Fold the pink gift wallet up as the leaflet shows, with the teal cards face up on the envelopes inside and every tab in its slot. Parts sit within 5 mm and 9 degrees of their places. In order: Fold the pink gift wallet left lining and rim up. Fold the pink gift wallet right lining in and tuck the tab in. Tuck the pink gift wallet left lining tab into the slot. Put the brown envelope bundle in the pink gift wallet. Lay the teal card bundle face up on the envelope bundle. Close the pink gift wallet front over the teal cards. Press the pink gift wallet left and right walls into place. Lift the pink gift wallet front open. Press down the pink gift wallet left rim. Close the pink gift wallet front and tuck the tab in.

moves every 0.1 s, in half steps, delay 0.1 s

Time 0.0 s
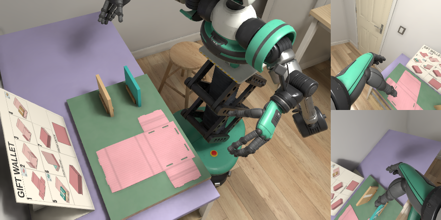C552 R452663487479560423425540552096t515488623i521606624m504606625r487607622l472604602e479667584 L551664359422561512511495599096t515512623i521394624m504394625r487393622l472396602e636704398

hold
B500503499
B499509496
B499518492
B498527488
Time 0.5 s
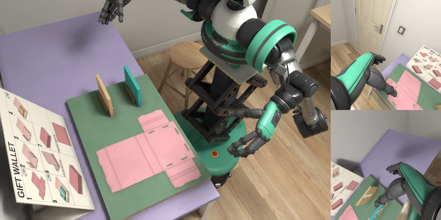C552 R453664487478560423425540553096t515488623i521606624m504606625r487607622l472604602e481667584 L551664358422561512512495599096t515512623i521394624m504394625r487393622l472396602e637704396

B497535485
B497542483
B497547480
B497551478
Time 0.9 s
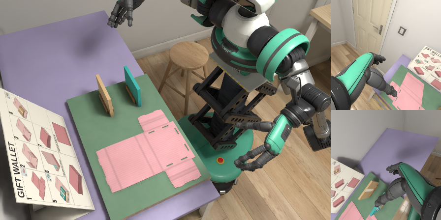C552 R464663481475560424428540556096t515488623i521606624m504606625r487607622l472604602e493667577 L556664347422561516516495599096t515512623i521394624m504394625r487393622l472396602e642704383

B497553477
B497554477
B497553478
B497550479
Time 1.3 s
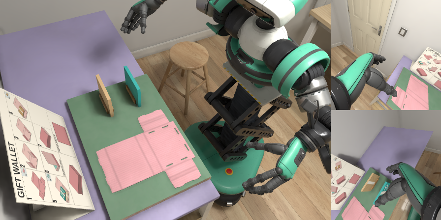C552 R477663471469560426432540561096t515488623i521606624m504606625r487607622l472604602e513667566 L559664331424561522523495597096t515512623i521394624m504394625r487393622l472396602e648704362

B497544481
L498498503 B497538483
B498531487
B498523490
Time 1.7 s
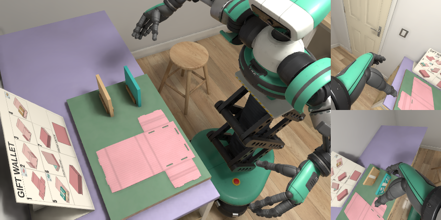C552 R487663463465560428435540565096t515488623i521606624m504606625r487607622l472604602e529667555 L562664319425561526529495596096t515512623i521394624m504394625r487393622l472396602e652704344

R498500503 B499514494
hold
hold
hold
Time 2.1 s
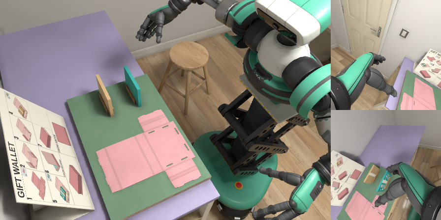C552 R490663460464560429436540566096t515488623i521606624m504606625r487607622l472604602e534667550 L562664315425561527530495595096t515512623i521394624m504394625r487393622l472396602e653704337

hold
hold
hold
hold
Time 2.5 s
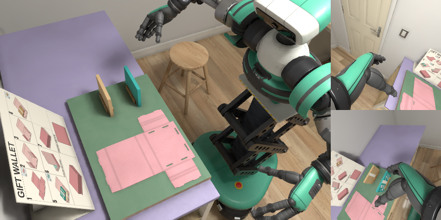C552 R490663460464560429436540566096t515488623i521606624m504606625r487607622l472604602e534667551 L562664316425561527530495595096t515512623i521394624m504394625r487393622l472396602e653704337

hold
hold
Lr500504501
Li501500500m501500500r500524499l501512505
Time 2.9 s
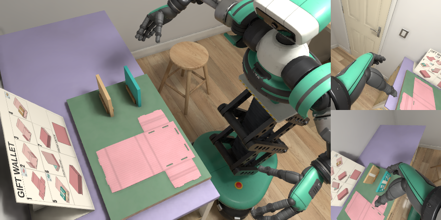C552 R489663461464560429436540566096t515488623i521606624m504606625r487607622l472604602e534667551 L562664316425561527530495595096t515512623i521394624m504394625r487393622l472396602e653704337

Li502500500m502500500r501557481l504543504
Li502500500r502558455l507562480
Lr503535451l505547456
Lr501509470l502519458
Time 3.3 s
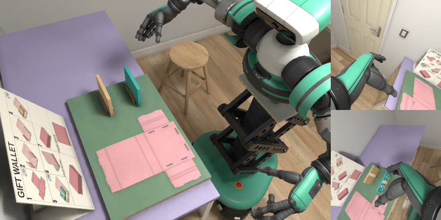C552 R489663461464560429436540566096t515488623i521606624m504606625r487607622l472604602e534667551 L562664316425561527530495595096t515512623i523395624m506394625r489458588l478454594e653704337

Ll500501480
Lr500500498l500499493
Lr500500498l500499497
Rr500497501 Ll501500498
Ri501500500m501500500r500476499l501488505 Lr500500498l501500499
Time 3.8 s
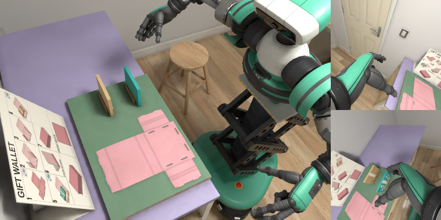C552 R489663461464560429436540566096t515488623i521606624m504606625r487607622l472604602e534667551 L562664316425561527530495595096t515512623i523394624m506394625r490460569l478461560e653704337

Ri502500500m502500500r501442481l505457504 Lr500500498
Ri502500500r502442455l507438480
Rr503466451l505453456 Lr500499499
Rl502481459 Lr500499499
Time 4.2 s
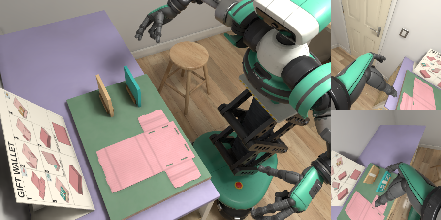C552 R489663461464560429436540566096t515488623i523605624m506606625r489542588l478546594e534667551 L562664316425561527530495595096t515512623i523394624m506394625r490461567l479461560e653704337

Rl500499479
Rl501500495
Rr500500496l501501496
R501502498498498499500r500500498l501500498
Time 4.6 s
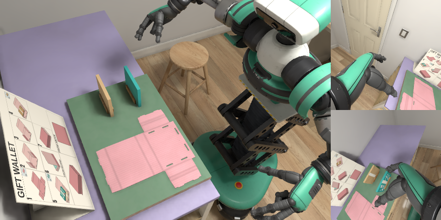C552 R489663461464560429436540566096t515488623i523606624m506606625r490540570l479538562e534667551 L562664316425561527530495595096t515512623i523394624m506394625r490460566l479461560e653704337

R506506494499496495500r500500498
R510510487496494491500r500500499l500500499
R514514481492490486500
R521518478491488480500
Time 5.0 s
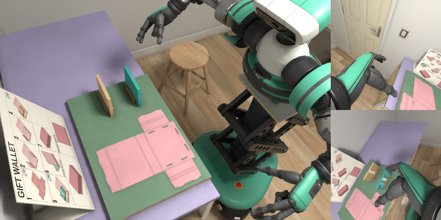C552 R491665458470560426436545562096t515488623i523606624m506606625r490540567l479539560e534667551 L562664316425561527530495595096t515512623i523394624m506394625r490460566l479461560e653704337

R527520474489484477500
R534522467484482472500
R541520464480480467500
R547516461478478463500e500514500
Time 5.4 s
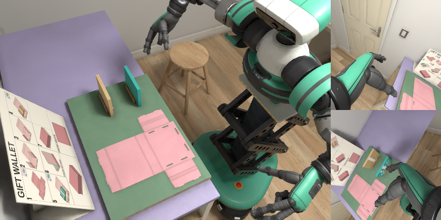C552 R498670452491556418439562549096t515488623i523606624m506606625r490540566l479539559e534668551 L562664316425561527530495595096t515512623i523394624m506394625r490460566l479461560e653704337

R551508459474478458500e498516499
R557498457469480455500e500516500
R560488459466480451500
R558474463462480447500
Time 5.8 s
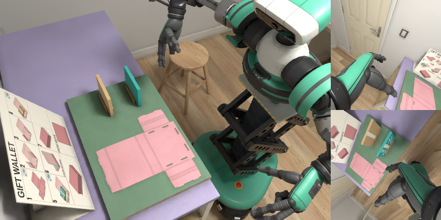C552 R511670442519536409457587526096t515488623i523606624m506606625r490540566l479539559e534671551 L562664316425561527530495595096t515512623i523394624m506394625r490460566l479461560e653704337

R553458467458484442500
R546444472456488438500
R532430478454492437500
R516420486452494433500e505524503
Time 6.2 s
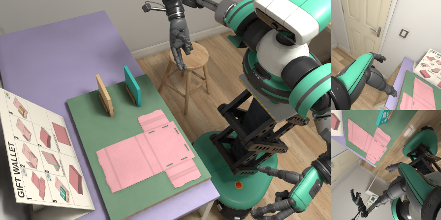C552 R523659435536495407498600494096t515488623i523606624m506606625r490540566l479539559e535674551 L562664316425561527530495595096t515512623i523394624m506394625r490460566l479461560e653704337

R496410495451498430500
R475408503451504428500
R457408509452510426500
R444414515454514425500e513510510
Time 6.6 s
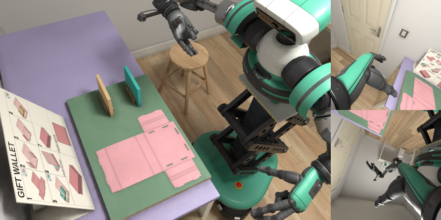C552 R520638435520447417547579461096t515488623i523606624m506606625r490540566l479539559e536678552 L562664316425561527530495595096t515512623i523394624m506394625r490460566l479461560e653704337

R434428516459520426500e514504511
R427448512465526427500e515500514
R423474507475528426500e513500513
R421506503486530423500e513498510
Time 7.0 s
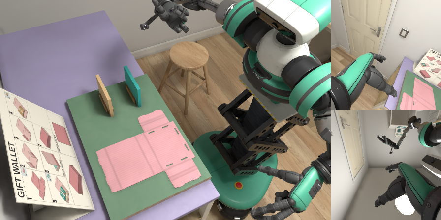C552 R504623439472428436570531435096t515488623i523606624m506606625r490540566l479539559e539679554 L562664316425561527530495595096t515512623i523394624m506394625r490460566l479461560e653704337

R422536501498530423500e515496514
R428564498506528424500e511496509
R435588495512526423500
R444606492517522422500e498512496
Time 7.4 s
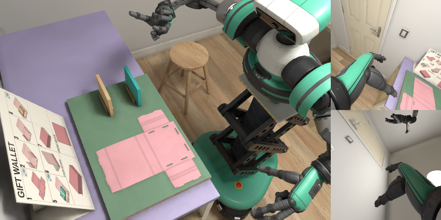C552 R486633439426458447561492421096t515488623i523606624m506606625r490540566l479539559e541679557 L562664316425561527530495595096t515512623i523394624m506394625r490460566l479461560e653704337

R453614488519516423500e488522485
R469616478520508425500e478530475
R484612472519504430500e471532466
R502604466519498434500e471536463
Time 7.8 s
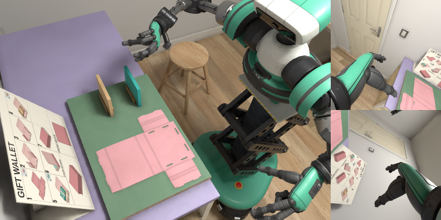C552 R476660435412512453543474413096t515488623i523606624m506606625r490540566l479539559e539683554 L562664316425561527530495595096t515512623i523394624m506394625r490460566l479461560e653704337

R520594460519492442500
R533584457521488447500
R542572458519484453500
R545560462518484459500
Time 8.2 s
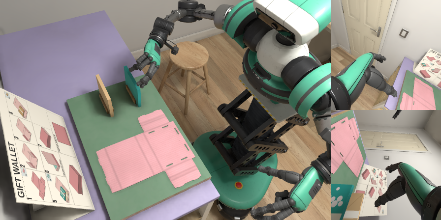C552 R481682427430553453537471412096t515488623i523606624m506606625r490540566l479539559e532690545 L562664316425561527530495595096t515512623i523394624m506394625r490460566l479461560e653704337

R545548464516484465500
R544536471515484472500
R538528476512486477500
R529520483510488483500
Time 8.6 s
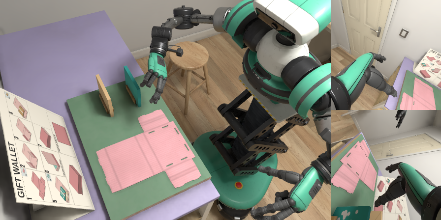C552 R491692419451574453541472413096t515488623i523606624m506606625r490540566l479539559e528694536 L562664316425561527530495595096t515512623i523394624m506394625r490460566l479461560e653704337

R521512489507492488500
R510504495
R504502498
hold
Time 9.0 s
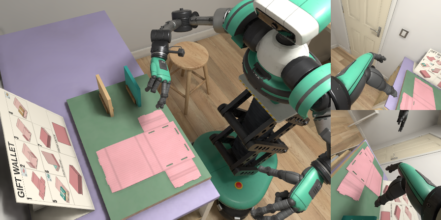C552 R495695417459579454543473414096t515488623i523606624m506606625r490540566l479539559e526695533 L562664316425561527530495595096t515512623i523394624m506394625r490460566l479461560e653704337

hold
Rt500501500i500495501m500498500 L488502512487510502500t500498500i500505501m500502500
Rt500507501i500490501m500493500 L476506523477522503500t500493501i500510501m500507500
Rt500512501i500486501m500488500 L473508528473526502500t500488501i500514501m500512500
Rt500514501i500488500m500488500 L473506528471526501500t500486501i501512500m500512500
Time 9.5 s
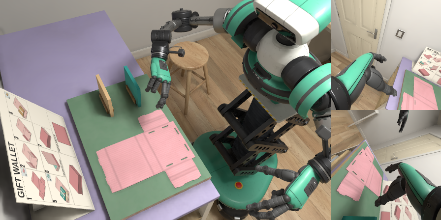C552 R495695417458579454543473414096t515490623i523599625m506603625r490540566l479539559e526695532 L560665318427563527537503593095t515509624i523401625m506397625r490460566l479461560e652705338

Rt500511500i500489500m500488500 L473506528472526504500t500488500i501511500m500512500
Rt500511500i501489500m500488500 L474506527472524504500t500488500i500511500m500512500
Rt500513500i501489500m500488500 L474508527473524502500t500487500i500511500m500512500
Rt500512500i500489500m500488500 L474508527473526502500t500488500i500512500m500512500
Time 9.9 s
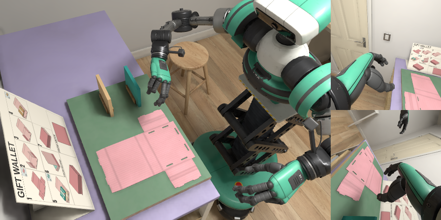C552 R495695417458579454543473414064t515507624i524583626m506587625r490540566l479539559e526695532 L554666324431567527554523581062t515492624i524417626m506413625r490460566l479461560e652708339

Rt500510500i500489500m500488500 L474508527472526504500t500490500i500511500m500512500
Rt500509500i500494500m501490500 L477508526472526504500t500491500i500506500m500510500
Rt500503500i500496500m501495500 L477510526473526502500t500498500i500503500m500505500
Rt500503500m500497500 L478510524474526505500t500497500m500503500
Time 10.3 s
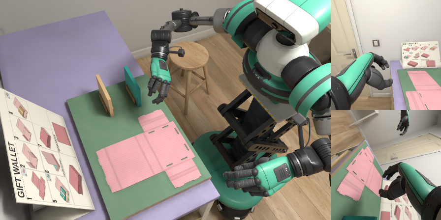C552 R495695417458579454543473414036t515520625i524570626m506572625r490540566l479539559e526695532 L548668330435572525568539563034t515479625i524430626m506429625r490460566l479461560e651709339

Ri500498499 L481512524474526505500t500498499i500503499m500502499
Rt501509498i499495499m500495499r500501498l500501499 L481512524473524502500t501491498i499505499m500505499r500500498l500499498
Rt500501500i500499500m500499500r500501500l500501500 L482512522473524502500t500499500i500501500m500501500r500500499l500499500
Rt499500500i500502500m500501500l500500501 L484514523472526504500t500495500i500501500m500502500r500500499l500500499
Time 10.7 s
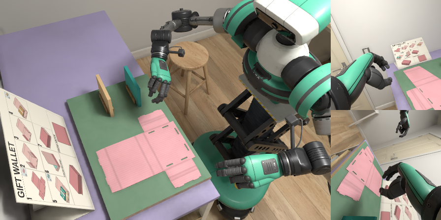C552 R495695417458579454543473414027t515525624i524567625m506568625r490540566l479539559e526695532 L544671335438575522576551539026t515474624i524434625m506433625r490460566l479461559e650709340

Rt499498501 L485514521472526504500t499503501i500497501m501498501r500500501l500501501
L486514522473524502500i500498500
L486514522473524502500i500498500m500498500
L487516520473526502500
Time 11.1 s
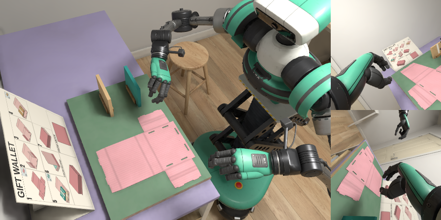C552 R495695417458579454543473414029t515525625i524569625m506569625r490541566l479539560e526695532 L541674340440578517580558513026t515474624i524432626m507432625r490460566l478461559e649709339

L489516519473526502500
L489516519472526504500
L489518519472526504500
L490518520473526502500
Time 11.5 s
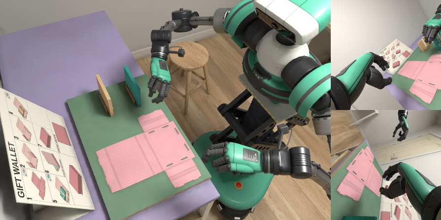C552 R495695417458579454543473414029t515525625i524569625m506569625r490541566l479539560e526695532 L538678344442580512579560484028t515475624i524431625m506432625r490460566l478461560e647709338

L490520520473524502500
L490520520473524502500
L491520518473526502500
L491522518473526502500
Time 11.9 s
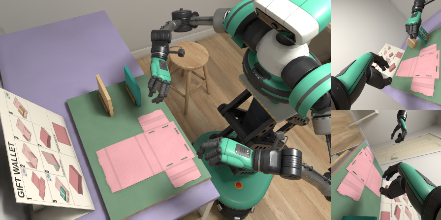C552 R495695417458579454543473414029t515525625i524569625m506569625r490541566l479539560e526695532 L535683348442581506572555458028t515475624i524431625m506432625r490460566l478461560e645708338

L490526517472526504500
R501504503 L491528515472526504500
R499526506 L491532515473524502500
R496548510 L489538514473524502500
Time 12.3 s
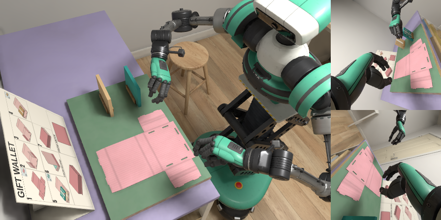C552 R495695417458579454543473414029t515525625i524569625m506569625r490541566l479539560e526695533 L533688351441581500560545434028t515475624i524431625m506432625r490460566l478461560e642708337

R495560511 L487556511473524502500
R497562512 L486572503476524502500
R498562511 L489588491483516501500
R496558510 L490596482492508502500
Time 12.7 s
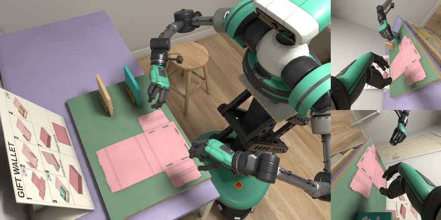C552 R494707419458579454543472414029t515525625i524569625m506569625r490541566l479539560e530698537 L530700353439579495546531417028t515475624i524431625m506432625r490460566l478461560e640710338

R498548508 L493582481
R499534506 L497560486
R498518503 L500530493
L499508497
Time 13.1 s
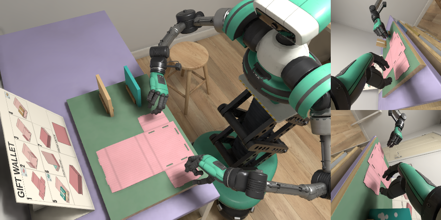C552 R494718421458579454543472414029t515525625i524569625m506569625r490541566l479539560e533701539 L529718350438578495542528414028t515475624i524431625m506432625r490460566l478461560e642716343

L500500500
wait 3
R502498501 L500498500
hold
L500498500
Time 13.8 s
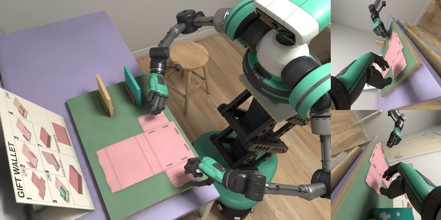C552 R494719421458579454542473414029t515525625i524569625m506569625r490541566l479539560e533701539 L529719350438578495543528414028t515475624i524431625m506432625r490460566l478461560e643716343

hold
hold
R514498469503500502500t500504500i500499501m500497500 L501504498511500505500t500497500i500503500m500502500
R528498440508500502500t500506500i500497501m500495500 L499508497523500512500t501495500i500502500
R533502427510500504500t500506500i500496500m500495500 L499512495528500515500t501487497i499506499m500506499r500500498l501499498
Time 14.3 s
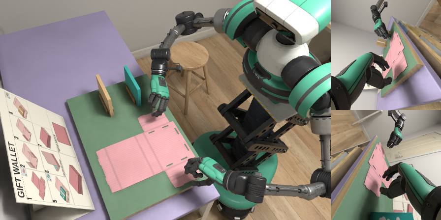C552 R496718417458579456543474413026t515527625i524568626m506567625r490541566l479539560e532702537 L529719350436577499542534416026t515473624i524433625m506433625r490460566l478461560e643717344

R532510428507500504500t500505500i500493500m500495500 L498512496531500514500t500498500i500501500m500501500r501500500l501500500
R535518432t500505500i500494500m500495500 L498512499531500514500t499503500r500500501
R533524438t500505500i500494500m500495500 L498512499528500515500r500500501l500500501
R526520450t500505500i500494500m500495500 L498512499528500515500
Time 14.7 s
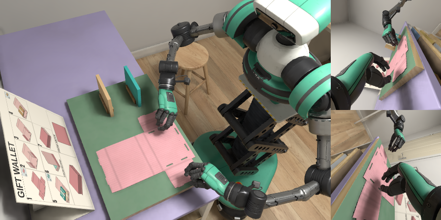C552 R503722402457580459543479412012t515534625i524561626m506560625r490541566l479539560e527707523 L528721350428568516537556426020t515470624i523435625m506435625r490460566l479461559e643724351

R519518465t500505500i500494500m500495500 L498512499528500515500
R511520481t500505500i500493500m500495500 L498510499523500512500
R504522493t500506500i500494500m500495500 L497508501516500508500
R499524502502500501500t500506498i500497499m500498499r500500499 L499508502
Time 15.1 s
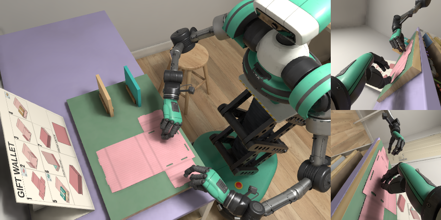C552 R506725395456580458543478413000t515540625i523552626m506554626r490541566l479539560e527711516 L527723350422556527531573438022t515472624i524435625m506434625r490460566l479461560e641730358

R498530503t502517494i498493497m499493497r500500498l500500498 L497512501502500501500
Rt502520492i498490496m499491496r500500497l501500497
Rt501510497i500495498m500495498r500500497l501501497 L497504501
Rt501503499i500498499m500499499r500500497l501501497
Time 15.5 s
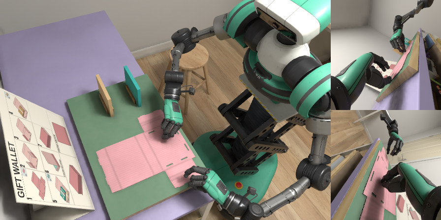C552 R506725395455579457544477413000t514545624i523551625m506551625r490541564l479539558e528711516 L527725350421555529530574440022t515472624i524435625m506434625r490460566l479461560e640732360

Rt501502499i500499500r500500497
Ri500498500m500499500r500500497l500500498
Rm500499500r500501498
Ri501499499 L495502497
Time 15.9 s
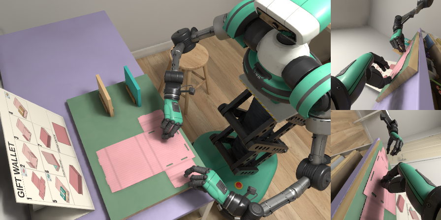C552 R506725395455579457544477413000t515542624i523550626m506552625r490541560l479540555e528711516 L527725351421555529530574440022t515472624i524435625m506434625r490460566l479461560e640732360

Rr499501500
Rr499500501l500500501 L494502499
Rt500504499
Rr500500501
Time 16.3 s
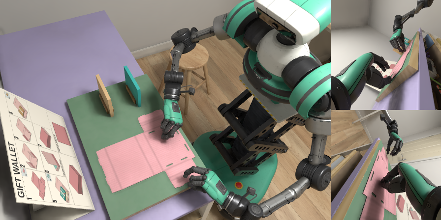C552 R506725394456579457543477413000t514542624i523549625m506551625r490541560l479540555e527711516 L527725350421555529530574440022t515472624i524435625m506434625r490460566l479461560e640732360

Ri501501500
Rr500500501
R497524505l500500501 L497506501
R497522505 L497510501
L495510504
Rt500504498l501500500 L494504510t501501501
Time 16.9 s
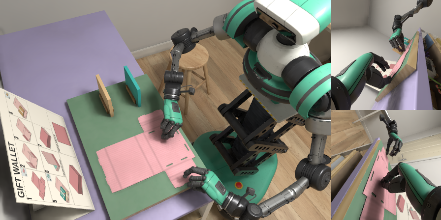C552 R506725394456579458543478413000t514542625i523549625m506551625r490541562l478540556e527711516 L527726351421555529530574440021t514471624i524435625m506434625r490460566l479461560e640732360

L492502514
L492502514
Rm500499499 Lt502503501
R497520505r500500499l500500499 Lt503502501
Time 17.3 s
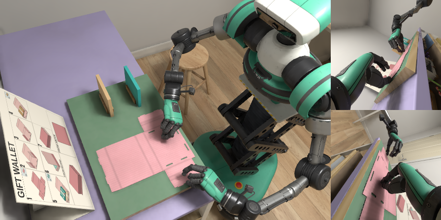C552 R506725395456579458543478413000t514541624i523548625m506551625r490541562l479540556e527711516 L526726353421555528530574440022t513472624i524435625m506434625r490460566l479461560e640732361

L495504501
Lt505502500
Ri502502500m500499500
L492504505503502499500
L492504509t505502501
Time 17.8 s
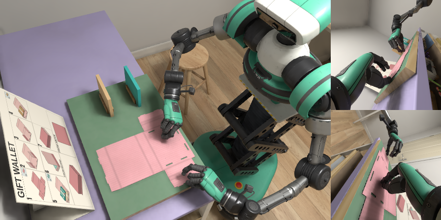C552 R506725395456579458543478413000t514541624i523548625m506551625r490541561l478540555e527711516 L526726353421555528530574440022t513472624i524435625m506434625r490460566l479461560e640732361

Lt506501501
Ri501504501
Lt507500501
Ri502505501
Rt501504498
Ri502505501 L492506505501502498500t508500500
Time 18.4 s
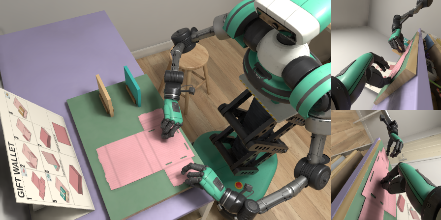C552 R506725395456579458543478413000t513541624i523546624m506551625r490541561l478540555e527711516 L525726354421555529529574440023t513472625i524435625m506434625r490460566l479461560e639733361

Rt500504498i502505501 L491504506501504498500
Ri502505501 L493502507t508500500
L494498506t508499500
L494494506t508498500e502496497
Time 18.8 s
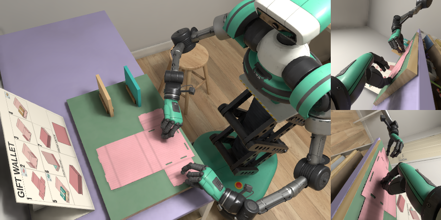C552 R506725395456579458543478413000t513540624i523546624m506550625r490541561l478540555e527711516 L525725354422555530529574439025t514474625i524435625m506434625r490460566l479461560e638732360

L494492506t508496499e502496497
L496492507t507494499e501498498
L497492505t506492498
L497490505t506490498
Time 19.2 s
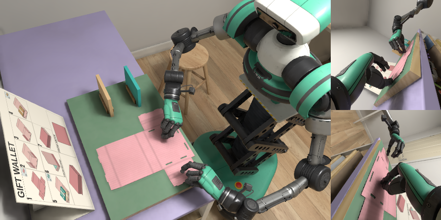C552 R506725395456579458543478413000t513540623i523546624m506550625r490541561l478540555e527711516 L525724354422555530529574439029t516478625i524435625m506434625r490460566l479461560e639731359

Ri503506502 L496490507t505489498
L496490507t505488498
L495490509t505487498
L494492510t505486498
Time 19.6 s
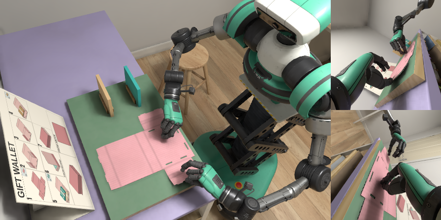C552 R506725395456579458543478413000t513540623i523546624m506550625r490541561l478540555e527711516 L525722354422555530529574439028t516477625i524435625m506434625r490460566l479461560e639731359

Rt500504499 L494492510
Ri502506501 L495492504t497502500
L496494502t495507501
L495496504
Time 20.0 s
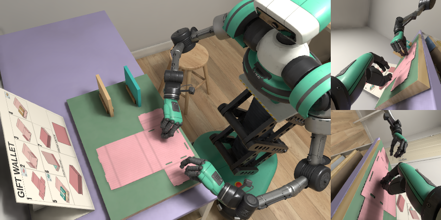C552 R506725395456579458543478413000t513540623i523546624m506550625r490541561l478540555e527711516 L524720356422555531529574439016t520465623i524435625m506434625r490460566l479461560e638731359

L494496506
R496522502
Lt499501500
hold
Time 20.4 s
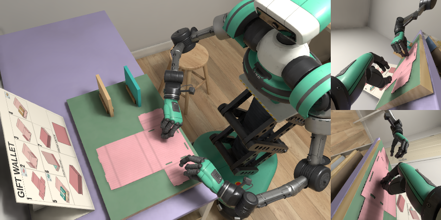C552 R506725395456579458543478413000t513540624i523546624m506550625r490541561l478540555e527711516 L523719357422555530529574439022t516471624i524435625m506434625r490460566l479461560e638731359

hold
hold
L506506483494500499500t500498500i500502500m500502500
L513512468490500496500t500497500m500501500
L514522466493498496500t501486496i499507498m500506498r500500498l500500498
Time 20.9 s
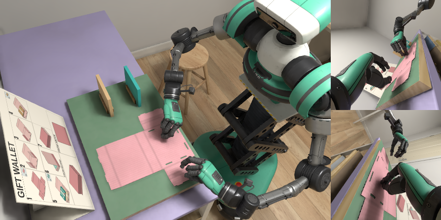C552 R506725395456579458543478413000t513540624i523546624m506550625r490541561l478540555e527711516 L525720355423556529529572437020t515471624i524436625m506435625r490460566l479461560e638731358

L510530476t500499500i500501500m500501500r499500500l501500500
L503532488t501491498i500505499m500505499r500500499l500500499
L497530498t499505502i501498501m500499501r500500501l500500501
L494520506t500497499i500502499m500502499r500500499l500500499
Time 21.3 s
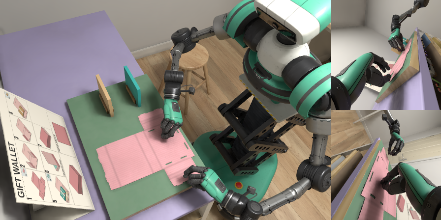C552 R506725395456579458543478413000t513540624i523546624m506550625r490541561l478540555e527711516 L527725351423558527531571436008t516463623i523440624m506439624r490460565l479461559e640730358

L494508510t499506502i500497501m500498501r500500501l500500501
L491502511
L492500509
Ri503507502 L493496507
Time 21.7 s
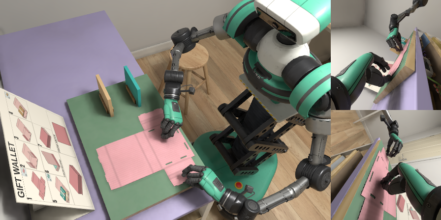C552 R506725395456579458543478413000t513540624i523546624m506550625r490541561l478540555e527711516 L526727353423558527531571436014t514467624i524438625m506438625r490460566l478461559e640731359

L494490506t501502500
L495488504
L495486504
L495486504t502497499
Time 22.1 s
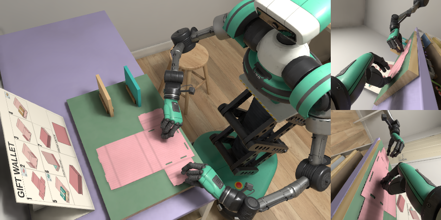C552 R506725395456579458543478413000t513540624i523546624m506550625r490541561l478540555e527711516 L525725354423558527531571436020t514472625i524437625m506438625r490460566l478461560e639731359

L494488506t502495499
L492490509
Ri503507502 L490490513t503493499
Rt500503499 L490490517t504491498
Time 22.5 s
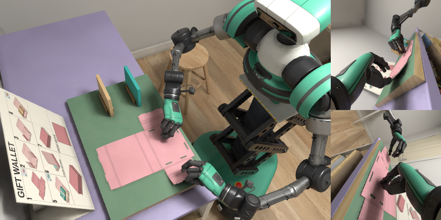C552 R506725395456579458543478413000t513540624i523545624m506550625r490541561l478540555e527711516 L525722355423558527531570436022t513475625i524437625m506438625r490460566l478461560e639731358

L487492520t505489498
Rt500503498 L486496522t506488498e497500498
Ri504509502 L486502522t508487498
Ri504510503 Lt510486497
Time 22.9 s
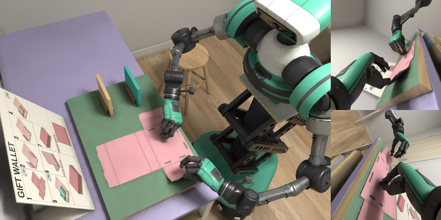C552 R506725395455579458543479413000t511539623i522543623m506550625r490541561l478540555e527711516 L523719358423558526531570436022t509475625i524437625m506438625r490460566l478461560e639730357

Lt512486497
Lt501500500
Lt497506502
Lt496507502
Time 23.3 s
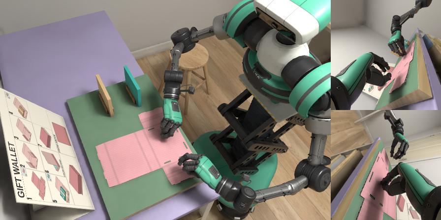C552 R506725395456579458543478413000t511539623i523544623m506550625r490541561l478540555e527711516 L522720360423558527531570436011t519463623i524437625m506438625r490460566l478461560e638731358

hold
hold
L499502497
hold
hold
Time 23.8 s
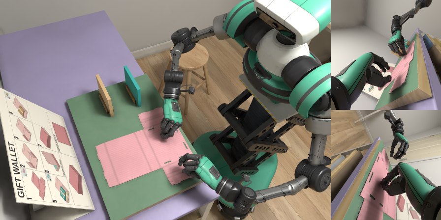C552 R506725395456579458543478413000t511539623i522543623m506550625r490541561l478540555e527711516 L523720360423558527531571436016t516469624i524437625m506438625r490460566l478461560e639731358

hold
L502500478500504500500
L506502459500506500500
L508512456
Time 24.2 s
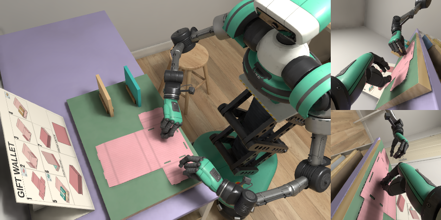C552 R506725395455579458543478413000t511539623i522543623m506550625r490541561l478540555e527711516 L523720357423558528529571436016t516469624i524437625m506438625r490460566l478461560e638730357

Rt500504499 L509528466
R498522499i504510503 L504534482
R499522497i504510503 L498534496
R500522496 L493522507
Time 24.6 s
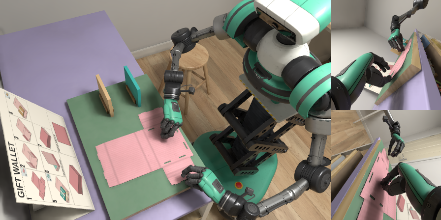C552 R506725395455579458543478413000t511539623i522543623m506551625r490541561l478540555e527711516 L525725351424558529529571435016t516469624i524437625m506438625r490460566l478461560e637730357

L493508512
R499522497t501504499 L493504507
Ri505512503 L496504502
Ri505512503 Lt501502501
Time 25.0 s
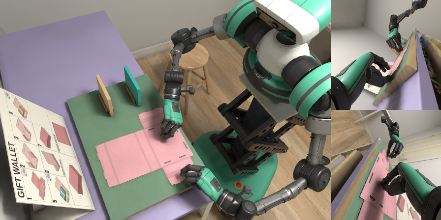C552 R506725395455579458543479412000t511538623i522542622m506551625r490541561l478540555e527711516 L524727353424558529529571435015t514467624i524437625m506438625r490460566l478461560e637731358

Lt501503501
hold
L495504501
L492504505t502504501
Rt501504499
L496504502
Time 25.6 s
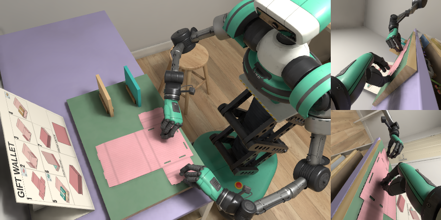C552 R506725395455579459543479412000t511538623i522541622m506551625r490541561l478540555e527711515 L524727354424558529529571435015t514468624i524437625m506438625r490460566l478461560e637731358

Lt503504501
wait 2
L496504502t504504501
L495500504
L495498504501502498500
L495494504t505502501
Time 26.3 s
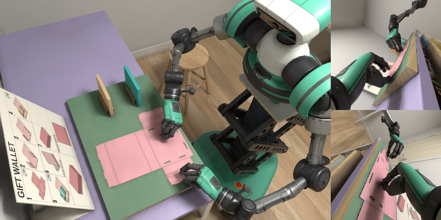C552 R506725395455579459543479412000t511538623i522541622m506551625r490541561l478540555e527711515 L524726354424558529529570435018t514470625i524437625m506438625r490460566l478461560e637731358

L495492504t505500500
L495492504t504498500
L496494502t503496499
Lt503494499
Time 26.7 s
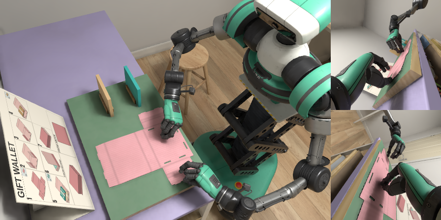C552 R506725395455579459543479412000t511538623i522541622m506551625r490541561l478540555e527711515 L523725355424558529529570435022t515475626i524437625m506438625r490460566l478461560e637731358

Lt503492499
Rt501503499 Lt503491498
Ri506513504 Lt503491498
Ri506513504 Lt503490498
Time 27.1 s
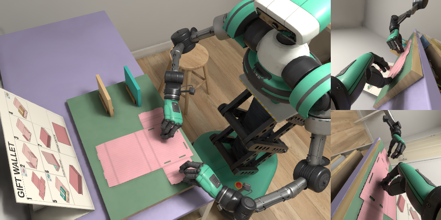C552 R506725395455579459543479412000t511538623i522541622m506550625r490541561l478540555e527711515 L523724355424558529529570435021t515474625i524437625m506438625r490460566l478461560e637730358

Ri506513504 Lt503490498
Ri506513504 Lt503490498
L495496504t503490498
L494492506t504490498
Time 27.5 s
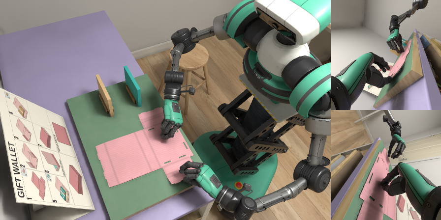C552 R506725395455579459543479412000t511538623i522541622m506550625r490541561l478540555e527711515 L523724355424558529529570435019t515472625i524437625m506438625r490460566l478461560e637730357

Rt500504499 L494490506t504490498
L493492507t504490497
L494496506
hold
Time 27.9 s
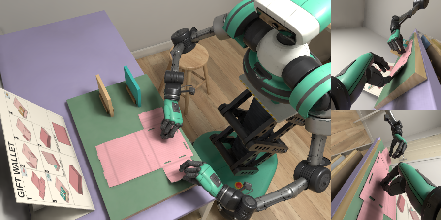C552 R506725395455579459543479412000t510538623i522541622m506551625r490541561l478540555e527711515 L523722355424558529529570435016t514469624i524437625m506438625r490460566l478461560e637730357

Rt501503499i505513504
Ri505513504 Lt505494499
Ri505513504
Ri506513504 L493500507t506495499
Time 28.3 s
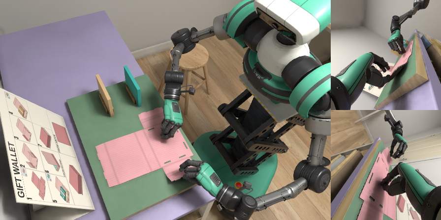C552 R506725395455579459543479412000t510538623i522541622m506551625r490541561l478540555e527711515 L523722355424558529529570435014t514467623i524437625m506438625r490460566l478461560e637730357

Ri506513504 L494498510t506495499
Ri506513504 L492496514t506496500
L491496515
L490498517
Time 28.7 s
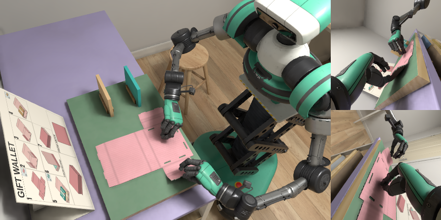C552 R506725394455579459543479412000t510538623i522541622m506551625r490541561l478540555e527711515 L523721356424558529529570435015t514468624i524437625m506438625r490460566l478461560e637730357

L490500517
L490502517t507495499
L488504516
Ri505513504 L489506514t508499500
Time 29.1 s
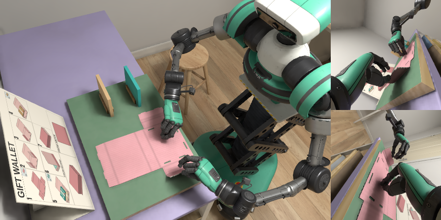C552 R506725395455579459543479412000t510538623i522541622m506551625r490541561l478540555e527711515 L522719358424558529529570435013t513465624i524437625m506438625r490460566l478461560e636730357

Ri505513504
L493510507t508503501
Ri506513504 Lt508505501
Ri506513504 Lt508507502
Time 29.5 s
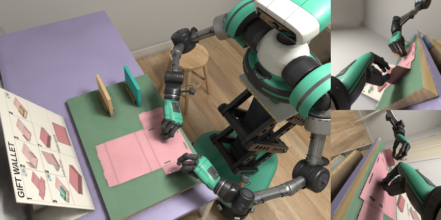C552 R506725395455579459543479412000t510538623i522541622m506551625r490541561l478540555e527711515 L521719359424558529529570435009t514461623i524437625m506438625r490460566l478461560e636730357

Ri506513504 Lt508509502
Ri505513504 L496504507t508513502i500497500m500497500
Ri505513504 L493496512t508515502
Ri505513504 L494490506t507513502e501494494
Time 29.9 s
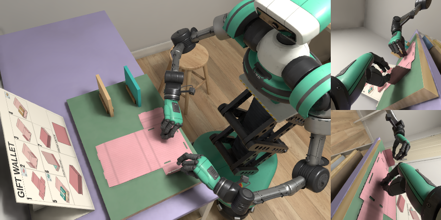C552 R506725395455579459543479412000t510538623i522541622m506551625r490541561l478540555e527711515 L521719360424558529529570435014t516466623i524437625m506437625r490460566l478461560e636730357

Ri506513504 L501484491t502505501
Ri505513504 L506492478498500499500t500501500
Ri505513504 L511502467492500498500t499497500
Ri505513504 L513514463489500495500t497495500
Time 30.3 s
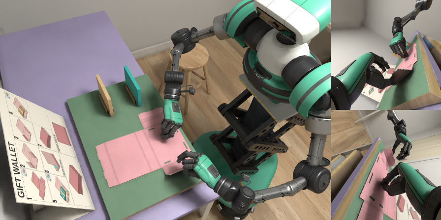C552 R506725395455579458543479413000t510538623i522541622m506551625r490541561l478540555e527711515 L522717359424559529529570435031t522480625i524435625m506435625r490460566l478461560e636729356

Ri505513504 L510528469491500495500t495494500
Ri505513504 L505536480491500495500t495495499
Ri505513504 L500534493491500495500t496496499
Ri505513504 L498524499
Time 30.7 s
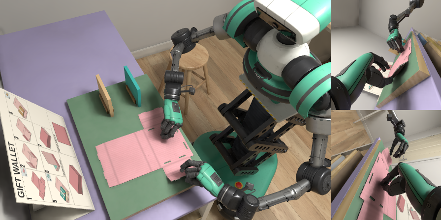C552 R506725395455579458543479413000t510538623i522541622m506551625r490541561l478540555e527711515 L524722353426563525531564430024t517474625i524435625m506435625r490460566l478461560e637727354

Ri505513504 L498512499498500499500
Ri505513504
Ri505513504
Ri505513504 Li500501500
Ri505513504 L495504504497500498500t500499500
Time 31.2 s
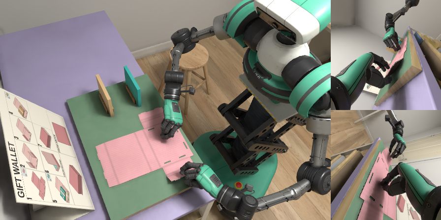C552 R506725395455579458543479413000t510538623i522541622m506551625r490541561l478540555e527711515 L524725353427564523532562428022t515472624i524435625m506435625r490460566l478461560e638728354

Ri505513504 L492506514495500497500t501491498i500505499m500504499r500500498l501500499
Ri506513504 L487504520490500496500t500498500i500502500m500502500r500500499l501500500
Ri506513504 L486500522489498495500t500493498i500504499m500503499
Ri505513504 L487496520489498495500t501486496i499507498m500507498r500499498l500500498
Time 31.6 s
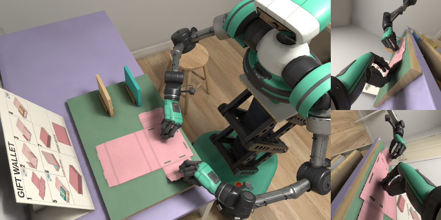C552 R506725395455579459543479413000t510538623i522541622m506551625r490541561l478540555e527711515 L523725356428567520533558425014t516467624i524438625m506437625r490460565l479461559e638727354

Ri505513504 L489494519489500495500t502481493i499510497m500509496r500500497
Rt501504499i505513504 L492496514491500495500t501488496i499505498m500505498r500500497l501500497
Ri505513504 Lt499512504i501493502m500494503r500500502l500500502
Ri505513504 Lt500515504i501491502m500493503r500500502l500500502
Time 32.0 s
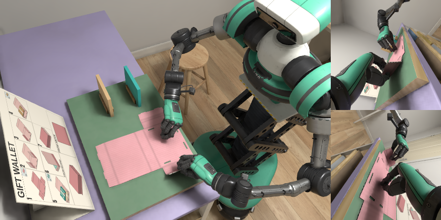C552 R506725395455579459543479412000t510538623i522541622m506551625r490541561l478540555e527711515 L521725359431571514535550421000t515458621i523444623m506443622r490460563l479461557e637726352

Ri505513504 L497502501500502500500t500515504r500500502
Ri505513504 L498502499t500508502i500499501m500499501r500500502l500500501
Ri505513504 L499502497500500500500i500501500r500500501
Ri505513504 L500504493t500494499i500504500m500505500
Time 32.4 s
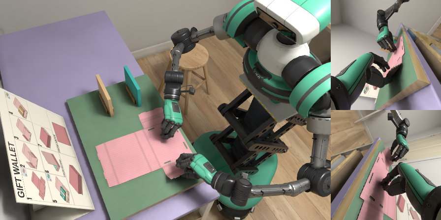C552 R506725395455579459543479413000t510539623i522541622m506551625r490541561l478540555e527711515 L521724360431571514535550421023t515475626i524436625m506437626r490460565l479461559e637726352

Ri505513504 L502504485t500492499i500506500m500506500
Rt501503499i505513504 L506506483t500493498m500506499
Ri506513504 Lt500496499i500506500m500506500
Ri506513504 L499502495i500506500m500506500
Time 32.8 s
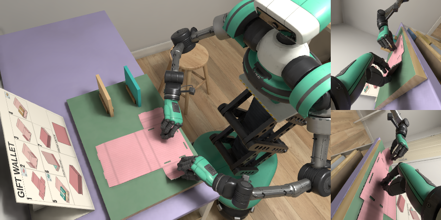C552 R506725395455579458543479413000t510539623i522541622m506551625r490541561l478540555e527711515 L522725358431571514535550421012t515469625i524442626m506443626r490460566l479461559e638725352

Ri505513504 Li500506500m500505500
Ri505513504 Lt500493498i499503498m500503498
Ri505513504 Lt501483495i498506497m499505496r500500498l500500498
Ri505513504 Lt502475490i497510495m499509494r500500497l501500497
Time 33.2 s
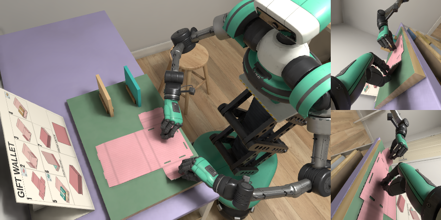C552 R506725395455579458543479413000t510539623i522541622m506551625r490541561l478540555e527711515 L522725357431571514535550421003t515467624i524448626m506449625r490460566l479461559e638725351

Ri505513504 Lt503475489i497514493m499510494r500500497
Ri505513504 Lm499511494r500500497l501499497
Ri505513504 L498502499493500496500t503477490i496514494r500500497
Ri505513503 L499504502478500489500r500500497l500500498
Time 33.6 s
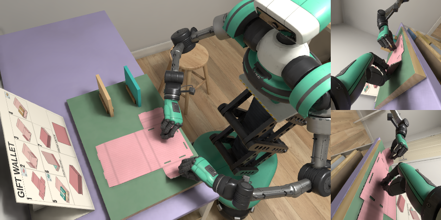C552 R506725395455579458543479413000t510539623i522541622m506551625r490541561l478540555e527711515 L522725357431571514535550421000t516462623i525448625m506450624r490460562l479461556e638725352

Ri506513503 L497504505469500486500r500500497l500500498
Ri506513503 L497504505465500484500
Ri505513503 L497506505465500484500i498513494r500499498l500499498
Ri505513503 L497510505467500482500
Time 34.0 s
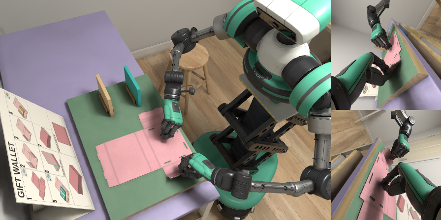C552 R506725395455579458543479413000t510539623i522541622m506551625r490541561l478540555e527711515 L522725358437577499538531413000t516463624i522448625m508450624r491460559l479460553e636721347

Ri505513503 L498512503467500482500
Ri505513503 L498514503465500481500t501475489i497512494r499499499l500499499
Ri505512503 L498514503465498481500
Ri505512503 L499514502468498483500
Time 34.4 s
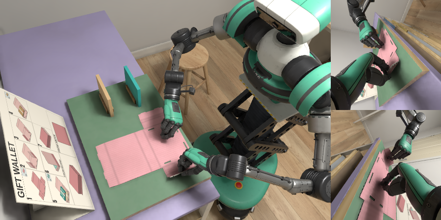C552 R506725395455579458543478413000t510539623i522542622m506551625r490541561l478540555e527711515 L521725359446581480540504408000t517464624i524448625m508450624r490459557l478459552e632715342

Ri505512503 L498516499470500484500i496511495m497511493r500499499
Ri505512503 L498516499468500483500
Ri505512503 L498514499475498487500
Ri505512503 L497516498
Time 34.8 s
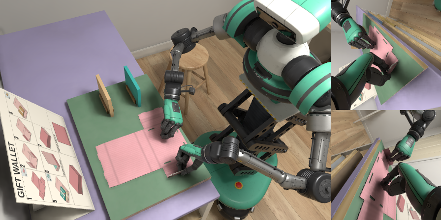C552 R506725395455579458543478413000t510539623i522542623m506551625r490541561l478540555e527711515 L521726360454580461539479411000t516463624i523448625m506450623r490458556l478458551e625712340

Ri505512503 L496518500496500495500
Ri505512503 L496518502
Rt501504499i505512503 L496516502
hold
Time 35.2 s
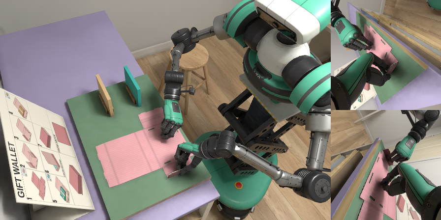C552 R506725395455579458543479413000t510539623i522541622m506551625r490541561l478540555e527711515 L521726361456578456539473412000t515463624i523449624m506451623r490458556l478458551e623712341

hold
Ri505512503
hold
L499510495503500499500
L503502488506500501500
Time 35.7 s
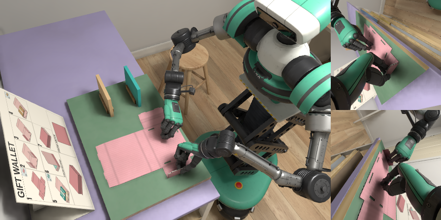C552 R506725395455579458543479413000t510539623i522541622m506551625r490541561l478540555e527711515 L521727361456578456539473412000t514463623i523449624m506451623r490458556l478458551e623712341

L504494486508500502500
Ri505512503 L502486489508500502500
Ri505512503 L499480495506500501500
L496476502
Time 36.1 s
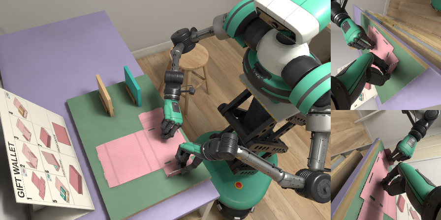C552 R506725395456579458543478413000t510539623i522542623m506551625r490541561l478540555e527711515 L521724360454580461539479411000t515462623i523448625m506450624r490458556l478458551e625712340

Ri504511503 L493478507
Ri504511503 L492480514
Rt502503499i504511503 L491484515t502478490m499513493r500499499
L491488515
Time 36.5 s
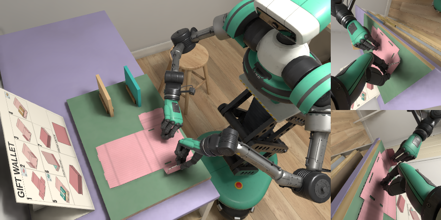C552 R507725394456579458543478413000t510539623i522542623m506551625r490541561l478540555e527711515 L520720362454580461540479411000t515462623i523448625m506450623r490458556l478458551e622711340

L493494512
L494498506
Lt503477490i498509496
Ri505511503
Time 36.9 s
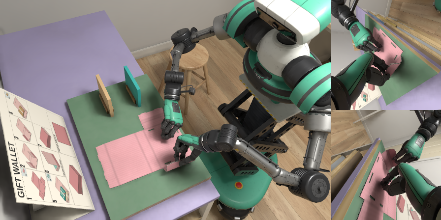C552 R507725394455579458543479413000t511539623i522542623m506551625r490541561l478540555e527711515 L519718365454580461540479411000t514462623i523450624m504450624r490457556l478458551e619710341

hold
L497504498506498501500t501488496i499504498m501507496
L497506498517498506500t500501500i499500500m500501500
Ri504511503 L497510498524500510500i500499500m500499500
Ri504511503 L498512496526500511500t500501499i500498500m499499499
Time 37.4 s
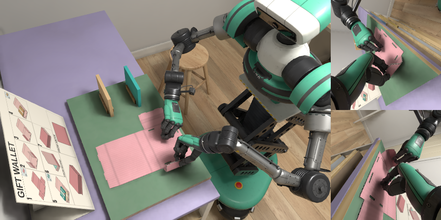C552 R507725394455579458543478413000t511539623i522542623m506551625r490541561l478540555e527711515 L519719365453581465541485410000t514464624i523450624m505449624r490457556l478458551e621711341

Ri504511503 L500514493526500511500t500500499i501497500m499498499
L503516488528500512500t500500499i500496500m499498499
L504516482529500513500t501506500i501489501m500488501r500502504l500501501
Rt501503499 L506518478531500514500t502514501i501483501m501483501l501502505
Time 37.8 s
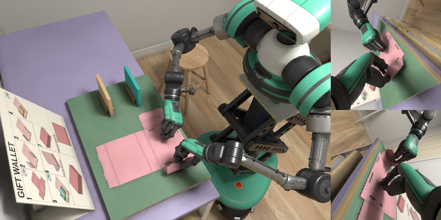C552 R507725394456579458543478413000t511539623i522542623m506551625r490541561l478540555e527711515 L520721364445582481541506409006t513467623i523447624m504446624r490457556l478458551e628715342

Ri505511503 L504518482529500513500t502518501i501483501m502483501r500502507l500501504
Ri505511503 L503514488526500511500t501511501l500501502
L500510493526500511500t500501500r500500504l500500502
L498512496526500511500t500496500r500500502
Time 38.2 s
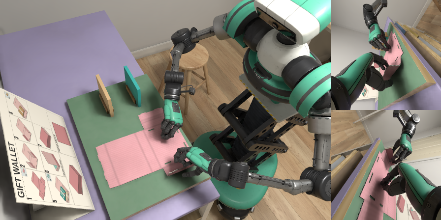C552 R507725394456579458543478413000t511539623i522542623m506551625r490541561l478540555e527711515 L521724362437578498539530413041t515484624i524428625m506427625r490460563l478460555e635720346

Ri504511503 L497508498528500512500r500500502
Ri504511503 L496502502529500513500l500500502
Ri504511503 L495496504531500514500r500500501
L494488506533500515500
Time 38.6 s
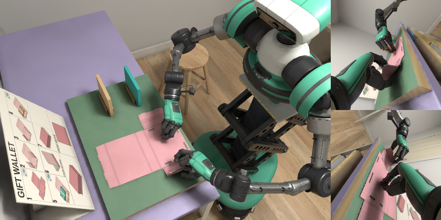C552 R507725394456579458543478413000t511539623i522542623m506551625r490541561l478540555e527711515 L520724362430570514535551421039t516480624i524427625m506426625r490460565l478460557e637726352

L492480509526500511500l501500501
L491476515513500506500
Ri505511503 L487476520t500498500
Ri505511503 L486482527t500497500
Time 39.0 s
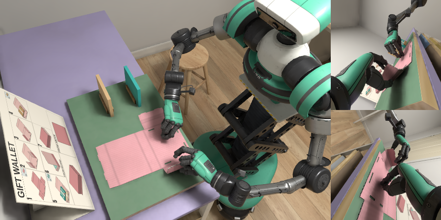C552 R507725394455579458543478413000t510539623i522542623m506551625r490541561l478540555e527711515 L519720365425561526531567432041t515482624i524427625m506426625r490460566l479460559e636730357

L486488527t500496500l500501501
L486496522
L490500517t501496500
L492502509t502497500
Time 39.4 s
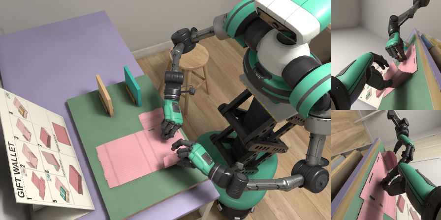C552 R507725394455579458543478413000t510539623i522542623m506551625r490541561l478540555e527711515 L517717369425561526531567432040t514481625i524427625m506426625r490460566l479461560e635730357

Ri504511503
Ri504511503
Ri504511503 Lt502499500
Li500502500m501501500
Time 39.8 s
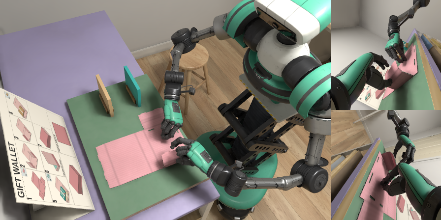C552 R507725394455579458543478413000t510539623i522542623m506551625r490541561l478540555e527711515 L517717371425561526531567432038t514479624i524427625m506426625r490460566l479461560e634730357

L495504504t501500500i500505500m501504500
L493506507i500505500m500504500
L490504513i500504500m500505500
L488502516t502493499i499503499m500502499l500500499
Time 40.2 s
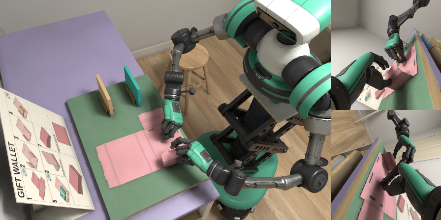C552 R507725394455579458543478413000t510539623i522542623m506551625r490541561l478540555e527711515 L516717371425561526531567432033t513478624i524431625m507430625r490460566l479461560e634730357

L487504518t503481496i499508498m500507498r500500497l500500498
L488506516t504470491i498512496m499511496l501500497
L491506515t503473491r500500497l501499497
L493510515t500508502i501493502m500494502r500500502l500500502
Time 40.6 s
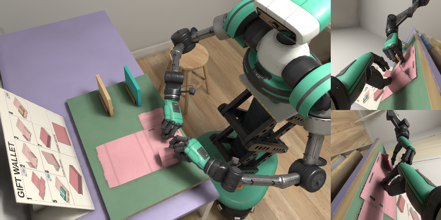C552 R507725394456579458543478413000t510539623i522542623m506551625r490541561l478540555e527711515 L514718375425561526531566432012t515466622i523440623m506438623r490460564l479461558e633731358

Lt499522507m501491504r500500502l500500502
Lt499522507r500500502
Ri504511503 L496508495t500518504r500500501l500500501
Ri504511503 L496510495t501516502
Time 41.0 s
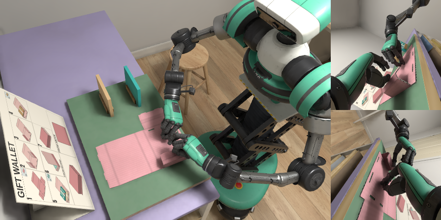C552 R507725395455579458543478413000t510539623i522543623m506551625r490541561l478540555e527711515 L514718377425561526530567432018t514466623i524434625m506433625r490460565l479461559e632731359

Ri504511503 L496510495501500498500t501515502
Ri504511503 Lt502513501
Ri505511503 L495506497t502499501i500502500m500503500
Rt501498500i505516504m500503500r500500501l501500501 L495492497497500498500t502492500i500504500m500505500
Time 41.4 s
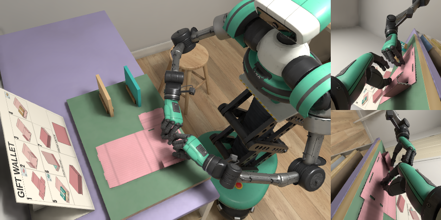C552 R507725395455579458543478413000t510539623i522543623m506551625r490541561l478540555e527711515 L514718377425561526531566432029t513477625i524433625m507433625r490460566l479461560e632731359

R498518503t501490501i505521504m500510500r500499503l500500502 L496478500492502498500m500505500
R500504519504504498500t501485501i506526504m500513501r500499505l500500503 L495478504484502492500t501492499i500504500m500505500
R499488537499508497500t502488501i505525503m500511501r500499503l500500502 L495490509475500487500t500494499i500504500m500505500
R489474552490506494500t502495500i503519501r500500502l500500502 L494498510471498487500t500495500i500504500m500505500
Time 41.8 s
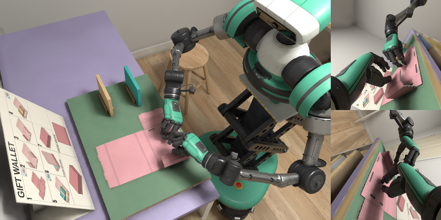C552 R506725396455580460542479412012t511530623i524553625m506560625r490540564l478540557e527711517 L513715377427565522532560427016t515469625i524437625m507438625r490460566l479461560e630728355

R477464561482502491500i498506499 L496504514471500487500t500496500i500504500m500505500
R475472564477500488500t501501500i498499499 L494512517471500487500t500496500i500504500m500505500
R475482560472498488500t501501501i498496500l501499501 L492522521471500487500t500495500i500504500m500506500
R475490553471498487500 L490534520472500488500t500496500i500505500
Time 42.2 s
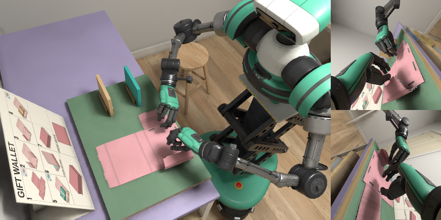C552 R503719408459577451538466414028t513525623i525570625m506566626r490540566l478540559e531707531 L512716380435575506538539416004t515463624i524443625m507445626r490460566l479461560e626723349

R475496548471500487500t501501500 L490542520474500489500t500495500i500505500
R478500543471500487500t501501500 L493538515485500493500t500498500
R481502542471500487500i500499500 L496530510495500497500t501489496i499504498m499506497r500500499l500500499
R481508542471500487500 L500526504t502477490i497509496m498511494r500500497l501500498
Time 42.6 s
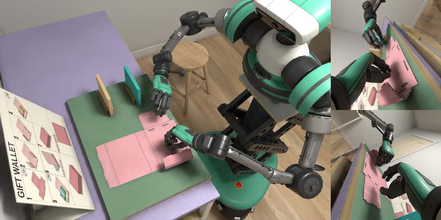C552 R498717418467568435535445424025t514527624i525567626m506566626r490540566l479539560e539706543 L510724383440580492540521411000t515459625i524448625m507448626r490460566l479461560e622721349

R482514541471500487500t501501500i499499499e553552502 L502520501t502476489i497510495m499512493l501499497
R484522535477500488500 L501518498t502487495i499505498m500507497r500500497
R488526523485500493500i499500500 L500522500t501497499i501501500m500502499r500500497l501500497
R494518510492500498500 L500524500t500499499i501499500m498500500r500500497l500500498
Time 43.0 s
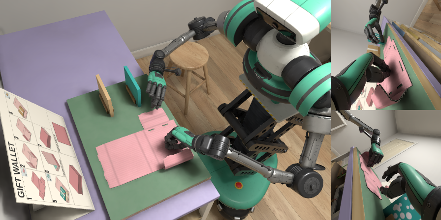C552 R494719427472557423528428437023t515528624i524566625m506566626r490540566l479539560e550715544 L510727384440580492540521411000t516455624i523449625m507451625r490460563l479460557e623722349

R496508502 L501524498499500497500r500500497l500500498
Lr499499499l500499499
hold
Lt500498499i501499501
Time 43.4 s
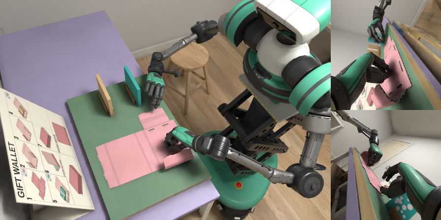C552 R494721429472554421528425439023t515528624i523566625m506566626r490540566l479539560e553718543 L510727384439579492540522411000t515457624i523449624m505450625r490459559l479460554e624722349

Lr500499501
R498502496 Ll500500501
R497502493 Li501498501
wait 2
R498502499
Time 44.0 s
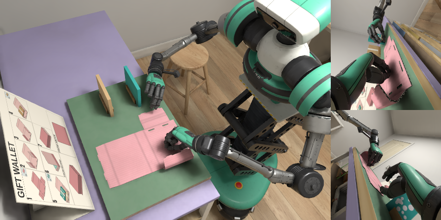C552 R494722428473554421528425439023t515528624i523566625m506566626r490540566l479539560e552719543 L510727384439579492540522411000t515458623i523449624m505450625r490458561l478460555e624722349

R498514499
R498524496
R501518491 L498524499
R504508486
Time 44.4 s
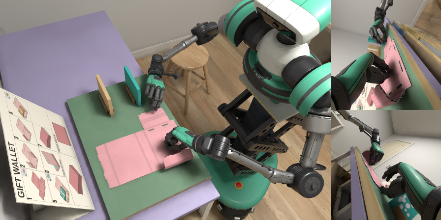C552 R494724428472554421528425440022t515529624i523566625m506566626r490540566l479539560e553720542 L510727384439579492540522411000t515458623i523449624m505450625r490458561l478460555e624722349

R505504484t501498501 L497526501
R503504483
R502506485t503499501
Rt504501501 Lt500497499
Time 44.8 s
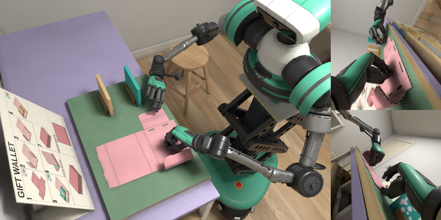C552 R495724426472554421528426439024t512527624i523566625m506566626r490540566l479539560e553720542 L510727384439579492540521411000t514458624i522451623m505450625r490458561l478460555e623722350

Rt506501501 Lt500497499i502495502
Rt507502500
Lt500498499
R496504491490498494500t508502500
R495500492483496490500t509502500 Lm500501499
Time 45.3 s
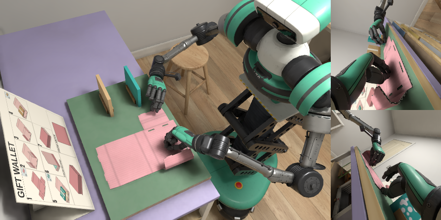C552 R495724426472555421528426439024t511527624i523566625m506566626r490540566l479539560e553720542 L510727384439579492540521411000t514459624i522451623m505450625r490458561l478460555e623722350

R497498493480496490500 Li502494502
R498496492482498491500t508505500 Lt500498499
R499494490488500493500t508507499e507512488
R502490489t508509499
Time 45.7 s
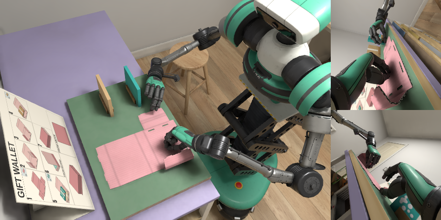C552 R494723427475546415524418448028t514523625i523566625m506566626r490540566l479539560e556725538 L510727384439579492540521411000t514459623i522451623m505451624r490458561l478460555e623722350

R503488488t507511498 Lt500498499
R503490488t507513498 Li503494503
R504490486t507514497
R505492489t507514497
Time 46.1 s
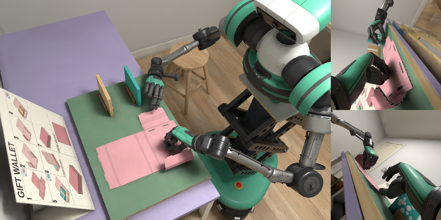C552 R494720426476545414523417450028t515523625i523566625m506566626r490540566l479539560e556725538 L510727384439579492540521411000t514460623i522452623m505451624r490458561l478460555e623722350

R505496489
Rt507512498
Li503492503
Rt507508498 Lt500498499
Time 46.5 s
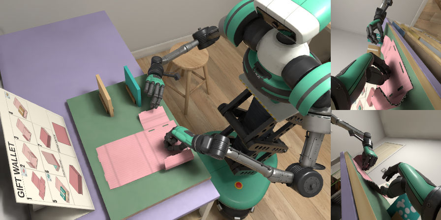C552 R494719426475545414523417450021t515530624i523566625m506566626r490540566l479539560e555724538 L510727384439579492540521411000t514460623i523452623m505451624r490458561l478460555e623722350

Rt507505499
Rt507503499 Lm501501500
R506502487t507501500
R506498483
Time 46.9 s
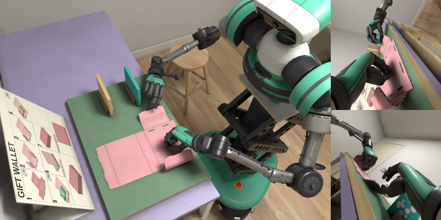C552 R494719426475545414523417450017t515534623i523566625m506566626r490540566l479539560e555724538 L510727384439579492540521411000t514460623i523452623m506451624r490458561l478460555e623722350

R507496481t508500500
R508498479t508500500
R507500481t508499501 Li503492503
R507502481t508497501
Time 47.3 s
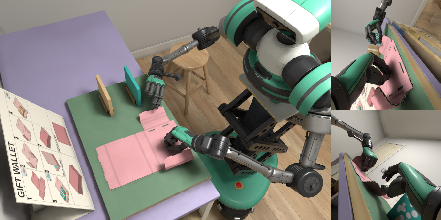C552 R495717424476545414523416450017t515534623i523566625m506566626r490540566l479539560e554724538 L510727384439579492540521411000t514460623i523452623m506452624r490458561l478460555e623722350

R507502481t508494502
R509504482t508492502
R509506482t508490502
R507506481t508489503
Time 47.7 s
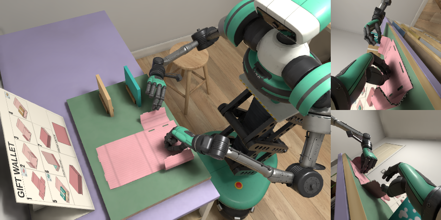C552 R496716422476544414523416450015t515536623i523566625m506566626r490540566l479539560e554724537 L510727384439579492540521411000t514460623i523452623m506451624r490458561l478460555e623722350

R506504483503498499500t508487503
R505500489508498502500t508485503
R500498496514500504500t508485503
R496496502519500507500t508485503e467452531
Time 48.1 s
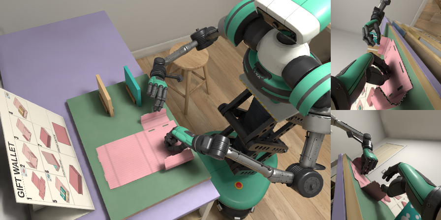C552 R497715420476546415524418449018t515533623i523566625m506566626r490540566l479539560e552723537 L510727384439579492540521411000t514460623i523451623m506451624r490458561l478460555e623722350

R493500512525498508500t508487502 Lm499500500
R485504524526500511500t501496501
R484512530523500509500t494506499
R486526527515500507500t493508499
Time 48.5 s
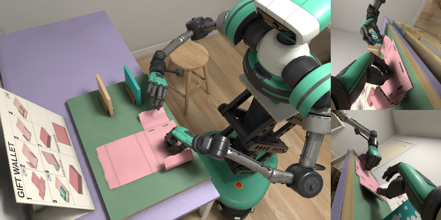C552 R496714423472558423530429436032t522519626i523566625m506566626r490540566l479539560e545712544 L510727384439579492540522411000t514460623i523451623m506451624r490458561l478460555e623722350

R490534517511500505500 L500526500
R494536506510500504500t498503499
R497528498508500502500 Lm501500500
R498516496
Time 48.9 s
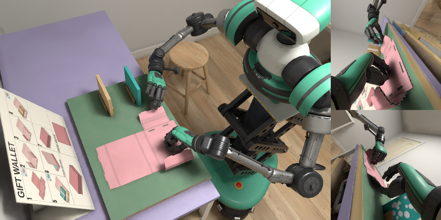C552 R494721427469563429533437429024t516527625i523566625m506566626r490540566l479539560e545709546 L510727384439579492540522411000t514460623i523451623m505451625r490458561l478460555e623722350

hold
hold
Li502493503
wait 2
R497502501
hold
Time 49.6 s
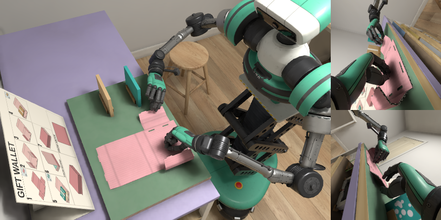C552 R494723427469565430533438428023t515528624i523566625m506566626r490540566l479539560e545710546 L510727384439579492540522411000t514460623i523451623m506451625r490458561l478460555e623722350

hold
hold
R497506486503500502500t500501500i500499500m500499499
R498508476508500502500t500508498i500496499m500495498r500500499l500500499
R502504473511500505500t500501500i500498500m500497500r500501500l500500499
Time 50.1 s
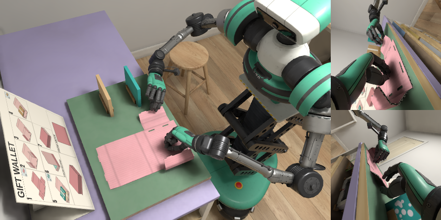C552 R494723426469565431533439428023t515528624i523566625m506565625r490540566l479539560e545710546 L510727384439579492540521411000t514460623i523451623m506451625r490458561l478460555e623722350

R506498475513500506500t500505499i500497499m500498499r500500499
R506494478513500506500t501514496i499493498m500494498r500500498l500501498e474472496
R506494483511500505500t503524491i498488496m500489495r500500497l501500497e476472497
Rt502518493i499492497m500492497r500500497l501501497
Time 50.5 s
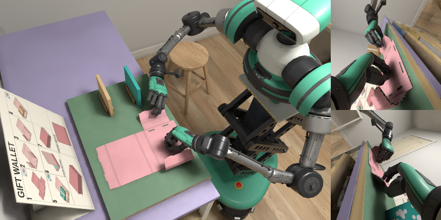C552 R495723421466570437536447423010t515535623i523560624m506561624r490540565l479539558e539705543 L510727384439579492540521411000t514460623i523451623m506451625r490458561l478460555e623722350

R500500496502500501500t500488504i501506503m500506503r500500502l500500502
Rt500485505i502508503m500508504r500500502l500500502
R499502497t500485504m500508503r500500502
Rt500491501i501502500m500502500r500500501l500500501 Li503493503
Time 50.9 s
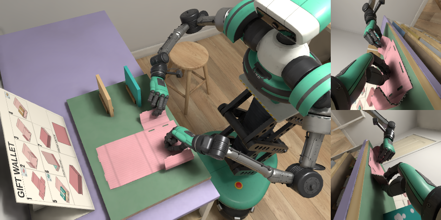C552 R496722420465571439536450421013t515533624i523561625m506561625r490540565l479539558e538703543 L510727384439579492540521411000t514460623i523452623m506451625r490458561l478460555e623722350

Rt500498500m500499499r500500501
R496502502t500509500i500494500m500494500
R493504512t500509499m500495500
R491506515t500503499i499494500m500495500
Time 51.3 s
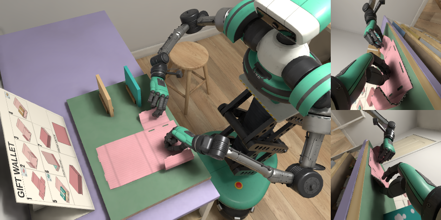C552 R496723420465571439536450422020t515527625i524562626m506562625r490540566l479539559e538703543 L510727384439579492540522411000t514460623i523452623m506451625r490458561l478460555e623722350

Ri499494500m500495500
Ri500494500m500495500
Ri500494500m500495500
Rt500504499i500497499m500499499
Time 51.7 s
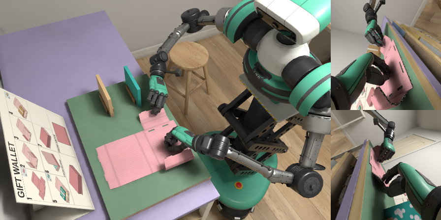C552 R495723423465571439536450422009t515531624i524554626m506555626r490540566l479539559e539703545 L510727384439579492540522411000t514460623i523452623m506451625r490458561l478460555e623722350

Rt501514496i498494497m500495497r500500499l500500499
Rt502524492i497490495m499491495r500500497l500500497
R498502499503500499500t503527489i496486493m499489494l501500497
R499502497515500507500t503523490i496484492r500500497
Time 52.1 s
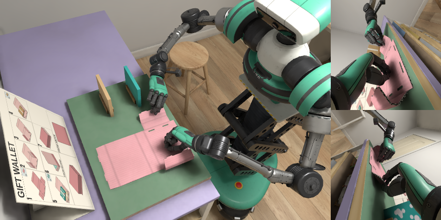C552 R495723422465571439536450422000t515536623i524552626m506550623r490540564l478539558e539703545 L510727384439579492540522411000t514460623i523452623m506451625r490458561l478460555e623722350

R499502497528500512500i496483493m499490495r500500497l501501498
R498504496534500514500l501501498
R498506496536500515500r500500497l500500498
R501510498537500516500t499525490i492486494m501495497l500500498
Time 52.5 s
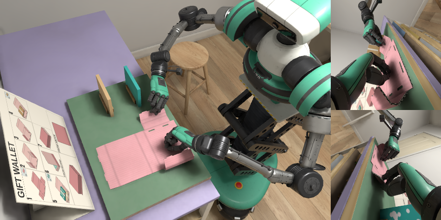C552 R495723422459576450539465415000t518536624i528551626m504547622r490540561l479540555e534699543 L510727384439579492540522411000t514460623i523451623m506451625r490458561l478460555e623722350

R501512498537500516500t499525489i491486493r500501497l500500498
R500514500538500514500
R499512497538500514500t499525489i495483491m500493496l500501499
R498512496537502516500t500524490i500483492r499501499l500501499
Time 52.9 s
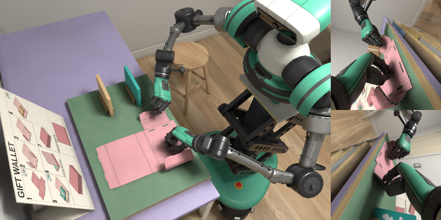C552 R495723421450581469542492410000t517536624i520552626m505549623r490541558l479540552e529698536 L510727384439579492540522411000t514460623i523451623m506451625r490458561l478460555e623722350

R497514498536502515500
R495514501534502514500e477490458
R495514501532502513500t499524490r500501499l500501499 Li502495502
R495516501522502506500
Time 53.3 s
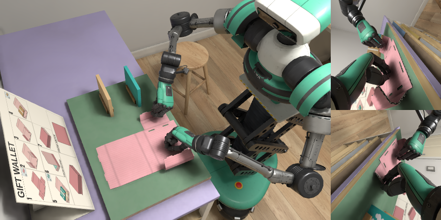C552 R496723420441580488541517411000t517536624i520553625m505549623r490542557l478541551e524697527 L510727384439579492540522411000t515460623i523451623m506451625r490458561l478460555e623722350

R494518499511502502500
R494520499
R497520498t498525490r500501500
hold
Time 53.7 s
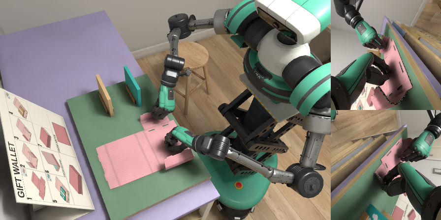C552 R496724419438578495540526412000t516536624i519551625m505548622r490542556l478542551e522696523 L510727384439579492540522411000t515460623i523451623m506451625r490458561l478460555e623722350

hold
hold
R490508508500500496500
R488498512496500495500
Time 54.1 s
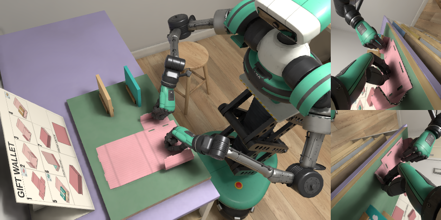C552 R497724419438578495540526412000t515536624i519551625m505548622r490543556l478542551e522697522 L510727384439579492540522411000t515460623i523451623m506451625r490458561l478460555e623722350

R488490512494502494500
R490484508495502497500t498523490m500491495
R493480500497502498500
R496478495 Li501496502
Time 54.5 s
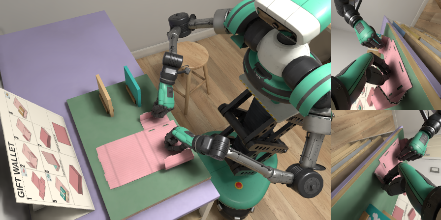C552 R497722419441580491541521411000t515538624i519553625m505550623r490543556l478542551e523696525 L510727384439579492540522411000t515460623i523450623m506451625r490458561l478460555e623722350

R498478487
R500480484502500501500
R502484485
R502490485
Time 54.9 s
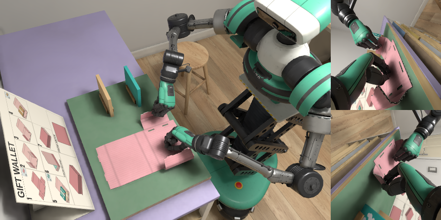C552 R497718417441580491541520411000t514538623i519552625m504550623r490543556l478542551e521695522 L510727384439579492540522411000t515460623i523451623m506451625r490458561l478460555e623722350

R500494488t498521491m501489494
hold
R497498498
hold
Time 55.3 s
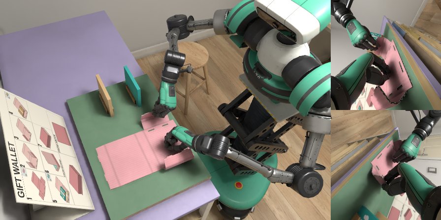C552 R498717416441580491541521411000t513538623i519551625m503550623r490543556l478542551e520695520 L510727384439579492540522411000t515460623i522451623m506451625r490458561l478460555e623722350

hold
R495502497489500495500t499514495i501488495m502492496
R495506497480500490500t500503499i500498499m501498499 Li502496502
R494510499475498487500t500499500i499501500m499501500
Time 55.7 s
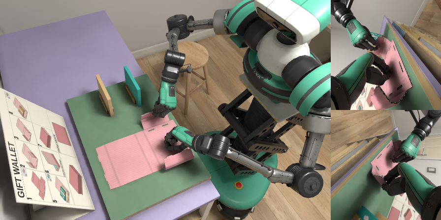C552 R498717415442581489541517410000t513537623i521550625m503550623r490543556l478542551e521695521 L510727384439579492540522411000t515460623i522451623m506451625r490458561l478460555e623722350

R494512499472498488500i498503501m499502500 Lt499497499
R492514505472498488500t500500499i499504501m499502500
R491516511472500485500t500499499i499504500m499502500
R489518514470500484500t500495499i500511500m500508500r500499502l500499502
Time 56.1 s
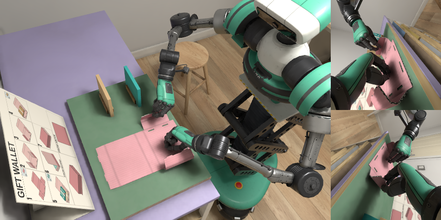C552 R498718416449582473543496410004t513534624i520553626m503552624r490543556l478542551e525698529 L510727384439579492540522411000t514460623i523451623m506451625r490458561l478460555e623722350

R490520517472500485500t501487500i502515500m501515501r500497504l500499503
R493516512472500488500t502482500i503517500m501518501r500498506l501498506
R495512504472500488500t502489501i503511500m502513501r500500504l500499504
R497512501475500487500t501498501m503506501r500500503l500500502
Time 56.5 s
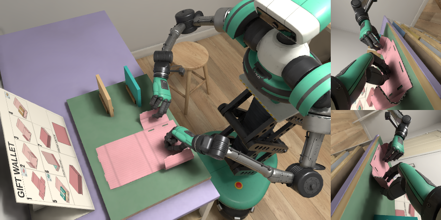C552 R496721418457579455541473413031t514522623i521568625m503567625r490540560l478541554e532700538 L510727384439579492540522411000t514460623i523451623m506451625r490458561l478460555e623722350

R498510499475500487500i501501500r500500502l500500502
R499506495471500487500i501500500m502501500r500500502
R501500491467500485500r500500502
R502490489467500485500r500500502l500500501
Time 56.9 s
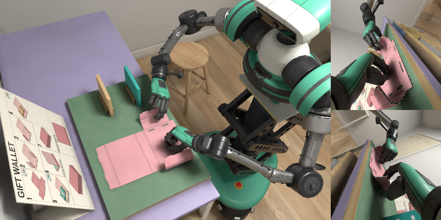C552 R496722418465572440537452421039t515519624i523573625m506573625r490541564l478540558e537704541 L510727384439579492540522411000t514460623i523451623m506451625r490458561l478460555e623722350

R502482489469500486500e525542490
R503478483480500490500 Li501496502
R506476478l501499501
R509478473t500503500
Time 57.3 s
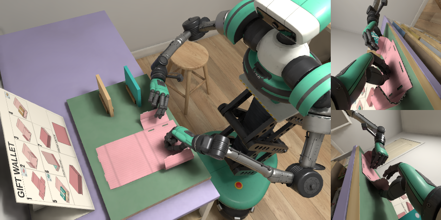C552 R497719416471561426531433433041t515518625i524573625m506574625r490541566l478540559e541712540 L510727384439579492540522411000t514460623i523451623m506451625r490458561l478460555e623722350

R511484471
R511492471t501505500
R508500475t501505499
R505504484t502504499
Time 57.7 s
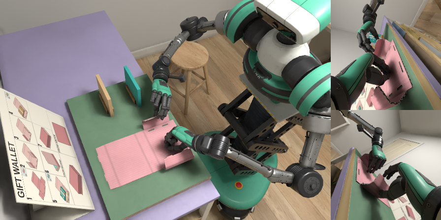C552 R500714411471561426531433433041t514518625i524573625m506574625r490541566l479539559e538710538 L510727384439579492540522411000t514460623i522451623m506451625r490458561l478460555e623722350

R501504491t502503500
hold
Rt503501500
Rt502500500i500498500m500499500
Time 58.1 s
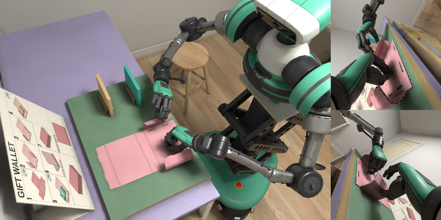C552 R500714409471561426531433433037t514522624i524573625m506574625r490541566l479539559e537710537 L510727384439579492540522411000t514460623i522451623m506451625r490458561l478460555e623722350

R501504491t501499500i500495500m500495500
R503506488
R506504483i500499500m500498500
R506502478t502507499i500498499m500499499
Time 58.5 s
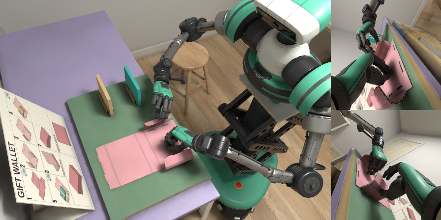C552 R501715408471561426531433433034t513521624i524569625m506570625r490541566l479539559e537710536 L510727384439579492540522411000t514460623i522451623m506451625r490458561l478460555e623722350

R506504478t503508499i500498499m500499499r500500498l500500498
R505508480t503509499i500497499m500498499r500500497
R507512481506500501500t502509499r500500497l500500498
R506514483513500506500t502509499i500498500m500498500r500500498l500501498e475472494
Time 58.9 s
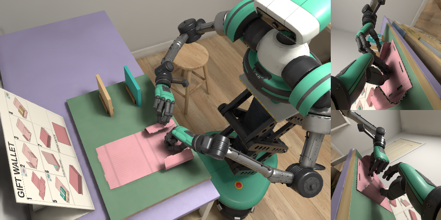C552 R502715404471561426531433433029t514524624i524567624m506568624r490541564l479539558e536711534 L510727384439579492540522411000t514460623i522451623m506451625r490458561l478460555e623722350

R503510488510500506500t502509498m500498500r500500498e479474496
Rt502508498i499499500r500501498l500501498
Rt501502499i500502500m500502500
Rt502500500l501500500 Lt499498499
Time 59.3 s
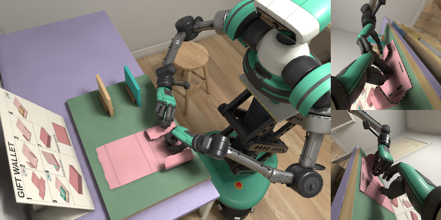C552 R503718403469564430534439429023t514528623i523565624m506566624r490541561l478540556e532707533 L510727384439579492540522411000t514460623i522451623m506451625r490458561l478460555e623722350

hold
Rt502501500r500500501
R498504499510500504500
R495506504524500510500
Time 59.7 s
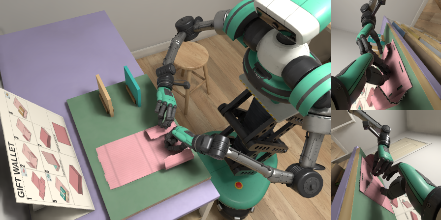C552 R504717402469564430534438429027t514526623i523567624m506568624r490542561l479540555e532707533 L510727384439579492540522411000t514460623i522451623m506451625r490458561l478460555e623722350

R494506506528500512500
R496508502524500510500t502500500
R498508499523500509500t502502500i500496500m500496500
R497508498521500508500t502502500r500500499
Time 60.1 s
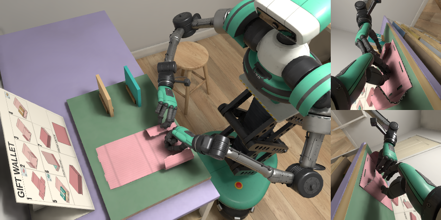C552 R503718404463572441538454420021t513532622i523567624m506569624r490541562l479540556e528701532 L510727384439579492540522411000t514460623i522451623m506451625r490458561l478460555e623722350

R497508498521500508500t502502500i500496499m500496499l500500499
R497508498521500508500t502502500r499500498l500500498 Li502497502
R497508498521500508500i499496500m500497500r499500497 Lt499497500
R497508498521500508500t502496502i500499501m500500501l500501498
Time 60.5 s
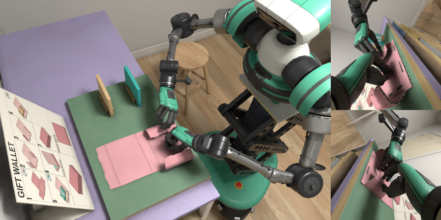C552 R503719404458578453541470414012t514537621i524564624m506564623r490541560l479540555e525699528 L510727384439579492540522411000t514460623i522451623m506451625r490458561l478460555e623722350

R498510496523500509500r500501498
R498512496526500511500t502492503m500502501r500501499
R497514498528502512500t501490503i500501500r500500501l501499501 Li501497502
R496514500528502512500m500502500r500499502l501499502
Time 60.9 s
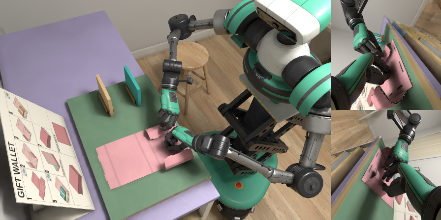C552 R503720403452581466543488410009t514540621i523564625m506564624r490542558l478541553e522698523 L510727384439579492540522411000t514460623i523451623m506451625r490458561l478460555e623722350

R495514501521500508500t502488503r500499503l500499502
Rm500501500r500500503l500499502
Rt502487504l500500502
Rr500500502l501500502
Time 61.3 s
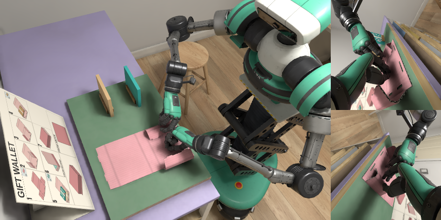C552 R504721403447581477543502410010t513540620i523565625m506565624r490541561l478540555e520696518 L510727384439579492540522411000t514460623i522451624m506451625r490458561l478460555e623722350

Ri500501500m500502501r500499502
R493510503503500499500t502486504l500500501
R492504505504500500500i501502500m500503500r500500502l500500502
R490502505506500501500t503485503i501503500m500503500r500500502
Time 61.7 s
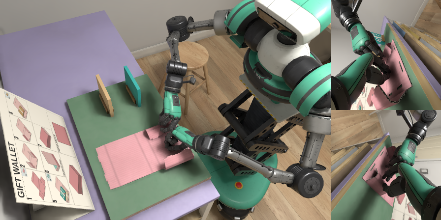C552 R504721404447581477543503410012t512539621i523566625m506566625r490540564l479540557e520696517 L510727384439579492540522411000t514460624i522451624m506451625r490458561l478460555e623722350

R491502504508500502500t503486503i500503500m500503500r500500502
R491508504t503486503i500503500l500499501
R491514504496500495500t503488502 Li501497501
R492512505486500492500t501497501
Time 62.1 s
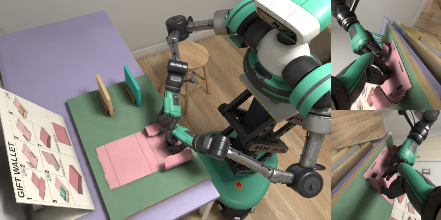C552 R503720405445581481542507410029t515526624i524570625m506569625r490540566l478539559e519695517 L510727384439579492540522411000t514460624i522452624m506451625r490458561l478460555e623722350

R494512506485500493500t500501500
R495510504489500495500i500498500
Ri500497500
hold
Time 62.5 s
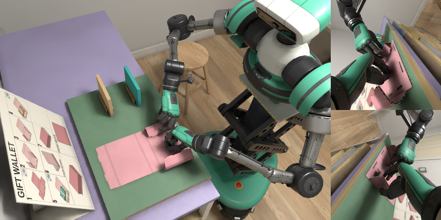C552 R502722406449582473543497410033t516523624i524572625m506570625r490540566l478539560e522697522 L510727384439579492540522411000t514460624i522452623m506451625r490458561l478460555e623722350

R497504498i500496500
Ri500496500
R497504498504500500500t500505500i500499500m500495500
R497502498510500504500
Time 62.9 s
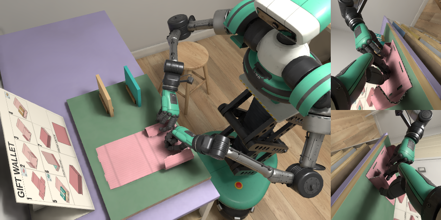C552 R502722406449582473543496410032t515524624i524571626m506570625r490540566l478539560e522697522 L510727384439579492540522411000t514460624i522451624m506451625r490458561l478460555e623722350

R495502497513500506500t500504500m500495500
R495504501511500505500i500497500m500499500
R492506505510500504500t500505499i500494499m500497499r500500499l501501499
R491506506508500502500r500500498l501501498
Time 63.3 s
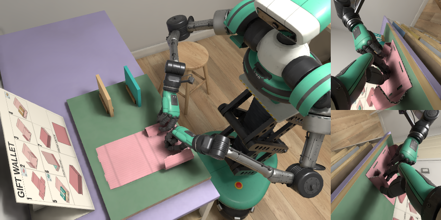C552 R502722406446582479543504410025t516528624i524571626m506566626r490540566l478539560e520696519 L510727384439579492540522411000t514460624i522451624m506451625r490458561l478460555e623722350

R492504505506500501500t500504499r500500498
R496504502r500500498
Rt500505499i499495499m500496499l500500499
Rt500506498r500501498l500500498
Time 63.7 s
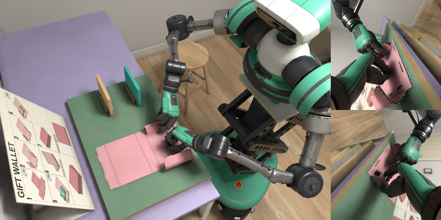C552 R502723407445582482543509410019t516532624i524568625m506564625r490540564l479540558e520695519 L510727384439579492540522411000t514460624i522451624m506451625r490458561l478460555e623722350

Rt501508498i499494499m500495499
Rt501509498r500501498
R497502498t501510497i500494499m499494498l500500499
Rt502511497i500493499m499493498r500500498l500501498
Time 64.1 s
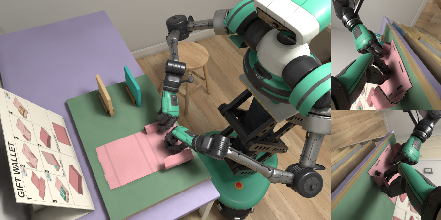C552 R502723407445582482543509410017t515533623i523566625m507563625r490541562l479540556e520695519 L510727384439579492540522411000t514460624i522451623m506451625r490458561l478460555e623722350

R496502500503500502500t502512496i499493498m500493497r500500498
R495502501505500503500t502514496i499492498m500492497
R495504501505500503500t502515495r500501499l500500499
R496504502506500501500t502515495i499493498m499492497r500501499e497490498
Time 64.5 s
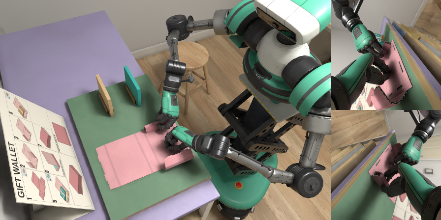C552 R501723407444581483542511410013t515534623i523564625m506561624r490541560l478541554e520695518 L510727384439579492540522411000t514460624i522451623m506451625r490458561l478460555e623722350

R496504502t502516495m499491497
R496504502504502500500t502516494i499494498m500491496r500500499l500501499
R496504502t502517494m500490497
R496504500500500500500t502517493i500496499m500490496
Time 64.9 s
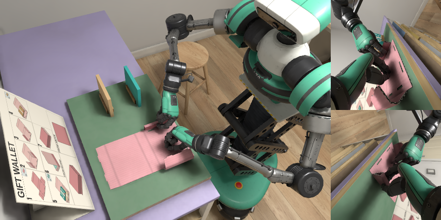C552 R501723409443581486542514410007t515538623i523559624m506559624r490542559l478541553e519693518 L510727384439579492540522411000t514460624i522451623m506451625r490458561l478460555e623722350

Rt503519493i500495499m499489496
Rt503520492i499494499m499488495 Lt499498498
Rt503521491i499493498m499487495
R497504498t503523490i499492497m500486494r499500499
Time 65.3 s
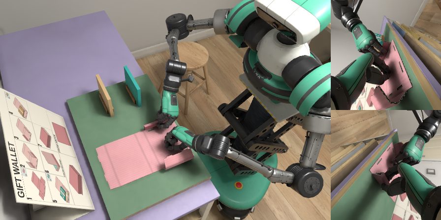C552 R501723409443581486542514410006t515538623i523559624m505559624r490542558l478542552e519693518 L510727384439579492540522411000t514460623i522451623m506451625r490458561l478460555e623722350

Rt503524489r499501499l501500499
Rt502521491i499494498m500488495r500501498
Rt502519492i499496498m499489495l500500499
R498506496t502517493i499497499m499490496
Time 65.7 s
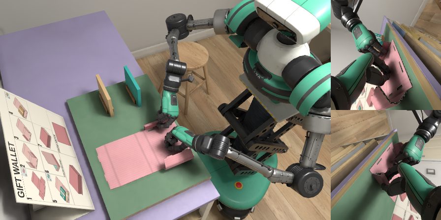C552 R501723409443581486542514410005t516538623i523558624m506558624r490543557l479542552e519693518 L510727384439579492540522411000t514461623i522452623m506451625r490458561l478460555e623722350

R500508493t501516494
R501508491i500498500m500491497
R501510491t502515495 Lt500497500
hold
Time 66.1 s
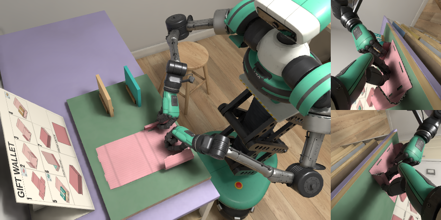C552 R501723408443581486542514410006t515538623i523558624m506559625r490543556l478542551e519694517 L510727384439579492540522411000t514461623i522452623m506451625r490458561l478460555e623722350

Rt502513496i500499500
Rt502512496i499500500m499491496
Rt502511496i500501500
Rt502508497m500494497
R496508495t501503499m500498499
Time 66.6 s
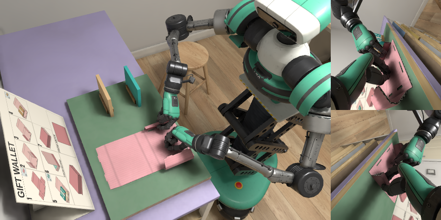C552 R502723407443581486542514410007t514537623i523558624m506559625r490543556l478542551e519694517 L510727384439579492540522411000t514461623i522452623m506451625r490458561l478460555e623722350

R497508493t500499500m500501500
R497508493i500501500m500501500
R497508493
hold
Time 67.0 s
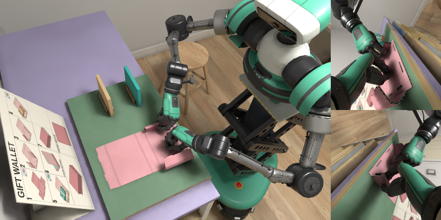C552 R502724407443581486542514410012t514534624i523560625m506561625r490543556l478542551e519694516 L510727384439579492540522411000t514460623i522452623m506451625r490458561l478460555e623722350

hold
hold
R496504500t501504499i500498500
R493504503
R494504506
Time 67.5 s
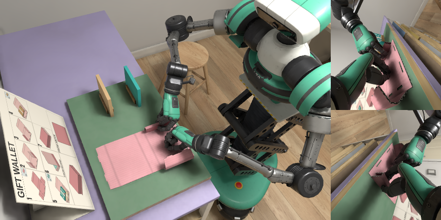C552 R502724407443581486542514410013t513533624i523561625m506561625r490543556l478542551e519694516 L510727384439579492540522411000t514460623i522452623m506451625r490458561l478460555e623722350

R494506506t502504499
Rt502504499i499497499
R496504500t502504499m500499500
hold
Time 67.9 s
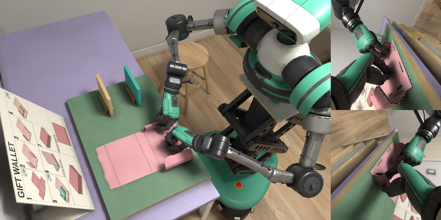C552 R501724408443581486542514410012t514535623i523561625m506561625r490543556l478542551e519694517 L510727384439579492540522411000t514460623i522451623m506451625r490458561l478460555e623722350

Rt502504499i500497499
Rt501502500i500499499m500501500
R497502498t502496500i500506499m500507500r500498502l500499501
R497500498t502494501i500508500m500507500r500499504l500499503
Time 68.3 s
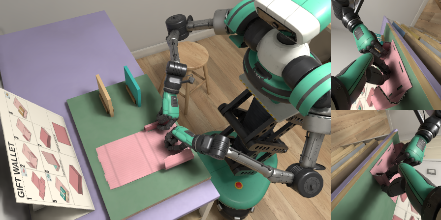C552 R501724408443581486542514410011t514535623i523560625m506561625r490543556l478542551e519694517 L510727384439579492540522411000t514460623i522452623m506451625r490458561l478460555e623722350

R497498498t502493500i500508500r500499503
R497496498t501494501i501505501r500499506l501499505
R497496498t500497500 Lt500497499
Rt499499500i500498501r500499504l500500503
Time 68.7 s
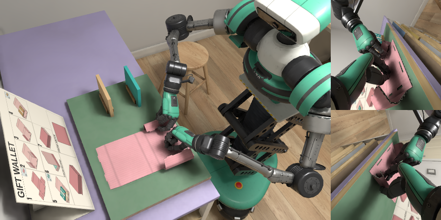C552 R501723408443581486542514410027t516527624i523570625m506568625r490541561l478540555e519694517 L510727384439579492540522411000t514460623i522452623m506451625r490458561l478460555e623722350

Rm500499500r500500502l500500502
Rt499503500i499500500r500500502l501499502
Rt500506499i500500499m500497499r499500500l501499501
R500502493498500499500t500503499i500501499m500499499
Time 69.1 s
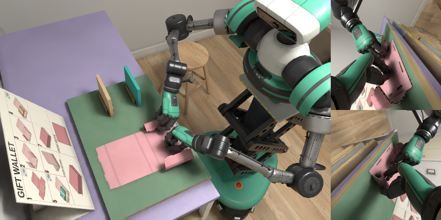C552 R501723408443581486542514410027t516526624i523569626m506568625r490540565l478539559e519694517 L510727384439579492540522411000t514460623i522452623m506451625r490458561l478460555e623722350

R501500487493500496500t500496500i500504500m500504500r500501500
R502498489482500491500t499491500i500506500m500507500r500500501
R499496495473500486500t499492500m500507500l500500501
R496494502467500485500t499494500i500503500
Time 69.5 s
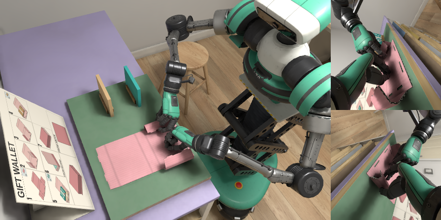C552 R502722406445582481542507410035t516523624i523573625m506572625r490540566l479539559e520695518 L510727384439579492540522411000t514460623i522451623m506451625r490458561l478460555e623722350

R495492504465500484500
R495494504465500484500t500499500
R493496503465500484500t500501500
R495496504467500485500
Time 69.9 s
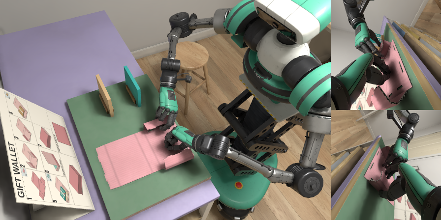C552 R502720406455580461541479411044t515517624i523576625m506576625r490540566l478539560e525698528 L510727384439579492540522411000t514460623i522452623m506451625r490458561l478460555e623722350

R494496506467500485500
R494496506467498485500
R494496506465500484500t501502500
R495498504465500484500
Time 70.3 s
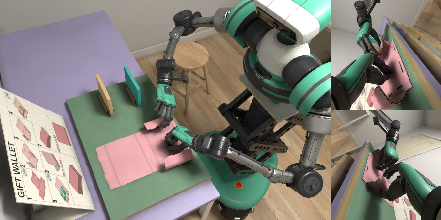C552 R502719407464572441538454420044t515517624i523576625m506576625r490540566l478539560e530700535 L510727384439579492540522411000t514460623i522452623m506451625r490458561l478460555e623722350

R495498501467500485500
R496500500478500489500t501502500 Lt499497499
R496502500
Rt500502500
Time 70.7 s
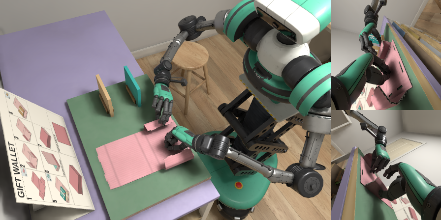C552 R501718408471561426532434432044t515517624i523576625m506576625r490540566l478539560e536709537 L510727384439579492540522411000t514460623i522452623m506451625r490458561l478460555e623722350

hold
Rt500502500
hold
R498502499498500499500t500501500i500497500m500496500
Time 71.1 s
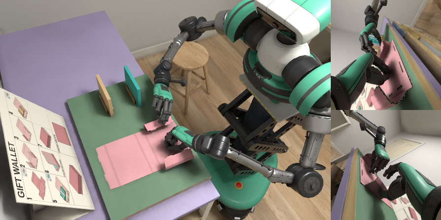C552 R501718408471561426532433433043t515518624i523576625m506576625r490540566l478539560e537709537 L510727384439579492540522411000t514460623i522452623m506451625r490458561l478460555e623722350

R497508501493500496500i500491500m500490500
R497510501491500495500t500503499i500500501m499500500
R498508496495500497500t500508499i500501500m500501499r500500499l500500499
R498504492r500501498l501501498
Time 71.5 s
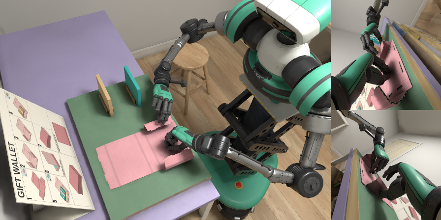C552 R501718409472559424530430435037t515519624i523570625m506570625r490540566l478539560e539713536 L510727384439579492540522411000t514460623i522452623m506451625r490458561l478460555e623722350

R500506493502500501500t501509499i500497499m500497499r500500497e494494499
R499506495m500497500r500500498l500500498e492490502
R498502496502500501500i500498500l500500499e495496501
Ri500498500
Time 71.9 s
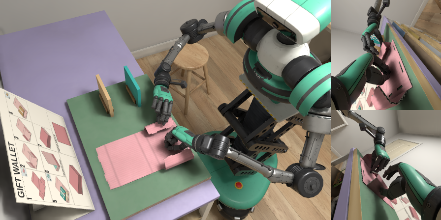C552 R501719408472558424530430435031t515525624i523571625m506570624r490540564l479540558e539712536 L510727384439579492540522411000t514460623i522452623m506451625r490458561l478460555e623722350

Rt500505499m500499500
Rm500499500
Ri500499500m500499500
Rt501504500i500499500m500499500
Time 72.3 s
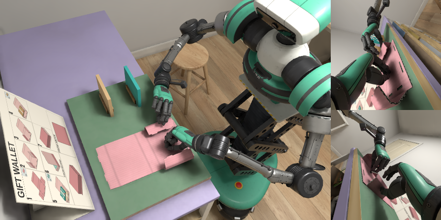C552 R501719408472559424531431435027t515527623i523569625m506569624r490540563l479540557e538712536 L510727384439579492540522411000t514460623i522452623m506451625r490458561l478460555e623723350

Ri500499500m500499500
Rt501504500i500499500m500499500
R498504496508500502500t501505499i500498500m500498500r500501499l500500499
R500504496519500507500
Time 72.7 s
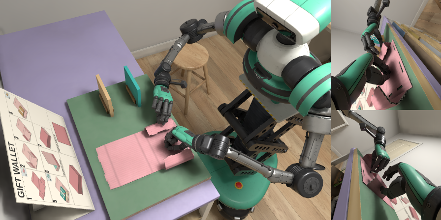C552 R501719408472559424531431435025t515528624i523568625m506567624r490540563l479540557e538712536 L510727384439579492540522411000t514460623i522452623m506451625r490458561l478460555e623723350

R500502496524500510500t501504499i500498500m500498500
R498502496522500511500l501500500
R498504496520500510500t501503500m500499500e473454498
R498504496521500508500t501503500i500499500m500499500
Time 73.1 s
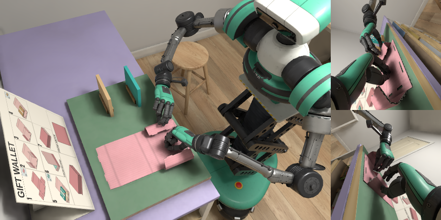C552 R501720407468567433535443426019t515531623i523565625m506565624r490541562l478540556e532702537 L510727384439579492540522411000t514460623i522452623m506451625r490458561l478460555e623723350

R498502496523500509500m500499500
R498504496523500509500t500502500i500498500m500498500
R499504495523500509500t500502500i500497500
R499506495523500509500i500496499r500500499l500500499
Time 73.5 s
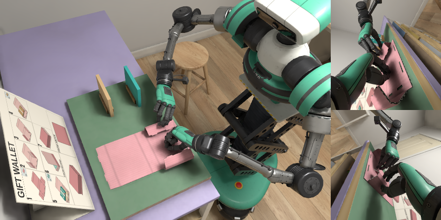C552 R501720407462574445539458418017t515533623i523566625m506564624r490541562l479540556e527695535 L510727384439579492540522411000t514460623i522451623m506451625r490458561l478460555e623722350

R498506496523500509500t501502500m500499500
R497504498520500510500t501503499i499495499m500498500r500500499
R498504496518500509500t501504499r500501498l500501498
R498506496519500507500t501505499i499494499m500497499
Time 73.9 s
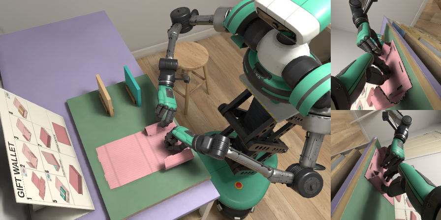C552 R502721407457579457541475412014t515535623i523565625m506562624r490541562l479540556e524694531 L510727384439579492540522411000t514460623i522451623m506451625r490458561l478460555e623722350

R496508495524500510500t501506499m500496499r500501498l500501498
R496508495528500512500t501508498i500494499r500500498
R497508498523500509500t502509497i500493498m500495498r500500498l500500499
Rt501509497r500501498l500500499
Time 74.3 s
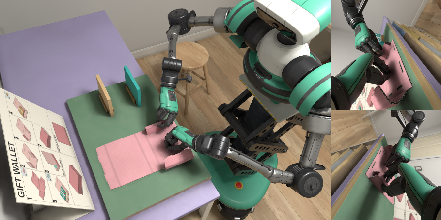C552 R502721407450581470542493410012t515536623i523563625m506561624r490542559l478541553e521692525 L510727384439579492540522411000t514460623i522451624m506451625r490458561l478460555e623722350

Rt501506498i499495499m500497499r500501498l500501498
Rt500504499i499496499m500498500
Ri500497499m500499500
Rt501510497i500493498m500496499l501500501
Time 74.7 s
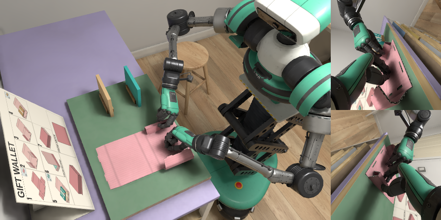C552 R502721407449582473542497409012t515535623i523563625m506561624r490543557l478542551e520692524 L510727384439579492540522411000t514460623i522451623m506451625r490458561l478460555e623723350

R493510503t502516494i499490497m500493498
R492510505t502517494i499489497
R491510506t502517493m500492497
R492512505t502518493i498489497m499491497l500500499
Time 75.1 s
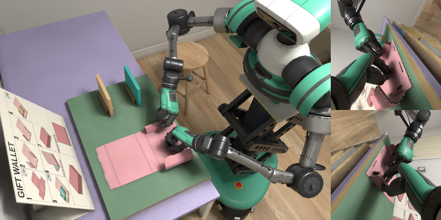C552 R501721407449581473542497410010t515537623i524562625m506561624r490543557l478542552e521692524 L510727384439579492540522411000t514460623i522451624m506451625r490458561l478460555e623723350

Rt502517494i498490497m499492497
Rt502515494i499492497
hold
Rt502513495i499493498m500493498r499501499
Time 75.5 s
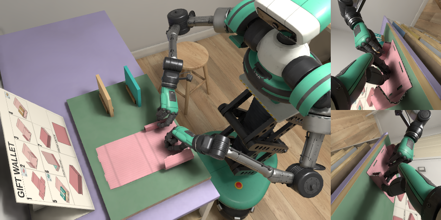C552 R501721408448582473542497410009t515537623i523560624m506561624r490543556l478542551e521692524 L510727384439579492540522411000t514460623i522451623m506451625r490458561l478460555e623723350

Ri499495499
hold
Rt502512496
R495510501t502511496m500493497
R495512501
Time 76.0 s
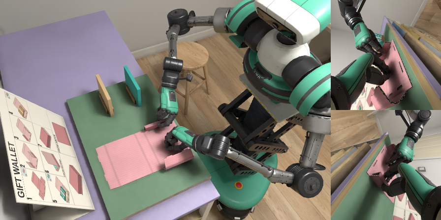C552 R501721408448581474543497410009t514537623i523560625m506561624r489543556l478542551e521692524 L510727384439579492540522411000t514460623i522451623m506451625r490458561l478460555e623723350

R495514501t502510497m500494498
R495516501t503511496m500493498
Rt503513496i499494498
hold
Rm500492497
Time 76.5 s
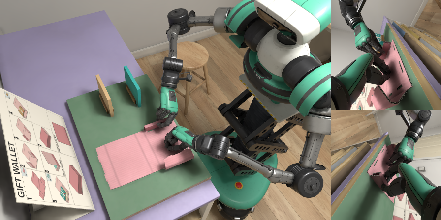C552 R501721408448581473543497410009t514537623i523560625m506561624r489543556l478542551e521692525 L510727384439579492540522411000t514460623i522451624m506451625r490458561l478460555e623722350

hold
Rt503512496
Rm500493498
R494514499
R495514497
hold
R496514495
R496514495
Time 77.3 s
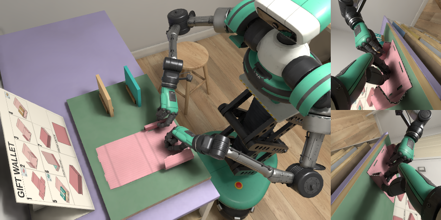C552 R501721408448581473542497410009t514537623i523560625m506561624r489543556l478542551e521692525 L510727384439579492540522411000t514460623i522451623m506451625r490458561l478460555e623723350

R496514495
R496514495t504511496i500495498
R496514495
R496514495
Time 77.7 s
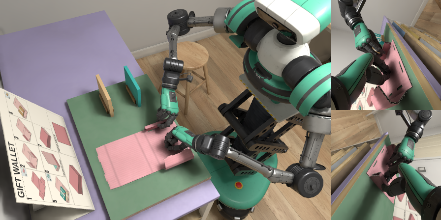C552 R502722407448581473542497410009t514537623i523560624m506562624r489543556l478542551e521692524 L510727384439579492540522411000t514460623i522451623m506451625r490458561l478460555e623723350

Rt504513496m500492497
Rt504514495i499494498m500491496
Rt504515495
hold
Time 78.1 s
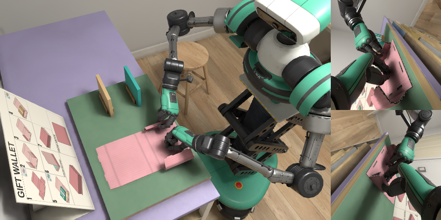C552 R502722407448581474542498409008t514537622i524560624m507562624r489543556l478542551e521692523 L510727384439579492540522411000t514460623i522451624m506451625r490458561l478460555e623723350

Rt502506498i500500499m500497498l501500500
Rt500499500i500505499m500505500
Ri500507499m501506500
Rm501505500
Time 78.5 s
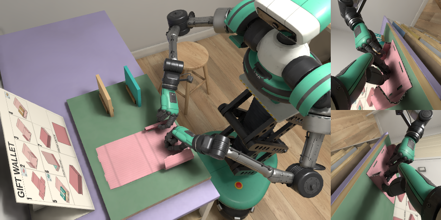C552 R502722407448582474542498409011t514538622i524562624m507564624r489543556l478542551e521692523 L510727384439579492540522411000t514460623i522451623m506451625r490458561l478460555e623723350

Rt501501500i500500501m500501500
Ri500497501m500497500
Ri500496500
Rm500497500
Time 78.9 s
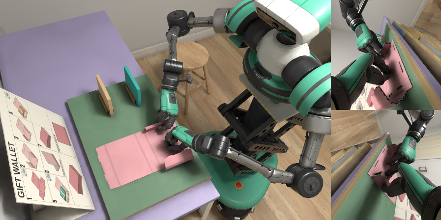C552 R501723407449582474542498409015t514536623i524565624m507567624r489543556l478542551e521693523 L510727384439579492540522411000t514460623i522452623m506451625r490458561l478460555e623722350

hold
hold
Rr500498505
Rr500499506
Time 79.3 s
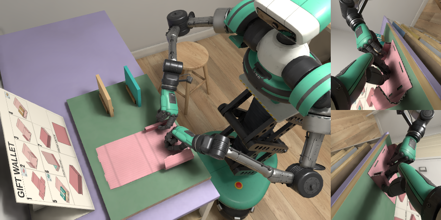C552 R501723407449582474542498409013t514536623i524563624m507565624r489543556l478542551e521693523 L510727384439579492540522411000t514460623i522452623m506451625r490458561l478460555e623722350

Rr500499507
Rr500500507
Rr500500507
Rr500501507
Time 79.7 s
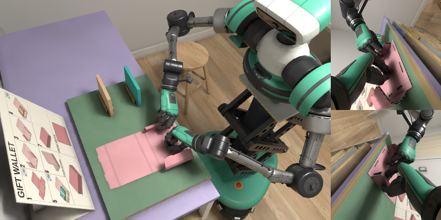C552 R501723407449582474542498409013t514536623i524563624m507565624r490542565l479542551e521693523 L510727384439579492540522411000t514460623i522452623m506451625r490458561l478460555e623722350

Rr500502508
Rr500501507
Rr500500506
Rr500499504
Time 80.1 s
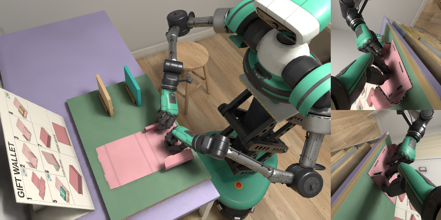C552 R501723407449582474542498409013t514536623i524563624m507565624r490543575l479542551e521693523 L510727384439579492540522411000t514460623i522452623m506451625r490458561l478460555e623722350

Rr500499504
Rr500499504
Rr501494499
Rr500499504
Rr500500505
Rr499502507
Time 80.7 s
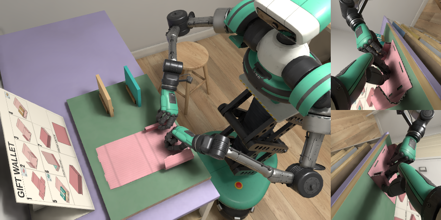C552 R501723407449582474542498409013t514536623i524563624m507565624r490538580l479542551e521693523 L510727384439579492540522411000t514460623i522452623m506451625r490458561l478460555e623722350

Rr500500505
Rr500500505
Rr500500504
Rr500500504
Rr500500504
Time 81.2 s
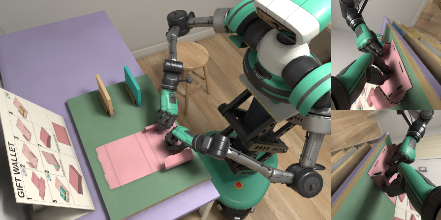C552 R501723407449582474542498409013t514536623i524563624m507565624r490540592l479542551e521693523 L510727384439579492540522411000t514460623i522452623m506451625r490458561l478460555e623722350

Rr500500504
Rr500501504
Rr500501504
Rr500501504
Rr500501504
Rr500501504
Rr499501504
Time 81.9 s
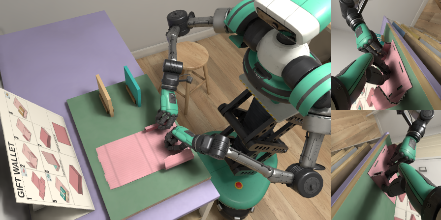C552 R501723407449582474542498409013t514536623i524563624m507565624r490541600l479542551e521693523 L510727384439579492540522411000t514460623i522452623m506451625r490458561l478460555e623722350

Rr499501504
Rr499501504
Rr499501504
Rr499502504
Rr500502504
Rr500502504
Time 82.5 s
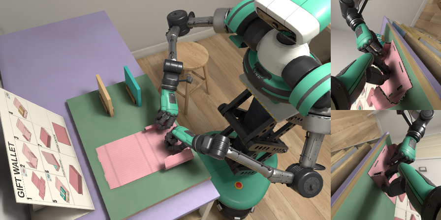C552 R501723407449582474542498409013t514536623i524563624m507565624r488544609l479542551e521693523 L510727384439579492540522411000t514460623i522452623m506451625r490458561l478460555e623722350

Rr500502504
R497504498r500503504
R497506498r500503504
Rr500503504
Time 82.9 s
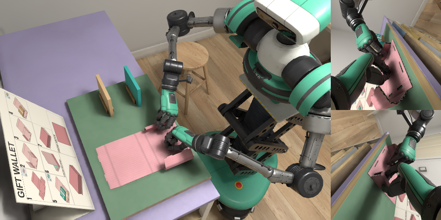C552 R501723407449582474542497409013t514536623i524563624m507565624r488547614l479542551e521693523 L510727384439579492540522411000t514460623i522452623m506451625r490458561l478460555e623722350

R499506497r500503504
Rr500503503
R498506496r500503502
Rm499499500r499505504
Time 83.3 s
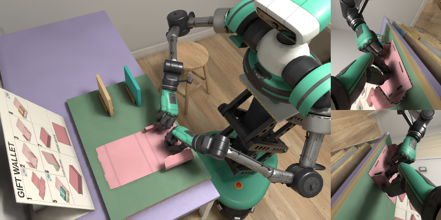C552 R502723407449582474542497409013t513536623i524563624m507565624r488550618l479542551e521693524 L510727384439579492540522411000t514460623i522452623m506451625r490458561l478460555e623722350

R497506498r499506504
Rm499498499r499507504
Rm499496499r498508504
Rm500495498r498509504
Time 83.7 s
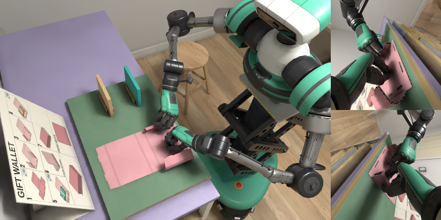C552 R502723407449582473542497410013t514536623i524563624m506565624r488551620l479542551e521693524 L510727384439579492540522411000t514460623i522452623m506451625r490458561l478460555e623722350

Ri500499501m500494498r498510504
hold
R496508500
R495508501
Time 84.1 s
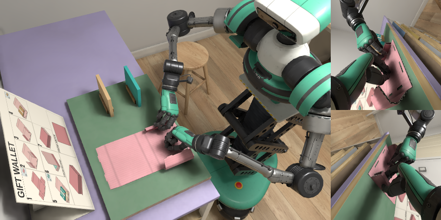C552 R502723407448581473542497409013t514536623i524563625m507565625r487552620l479542551e521693524 L510727384439579492540522411000t514460623i522451623m506451625r490458561l478460555e623722350

R493508503
R492508505i500499499m500498499r501499499
R492510505i500500499m500496498r502499499
R492510505i500500499m500495497r502499499
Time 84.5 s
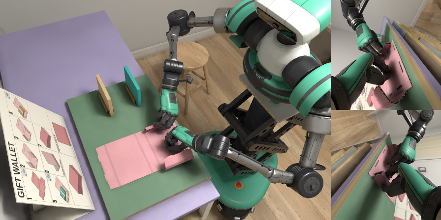C552 R501723407448581473543497410013t514537623i524563625m507566625r488552620l479542551e521693524 L510727384439579492540522411000t514460623i522451624m506451625r490458561l478460555e623722350

R494512506i500499498m500494497
R494512506i500498498r500502502
Ri499497499r499505504
Ri499496501m500496500r498506504
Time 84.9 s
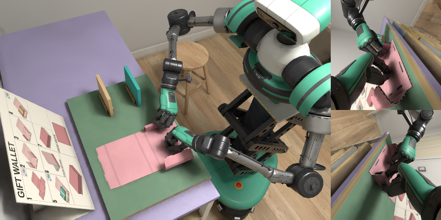C552 R501723408448581473543497410012t514536623i524563623m507563623r489549618l479542551e521692525 L510727384439579492540522411000t514460623i522451624m506451625r490458561l478460555e623722350

Ri499494501m499497501r496509505
Rm499498502r495512505
hold
Ri501502499m500501499r501504502
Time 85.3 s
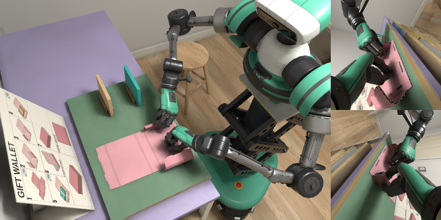C552 R501723409448581473543497410011t514537623i523561625m506564625r487550619l479542551e521693525 L510727384439579492540522411000t514460623i522451624m506451625r490458561l478460555e623723350

Ri501506500m501501498r502504502
R493510500i501507500m502502498r502505503
R495506501i501503499m501499497r502505503
R496504500i500497498m500495497
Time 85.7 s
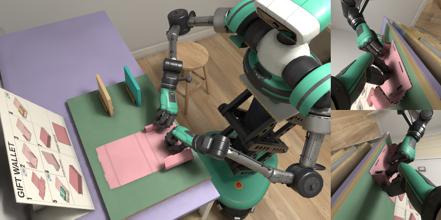C552 R501723408448581473543497410016t514537623i525568625m508568624r488552619l479542551e521692525 L510727384439579492540522411000t514460623i522451623m506451625r490458561l478460555e623722350

Ri499494498m498490497r500505503
R498506499r498506504
Ri499496499m498491500r496508504
Rm498492500r496511504
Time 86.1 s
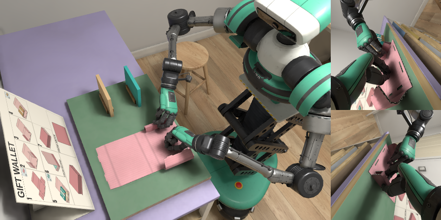C552 R501723408448581473542497409013t514537623i524566623m507565623r489550620l479542551e521692525 L510727384439579492540522411000t514460623i522451623m506451625r490458561l478460555e623723350

Rm499502500r497512504
Rm501507499r500513504
Rm503507498r501514504
Rm504507498r502515504
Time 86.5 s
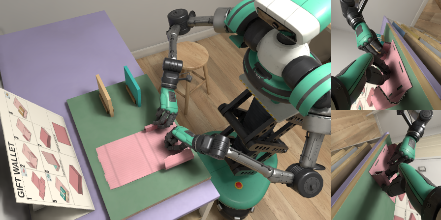C552 R501723409448581473542497409016t514537623i525567624m507570624r487555621l479542551e521692525 L510727384439579492540522411000t514460623i522451623m506451625r490458561l478460555e623722350

Rm503507498r503513504
Rm500503500r503509503
Rm498499501r501505503
Rr499501502
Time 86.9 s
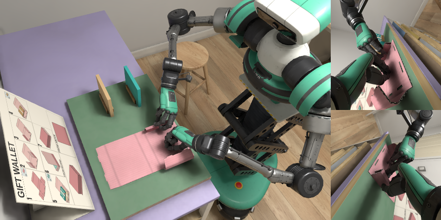C552 R501722409448581473542497409021t514537623i525569624m509576623r490560622l479542551e521692525 L510727384439579492540522411000t514460623i522451623m506451625r490458561l478460555e623722350

Rr497497501
Rr498495500
Rr498496499
Rr499500500
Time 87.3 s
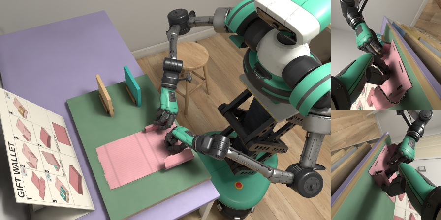C552 R501722408448581473542497410018t514537623i524567624m508574623r487552621l479542551e521692525 L510727384439579492540522411000t514460623i522451624m506451625r490458561l478460555e623723350

Rr500505500
Rr501509501
Rr502510502
Rr502512503
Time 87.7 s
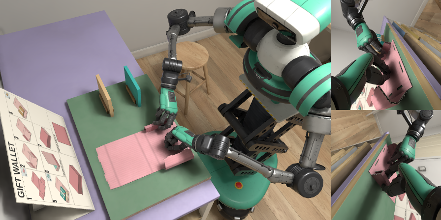C552 R501723409449582474542497409018t514537623i524567623m508574623r488555620l479542551e521692525 L510727384439579492540522411000t514460623i522451623m506451625r490458561l478460555e623723350

Rr503511504
Rr502507503
R500508500499500506500r500502503
R502510501493500519500r498498502
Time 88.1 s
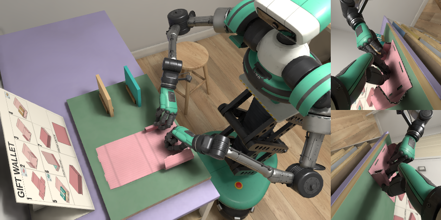C552 R501722408448581473542497409019t514537623i525569624m508574623r490558621l479542551e521692525 L510727384439579492540522411000t514460623i522451623m506451625r490458561l478460555e623722350

R501510503490500524500r498496501
R501506503489498522500r498497500
R500504500493498515500r498499500
Rr499502500
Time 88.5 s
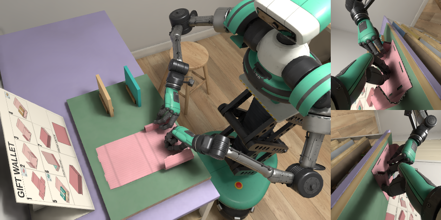C552 R501723409436569467543497410018t514537623i524566623m508574623r487553622l479542551e524694529 L510727384439579492540522411000t514460623i522452623m506451625r490458561l478460555e623723350

Rr500505499
R498502499500500500500r501504499
Rr502504500
Rr503503501
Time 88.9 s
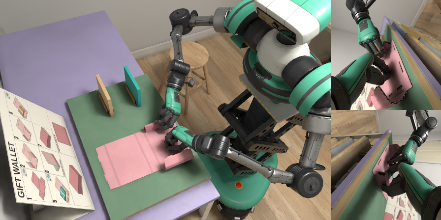C552 R501723409435568467543497410018t514537623i524565623m508574623r487556620l479542551e524695530 L510727384439579492540522411000t514460623i522452623m506451625r490458561l478460555e623722350

Rr503502502
Rr502499502
Rr498498501
Rr498497500
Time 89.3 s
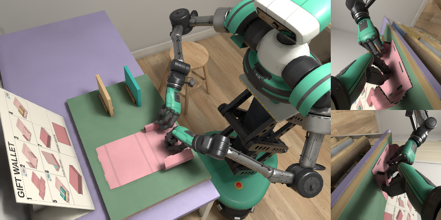C552 R501722409434568467543497410018t514537623i524566623m508574623r490556622l479542551e524695530 L510727384439579492540522411000t514460623i522451623m506451625r490458561l478460555e623722350

R496506500r498498499
R494504499503500495500r498500499
R492504498508500486500r500501500
R492502498511500478500r501502501
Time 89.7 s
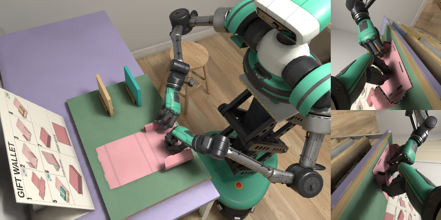C552 R501723409436570468543497410019t514536623i524565623m508574623r487554621l479542551e524695529 L510727384439579492540522411000t514460623i522451623m506451625r490458561l478460555e623722350

R492502498513500475500r502504501e485480482
R490504496513500475500
R492510498510502480500
R494512499507502485500
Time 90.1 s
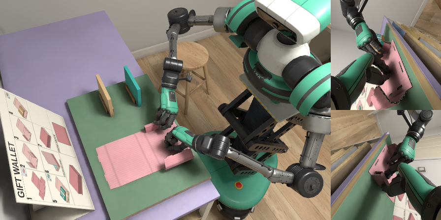C552 R501722409449582474543498410019t515536623i524566623m508574623r489554620l479542551e521691526 L510727384439579492540522411000t514460623i522451624m506451625r490458561l478460555e623722350

Rr499502502
Rr498502503
Rr498501503
Rr498503503
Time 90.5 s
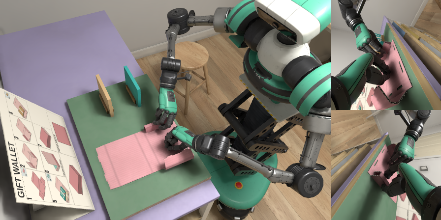C552 R501722409452584475542497409019t514536623i524565623m508574623r488553620l479542551e521691524 L510727384439579492540522411000t514460623i522451624m506451625r490458561l478460555e623722350

Ri496494501r499506504
Rr501510504
Ri497494500r502514505
Rr502514504
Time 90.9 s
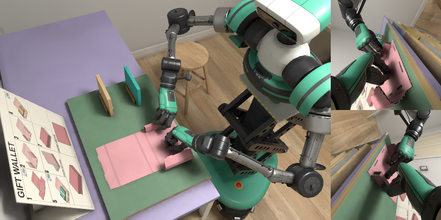C552 R501722409452584475542497409018t514536623i521565625m508574623r488553621l479542551e521691524 L510727384439579492540522411000t514460623i522451624m506451625r490458561l478460555e623722350

Rr503514504
Rr502514504
Rr500513504
Rr498511504
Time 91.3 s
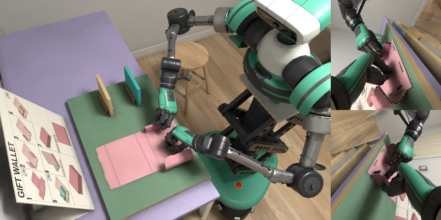C552 R501722408452584474542497409019t515537623i521567626m508574623r490557621l479542551e521691524 L510727384439579492540522411000t514460623i522451624m506451625r490458561l478460555e623722350

Rr496509504
Rr496508503
Rr496507503
Rr498506503
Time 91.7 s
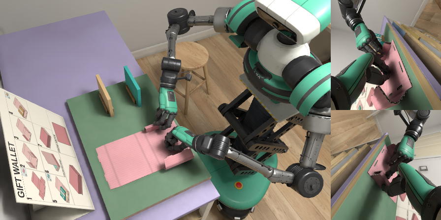C552 R501722409452584475542497409019t515537623i520567626m508574623r487557621l479542551e521691524 L510727384439579492540522411000t514460623i522451624m506451625r490458561l478460555e623722350

Rr500505503
Ri500492498r503504503
R493514500
Rr503504502
Rr503504501
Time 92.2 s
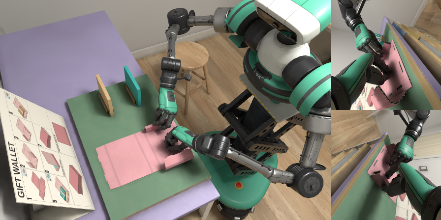C552 R501722408452584474542497409018t515537623i521566626m508574623r488556622l479542551e520691524 L510727384439579492540522411000t514460623i522451624m506451625r490458561l478460555e623722350

hold
Rr501505501
Rr498507501
Rr496508502
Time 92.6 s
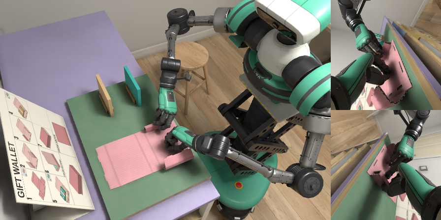C552 R501722408452584475542497409018t515537623i521565625m508574623r490555620l479542551e520691524 L510727384439579492540522411000t514460623i522451624m506451625r490458561l478460555e623722350

Rr496509504
R495512501r496507504
R493512503r498506503
R492512505r500505503
Rr502504503
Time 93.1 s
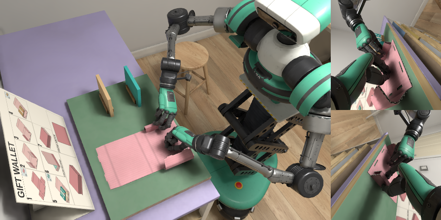C552 R501722409452584475542497409018t515537623i520566625m508574623r486556620l479542551e521691524 L510727384439579492540522411000t514460623i522451624m506451625r490458561l478460555e623722350

R493512503r503503503
R493512503
R495512504r503504503
R495512504r502506503
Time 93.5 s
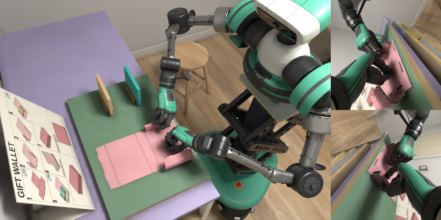C552 R500722409452584475542497409017t515537623i520565625m508574623r489555621l479542551e521691525 L510727384439579492540522411000t514460623i522451624m506451625r490458561l478460555e623722350

Rr501508503
R498512503r498510502
Rr496510502
R497512501r496510502
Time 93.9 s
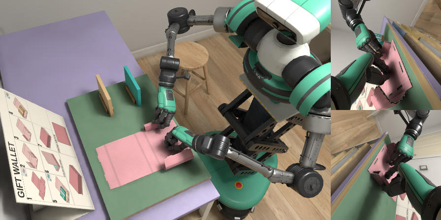C552 R500722410452584475542497409018t515537623i520565625m508574623r489554621l479542551e521690525 L510727384439579492540522411000t514460623i522451623m506451625r490458561l478460555e623722350

Rr495510503
Rr497508503
Rr501504503
Rt500502499i500496499r504495499
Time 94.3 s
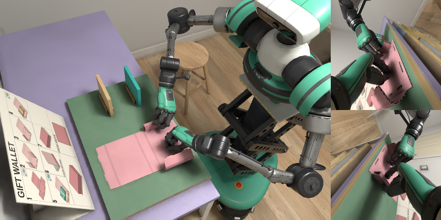C552 R500723410452584475542497409017t514536623i520563625m508574623r484564623l479542551e521691525 L510727384439579492540522411000t514460623i522451623m506451625r490458561l478460555e623722350

Ri500498499r503493498
Rr501494498
Rr501494498
Rr501492497
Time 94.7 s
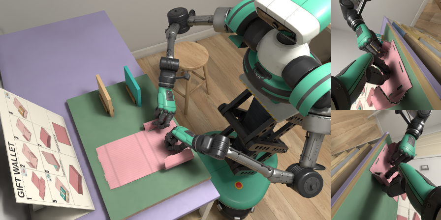C552 R500723410452585476542497409018t514535623i520562624m508574623r488559623l479542551e521691525 L510727384439579492540522411000t514460623i522451623m506451625r490458561l478460555e623722350

Ri500499500r501491496
hold
hold
hold
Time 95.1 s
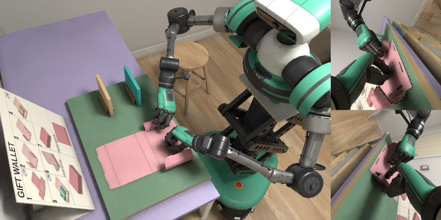C552 R500723410452585476542497409020t515533623i520562624m508574623r488554621l479542551e521691525 L510727384439579492540522411000t514460623i522452623m506451625r490458561l478460555e623722350

hold
Rt500501500i500508500m496501502r500500501
Rt500501500i499507499r500501500
Rt500501500i499507499
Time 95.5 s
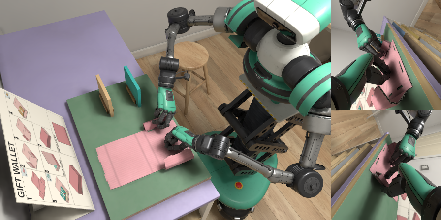C552 R500723410452585476542497409022t515533623i520564624m507574624r488554621l479542551e521691525 L510727384439579492540522411000t514460623i522452623m506451625r490458561l478460555e623722350

Ri499505499r500499499
Ri500501500r500497499
Ri501498501r501496499
hold
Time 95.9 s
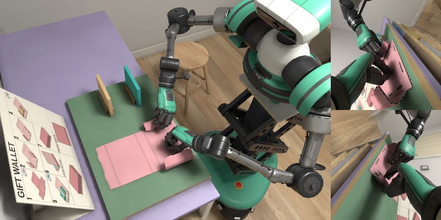C552 R500723410452584476542497409027t515532624i519572623m504575625r488555620l479542551e521691525 L510727384439579492540522411000t514460623i522451623m506451625r490458561l478460555e623722350

Lt499496499
hold
hold
R498498499492500502500 Lt499497499
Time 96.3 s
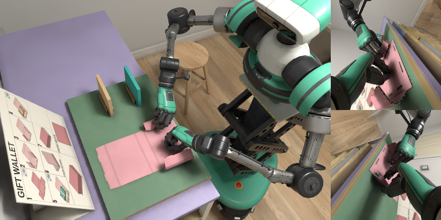C552 R500723410452584475542497409026t515531624i520569624m504575625r489554620l479542551e521691525 L510727384439579492540522411000t514460623i522451623m506451625r490458561l478460555e623722350

R500492500483500501500
R498492499478500498500
R498494496476500493500r499501500
R500498493484500492500i500497499
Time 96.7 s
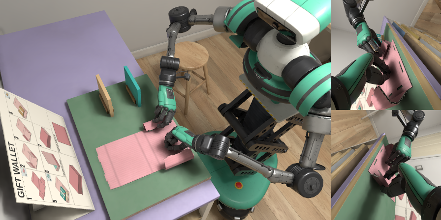C552 R500722410452581467542488410027t515531624i520570624m504575625r489553620l479542551e523692529 L510727384439579492540522411000t514460623i522451623m506451625r490458561l478460555e623722350

R501500491491500495500i499496499r498503501
R500500493i499495499r500501500
Rr501499500
Ri500498500
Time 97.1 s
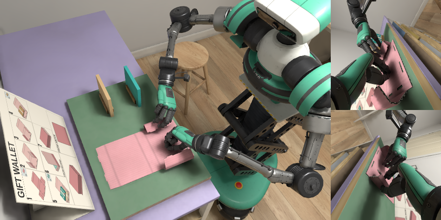C552 R501721409455580460542479412025t515531624i519568624m504575625r487555621l479542551e524693531 L510727384439579492540522411000t514460623i522452623m506451625r490458561l478460555e623722350

hold
Rt500504500i501502500
Rt500506500i502504500
Rt500510500
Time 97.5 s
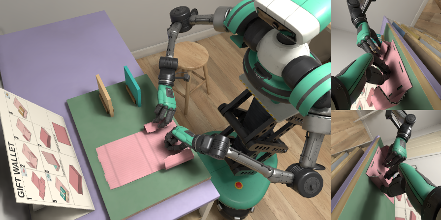C552 R501721409455580460542479412025t515532624i520569624m504575625r488554621l479542551e524693531 L510727384439579492540522411000t514460623i522452623m506451625r490458561l478460555e623722350

Rt500511499i502502501
Rt500510498i500498501
Rt500506497i499494500
hold
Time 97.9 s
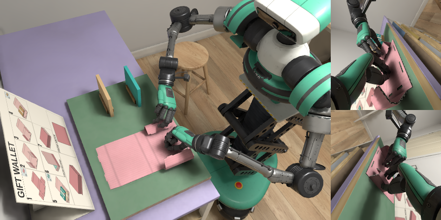C552 R501721409455580460542479412020t515539625i521573625m504575625r488554621l479542551e524693531 L510727384439579492540522411000t514460623i522452623m506451625r490458561l478460555e623722350

hold
hold
hold
R497506498495500497500
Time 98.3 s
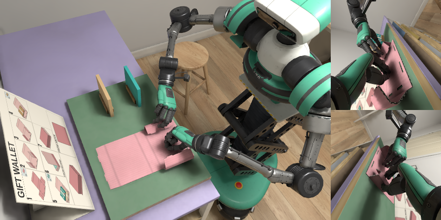C552 R501721409455580460542479412020t515538624i520570625m504575625r488554621l479542551e524693531 L510727384439579492540522411000t514460623i522452623m506451625r490458561l478460555e623722350

R497510498490500496500
R497512498
R498512496498500499500
R498512496
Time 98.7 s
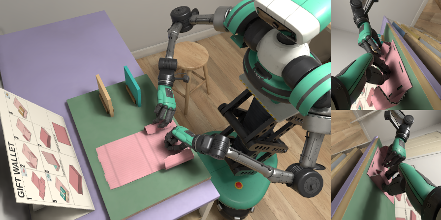C552 R501722409456579456541474413019t514539623i520570625m504575625r488554621l479542551e525694532 L510727384439579492540522411000t514460623i522452623m506451625r490458561l478460555e623722350

R497510498501500498500t500494502i499498499
Rt500489503i499498498
R497506498t501486503i499498498
Rt500495501i499497498r499501500
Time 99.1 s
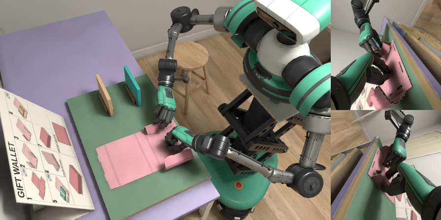C552 R501723408457579456541474413026t513532625i519570624m504575625r488553620l479542551e525694532 L510727384439579492540522411000t514460623i522451623m506451625r490458561l478460555e623722350

Rt500503499i500496499r499502501
Rt500507499i501495500r499504502
Rt500505499r499506503
Ri502495501r500507503
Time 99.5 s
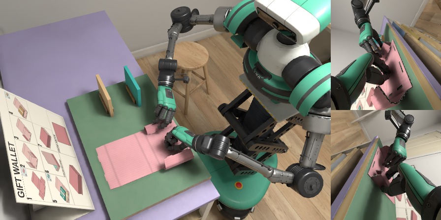C552 R501723408457579456541474413025t514532625i520569624m504575625r488552620l479542551e525694532 L510727384439579492540522411000t514460623i522451623m506451625r490458561l478460555e623722350

Rr501508503
hold
R498502496508500502500i499495499r501505502
R499500495519500507500i497496498r500502501
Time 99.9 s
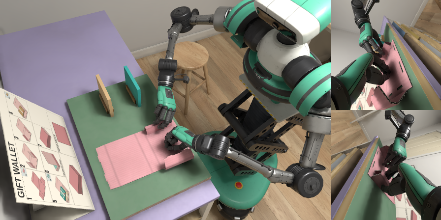C552 R501723408456579457541474412023t514534625i522569626m504575625r489556621l479542551e525694532 L510727384439579492540522411000t514460623i522451623m506451625r490458561l478460555e623722350

R500498493528500512500i496499498r499500500 Lm499501500
R500500493529500513500i496501498r499498499
R499502495524500510500i498501498r499497499
R497508498i501500499r499497499 Lm500501499
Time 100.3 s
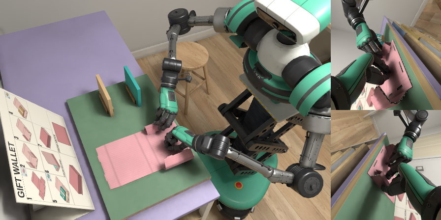C552 R501722408449581472542495410023t514534625i517569623m504575625r488554620l479542551e522692526 L510727384439579492540522411000t513460623i522451623m506451625r490458561l478460555e623722350

R496512500i504499500 Lt500497499
R495514501i504498502r500500501
R495512501i504494501r501503502
Ri503493501r502506504
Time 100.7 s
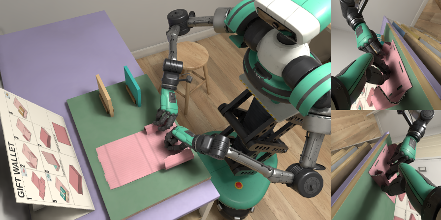C552 R501723408448581474542498409023t514534625i521569624m504575625r487551619l479542551e521692524 L510727384439579492540522411000t513460623i522451624m506451625r490458561l478460555e623722350

Ri501494500r502508504
Ri498495500r502510504
Ri496495498r501512504
Ri496498498r499513504
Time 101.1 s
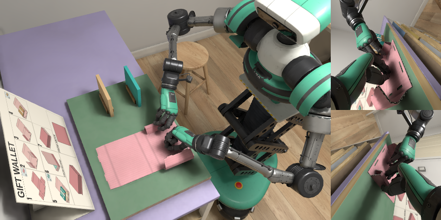C552 R501722408448581473542498409023t514534625i522569626m504575625r490553620l479542551e521692525 L510727384439579492540522411000t513460623i522451624m506451625r490458561l478460555e623722350

Ri496501498r497512504
Ri496501498r496511503
R496514500i499499498r495509503
Ri502496499r497506503
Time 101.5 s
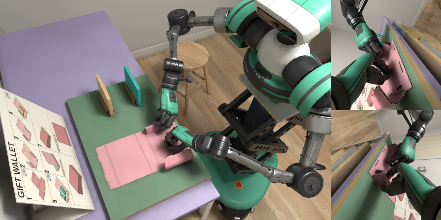C552 R501723408448581474542498409025t514534625i516572624m504575625r487557621l479542551e521692525 L510727384439579492540522411000t513460623i522451623m506451625r490458561l478460555e623722350

R494512499i504493499r500502503
R493510500500500496500i504490500r503499502
R492512505i504492501r503497501
R493514507500500496500i503492500r503497500 Li501498501
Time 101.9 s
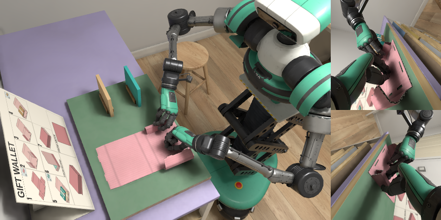C552 R501723408448581473542497409023t514534625i521569624m504575625r488554621l479542551e521692525 L510727384439579492540522411000t514460623i522451624m506451625r490458561l478460555e623722350

R493516507500500496500i500492499r502498499
R496516507500500496500i498495499r501501499
R496516507500500496500i496499498r500506501
R497514505498500496500i496506499r498510503
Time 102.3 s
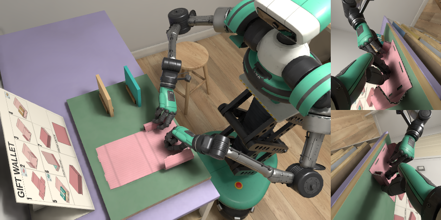C552 R500723409449581472542495409021t514534625i521564624m504575625r490548618l479542551e522692527 L510727384439579492540522411000t513460623i522452623m506451625r490458561l478460555e623722350

R495512504i496507499r496513505
R496512502i497508499r496513506
R493512503499500497500i501506500r495512505
Ri505501502r498509504
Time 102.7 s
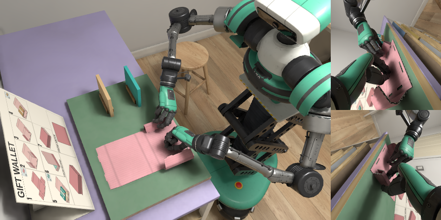C552 R500723411449581470542493410026t514534625i516574623m504575625r487554619l479542551e523692528 L510727384439579492540522411000t513460623i522452623m506451625r490458561l478460555e623722350

R493512500500500496500i504493502r501506503
Ri504493502m501499500r503500502
Ri503490500r503495501
Ri502490499r503493500
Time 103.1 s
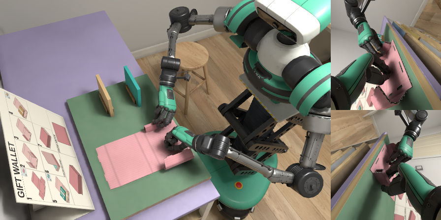C552 R500723411450581469542492410025t514534625i522573626m504575625r487556621l479542551e523692529 L510727384439579492540522411000t514460623i522451623m506451625r490458561l478460555e623722350

Rr502492499
Ri500494499r501498500
Rm499500500r500507502
Ri500497500r498509502
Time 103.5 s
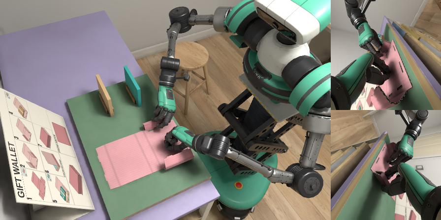C552 R499723411450581470542492410021t514534625i523565625m505575625r490545618l479542551e523692529 L510727384439579492540522411000t513460623i522452623m506451625r490458561l478460555e623722350

Rr497509502
R498510499498498496500r496510503
R497512501493500496500r496512505
R496514500491500495500r497514506
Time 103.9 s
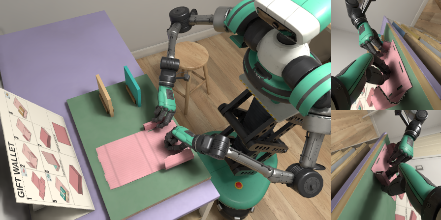C552 R500724411451581468542490410021t514534625i524566626m504575625r487550618l479542551e523692530 L510727384439579492540522411000t513460623i522451623m506451625r490458561l478460555e623722350

R496516500491500492500r500514505
R496518500493500493500r501512505
Rr502507504
Rm501500500r503500502
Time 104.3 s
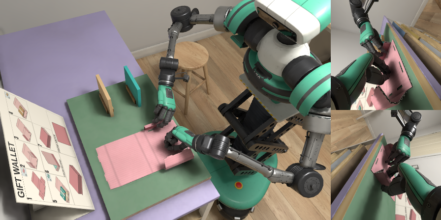C552 R500724411452579462542482411023t514534625i524568626m504576626r487558620l479542551e525693532 L510727384439579492540522411000t513460623i522451623m506451625r490458561l478460555e623722350

R496518500r503496501
Rm501499499r502493500
Rm500499499r501495500
Rr499500502
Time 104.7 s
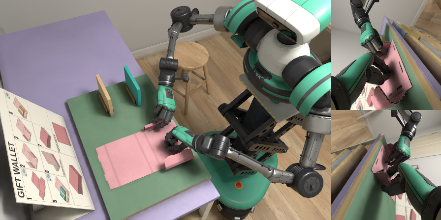C552 R500724411453579462542482411022t514534625i524566626m505575625r490549619l479542551e525693532 L510727384439579492540522411000t513460623i522451623m506451625r490458561l478460555e623722350

Rr497508504 Lt500496499
Rm500501501r497512505
R497510498r496511504
R496496500r497510503
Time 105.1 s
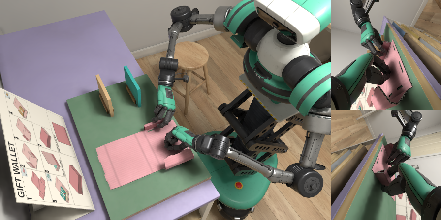C552 R500724411453580462542483411022t514534625i524566626m504575625r488549619l479542551e525693532 L510727384439579492540522411000t514460623i522451623m506451625r490458561l478460555e623722350

R493480500r499510502
R493462503503498499500r501510502 Lt500497499
R493458507508498502500r502508501e491474499
R492460509511500505500r503501500
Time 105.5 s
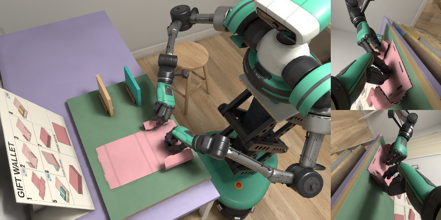C552 R499719412453581464542484411022t514534625i524565626m504576626r487560622l479542551e524692532 L510727384439579492540522411000t514460623i522451623m506450625r490458561l478460555e623722350

R493466507511500505500r501495499
R493480503r500493499
Rr499496500
R497502498
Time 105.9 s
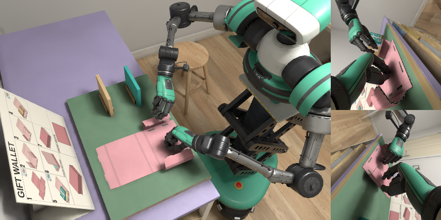C552 R498713414451581469543491410020t514534625i523563625m504576626r489555621l479542551e523687532 L510727384439579492540522411000t513460623i522451623m506450625r490458561l478460555e623722350

hold
hold
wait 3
R496498491504500500500t501504500i500497500m502496500r501486486l500497509
R498494485508502502500t501505500i500496500m502495500r502480458
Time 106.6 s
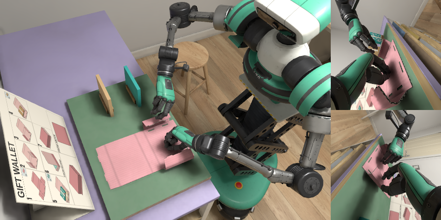C552 R498713414451581469543491410020t514534625i523563625m504576626r488555621l479542551e523687532 L510727384439579492540522411000t513460623i522452623m506450625r490458561l478460555e623722350

Rt501505500i500495500m501494500r503490449
R497502498t501505500i500495500m500494500
R496504502t501505500i500495500m500494500
R496504502i500495500m500494500
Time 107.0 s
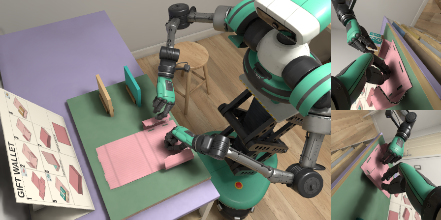C552 R498712412450582472542495409008t515540625i523557625m506569626r490539569l479539560e521687529 L510727384439579492540522411000t513460623i522451623m506450625r490458561l478460555e623722350

Ri500495500m500494500
Rm500494500
Rm500494500
Rm500494499
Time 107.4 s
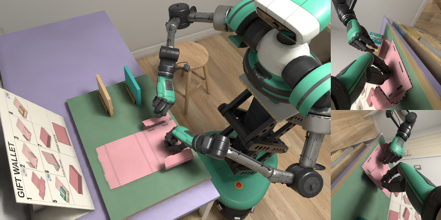C552 R498712413450582472542494409000t515542625i524552626m506561626r490540567l479539560e521687529 L510727384439579492540522411000t513460623i522452623m506450625r490458561l478460555e623722350

Rm500494499
Rm500495500
R496504500m500495500
R492508505t501510496i499495498m500498498r500500499l500500499
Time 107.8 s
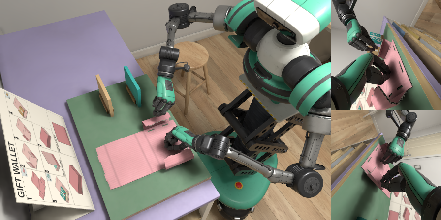C552 R498713413450582472542494409000t515542625i524552626m506553625r490540567l479539560e522687529 L510727384439579492540522411000t513460623i522452623m506450625r490458561l478460555e623722350

R491512511t501511496i499494498m500498498r500500497l501500497
R493514507t500505498i499497499m500500499r500500497
R497514501r500500497l501500497 Li502497502
R499514495r500500497l500500498
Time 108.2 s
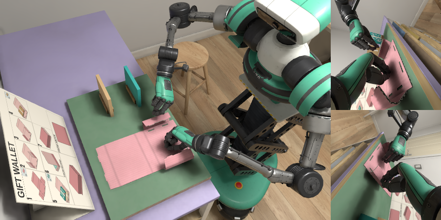C552 R497714415450582472542494409000t515544624i524551626m506553625r490540564l479539557e522687531 L510727384439579492540522411000t513460623i522452623m506450625r490458561l478460555e623722350

R500514493l500501498
R501516491r500501498
R501516491 Li501496501
R500510493r500501499
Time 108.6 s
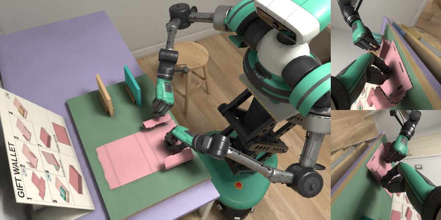C552 R498717414450582472542494409000t514543624i523550625m506553625r490540561l479540555e522688530 L510727384439579492540522411000t513460623i522452624m506451625r490458561l478460555e623722350

hold
hold
hold
R493492503
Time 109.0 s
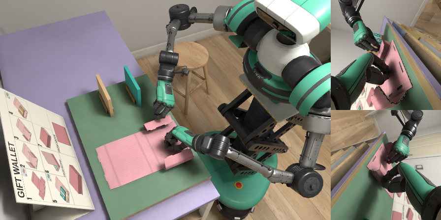C552 R498718413450582472542494409000t514543624i523550625m506553625r491541561l479540555e522689530 L510727384439579492540522411000t513460623i522451623m506450625r490458561l478460555e623722350

R493482507
R495480504
R497484498
R499492490
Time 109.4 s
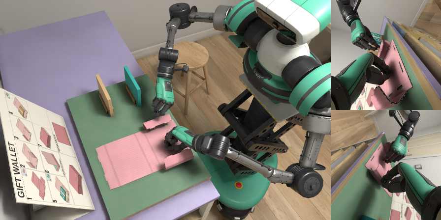C552 R498715414450582472542494409000t515543624i524551626m506553625r491541561l479540555e522688531 L510727384439579492540522411000t513460623i522451623m506450625r490458561l478460555e623722350

R501500487
R502508489
R499512495
R498516496
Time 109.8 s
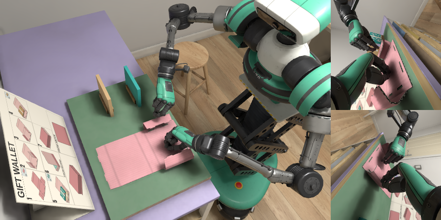C552 R498714413450582472542494409000t515543624i524551626m506553625r491541561l479540555e522688529 L510727384439579492540522411000t513460623i522451623m506450625r490458561l478460555e623722350

R499516495
R500516496
R499514495 Li501497502
hold
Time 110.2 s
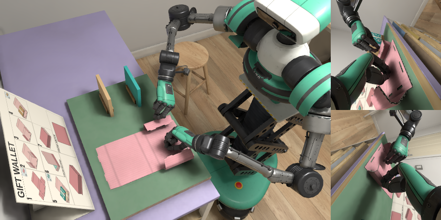C552 R498717412450582472542494409000t514543624i523550625m506553625r491541561l479540555e522689529 L510727384439579492540522411000t513460623i522451623m506450625r490458561l478460555e623722350

hold
hold
R494490506
R490480513501498498500i500499500
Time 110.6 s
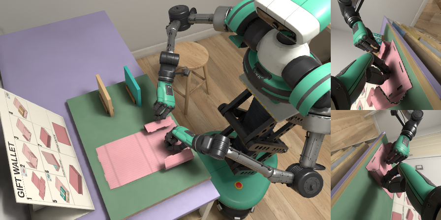C552 R499718412450582472542494409000t514543624i523550625m506553625r491541561l479540555e522689529 L510727384439579492540522411000t513460623i522452624m506451625r490458561l478460555e623722350

R490480508497494486500
R493488500493488473500i500497499
R493490496492486467500
R494490494492486467500
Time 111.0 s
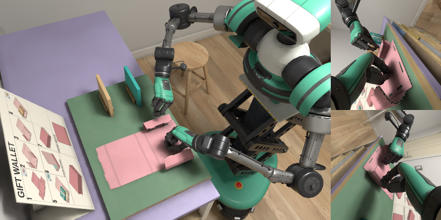C552 R498714414459585468545488412000t515543624i524551626m506553625r491541561l479540555e522688530 L510727384439579492540522411000t513460623i522452624m506451625r490458561l478460555e623722350

R494490494492486467500i499498499
R494492494491488469500e496508484
R494496494494494480500
hold
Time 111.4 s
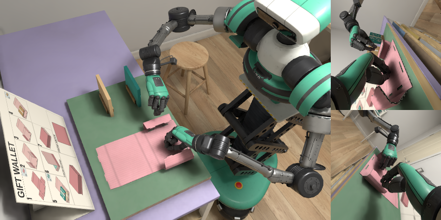C552 R498712413484590459549471418000t515543624i524551626m506553625r491541561l479540555e521690527 L510727384439579492540522411000t513460623i522452624m506451625r490458561l478460555e623722350

Ri499497499 Lt499497499i502496501
hold
Rt501504499i499498499
Rt511508498i502509502m500504502r499500501
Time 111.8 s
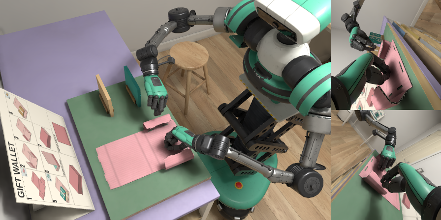C552 R498712412487590458549469419000t515543624i524551626m506553625r491541561l479540555e521691526 L510727384439579492540522411000t513460623i522451623m506450625r490458561l478460555e623722350

Rt534520490i508543502m501528508r500497515l500498504
Rt544532477i505572487m501565501r497518549l498503529 Li501497502
Rt534540464i503572472m498580484r492568554l490534548
Rt507541461i499544474m497562474r493600520l483579527
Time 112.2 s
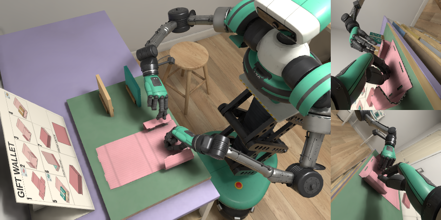C552 R498712412487590458549469419015t549562615i531596627m508587633r490538584l477536565e521691526 L510727384439579492540522411000t513460623i522452623m506450625r490458561l478460555e623722350

Rt495528473i496520483r496578489l483573501
Rt494513487i496509491l490541485
Rt498500501i494497503m499497502r500509492l498511492
Rt498486510i491466521m499461518r501481512l500497502
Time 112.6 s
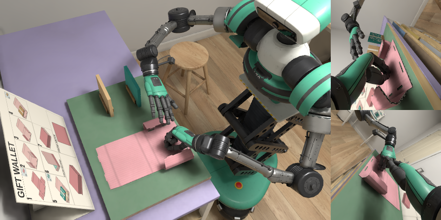C552 R498712412487590458549469419026t558602575i527638603m505648607r483638604l461616591e521691526 L510727384439579492540522411000t513460623i522452624m506450625r490458561l478460555e623722350

Rt490472513i490432525m500414504r503433515l505461515
Rt479461507i495423513m502410467r506407481l513428496
Rt470458495i500449501m502445450r506431453l515433466
Rt477470494i501479497m502483465r503473453l504464461
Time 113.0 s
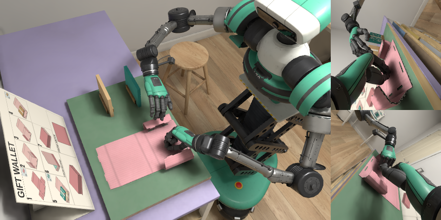C552 R498712412487590458549469419000t545576589i516573629m504561610r487568614l473574603e521691526 L510727384439579492540522411000t513460623i522452624m506450625r490458561l478460555e623722350

Rt488484495i500495499l505493477
Rt494495498i500496499l503500494
R498504499t497498498i501496499l501501495
R499514497r500500499
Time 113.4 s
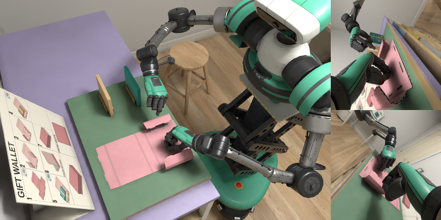C552 R498712412487590458549469419000t523546582i517552626m506544575r490541567l477538563e521691526 L510727384439579492540522411000t513460623i522452624m506450625r490458561l478460555e623722350

R498526496i500497499
R498524496
R498516496
hold
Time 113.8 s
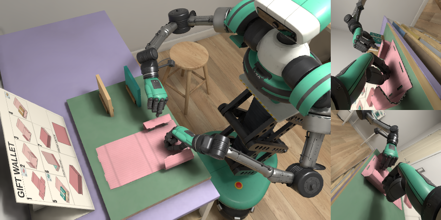C552 R498715412487590458549469418000t521545581i517548625m506544575r490541566l478539559e522692527 L510727384439579492540522411000t513460623i522452624m506450625r490458561l478460555e623722350

hold
hold
R500502493
R503500488
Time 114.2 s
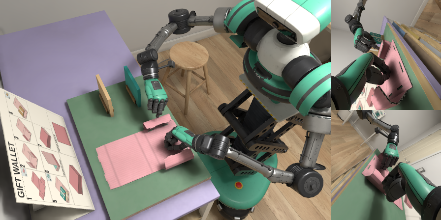C552 R498716412487590458549469418000t521544581i517548624m506544575r490541566l478539559e522692526 L510727384439579492540522411000t513460623i522452624m506450625r490458561l478460555e623722350

R503504488
R500510493
R497514498
R496514500
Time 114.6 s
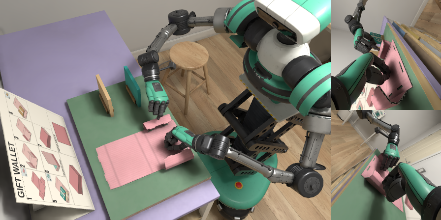C552 R499717410487590458549469419000t521544581i517548625m506544575r490541566l478539559e522693525 L510727384439579492540522411000t513460623i522452624m506450625r490458561l478460555e623722350

R496514500
R496514500
hold
Ri500501500
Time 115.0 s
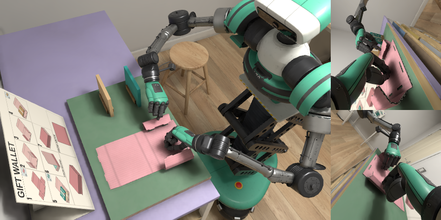C552 R499718411487590458549469419000t521544581i517547624m506544575r490541566l478539559e522693526 L510727384439579492540522411000t513460623i522452624m506450625r490458561l478460555e623722350

hold
hold
R498508496i499503501
R498512496i500502501
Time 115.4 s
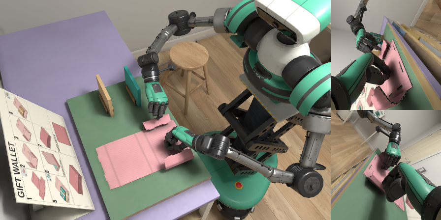C552 R499719411487590458549469418000t521544581i517547624m506544575r490541566l478539559e522693526 L510727384439579492540522411000t513460623i522452624m506450625r490458561l478460555e623722350

R498512499i499504502
R498512499
R497512498i500499500
R497512498i500497499
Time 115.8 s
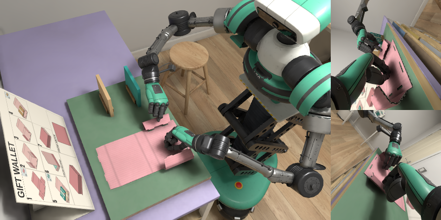C552 R499720410487590458549469419000t521544581i517550625m506544575r490541566l478539559e522694526 L510727384439579492540522411000t513460623i522452624m506450625r490458561l478460555e623722350

hold
Ri500498499
hold
hold
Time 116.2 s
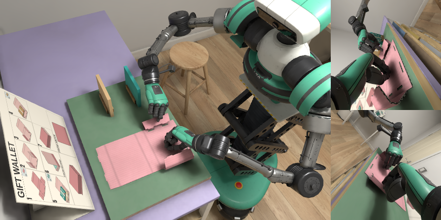C552 R499721410487590458549469419000t521544581i517548624m506544575r490541566l478539559e522694526 L510727384439579492540522411000t513460623i522452624m506450625r490458561l478460555e623722350

Ri500501500
R498502499i500502501
R497492501i500502501
R495480501i500501500
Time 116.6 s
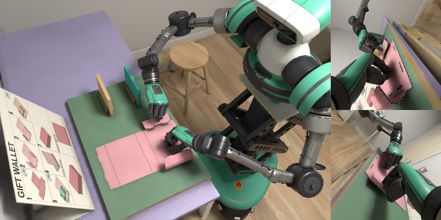C552 R499721411487590458549469418000t521544581i517550625m506544575r490541566l478539559e522694526 L510727384439579492540522411000t513460623i522452624m506450625r490458561l478460555e623722350

R493476503i500497499
R495480504i500499499
R495488501i500497499
R496496500
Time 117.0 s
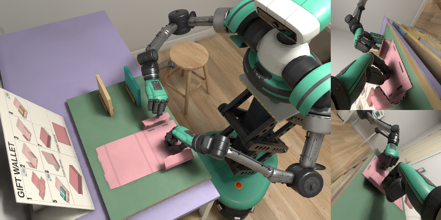C552 R499716412487590458549469419000t521544581i517548624m506544575r490541566l478539559e522693526 L510727384439579492540522411000t513460623i522452624m506450625r490458561l478460555e623722350

Ri500498500
Ri500499500
R496502500i500501501
R493502507
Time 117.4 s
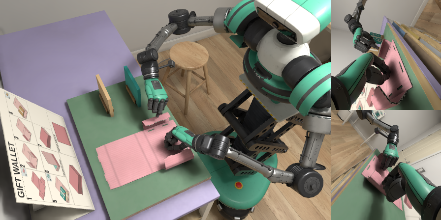C552 R499715412487590458549469419000t521544581i517547624m506544575r490541566l478539559e522693526 L510727384439579492540522411000t513460623i522452624m506450625r490458561l478460555e623722350

R490504513
R492508509
R495512501
R499512495
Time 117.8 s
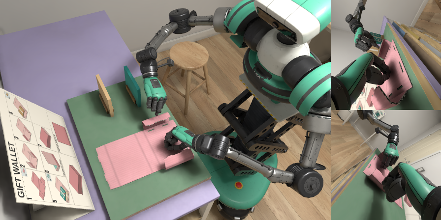C552 R497716414487590458549469419000t521544581i518547624m506544575r490541566l478539559e523693528 L510727384439579492540522411000t513460623i522452624m506450625r490458561l478460555e623722350

R502510489
R503512488e496498495
R503512488
R500510493i499502501
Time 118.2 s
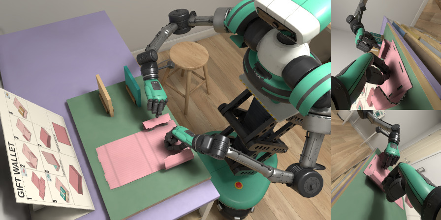C552 R498718412487590458549469419000t521544581i518546624m506544575r490541566l478539559e522693527 L510727384439579492540522411000t513460623i522452624m506450625r490458561l478460555e623722350

Ri499503501
hold
hold
hold
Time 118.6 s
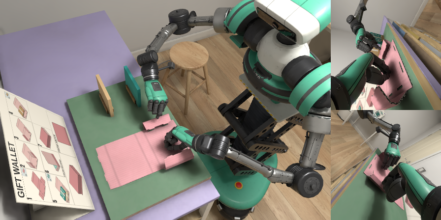C552 R498718412487590458549469419000t521544581i517548625m506544575r490541566l478539559e522693527 L510727384439579492540522411000t513460623i522452624m506450625r490458561l478460555e623722350

R498510496
R499514495
R498516496
R498518496
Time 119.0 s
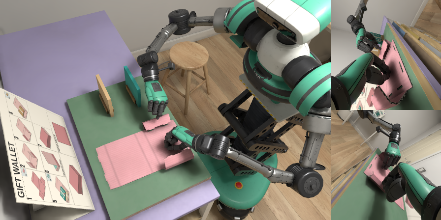C552 R499719412487590458549469419000t521544581i517547624m506544575r490541566l478539559e522693527 L510727384439579492540522411000t513460623i522452624m506450625r490458561l478460555e623722350

R497518498i499503501
R497516498 Lt500496499
R497512498
hold
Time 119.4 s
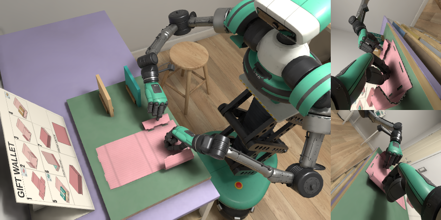C552 R498721412487590458549469419000t521544581i517549625m506544575r490541566l478539559e522694527 L510727384439579492540522411000t513460623i522452624m506450625r490458561l478460555e623722350

hold
hold
Ri500499500
hold
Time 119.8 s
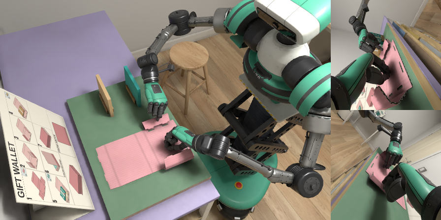C552 R498721412487590458549469419000t521544581i517550625m506544575r490541566l478539559e522694527 L510727384439579492540522411000t513460624i522452624m506450625r490458561l478460555e623722350

hold
R498508499i500499500
R497510501
R496512502
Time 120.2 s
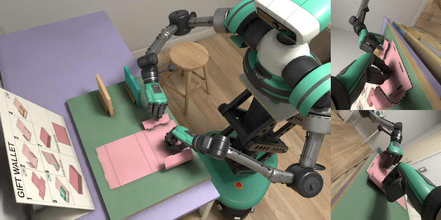C552 R498721412487590458549469419000t521544581i517548625m506544575r490541566l478539559e523694527 L510727384439579492540522411000t513460624i522452624m506450625r490458561l478460555e623722350

R495512501
R496512500
R499510497
R499508497
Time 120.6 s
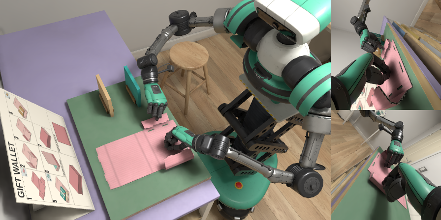C552 R498723413487590458549469418000t521544581i517546624m506544575r490541566l478539559e523695527 L510727384439579492540522411000t513460624i522452624m506450625r490458561l478460555e623722350

hold
Ri499502501
hold
Ri499503501
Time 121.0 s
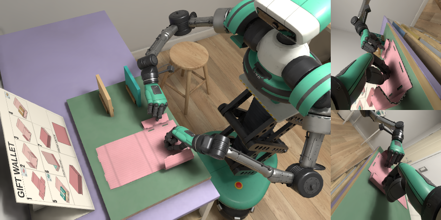C552 R498723413487590458549469418000t521544581i517547624m506544575r490541566l478539559e523695527 L510727384439579492540522411000t513460624i522452624m506450625r490458561l478460555e623722350

R497508498i500502501 Lt499497499
R497512498
R497512498i500501500
R499512495
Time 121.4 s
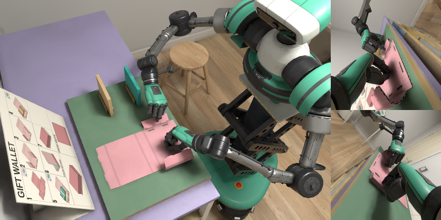C552 R498724413487590458549469418000t521544581i517548625m506544575r490541566l478539559e523695527 L510727384439579492540522411000t513460624i522452624m506450625r490458561l478460555e623722350

R500510493
R501510491i499504501
R501510491
R501508491i499504502
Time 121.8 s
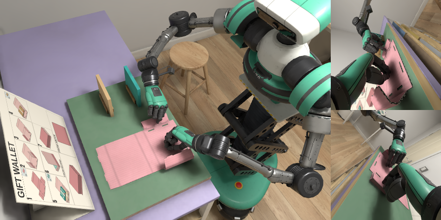C552 R499725412487590458549469418000t521544581i517550625m506544575r490541566l478539559e523696527 L510727384439579492540522411000t513460624i522452624m506450625r490458561l478460555e623722350

Ri500498500
Ri500496499
hold
Ri500497499
Ri500497499
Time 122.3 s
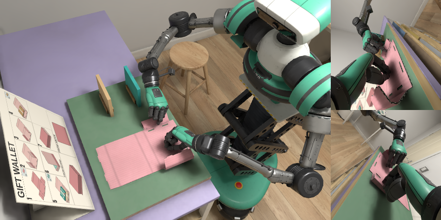C552 R499726411487590458549469419000t521544581i517551625m506544575r490541566l478539559e523696526 L510727384439579492540522411000t513460624i522452624m506450625r490458561l478460555e623722350

R495486501
R492464505i500496499
R494452510496506510500
R496454514493514519500i501496498
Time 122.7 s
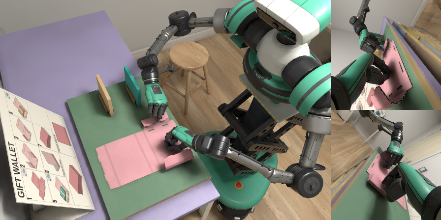C552 R498720412486590458549469418000t521544581i517549625m506544575r490541566l478539559e523695526 L510727384439579492540522411000t513460624i522452624m506450625r490458561l478460555e623722350

R497456517492518525500i500498499
R498458515491520527500i500501500e515468544
R497464512491516523500i500501501e513472536
R498474508492512516500e510482525
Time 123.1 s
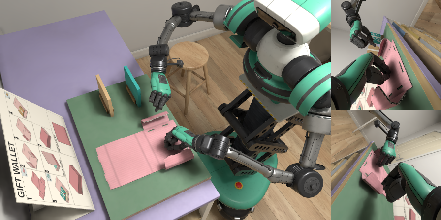C552 R498710416464582455543472414000t521544580i518545624m506544575r490541566l478539559e525689535 L510727384439579492540522411000t513460624i522452624m506450625r490458561l478460555e623722350

R496486502496506510500i500502501
Lt500497499
hold
hold
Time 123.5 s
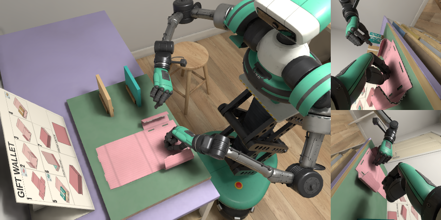C552 R497707416457578455541472413000t521544581i518548625m506544575r490541566l478539559e527687539 L510727384439579492540522411000t513460624i522452624m506450625r490458561l478460555e623722350

Ri499502501
Rt499499513i498514503
Rt497486535i498527504
Rt495458541i498546501l501500500
Rt495448526i499544497
Rt497460507i500528496l501500500
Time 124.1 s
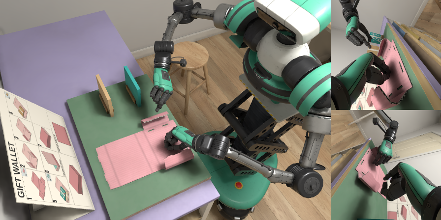C552 R497707416458578455541472413015t518529616i515574629m506544575r490541566l478539559e527687539 L510727384439579492540522411000t513460624i522452624m506450625r490458561l478460555e623722350

Rt499482499i500515496
Rt500494499
Rt500498499
Rt500501500i500499500
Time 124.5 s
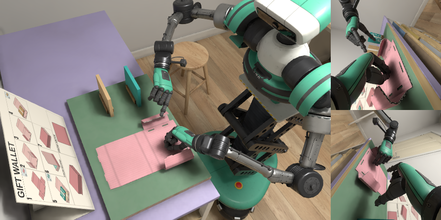C552 R497707416458578455541472413070t515489623i515605624m506544575r490541566l478539559e527687539 L510727384439579492540522411000t513460624i522452624m506450625r490458561l478460555e623722350

R498508496493500496500t500507501i500493501
R498518492482500491500t500513501i500488501
R497524489477500488500t500513501i500486501
R498526492475500487500i500486500
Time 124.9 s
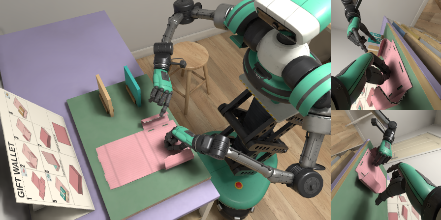C552 R498709416460577450540466415061t515495624i515597625m506544575r490541566l478539559e528688540 L510727384439579492540522411000t513460624i522452624m506450625r490458561l478460555e623722350

R500526493475500487500i500487500
R500524493475500487500t500503498i500488500
R501522491477500488500t500508499i500487500
R501522491480500490500t500511500i500488500
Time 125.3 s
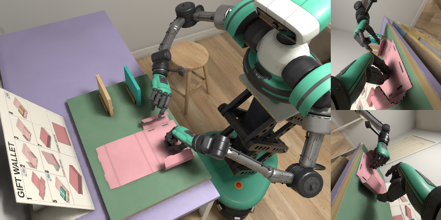C552 R498713414467570436536447423042t515505625i515580625m506544575r490541566l478539559e531694541 L510727384439579492540522411000t513460624i522452624m506450625r490458561l478460555e623722350

R502520489485500493500t500512500i500493500
R502516489487500494500t500511500i500495500
R502512489489500495500t501510500
R501512487493500496500t501501500i500495499m500500499
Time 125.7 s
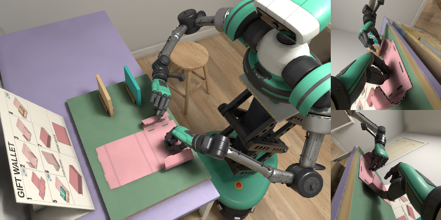C552 R499716412470563428533436431023t514518624i515568625m506543575r490541566l478539559e535703540 L510727384439579492540522411000t513460624i522452624m506450625r490458561l478460555e623722350

R501508487t502500500i501494499m500500498r500500498l500500499
R501508487t503504499i501491498m500500497r500500497l500500498
R502508485t503505499i501492498m500500497r500500497l501500498
R502508485t503506499r500500498l501501498
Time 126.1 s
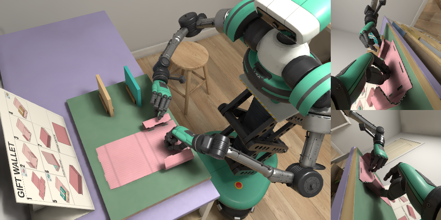C552 R499717411471561426532433433013t512525623i516561624m506543572r490541564l478539558e536706539 L510727384439579492540521411000t513460624i522452623m506450625r490458561l478460555e623722350

R502506485t503504500i500496499m500500498r500500498
R504504486t503504500i500497499m500500498l500501498
R503502488t502492503i498511503m500500501r500500501l500500501
R503502488t502493503i498511503m500501503r500501503
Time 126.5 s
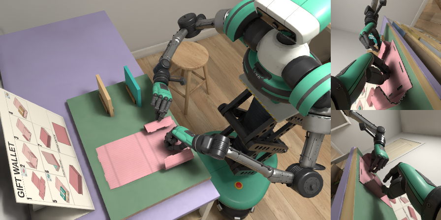C552 R500717409471561426532433433001t513533621i517555622m506543569r490541562l479540556e535706538 L510727384439579492540522411000t513460624i522452624m506450625r490458561l478460555e623722350

R504504486506500501500t503492503m500501503
R502508485513500506500t503493503m500500502r500500502l500500502e474460496
R501510487521500508500t504492503i500501500m500500502e464440494
R500514488526500511500t504491503r500499501e460428489
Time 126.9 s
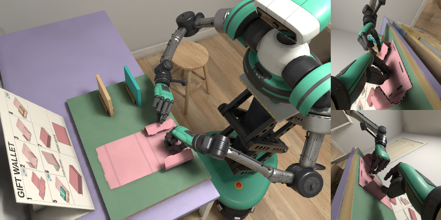C552 R502717407470563428533437430008t513532623i515565625m507544573r490541565l478540558e532702537 L510727384439579492540522411000t513460624i522452624m506450625r490458561l478460555e623722350

R500516488530500512500t504490502m500500501l501499501
R498518492534500514500t505487502
R497518493536500515500t505486502
R495520497537502513500t505484502
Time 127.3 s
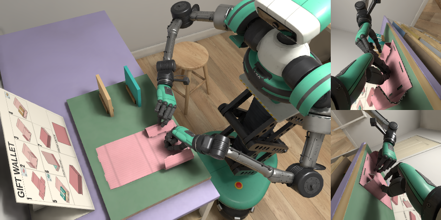C552 R503718405463573442539456419006t514534624i515566625m507544574r490540566l479539560e524688534 L510727384439579492540522411000t513460624i522452624m506450625r490458561l478460555e623722350

R493520500527502509500t506482503
R491518504514502504500t506481503
R491518504t507480503
Rt508479503
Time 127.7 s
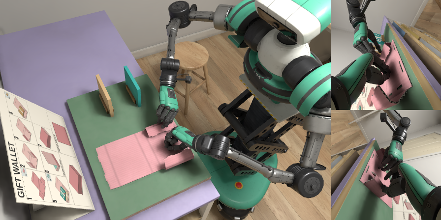C552 R503718404457578455542473413006t513534623i515566625m507544574r490540566l479539560e522686530 L510727384439579492540522411000t513460623i522451624m506450625r490458561l478460555e623722350

Rt508479503
Rt509479503
Rt510479503
R489522503
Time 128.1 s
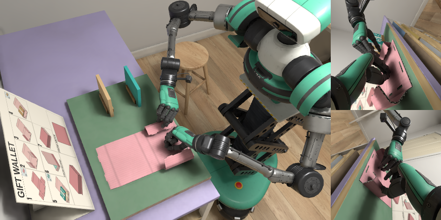C552 R503718405456578455542474413011t512530623i515566625m507544574r490540566l479539560e521686530 L510727384439579492540522411000t513460623i522451624m506450625r490458561l478460555e623722350

R487514506495500492500t511481502
R484504511486500489500t512482502
R483506516482500487500t512489501
R487508518481500489500t510499500
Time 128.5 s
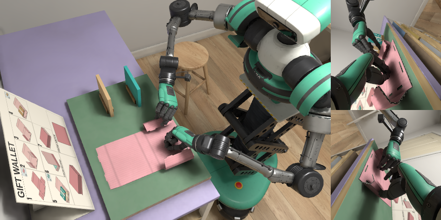C552 R502717406458577452541469414027t515513626i515566625m507544574r490540566l479539560e523685533 L510727384439579492540522411000t513460623i522452624m506450625r490458561l478460555e623722350

R491518511485500491500t506506500
R493526503489500495500t504510500e508508510
R500522493500500500500t499512499
R502512485511500505500t495512499
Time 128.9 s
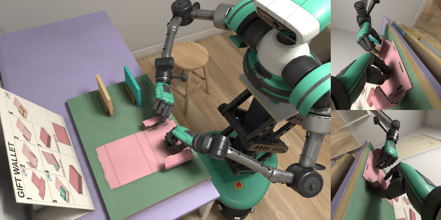C552 R501720409463574444539457418026t524514626i515566625m507544574r490540566l479539560e525687537 L510727384439579492540522411000t513460624i522452624m506450625r490458561l478460555e623722350

R505504480523500509500t493510499
R505502480529500513500t494510498i501493499
R500502484527502514500t497518495i502483495m500500497r500500497l500500498e479482466
R497500489523502512500t499525493i503478493 Lt499497499
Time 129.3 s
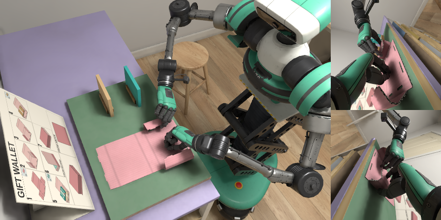C552 R502721406458579455542472413021t519520626i515567626m507544574r490540566l479539560e522685531 L510727384439579492540522411000t513460624i522452624m506450625r490458561l478460555e623722350

R498498492520500510500t500523494i503484495m500500497r500500497l501500497
R499498490518500509500t500520495i501493498m500500497r500500497
Rt499517496i500499500m500500497r500500497l501501497
R500494493503500502500t499514497i500501500m500500497r500500497
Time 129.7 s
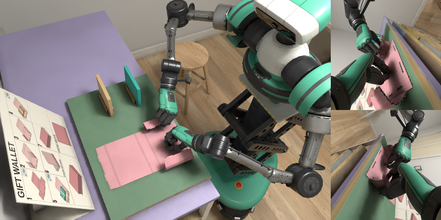C552 R502722406452582468542489410012t520523624i517555623m507544570r490540562l479539556e519682526 L510727384439579492540521411000t513460624i522453623m506450625r490458561l478460555e623723349

Rt499511498i499503501m500500497r500500497l500500498
Rt499508499i499503501m500500497r500501497l500500498
Rt498506499i499503501m500500497
Rt498505499r500502499l500501499
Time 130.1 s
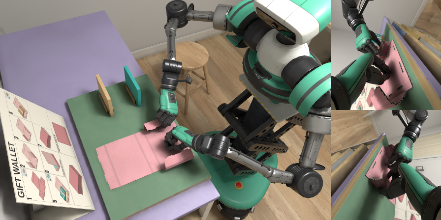C552 R502722406451582469542491410015t521523625i516561625m507544566r490540559l479540553e519682525 L510727384439579492540522411000t513460624i522452623m506450625r490458561l478460555e623723349

Rt497504499i500501500m500500501r499501501l500501500
R499498495t498503500m500500501r500500501
R500500493498498499500t500501500i500499500r500499500l500499500
R500502493495498497500t501500500i500499500m500500499
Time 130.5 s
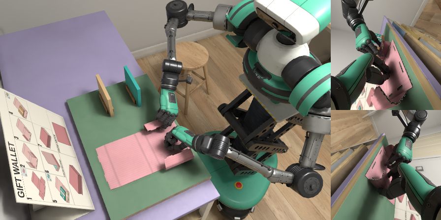C552 R502722405451582469542491410018t520521625i515563625m507544566r490542558l479541553e519682525 L510727384439579492540522411000t513460624i522452623m506450625r490458561l478460555e623723349

R496502500490500494500t501500500i500501500
R492500505484500492500t500500499i500502500
R493498507474500489500t500500499i500503500
R494496506470500484500t499496499i500509500m500500502r500500502l501500502
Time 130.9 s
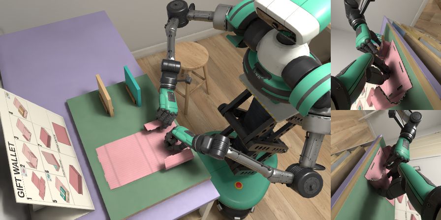C552 R502722405454581463542483411021t521518625i515564625m507544565r490541558l478540553e520683528 L510727384439579492540522411000t513460624i522452624m506450625r490458561l478460555e623723350

R494494506468500483500t496496500i499510500l500500503
R494494506465500484500t495498500i500508500m499500506r500501504
R494496506465500484500t494500500i500504500m499500506r500500504l500500502
R493498503467500485500t495502499m500500506
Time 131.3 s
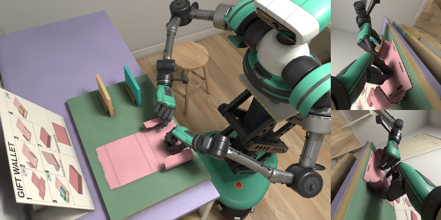C552 R502720407464574444539457418031t517513625i515574625m507544568r490541561l478539555e524686535 L510727384439579492540522411000t513460624i522452624m506450625r490458561l478460555e623723350

R495498501467500485500r500500502l500500502
R496498502467500485500t498503500m500500502r500500502
R496498502469500486500t499504500l500500502
R496498500476500490500r500500502
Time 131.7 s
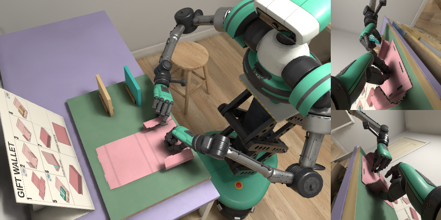C552 R501718408471562427532435431032t513513624i515576625m507544574r490541564l478539557e532702538 L510727384439579492540522411000t513460624i522452624m506450625r490458561l478460555e623723350

R497500498487500494500t501505500r500499501l501500501
Rl501500501
hold
Rt502504500
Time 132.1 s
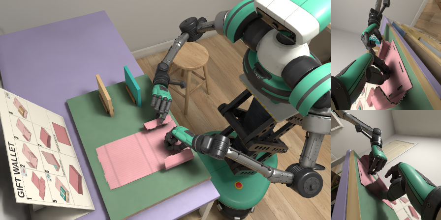C552 R500718408474555421528426439030t513515624i515576625m506544574r490540566l479539559e538711537 L510727384439579492540522411000t513460624i522452623m506450625r490458561l478460555e623723350

Rt502504500
Rt502504500
Rt502504500
R498504496t502501500i500496500
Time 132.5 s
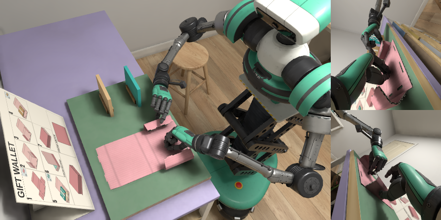C552 R501718408474555421528426439029t514516624i515576625m506544574r490540566l479539559e538711537 L510727384439579492540522411000t513460624i522452623m506450625r490458561l478460555e623723350

R500506493503500502500
R502510489510500504500t501500500i500496500
R502510489511500505500i500496500
R502510489513500506500i500496500
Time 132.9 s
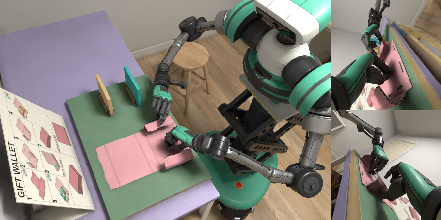C552 R501719407473557422530428437028t514516624i515572625m506544574r490540566l479539559e536709537 L510727384439579492540522411000t513460624i522452623m506450625r490458561l478460555e623723350

R502508489518500509500t502502500i500501500
R500506493517500506500t502509499i500495499m500500499r500501499l500500499e468442499
Rt503509499m500500498r500501498
Rt502509499i500494499m500500498l500500498
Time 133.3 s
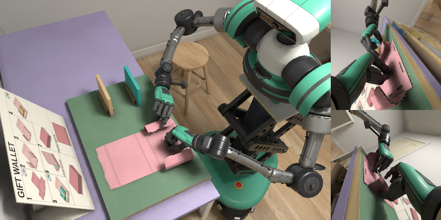C552 R502720406470564429533438429025t513516624i515569625m506544574r490540566l479539559e530699537 L510727384439579492540522411000t513460624i522452623m506450625r490458561l478460555e623722350

R499502495500500500500t502508499i500496499m500500498r500500498
Rt502508500
Ri500498500
Ri500498500
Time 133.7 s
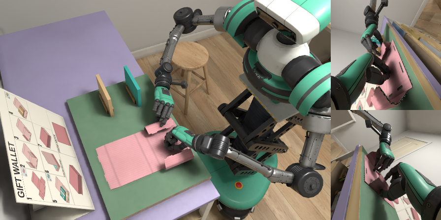C552 R501721406469565430534439428019t513520624i516563624m506544571r491541563l479539557e530698537 L510727384439579492540522411000t513460624i522452623m506450625r490458561l478460555e623722350

Rt502507499
hold
hold
Rm500500499l500500499
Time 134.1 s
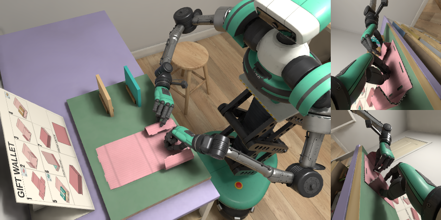C552 R502721406469565430534439428017t513521624i516562624m506544571r491540563l479539557e530698537 L510727384439579492540522411000t513460624i522452623m506450625r490458561l478460555e623722350

R499500495503498502500
R501502491515498507500
R502502489526500511500t502508499i500497500e460416485
R503500488531500514500e461410476
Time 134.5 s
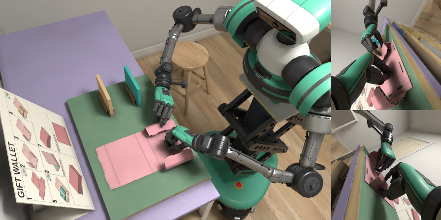C552 R502721406468567433536443426016t513522624i516562624m506544570r491540563l479539556e527694536 L510727384439579492540522411000t513460624i522452623m506450625r490458561l478460555e623722350

R503498488533500515500t502508499e473440472
R501498487536500515500t502509499i501496499m500500501
R500500488532502513500
R499500490518502509500
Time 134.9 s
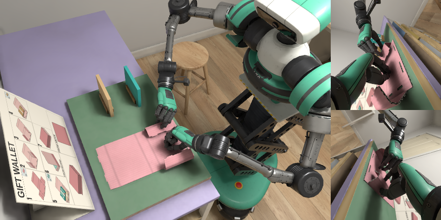C552 R503721404460577451541467415013t514524624i516560624m506544570r491540563l479539556e521680531 L510727384439579492540522411000t513460624i522452624m506450625r490458561l478460555e623722350

R500500493507500504500i500496500
Ri500497500
Rt500508498i500496499
Rt500509499
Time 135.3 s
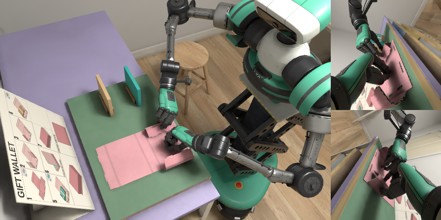C552 R503721404456579458542476412012t515525624i516559625m506544571r491540563l479539556e520679528 L510727384439579492540522411000t513460624i522452623m506450625r490458561l478460555e623722350

R498502496508500502500
R497504498521500508500
R498506496531500514500t501508498i501496499
R497508493535500516500t501508498i501494499
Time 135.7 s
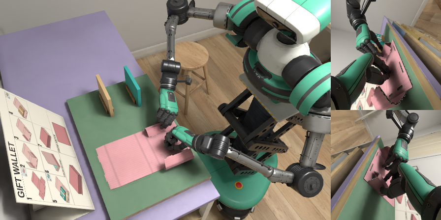C552 R503722404454581463542483411010t514526625i516559624m506544571r491540563l479539556e519678526 L510727384439579492540522411000t513460624i522452623m506450625r490458561l478460555e623722350

R497508493535500516500t501509498i501493498m500500499r499500499
R498508496536500515500t500510498i501492498
R497510498528500512500t500511497i501491497m500500498r500501499l500501499
Rt500512497i502490497r500501498
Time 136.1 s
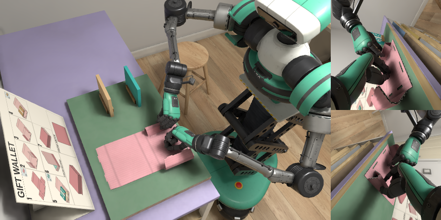C552 R503722404444581483543511410008t515527624i516558624m507544570r490540562l478539556e515674517 L510727384439579492540522411000t513460623i522452624m506450625r490458561l478460555e623722350

Rt500513496i502489496m500500498l501501499
Rt500514496i502488496m500500498r500500498l501500499
Rt500516496m500500498l500500498
Rt500517495i503487495m500500498r500501498
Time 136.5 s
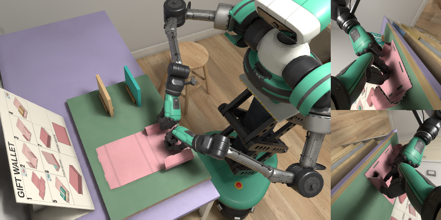C552 R503722404442580487542517411008t516528624i516557624m507544568r490541560l479540555e515673514 L510727384439579492540522411000t513460623i522452624m506450625r490458561l478460555e623722350

Rt500518495i503486495m500501498r500501498l500501498
R495510501505500499500t500519494i503485494
R495514501509500501500t499520494i502483494l501500500e497492489
R496516500510500504500t499521493i502482493
R496516500510500504500t500522493
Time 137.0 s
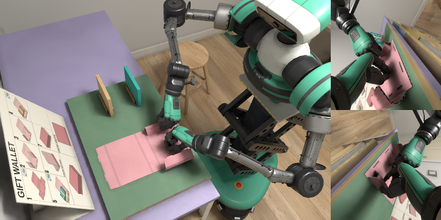C552 R503722404441580489542519411008t516528624i517557624m507545565r490542558l478541553e515672513 L510727384439579492540522411000t513460623i522452624m506450625r490458561l478460555e623722350

R495516501509500501500t500524492i503481492
R493516503507502500500t500525491i504481491
Rt500526491i504480491l500500499
Rt500527490i504479490m500500499r500501499
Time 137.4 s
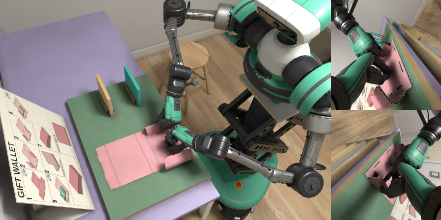C552 R503722404439579492542523412008t516528624i516556624m507545565r490542558l479541553e514671511 L510727384439579492540522411000t513460623i522452624m506450625r490458561l478460555e623722350

Rt500527489i504479490l500501499
Rt501527489m500500498r500501499 Lt500497499
Rt503524491i504478489
hold
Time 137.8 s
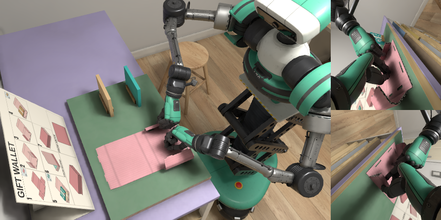C552 R502723405439579493541524412000t514534622i517554623m507545564r490543557l479542552e514671511 L510727384439579492540522411000t513460623i522452623m506450625r490458561l478460555e623722350

Rt503521493i504481491r499500499l500500499
R498506496t502515496i502487495
R499504495t501509498i501492497
Rt501505499i501495499r500500499
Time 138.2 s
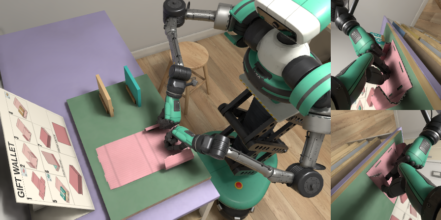C552 R502723405439579494541525412001t514533623i517554624m507545563r490543556l478542551e514671511 L510727384439579492540522411000t513460623i522452624m506450625r490458561l478460555e623722350

Rt501503499i500498499
Rt501502500i500499500r500500501l500500501
Rt501501500i500501500m500500502l501499502
Rt501501500m500499503r500499503l501499503
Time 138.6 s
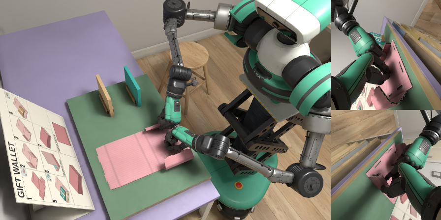C552 R503723404439579494541525412005t514531624i516556624m507545563r490543556l478542551e514671511 L510727384439579492540522411000t513460623i522452624m506450625r490458561l478460555e623722350

Rt501501500i500501500m500499504r500499503l501499503
Rt501500500m500499504r500499503l500499503
Rt501502499r500499503
Rt501503499i500498500
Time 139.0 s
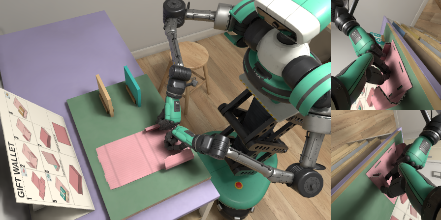C552 R502723404439579494541524412006t514530624i516557625m507543567r490542560l479540555e514671511 L510727384439579492540522411000t513460623i522452624m506450625r490458561l478460555e623722350

Rt501503500i499504501m499500503r500500502l500500502
Rt501504501r500500502
Rm500500502r500500502
Rt501503500i500499500m500500503r500499503l501499503
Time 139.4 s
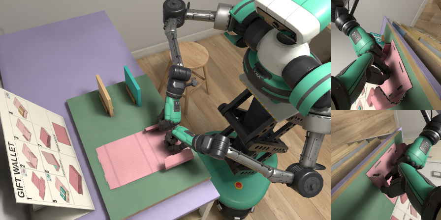C552 R502723404439579494541524412007t514530625i516560625m506543571r490541563l478540557e514671511 L510727384439579492540522411000t513460623i522452624m506450625r490458561l478460555e623722350

R497506498t501504499i500501500r500500502
R497508498t502505499i500501500r500500502
R497508498i500501500r500500501
R496508500t502506499
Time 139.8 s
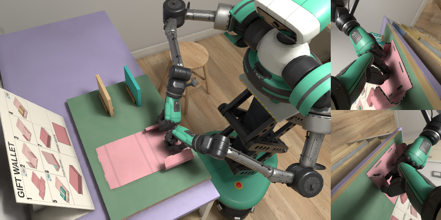C552 R502724404439579494541524412007t514530625i516560626m506543574r490541566l479539560e514672511 L510727384439579492540522411000t513460623i522452624m506450625r490458561l478460555e623722350

R496508500503498499500
R497508501t502506499
R498506499502500501500
R497506498
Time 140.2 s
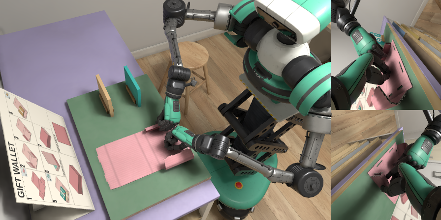C552 R502724405439579494542525413005t514532625i516561626m506543574r490541566l479539560e514672511 L510727384439579492540522411000t513460623i522452624m506450625r490458561l478460555e623722350

Rt503505498
hold
Rt503505498
R499504497
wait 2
R498502499499500497500
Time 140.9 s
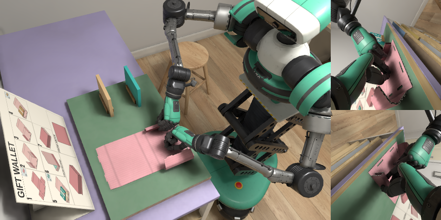C552 R502725405439579494541526413004t515533624i516561626m506543574r490541566l479539560e514672511 L510727384439579492540522411000t513460623i522452623m506450625r490458561l478460555e623722350

R498502499497500498500t503505500
R497502501495500497500
R497502501495500497500
R496502502495500497500t502504499
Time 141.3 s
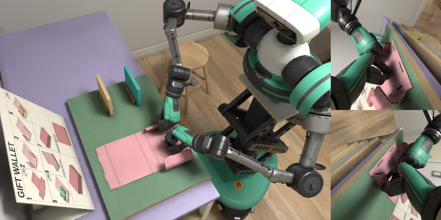C552 R502724406440579493541523412003t515534624i516561626m506543574r490541566l479539560e514672513 L510727384439579492540522411000t513460623i522452624m506450625r490458561l478460555e623722350

R497502501495500497500
R497502498497500498500
R497502498t502502500i500498500
Rt501502500
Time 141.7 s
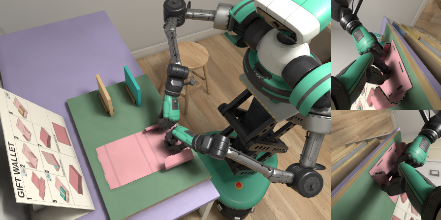C552 R502724406441580490542519411003t516535624i516562626m506543574r490541566l479539560e515673515 L510727384439579492540522411000t513460623i522452624m506450625r490458561l478460555e623722350

Ri500498499
Rt501501499
hold
Rt501499499i500500499
R499504497t500497500i499501500
R500504496t500497500i499501500
Rt500497500i500502500
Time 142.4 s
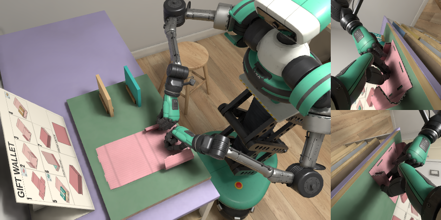C552 R502725406441580490542519411005t516533624i515562625m506543574r490541566l479539560e515673515 L510727384439579492540522411000t513460623i522452624m506450625r490458561l478460555e623722350

Rt500498500
hold
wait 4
R497496498497500498500t499498500i499502500
R498490496493500496500
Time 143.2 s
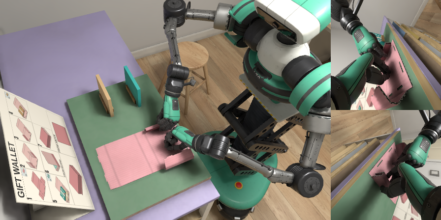C552 R502725406441580490542519411008t516530624i516563625m506543574r490541566l479539560e515673514 L510727384439579492540522411000t513460623i522452624m506450625r490458561l478460555e623722350

R498486496491500495500
R498486496491500495500
R496492502493500496500
R493498507497500498500
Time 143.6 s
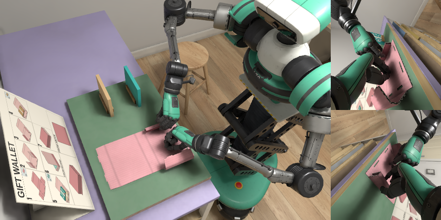C552 R502722405444581485542513410011t515528624i515565625m506543574r490541566l479539560e515673517 L510727384439579492540522411000t513460623i522452624m506450625r490458561l478460555e623722350

R492500509498500499500
R493502507
R491504506
R491504506i500499500
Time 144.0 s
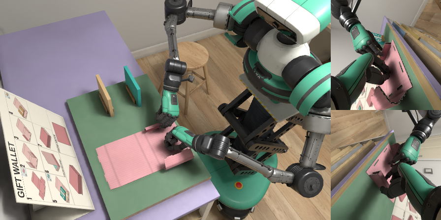C552 R501721407444581483542511410012t515528624i515566625m506543574r490541566l479539560e516674520 L510727384439579492540522411000t513460623i522452624m506450625r490458561l478460555e623722350

R495502504
R496502502
hold
R496502500
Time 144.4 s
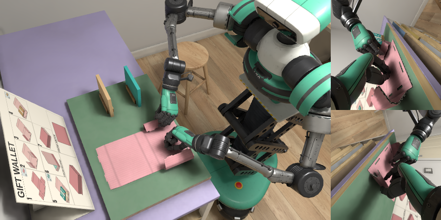C552 R501721408444581483542511410012t515528624i515566625m506543574r490541566l479539560e516674521 L510727384439579492540522411000t513460623i522452624m506450625r490458561l478460555e623722350

hold
hold
hold
R512504500497500498500t500504500
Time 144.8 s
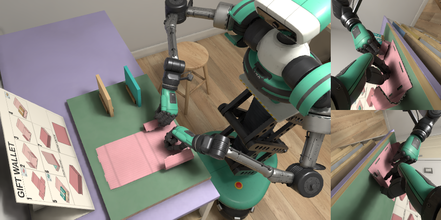C552 R500721409444581483542511410012t515528624i515566625m506543574r490541566l479539560e516674521 L510727384439579492540522411000t513460623i522452624m506450625r490458561l478460555e623722350

R526506504493500496500
R531506507491500495500t501505499i501494499
R530506509491500495500t503516495i503482494m500500498r500500497l500501498
R519506507495500497500t504526490i505473489m500500497l501500497
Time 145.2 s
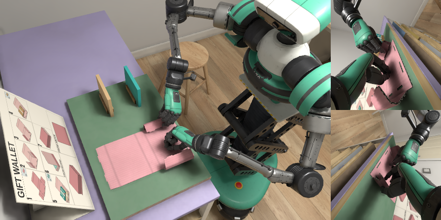C552 R505722410446582480543506410010t514529624i515565625m506543574r490541566l479539560e518675524 L510727384439579492540522411000t513460623i522452624m506450625r490458561l478460555e623722350

R512506503497500498500t504529487i505473487m500500497r500500497l501500497
R507506500495500497500t505527487i504478489m500500497r500500497l501501497
Rt505525489i504480490m500500497r500500497l501500497
R503506499499498497500t505522491i503480491m500500497r500500497l500500498
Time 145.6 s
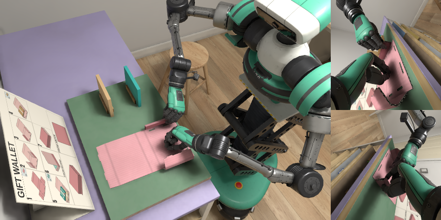C552 R508723411447582476542501409000t514537622i517556623m506543570r490541562l479539556e519676527 L510727385439579492540522411000t513460623i522453623m506450625r490458561l478460555e623722350

Rt505519493i502483493m500500497r500500497l500500498
Rt505514495i502487495m500500497l500500498
Rt505509497i501492497m500500497r500501497l500501498
Rt505505499i501496499m500500497
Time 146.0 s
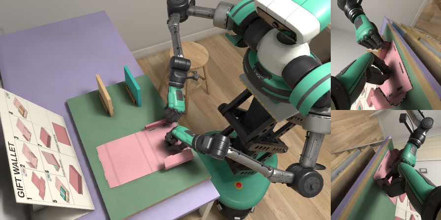C552 R508723411448582475543500410000t513537622i516556624m506544566r490540559l479539553e519676527 L510727385439579492540522411000t513460623i522452623m506450625r490458561l478460555e623722350

Rt505502500i500499500m500501498l500501499
Rt505500500i500501500r499501499l500501499
R499504497500500500500t503500500m500501500r499501500l500501500
Rt502500500m500500502r500501501l500500501
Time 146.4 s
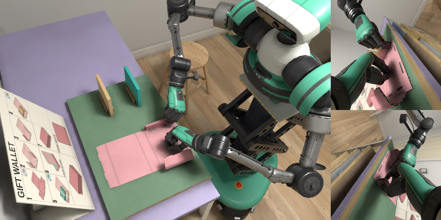C552 R508723411448582475543500410002t516535623i516559624m506544563r490541557l478541551e519676527 L510727385439579492540522411000t513460623i522452623m506450625r490458561l478460555e623722350

Rt502507499i501494499
Rt502513497i502488497m500500501
Rt502516495i502486495m500500499r500500499
Rt502512496i501490496l501501499
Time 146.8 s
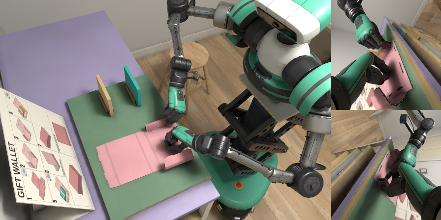C552 R508723411448582475543500410002t516534624i516558625m506544565r490542558l478541552e519677527 L510727385439579492540522411000t513460623i522452623m506450625r490458561l478460555e623722350

Ri501493498m500501498r500501499
Rt502508498i501495499r500501499l500501499
R499502497t501505499i500497499 L498518496
R502502497500502500500t500501500i500499499m500499501r500499500l500499500 L498500496
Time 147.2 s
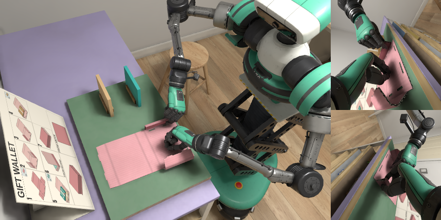C552 R508723411448582476543500410000t516536623i516557624m507545563r490543557l478542551e519677528 L510727385439579492540522411000t513460623i522453623m506450625r490458561l478460555e623722350

R504502498500504500500t500499500i500500499l500499501 L489482495504502493500
Ri500500499 L472462492515504488500
R500500500 L460450492522506483500
Ri500499500 L456454499526508481500t499498499
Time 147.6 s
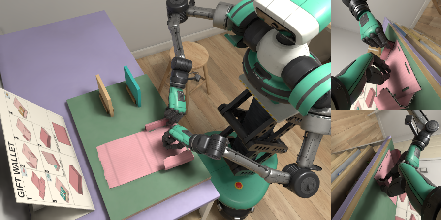C552 R509723411447582476541500409004t515532624i516559624m507544564r490542557l478541552e519677527 L508724383444583497540523411000t514459623i523449625m506450625r490458561l478460555e618720349

Ri500498500 L455462508528510482500
Rt500503499 L455470520528510484500
Rt501503499i501497499 L457478532527508491500
Rt501504499 L462486547522504495500
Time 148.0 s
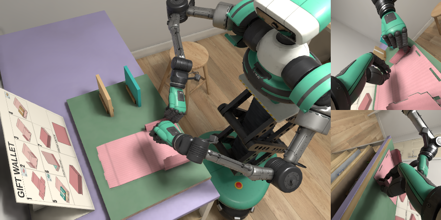C552 R509723411447582476541500409005t516532624i516559624m507544564r490542557l478541552e519677527 L499715386456588517538536415000t514459623i523449625m506450625r490458561l478460555e602715352

Ri501497499 L466494556517502499500
Rt500505498i500496499 L471500562514500504500
L476506558510500506500
L485512544507500504500
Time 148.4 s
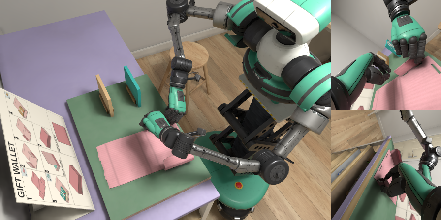C552 R509723411447582476541500409004t516533624i516559624m507544564r490542557l478541552e519677527 L491713398458585531536547419000t514459623i523449625m506450625r490458561l478460555e594715359

Rt501505499 L493514526
Ri501496499 L498510511
hold
Rt500505499i500495499
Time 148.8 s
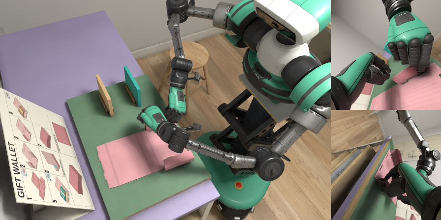C552 R509723411447582476541500409003t516533623i516558624m507544564r490542557l478541552e519677527 L489716405457584533535550421000t514459623i523449625m506450625r490458561l478460555e593717362

hold
Ri500495498 L500500500
Rt500506498
hold
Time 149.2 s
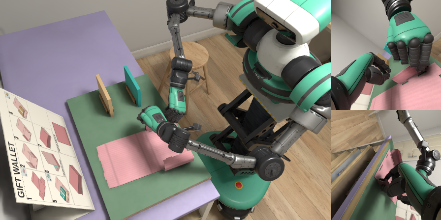C552 R509723411447582476541500409002t516534624i516557624m507544564r490542557l478541552e519677527 L489716405457584533535550421000t514459623i523449625m506450625r490458561l478460555e593717363

hold
R503498502 L501498503
Rt500505499 L502498504
R503498502
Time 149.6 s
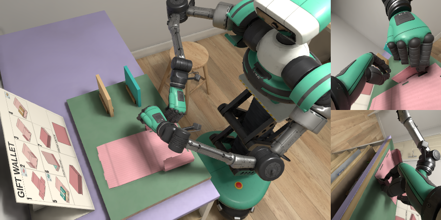C552 R509723411447582476541500409001t516535623i516557624m507544564r490542557l478541552e519677527 L489716405457584533535550421000t514459623i523449625m506450625r490458561l478460555e593717363

Re498492499
Rt500504499i500497499
hold
hold
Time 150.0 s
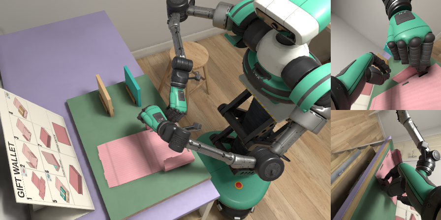C552 R509723411447582476541500409001t516535623i516557624m507544564r490542557l478541552e519676528 L489716406457584533535550421000t514459623i523449625m506450625r490458561l478460555e593717362

R503500499500504500500t500501499i500499499 L507502497511504505500
R507500497500508500500 L512504496523508509500
Rt500501499i500500499 L510510495526506511500
R503500499500502500500t500501499 L505512496524502510500
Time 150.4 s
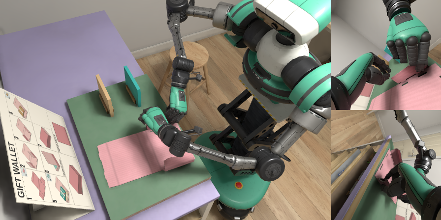C552 R510723411447582478539500408002t516534623i516558623m507544564r490542557l478541552e519676527 L490716405455579541531557424000t514459623i523449625m506450625r490458561l478460555e594720364

Ri500499500 L501508498515500507500
Ri500499500 L500502500
hold
Rt499502500
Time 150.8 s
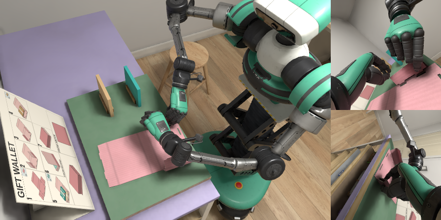C552 R510723411447582478538500407004t516533623i516559624m507544564r490542557l478541552e519676527 L490717405451572550528567431000t514459623i523449625m506450625r490458561l478460555e597723366

hold
Ri500499500
hold
hold
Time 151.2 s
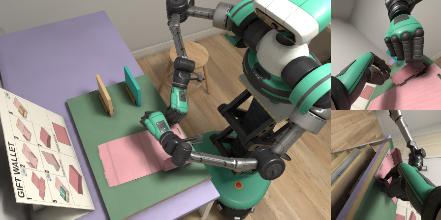C552 R510723411447582478538500407005t516532624i516559624m507544564r490542557l478541552e519676527 L490717405451572550528567431000t514459623i523449625m506450625r490458561l478460555e597723366

L508502502500502500500
L516504505t499497499
Rt499502499i500498500 L513506506
L503508502
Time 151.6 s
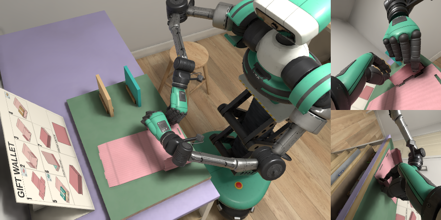C552 R510723411447582478538500407005t516532624i516560624m507544564r490542557l478541552e519676527 L492718406452572551527567431000t514459623i523449625m506450625r490458561l478460555e598724366

L500508500
L501508498
Lt499494498i499503499m500505498
L500504500t501481491i498509495m499511494
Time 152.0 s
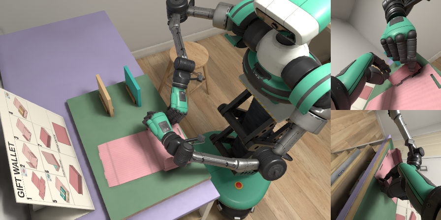C552 R510723411447582478538500407005t516532623i516560624m507544564r490542557l478541552e519676527 L493719406452572551527567431000t513457622i523448625m506449625r490458561l478460555e599725366

Lt502478489i497511495m499513493r500499497l500499498
Rt500503499 Lt501487494i499506497m500508495
Rt500504499 Lt500497499i500501500m501503499l500499498
Lt499504501i501498501m500501500r500499497l500499498
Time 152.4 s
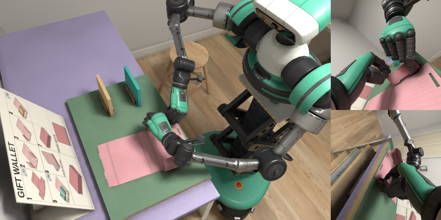C552 R510723411447582478538500407006t516532623i516560624m507544564r490542557l478541552e519676527 L493719406452572551527567431000t513454621i523450624m505450625r490458558l478459553e599725366

Rt500502499i500499499 Lm500501500r500500499l501500499
R502498497500502500500t500501499i500500499 Lr500501501l501501501
R504498493 Lt500497498i499502499m500504498r500501503l501501502
R503498495500502500500t500501500 Lt502484492i497509496m499510494l500501502
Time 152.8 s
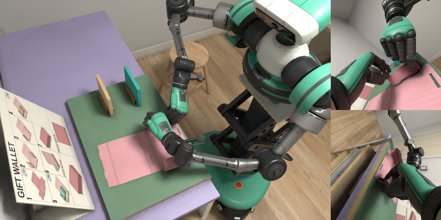C552 R510723411447582479537500407006t516532623i516561624m507544564r490542557l478541552e518676527 L493719406452572551527567431000t513457622i524448625m505449626r490458557l479459552e599725366

Lt502480489i497511495m499511493r500499499l500500499
L500502500t501489495i499506498m500506497r500499497
L498504499t500501500i500501500m503500500l500499498
R502500501 L499506497t499515503i501499501m503495502r500502508l501502507
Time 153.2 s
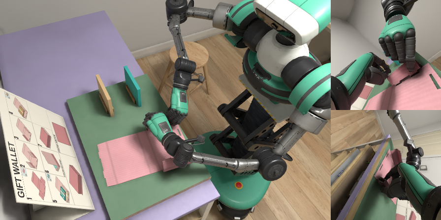C552 R511723410446582479536500407007t516531623i516561624m507544564r490542557l478541552e518677526 L493720406452572550527567431000t514452619i523450624m502452624r490457557l478459552e599725366

Ri501499500 L501508498t498512503m502496502r500502509
L501510498t498512503
Rt500501500 L501510498t498512503l500500502
hold
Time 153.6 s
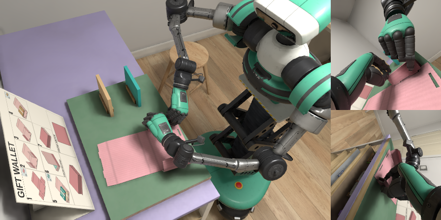C552 R511723410446582479536500407007t516531623i516561624m507544564r490542557l478541552e518677526 L493720406452571551527567431000t514457620i524449625m505448626r490459565l479461559e599725367

L499508497t499510503m501501499
Rt500499500 Lt500514503m501500499
Ri499499500 Lt501502501i498506498m500506497r500500499l500500499
Lt502490495i496512495m499512493r500500497l500500497
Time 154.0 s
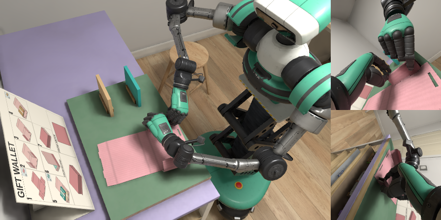C552 R511723410446582479536500407007t516531623i516561624m507544564r490542557l478541552e518677526 L493720406452571551527567431000t513458619i524449625m506448625r490459566l479461560e599725367

Lt503481490i495516492m498516490l501500497
Lt503483492i496512494m499513492r500500497l501499497
Ri500500499 L500506500t503488495i497510495m500510494r500500497l501499497
L500508500t502492498i497508497m498509496
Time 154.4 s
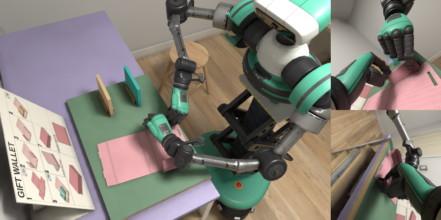C552 R511723410446582479536500407007t516531623i516561624m507544564r490542557l478541552e518677526 L493721405452571551527567431000t515456619i524454624m508451624r490459562l479460556e599725367

L500512500t501496500i497506498m498507497r500499498l500500498
Ri500500501 L498512499t501501502i499504498m500505498l499499499
R499500497t500499500i500501501m500500502r500499502l501500501 L499514497t501506503i500503499m500503499r499499500l500500501
Rt500498500i500503501m500499505l501498502 L499514497r499500502
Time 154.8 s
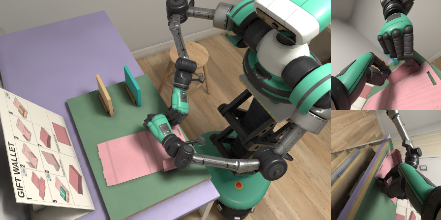C552 R511723410446582479536500407008t516531623i516562624m507544564r490542557l478541552e518677526 L493721405451571551527567431000t514455620i523452625m506450625r490459559l479460554e599725367

R499500495t500498501i500503501m500500504r500499506l501498503 L500514496t501505503l500500502
R501500494t500498501m500501504l501498503 L501512494r500501502
Ri500502500m500501504r500500504l500500502 L501512491m500505498l500500501
R500500496t500499500l500500502 L501512491t501505502
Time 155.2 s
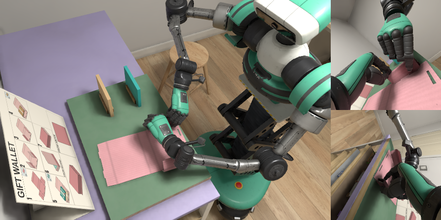C552 R511723409446582479536500407012t515528624i516565625m507544569r490541563l479539556e518677525 L493721405451571551527567431000t515454620i524451625m506450626r490459562l478460556e600725366

Ri499501500r500500502l500500502 Li498505498m500506497
Rt500499500m499500502 Lt501504502
Rr500500502l500500502
hold
Rm500499501
hold
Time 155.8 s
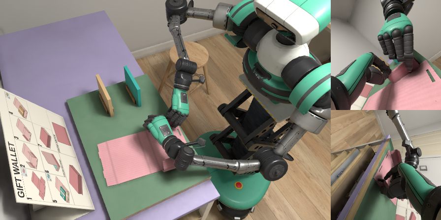C552 R511723409446582479536500407013t515527624i515567625m506544574r490541566l478539559e518677525 L493721404451571551527568431000t515454620i525450626m506450626r490459562l478460556e600725366

Rm500500501
hold
hold
R497500498
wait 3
R500500496 L502510497
R501498494 L501510494
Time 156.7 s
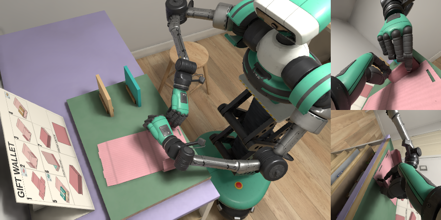C552 R511723409446582479536500407014t515527624i515567625m506544574r490541566l478539559e518677524 L493721404451571551527568431000t515454620i525450626m506450626r490459562l478460556e600725366

R501498494 L502510492
R501498494
L500510496
hold
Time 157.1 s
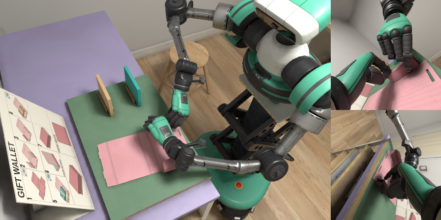C552 R512723408446582479536500407014t515527624i515567625m506544574r490541566l478539559e517677523 L494721403451571551527568431000t515454621i525450626m506450626r490459562l478460556e600725366

hold
R498500503
R496500507
L501500498
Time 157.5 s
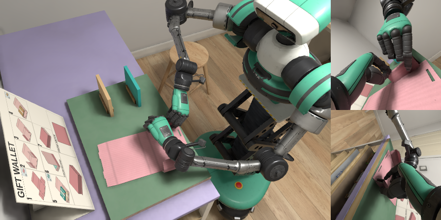C552 R511723408446582479536500407014t515526624i515567625m506544574r490541566l478539559e517677524 L494721403451571551527568431000t515454620i525450626m506450626r490459562l478460556e600725366

L501490498
L500478496
L502466489498502499500t501501501i498502499m500503498
L503458472488504497500t501499500i498503499
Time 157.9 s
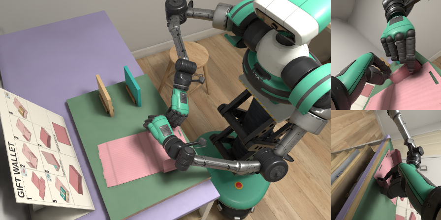C552 R511723408446582479536500407014t515526624i515567625m506544574r490541566l478539559e518677524 L494718402452572551527567431000t515457622i524452625m506451625r490459562l478460556e600725365

L504456451477504495500t501498499i498504498m500504497
L515466434476498497500t501498499r500500499l501500499e501458452
L525476429478496501500t501496499i499506498m499505497
L526482438485496502500t501495499i499506498m499506497r500499499
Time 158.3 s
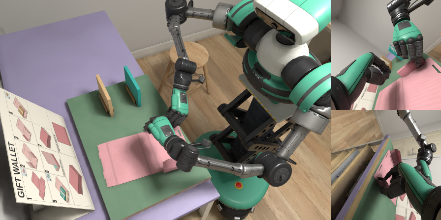C552 R511723409447582479536500407014t515526624i515567625m506544574r490541566l478539559e518677524 L496710390454579539528555422000t515456621i523451625m507451625r490459562l479460556e598717358

L520488456489496503500t501503502i499502499m499502499r500499497l500499498
L509494477t500505502i499501499m500501499
Lt501505501m500500499
L500500500498500499500t501505501i500501500m500501499r500500501
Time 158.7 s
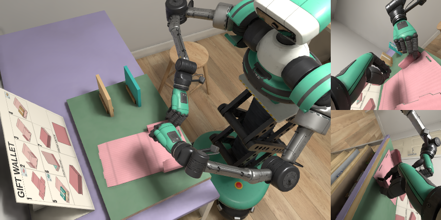C552 R511723408446582479536500407014t515526624i515567625m506544574r490541566l478539559e518677524 L499708382452581533529550419000t515457622i524450625m506450626r490459559l478459554e602715352

Ll500501501
hold
hold
Lt501488496i498507497m499507496
Lt503480492i497511495m499510494
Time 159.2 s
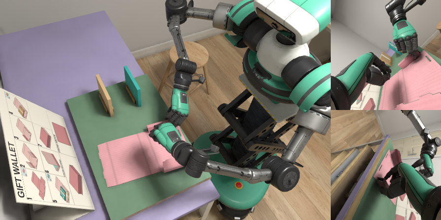C552 R511723408446582479536500407014t515526624i515567625m506544574r490541566l478539559e518677524 L499708382452582532529550418000t516461623i524451625m506451625r490459560l478460555e601715352

R502498501 Lt502484494i497508496m499507496r500499498l501499498
Lt501494498i498504498m500503498r500499497
Lt500504501i499499500m501498501l501499498
Lt500504501r500499498l500499499
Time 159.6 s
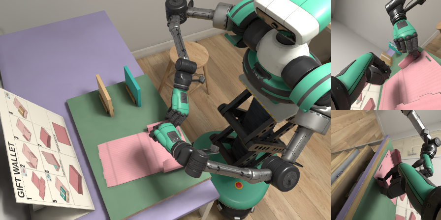C552 R511722409446582479536500407014t515526624i515567625m506544574r490541566l478539559e518676524 L499708382452582532529550418000t515457622i524451625m505453624r490458558l479459553e601715352

Lr500500501l500500501
R500492500 L514494492500496507500t500504501i501498501m500497501
R500478500 L538488476502490520500t500512501i502488502m501486502r500502504l501501503
R503468499 L557486464505484526500t500521502i501477501m500479501r500501504l500500503
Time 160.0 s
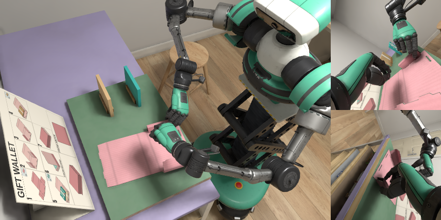C552 R511722409446582479536500407014t515526624i515567625m506544574r490541566l478539559e518676524 L500708381450581532529550419000t515461623i524450625m506451625r490458558l479459553e603715352

R503466499 L566486458507484527500t500521501i500477500m500479500r500500504l500501505
R503472499 L551490466505488522500i499485498m500482499r500499503
R500486500 L524496484i499491499r500500502l500501503
Lr500500502
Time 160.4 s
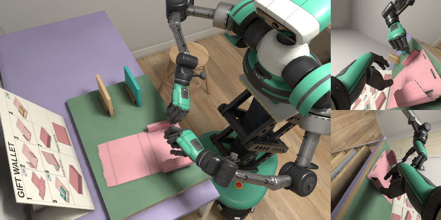C552 R512715408446582479536500407014t515526624i515567625m506544574r490541566l478539559e518674524 L512704373432568528528559424043t515484625i525425626m506426625r490458563l478460558e620723351

Lr500501501
Lr500501501
hold
hold
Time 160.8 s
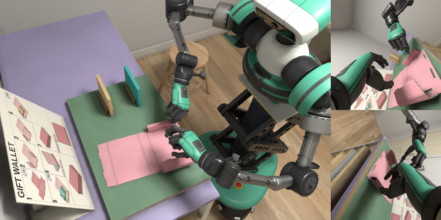C552 R511715409447582479536500407014t515526624i515567625m506544574r490541566l478539559e518674524 L512704373432568528527559424051t515486625i524421626m506420625r490459565l478461559e621724351

R503500499
hold
hold
R500498500
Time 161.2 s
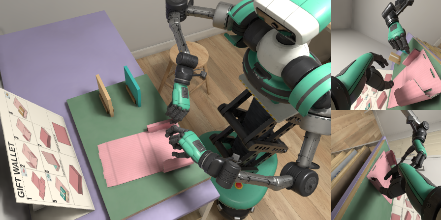C552 R512715408446582479536500407014t515526624i515567625m506544574r490541566l478539559e518674524 L512704373432568528527559424051t515486625i524421626m506420625r490460566l478461559e621724351

hold
R499498497t500503500i500498500 L505498496501500503500
R494500482495502497500t500505500i500496500 L526502476506498506500
R487500464489504495500i500496500 L549508458513496510500
R485502456484504495500t499504500i500495500 L555524452517498510500
R489502456484502495500t500504500i501495500 L548540457518500509500
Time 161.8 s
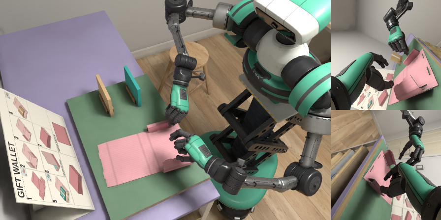C552 R510715404448582477535496406008t515531624i515564625m506544574r490541566l478539559e517675522 L517705368429563530526564427051t515486625i524421626m506420625r490460566l478461560e627726353

R494506456483502494500t500504500i501495500 L527546475514500504500
R499514460484502495500t500504500i500495500 L507542493506500501500
R504528470488500497500t500504500i500495500 L499524502
R505536480491500499500t500505500i501495500 L499508502
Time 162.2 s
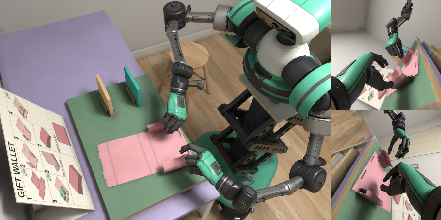C552 R509717395451581468533483407001t515535624i516558626m506544574r490541566l478539559e516679516 L523713362426557536523571434051t515486625i524421626m506420625r490460566l478461560e633730358

R505534491t500505500i501495500
R502526497t500505500e501510498 L500500500
R500520500t500504498i500495498 L500510500
R500516500t502516494i503483493m500500498r500500498l501501499 L499522502
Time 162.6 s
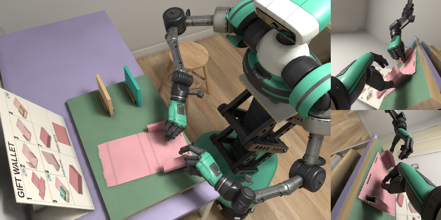C552 R510724392451580465533480408000t515540625i517553626m506544574r490541566l478539559e516684515 L523715362426557536523571434051t515486625i524421626m506420625r490460566l478461560e633731358

R502514501t502520492i504479491m500500497r500500497l501501497 L500526504
R502512501t501510497i500489496m500500497 L500522504
R502516501501500498500t502520491i500479490m500500497r500500497l500500498 L500514504502500501500
R497516501t506532484i506467481m500500497r499500497l500500498 L497506505
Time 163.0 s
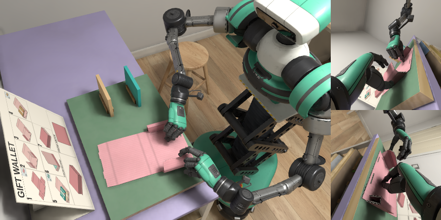C552 R510726392451580464533479408000t513543624i518551626m506544571r490541563l479540557e516685515 L523719363426557536523571434051t515486625i524421626m506420625r490460566l478461560e634732360

Rt507534481i507465478m500500497l500500498
R497516501m500500497r500500497l500501498
Rt509531483i507466479m500500497l500501498
Rm500500497r500501497l500501498
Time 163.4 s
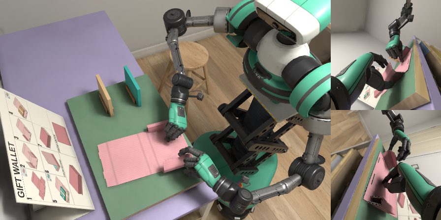C552 R510726391451579464533478408000t509548622i517549625m506544568r490541560l479540554e516686515 L523720364426556536523572435051t515486625i524420626m506420625r490460566l478461560e634732361

Rt510521488i505476484m500500497l500501498
Rm500500497r500501498
Rl500501499 L497500501
Rt509515493i504482489m501500497r500501498l500501498 L496500502
Rt508507498i503490493r500501498
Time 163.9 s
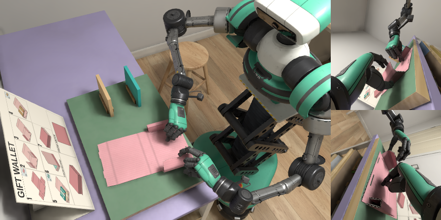C552 R510726391451579464533478408000t509554619i518541622m506546565r490542557l478542551e516686514 L523720364426556536523572435051t515486625i524420626m506420625r490460566l478461560e634732361

Rt506499502i501498497m500501497r500501498l500501498 L497500501
Rt506492505i501505501r499501498
Rt505492504m500499500r499501501l501499501
Rm500497503r500499503l501498503
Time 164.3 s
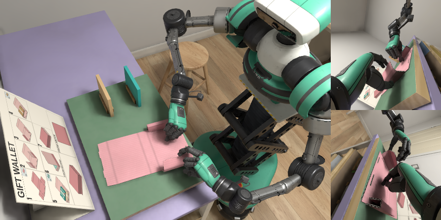C552 R510726391451579464533479408000t508551621i519543621m506547562r490543554l478543549e516686515 L523720364426556536523572434051t515486625i524420626m506420625r490460566l478461560e634732361

Ri501504502m500497504r500499504l501498504 L497500505
Rm500498504r500499504l501499503 L496500514
Rt504495502l501499502 L494500517
Rm500500503l500500502 L493500515
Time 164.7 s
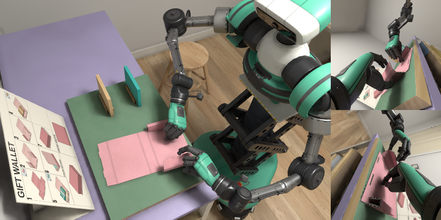C552 R510726391451579464533479408000t509549622i520543621m506544565r490542559l479541553e516686515 L522720365426557536523572434051t515486625i524420626m506420625r490460566l478461560e634733361

Rt503495502l500500501 L494500513
Ri501504503 L495498511
hold
Ri502505503
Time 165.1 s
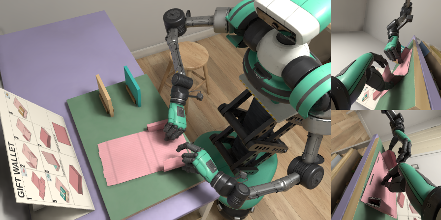C552 R510726391451579464533479408000t509549622i520543621m506544567r490542560l478540554e516686515 L522720368426557536523572434053t514489625i524420626m506420625r490460566l478461560e634733362

Rt502496501 Lt501496500
Rt502496501r500500501 Lt501495500
Lt501498500i500502500m500501500
L497502501498500499500t501499500i500508500m500507500
L497506501497500498500t501498500i500501500m500505500
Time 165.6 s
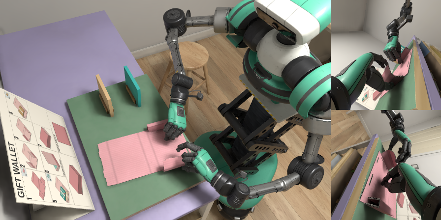C552 R509725391451579464533479408000t509548621i521542622m506544568r490542561l478540554e516686515 L522720368426557536523572434053t514489625i524422626m506421625r490460566l478461560e634733362

L497506501493500496500t501487499i499504499m500503499r500500499l501500499
Ri502506502 L498506499489500495500t502474496i499508498m500507498r500500497l501500497
Rt501496501 L498506499484500495500t503463490i498515496m499513495
L499504502478500494500i499512497m499511496r500500497l501500497
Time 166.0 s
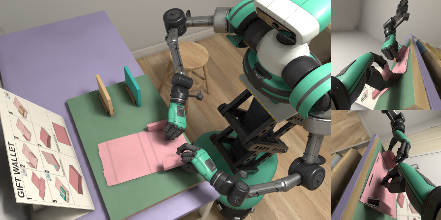C552 R510725391451579464533479408000t509548621i521542622m506544568r490542561l478540554e516686515 L522722368428561532525566430035t515479624i523430624m506427624r490460564l479461558e634732361

L497502505473500491500t503467488i499513497m499519494r500500497e504476467
L498498508471500489500t501475491i499513497m500510498l500500498
L496498510470500488500t500484495i499509499m500505501r500500497l500500498
L496502510471502489500t499491498i500502501m500500502l500500498
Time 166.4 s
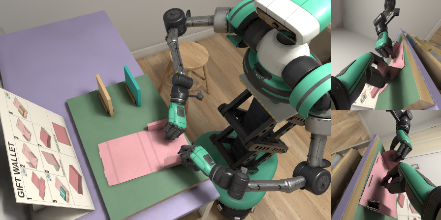C552 R510726391451579464533479408000t509547621i521540620m506544568r490542561l478540554e516685515 L522723368432571518530549418003t516463621i522444621m506444619r491460560l479460555e635728355

L496502507481502493500t499497500i501498503m500498503r500499497l500499498
L497502505492500498500t498501502i502497503m500497503l500499498
Lt498504502i501497502m501496503r499499498
Lt499504502r499499499l500499499
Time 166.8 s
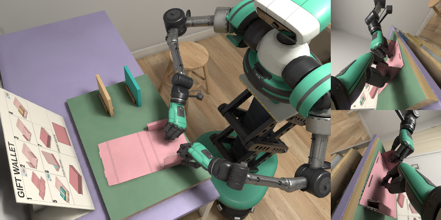C552 R510726391451579464533479408000t509547621i521541620m506544568r490542561l478540554e516685515 L522723369436576509531537413007t515464623i523442624m506442623r491459557l479460552e634725351

Lt500501501i500501500m500500501r499499500l500499500
Lr500499502l500500502
L499502497t501499500r500500503l501501503
Lr500501504l501501503
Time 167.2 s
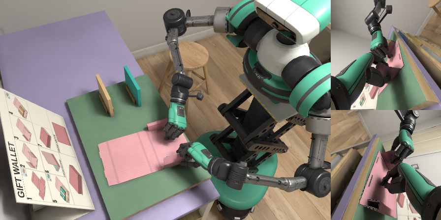C552 R510726391451579464533479408000t509547621i521541621m506544568r490542561l478540554e516685515 L521723369435576510531537413011t514467624i523442625m506441625r490458558l478459553e634725351

L498504496t501500500r500501503l501501503
Lr500501503
Ll500501502
L498500499t500501500i500500501m500499500r500500502
L499500502t500502501i500498501m500498501l500500501
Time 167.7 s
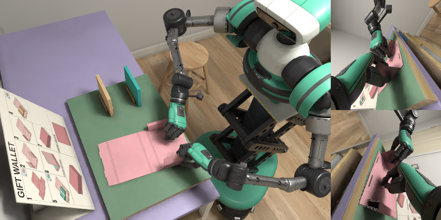C552 R510726391451579464533479408000t509547621i521541621m506544568r490542561l478540554e516685515 L521724368436576510531538413010t515467624i523442625m506441625r490460563l479461557e634725351

L502498508502498501500t500509501i501490501m501490501r500500502l500500501
L504496509504496500500t500518501i502480501m501480501r500500502l500500502
L501496505508498502500t500521500i500480500m500479500r500500502
L499496502510500504500t500515499i499484499m500485499
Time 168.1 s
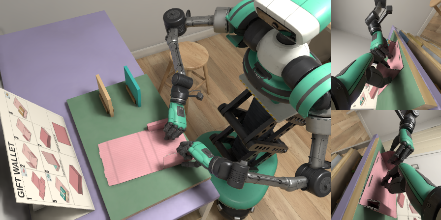C552 R510726391451579464533479408000t509547621i521541621m506544568r490542561l478540554e516685515 L522723370435575510532539414031t515476625i524431626m507430626r490460565l478461558e635725351

L497496501511500505500
L498496499511500505500
L498494499513500506500m500499500
Rt501497501 L498494499513500506500
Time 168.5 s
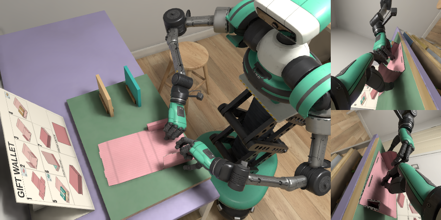C552 R510726391451579464533479408000t509547621i521541621m506544568r490542561l478540554e516685515 L522722370433572515531547417060t515491624i523415625m507415625r490459566l478461559e636727353

L498496499514500504500
Ri503508504 L499494497516500505500
L499492495521500508500
L501494491529500511500
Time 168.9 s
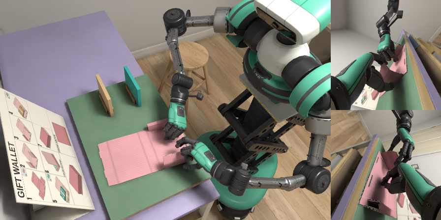C552 R510726391451579464533479408000t509547621i521541621m506544568r490542561l478540554e516685515 L522720371430567523529556423061t515491624i523415625m507415625r490459566l478461559e636729356

Ri502508504 L503494488530500512500
L504492486529500511500
L505492484523500509500
L502492485516500505500
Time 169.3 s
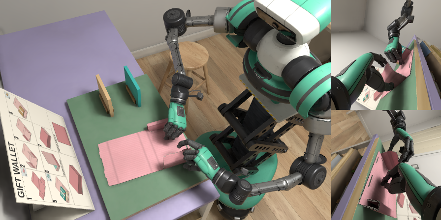C552 R510726391451579464533479408000t509546622i521541621m506544568r490542561l478540554e516685515 L523718369425555536524574437061t515491624i523415625m507415625r490459566l478461559e636733362

L501494491508500502500
hold
L498502499
hold
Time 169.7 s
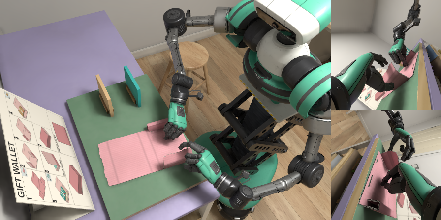C552 R510726391451579464533479408000t509546622i521541621m506544568r490542561l478540554e516685515 L523716367423550540522579442061t515491624i523415625m507415625r490459566l478461559e635734364

L497498493495500497500t500495500i500504500m500504500
L496490479481500493500t500494500i500505500m500505500
L498484468470500488500i500505500m500505500
L505488465466500486500i500501500m500501500
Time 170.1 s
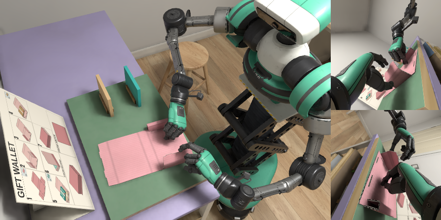C552 R510726391451579464533479408000t509546622i521541621m506544568r490542561l478540554e516685515 L523715364425556535524572435053t515487624i523419625m506419625r490459566l478461559e635732361

L508496472466500486500t501488499i500506499m500505499r500500499l501500499
L502500489466500486500t501500500i500501500m500501500r500501500l501500500
L498504503466500486500t501491499i500506499m500506499r500500499l500500499
L495508509470500488500t499504501i500499501m500500501r500500501l500500501
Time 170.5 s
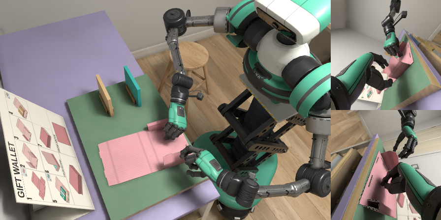C552 R510726391451579464533479408000t508546622i521541621m506544568r490542561l478540554e516685515 L524715359432571518530550419044t516481624i523423625m506422625r490460565l479461559e635725351

L494508510475500492500
L493510512479500492500i500498500
L493510515482500491500t500502500m500499500
L492512516484500492500
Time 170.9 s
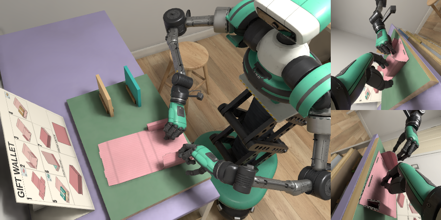C552 R510726391451579464533479408000t508546622i521541621m506544568r490542561l478540554e516685515 L524717361437577505533532411046t515484625i523423625m507423626r490460566l479461560e634721347

L492512516484500495500i501499500
L493512515483500494500
L494510510485500493500
L495508504
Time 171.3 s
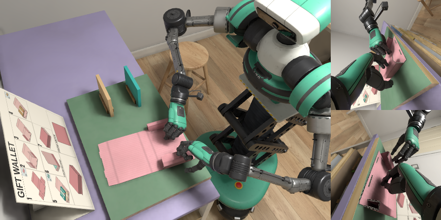C552 R510726391451579464533479408000t508546622i521541621m506544568r490542561l478540554e516685515 L523719365440580495534519408046t515484625i524423625m507422625r490460566l479461560e632719345

L497504501498500499500i501499501
hold
hold
L496506502492500498500
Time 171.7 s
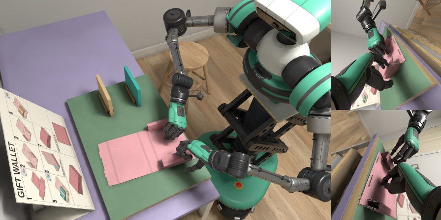C552 R510726391451579464533479408000t508546622i521541621m506544568r490542561l478540554e516685515 L522720365441581493535517408047t515484625i524421626m507422625r490460566l479461560e632718345

Rt502498501 L496512507485500493500i500501500
L496514507484500492500
L495512504483500494500
L496512502481500493500
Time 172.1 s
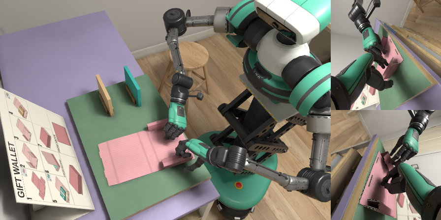C552 R510726391451579464533479408000t509546622i521541621m506544568r490542561l478540554e516685515 L522722366444582485535507407047t515484625i524421626m507422625r490460566l479461560e630717344

L497510501479498492500
L497508501483500494500i500502499
L497506498489500495500
L498506496
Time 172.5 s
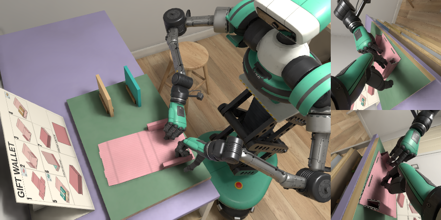C552 R510726391451579464533479408000t509546622i521541621m506544568r490542561l478540554e516685515 L522723366448581474535493407047t515484625i524422625m507422625r490460566l479461560e627715342

L498504496498500499500
hold
hold
L499504497498500499500
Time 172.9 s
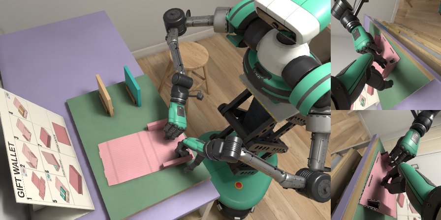C552 R510726391451579464533479408000t509546622i521541621m506544568r490542561l478540554e516685515 L522723366449581473535491407047t515484625i523422625m507422625r490460566l479461560e627715342

L499506497497500498500i501503501
L500506496495500497500
L499508495495500497500
hold
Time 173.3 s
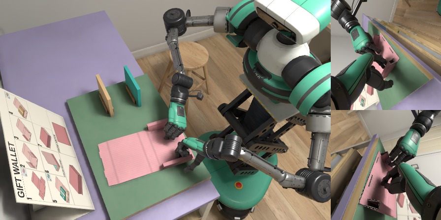C552 R510725391451579464533479408000t509546622i521541621m506544568r490542561l478540554e516685515 L522723366449581471535489407048t515484625i524420626m507422625r490460566l479461560e626714342

L500508493497500498500
Ri502507503 L500508493i500505500
L500508493497500498500i500506499
hold
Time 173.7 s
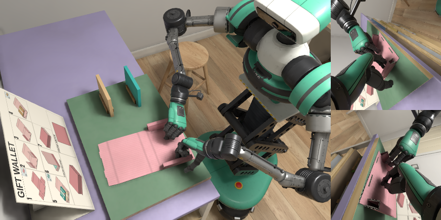C552 R510725392451579464533479408000t509546622i521541621m506544568r490542561l478540554e516685515 L522724366450581470535487407048t515484625i523420626m507422625r490460566l479461560e626714342

Li501507499
hold
hold
L499506495i501506500
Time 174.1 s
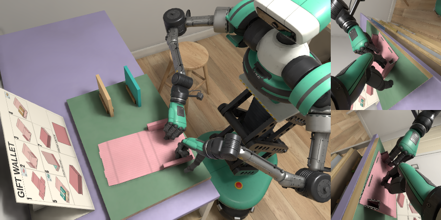C552 R510726391451579464533479408000t509546622i521541621m506544568r490542561l478540554e516685515 L522724366450581469535487407047t515484625i523421625m507422625r490460566l479461560e626714342

Li501507500
Lt500496500i501502500m500504500
L498504499t500491500i501500500m500509500
L495504504t500495499i500503500m500502499l500500499
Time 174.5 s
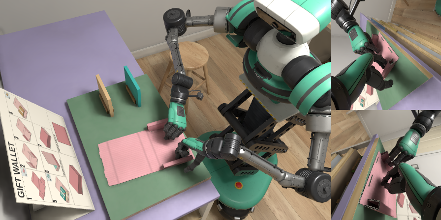C552 R510726391451579464533479408000t509546622i521541621m506544568r490542561l478540554e516685515 L522724366450581469535486407044t515482625i524421625m507425625r490460566l479461560e626714342

L493502507t501487497i499509499m500505498r500500497l500500498
L493500507t502476493i498515498m499509496l501500497
L495500509t503472490i498516497m499512496r500500497
L496502507t501487495i499510498m500506498r500500497l501499497
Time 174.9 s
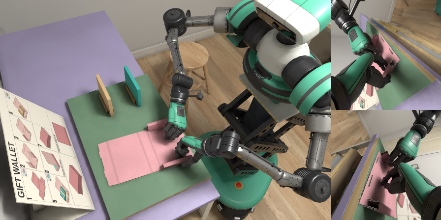C552 R510726391451579464533479408000t509546622i521541621m506544568r490542561l478540554e516685515 L521724368450581469535486407017t516463621i523429625m506434622r490460564l479461557e625714342

Rt501498501 L496500507t501486495i500513497m500509498r500500497
Ri502508504 L495500509t502486495m500509498r500500497l500500498
Lt502484494m500509498r500500497l500500498
L497502505t501488496i499506499m500505499l500500498
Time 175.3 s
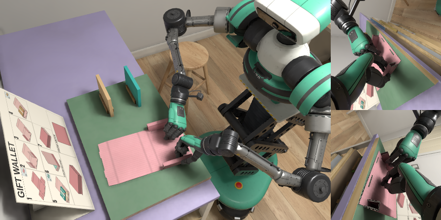C552 R510726391451579464533479408000t508545622i521541621m506544568r490542561l478540554e516685515 L521724369450581469535486407011t516463621i523436624m506438622r490460560l479460554e624715343

Lt500493499i500502501m500502501r500499497l500499498
Lt499497500i500499501m500500501l500499498
L496504502t499500500i500499500m500499501
Lt499501501i500499500m500498501r499499499l500499499
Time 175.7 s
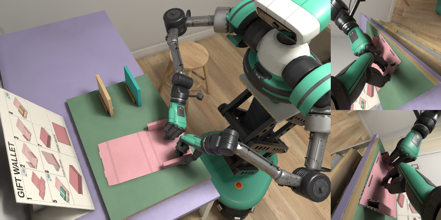C552 R510726391451579464533479408000t508545622i521541621m506544568r490542561l478540554e516685515 L521724369450581469535486407013t516465623i523435625m506438623r490459557l478459552e623715343

Lt500502501m500497501r499498500l500500501
Lt500502501i500499501r500499502
Lt500502500i500499500r500500503l501501503
Lt499503500r500501503l501501503
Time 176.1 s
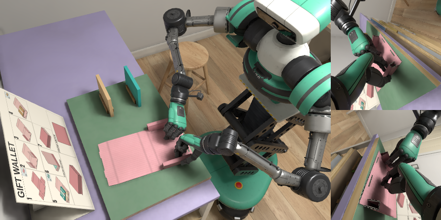C552 R510726391451579464533479408000t508545622i521541621m506544568r490542561l478540554e516685515 L521724370450581469535486407019t516468624i523433626m506435624r490458558l478459553e623715343

Lm500499500r500501503l501501503
Lt500504501m500498501l500501502
Lr500500502l500500502
L498504499498500499500i500501500r500500502l500500502
L498506499497500498500t500501500r500500502
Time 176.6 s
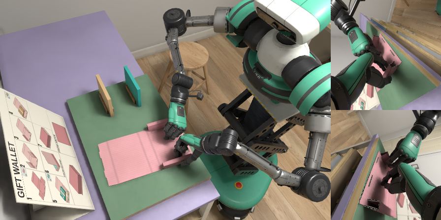C552 R510726391451579464533479408000t508545622i521541621m506544568r490542561l478540554e516685515 L521724370450581469535486407024t515472624i523432625m506434625r490459562l479461556e623715343

L499506497495500497500i501502500r500500502l500500502
Lr500500502
L498504496496500500500
L499504497496500500500i500502500r500501501l501500501
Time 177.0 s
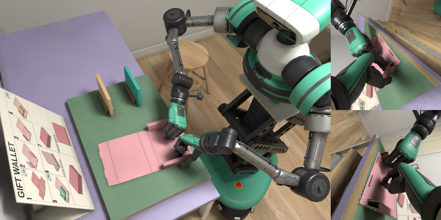C552 R510726391451579464533479408000t508545622i521541621m506544568r490542561l478540554e516685515 L521725369451581467535483408025t515473624i524432625m506433625r490459564l478460559e623715343

L500504496r500501501
hold
Li500503500
L498504496
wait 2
Lt500498500i500504499m500502500
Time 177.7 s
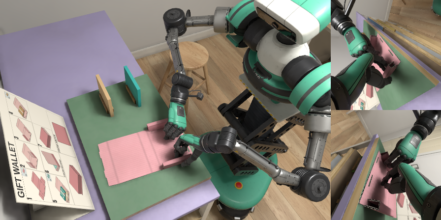C552 R510726391451579464533479408000t508545622i521541621m506544568r490542561l478540554e516685515 L521725369451580465535481408025t515473624i524432626m506433625r490460566l479461560e623714343

Lt500496499m500502499
L499506495t500491498i499507498m500504498r500500498l500500498
Lt501487497i499509498m500506498r500500497
Lt501489497i499509498r500500497l500500497
Lt501495499i499506499r500500497
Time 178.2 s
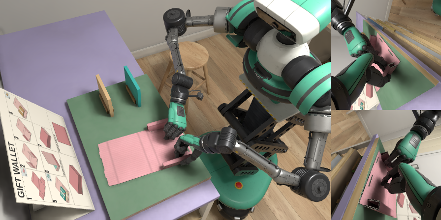C552 R510726391451579464533479408000t508545622i521541621m506544568r490542561l478540554e516685515 L521725369452580465535481408013t515465623i524436625m506438624r490460564l479460558e623714343

Lt500501500i500503499m500500501r500500497l501499498
Lr500500497l501499498
Lt500502500r500499498l500500498
Li500502500m500499500l500500498
Rt502499501 Lt500502501l500500499
Lt500504501i500500501m500498500r500500507l500501506
Lt500504501
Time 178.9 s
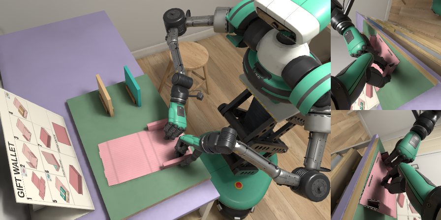C552 R510726391451579464533479408000t509546622i521541621m506544568r490542561l478540554e516685515 L521725369451580465535481408016t515467623i524436625m506437625r490459559l479460554e623714343

hold
Li500501499
Lt500502500i500500499m500498500
Lt500505500i499496499m500495500
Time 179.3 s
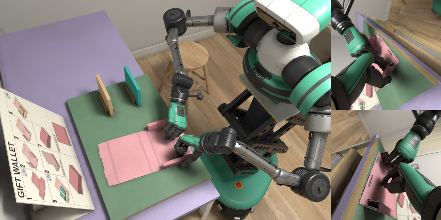C552 R510726391451579464533479408000t509546622i521541621m506544568r490542561l478540554e516685515 L521725369452580465535481408021t515471624i524434626m506435625r490459566l479461560e623714343

hold
L498500499
hold
Li501500500
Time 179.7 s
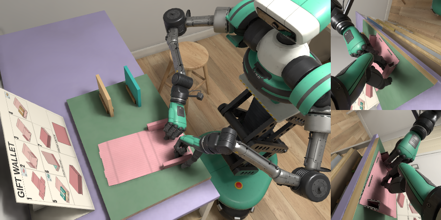C552 R510726391451579464533479408000t509546622i521541621m506544568r490542561l478540554e516685515 L521725369452580465535481408030t515476624i523430625m506431625r490459566l479461560e623714343

L497500501
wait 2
L498488503498500499500
L497476505497500498500
L498466503
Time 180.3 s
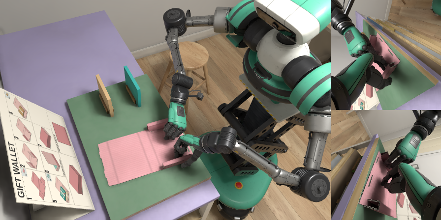C552 R510726391451579464533479408000t509546622i521541621m506544568r490542561l478540554e516685515 L521724369452580465535480408030t515476624i524430625m506431625r490459566l479461560e622714343

L499464497
L503470488
L506482478
L506496475
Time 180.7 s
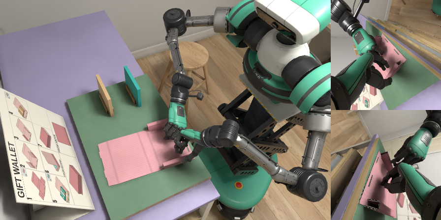C552 R510726391451579464533479408000t509546622i521541621m506544568r490542561l478540554e516685515 L521717369452580464535479408030t515476624i524430625m506431625r490459566l479461560e619712342

R499516502 L505506480
R499502502t501498501 L502512489
R498480503 L500514496
R495446511 L498512499
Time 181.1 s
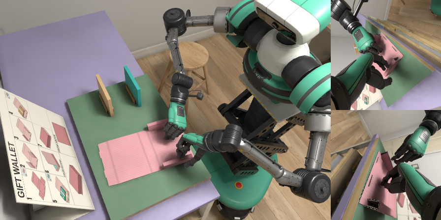C552 R510725392451580465533479408000t509546622i521542622m506544568r490542561l478540554e516685515 L522717365452580464535479408030t515476624i524431625m506431625r490459566l479461560e621711340

R490416524t502504498i502497499l501500501 L499514497i500499501
R485410540t503518492i503482491l501500500 Li500497501
R480420549t506529483i504473483m500500498r500500498l500500499 Li501495502
R480438544t505522488i507479487m500500497l500500498 Li502493502
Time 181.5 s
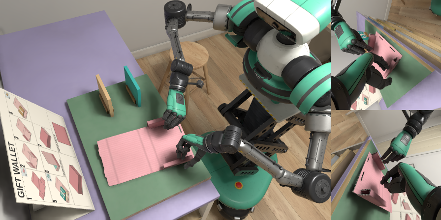C552 R508710397451580465533479408000t509550621i520543622m506544568r490542561l479540555e516677520 L522718365452580464535480408027t515476624i523436624m506431625r490459566l479461560e622711341

R485458536t505510495i506494496m500500497r500501497l500501498e511472535 Li502492502
R491478518t503499501i503506503m500500497r500501497l500501498 Li502490503
Rt503492504i503513506m500500497l500501498 Li502489503
Rt502489506i503515507m500500497r500501498l500501498 L498510499i502489503
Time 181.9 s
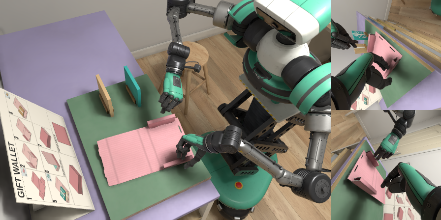C552 R505700405451580465533479408000t508554618i520535618m506546566r490542558l478541552e519671528 L522718365452580464535480408028t515476624i523436624m506431625r490459566l479461560e622711340

Rm500499499r499500500l501500500 Li502489502
Rt501500500i501500500m500499502r500499502l501499502 Li503489502
Rt503517492i502483491m500499503r500499503l501499503 Li503489502
R497502498t505528483i505473483m500499502r500500501l500500501
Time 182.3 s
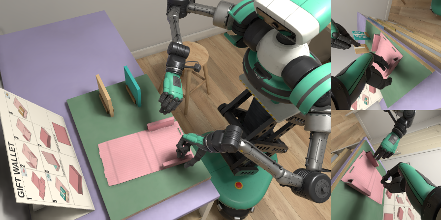C552 R505700405451580465533479408000t510545623i523548624m506545564r490542557l479541552e519671527 L522718365451580464535480408029t515476624i523432625m506431625r490459566l479461560e622711340

R495504497t505523486m500500499r500501498l500500499
Rt505511494i507493495m500501497l500501498 Li503489501
Rt503500501i503507504r500501498l500501498
Rt502492505i503513507m500501498r500501498l500501498
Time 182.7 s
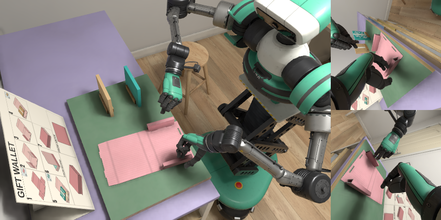C552 R505701404451580465533479408000t508556616i521531615m506546564r490543557l478541552e519671527 L522718365451580464535480408029t515476624i523432625m506431625r490459566l479461560e622711340

R498500499t501486507i503517508m500500498r500501498l500501498
Rt500488505m501498500r500499500l500499501 L498508499i504489502
Rt502502499i500498499m500498503r500499503l501498503 L498488499
Rt505520490i502480490m500498504r500499503 L500468500
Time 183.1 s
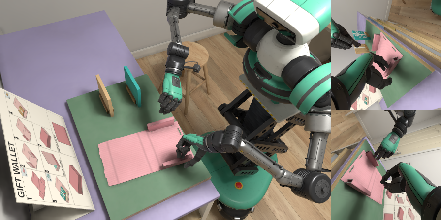C552 R505701404451580465533479408000t509544623i523549624m506546562r490543555l478542550e519671527 L522717365452580464535480408030t515476624i524431625m506431625r490459566l479461560e622711340

Rt507530483i503472483m500500501r500500501l501500501 L505454503i501496500
Rt506522487i506478486m500500499r500500499l500501499 L513452506i498507499
Rt506512495i505492495m500500497r500501498l500501498 L513462506i497509498
R500500500t504501501i500502501m500501498r500501498 L508474502i498507499
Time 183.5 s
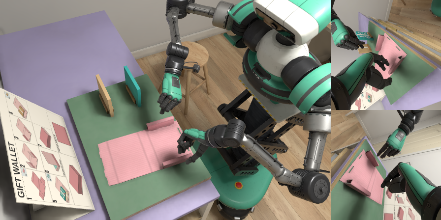C552 R504701404451580465533479408000t509556617i520533616m506545564r490542558l478541552e519671527 L523709365452580464535479408034t515476624i526424626m506431625r490459566l479461560e619708339

Rt504493504i502511506m500501497r499501498l500501498 L502486501
Rt503488505i501516507r499501498 L500496500
Rt503489505m500498501r500500501l500500501
Ri501509503m500498503r500499503l501499503
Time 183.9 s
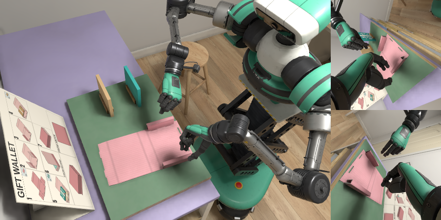C552 R504701404451580465533480408000t509550620i520541621m506547562r490544555l478542550e519671527 L524706366452580464535479408030t515476624i524431625m506431625r490459566l479461560e618707339

Ri501504501m500498504r500498504l501498503
Rt502498501m500499504l501499503
R502498501t502501500i501499500r500499502 L502498501
R503498502t503515494i501484493m500500502
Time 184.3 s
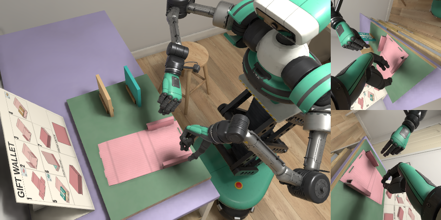C552 R504701404451580465533480408000t510543623i522550623m506544566r490542559l478541553e519671527 L525706366452580464535479408030t515476624i524431625m506431625r490459566l479461560e618707339

Rt505527486i505475486m500500499r500500499
Rt505525487i508477486m500500497r500501497l500501498
Rt505511495i505492495
Rt502500500i504507503m500500497
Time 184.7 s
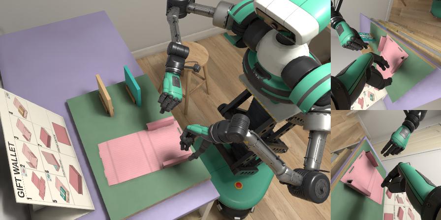C552 R505701405451580465533480408000t508554618i520534616m506545566r490542559l478541554e519671528 L525705366452580464535479408030t515476624i524431625m506431625r490459566l479461560e618707339

Rt501497503i503511505m500499500r500500499l500500499
Rt501484507i503523508m500496511
Rt498466506i504544509m499510542r500500502l501499501
Rt500448501i504558503m498541556r500498507l500499502
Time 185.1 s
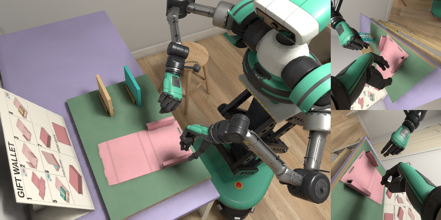C552 R505701404451580465533480408000t509547622i524547622m506543568r490542557l478542552e519671528 L525705366452580464535479408030t515476624i524431625m506431625r490459566l479461560e618707339

Rt503458498i503540499m501558541r500499505l500499504
Rt506471497i500520496m501549516l500499503
Rt504485498i499508498m501523502r500500502l501498504
Ri498504499m501510500
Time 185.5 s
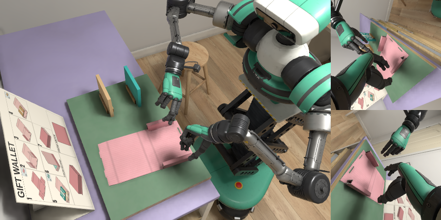C552 R505701404451580465533480408089t511496624i527602625m506596626r490541562l478540555e519671528 L525705366452580464535479408030t515476624i524431625m506431625r490459566l479461560e618707339

Rt501496499r500500502l501499502
Rt501499500i499500500r500500502l500500502 Lt503498500i500497500
Lt526486498i501481500m500490503r500500502
Ri499500500l500501501 Lt546467487i502456493m500467504r498494531l500501511
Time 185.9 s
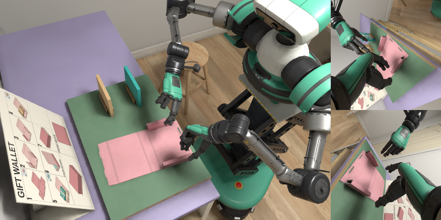C552 R505701404451580465533480408096t514487623i525606624m507606626r490541565l479538559e519671528 L525705366452580464535479408030t516476624i524430625m506431625r490459566l479461560e618707339

Lt546450471i502441479m499436491r493455553l493482538
Rt501501500 Lt521442458i501450474m498439481r490406531l483439538
Lt493451463m498461480r492412501l478421511
Lt488473478i500490491r500450482l488443489
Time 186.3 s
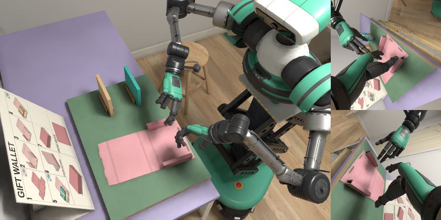C552 R505701404451580465533480408096t514487623i524606624m507606626r490541566l479539560e519671528 L525706366452580464535479408042t571425596i527367607m505368619r481411621l471439601e618707339

Lt491491493i499501501m500492492r502486490l496481489
Lt498505504i494522518m499514509r502499499l499496496
Lt496519512i491552528m499561517r503535516l501514508
Lt486533513i492576520m501595489r506582503l511555509
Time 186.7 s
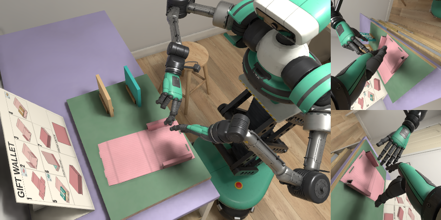C552 R505701404451580465533480408096t515488623i524606624m507606626r490541566l479539560e519671528 L525705366452580464535479408023t558399576i524366608m504355610r482362604l458384591e618707339

Lt474541504i497564505m503579454r507589462l518574481
Lt471537494i500534498m499537454r505553449l515555460
Lt479525493m500508480r502514467l510519466
Lt490511497i500504499m501501494
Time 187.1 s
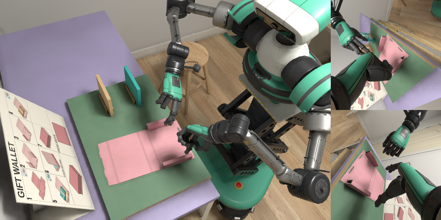C552 R505701404451580465533480408096t515488623i524606624m507606626r490541566l479539560e519671528 L525705366452580464535479408000t533443585i517448626m505455581r489459578l475460576e618707339

Lt495503498i500503499m501500497r500500495l501500495
R493496503499506495500t500508502i500492502m500496500 L501500503504496500500t498502499i500503499l500500496
R479492508496516484500t500514502i500486502m500490500 L501500505513492501500i500502500
R468488513495522478500t500513501i500486501m500489500 L499500509521488501500t499501499m500500499
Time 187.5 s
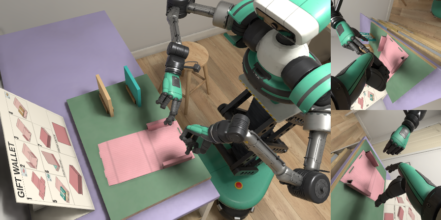C552 R504700405452581465531479407096t515490623i524604625m507605626r490541566l479539560e519671528 L525706366453581464536481409000t522454581i517451625m506456575r490460567l478462561e618707339

R466484514494524475500i500491499m500489500 L498500511523486500500
R464486513495526474500t500504500i500491499m500488500 L500500512523484500500
R463486515494526475500i500489500m500488500 L501500510522484502500
R463486515494526475500t500502498i500488500m500488500 L501500510522486502500
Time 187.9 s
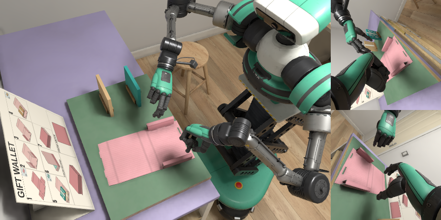C552 R497698408462587470510471405069t515505626i524587625m507590626r490541566l479539560e519671529 L525706369456586473545495411000t521456581i517453624m506456574r490460566l478462560e620710340

R466486514494524475500t500508500i500495500m500489500 L501500510522486502500
R466486514494524475500t500511500i500495500m500495500 L499500509522486502500
R463486515495526474500t500511500m500496500 L498500511525484501500
R463486515495526474500t500501500i500498500 L500500512525484501500
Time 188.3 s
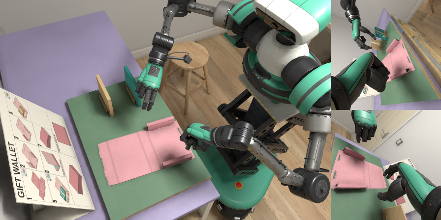C552 R490695411474592471486467407050t515511625i524577625m507576626r490541566l479539560e520671530 L525706371457589483554511417000t521456580i517453624m506456574r490460566l478462560e622713342

R463486515494526475500t501511498i499492499m499492498r500500498l500500499 L501502510522486502500
R463486518494526475500t500503500i500499500m500499500r500499500l501500500 L501502510522486502500
R463488518494526475500t500508499i500497499m500497499r500499500e500490500 L501502510522486502500
R462488516494524475500t499499501i500503501m500503501r500500501l500500501 L501500510522486502500
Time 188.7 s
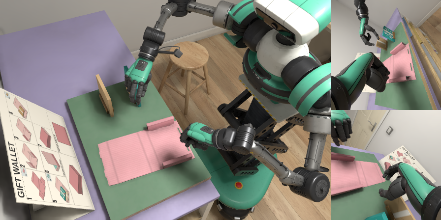C552 R482693414488595471462469413035t516521624i523571625m506571625r490540565l479539559e520671530 L525707374457590495563525427000t521456580i517453624m506456574r490460566l478462560e625717344

R462486516494524475500i500502500 L500502512523486500500
R463488518495526474500 L500502512523484500500
R462488516496526476500t500499500i500501500m500501500 L501504510523484500500
R462488516496524476500 L500504512522486502500
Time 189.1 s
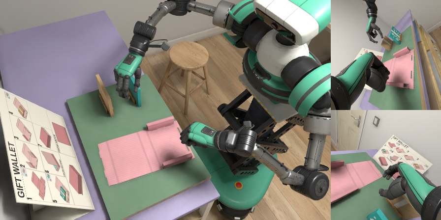C552 R474690418501595468441475423038t515520625i524573625m506573626r490540566l478539560e519669529 L525707376457590505571537440000t521456580i517453624m506456574r490460566l478462560e628722348

R461488518494524475500 L500504512522486502500
R459490522494526475500 L502504513522486502500
R458490523495526474500 L502506513524486503500
R456490527495526474500 L502508515525486501500
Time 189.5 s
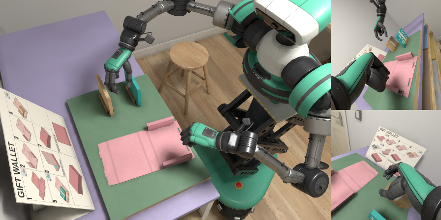C552 R466688422512592463424485437039t515520625i524574625m506574625r490540566l478539560e519669528 L525708379455588516576547455000t521456580i517453624m506456574r490460566l478462560e631726352

R449494530494526475500 L501512517523484500500e516526538
R440504541495522481500 L501520522521486501500
R434520554498512487500 L502534532518488502500
R443534552 L501542536513492501500
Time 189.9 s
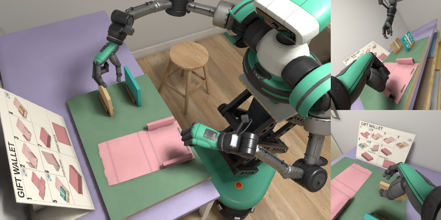C552 R455687428522587456412498452039t515520625i524574625m506574625r490540566l478539560e518668525 L525710383452584526579554473000t521456580i517453624m506456574r490460566l478462560e635732360

R467542531500502500500 L501538529
R488538512e504508509 L502528520
R498520503 L502514508500500500500
hold
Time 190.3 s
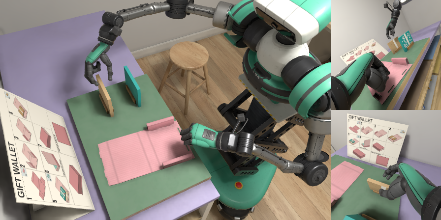C552 R447695436523587456411500454039t515520625i524574625m506574625r490540566l478539560e518671526 L525718390450582529580556479000t521456580i517453624m506456574r490460566l478462560e640735366

L500498500
hold
hold
R500518500t500503500i500497500m500497500 L500508504502486501500
R501534498t500504500i500498500m500498500 L498516511503474502500
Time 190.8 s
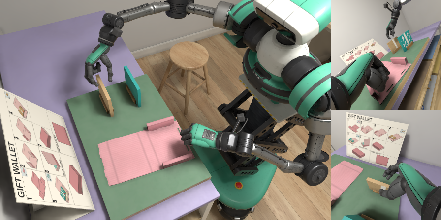C552 R447695436523587456411500454039t515520625i524574625m506574625r490540566l478539560e518671526 L525719390450582529580556479000t521456580i517453624m506456574r490460566l478462560e640736367

R502538501t501516497i499493499m500493498r500500498l501500498 L498518515503468502500
R501530503t500502500i500499500m500499500r499500500l501500500 L499516513502468504500
R500522500t501511498i500493499m500494499r500500499l500500499 L499518513502468504500
R501512498t500495501i501500500m500500501r500500501l500500501 L500516512503470502500e513514574
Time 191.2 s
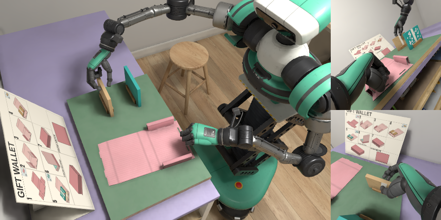C552 R447703436523587456411500454024t515530623i523569625m506568624r490540565l479539559e518674527 L524722392443580520582558498000t521456580i517453624m506456574r490460566l478462560e644740379

R500506500 L500508507502482501500e507506542
Le502502513
L500502500
hold
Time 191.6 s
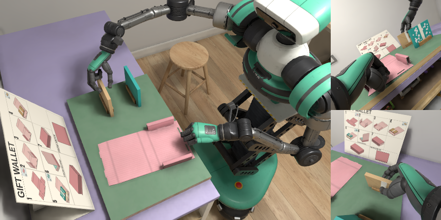C552 R447704436523587456411500454028t515526624i524568625m506568625r490540566l479539560e519674527 L524724394440579513580559510000t521456580i517453624m506456574r490460566l478462560e646742389

hold
hold
Rt500505500i500496500m500495500
hold
Rt500505500i500496500m500495500
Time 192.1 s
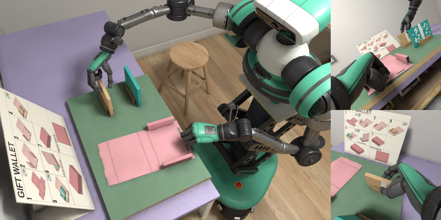C552 R447704436523587456411500454024t515528624i524566625m506566625r490540566l479539560e519674527 L524725394440579513580559510000t521456580i517453624m506456574r490460566l478462560e646742389

Rt500504500i500496500m500495500
Rt500504500i500496500m500495500
Rt500504500i500496500m500494500
Rt500504500i500496500m500494500
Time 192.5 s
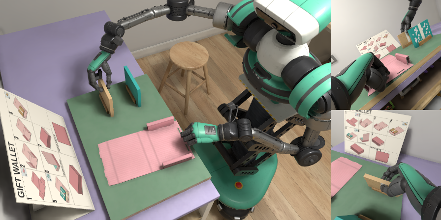C552 R447704436523587456411500454013t515533624i524561625m506560626r490540566l479539560e519674527 L524725394440579513580559510000t521456580i517453624m506456574r490460566l478462560e646742389

Rt499500500i500496500m500500499
Ri500496500
Rt500502499i499499500m500498499
Rt501509498i499498499m500494499r500500499l500500499
Rt501516495i498495498m500491497r500500497l500500497
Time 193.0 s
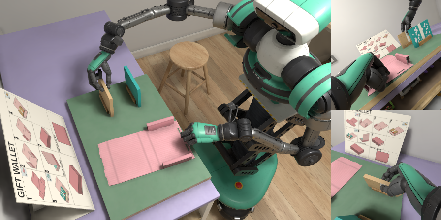C552 R446704436523587456411500454011t515532625i524558626m506559625r490540566l479539560e518674527 L524725394440579513580559510000t521456580i517453624m506456574r490460566l478462560e646742389

Rt502519494i498492497m499490496l501500497
Rm499490495r500500497
Rr500500497l501501497
hold
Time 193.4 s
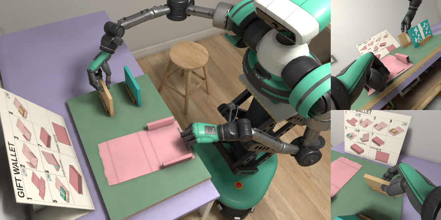C552 R447704436523587456411500454008t515535624i523558625m506558626r490540562l479539557e518674527 L524725394440579513580559510000t521456580i517453624m506456574r490460566l478462560e646742389

Rr500500497l500500498
Rr500501497l500500498
hold
R500494500r500501498l500501498
R500482500
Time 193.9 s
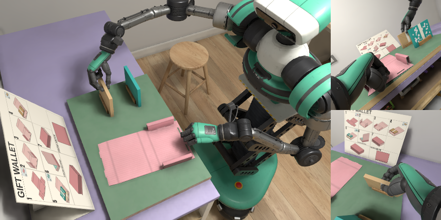C552 R447704436523587456411500454008t515535624i523557625m506558626r490541558l479540553e519674527 L524725394440579513580559510000t521456580i517453624m506456574r490460566l478462560e646742389

R501466498
R503454499m499490495r500501499l500501499
R508444491
R518438471501500498500
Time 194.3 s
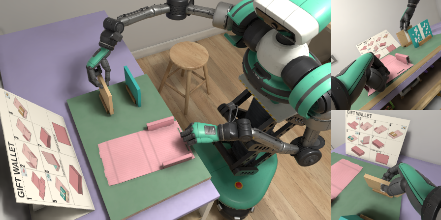C552 R447699435523587456411500454008t515534624i523558625m506558626r490541557l478541552e518673526 L524725394441579513580559510000t521456580i517453624m506456574r490460566l478462560e646742389

R534446455502500497500t501517494r499501499e494472482
R552464450503502495500e500476493
R563478454501502494500e499484497
R569486456502502492500
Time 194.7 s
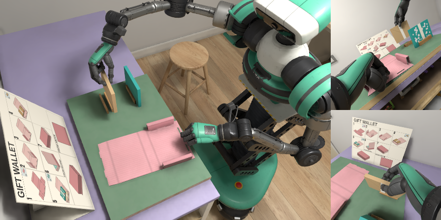C552 R454688427524587457411502455008t515534624i523558625m506557625r490542556l478542551e517667523 L524725393440579513580559510000t521456580i517453624m506456574r490460566l478462560e646742389

R570494458504502493500
R571496457504502493500
R571498457504502490500
R573498458504502490500
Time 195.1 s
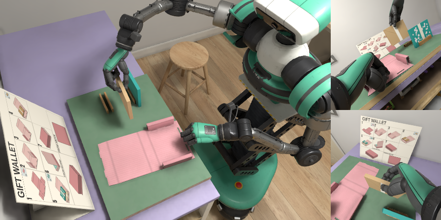C552 R469686418528586458410508457008t515535624i523558625m506557625r490542556l478542551e517666522 L524725394441579513580559510000t521456580i517453624m506456574r490460566l478462560e646742389

R572498459504504490500e495486481
R570500458505504489500e493484473
R568502457506504487500e493488470
R569504456506504487500e493490465
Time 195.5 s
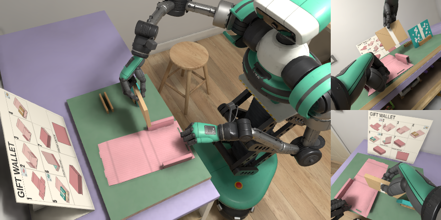C552 R485686409533585460410516459008t515535624i523558625m506557625r490542556l478542551e516663518 L524725394440579513580559510000t521456580i517453624m506456574r490460566l478462560e646742389

R569506456506504487500e494488464
R569508456506504487500
R567514456506504487500
R563518454506504487500
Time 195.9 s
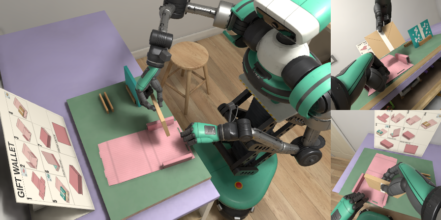C552 R500688400540583462411527463008t515535624i523558625m506557625r490542556l478542551e515661511 L524725394441579513580559510000t521456580i517453624m506456574r490460566l478462560e646742389

R551524459506504487500
R534526467505502489500
R517520480502500492500
R507510493t500517494i500493497r500501500
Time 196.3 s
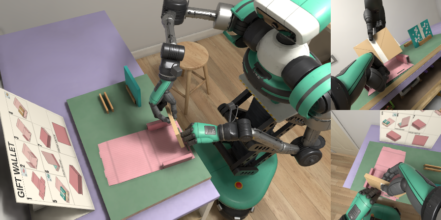C552 R511693391547581464413536467008t515534624i523558625m506557625r490542556l478542551e514662501 L524725393440579513580559510000t521456580i517453624m506456574r490460566l478462560e646742389

hold
hold
Ri499495498 Lm500500501
R499500497499496497500 L500504500
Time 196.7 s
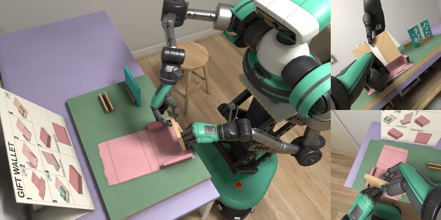C552 R512694390548580465413537467008t514534625i524557625m506557625r490543556l478542551e514663500 L524725394440579513580559510000t521456580i517453624m506456574r490460566l478462560e646742389

R496500495496490491500 L500514500
R494504494497490486500 L500520500
R494508494498492487500 L500520500
R498512496499496490500 L500516500
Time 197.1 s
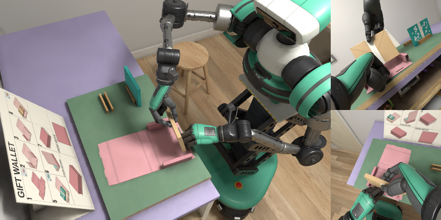C552 R512695389554577466417542462008t514534625i524557624m506557625r490543556l478542551e513665500 L524727393440579513580559510000t521456580i517453624m506456575r490460566l478462560e648742389

R500516500 L502512501m499500500
R502522501
R502526501 L499506502
R500522500e500502504
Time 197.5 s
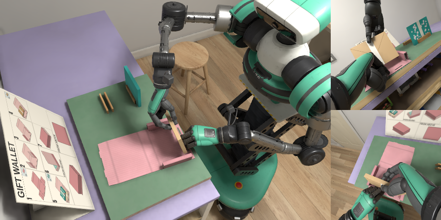C552 R512698388558574467420545460008t514534625i524557624m506557625r490543556l478542551e513667499 L524729394440579513580559510000t521456580i517452625m506457575r490460566l478462560e649742390

hold
hold
R499500502
Lm501500500
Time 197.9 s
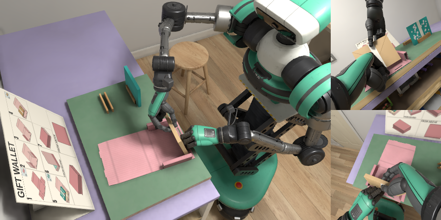C552 R512701388558574467420545460008t514534625i524557624m506557625r490543556l478542551e513668500 L524729394440579513580559510000t521456580i517452625m505456575r490460566l478462560e649742390

R497504498502500497500
R493512496508502491500
R490520496510504487500
R490522496510504487500t502518494i499495499m500489495 Li500501500
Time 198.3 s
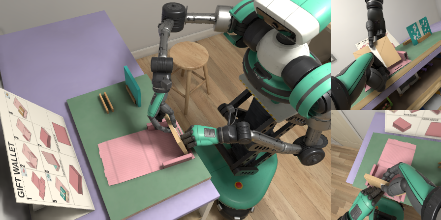C552 R511703388560573468421548462008t514534624i524557624m506557625r490543556l478542551e513668498 L524729394440579513580559510000t521456580i517452625m506456575r490460566l478462560e649742390

R492516498506502490500
hold
hold
hold
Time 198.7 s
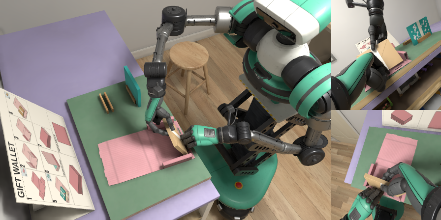C552 R509706388565570470424555466008t515534625i524557625m507557625r490543556l478542551e513669495 L524729394440579513580559510000t521456580i517452625m506456575r490460566l478462560e649742390

Rt500509497i499497499m499494498
Rt499500500i500500501m500499500
Rt500499500i500501500m500501500
Rt500499500i500502500m500502500 Li500502499
Rt500499500i500503500m500502500
Rt500498500i500503500m500503500 Li501503499
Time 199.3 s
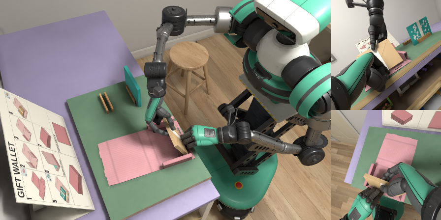C552 R510706388565570471424555466012t515532625i524559625m507559625r490543556l478542551e513669495 L524729394440579513580559510000t521456580i517451625m506456575r490460566l478462560e649742390

Rt500493500i500507500m500509500r500498503l501498502 Li500500501
Rt500494500r500499503l500499503 Li500501500
Ri500504500m500504500r500498506l500498506 Li500503499
Ri500502500r500500504
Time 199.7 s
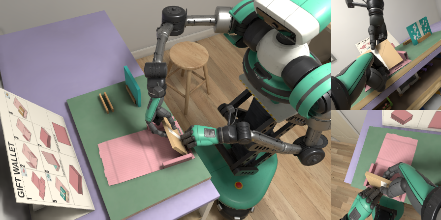C552 R510706388565570471424555466025t515527625i524566626m507567625r490542558l478540553e513669495 L524729394440579513580559510000t521456580i517451625m506456575r490460566l478462560e649742390

Rr500500504l500500503
Rm499500500r500500502l501500502
Rr500500502
Rt500501500r500500502
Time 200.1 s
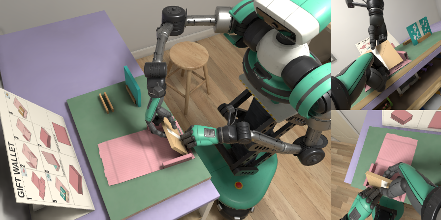C552 R510706388565570471424555466028t515525625i524568626m507568626r490541564l478540558e513669495 L524729394440579513580559510000t521456580i517452625m506456575r490460566l478462560e649742390

R497504498r500499503l500500501
R489510495
R481520493r500499502
R476530490
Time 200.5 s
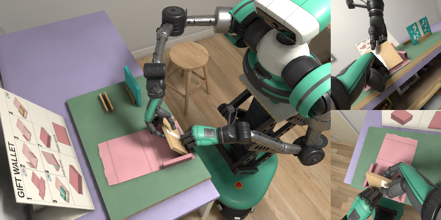C552 R508707387565571471424555466027t515526625i524568626m506568626r490540566l478539559e513670494 L524729394440579513580559510000t521456580i517452625m506456575r490460566l478462560e649742390

R476534493
R481534493
R487528494i500499500
hold
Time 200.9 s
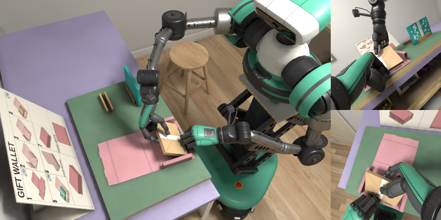C552 R503713386565571471424555466027t515526625i524568626m506568626r490540567l478539560e514673492 L524729394440579513580559510000t521456580i517452624m506456575r490460566l478462560e649742390

hold
Rr500500499
hold
R501506498
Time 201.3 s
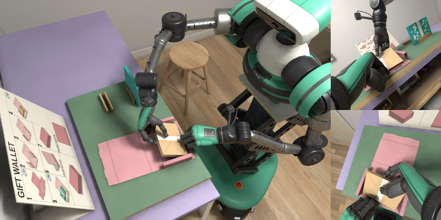C552 R502715385565571471424555466027t515526625i524568626m506568626r490540567l478539560e514674491 L524729394440579513580559510000t521456580i517452624m506456575r490460566l478462560e649742390

R495518497i500499499
R493524496
R496524495r500500501
R496520495
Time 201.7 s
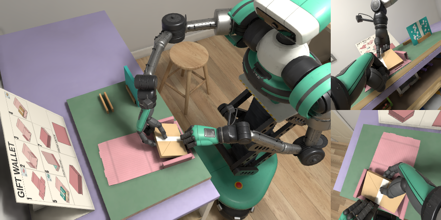C552 R501718385565571471424555466027t515526625i524568625m506568626r490540565l478539560e514675490 L524729394440579513580559510000t521456580i517452624m506456575r490460566l478462560e649742390

R496514495
R495508497
R493504496 Li500501499
R490500496
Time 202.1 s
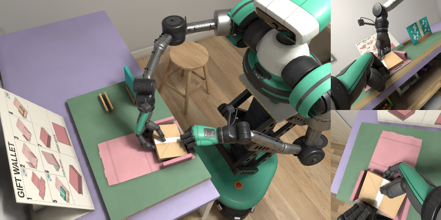C552 R500721384565571471424555466027t515526625i524568625m506568626r490540566l478539560e514677489 L524729394440579513580559510000t521456580i517452625m506456575r490460566l478462560e649742390

R489498495
R490498496i499499501
hold
hold
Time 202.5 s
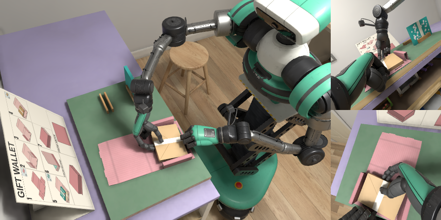C552 R498722383565570471424555466027t515526625i524567625m506568626r490540566l478539560e514677488 L524729394440579513580559510000t521456580i517453624m506456575r490460566l478462560e649742390

L500506500
Ri501501499m501499499
Rm501498499
hold
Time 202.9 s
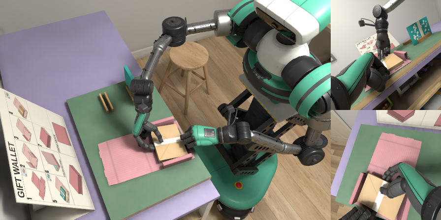C552 R498721383565570471424555466027t515526625i523567626m506569626r490540566l478539560e514677488 L524729394440579513580559510000t521456580i517453624m506456575r490460566l478462560e649742390

R500500500
R497500498
R494500499m499498500 Li500499500
R494500491
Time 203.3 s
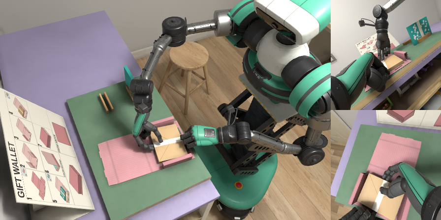C552 R498721383565570471424555466027t515526625i524568625m507568625r490540566l478539560e514677487 L524729394440579513580559510000t521456580i517453624m506456575r490460566l478462560e649742390

R497500482m499500500
R499500483m500501500 Li500499500
hold
Li500498500
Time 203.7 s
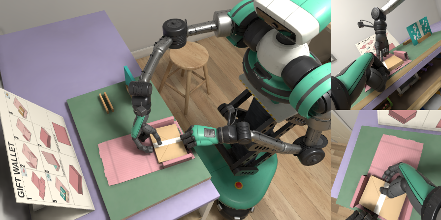C552 R497722381565570471424556466026t515526625i524568625m506567625r490540566l478539560e515677484 L524729394440579513580559510000t521456580i517453624m506456575r490460566l478462560e649742390

hold
Li499497500
R501500498 Li499497500
Re500490500 Li499496501
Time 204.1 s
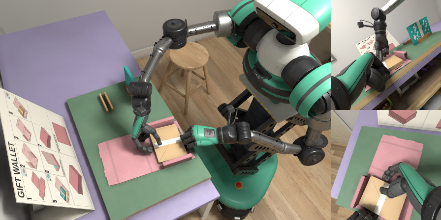C552 R497721381565570471424555466027t515526625i524568625m506568625r490540566l478539560e515677484 L524729394440579513580559510000t521456580i517452624m506456575r490460566l478462560e649742390

Li499496501
R501498498 L500502500i499495501
R506500490 L500494500
R510500480 L500490500i499495501
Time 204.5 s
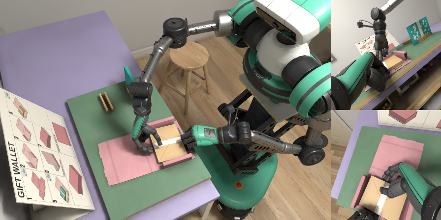C552 R497721380565570470424555466027t515526625i524568625m506568625r490540566l478539560e515676484 L525729394440579513580559510000t521456580i517451625m506456575r490460566l478462560e649742390

R513500480 L502492501
R512500484 L506500501
R509500494 L503508502i499497501
R504500500 L502512501i500501500
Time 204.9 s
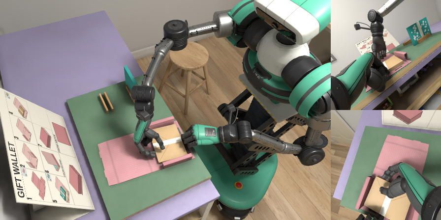C552 R500722376565570471424555466027t515526625i524568625m506568625r490540566l478539560e516676481 L525728394441579513580559510000t521456580i517451625m506456575r490460566l478462560e649742390

R505500503
R505500503
R506500501502500501500 Li500503499
R506500501m500498500
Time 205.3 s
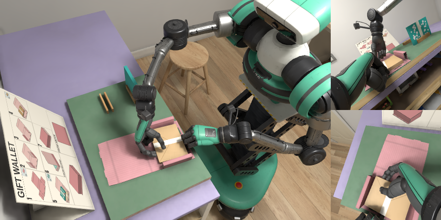C552 R501721377564571470424555466028t515526625i524568625m506569625r490540566l478539560e516676481 L525729394440579513580559510000t521455580i517450625m506456575r490460566l478462560e650741390

R504500500500500500500m500497500 Li501503499
hold
Rm500496499 Li500503499
Li500503499
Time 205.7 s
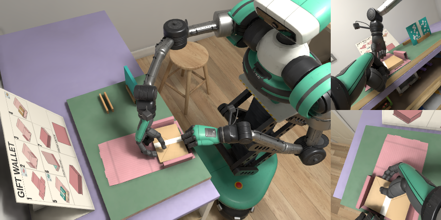C552 R501722377564571471424555466027t515526625i524568625m507569626r490540566l478539560e516676482 L525729394440579513580559510000t521455580i517452625m506456575r490460566l478462560e650741390

Rm499496499
hold
R500496500t500496500i500503501m499500499
R497488501m499501499
R492470505i500503500
R489438522499500502500m500502500
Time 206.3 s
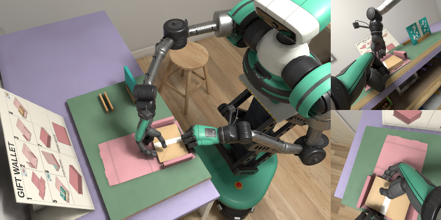C552 R501720377564571471424555466032t515523625i524571626m506569625r490540566l478539560e516675482 L525729394440579513580559510000t521456580i517452625m506456575r490460566l478462560e650741390

R487416541499500506500m501502500
R481416558493498515500
R477430568490494524500e491468584 L500506500
R475444571487494529500
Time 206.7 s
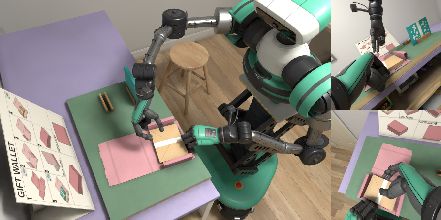C552 R497704387558575468420547464034t515523625i524572625m506571625r490540566l478539560e514670490 L525729394440579513580559510000t521455580i517452625m506456575r490460566l478462560e650741390

R473456570487494532500
R471464571487494532500
R471468574486494531500 Li501503499
R469472584487494529500
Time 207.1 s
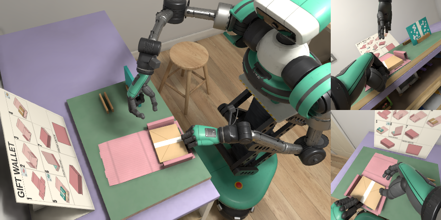C552 R490694402540584462413522457034t515523625i524572625m506571625r490540566l478539560e514666510 L525729394440579513580559510000t521456580i517452625m506456575r490460566l478462560e650742390

R469474593489494526500e530500596 Li500504499
R467480597492496521500
R468486598494498513500
R467494600497498505500
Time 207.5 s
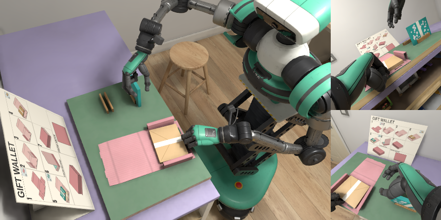C552 R483690422525587457412502453034t515523625i524572625m506571625r490540566l478539560e520667531 L525729394440579513580559510000t521456580i517452624m506456575r490460566l478462560e650742390

R467498600499498502500
R469508601
R474518589
R483532555 Li500502499
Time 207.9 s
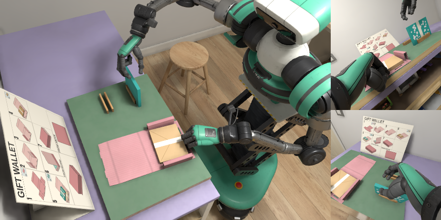C552 R476690444524587456412500453034t515523625i524572625m506571625r490540566l478539560e530669546 L525729394440579513580559510000t521456580i517452624m506456575r490460566l478462560e650742390

R493536524
R497524505
hold
Li500502499
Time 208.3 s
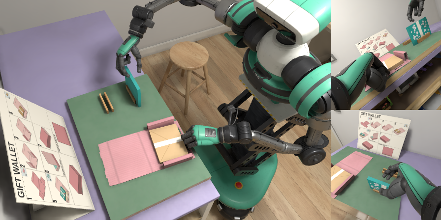C552 R474696449524587456412500452034t515523625i524572625m506571625r490540566l478539560e534671550 L525729394440579513580559510000t521456580i517453624m506456575r490460566l478462560e650742390

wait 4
R499498497
Li500501499
hold
hold
R499518502t500503499i500496500m500497500 Li500501499
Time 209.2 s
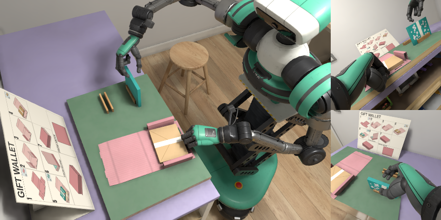C552 R474696449524587456412500452034t515523625i524572625m506571625r490540566l478539560e533671550 L525729394440579513580559510000t521456580i517453624m506456575r490460566l478462560e650742390

R499534502t501508499i499497500m500498500r500500499
R499536502t500502500i500499500 Li500500499
R500530500t500504499i500498499m500498499 Li500499500
R500520500t499498500i500499500m500499500
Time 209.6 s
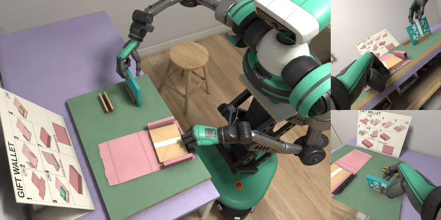C552 R474701449524587456412500452027t516528624i524569625m506569625r490540566l478539560e534672550 L525729394440579513580559510000t521456580i517453624m506456575r490460566l478462560e650742390

R500512500 Li500498500
Rm500500501 Li499498500
R498502499 Li499497500
hold
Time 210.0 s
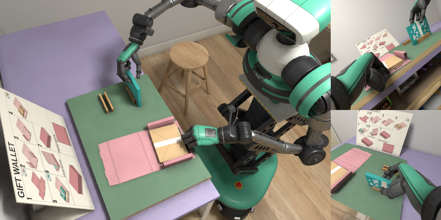C552 R474704449524587456412500452027t515526624i524568625m506569625r490540566l478539560e534672551 L525729394440579513580559510000t521456580i517452624m506456575r490460566l478462560e650742390

Li499497500
Rt500502500i500498500m500497500 Li499496500
Rt500504500i500495500m500495500
Rt500504500m500495500 Li499496501
Rt500504500i500495500m500495500
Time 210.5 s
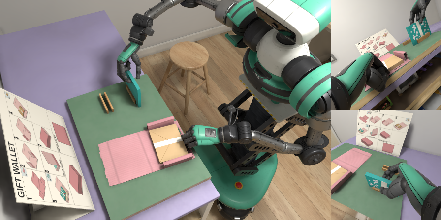C552 R473704449524587456412500452023t515528624i524566625m506566625r490540566l478539560e534672550 L525729394440579513580559510000t521456580i517451625m506456575r490460566l478462560e650742390

Rt500503500i500495500m500495500 Li499496501
Rt500503500i500495500m500494500 Li499495501
Rt500503500i500495500m500494500 Li499495501
Rt500504500i500495500m500499499
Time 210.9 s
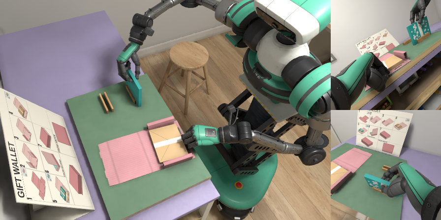C552 R473704449524587456412500452013t515532624i524559625m506559626r490540566l478539560e534672550 L525729394440579513580559510000t521456580i517450625m506456575r490460566l478462560e650742390

Rt500502499i500498499m500497498 Li499495501
Rt501509497i499496498m499494497r500501499l501500498
Rt501515495i498493497m499491497r500500497
Rt502516495i498492497m499491496r500500497l501500497
Rr500500497
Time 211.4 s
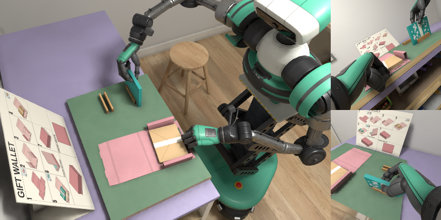C552 R473704449524587456412500452009t515534624i524558625m506558625r490540564l479539558e534672550 L525729394440579513580559510000t521456580i517450625m506456575r490460566l478462560e650742390

Ri499492497r500500497l501500498
Rr500500497l500500498 Li499494501
Rr500500497l500500498
hold
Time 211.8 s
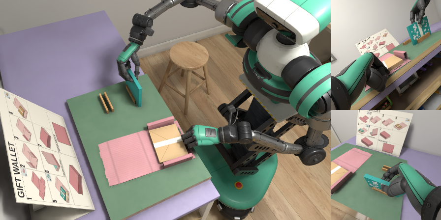C552 R473704449524587456412500452008t515534624i524557625m506557625r490540560l479539554e534672550 L525729394440579513580559510000t521456580i517450625m506456575r490460566l478462560e650742390

R500498500r500501497l500501498
R500488500
R500474500
R500456500r499501499l500501499e498484499
R502450497
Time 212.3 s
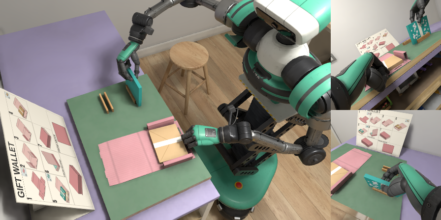C552 R473702449524587456412500452008t515534624i524557625m506557625r490541557l479540552e534672550 L525729394440579513580559510000t521456580i517450625m506456575r490460566l478462560e650742390

R510444476
R519448453501500498500r500502499l500501499
R530460439503502495500
R539476432505502491500 Li499495501
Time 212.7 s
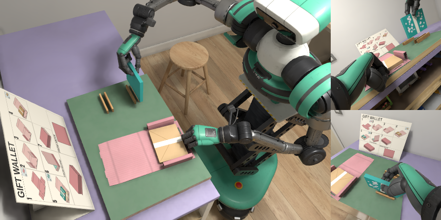C552 R476691444524587456412500452008t515534624i524557625m506557625r490542556l478542551e531669547 L525729394440579513580559510000t521455580i517450625m506456575r490460566l478462560e650742390

R542486432506502490500
R542492432505502489500
R543496430505502489500e470486449
R544498431506504490500e473482448
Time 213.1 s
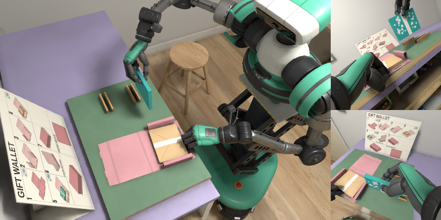C552 R485687430530586459412509454008t515534624i524557625m506557625r490543556l478542551e524667538 L525729394440579513580559510000t521456580i517450625m506456575r490460566l478462560e650742390

R544500431507504488500e473486441
R543502430506502487500e475488438
R543504430506502487500e477490434 Li499496501
R543506430507504485500e481486432
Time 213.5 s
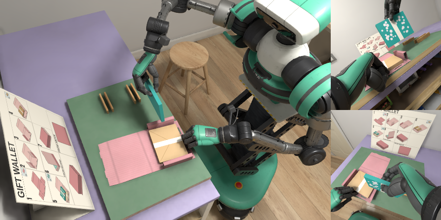C552 R495687415537585462412519457008t515534624i524557625m506557625r490543556l478542551e518664525 L525729394440579513580559510000t521456580i517450625m506456575r490460566l478462560e650742390

R543510430508504484500
R541510429507502485500 Li499497500
R540516431507502485500
R536520433508504484500
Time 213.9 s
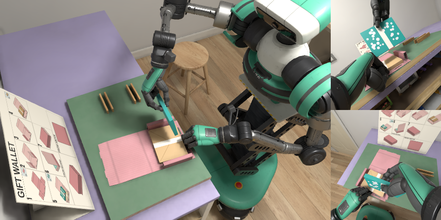C552 R505689400546582466414531460008t515534624i524557625m506557625r490543556l478542551e514662510 L525729394440579513580559510000t521455580i517449625m506456575r490460566l478462560e650741390

R527524448506504487500
R515524464504504490500t501516495i498492497m500492497
R505514484 Li499496501
R502504497
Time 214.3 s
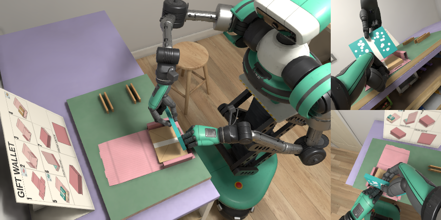C552 R511694388553579468417542464009t515534624i524557625m506557625r490543556l478542551e514663497 L525729394440579513580559510000t521455580i517450625m506457574r490460566l478462560e650741390

R500500500500500500500
Li499497500
R500500500501500498500
R498504503502500492500
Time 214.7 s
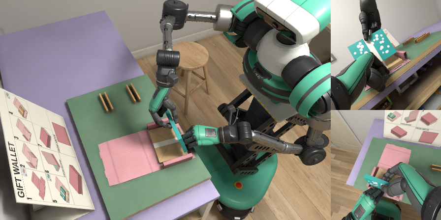C552 R512695388553579469417542464009t514534624i523557625m507558626r490543556l478542551e514663496 L525729394440579513580559510000t521455580i517450625m506457575r490460566l478462560e650741390

R495510504505502484500
R495522501507502481500 Lm499500500
R496530500506500483500e499510490
R496528500504500486500
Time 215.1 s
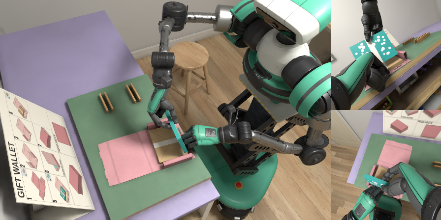C552 R511697388560574470421551466009t514533624i523556625m507558626r490543556l478542551e513665495 L525729394440579513580559510000t521455580i517450625m506457574r490460566l478462560e650741390

R496522500505500489500
R496514500502500492500t503517494i499493498 Lm500499500
R496510500503500495500
R498504499 Lm501499500
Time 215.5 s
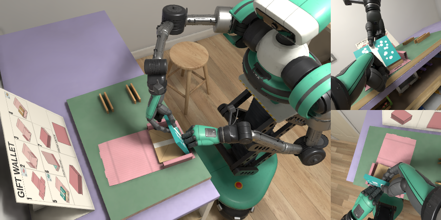C552 R510702388566570473425558468009t514533624i523556625m507558626r490543556l478542551e513667494 L525729394440579513580559510000t521456580i517450625m505457574r490460566l478462560e650742390

hold
Lm501500500
hold
Rt502513496i499495498m499494497
Rt501504499i500498499m500498499
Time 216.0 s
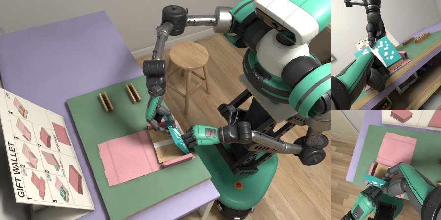C552 R510703388567569473426559468009t515534624i524557625m507558626r490543556l478542551e513668493 L525729394440579513580559510000t521455580i517450625m507456574r490460566l478462560e650742390

Rt500499500i500501500m500501500
Rt500499500i500501500m500501500
Rt500499500i500502500m500502500
Rt500498500i500502500m500502500
Rt500495500i500507500m500507500r500499501l500499501
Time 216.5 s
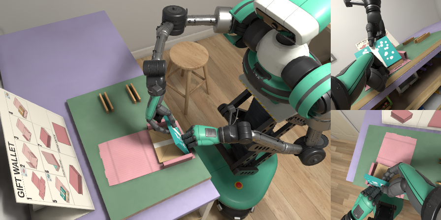C552 R510703388567569473426559468013t514531624i524559625m507560626r490543556l478542551e513668493 L525729394440579513580559510000t521455580i517450625m507456574r490460566l478462560e650742390

Rt500494500i500508500m500508500r500499502l500500503
Rt501497500r500498506l500499504
Rm500502500r500499504l501498506
Rr500499506
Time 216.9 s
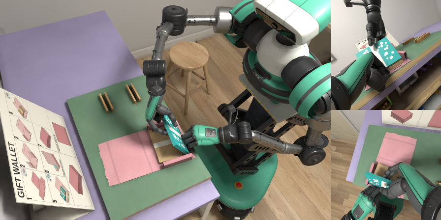C552 R510703388567569473426559468027t515526624i524567625m507568626r490541560l478541555e513668493 L525729394440579513580559510000t521455580i517450625m507456574r490460566l478462560e650742390

Rr500499505l500500502
Rr500499503l500500502
Rr500500502
R498502499
R491508495l501499501
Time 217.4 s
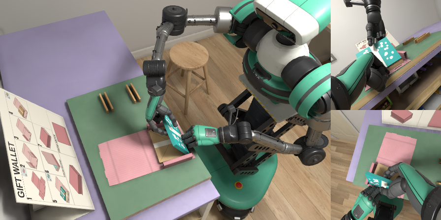C552 R510703388567569473426559468027t515526624i524567625m507568626r490540565l478540559e513668493 L525729394440579513580559510000t521455580i517450625m507456574r490460566l478462560e650742390

R483516490 Li499496500
R478526486
R477534488
R478534489
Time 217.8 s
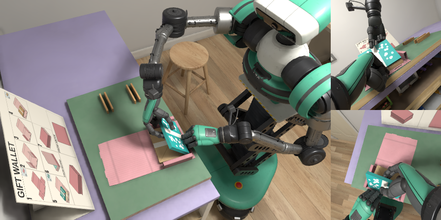C552 R507706386567569473426559468027t515526625i524568625m507568626r490540566l479539560e514669490 L525729394440579513580559510000t521455580i517450625m507456574r490460566l478462560e650742390

R480532490
R484530492
R488528493i499500500
R491524495
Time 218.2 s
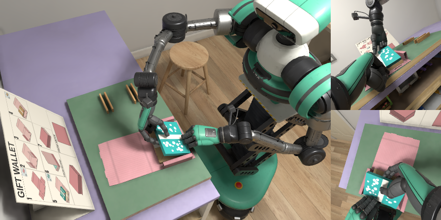C552 R503713384567569473426559468027t515526625i524568625m507568626r490540566l479539560e514673487 L525729394440579513580559510000t521455580i517450625m507456574r490460566l478462560e650742390

R490522496
R490516496
R489510495
R489506495
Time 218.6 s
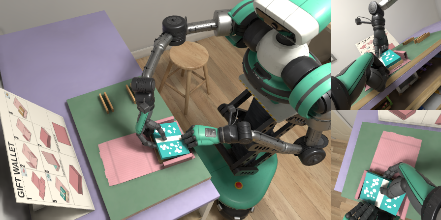C552 R501718383567569473426559468027t515526625i523568625m507568626r490540566l479539560e514675486 L525729394440579513580559510000t521455580i517450625m507456574r490460566l478462560e650742390

R487506494i501499500
R487506494 Li499496501
R487504494
R489502495m500499499 Li499495501
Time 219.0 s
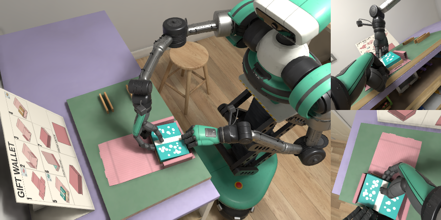C552 R498719382567569473426559468027t515526624i524567625m507568626r490540566l479539560e515676484 L525729394440579513580559510000t521455580i517450625m507456574r490460566l478462560e650742390

R490502496
hold
hold
hold
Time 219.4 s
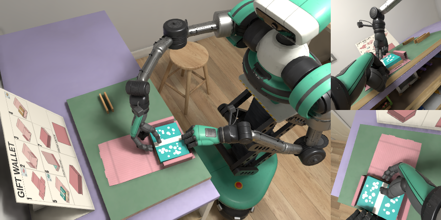C552 R497720381567569473426559468026t515526624i524567625m507567625r490540566l479539560e515676482 L525729394440579513580559510000t521455580i517450625m507456574r490460566l478462560e650742390

R505498484 L500496500500498500500
R512494470e508490475 L502490501
R516492465e509488470 L503490502500496512500
R515494472 L508494502500496523500i500501500
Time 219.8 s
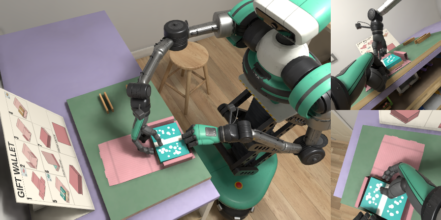C552 R498719377567569473426559468026t515526624i524567625m507567625r490540566l479539560e516675479 L525728394439578512579560511000t521455580i517450625m507456574r490460566l478462560e650742391

R512498484 L506504501500498519500i500502499
R507498497 L500510500
R505500503 L497514501499500502500i500501500
R505500503 L500514500
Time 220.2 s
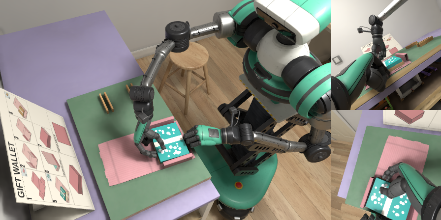C552 R500718374567569473426559468026t515526625i524567625m507567625r490540566l479539560e517674476 L526729394431572511572568512000t521455580i517452624m507456574r490460566l478462560e655741393

R506500501 L500512500i500498501
R508500502 L500514500i500502499
R505502503
R502502501 Li500503499
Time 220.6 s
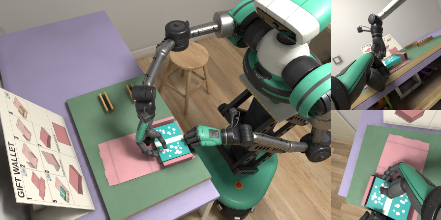C552 R502718375567569473426559468026t515526625i524567625m507568625r490540566l479539560e517674477 L526730394430571511572569512000t521455580i517449625m507456574r490460566l478462560e657740393

Li501505499
R500500500
Rm500500501
Li501505498
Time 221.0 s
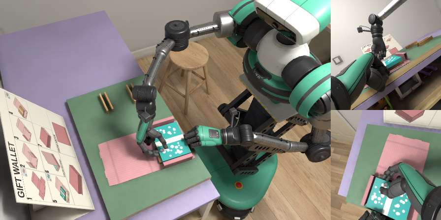C552 R502719375567569473426559468026t515526625i524567625m507568626r490540566l479539560e517674478 L526730394430571511571569512000t521455580i517450625m507456574r490460566l478462560e657740393

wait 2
Li500503499
R498500499m500500499 L498510499
R491496495 L500500500
R481486493 L500490500i500504499
R465458493499498506500 L499480502
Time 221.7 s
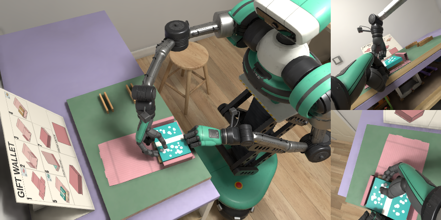C552 R501718375567569473426559468026t515526625i524567625m507568625r490540566l479539560e517674477 L526729394431571511572568512000t521456580i517452625m507456574r490460566l478462560e656740393

R452436494497496512500 L500476500i500503499
R454444495498492522500 L498482499i500499500
R458466496497490531500 L497494498i500498501
R462482493495488535500 L496500500
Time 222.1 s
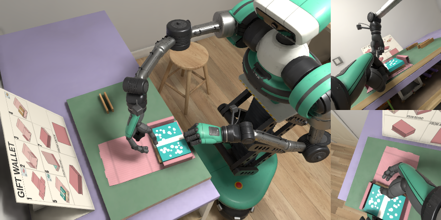C552 R492708374561575475422552465026t515526625i524567625m507568625r490540566l479539560e518669473 L526725394431572511572568512000t521456580i518455624m507456574r490460566l478462560e654741393

R465490495495488535500 L496500500
R468494495497488536500e498484508 L500500500i499498501
R471494494497488536500 L503502502
R473496495495488535500 L504512500
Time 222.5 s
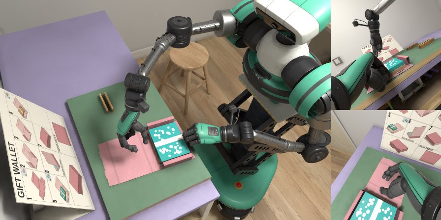C552 R484706372542588477415529456026t515526625i524567625m507568625r490540566l479539560e518666473 L525726394431572511572568512000t521456580i518453624m507456574r490460566l478462560e653741392

R473498495495486535500 L502522501
R471500494495488535500 L500524500
R473500495497488536500 L500518500
R473500495497488536500 L500514500i500501500
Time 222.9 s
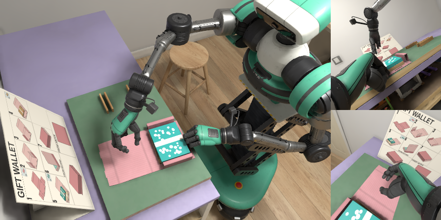C552 R477706371520595477415506448026t515526625i524567625m507568625r490540566l479539560e517665476 L525729394431572511572568512000t521455580i517452625m507456574r490460566l478462560e656741393

R473500495495488535500 L500514500
R473502495495488535500e495498516 L498514499
R470504496495488535500e496496514 Li501504499
R470504496495488535500
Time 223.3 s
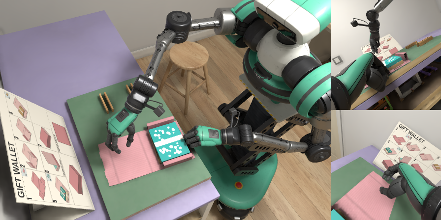C552 R470706370496597475422482440026t515526625i524567625m507568625r490540566l479539560e516665479 L526730394430571511572569512000t521455580i517449625m507456574r490460566l478462560e656740392

R473502495496488533500 Li501505498
R477504495498490527500
R482504496497492520500
R489502498498496511500 Li501509497
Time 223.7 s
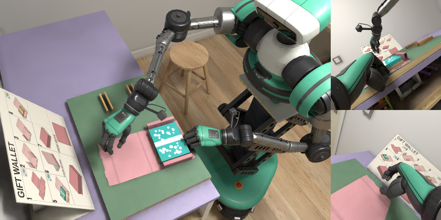C552 R464706369476593472434463435026t515526625i524567625m507568625r490540566l479539560e516665481 L526730394430571511572569512000t521455580i517449625m507456574r490460566l478462560e656740392

Li501510497
Li501509497
Li501507498
hold
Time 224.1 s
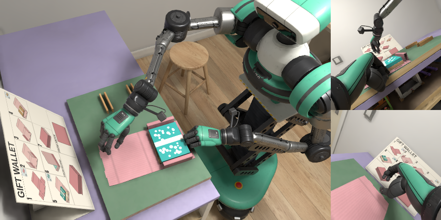C552 R463706369472591471437459434026t515526625i524567625m507568625r490540566l479539560e516666481 L526730394430571511571569512000t521455580i517451625m507456574r490460566l478462560e656740392

hold
Rt504502500i500505501m500501501
Rt528514497i501519501m500514504r500499505l500500501
Rt546533485i502547493m500540503r499507532l499500514
Rt544550469i502564475m499567488r494547553l492522540
Rt518557458m498560479r494592532l483565535
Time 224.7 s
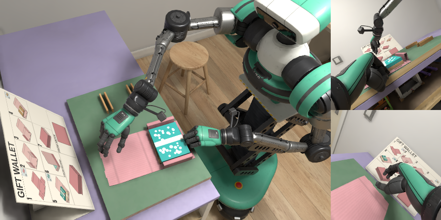C552 R463706369472591471437459434034t545540621i525591626m507586630r489539578l478538564e516666481 L526730394430571511571569512000t521456580i517451625m507456574r490460566l478462560e656740392

Rt493546463i500523483m498540476r494589498l480579507
Rt490524480i500509492r497550481l489553488
Rt495506496i499500500m499505495l498517489
Rt500491507i493478517m499480513r500494504l500501499
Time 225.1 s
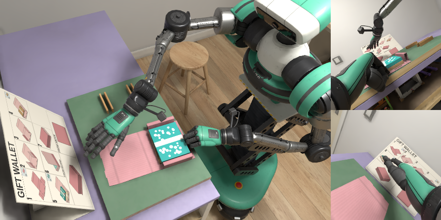C552 R463706369472591471437459434030t561601575i526640601m505651605r483636606l459615593e516666481 L526730394430571511571569512000t521456580i517451625m507456574r490460566l478462560e656740392

Rt493478513i490445528m499427518r502453517l503479512
Rt481466511i493421520m501401484r505413496l510443508
Rt469459500i498435506m502425455r506418458l516428478
Rt472466493i501467498m502469460r505456452l512450457
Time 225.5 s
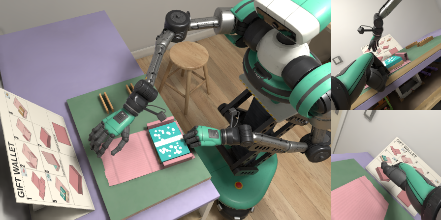C552 R463706369472591471437459434000t551580589i516587628m504574619r485584619l465588604e516666481 L526730394430571511571569512000t521456580i517451625m507456574r490460566l478462560e656740392

Rt482479495i500492498m501495484r502490472l509483465 Li501507498
Rt492492497i500497499m501498493l503498489
Rt497498498i500496499m500500495r500500494l501500496 Li501508497
R487506494t498498499i500497499m500500496
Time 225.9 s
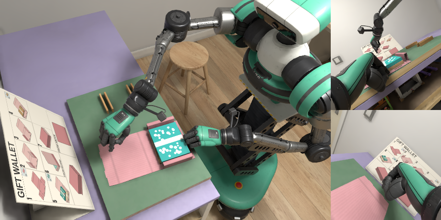C552 R463706369472591471437459434000t524546583i517552626m506543578r490540571l478538562e516666481 L526730394430571511571569512000t521455580i517451625m507456574r490460566l478462560e656740392

R466518486t498498499i500498499
R453528481t498499498
R450532479 Li502509496
R455538482i500498500 Li502510496
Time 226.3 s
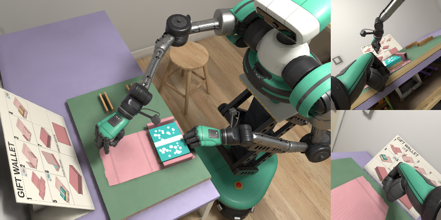C552 R457709367472592471437460434000t521544582i517548624m506544574r490540566l478538560e517669476 L526730394430571511571569512000t521455580i517451625m507456574r490460566l478462560e656740392

R466548486
R479548492i500499500
R489540495i500501500
R492526498 Li501510496
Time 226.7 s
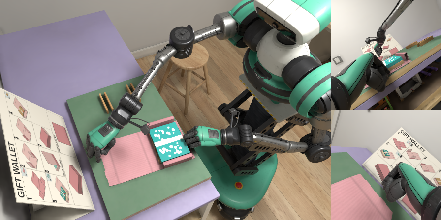C552 R450718364473592471437460434000t521544581i517547624m506543574r490540566l478538560e521675467 L526730394430571511571569512000t521455580i518451625m507456574r490460566l478462560e656740392

R497512498
hold
Ri500502501
Li502511496
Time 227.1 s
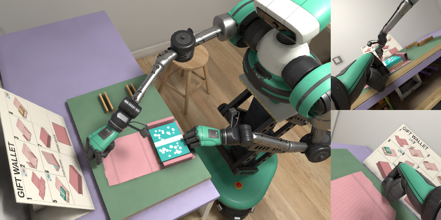C552 R449722363472591471437459434000t521544580i518545624m506543574r490540566l478538560e522677465 L526730394430571511571569512000t521455580i517451625m507456574r490460566l478462560e656740392

R497504501492502498500
R496510502481506493500e490506520
R496516507472510488500e488514528
R496516507469512486500
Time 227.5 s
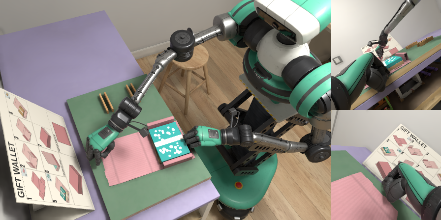C552 R449723364474590465434457438000t521544580i518547624m506543574r490540566l478538560e521678467 L526730394430571511571569512000t521456580i517452625m507456574r490460566l478462560e656740392

R497518505474510489500
R499522502487504494500
R501520498
R501516498
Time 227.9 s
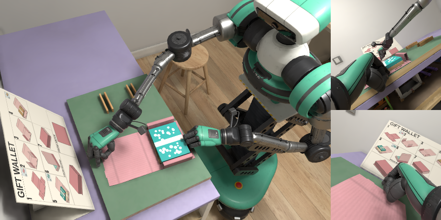C552 R448726364478585452427453450000t521544580i518547624m506543574r490540566l478538560e520683471 L526729394430571511571569512000t521456580i517452625m507456574r490460566l478462560e656740392

R503512499
R502506501i499500500
hold
hold
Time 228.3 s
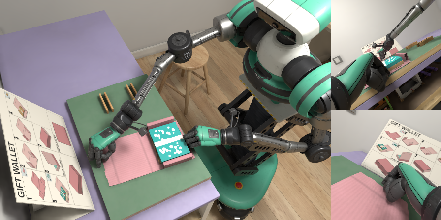C552 R449728364478584451427452451000t521544580i517549625m506543574r490540566l478538560e520685472 L526729394430571511571569512000t521456580i517452625m507456574r490460566l478462560e656740392

hold
R502504501
R505502503
R508500502i500498499
R510502504
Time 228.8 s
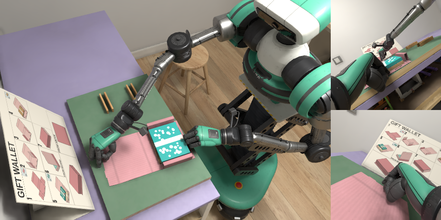C552 R450728365478584451427452450000t521544580i517549625m506543574r490540566l478538560e520685473 L526729394430571511571569512000t521456580i517452625m507456574r490460566l478462560e656740392

R511502505501500498500i500498499
R511502505502500497500i499500500
R508502502505498496500i500501500
R508502502505498496500i500499500
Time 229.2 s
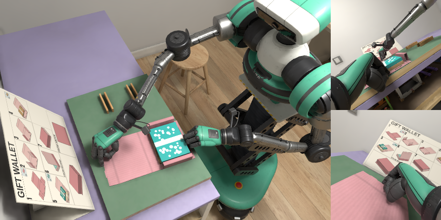C552 R452728366479585452427453450000t521544580i517550625m506543574r490540566l478538560e519685476 L526729394430571511571569512000t521456580i517452625m507456574r490460566l478462560e656740392

Ri500497499
Ri501494498
Ri501494498
Ri501492498
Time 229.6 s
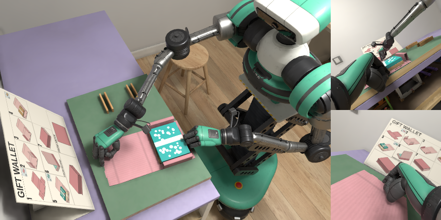C552 R453728366480586453426456449000t521544580i516553626m506543574r490540566l478538560e518684476 L526729394430571511571569512000t521456580i517452625m507456574r490460566l478462560e656740392

Ri501492498 Li501510496
R504500500502498497500i501491497
R507500500506498494500i502490497
R505496499508498491500i502489496
R503494499509498489500e501470487
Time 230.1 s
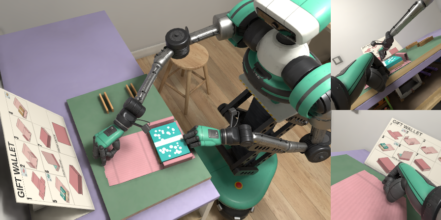C552 R454727366482587455426458448000t521544580i517548624m506543574r490540566l478538560e518683476 L526729394430571511571569512000t521456580i517452625m507456574r490460566l478462560e656740392

R498488499512496488500i501492497
R496482500513496487500i501493497
R497476498511496486500i499503501
R499474497511494486500
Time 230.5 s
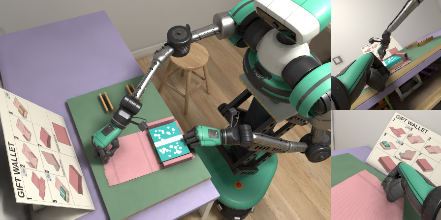C552 R454725367491592461424469443000t521544580i518541622m506543574r490540566l478538560e519677472 L526729394430571511571569512000t521456580i517452625m507456574r490460566l478462560e656740392

R499474497512496488500i499504502
R501476498510496492500i499503501 Li502510495
R501484498506498494500i500503501
hold
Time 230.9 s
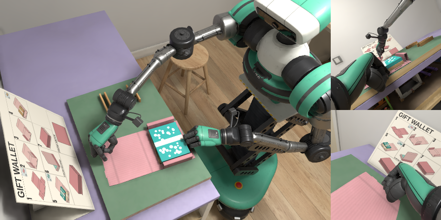C552 R454720367500595469424480438000t521544580i518546624m506543574r490540566l478538560e521675466 L526729394430571511571569512000t521455580i517452625m507456574r490460566l478462560e656740392

Ri500501500 Li501508497
Ri500499500 Li502511495
Ri500498500 Li501508497
Ri500499500 Li501509497
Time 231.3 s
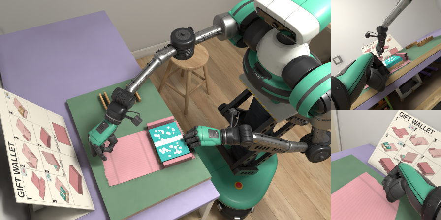C552 R455719367501595470424481438000t521544580i517548624m506543574r490540566l478538560e522674465 L526730394430571511571569512000t521455580i517451625m507456574r490460566l478462560e656740392

R498502499i500501500
Li502512495
Li502513495
Ri499502501
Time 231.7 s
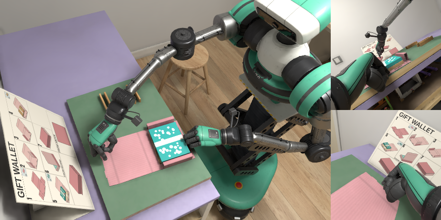C552 R454719367501595469424481438000t521544580i518546624m506543574r490540566l478538560e522674465 L526730394430571511571569512000t521455580i517452625m507456574r490460566l478462560e656740392

R500502500i499502501
hold
Rt502502501i499506502m500500501
Rt513513507i498532505m499499515r500499506l500500501
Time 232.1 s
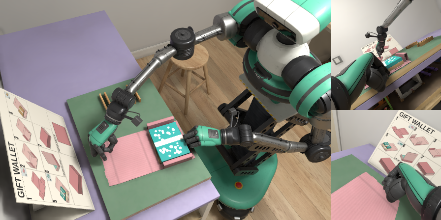C552 R455719367501595469424481438000t521544580i517547624m506543574r490540566l478538560e522674466 L526729394430571511571569512000t521456580i517452624m507456574r490460566l478462560e656740392

Rt526528508i500564497m498529545r499508533l500499513
Rt530539502i506581475m498582543r495550553l492521539
Rt522542490i508560471m499600511r493594529l483565536
Rt510533483i509533476m500571484r494592493l479580508
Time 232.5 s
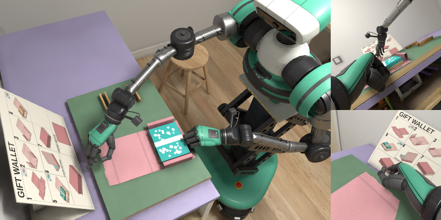C552 R454719367501595469424481438019t552578590i519623616m504600627r487569617l474548592e522675465 L526729394430571511571569512000t521456580i517452624m507456574r490460566l478462560e656740392

Rm501528483r497553476l490558485 Li502511495
Rt498506494i503502497r499517487l499521486
Rt500500501i500484510m500492505r500500499l501504496
Rt503496503i498460512m500468513r502479513l502493505 Li502512494
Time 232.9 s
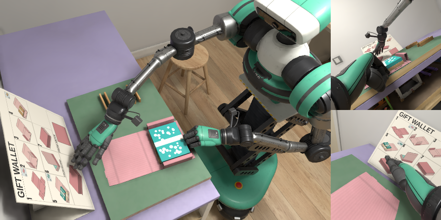C552 R455719367501595469424481438025t558603574i526639603m505647608r482644599l459620588e522675466 L526729394430571511571569512000t521455580i517452624m507456574r490460566l478462560e656740392

Rt503495504i497450503m500450507r503454514l505473511 Li503513494
Rt504496503i498463494m500453496r503449503l507460505 Li502512494
Rt505497501m500473493r502461493l506462496 Li502513494
Ri500494496r501481493l503478493
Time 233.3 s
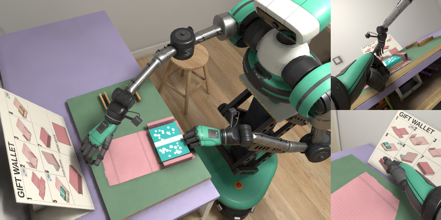C552 R455719367501595469424481438000t562598579i523585608m504591614r486590611l466584597e522674466 L525729394430570511571569512000t521455580i517452624m507456574r490460566l478462560e656740392

Rt501498501i500497497m500496498
Rl501497499
R503506495499502495500t500499501
R515516488498510485500 Li503514494
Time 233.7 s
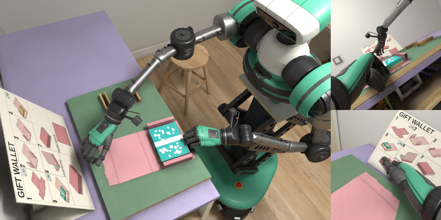C552 R455719367502595469423481438000t564596580i523580605m505584611r487579606l468569592e522674466 L526729394430570511571569512000t521455580i517452624m507456574r490460566l478462560e656740392

R523524481499514478500
R524526480499516478500 Li502513495
R519526484499514483500 Li503514494
R509528494499506490500 Li501512495
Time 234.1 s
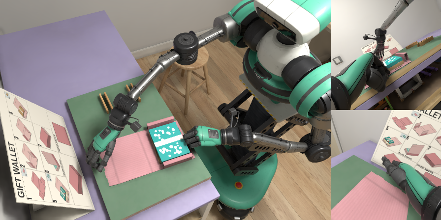C552 R460724363513594467416493447000t564596580i523580604m505584611r487579606l468569592e525676460 L526729394430571510571569512000t521456580i520453625m507456574r490460566l478462560e656740392

R502526501
R500522500500500500500
R498516499
R501508498 L500516500
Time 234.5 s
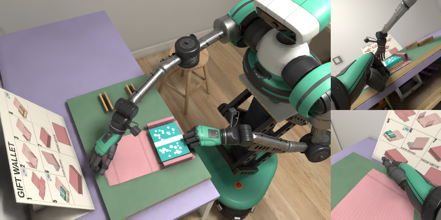C552 R460729363515593467415495448000t564596580i523580604m505584611r487579606l468569592e526679458 L525729394430571511571569512000t521456580i517453624m507456574r490460566l478462560e656740392

R500506500
hold
Li502511496
hold
R500504500r500500501 Li501510496
hold
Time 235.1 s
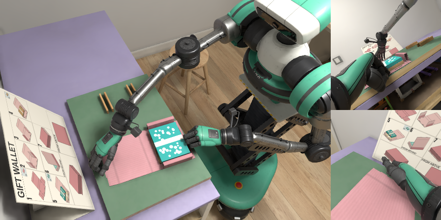C552 R460730363514593467415494448000t564596580i523580604m505584611r487578605l468569592e527679458 L526729394430571511571569512000t521456580i518453624m507456574r490460566l478462560e656740392

hold
R503504499
R506504501
R510504504e484492523
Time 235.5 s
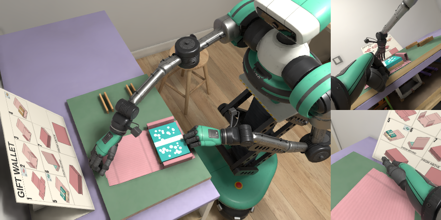C552 R461730363514593467415494448000t564596580i523580604m505584611r487579605l468569592e526679459 L526729394430570511571569512000t521456580i517453624m507456574r490460566l478462560e656740392

R510506504e485490521 Li501509496
R507506504e490496517
R508506502 Li501508497
Rr500496500 Li502510496
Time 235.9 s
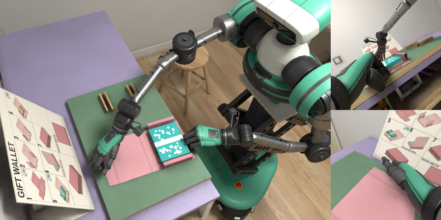C552 R462729363514593467415494448000t564596580i523580604m505585611r487581606l468569592e523677463 L526729394430570511571569512000t521456580i517453624m507456574r490460566l478462560e656740392

Li501509496
Rr500494500 Li501509496
Rm501498500
R504506500r500493500
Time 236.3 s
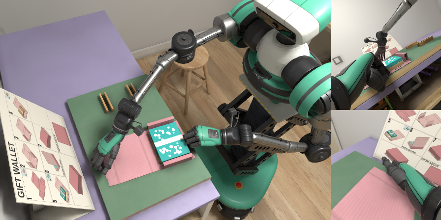C552 R462729364514593467415494448000t564596580i523580604m504585611r487582606l468569592e523677463 L526729394430571511571569512000t521456580i517452625m507456574r490460566l478462560e656740392

R506504501502500497500m500497499r500492499
R507502500503500495500m500497499
R505498499501500494500r500491499
R505494499501500494500r501491498
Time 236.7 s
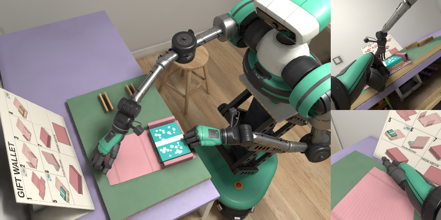C552 R463729364515593468415496448000t564596580i523580604m505584611r486581607l468569592e523677463 L526729394430570511571569512000t521455580i517454624m507456574r490460566l478462560e656740392

R505490499503502495500r501491498
R505486499503502495500m500501500
R507482497503500495500r501490497
R508480498503500495500
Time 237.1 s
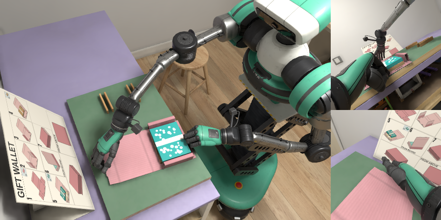C552 R463726364518593469415499448000t564596580i523580604m505583611r486581607l468569592e524676462 L526729394430570511571569512000t521455580i517454624m507456574r490460566l478462560e656740392

R510476499503500495500r501489496
R510476499503500495500 Li501507497
R508486498r501488495
hold
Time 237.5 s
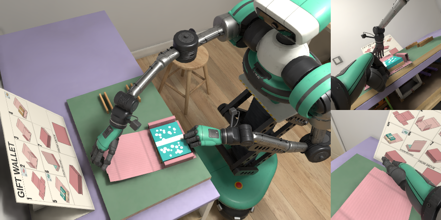C552 R464721364521593471415503448000t564596580i523580604m505584610r486581607l468569592e524673461 L526729394430570511571569512000t521455580i518455623m507456574r490460566l478462560e656740392

Rm500501501 Li501506498
R505502499r501488496 Li500505498
Li500504498
hold
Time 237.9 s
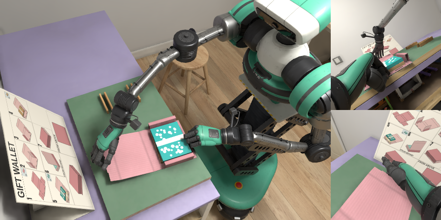C552 R464721365521593471415503447000t564596580i523580604m505583610r486580606l468569592e524673461 L526729394430570511571569512000t521456580i518456623m507456574r490460566l478462560e656740392

R507500497501502498500m499502502
R508484498502504497500r501487496 Li500505498
R513468498503506495500r501487496
R518458502504506493500m500500499r501487496
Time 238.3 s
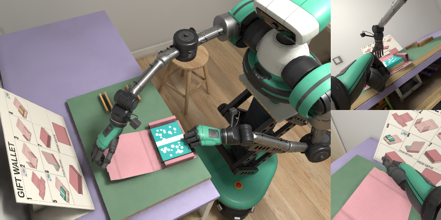C552 R464718365521593471414504449000t564596580i523580604m504585612r487579605l468569592e524672461 L526729394430570511571569512000t521456580i518456623m507456574r490460566l478462560e656740392

R523456505505504491500 Li500502499
R526456504505502489500 Li499501499
R529460506505500489500
R531462507506502490500 Li499500500
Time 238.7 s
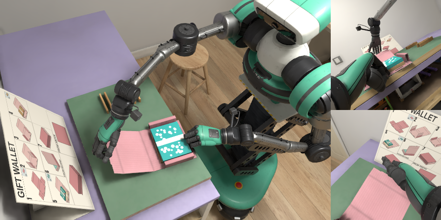C552 R468708366525593473414509450000t564596580i523580604m504585611r487577604l468569592e523667462 L526729394430570511571569512000t521456580i518455623m507456574r490460566l478462560e656740392

R533466508507502488500r500490499e498472511 Li499500500
R534468509506502487500
R536472510505502489500r500494501 Li499502499
R538476511505502489500r499497502
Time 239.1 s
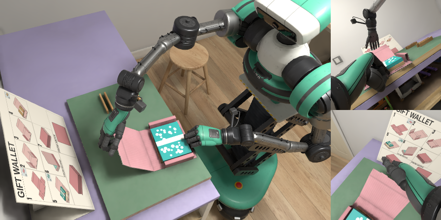C552 R475699368531592477414516451000t564596580i523580604m504585611r488571602l468568591e522661465 L526729394430571511571569512000t521455580i517453624m507456574r490460566l478462560e657740392

R535478512505500489500r499499503
R524490507504500490500r499501504
Rr500501503 Li500503498
Rr500503503 Li500504498
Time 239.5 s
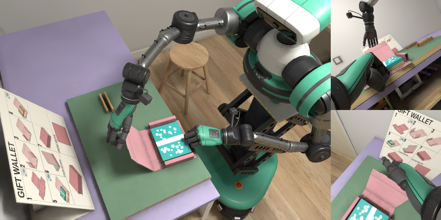C552 R480694370535591479415521451000t564596580i523580604m504585611r487571604l468568591e521658469 L526729394430571511571569512000t521455580i517453624m507456574r490460566l478462560e657740392

R501508498r500504503 Li500503499
Rr499505503 Li501507497
Rr499504503 Li500504498
R496512495500500500500 Li500506498
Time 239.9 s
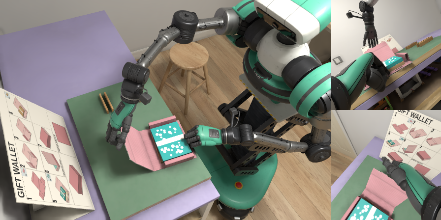C552 R480694370535591479415522452000t564596580i523580604m504585611r487577605l468568591e521658468 L526729394430570511571569512000t521455580i517454624m507456574r490460566l478462560e657740392

R485520493497502505500r500501502 Li500505498
R475528492494502510500 Li501508497
R469534490493500512500 Li502509496
R466532486492500514500r500497500
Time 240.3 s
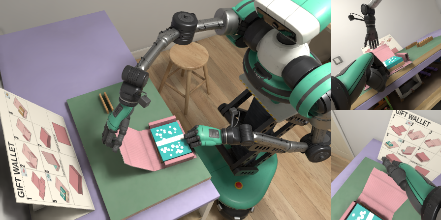C552 R476697369529593476414515452000t564596580i523580604m504585611r486581607l468568591e521659469 L526729394430570511571569512000t521455580i518455624m507456574r490460566l478462560e656740392

R463528484490500517500 Li502510495
R460528485489500519500r500499499
R461542488489502519500r500500499e496518502
R470542488492502514500 Li502509496
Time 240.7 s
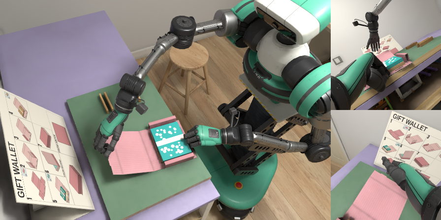C552 R468704366518594469413500451000t564596580i523580604m504585611r486578607l468568592e520663468 L526729394430570511571569512000t521455580i518455623m507456574r490460566l478462560e656740392

R483524494496500507500r500500499
hold
Li500512494
Li499509495
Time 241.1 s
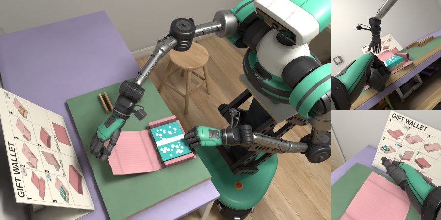C552 R465708365513593467413495451000t564596580i523580604m504585611r486578606l468568592e520666468 L526729394430570511571569512000t521455580i521456623m507456574r490460566l478462560e656741392

Li501511494
R497506498 Li502510495
R486530501505496508500
R474558505510490518500
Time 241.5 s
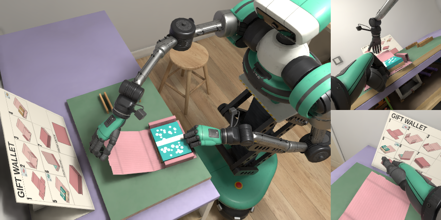C552 R464709365513593467413494451000t564596580i523580604m504585611r486578606l468568591e520666468 L526729394430570511571569512000t521455580i518455623m507456574r490460566l478462560e656741392

R478558505507492516500
R494542506 Li502510495
R512526507501498503500
R525516508504498500500
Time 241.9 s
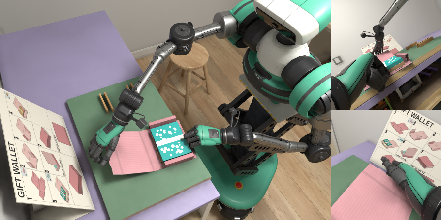C552 R461719367506596471416489447000t564596580i523580604m504585611r486578606l468568591e520671468 L526729394430570511571569512000t521455580i518455623m507456574r490460566l478462560e656741392

R531500507507496497500
R531484507509496496500
R533464508512496496500e498466511
R534450509512496496500e500458512
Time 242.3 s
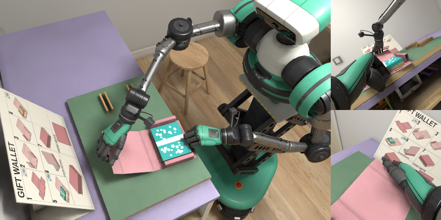C552 R468718369507597476417493444000t564596580i523581604m504585611r486578606l468568591e518669472 L526729394430570511571569512000t521455580i518455623m507456574r490460566l478462560e656741392

R542444516510496495500e496458521
R549442520507498493500i500500501e495462532
R553448525504500493500e494464541
R558456528i500499500e494462544
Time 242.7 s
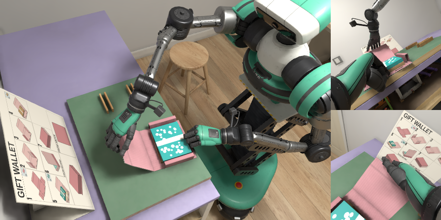C552 R478706373511598482418499442000t564596580i523582605m504585611r486578606l468568592e517660477 L526729394430570511571569512000t521455580i518455623m507456574r490460566l478462560e656740392

R563466531
R567472532i500498499l500500499
R568482530
R568490527
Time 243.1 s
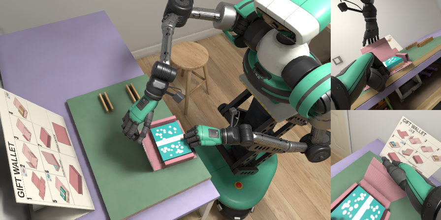C552 R492699380512598483418499442000t564596580i523581605m504585611r486578606l468568591e516653487 L526729394430570511571569512000t521455580i518455623m507456574r490460566l478462560e656740392

R559498522i500497499e499484528
R551504517e502488520
R542506512500500500500e503488511
R536506510499500502500e502492513
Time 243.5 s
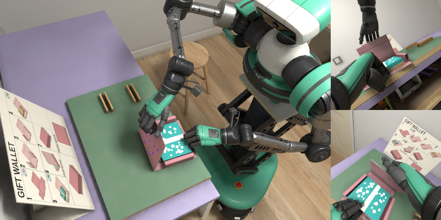C552 R505698385512598483418499443000t564596580i523580605m504585611r486578606l468568591e516650494 L526729394430570511571569512000t521455580i518455623m507456574r490460566l478462560e656740392

R535504507498498503500i501499500
R533508508498498503500
R521504504
Ri500499500
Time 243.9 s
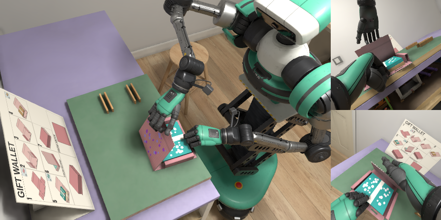C552 R512699387509598481419496442000t564596580i524580605m504585611r486578606l468569591e517648496 L526729394430570511571569512000t521455580i518455623m507456574r490460566l478462560e656741392

hold
R498502499
R495502497 L498518499
R471500489502500497500i499500500 L498508499
R444496480504502493500 L498498499
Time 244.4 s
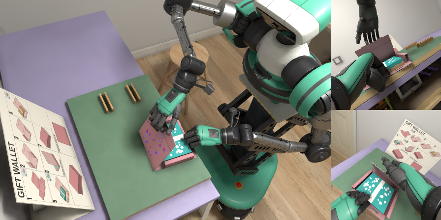C552 R512699387509598481419496442000t564596580i524580605m504585611r486578606l468569591e517648496 L526729394430570511571569512000t521455580i518455623m507456574r490460566l478462560e656741392

R430492476 L500490500
R430492476e500506469 L506484501
R431494474e502508471 L518488509500502500500
R432496473e502512466 L528500512500504500500i498493504
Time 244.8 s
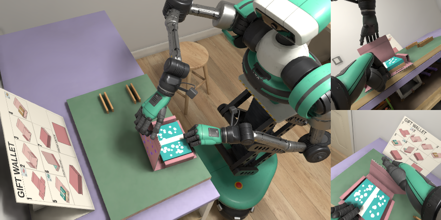C552 R499698382513598483418501443000t564596580i523580605m504585611r486578606l468569591e516651491 L526727394431572511572568512000t521456580i519464619m507456574r490460566l478462560e655741393

R436492475e503510464 L524512510i498490505
R442480476 L511520505i498492504
R458460484498506499500 L496516500
R474444493496512495500 L488506497i500498501
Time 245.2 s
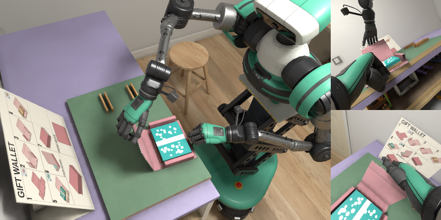C552 R485696377513598483418501443000t564596580i523580605m504585611r486578606l468569591e517653484 L531729396431572512573568511000t521456580i518454624m507456574r490460566l478462560e661739393

R487446502493516493500 L486500496i500499501
R491458506490520489500 L483500494i499497501
R493468507489524487500 L481502493i499496501
R494472506489524487500 L483502494i499495502
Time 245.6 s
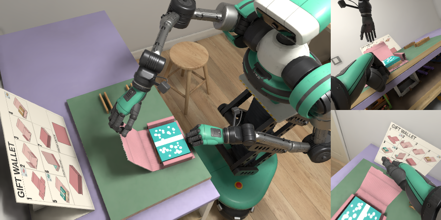C552 R482685376516596477412503452000t564596580i523580605m504585611r486578606l468569591e518650482 L528729395431572512573568511000t521456580i518455623m507456574r490460566l478462560e658740392

R497476505493518489500 L487502494
R499482506495514492500e504486505 L490500496i499496501
R501490503496508495500 Li500499500
Li500498501
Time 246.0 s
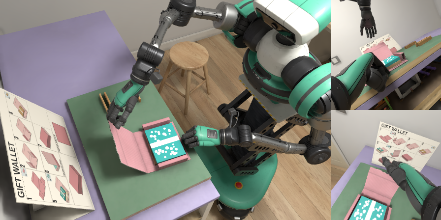C552 R481680377520593469407508465000t564596580i523580605m504585611r486578606l468569591e519648483 L525730394431572512573568511000t521455580i517452625m507456574r490460566l478462560e655741391

R500500500500500500500 Li499495502
Li499497501
Li500501500
Li501503499
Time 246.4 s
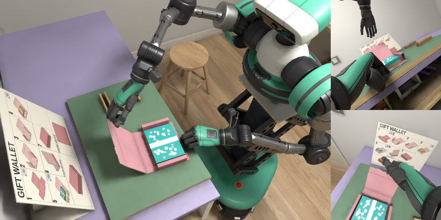C552 R481679377520592467406509466000t564596580i523580605m504585611r486578606l468569591e519647483 L525730394431572512573568511000t521455580i517449626m507456574r490460566l478462560e654741391

Li500503499
R502498501
Li500501500
Li500501500
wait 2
Rt502498501i500501502
Rt511481513i500506511m501502503r501497499 Li500501500
Rt507450531i500515518m501508508r501483493l502492498
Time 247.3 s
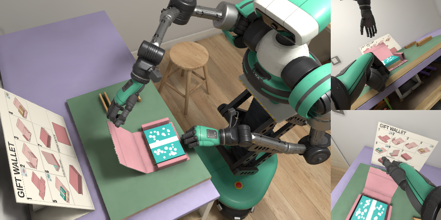C552 R481679378520592468406509466000t565595580i523580605m504585611r486578606l468569591e519647483 L525730394431572512573568511000t521455580i517452625m507456574r490460566l478462560e654741391

Rt481423541i501524514m501514511r502468478l505480489
Rt447417528i501517506m501514509r503470470l508474480 Li500501500
Rt451443512i501507501m501512505r502482471l507480474
Rt467470499l507492483
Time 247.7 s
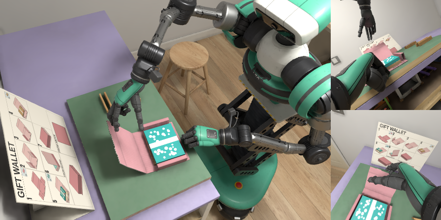C552 R481679377520592468406509466069t550518624i523605624m506599623r489547584l471548579e519647483 L525730394431572512573568511000t521456580i517452625m507456574r490460566l478462560e654741391

Rt485489497m500503501
Rt493495498r500499497l502500496
R495502497499500502500t497505500i500491501m500493500 L503496499
R482508491499498506500t499512501i500486501m500487500 L506488501
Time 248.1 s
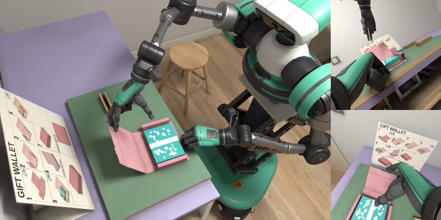C552 R481679378520592468406509466096t516489623i524606624m506606625r490540567l478540562e519647483 L525730394431572512573568511000t521455580i517452625m507456574r490460566l478462560e654741391

R472516488496498510500t500516501i500486500m500487500 L503472499500500504500
R469518486496500510500t500514500i500488500m500487500 L494454491501500514500
R469520486496500510500t500514500i500487500m500488500 L479450485499500521500i500499500
R469522486495498511500t500508500i500494500m500489500 L459462479500500516500
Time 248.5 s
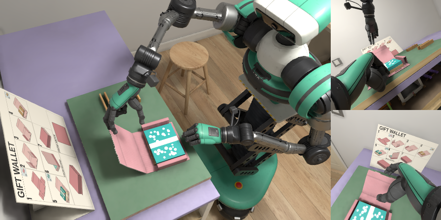C552 R476682375516593466406503465070t515505624i524588625m506590625r490540566l479539560e519649481 L524724394428568512569571511000t521455580i517453624m507456574r490460566l478462560e654741390

R474526489495498511500t500506500i500495500m500495500 L445480476501500510500
R478530494496500510500t500500501i500499500m500501500 L438492474i500501500
R484536495498500508500t500507500i500496500m500498500r500500499l500500499 L445502478i500502499
R490538496497500505500t500501500i500499500m500498500r500501500l500499500 L463512487i500501500
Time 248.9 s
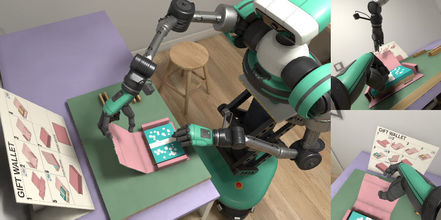C552 R470688372509593464407495464052t515514624i524580625m506581625r490540566l479539560e518653480 L513718389423562512563577511000t521455580i517452624m507456574r490460566l478462560e643742385

R497538498498500503500t500505499i500497500m500497500l500500499e498508503 L481520493i500499500
R498540499t500498500i500501500r500500501l500500501 L495520497
R500534500499500502500i500501500 L500518500
R500530500i500501500 L502518501
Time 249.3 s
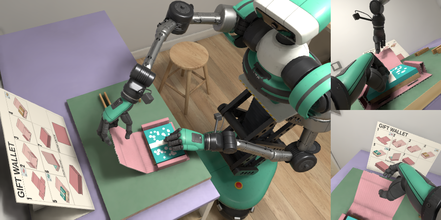C552 R468696372507592463407492464046t515517624i524578625m506579625r490540566l478539559e517656480 L508722387422562512563577511000t521456580i518454624m507456574r490460566l478462560e639742383

R499518502l501500500 L500518500
R500510500 L498522499i499498501
L498526499t499502501i499498501
Li500498501
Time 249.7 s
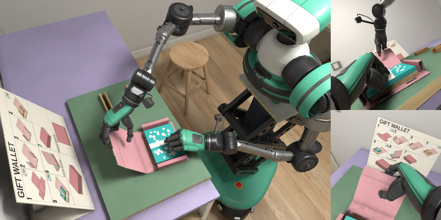C552 R469700372506592462407491464049t515515624i524579625m506579625r490540566l479539560e517658480 L508723387422562512563577511000t522454579i517452624m507456574r490460566l478462560e640741383

Li499500500
Li500501500
L494522499500500500500i500502499
hold
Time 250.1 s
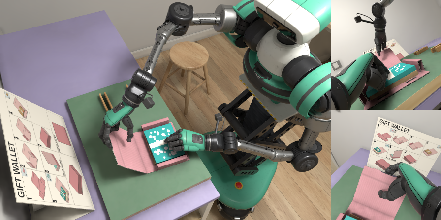C552 R469700372506592462407491464049t515515624i524579625m506579625r490540566l479539560e517658480 L509723387423563512564576511000t521453579i517450625m507456574r490460566l478462560e640742383

hold
Lt499505503i500499501
hold
R493502496 Lt499506503
Li500501500
Lt499506503i500502499
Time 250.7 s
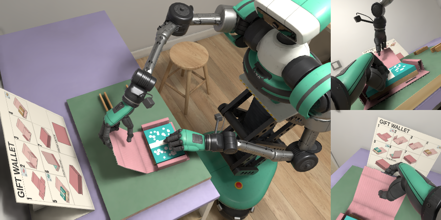C552 R468700372506592462407491464049t515515624i524579625m506579625r490540566l479539560e517658480 L509723387423563512564576511000t521453579i517449625m507456574r490460566l478462560e640742383

R497502498 Lt499507504i500504499
Li501505499
Rt500501500i500499500m500499500 Lt499508504i501506498
R504496500t500505500i500495500m500495500 Lt499508504
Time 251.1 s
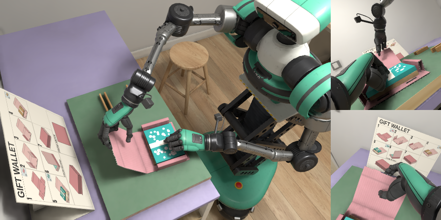C552 R468700372506592462407491464049t515515624i524579625m506579625r490540566l479539560e517658480 L508723387423563512564576511000t521454579i517451625m507456574r490460566l478462560e639742383

R513490506502500497500 Lt499508504
R519486507t500505500i500495500m500495500
R522486506503500495500t500504500i500501500m500495500 Li500502499
R524486507501500494500t500504500m500495500 Lt499508504
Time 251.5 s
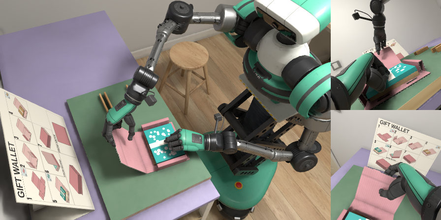C552 R471698373507593463407493464039t515520624i524575626m506573625r490540566l479539560e517657481 L508723387423563512564576511000t521455580i517453624m507456574r490460566l478462560e639742383

R524488507501500494500t500504500m500498500
R524490507t500504500m501500500 Li500501500
R524492507503500495500t500504500 L500526500
R524494507501500494500t500504500m500499499 Lt498508504
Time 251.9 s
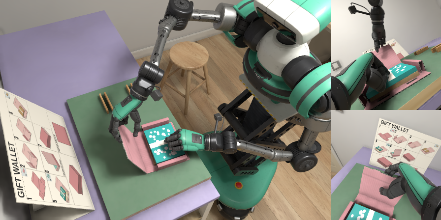C552 R477695375510593464407496465035t515525625i524577625m507574626r490540566l479539560e516654484 L508723387423563512564576511000t521456580i517453624m507456574r490460566l478462560e639742383

R522498506501500494500t500504500e502486513
R520500505t500504500m500498499e502488513
R516502505t500504500m500499500 Li500501500
R511504502t500503500 L498526499
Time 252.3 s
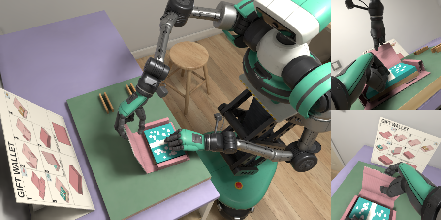C552 R482694377512593465406499465032t515530625i524578626m506576626r490540566l479539560e517652487 L508723387423563512564576511000t521456580i517453624m507456574r490460566l478462560e639742383

Rt499504500i500499500m500498499
Rt499504500m500498499
Rt500504500
Rt500504500m500499500
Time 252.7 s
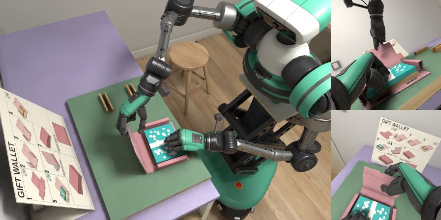C552 R483693377512593465406499465028t515535625i524579626m506577626r490540566l479539560e517652488 L508723387423563512564576511000t521456580i517452625m507456574r490460566l478462560e639742383

Rt500504500
Rt500504500
Rt500504500
Rt500504500
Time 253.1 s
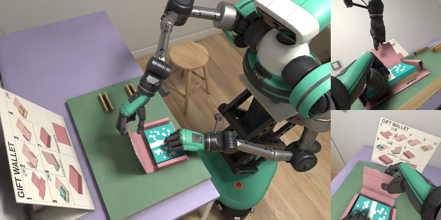C552 R483693377512593465406499465024t515540625i524579626m506578626r490540566l479539560e517652488 L508723387423563512564576511000t521456580i517452625m507456574r490460566l478462560e639742383

Rt500504498i499496500m500496499r500501500l500500499
Rt501512494i499491499m500491497r500501498l500500498
R501506498t503521489i499486498m499486496r500500497l501500497
R512500503499498502500t503522488i499485497m499485495r500500497 Lt498509505
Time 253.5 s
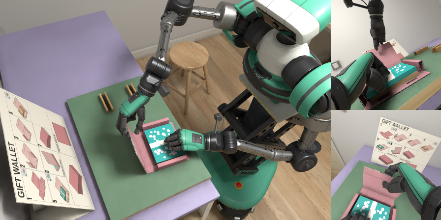C552 R483693377512593465406499465011t516550621i524576625m506575625r490540564l479539558e517652488 L508723387423563512564576511000t521456580i517452625m507456574r490460566l478462560e639742383

R526494507497498505500t502514493i498487497m499487496r500500497l501501497
R535490512493500515500i499489497m500489496r500500497 Li500501500
R542486516490500524500l500500498
R546486517489500529500t502512493m500488496r500501497l500500498
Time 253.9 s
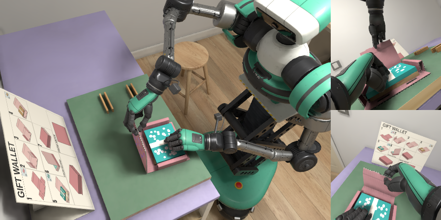C552 R489692380504592462407490465000t517558617i523570625m506570624r490540560l479540555e516650492 L508723387423563512564576511000t521456581i517452625m507456574r490460566l478462560e639742383

R548488518489500529500l500500498e504484528
R547490515489500529500t502513493i499489498l500501498e504484524
R544494515490498524500t502514492r500501499e503492514
R530496509493498515500 Lt499508503
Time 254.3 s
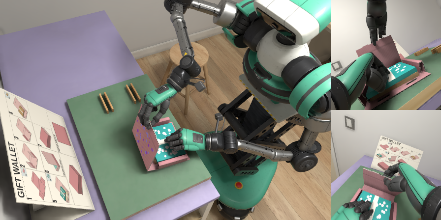C552 R499690383485588454412467467000t516557618i524570625m506570625r490541557l478540552e517647498 L509722387422562512563577511000t521457581i517452625m507456574r490460566l478462560e639742383

R511496502t503516491i499489497m500487496r500501499l500501499 Lt499507503
hold
hold
Rt503518490m500487495r499501499 Lt499506503
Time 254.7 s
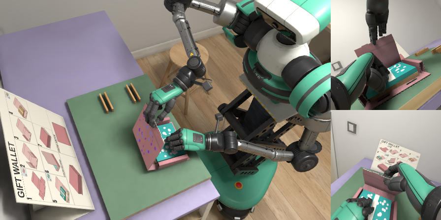C552 R501690384481586453413463467000t516557619i524570625m506569626r490542556l478541551e517647500 L509722387422561512563577511000t521457581i517452625m507456574r490460566l478462560e640742383

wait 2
Rt503519489i498488497r500501500 L494534499i500502499
R501496498 L494536499
R509496501 L494538499t498505503i500501500
R520496505499500502500 L492540498i500501500
R526498507498500508500t504519488m499486494 Li500501500
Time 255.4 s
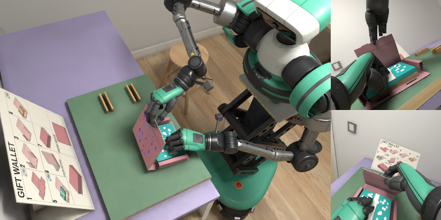C552 R502690385481586452413463467000t516558620i523570625m507570626r490543556l478541551e517647500 L509722387422561512563577511000t521456580i517451625m507456574r490460566l478462560e640742383

R528502508496500514500 Li500503499
R530504509495500516500
R531506507494498517500e500498496
R530508509494498517500 Lt499506504
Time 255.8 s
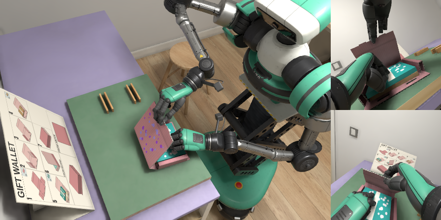C552 R508691387472582449417453469000t516557620i523570625m506570626r490543556l478541551e517648500 L509722387422562512563577511000t521456580i517451625m507456574r490460566l478462560e640742383

R530508509495500516500t505520487 Li501504499
R521506504496500510500
hold
Li500505498
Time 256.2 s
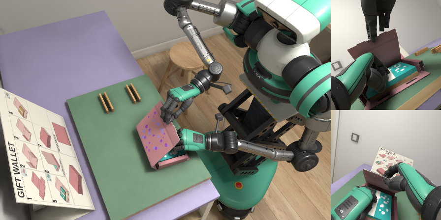C552 R513693389465577446422444471000t516557620i523570625m506570626r490543556l478541551e516648498 L509722387423562512563577511000t521456580i517451625m507456574r490460566l478462560e640741383

hold
hold
R509498501500500504500t505521486i500488497 Lt498505504i501506498
R517500503498500508500
R520504505498498511500
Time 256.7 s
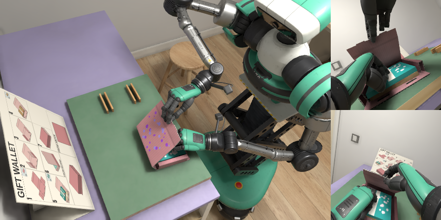C552 R514693390463576446423443472000t516558620i524570625m506570626r490543556l478541551e516649498 L509722387423562512563577511000t521456580i517451625m507456574r490460566l478462560e640741383

R523508505497498512500
R523508505496500514500e501502479
R521506504497500512500e501500479
R513502501e503500488 Li501506498
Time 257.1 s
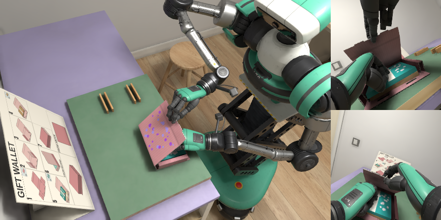C552 R518695391457571444429435473000t516558620i524570625m506570626r490543556l478541551e516650496 L509722387422562512563577511000t521456580i517451625m507456574r490460566l478462560e640742383

Re503494495
Rt505522485
R504496498 Li501507498
hold
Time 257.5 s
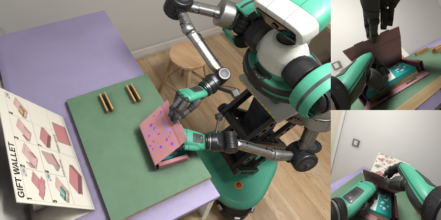C552 R519696391456570443430434474000t516558620i524570625m506570626r490543556l478541551e516650494 L509722387423562512563577511000t521456580i517451625m507456574r490460566l478462560e640742383

hold
R498502496495498511500
R493506493492498521500 Li501508497
R485500491494500522500
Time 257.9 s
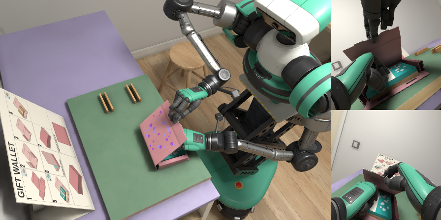C552 R518696391453566441433430475000t516558619i524570625m506570626r490543556l478541551e516650494 L509722387423562512563577511000t521456580i517451625m507456574r490460566l478462560e640742383

R477490488495500520500
R470486484495500520500e504494490
R464488483494500522500e503496488
R458492481493500524500t505521486i498487497e501502487 Le508500495
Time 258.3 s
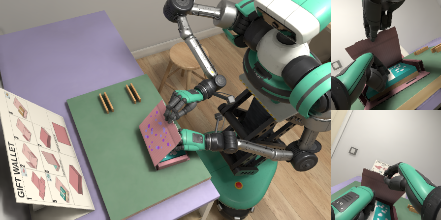C552 R512694389444555438444420479000t517559619i524571626m506569625r490543556l478541551e516651491 L509723387423563512564576511000t521456580i517452625m507456574r490460566l478462560e639742383

R453496478493500524500e499510486
R448498478494500522500e499510486 Le509500496
R446506477494500522500e498520485 Lt499507504
R446512477494500522500i499484496e496532484
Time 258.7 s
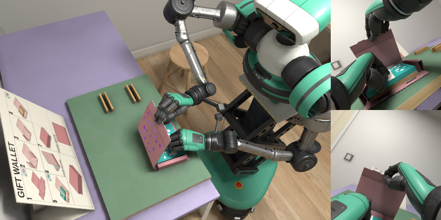C552 R503692385436541435458410484000t517561618i523573626m506569625r490543556l478541551e516652489 L509723387423563512564576511000t521455580i517453624m507456574r490460566l478462560e639742383

R450518479494500517500e493542493
R459518482497500512500i499481495e494538494
R469516486499500509500e496528500 Lt498508505
hold
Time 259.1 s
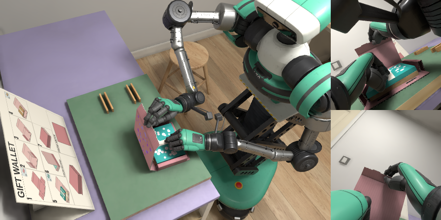C552 R494693382432531434469406488000t518562618i524574626m506569625r490543556l478541551e515659487 L509723387423563512564576511000t521455580i517453624m507456574r490460566l478462560e639742383

hold
Li501505498
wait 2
R477502488506500487500 Lt499509505
R459496482511500474500 Li501506498
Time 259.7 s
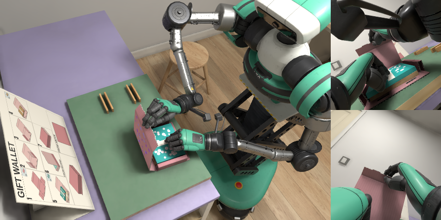C552 R493694382432531433469406488000t518562618i524574626m506569625r490543556l478541551e515661487 L509723387423563512564576511000t521455580i517453624m507456574r490460566l478462560e639742383

R455496482512500472500
R459502482510500476500 Lt498509505i501504498
R469510486e501494498
R480516490501500503500t503518487e500508488 Li500503499
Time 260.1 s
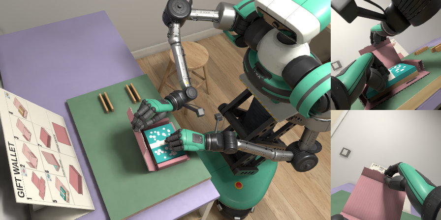C552 R486693378439548436451415482000t518562618i524574626m506569625r490543556l478541551e515658491 L509723387423563512564576511000t521455580i518454624m507456574r490460566l478462560e639741383

R490522494496500514500e500518481
R495526497495500520500
R498526496493500524500
R496528495493500524500e498542485 Lt498509505
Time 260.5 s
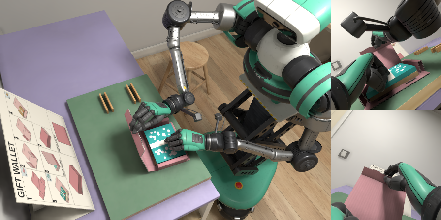C552 R484695378435539435461409485000t518562617i524574626m506570625r490543556l478541551e515660488 L509723387423563512564576511000t521455580i517454624m507456574r490460566l478462560e639742383

R493528496493498519500e498546487 Lt498510505i500502499
R493526496494498517500t502517488e500540488
Re500526496
hold
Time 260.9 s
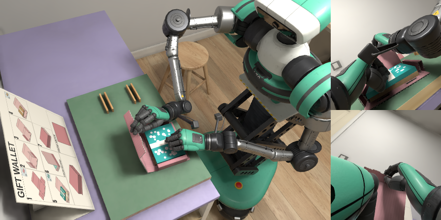C552 R484698378430526433474404490000t518562617i524574626m506570625r490543556l478541551e514668486 L508723387423563512564576511000t521456580i518455624m507456574r490460566l478462560e639742383

hold
R493500496507500485500
R493488496512500472500
R493480496514500466500e499460521 Lt499509505i499500500
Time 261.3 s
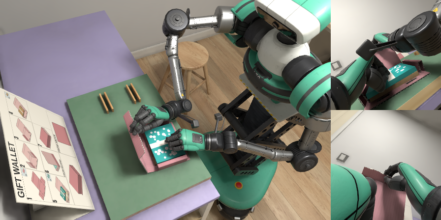C552 R483697378432532434467406488000t518562618i524574626m506570625r490543556l478541551e514668487 L508723387423563512564576511000t521456580i518455624m507456574r490460566l478462560e639741383

R491478495514500466500
R493480496514500466500
R497484498514500466500t502519487i498484496 Li499499500
R498488499514500466500e504468512
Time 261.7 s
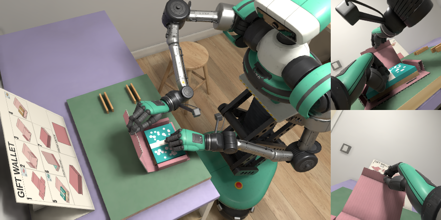C552 R483694377444555438444420479000t518561618i524572626m506569625r490543556l478541551e514661492 L508723387423563512564576511000t521456580i517454624m507456574r490460566l478462560e639742383

R500490500514500466500e506464509
R502490501514500466500e506466509
R502492501513500468500e507470504 Li499498501
R500496500508500479500
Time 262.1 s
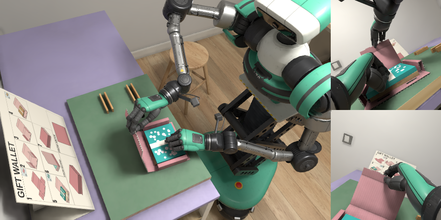C552 R485693378460573445426439471000t518561618i523572626m506569625r490543556l478541551e515654494 L509723387423563512564576511000t521456580i518454624m507456574r490460566l478462560e639742382

Li499497501
Lt498509504
hold
R495504497501502498500t501514491i499489498m500490497
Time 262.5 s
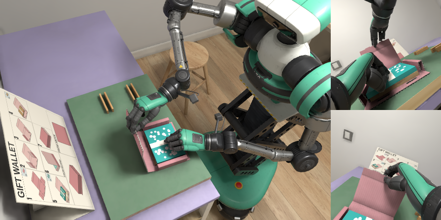C552 R485692378465577446423444470000t518561618i523572626m506569625r490543556l478541551e516651495 L509723387424563512564576511000t521456580i517451625m507456574r490460566l478462560e639741382

R489498495505502484500t500505497i500496499m500497499
R485492493511500471500t500499500i500501500m500501500 Li500501500
R484490492514500466500t500499500i500501500
R485488493514500466500t500499500i500502500m500501500e510474492
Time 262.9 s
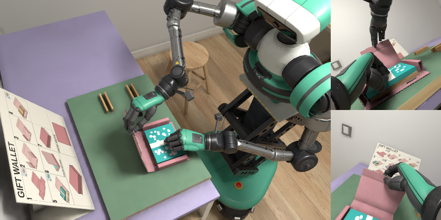C552 R484692378476584451416457468000t517559619i524573626m506571626r490543556l478541551e516650494 L509723387424563512564576511000t521456580i517451625m507456574r490460566l478462560e639741383

R485490493509500473500t500499500i500502500m500502500e508480491
R487494494506500483500t500491501i500505500m500505499r500499501l500499501e505488491 Li500502499
R489498495504500490500t499477503i500506500m500508499r500500503l500499504
R490502496t498471505i500503500m500505500r500499504l500499503 Li500502499
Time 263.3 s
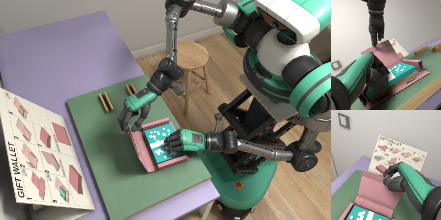C552 R483689377491589456410474466009t517553620i524577626m506575625r490542557l478541552e518646492 L509723387424563512565576511000t521456580i517451625m507456574r490460566l478462560e639742383

Rt498477504i500499500m500501500r500497504l501499506
Rt499487502i500497500m500497500r500498504l501499504 Lt498509505i500503499
Ri500496500m500496500r500498504l501499504
Rt500497500i500496500m500495500r500500502 Li500504499
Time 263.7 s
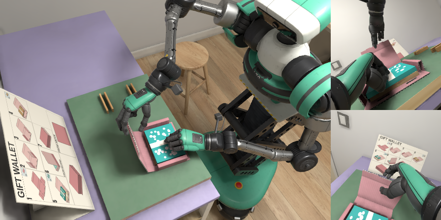C552 R482689377491590456410474466037t515526624i524577626m506577625r490540562l478539558e518645492 L509723387424563512564576511000t521456580i517451625m507456574r490460566l478462560e639742383

Ri500496500m500495500r500500502 Li501505499
Ri500496500m500496500 Li500504499
Rt500499500i500497500r500500502 Li500502499
hold
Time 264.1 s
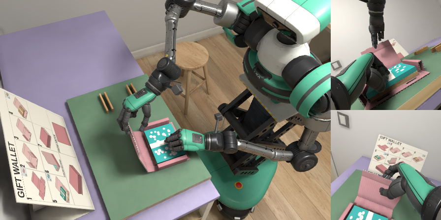C552 R482689377491590456410474466033t515524624i524572626m506571625r490540565l479539560e518645492 L509723387424563512564576511000t521456580i517453624m507456574r490460566l478462560e639742383

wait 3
R496504495
hold
hold
Lt498509504
hold
R493504496506502501500t500504500i500494500m500495500
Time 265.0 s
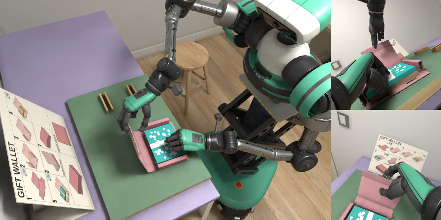C552 R482689377491590456410474466033t515523624i524571626m506571625r490540566l479539560e518646491 L509723387424563512564576511000t521456580i517453624m507456574r490460566l478462560e639742383

R487508490517504503500
R485514486526506504500t500504500 Li499500500
R487518487527506505500t500506499i500496499m500497499r500501499l500500499
R489516491521504504500t500501500i500500499m500499500r500501500l500501500 Li499498501
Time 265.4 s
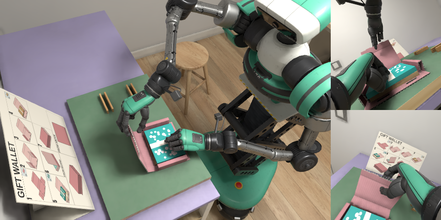C552 R480691376488593466409476465024t515527624i524565626m506566625r490540566l479539560e519645486 L508723387424563512564576511000t521456580i517453624m507456574r490460566l478462560e639742383

R493512496511502502500i500501500
R495510497m500501500l500500501
hold
Li500501500
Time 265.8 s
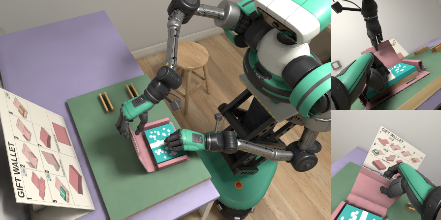C552 R479693376486596476409478465022t515528624i524565626m506565625r490541566l479539560e520645481 L509723387424563512564576511000t521456580i517451625m507456574r490460566l478462560e639742383

Li500502499
Li500501500
Rt500505500i500494500m500496500 Lt498508505
hold
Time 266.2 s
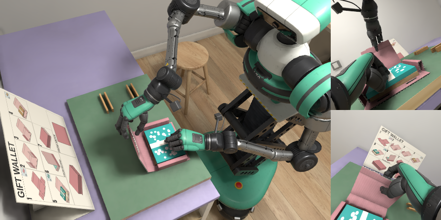C552 R479693375486596476409478465023t515528624i524566626m506566625r490541566l478539560e520645481 L509723387424563512564576511000t521456580i517453624m507456574r490460566l478462560e639742383

Rt500505500i500494500m500496500
Rt500504500i500494500m500496500
Rt500504500i500494500m500496500 Lt498509505
Rt500504500i500493499m500496500
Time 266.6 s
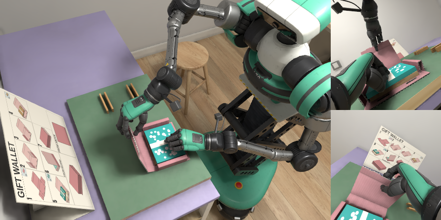C552 R479693375486596476409477465011t515534624i524558626m506561625r490541566l478539560e520645481 L509723387424563512564576511000t521456580i517452625m507456574r490460566l478462560e639742383

Rt500504500i500497499m500496500
Rt500504500i500499499m500496500
Rm500495500
Rt500499500m500495500
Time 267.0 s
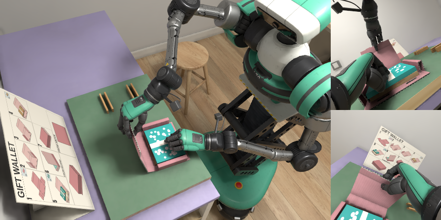C552 R479693375486596476409477465002t515538625i524554625m506555625r490541566l478539560e520645481 L509723387424563512564576511000t521456580i517452625m507456574r490460566l478462560e639742383

Rt500507498i499496499m500498499l501500499
Rt502520492i497490496m500493495r500500497l501500497
Rt504532485i496486494m499488492
Rt504532483i496485493m499486491r500500497l501500497
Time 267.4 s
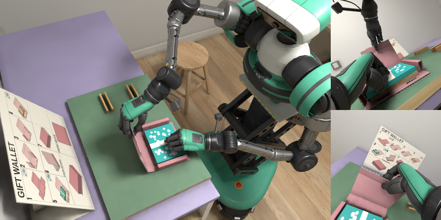C552 R479693375486596476409478465000t515540624i523553625m507553625r490541564l479539558e520645481 L509723387424563512564576511000t521456580i517452625m507456574r490460566l478462560e639742383

Rt504531484i497484493r500500497l501500497
hold
Rr500500497l500500498
Rl500500498
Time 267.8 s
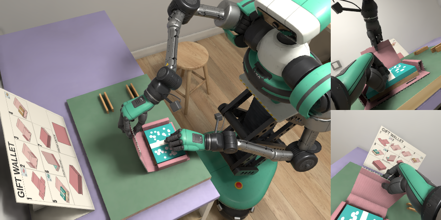C552 R479693375486596476409477465000t515541624i525552625m501552624r490540561l479539555e520645481 L509723387424563512564576511000t521456580i517452625m507456574r490460566l478462560e639742383

Rr500501497l500500498
R506500501499502506500
R524496507495502516500m504486492r500501498l500501499 L492536498
R538492514491500523500e505474522
R544490515492500525500
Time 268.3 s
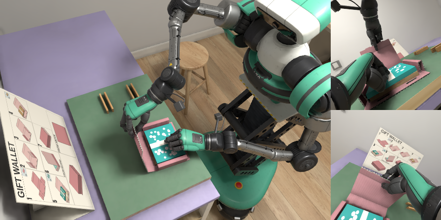C552 R482693376480595474410472466000t515540624i526552625m502553624r490541558l479540552e520643482 L508723387424563512564576511000t521456580i517452625m507456574r490460566l478462560e639742383

R546490514491500527500t503532483i494484492r499501499l500501499
R546490514491500527500 Lt499508505
R546494514492500525500
R544496515492500525500e505488499
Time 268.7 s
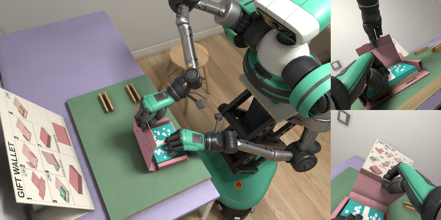C552 R492691380462586467418452469000t514541624i520553625m504553624r490542557l478541551e521639486 L509723387424563512564576511000t521456580i517452625m507456574r490460566l478462560e639742383

R543498514491500523500e506490494
R541500513492500521500e506492490 Lt498508504i500501499
R538506514493500519500e504500486
R538508514493500519500t504531484m501486492r500501499l500501500e504502482
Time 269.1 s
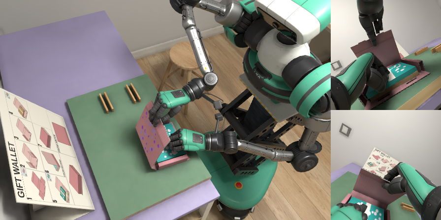C552 R501690384447576461428436473000t514541624i519553625m504553624r490542556l478541551e522638485 L509722387423563512564576511000t521456581i517452625m507456574r490460566l478462560e639742383

R537510513493500519500e506504475
R538510511493500519500e508500472
R533510511494500517500m498488494e502512473 Lt498507504
R530512509496500514500e493528481
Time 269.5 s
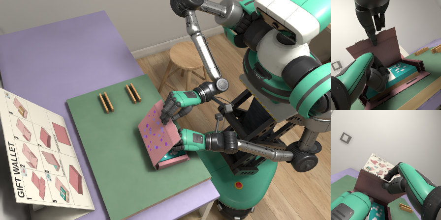C552 R509692387437564457439425477000t513540624i519552625m508552624r490543556l478542551e523638481 L509722387423562512563577511000t521457581i517452624m507456574r490460566l478462560e639742383

R528512508497500512500e491532485
R525510508497500512500e492530486 Li500500499
R517506506498500508500
Lt498506504i500499500
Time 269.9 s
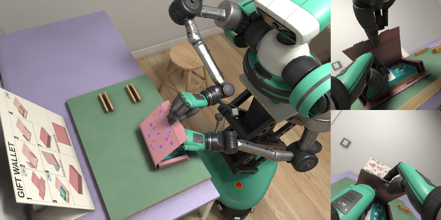C552 R514695389431556455447418480000t513540624i519552625m506552625r490543556l478542551e522645477 L509722387422562512563577511000t521457581i517452624m507456574r490460566l478462560e640742383

R504498500
Rm499487493 Li499498500
Li499498500
Li499497500
Lt497505504
R493494496504500493500 Li499497500
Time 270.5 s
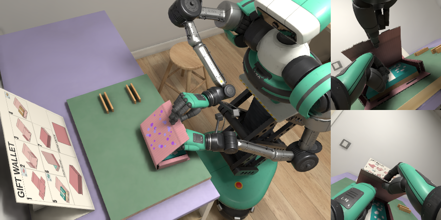C552 R515695389430555455448417481000t513540624i519552625m507552625r490543556l478542551e521646476 L509722387422562512563577511000t521456580i517452625m507456574r490460566l478462560e640741383

R477492488508500484500 Li499496500
R469492486508500479500
R472494488507500485500 Lt498506504
R482496491 Li499496500
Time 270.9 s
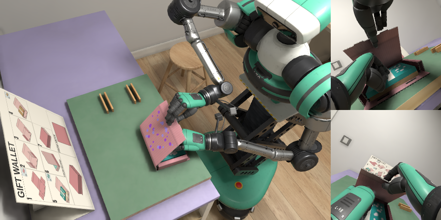C552 R511695388435562457441422478000t513540624i519552625m507552625r490543556l478542551e520645480 L509723387423563512564576511000t521455580i517451625m507456574r490460566l478462560e640742383

R491498495 Lt498507505
R495500497501500498500m498487492 Li499496501
Lt498508505
Li499495501
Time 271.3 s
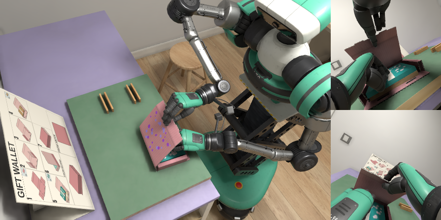C552 R509694387436564457439424477000t513540624i519552625m505552624r490543556l478542551e520645482 L509723387424563512565576511000t521455580i517450625m507456574r490460566l478462560e639742383

R496504500t502517493i501491496m503493496
Rt501500500i501500500m503499500
Rt501500500i500501500m502501500 Lt498509505i499495501
Rt501500500i499502500m500502500
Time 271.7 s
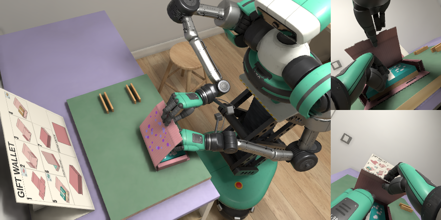C552 R509694387436564457439424477000t512538624i519552625m504552624r490543556l478542551e520645482 L509723387424564512565575511000t521455580i517450625m507456574r490460566l478462560e639742383

Rt500500499i499502500m500503500
Rt500498499i499503500m500503500
R495504497t501493500i501508501m501507501r500499504l501498502
Ri502507501l500499503e503492499
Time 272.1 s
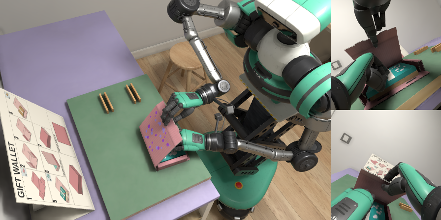C552 R509694387436564457439424477005t513536624i518556625m504556624r490543556l478542551e520645482 L509723387424564512565576511000t521455580i517449625m507456574r490460566l478462560e639742383

Rt502496500i504505500m502505500r500498507l501498505
Rt501499500m501502500l500499504
Ri503501500r500501503 Lt498509506
Rr500500502l500500502 Li499496500
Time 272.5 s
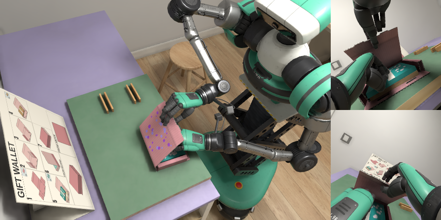C552 R509694387436564457439424477017t515531624i522562625m506562625r490541563l478540557e520644481 L509723387424564512565576511000t521455580i517449625m507456574r490460566l478462560e639742383

Rr500500502
Rl501500502 Lt498509505
Rr500499501
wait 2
R507490504
R517474510
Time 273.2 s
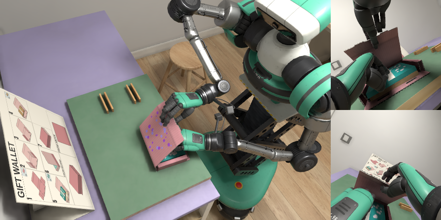C552 R509694387437564457439424477017t515531624i524563625m506562625r490540566l479540559e520644481 L509723387424563512565576511000t521455580i517450625m507456574r490460566l478462560e639742383

R523458516 Li499497500
R523456516e507474519
R514472508e507478511
hold
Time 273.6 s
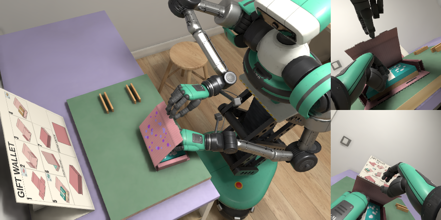C552 R515686391437564457439424477017t515531624i524563625m506562625r490540566l479540559e521640485 L509723387424564512565576511000t521455580i517450625m507456574r490460566l478462560e639742383

Lt498508504
R495502497 Li499496501
R495502497501498498500t500503500i500497500m500498500
R489496495504484500500t500505500i500495500m500495500
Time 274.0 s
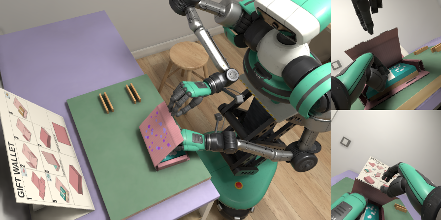C552 R515685391436564457439424477017t515531624i524563625m506562625r490540566l479540559e522639485 L509723387424564512565576511000t521455580i517450625m507456574r490460566l478462560e639742383

R483488494509470501500i500495500 Li499498500
R478486494512466503500t501504499i500498499m500498499
R479488492512464503500t500501500i500499500m500499500e502488569
R474490489512462503500t500503499i500498499m500499499
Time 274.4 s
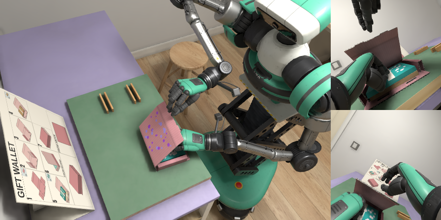C552 R513682390443566451445425462007t515536624i524558625m506558625r490540566l479540559e521637496 L509723387424563512565576511000t521455580i517450625m507456574r490460566l478462560e639742383

R470492488511462502500t501507498i499495499m500496499r500501498l500500498
R462498489512464500500t500500501i500500501m500500501r500500501l500499500
R459500487512464500500t500501500i500501500m501500500r500500501
R453504485512462503500t500496501i500502500m500502500e502508534
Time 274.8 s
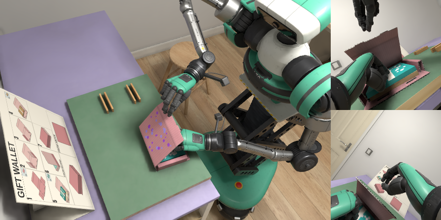C552 R509680388456570444460428443000t515540623i523555625m506556625r490540565l479539558e522637509 L509723387424563512565576511000t521455580i517450625m507456574r490460566l478462560e639742383

R451506484512462503500i500501500m500501500e501508522 Li499496501
R448508485511464502500m500501501e496512510
R447510484511464502500e491518499 Li499497500
R447514484512464503500
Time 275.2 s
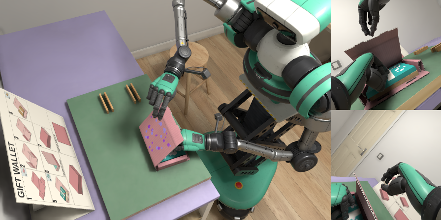C552 R500681385470574440479433428006t515537624i523557625m506558625r490540566l478539559e522639513 L509723387424564512565576511000t521455580i517449625m507456574r490460566l478462560e639742383

R448518482512464503500
R449526483512464503500
R451534484512464503500 Lt499509505
R451548484512464500500
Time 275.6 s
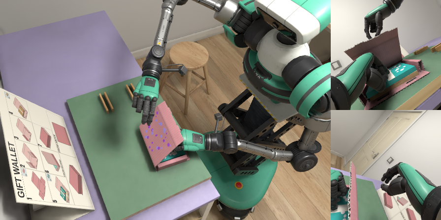C552 R491684382484579441502440420006t515536624i523557625m506558625r490540566l478539559e518645509 L509723387424563512565576511000t521455580i517450625m507456574r490460566l478462560e639742383

R456564485512464500500
R463584487511468502500
R471600489508474502500
R484610495506484501500
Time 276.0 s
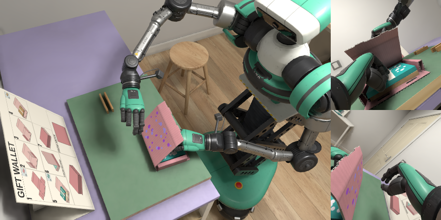C552 R482697380498584446524448418006t515536624i523557625m506558625r490540566l478539559e515656496 L509723387424564512565576511000t522455580i517450625m507456574r490460566l478462560e639742383

R498608499503492499500 Lt498508505
R504588500
R504562500
R503534499
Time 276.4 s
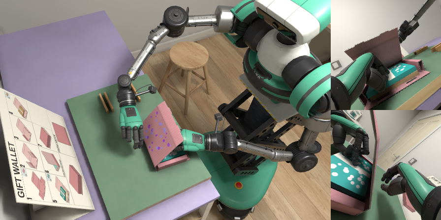C552 R482719380502585448531450419006t515536624i523557625m506558625r490540566l478539559e514669491 L509723387424564512565576511000t521455580i517450625m507456574r490460566l478462560e639742383

R498514499
Li499496501
Lt498509505
hold
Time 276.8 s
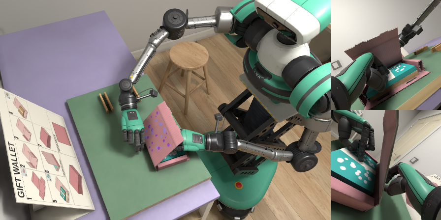C552 R482723380502585448531450419006t515536624i523557625m506558625r490540566l478539559e514671491 L509723387424563512565576511000t521455580i517449625m507456574r490460566l478462560e639742383

R501502505 Li500498500
R505500510
R507498511
R510500506
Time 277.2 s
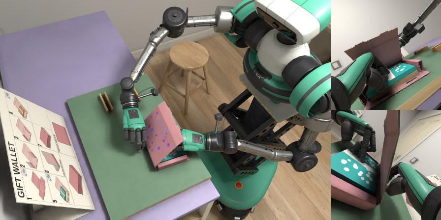C552 R484722382502585448531450419006t515536624i523557625m506558625r490540566l478539559e513671493 L509723387424563512565576511000t521455580i517450625m507456574r490460566l478462560e639742383

R510504504 Lt497508505
R508506502 Li499496500
R509506501
R511506502
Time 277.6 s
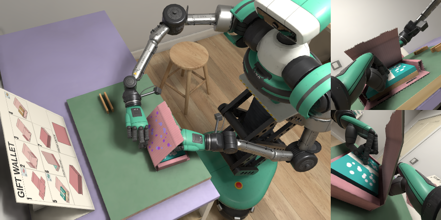C552 R486722383501585447530450419006t515536624i523557625m506558625r490540566l478539559e513670496 L509723387424564512565576511000t521455580i517450625m507456574r490460566l478462560e639742383

R513506501i501500500
R513506501
hold
Lt498509505
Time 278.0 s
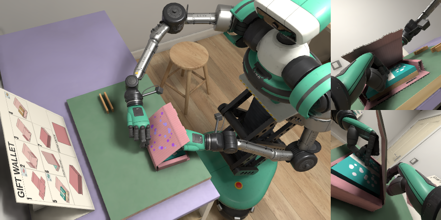C552 R487722384501585447530450419006t515537624i523558625m506558625r490540566l478539559e513669498 L509723387424564512565575511000t521455580i517450625m507456574r490460566l478462560e639742383

hold
Rt501499501
hold
Ri502499500 Li499496501
hold
R504506498
R500504496 Li500498500
R499504495 Li500501500
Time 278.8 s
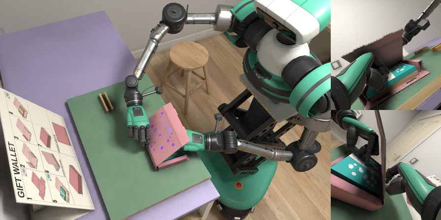C552 R487722383501585447530450419007t515536625i524558626m506558625r490540566l478539559e513669498 L509723387424564512565575511000t521455580i517449625m507456574r490460566l478462560e639742383

R496504495 Li500502500
R496504495i500499500 Li500502499
Rt499500500
hold
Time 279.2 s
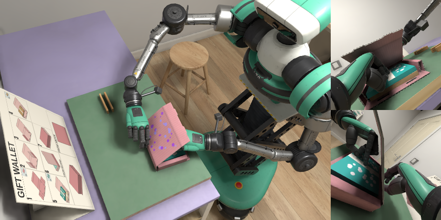C552 R486722383502585448530450419007t516536625i525557626m506558625r490540566l478539559e513669497 L509723387424564512565576511000t521455580i517452625m507456574r490460566l478462560e639742383

hold
L494522499
Ri499500500 L496506500t498508505
Ri499501499 L500494500t498508505
L508486502i500499500
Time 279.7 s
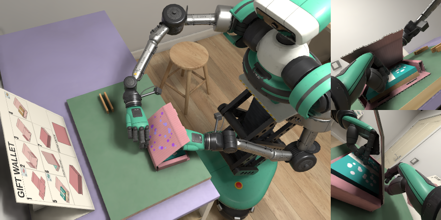C552 R486722383502585448531450419007t515536625i524556626m506558625r490540566l478539559e513670497 L508722387424564512565575511000t520458582i518455624m507456574r490460566l478462560e638742383

Ri500501500 L532484513500504504500i500499500
L553484521500506504500t500501500i500499500
L563488524500510504500t501498498
L561490523498516503500
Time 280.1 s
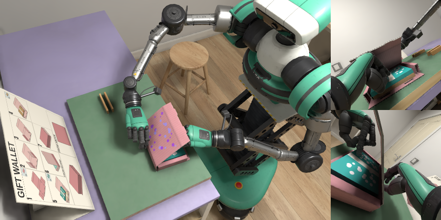C552 R486722383502585448531450419007t515536625i524558625m506558625r490540566l478539559e513669497 L516719390423562514564577509000t520459585i518457623m507456574r490460566l478462560e644741382

L556490520497524501500t501498498
L548486518497530498500t500498498
L535476512496532491500e514434389
L523464509494528482500t500498498e486436400
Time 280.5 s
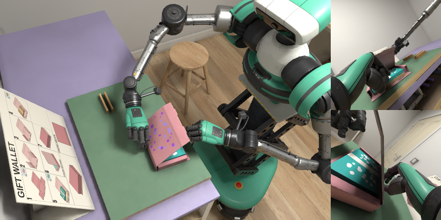C552 R486722383502585448531450419007t515536625i524558625m506558625r490540566l478539559e513669497 L528716394427563526564576496000t520458583i518457623m507456574r490460566l478462560e656733367

L510456506491520476500t501498498e462450420
L502454504492514471500e440466440
L497456501491506469500t501498498
L495456501489500468500
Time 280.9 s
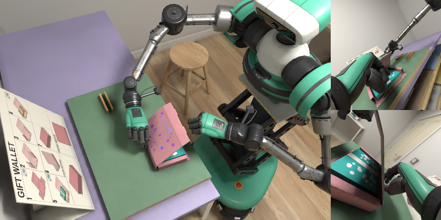C552 R486722383502585448531450419007t515536625i524558625m506558625r490540566l478539559e513669497 L530708395444577531576563482000t521458583i518457623m507456574r490460566l478462560e649722350

L491456499491494469500
L486456496493488473500
L486464496495488478500
L488474497498488485500
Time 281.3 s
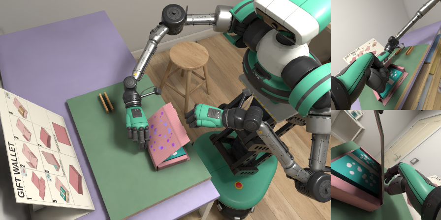C552 R486722383502585448531450419007t515536625i524558625m506558625r490540566l478539559e513669497 L528699395460589524588544484000t521458583i518457623m507456574r490460566l478462560e630717344

hold
L500496500
hold
hold
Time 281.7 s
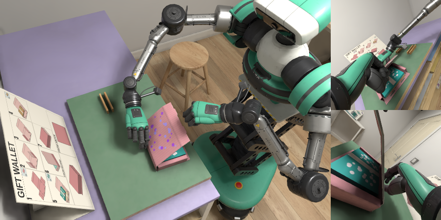C552 R486722383502585448531450419007t515536625i524558625m506558625r490540566l478539559e513669497 L527696394464591522591539487000t521458583i518457623m507456574r490460566l478462560e622715343

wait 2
R502500501
R502498504
R502496504
hold
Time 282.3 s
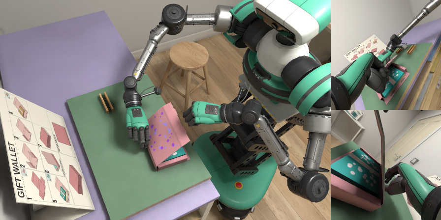C552 R486722383502585448531450419007t515536625i524558625m506558625r490540566l478539559e513669497 L527696394464591522591539487000t521458583i518457623m507456574r490460566l478462560e622715343

hold
L497498498
L484488495
L469478490
L459482487499498502500
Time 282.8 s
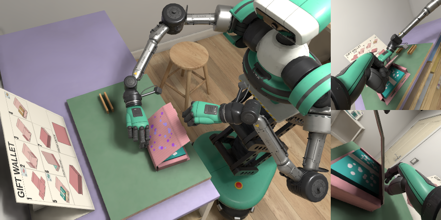C552 R486722383502585448531450419007t515536625i524557625m506558625r490540566l478539559e513669497 L526695394464591522591539487000t521458583i518457623m507456574r490460566l478462560e621715343

L456492485500496504500
L462508486501494505500
L474522489502494508500
L493528496503494511500
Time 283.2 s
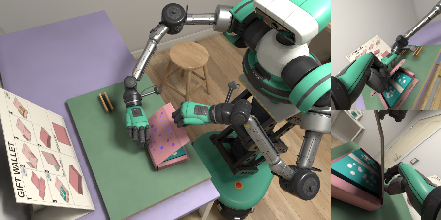C552 R486722383502585448531450419007t515536625i524557625m506558625r490540566l478539559e513669497 L517694391462590521591541489000t521458583i518457623m507456574r490460566l478462560e615714344

L514530504503494514500
L527538509502492520500
L535546512503490525500
L535552512504488528500
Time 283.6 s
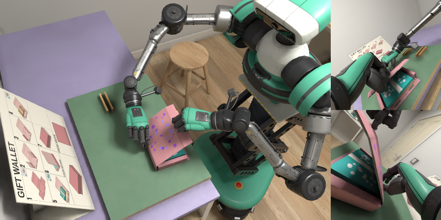C552 R486722383502585448531450419007t515536625i524557625m506558625r490540566l478539559e513669497 L518701391451585520586551495000t521458583i518457623m507456574r490460566l478462560e625720347

L530556512506486529500
R502500501 L526560511504486528500
R503500502 L523560509502486527500i499497501
R503500502 L516554505502486524500i499496502
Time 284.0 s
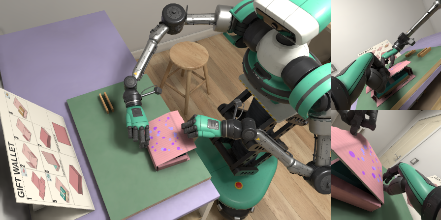C552 R486722383502585448531450419007t515536625i524557625m506558625r490540566l478539559e513669497 L524712393433572517574568504000t521458583i518457623m507456574r490460566l478462560e646730358

R503500502 L510548504501488522500t500498498i499495502
R504500500 L506540501502492515500t500498498i499495502
R506500501 L502532501501496510500i499494502
R506500501 L497526498
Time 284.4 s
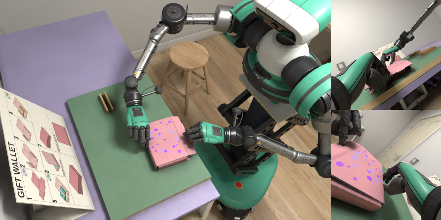C552 R487722383502585448530450419007t515536625i524557625m506558625r490540566l478539559e513669498 L526722394421560512561578511000t521456581i517453624m507456574r490460566l478462560e659735375

R506500501 L495520497
R506500501 L492514498500500500500
Li500499500
Li499500500
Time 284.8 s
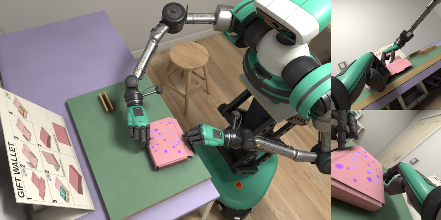C552 R487722384501585448530450419007t514536625i523557625m506558625r490540566l478539559e513669498 L526725394419557512559580511000t521456580i517450625m507456574r490460566l478462560e661736378

Rt501501499 Li500499500
Ri501500501 L494510499i499498501
R507500500 L497514498i500501500
Rt501500500 L497518498
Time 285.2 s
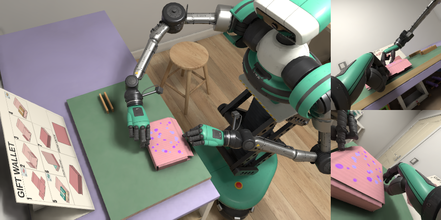C552 R487722384501585448530450419006t515537624i523558626m506558625r490540566l478539559e513669499 L526725394419557512558581511000t521456580i517450625m507456574r490460566l478462560e661736378

L494520499
L492520498i500504499
R509502501i501499499 L489514495
Rt501500500 L485506493i501506498
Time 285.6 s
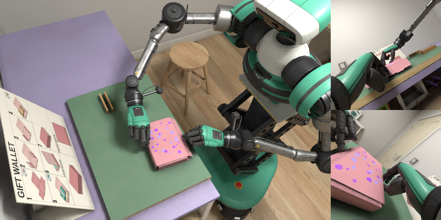C552 R487722384501585448530450419006t515537624i523557626m506558625r490540566l478539559e513669499 L526726394418557512558581511000t521456580i516448626m507456574r490460566l478462560e661736379

Ri502500499 L484500495i501506498
R509502501 L485498493
L487498494i500503499
L487498494
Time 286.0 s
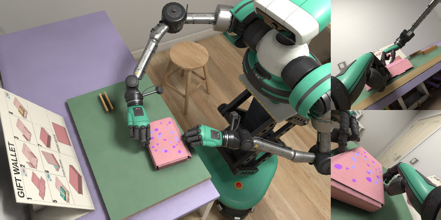C552 R487722384501585448530450419005t515537624i524556625m506558625r490540566l478539559e513669499 L524725393419557512558580511000t521456580i518456623m507456574r490460566l478462560e659736378

Ri501502501 Li499497501
Rt499500500 Li499496502
L493504496i499494502
Li499493503
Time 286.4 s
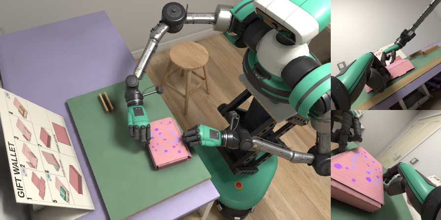C552 R487722384501585448530450419005t515537624i524556625m506558625r490540566l478539559e513669499 L523724393419558512559580511000t521457581i519460621m507456574r490460566l478462560e658736377

R509502501i501503501 Li498492503
L500510500i498489504
L503514502i498489504
L505520503i498488505
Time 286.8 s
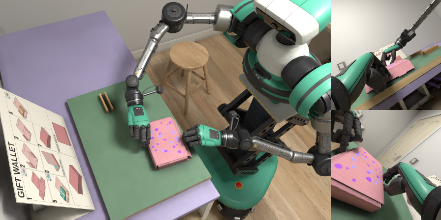C552 R487722384501585448530450419006t515537624i524557625m506558625r490540566l478539559e513669499 L524724393419558512559580511000t521456580i519459621m507456574r490460566l478462560e658736377

L503522502i498490504
Ri501503501 L499524502i498491503
L496524500
L494522499i499495501
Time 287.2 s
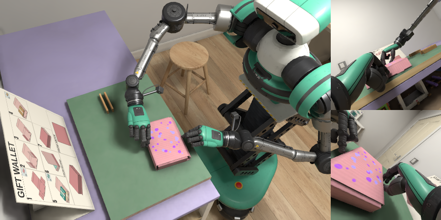C552 R487722384501585448530450419006t515537624i523557625m506558625r490540566l478539559e513669499 L526726394419557512558580511000t521456580i517449626m507456574r490460566l478462560e661736379

Ri502503501
L492514498i499497501
Li499497501
L492512498i499497501
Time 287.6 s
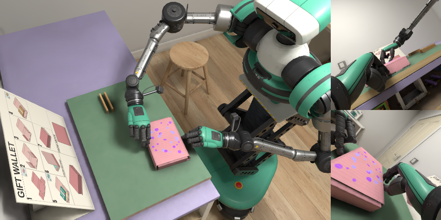C552 R487722384501585448530450419006t515537624i524557626m506558625r490540566l478539559e513669499 L526728394419557512558581511000t521456580i517449625m507456574r490460566l478462560e661736380

Li499498501
Ri501503500
L489506495i499498500
L485500493i499497501
L485498493
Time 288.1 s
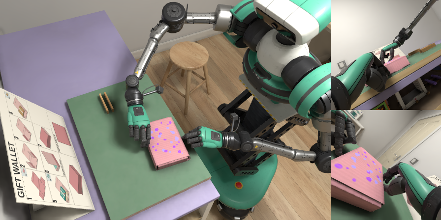C552 R487722384501585448530450419006t515537624i523557625m506558625r490540566l478539559e513669499 L525728394419557512558580511000t521456580i517453624m507456574r490460566l478462560e661736380

Ri502503501 L484496492i499494502
L486494492i498491503
L490492494i498491503
L491492495
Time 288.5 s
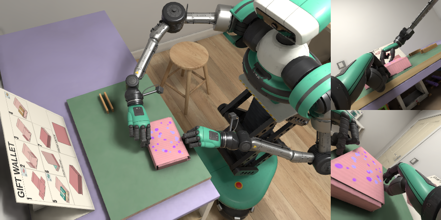C552 R487722384501585448530450419006t515537624i524558625m506558625r490540566l478539559e513669499 L523727393419558512559580511000t521456580i519460621m507456574r490460566l478462560e658737378

L493492496i498487505
L495494497i497484506
Li497482506
Li497484506
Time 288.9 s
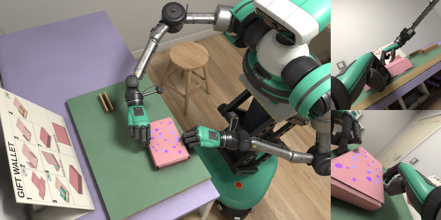C552 R487722384501585448530450419006t515537624i524558625m506558625r490540566l478539559e513669499 L523726393420558512559580511000t521456580i519461621m507456574r490460566l478462560e657737377

Li497483505
Ri501502501 Li497482505
R508502498 L495502497i496480506
R504500498 L495504497
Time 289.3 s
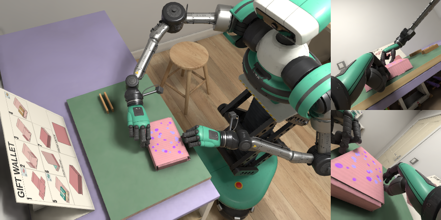C552 R487722384501585448530450419006t515537624i524558625m506558625r490540566l478539559e513669499 L523725393420558512559580511000t521456580i518458621m507456574r490460566l478462560e657737377

R500500496 L495504497
R500502496 L492504498i497484504
R504502498500498500500i501501500
Li497485504
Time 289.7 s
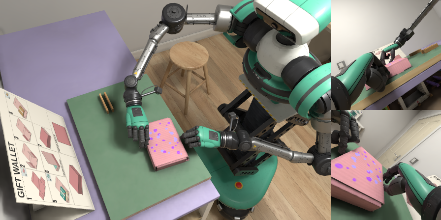C552 R486722383501585448530450419006t515537624i524558626m506558625r490540566l478539559e513669498 L523726393419558512559580511000t521456580i518454624m507456574r490460566l478462560e658737377

Li498488504
Li498489504
L495502497i498491503
R509500501 L497506498i498492503
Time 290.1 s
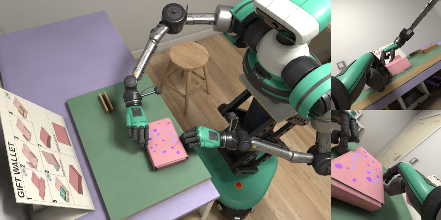C552 R486722383501585448530450419006t515537624i524557625m506558625r490540566l478539559e513669498 L523726393419558512559580511000t521456580i517453624m507456574r490460566l478462560e658737377

R511498502 L498514499i499493502
R512498503 L498518499i499494502
R514498504 L497520498i499493501
R517502503 L493518496i499493501
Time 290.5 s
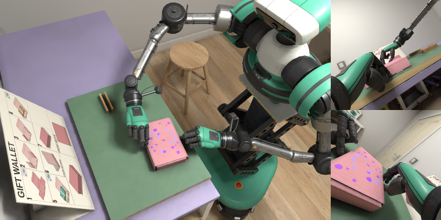C552 R486721383501585448530450419006t515537624i524558625m506558625r490540566l478539559e513669498 L524727393419557512558580511000t521456580i517452625m507456574r490460566l478462560e659737378

R518504502
R518504502 L491512495i498491502
Rt501499501
Ri502501501
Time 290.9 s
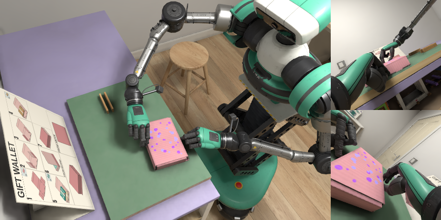C552 R487721384500585447529450419006t514537624i523558625m506558625r490540566l478539559e513668499 L524728393419557512558580511000t521456580i518455624m507456574r490460566l478462560e659737379

hold
hold
R513508501i502500500 L490508494i498489503
R513510501 L485502493499498497500
R513510498 L482496491
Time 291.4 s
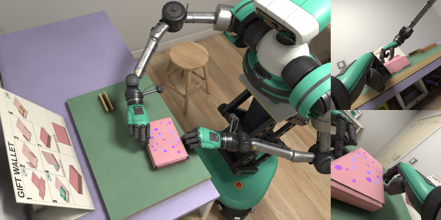C552 R487721384500585447529450419007t515535625i523558626m506558625r490540566l478539559e513668499 L524728393419557512558580511000t521456580i518455624m507456574r490460566l478462560e659737379

R513510498t501501499i502500499 L480494490i498488503
R513508501 L482490491i497484505
L486488492i496481505
L490484494i496478506
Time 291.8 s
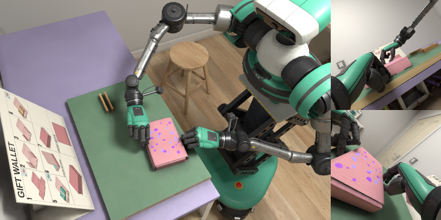C552 R487722384500585447529450419006t515536624i524556625m506558625r490540566l478539559e513669499 L522727393420559512560579512000t521457581i519461621m507456574r490460566l478462560e657737377

R516504500i502502501 L490482494
Ri502503501 L489486495i496477506
Li497482504
Li497481504
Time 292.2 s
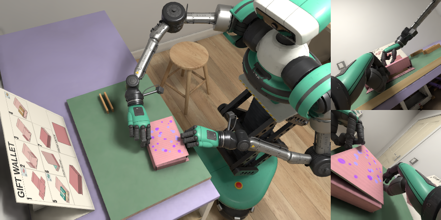C552 R487722384501585447530450419005t516537624i524556625m506558625r490540566l478539559e513669500 L521724392420559511560579511000t521456580i518456623m507456574r490460566l478462560e655737376

Ri502504502 Li496479505
hold
L495502497i496478505
R510504499t499500500i502504501 L498506499i496480505
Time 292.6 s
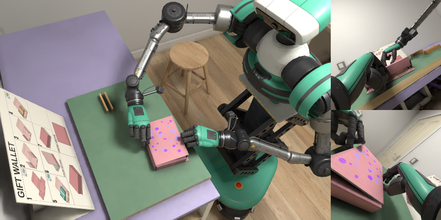C552 R487722384501585447530450419006t516537624i524556625m506558625r490540566l478539559e513669500 L521724392420558512559580511000t521456580i518455624m507456574r490460566l478462560e655737376

L498510499
R508506498i501504501 L498512499i497482504
Ri501505501 L498514499
L497514498i497485503
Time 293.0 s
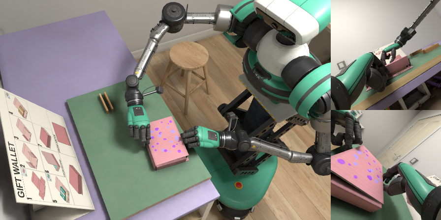C552 R487722384501585447530450419006t515537624i524557625m506558625r490540566l478539559e513669499 L522726392419558511559580511000t521456580i517449625m507456574r490460566l478462560e657737377

L495512497i498488502
hold
Li499493501
Li498492502
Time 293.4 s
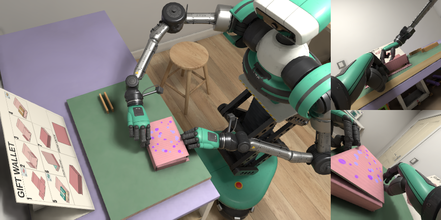C552 R487722384501585447530450419007t515537624i524559626m506558625r490540566l478539559e513669499 L522728392419558511559580511000t521456580i516446625m507456574r490460566l478462560e657737378

Ri501502501 Li499494501
L497500498i499495501
L500500500i499497501
L503502499i499498501
Ri501502500 L503502499i500499500
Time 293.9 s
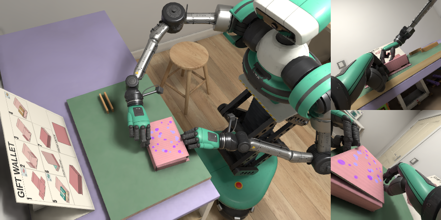C552 R487722384501585447530450419007t515537624i524558626m506558625r490540566l478539559e513669499 L523728393419558511559580511000t521456580i517448625m507456574r490460566l478462560e658737379

Ri501501500 L500502500i499500500
L500502500i500500501
Ri501500500 Li500501500
Li500498500
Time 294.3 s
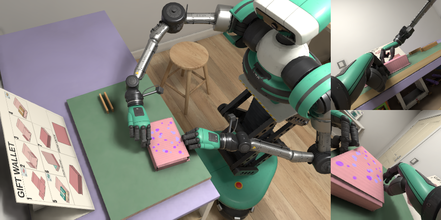C552 R488722384501585448530450419007t515537624i524559626m506558625r490540566l478539559e513669499 L523729393419558511559580511000t521456580i517452624m507456574r490460566l478462560e659737379

R504502500 Li500500499
Li499497501
Li500502500
Ri500499500 Li500503499
R501498498 Li500501500
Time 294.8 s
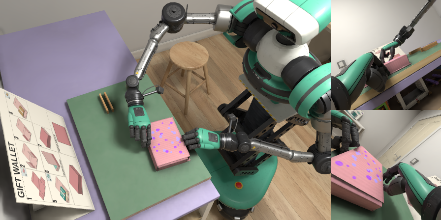C552 R488722384501585448530450419007t515537624i524559626m506558625r490540566l478539559e513669499 L523729393419558511559580511000t521456580i518454623m507456574r490460566l478462560e658737379

R499488497500502500500 Li500502499
R505466499 Li500502499
R518448502500502500500i499500500 Li501503499
R539456510
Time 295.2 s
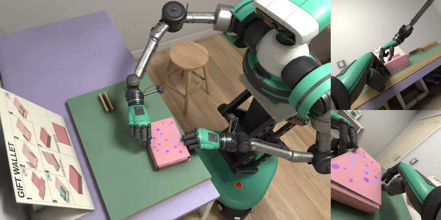C552 R488719383501585448530450419006t515537624i524558626m506558625r490540566l478539559e513667500 L523729393419558511559580511000t521456580i518456623m507456574r490460566l478462560e658737379

R558476517 Li501504498
R567492520 Li500505498
R569498521 Li500504498
R569502521
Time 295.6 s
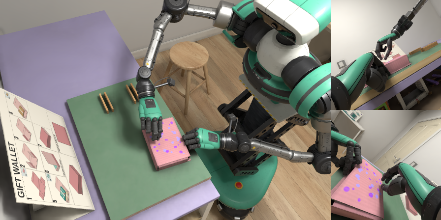C552 R499713387500585448529450419006t515537624i523558626m506558625r490540566l478539559e514661507 L523729393419558511559580511000t521456580i519459622m507456574r490460566l478462560e658737379

R565502521
R547510515 Li500502499
R527516509
R511520505
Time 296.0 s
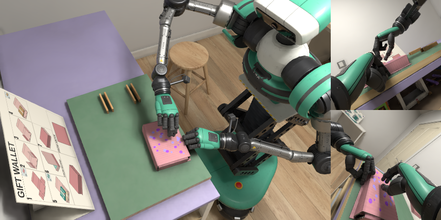C552 R513714391500585448529450419006t515537624i523558626m506558625r490540566l478539559e515659514 L523729393419558511559580511000t521456580i519459621m507456574r490460566l478462560e658737379

R503518502 Li500502499
R500516500
R501516498t501497502
Rt501494503 Li500501499
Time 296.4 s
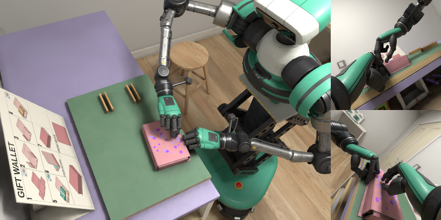C552 R514717392500585447529450419002t514541623i523558626m506558625r490540566l478539559e515661515 L523729393419558511559580511000t521456580i519459621m507456574r490460566l478462560e658737379

R500512496t502492503
Rt502490503
Rt502488503 Li500502499
R500510496t502487503 L500500500
R500498496t502486503 L506492501i501503499
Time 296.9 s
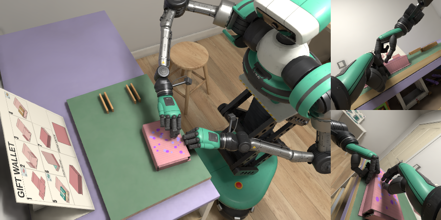C552 R514717392500585447529450419000t514542623i523558626m506558625r490540566l478539559e515661514 L523729393419558511559580511000t521456580i518459621m507456574r490460566l478462560e658737379

R497484501t503486503 L513480501501502498500i501504499
R483474525498500499500t502487503 L517458492503508495500i499498502
R464474551496502500500 L514444478505514491500i499495502
R456484564492502502500t499504499 L502448454505516491500i499496502
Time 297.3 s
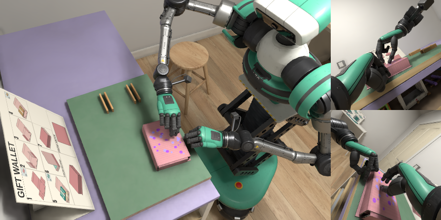C552 R513714393501585447529450419014t517529626i523558626m506558625r490540566l478539559e516659516 L526724392421560514561579511000t521456580i519459622m507456574r490460566l478462560e660735374

R455496566490502501500t498508498 L489464434505516491500i499497501
R455506566490504501500t499508498 L482478421505514491500i499497501
R456514564488504500500t499504499 L481486420504512493500i499497501
R464532555487504502500 L479494424505512496500i500498501
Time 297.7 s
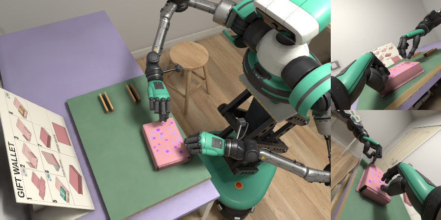C552 R503712407498581442528444422008t515534625i523558626m506558625r490540566l478539559e520664530 L524716380427564525567574507000t521456580i518455623m507456574r490460566l478462560e656717348

R471548541489504503500e513542524 L475502426505510496500
R483550520493502500500e505530508 L472518431504508498500
R495542504 L470536442504506498500
R500526496 L480544464
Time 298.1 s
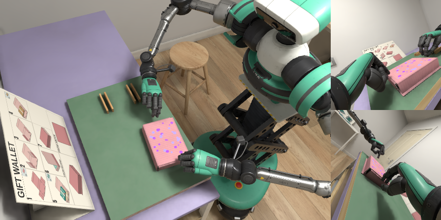C552 R496720416496576435527438426007t515536624i523558626m506558625r490540566l478539559e523673536 L519717364431565533569572503000t521456580i518453624m507456574r490460566l478462560e651695333

R502508497 L491540492
L499526506
Li500499500
hold
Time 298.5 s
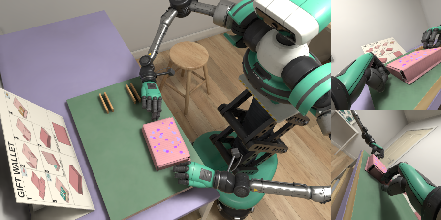C552 R496724415496576435527438426007t515536624i523558626m506558625r490540566l478539559e523675535 L516725360432565534570571503000t521456580i518453624m507456574r490460566l478462560e647694331

hold
Li499498501
Li499498501
hold
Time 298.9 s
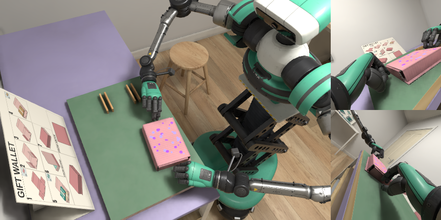C552 R496724416496576435527438426007t515536624i523558626m506558625r490540566l478539559e523674535 L516725360432565534570571503000t521456580i518454624m507456574r490460566l478462560e647694331

hold
hold
R502500492 L498498508
R506500487 L496498514
R507500485 L498500515
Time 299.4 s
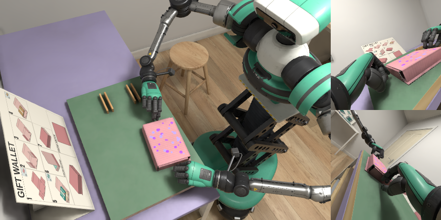C552 R496724415496576435527438426007t515536624i523558626m506558625r490540566l478539559e522675535 L516725361432565534570571503000t521456580i517453624m507456574r490460566l478462560e646694332

R506498487 L497500512
R506498487 L496500514
R507500485i501503501 L494500517
Ri501506502m500504502 L495500516i500497501
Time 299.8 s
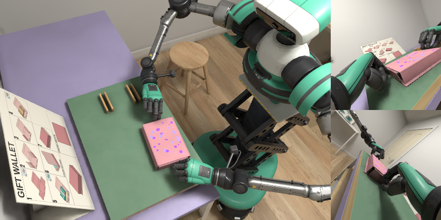C552 R497723412496576435526438426003t515536624i523553624m506554624r490540566l478539559e522675534 L516725363432565533570571503000t521456580i517454624m507456574r490460566l478462560e646697332

Ri502508502m500506503 L496502514502502501500
Ri502509503m501507503 L497502512
Ri503511503m501508503 Li499496501
Ri503512503m501509504
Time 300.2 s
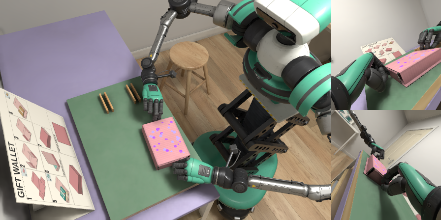C552 R497723412496576435526438426001t515536624i522551623m506553623r490540566l478539559e522675533 L515725363432565533570571503000t521456580i518454624m507456574r490460566l478462560e646697333

R506506490494498499500i503512503m501509504 L496502514
R509508485484498495500i503513504m501510504 L497502517
R510508480483500494500i503514504 L495502520i499495502
R512508477485500493500i503516504m500512504 L494502522
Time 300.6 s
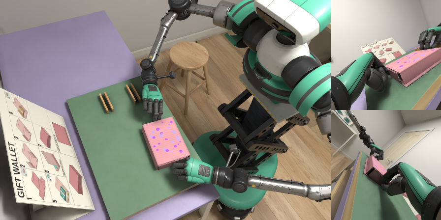C552 R497723412497572431525434430002t515536624i523552623m506554623r490540566l478539559e522678534 L515725364432565533570571503000t521456580i518455624m507456574r490460566l478462560e646698333

R512508477i503517505m500513505
Ri503519505 Li499494502
R510506480500498500500i504520506m501515506 Li499493502
Ri504521505m501515506
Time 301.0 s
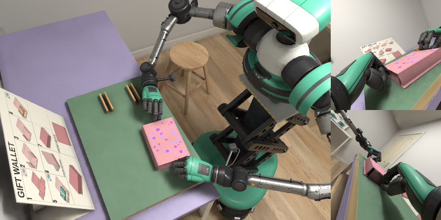C552 R498724411499567426523428434002t515536624i522551623m506554624r490540566l478539559e523682534 L515725364432565533570571503000t521456580i518454624m507456574r490460566l478462560e646699333

Ri504522505 Li499492502
R511504481500498500500i504522505m501515505 Li499493502
R510504483i504523505 Li499492502
R509502489504498500500 L497502512
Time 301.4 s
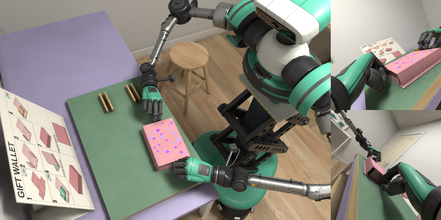C552 R497724411499567426523428435004t515536624i523554624m506556625r490540566l478539559e523683534 L515725364432565533570571503000t521456580i518454624m507456574r490460566l478462560e646699333

R508500495508498502500i505523504 L500500504
R503496502511498505500 L503500499i499491502
R498494511513498506500 L503500495i499491503
R496492518513500506500m500503501 L506498490i499491502
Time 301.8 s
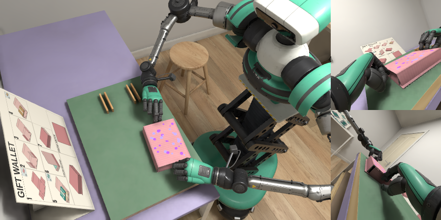C552 R497724412498571429524432431013t515536624i525563627m507565628r490540566l478539559e523680534 L516725363432565533570571503000t521456580i517453624m507456574r490460566l478462560e646697332

R494492522512500503500i501509501m500493498 L507496485
R495494516508500502500i499498499m499489496 L506498487i499498500
Ri497486498m499491497 Li500502499
Ri497483497 Li500502499
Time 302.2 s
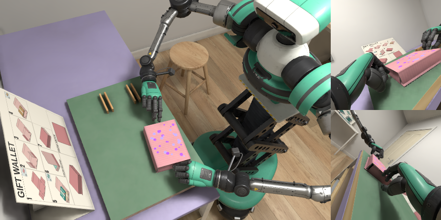C552 R496723416496576435527438426018t515536624i527575629m507562627r490540566l478539559e523675536 L517725361432565534570572503000t521456580i517449625m507456574r490460566l478462560e647694331

Rm500498499
L502500501502500501500
L509500501507502504500i500498501
Ri500499500 L513504501514504508500
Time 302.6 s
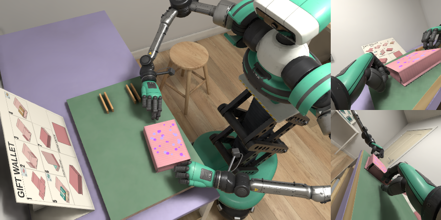C552 R496723416496576435527438426007t515536624i524558626m506557625r490540566l478539559e523675536 L517725360432565535570572503000t521456580i517454624m507456574r490460566l478462560e647694331

L517506499519506511500
L519506500519506511500
L517506503519504511500
L513506506520502513500
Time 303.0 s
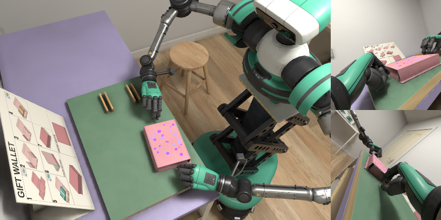C552 R496723416496576435527438426007t515536624i524557626m506557625r490540566l478539559e523675536 L520726361429555544564576510000t521456580i518452625m507456574r490460566l478462560e649694332

L513506506520502513500
L512506507519504511500
L505504510512502507500
L501502514
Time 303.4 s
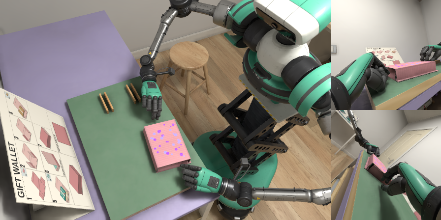C552 R496723416496576435527438426006t515536624i524557626m506557625r490540566l478539559e523675536 L523726362425541553558579520000t521455580i518452625m507456574r490460566l478462560e649697333

L499498513502500501500
L498490508t500501501
L497482505
L498480503
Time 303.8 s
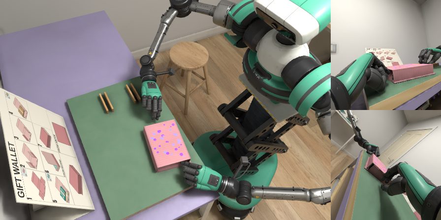C552 R496723416496576435527438426006t515536624i524557626m506557625r490540566l478539559e523675536 L523725365425539554557579522000t521456580i518452625m507456574r490460566l478462560e649698333

L498486503
Li499499500
hold
hold
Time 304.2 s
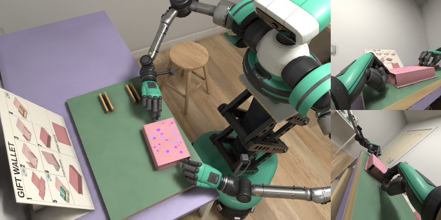C552 R496723416496576435527438426006t515536624i524557626m506557625r490540566l478539559e523675536 L522723365425539554557579522000t521456581i517453624m507456574r490460566l478462560e649697333

hold
Li500498501
L501500498
hold
hold
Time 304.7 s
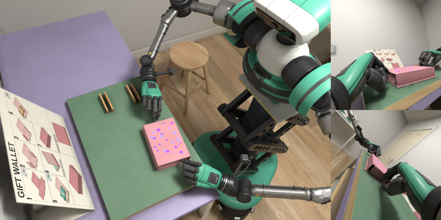C552 R496723416496576435527438426006t515536624i524557626m506557625r490540566l478539559e523675536 L522723365425539554557579522000t521456581i518452624m507456574r490460566l478462560e649697333

hold
R522474506501508510500 L507502497500496500500
R547452512504514521500 L515506495500494500500
R568458518505516526500 L523516500500496500500
R581478517504516528500 L522522506
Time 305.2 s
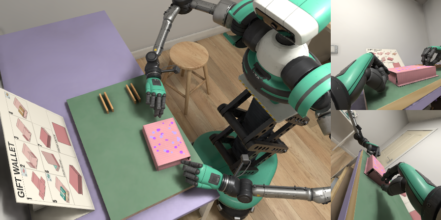C552 R500719417487576437527441424007t515536624i524557626m506557625r490540566l478539559e526672541 L524724364424539552556579523000t521456581i518452625m507456574r490460566l478462560e651697333

R585490507502516527500 L512518512
R580498495505516526500 L503510514
R569508472507514527500 Lt500501500
R554514451507512527500
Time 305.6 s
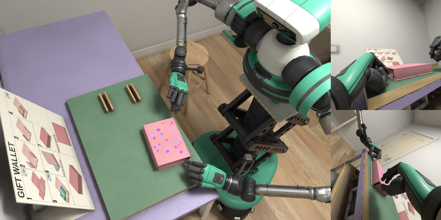C552 R517716419464573442529449419007t515536624i524557626m506557625r490540566l478539559e531667547 L527726366424539551556580523000t521455580i518452625m507456574r490460566l478462560e652697334

R539516449506508520500
R523510458503506514500
R511504478
R501500494
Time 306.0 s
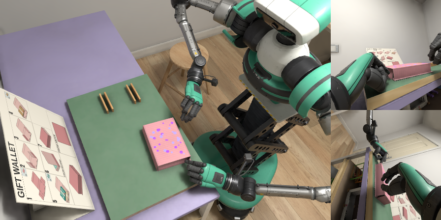C552 R526718410449568448530457415007t515536624i524557626m506557625r490540566l478539559e521665533 L527726366424540552557579523000t522455580i518452625m507456574r490460566l478462560e653697334

R498500499500500500500 Lt499502501
R500500500
Ri500501500 L499508502
Rt514505500i501508501m500506502r500500501
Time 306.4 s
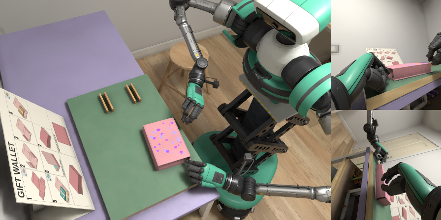C552 R526718409448568448530458415007t515536624i524557626m506557625r490540566l478539559e520665531 L527726366424540552557579522000t521455580i518452625m507456574r490460566l478462560e653696334

Rt537521491i504544499m501526505r500500517l500500505
Rt547537476i504565487m500561500r496527548l497508530 Lt499502501
Rt533548462i503568471m498580480r493579545l487544544
Rt503549458i499541474r493597512l480573524 Lt500503501
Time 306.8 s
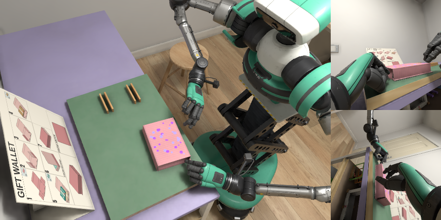C552 R526718409448568448530457415025t553555616i528601625m507589631r489542591l480539571e521665531 L527726366424540552557579523000t521455580i518452625m507456574r490460566l478462560e653697334

Rt491531473i498518484r497572482l485567497
Rt491511491i498502498m499510491r500520489l494534487
Rt500497503i496493507m499497502r500502498l499511492
Rt498486510i491463525m499460518r501475514l500498502
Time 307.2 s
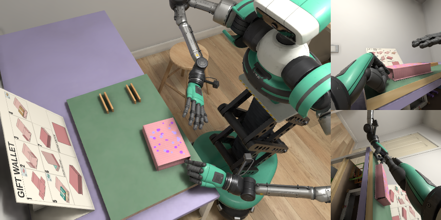C552 R526718409448568448530457415028t559602575i527641599m505648607r483639604l459614593e521665531 L527726366424540552557579522000t521456580i518452625m507456574r490460566l478462560e652697334

Rt489473513i491432527m500412505r504432509l506466513
Rt476462507i494426515m502410467r507410474l515430497
Rt468460495i499446500m503445450r506436449l516434467
Rt477470494r503477456l504463460 Lt499502501
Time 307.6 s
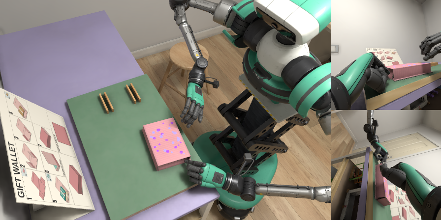C552 R526718409448568448530457415000t545575589i516575629m504560610r487563611l473575603e521665531 L527726366424540552557579522000t521456580i518452625m507456574r490460566l478462560e652697334

Rt489485495l504492476
Rt496495498i501495499m500499496r500500494l503500491
R497502498t497497498i501496499l502500495 L500508500502498501500
R487518487i500498500m500500499 L500506500501498494500
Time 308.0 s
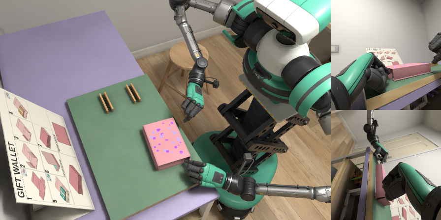C552 R526718409448568448530457415000t524547582i517549625m506544575r490540567l476538563e521665531 L527726366424540552557579522000t521456580i518452625m507456574r490460566l478462560e652697334

R477532476 L501504498502498485500
R478536479 L500498496500500481500
R483530490 L500494496501500479500t500501500
R489522498 L498494499502498473500t500499499
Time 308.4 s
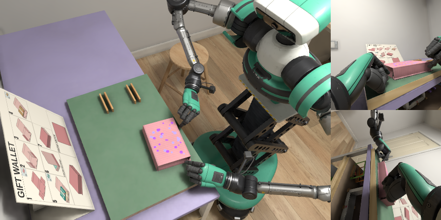C552 R522724405448568448530458415000t521544581i517546624m506544574r490540566l478538560e519669528 L527727366428547551565573523000t520458581i518452625m507456574r490460566l478462560e654694333

R496516500 L498498503504498470500
R499516502 L496500507503500480500t501498499
R500514500 L496504510
R500512500i500502501 L499502506501500498500
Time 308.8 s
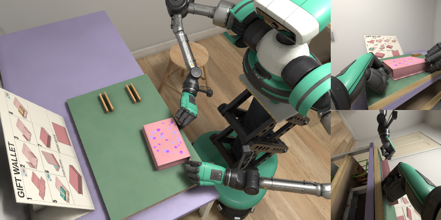C552 R521728405448567448530457415000t521544581i517546624m506544574r490540566l478538560e518672527 L527727366438558552576560525000t521457580i518452625m507456574r490460566l478462560e654690332

hold
R498512499
hold
R499512497503500499500
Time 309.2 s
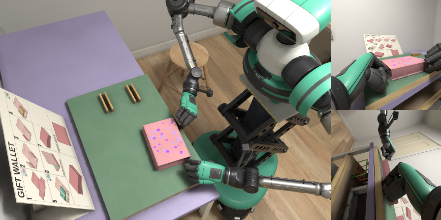C552 R521728405447567447530457415000t521544581i517549625m506544574r490540566l478538560e519673527 L527727367438559552577559525000t521456580i518452625m507456574r490460566l478462560e654691332

hold
L497502498
L495502497
Ri500499500
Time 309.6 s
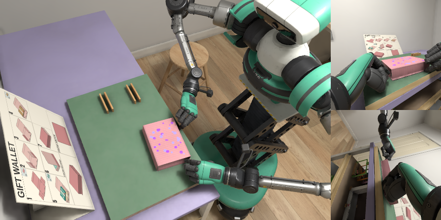C552 R521728405447567448531457415000t521544581i517549625m506544574r490540566l478538560e519673527 L526727367438559552577559525000t521456580i518452625m507456574r490460566l478462560e654691332

hold
hold
R499498495
R499488495e497482493
R495486492e497482493
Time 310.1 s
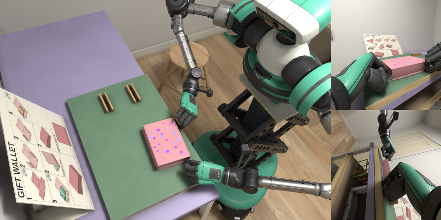C552 R521728405447567448530458415000t521544581i517547624m506544574r490540566l478538560e518672527 L526727367438559552577559525000t521456580i518452625m507456574r490460566l478462560e653691332

R493494493e498492492
R496504495
R498512499
R498516499
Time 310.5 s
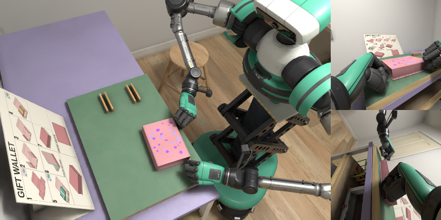C552 R520727403448567448530458415000t521544581i517547624m506544574r490540566l478538560e518670525 L526727367438559552577559525000t521456580i518452625m507456574r490460566l478462560e653691332

R498518499
R498518499i500501500
hold
Ri500502501
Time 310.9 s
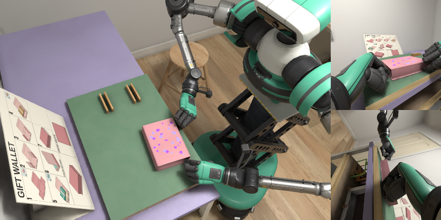C552 R520727404447566447531457415000t521544581i517548625m506544574r490540566l478538560e518672526 L526727367438559552577559525000t521456580i517452625m507456574r490460566l478462560e653691332

hold
hold
Ri500501500 L497496501i499500500
L497490501
L497488501
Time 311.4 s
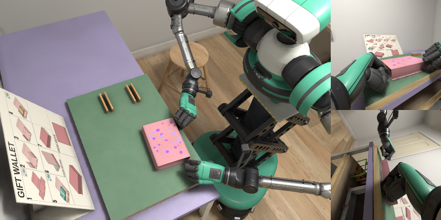C552 R520727404447566447531457415000t521544581i517549625m506544574r490540566l478538560e518672526 L526726367438559552577559525000t521456580i517452625m507456574r490460566l478462560e653691332

Ri500502501 L496486502
L496486502
L496488502
Ri500499500 L496492502
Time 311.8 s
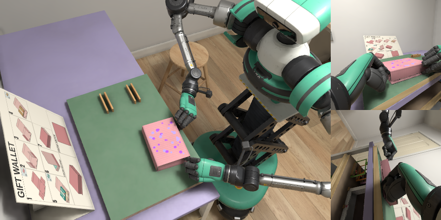C552 R520727404447566447531457415000t521544581i517549625m506544574r490540566l478538560e518672526 L526724368438559552577559525000t521456580i517452625m507456574r490460566l478462560e654690332

hold
hold
Li500501500
R497512498i501496499
R498502499r500500501
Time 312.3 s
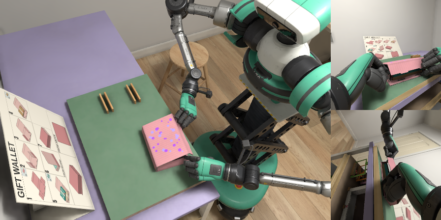C552 R520727404447566447531457415000t521544581i517551626m506544574r490540566l478538560e518672526 L526722368438559552577559525000t521456580i517452625m507456574r490460566l478462560e654691332

R500490500i501495498
R510484506i501494498
R524484515i500498499m500500501
R539486521i500501500
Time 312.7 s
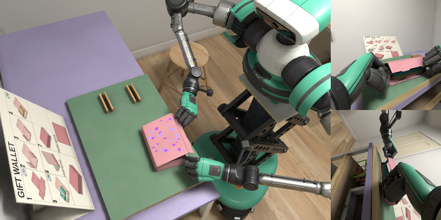C552 R521725404448567448530458415000t521544581i518546624m506544574r490540567l478538560e518670526 L525723368438559552577559525000t521456580i517452624m507456574r490460566l478462560e654691332

R542488523i500502501e506492513
R528494515e503494507
Rm500500499e501498503
hold
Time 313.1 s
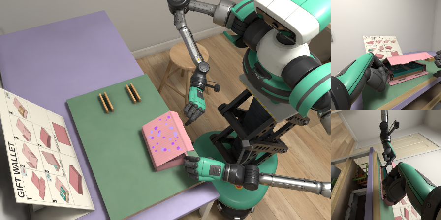C552 R528724408447567448531458415000t521544581i518548625m506544575r490540567l478538560e519669529 L526723368438559552577559525000t521456580i517452624m507456574r490460566l478462560e654691332

L500500500
L500498500i500501500
L494486499
L488474497i500501500
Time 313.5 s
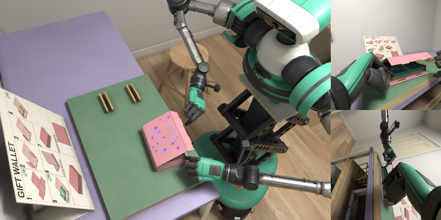C552 R528724408448568448530458415000t521544581i518548625m506544574r490540567l478538560e519669529 L525722368438559552577559525000t521456580i517453624m507456574r490460566l478462560e654690332

L482470498i500499500
L477472500
L476472497
L478472494i500500501
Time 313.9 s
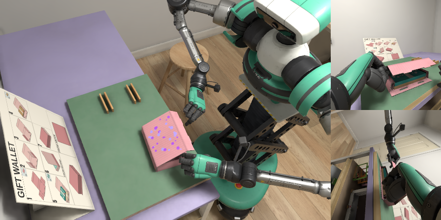C552 R528724408448568448530458415000t521544581i518548625m506544574r490540567l478538560e519669529 L521716368438559552577559525000t521456580i517453624m507456574r490460566l478462560e651690331

L483476494i500499501
R497500498 L489484495i500501500
R480500483 L504504500i500499500
R460502469500502500500 L518524509
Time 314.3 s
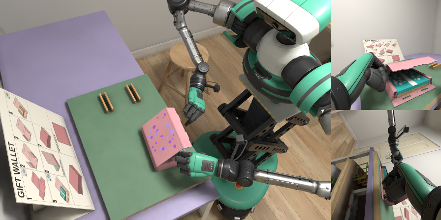C552 R527724408448568448530458415000t521544581i518548625m506544574r490540567l478538560e519669529 L518712367438559552577559525000t521456580i517453624m507456574r490460566l478462560e648688330

R452504468 L520532521500502500500i500499500
R455506477e493500484 L514530530
R474514489e496506488 L507524523
R490520496e498516496 L502520513
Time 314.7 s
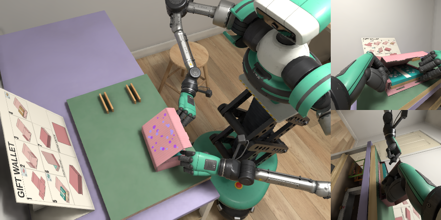C552 R518725402447568449530458414000t521544581i518548625m506544574r490540567l478538560e517669524 L522718371439559553577559525000t521456580i518454624m507456574r490460566l478462560e651694332

R500520500e499516497 L500510504i499498501
R502520501e499514497
R502518501e499510497
hold
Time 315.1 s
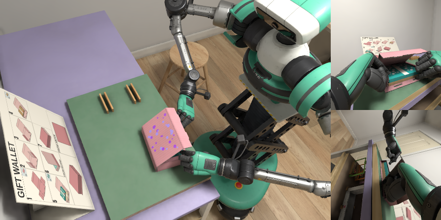C552 R518728402446567448530457415000t521544581i517549625m506544574r490540567l478538560e517671524 L522720372438558553577559524000t521456580i517453624m507456574r490460566l478462560e651697334

Ri500498499
Ri500497499
L498502499
Ri500498499 L499510497
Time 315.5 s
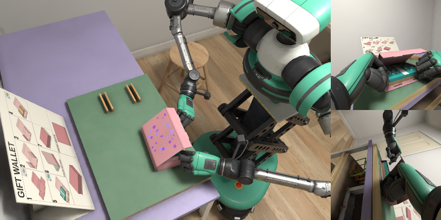C552 R518728402446567448530457415000t521544581i517550625m506544574r490540567l478538560e517672524 L522720372438559553577559524000t521456580i517452625m507456574r490460566l478462560e651697334

Ri501496499 L499518497
L498520496
Ri501495499 L498520496
L499518497
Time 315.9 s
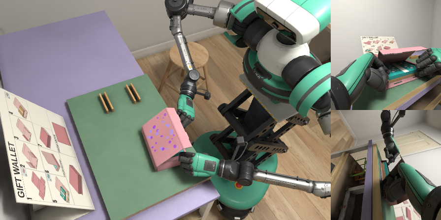C552 R518728402446566448530457415000t521544581i517550625m506544574r490540567l478538560e517672524 L522723372438558553577560524000t521456580i517452625m507456574r490460566l478462560e651697334

R499516497i501495498
hold
hold
Ri501495499 L497500493i501503499
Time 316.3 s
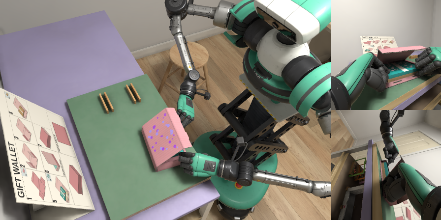C552 R517728402446566448530457415000t521544581i517549625m506544574r490540567l478538560e517672523 L522723373438558553576560524000t521456580i517450625m507456574r490460566l478462560e651698334

L498490492i501504499
L501490491
L501496491500498500500i500504499
Ri501494498 L500506493i500502499
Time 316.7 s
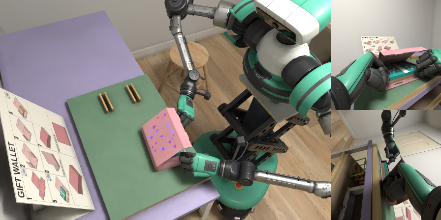C552 R518727401446566448530457415000t521544581i517549625m506544574r490540567l478538560e517672524 L522722372438559552577559525000t521456580i518453624m507456574r490460566l478462560e651697333

Ri501495498 L498514496i499500500
Ri501494498 L499518495i500499500
L500524493
Ri501495498 Li500499500
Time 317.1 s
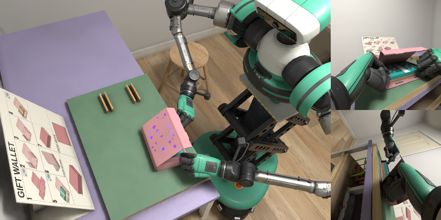C552 R518727402446566448530457415000t521544581i517548625m506544574r490540567l478538560e517672523 L522722371437557553576560525000t521456580i518453624m507456574r490460566l478462560e651697334

Ri501494498 Li499500500
Ri501494498 Li499500500
Ri501495498 Li499500500
Ri501494498 Li499500500
L497522489
L497522486
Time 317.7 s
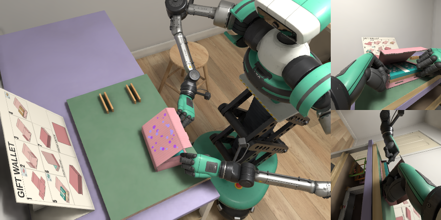C552 R518727402446566448530457415000t521544581i517549625m506544574r490540567l478538560e517672523 L523722371437557553576561525000t521456580i517451625m507456574r490460566l478462560e651696333

L496522484i500502499
Ri501493497 L499522483
L498520485
Ri501492497 L497520486i500504499
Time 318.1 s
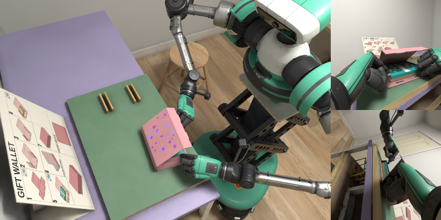C552 R518728402446566448530457415000t521544581i517550625m506544574r490540567l478538560e517672523 L523722370437557553576561525000t521456580i517448626m507456574r490460566l478462560e651694333

Ri502489496
hold
Ri502491497 L496516491i500507498
L495504497i500508497
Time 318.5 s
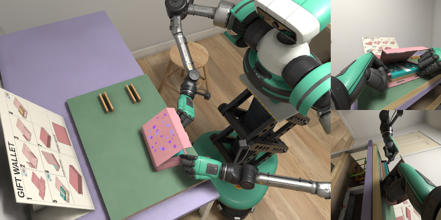C552 R518727402446566448530457415000t521544581i517549625m506544574r490540567l478538560e517672523 L523723370437557553576561525000t521456580i517448626m507456574r490460566l478462560e651694332

L493492503i501509497
Ri501492497 L492492516
L494496525i501507497
L496504514i500499500
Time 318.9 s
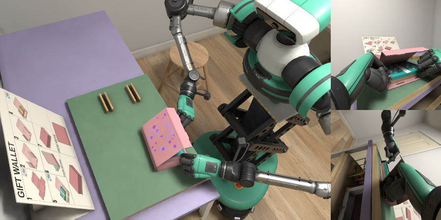C552 R518727401446566448530457415000t521544581i518547624m506544574r490540567l478538560e517672523 L522721371438558552577559525000t521456580i518455623m507456574r490460566l478462560e652697334

L497508501i499496502
L498512492i499497501
L500512488
L499514486
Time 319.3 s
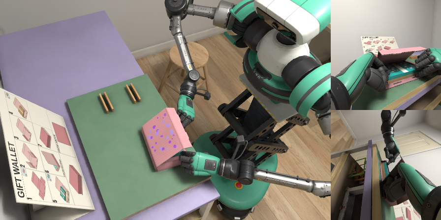C552 R518727401446566448530457415000t521544581i517547624m506544574r490540567l478538560e517672523 L522722373438558552576559525000t521456580i518454624m507456574r490460566l478462560e652700335

Ri501493497 L498516485i500499500
Ri501493497 L498516485
Ri501493498
Ri501493497 Li500501500
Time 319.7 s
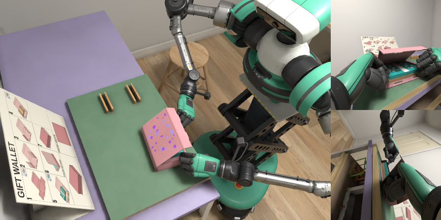C552 R518727402446566448530457415000t521544581i517548624m506544574r490540567l478538560e517672523 L522723372437557553576560525000t521456580i518452624m507456574r490460566l478462560e651697334

Ri501494498 Li499500500
Ri501492497 Li500502500
L498514487
L498514485
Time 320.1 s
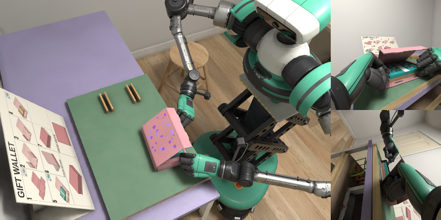C552 R518728402446566448530457415000t521544581i517549625m506544574r490540567l478538560e517672523 L522723372437558553576560525000t521456580i517451625m507456574r490460566l478462560e651697334

Ri502491496 L498514485i500503499
hold
Ri502490496 Li499503499
Ri501493498
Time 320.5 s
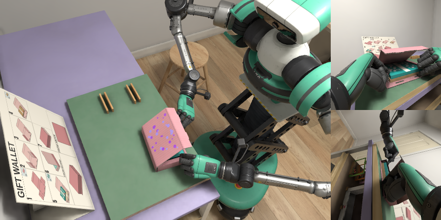C552 R518727402446566448530457415000t521544581i517549625m506544574r490540567l478538560e517672523 L522723371437558553576560525000t521456580i518451625m507456574r490460566l478462560e651696333

hold
Ri501491496
Ri502489496 L497512493i500503499
L498504499
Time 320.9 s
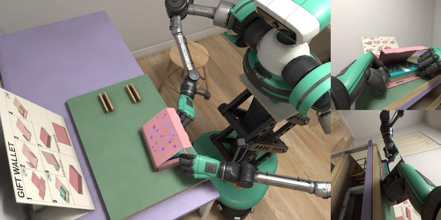C552 R518728402446566448530457415000t521544581i517549625m506544574r490540567l478538560e517672523 L522723371437558553576560525000t521456580i517452625m507456574r490460566l478462560e651696333

Ri502489496 L498496499
L499488495
L499488490
L500494488
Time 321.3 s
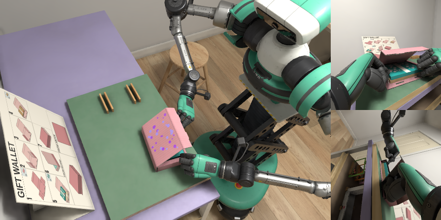C552 R518727401447566448530457415000t521544581i517547624m506544574r490540567l478538560e517672523 L522722370438558552577559525000t521456580i517453624m507456574r490460566l478462560e652696333

Ri501492497 L500506488i500499500
L500514493
L498518499
Ri501493497 L498524499i499498501
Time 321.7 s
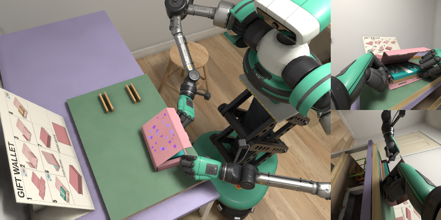C552 R518727401446566448530457415000t521544581i517547624m506544574r490540567l478538560e517672523 L523721369437558552576560525000t521456580i518454624m507456574r490460566l478462560e651693332

L497528498i500499500
Ri501494497 Li500499500
Ri501492497 Li499499500
Li499498501
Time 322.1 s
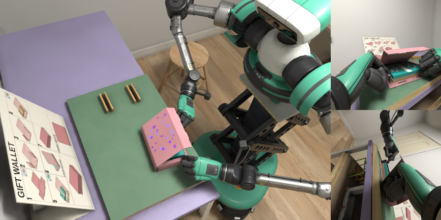C552 R518727401446566448530457415000t521544581i517547624m506544574r490540567l478538560e517672523 L523722369437557552575561525000t521456580i518452625m507456574r490460566l478462560e651693332

Ri501493497
R499510502i501494497 L494514499
R501492503i501494498 L494496499i499500500
R501482522 L496482495493498496500
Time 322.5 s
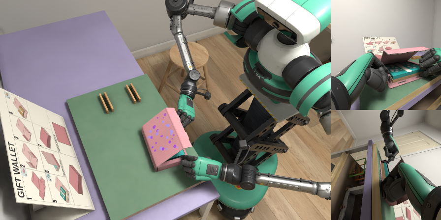C552 R518727402447567448530458415000t521544581i517546624m506544574r490540567l478538560e517672523 L523722369437558552576560525000t521456580i517451625m507456574r490460566l478462560e651693332

R499482563499498497500i501495498 L505478491479496499500
R490484593498496492500i500500499 L516478489469494500500i500501500
R472486595498494485500i500502501 L519476488468494499500
R450486570500490477500 L514472488466496498500
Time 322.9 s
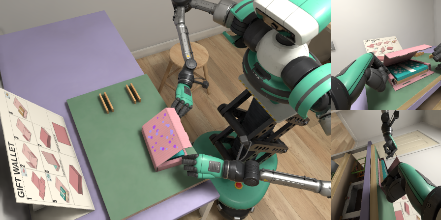C552 R516724416451569447530456415000t521544581i518542622m506544574r490540567l478538560e524670538 L524718366436566540576562518000t521456580i517452625m507456574r490460566l478462560e655696334

R435486533502486471500i499503501 L507468488466500498500
R423482502504482467500i499503501 L505460491465504495500
R412482483506482466500i500502501e466478456 L504450498466506494500
R403482474507484469500e455482435 L504446509469508493500
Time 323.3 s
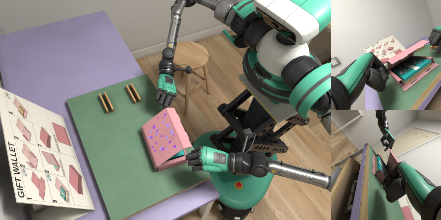C552 R502720421473578444529451418000t521544581i517546624m506544574r490540567l478538560e530668546 L526710363438576522578563501000t521456580i517452624m507456574r490460566l478462560e657691333

R400488467507486474500i500501500 L499444528470510491500
R402490457506486478500 L492452547477510491500
R413496440508488479500 L485468566488510488500
R439500420507490481500 L480482575499506490500
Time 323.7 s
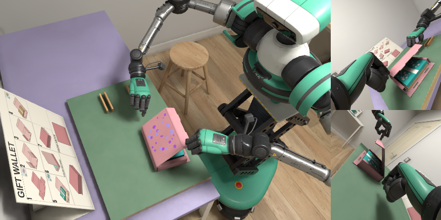C552 R483718413495584447529450418000t521544581i518547624m506544574r490540567l478538560e519665528 L526699370445583512581556484000t521456580i517452624m507456574r490460566l478462560e652688331

R480506406506492487500 L477494580505504491500
R514510401502494492500 L478502574507502493500
R534512401503498495500 L485504559508500495500
R539512414501500498500 L491504537507500497500
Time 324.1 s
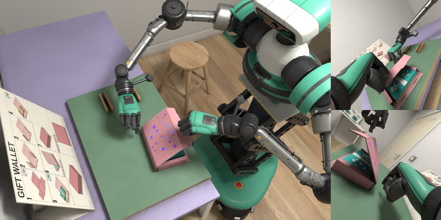C552 R481719393508586450529450419000t521544581i517548624m506544574r490540567l478538560e513668504 L521699386451586516584551483000t521456580i517452624m507456574r490460566l478462560e634701333

R535512435 L497502517
R522508460
R510504483
hold
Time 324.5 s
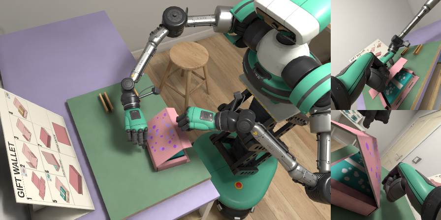C552 R487721380509586450529450418000t521544581i517548624m506544574r490540567l478538560e513669493 L520699390452586517585551484000t521456580i517452624m507456574r490460566l478462560e630704335

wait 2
R500500500
hold
L502500501
hold
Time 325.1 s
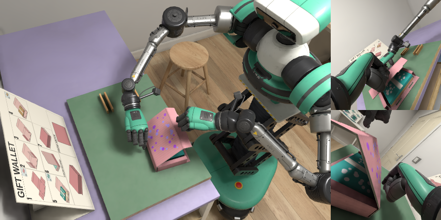C552 R487721380508586450529450418000t521544581i517548624m506544574r490540567l478538560e513669493 L520699390452586517585551484000t521456580i517452624m507456574r490460566l478462560e630704335

hold
hold
R505500503 L503524499511496509500
R509500508 L507548500520494517500
R509498508 L515554502517492522500
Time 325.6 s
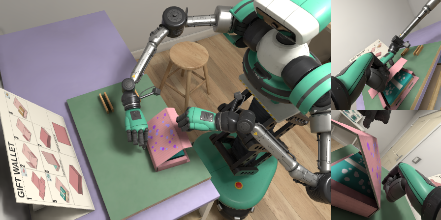C552 R488721380508586450529450418000t521544581i517548624m506544574r490540567l478538560e513669493 L520701390450584519584553487000t521456580i517452624m507456574r490460566l478462560e633705336

R508498502 L521550508509488527500
R506500501 L523550509507486527500
L518550509505484526500
R502498501 L515548507504482524500
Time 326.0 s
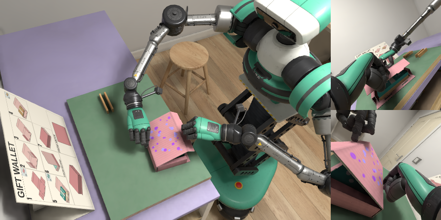C552 R489722381508586450529450418000t521544581i517548624m506544574r490540567l478538560e513669495 L524712391434571522573568499000t521456580i517452624m507456574r490460566l478462560e648716344

R503498502i499503501 L510544504502482520500
L503536499501486514500i500501500
L495526497501490510500
R503500499 L489518495i500499500
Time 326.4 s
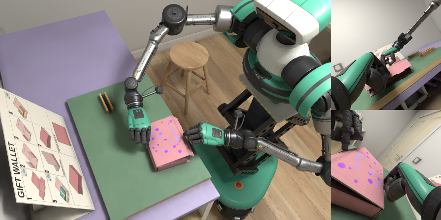C552 R490721382508586450529450418000t521544581i517550625m506544574r490540567l478538560e513669495 L526720392422560515562578508000t521456580i517453624m507456574r490460566l478462560e658730364

R504500500 L487514494
L489510495i500498501
L490508496i499495502
hold
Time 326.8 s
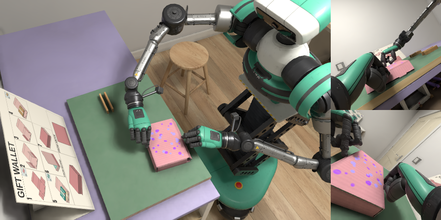C552 R490721382508586450529450418000t521544581i517551625m506544574r490540567l478538560e513669496 L524723391420558514560580510000t521456580i518456623m507456574r490460566l478462560e658732368

Ri500499500
Ri500498499
Ri501497499 Li499494502
Ri501495498 L497506498
R505498499i501494498 L498514499i499493502
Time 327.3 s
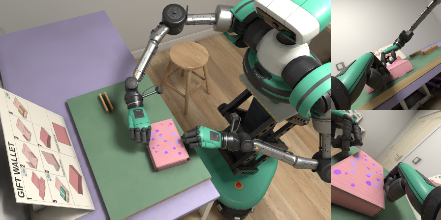C552 R490721382508586450528450418000t521544581i517551625m506544574r490540567l478538560e513669496 L524723391420558514559580510000t521456580i518455623m507456574r490460566l478462560e657733368

Ri501493498 L502522501i498492502
R507496500i501494498 L503526499
R511496502i501494497 L501526498
R511498505 L497524498i498493502
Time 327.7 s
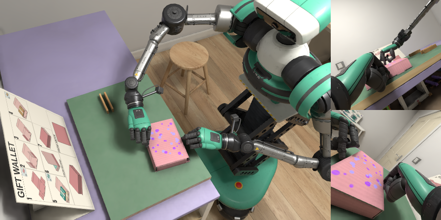C552 R490721381508586450528450418000t521544581i517547624m506544574r490540567l478538560e513668496 L525726391420558514559580510000t521456580i517454624m507456574r490460566l478462560e659733370

R512502503i501494497 L495520497
R512504503501498498500i501494498
Ri501492497 Li498491503
R509506501 L489504495
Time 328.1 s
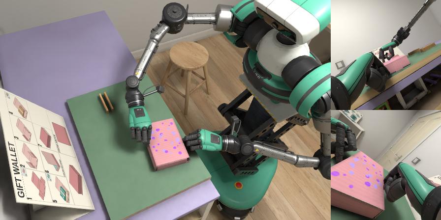C552 R490720382507586450528450418000t521544581i517548624m506544574r490540567l478538560e513668497 L525729392420558514559580509000t521456580i518455624m507456574r490460566l478462560e660733371

R507508500i502491496 L484496495i498489503
Ri502491496 L483492494i497486504
R509506501 L485488493
Ri500496498 L489486495i496480507
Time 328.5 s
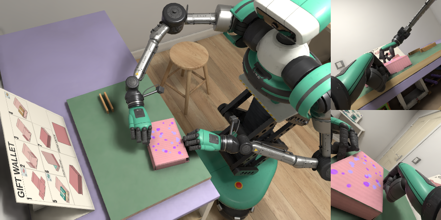C552 R490721382507586450528450418000t521544581i519542622m506544574r490540567l478538560e513668496 L523728391420559514560579510000t521456580i519461620m507456574r490460566l478462560e658733370

L492484498i496478508
Ri500501500 L494488499i495476509
Ri500499500 L494492499i495476508
R510504499i500499500 Li497482505
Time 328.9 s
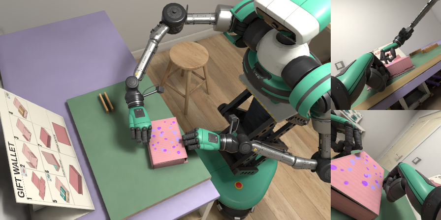C552 R490721382508586450528450418000t521544581i519538620m506544574r490540567l478538560e513668497 L523726391420559514560579510000t521456580i518455623m507456574r490460566l478462560e657733369

Ri499500500
Ri500498499 L496500500
R508504498i500499500 L498504499
Ri499500500 L500506500
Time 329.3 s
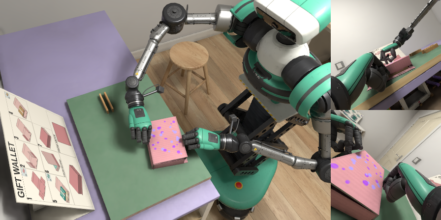C552 R490721382508586450528450418000t521544581i519538620m506544574r490540567l478538560e513668497 L523726391420559514560579510000t521456580i517453624m507456574r490460566l478462560e657733369

R507504497i500499499 L502508501
Ri499500499 L503510502
R505504499i499501500 L502512501i498487502
Ri498506502 L500510500i498491501
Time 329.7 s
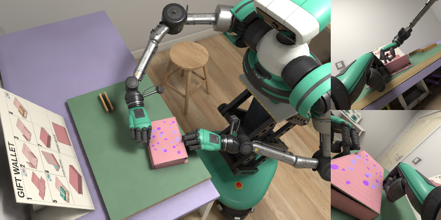C552 R490721382508586450528450418000t521544581i519540621m506544574r490540567l478538560e513668496 L524728391420558514560580510000t521456580i516446626m507456574r490460566l478462560e658733370

L498506499i499493501
Li499492501
R504502498i498503501 Li499493501
Li499494501
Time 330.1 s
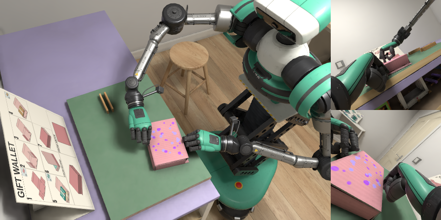C552 R490721382508586450528450418000t521544581i518544622m506544574r490540567l478538560e513668496 L524729391420559514560580510000t521456580i516447626m507456574r490460566l478462560e659733371

hold
Li499495501
Ri499500500 Li499495501
Li499496501
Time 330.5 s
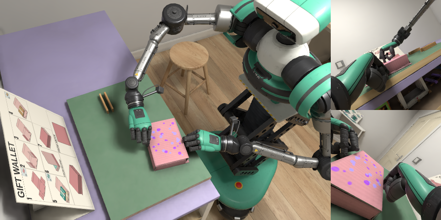C552 R490721382508586450528450418000t521544581i518545623m506544574r490540567l478538560e513668496 L524729391420559514560580510000t521456580i517449626m507456574r490460566l478462560e659733371

Ri499499499
Ri500498499 Li499497501
Ri500497499
Li499498500
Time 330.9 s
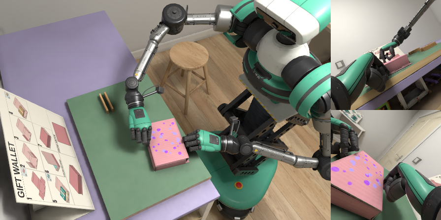C552 R490721382508586450528450418000t521544581i518545623m506544574r490540567l478538560e513668496 L524729391420558514560580510000t521456580i517449625m507456574r490460566l478462560e659733371

Ri500495498 L500500500
Ri501494497 L502500501i499497501
Ri501493497 Li499497501
Ri501493497 L502498501
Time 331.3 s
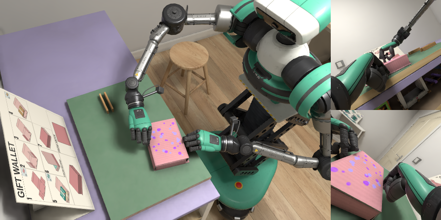C552 R490721382508586450528450418000t521544581i518542621m506544574r490540567l478538560e513668496 L524729391420559514560579510000t521456580i517451625m507456574r490460566l478462560e659733371

Li500498501
L500500500
Ri501495498 Li500499500
Ri500496498
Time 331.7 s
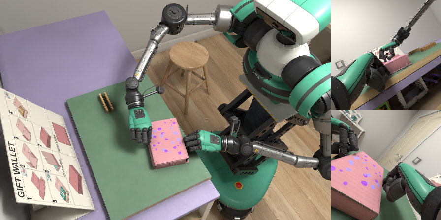C552 R490721382508586450528450418000t521544581i520538620m506544574r490540567l478538560e513668496 L525729391420558514560580510000t521456580i517452625m507456574r490460566l478462560e660733371

R499500502i502494497 Li499500500
R494494499i501494497
R496478502499506502500i501496497 Li500501500
R508456514500516504500i499502501 Li500501499
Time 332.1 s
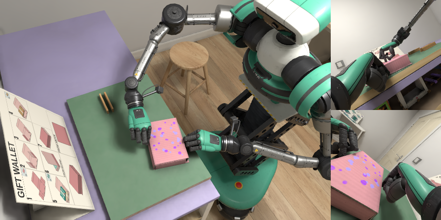C552 R490721382508586450528450418000t521543581i519538620m506544574r490540567l478538560e513668496 L524729391420559514560579510000t521456580i517453624m507456574r490460566l478462560e660733371

R529454525501520505500i499505502 Li500500499
R553468528501514510500i498508504 Li500501499
R569486526503508511500i500502501 Li500501500
R573496523503506511500
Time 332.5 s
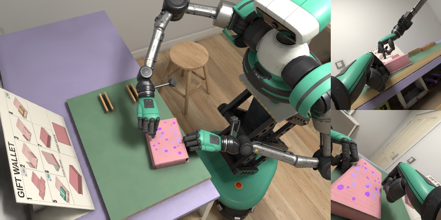C552 R497713387497587450522452415000t521543581i518544623m506544574r490540567l478538560e514659506 L524729391420558514560580510000t521456580i518454623m507456574r490460566l478462560e660733371

R573502523503504511500i500502501
R573504523503504511500i499502501 Li500499500
R561508519502504508500i499502501 Li500500501
R539516512501502505500
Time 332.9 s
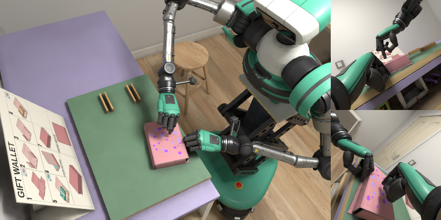C552 R513714392488587452522455413000t521544581i517547624m506544574r490540567l478538560e517651513 L524729391420558514560580510000t521456580i518454623m507456574r490460566l478462560e660733371

R520522505502500504500
R506522501502500501500
R500518500
R500516500
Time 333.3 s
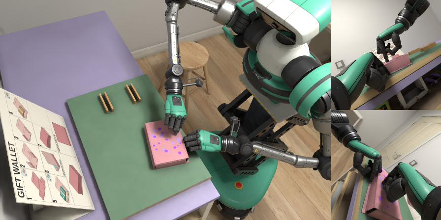C552 R516718393486587453522456413000t521544581i517547624m506544574r490540567l478538560e517651513 L524729391420559514560579510000t521456580i518454624m507456574r490460566l478462560e660733371

R500516500i500502501
hold
hold
hold
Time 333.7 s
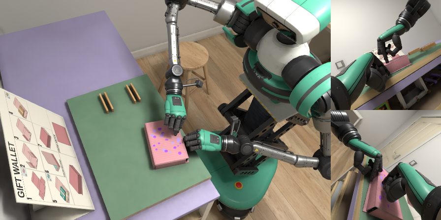C552 R516718393485586452522456413000t521544581i517548625m506544574r490540567l478538560e517652514 L525729391420558514560580509000t521456580i518454624m507456574r490460566l478462560e660733371

hold
hold
hold
L497500498
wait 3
R499496497i499500500 L507494500
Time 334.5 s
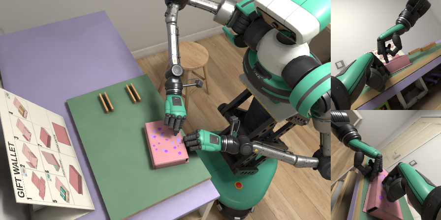C552 R516718393485586452522456413000t521544581i517548625m506544574r490540567l478538560e517652514 L524729391420558514560580509000t521456580i518454624m507456574r490460566l478462560e659733371

R499476502 L514488499500502500500
R493448515499502502500 L523476486498514499500
R489432538498502503500 L528464470498526496500
R483440558499502506500i500499500 L529454449497528493500
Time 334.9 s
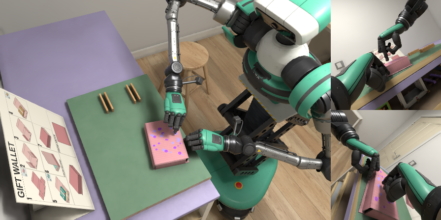C552 R516713395485587452522456413000t521544581i517548625m506544574r490540567l478538560e519648515 L527726390421559517560579507000t521456580i518454624m507456574r490460566l478462560e662729365

R479456572499504506500 L525452433495524492500
R477468580497504505500 L520454425495516492500
R480474582496502507500i500501500 L516456423494510494500
R484478572496502507500 L513462437493506496500
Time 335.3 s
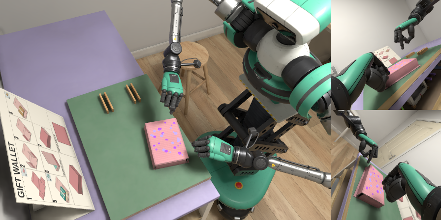C552 R511702409480585451522455413000t521544581i517547624m506544574r490540567l478538560e526643531 L533717376428563528564576494000t521456580i518454624m507456574r490460566l478462560e664701340

R490482559497504505500 L508468449495502497500
R495486551498504503500 L507472450496500495500
R495488546499502506500 L507476455496500495500e504452493
R493490545499502506500 L504478463497502498500
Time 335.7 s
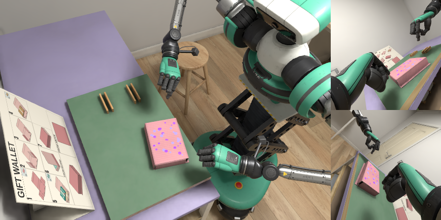C552 R508698423475582449522453414000t521544581i517548624m506544574r490540567l478538560e535646546 L535709363430566527566574489000t521456580i518454624m507456574r490460566l478462560e666682335

R495494532 L502482473
R497496512 L502492489498500499500
L500498496
hold
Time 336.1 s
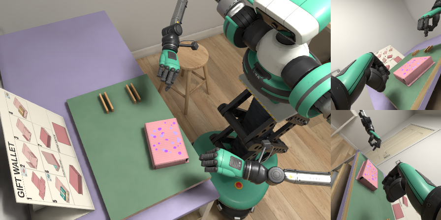C552 R507697430472581448522453415000t521544581i517548624m506544574r490540567l478538560e539655553 L536706358431568526567573488000t521456580i518454624m507456574r490460566l478462560e667678334

R500500500
Lt499500504i499495502m499501502
Lt498504522i499478505m499499515r500502508l500501502
Lt496524540i500464504m498485536r499495532l501503518
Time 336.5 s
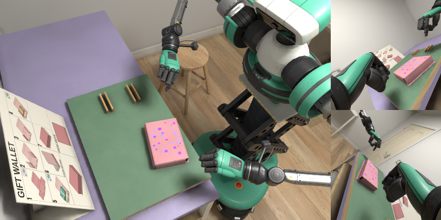C552 R507697429472581449522453414000t521544581i517548624m506544574r490540567l478538560e539654553 L536706357431568526567573487000t521456581i517452624m506456575r490460566l478462560e667677334

Lt495548537i502456500m498453546r498464552l498484542
Lt496550519i504460496m499442532r498435543l493449543
Lt498529503m500463511r499442519l492437521
Lt499513497m500480500r500474501l497457500
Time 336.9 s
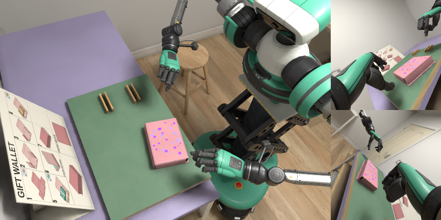C552 R507697429472581449522453414000t521544581i517548624m506544574r490540567l478538560e539654553 L536706357431568526567573488074t516499626i519405627m504414625r488425621l475443605e667677334

Lr500490498l500480493
Lt500503499
Rt500500502i500502501m500500501 Lm500498500l500495498
Rt499498517i499516504m499501510r500499504l500500501
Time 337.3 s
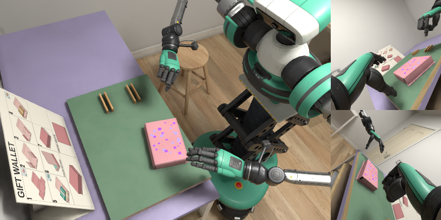C552 R507697429472581449522453414000t521544581i517548624m506544574r490540567l478538560e539654553 L536706357431568526567573488096t515512623i521395624m504394625r488394622l472398603e667677334

Rt497481538i500531505m498513534r499500524l501497514
Rt495458539i502548499m498541546r498527549l499511538
Rt496449522i504536497m499554536r498555548l495544545
Rt498467506r498562525l494565524
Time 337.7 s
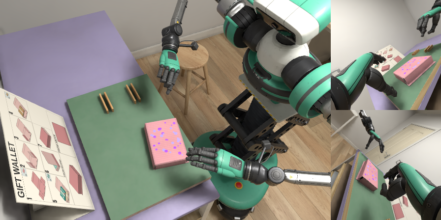C552 R507697429472581449522453414030t518525619i517582629m504558611r489543597l478536580e539654553 L536706357431568526567573488096t515512623i521395624m504394625r488393622l471395602e667677334

Rt499484498i502510497m500520501l496548503
Rt499494498m500512499r500516498l498524494
Rr500506499l500508497
Rl500504498
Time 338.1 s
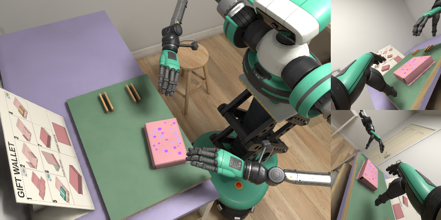C552 R507697429472581449522453414096t515490623i521605624m504602625r487604622l472600604e539654553 L536706357431568526567573488096t515512623i521395624m504394625r488393622l471395602e667677334

Rr500501500
hold
hold
hold
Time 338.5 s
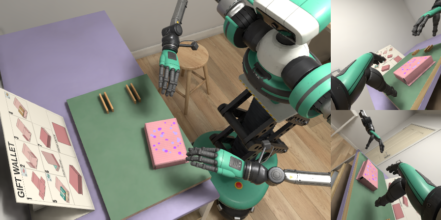C552 R507697429472581449522453414096t515488623i521606624m504606625r487607622l472603603e539654553 L536706357431568526567573488096t515512623i521395624m504394625r488393622l471395602e667677334

hold
hold
hold
hold
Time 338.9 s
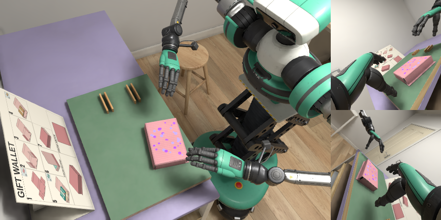C552 R507697429472581449522453414096t515488623i521606624m504606625r487607622l472603603e539654553 L536706357431568526567573488096t515512623i521395624m504394625r488393622l471395602e667677334

hold
hold
hold
hold
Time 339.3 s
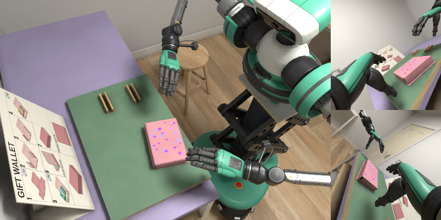C552 R507697429472581449522453414096t515488623i521606624m504606625r487607622l472603603e539654553 L536706357431568526567573488096t515512623i521395624m504394625r488393622l471395602e667677334

done
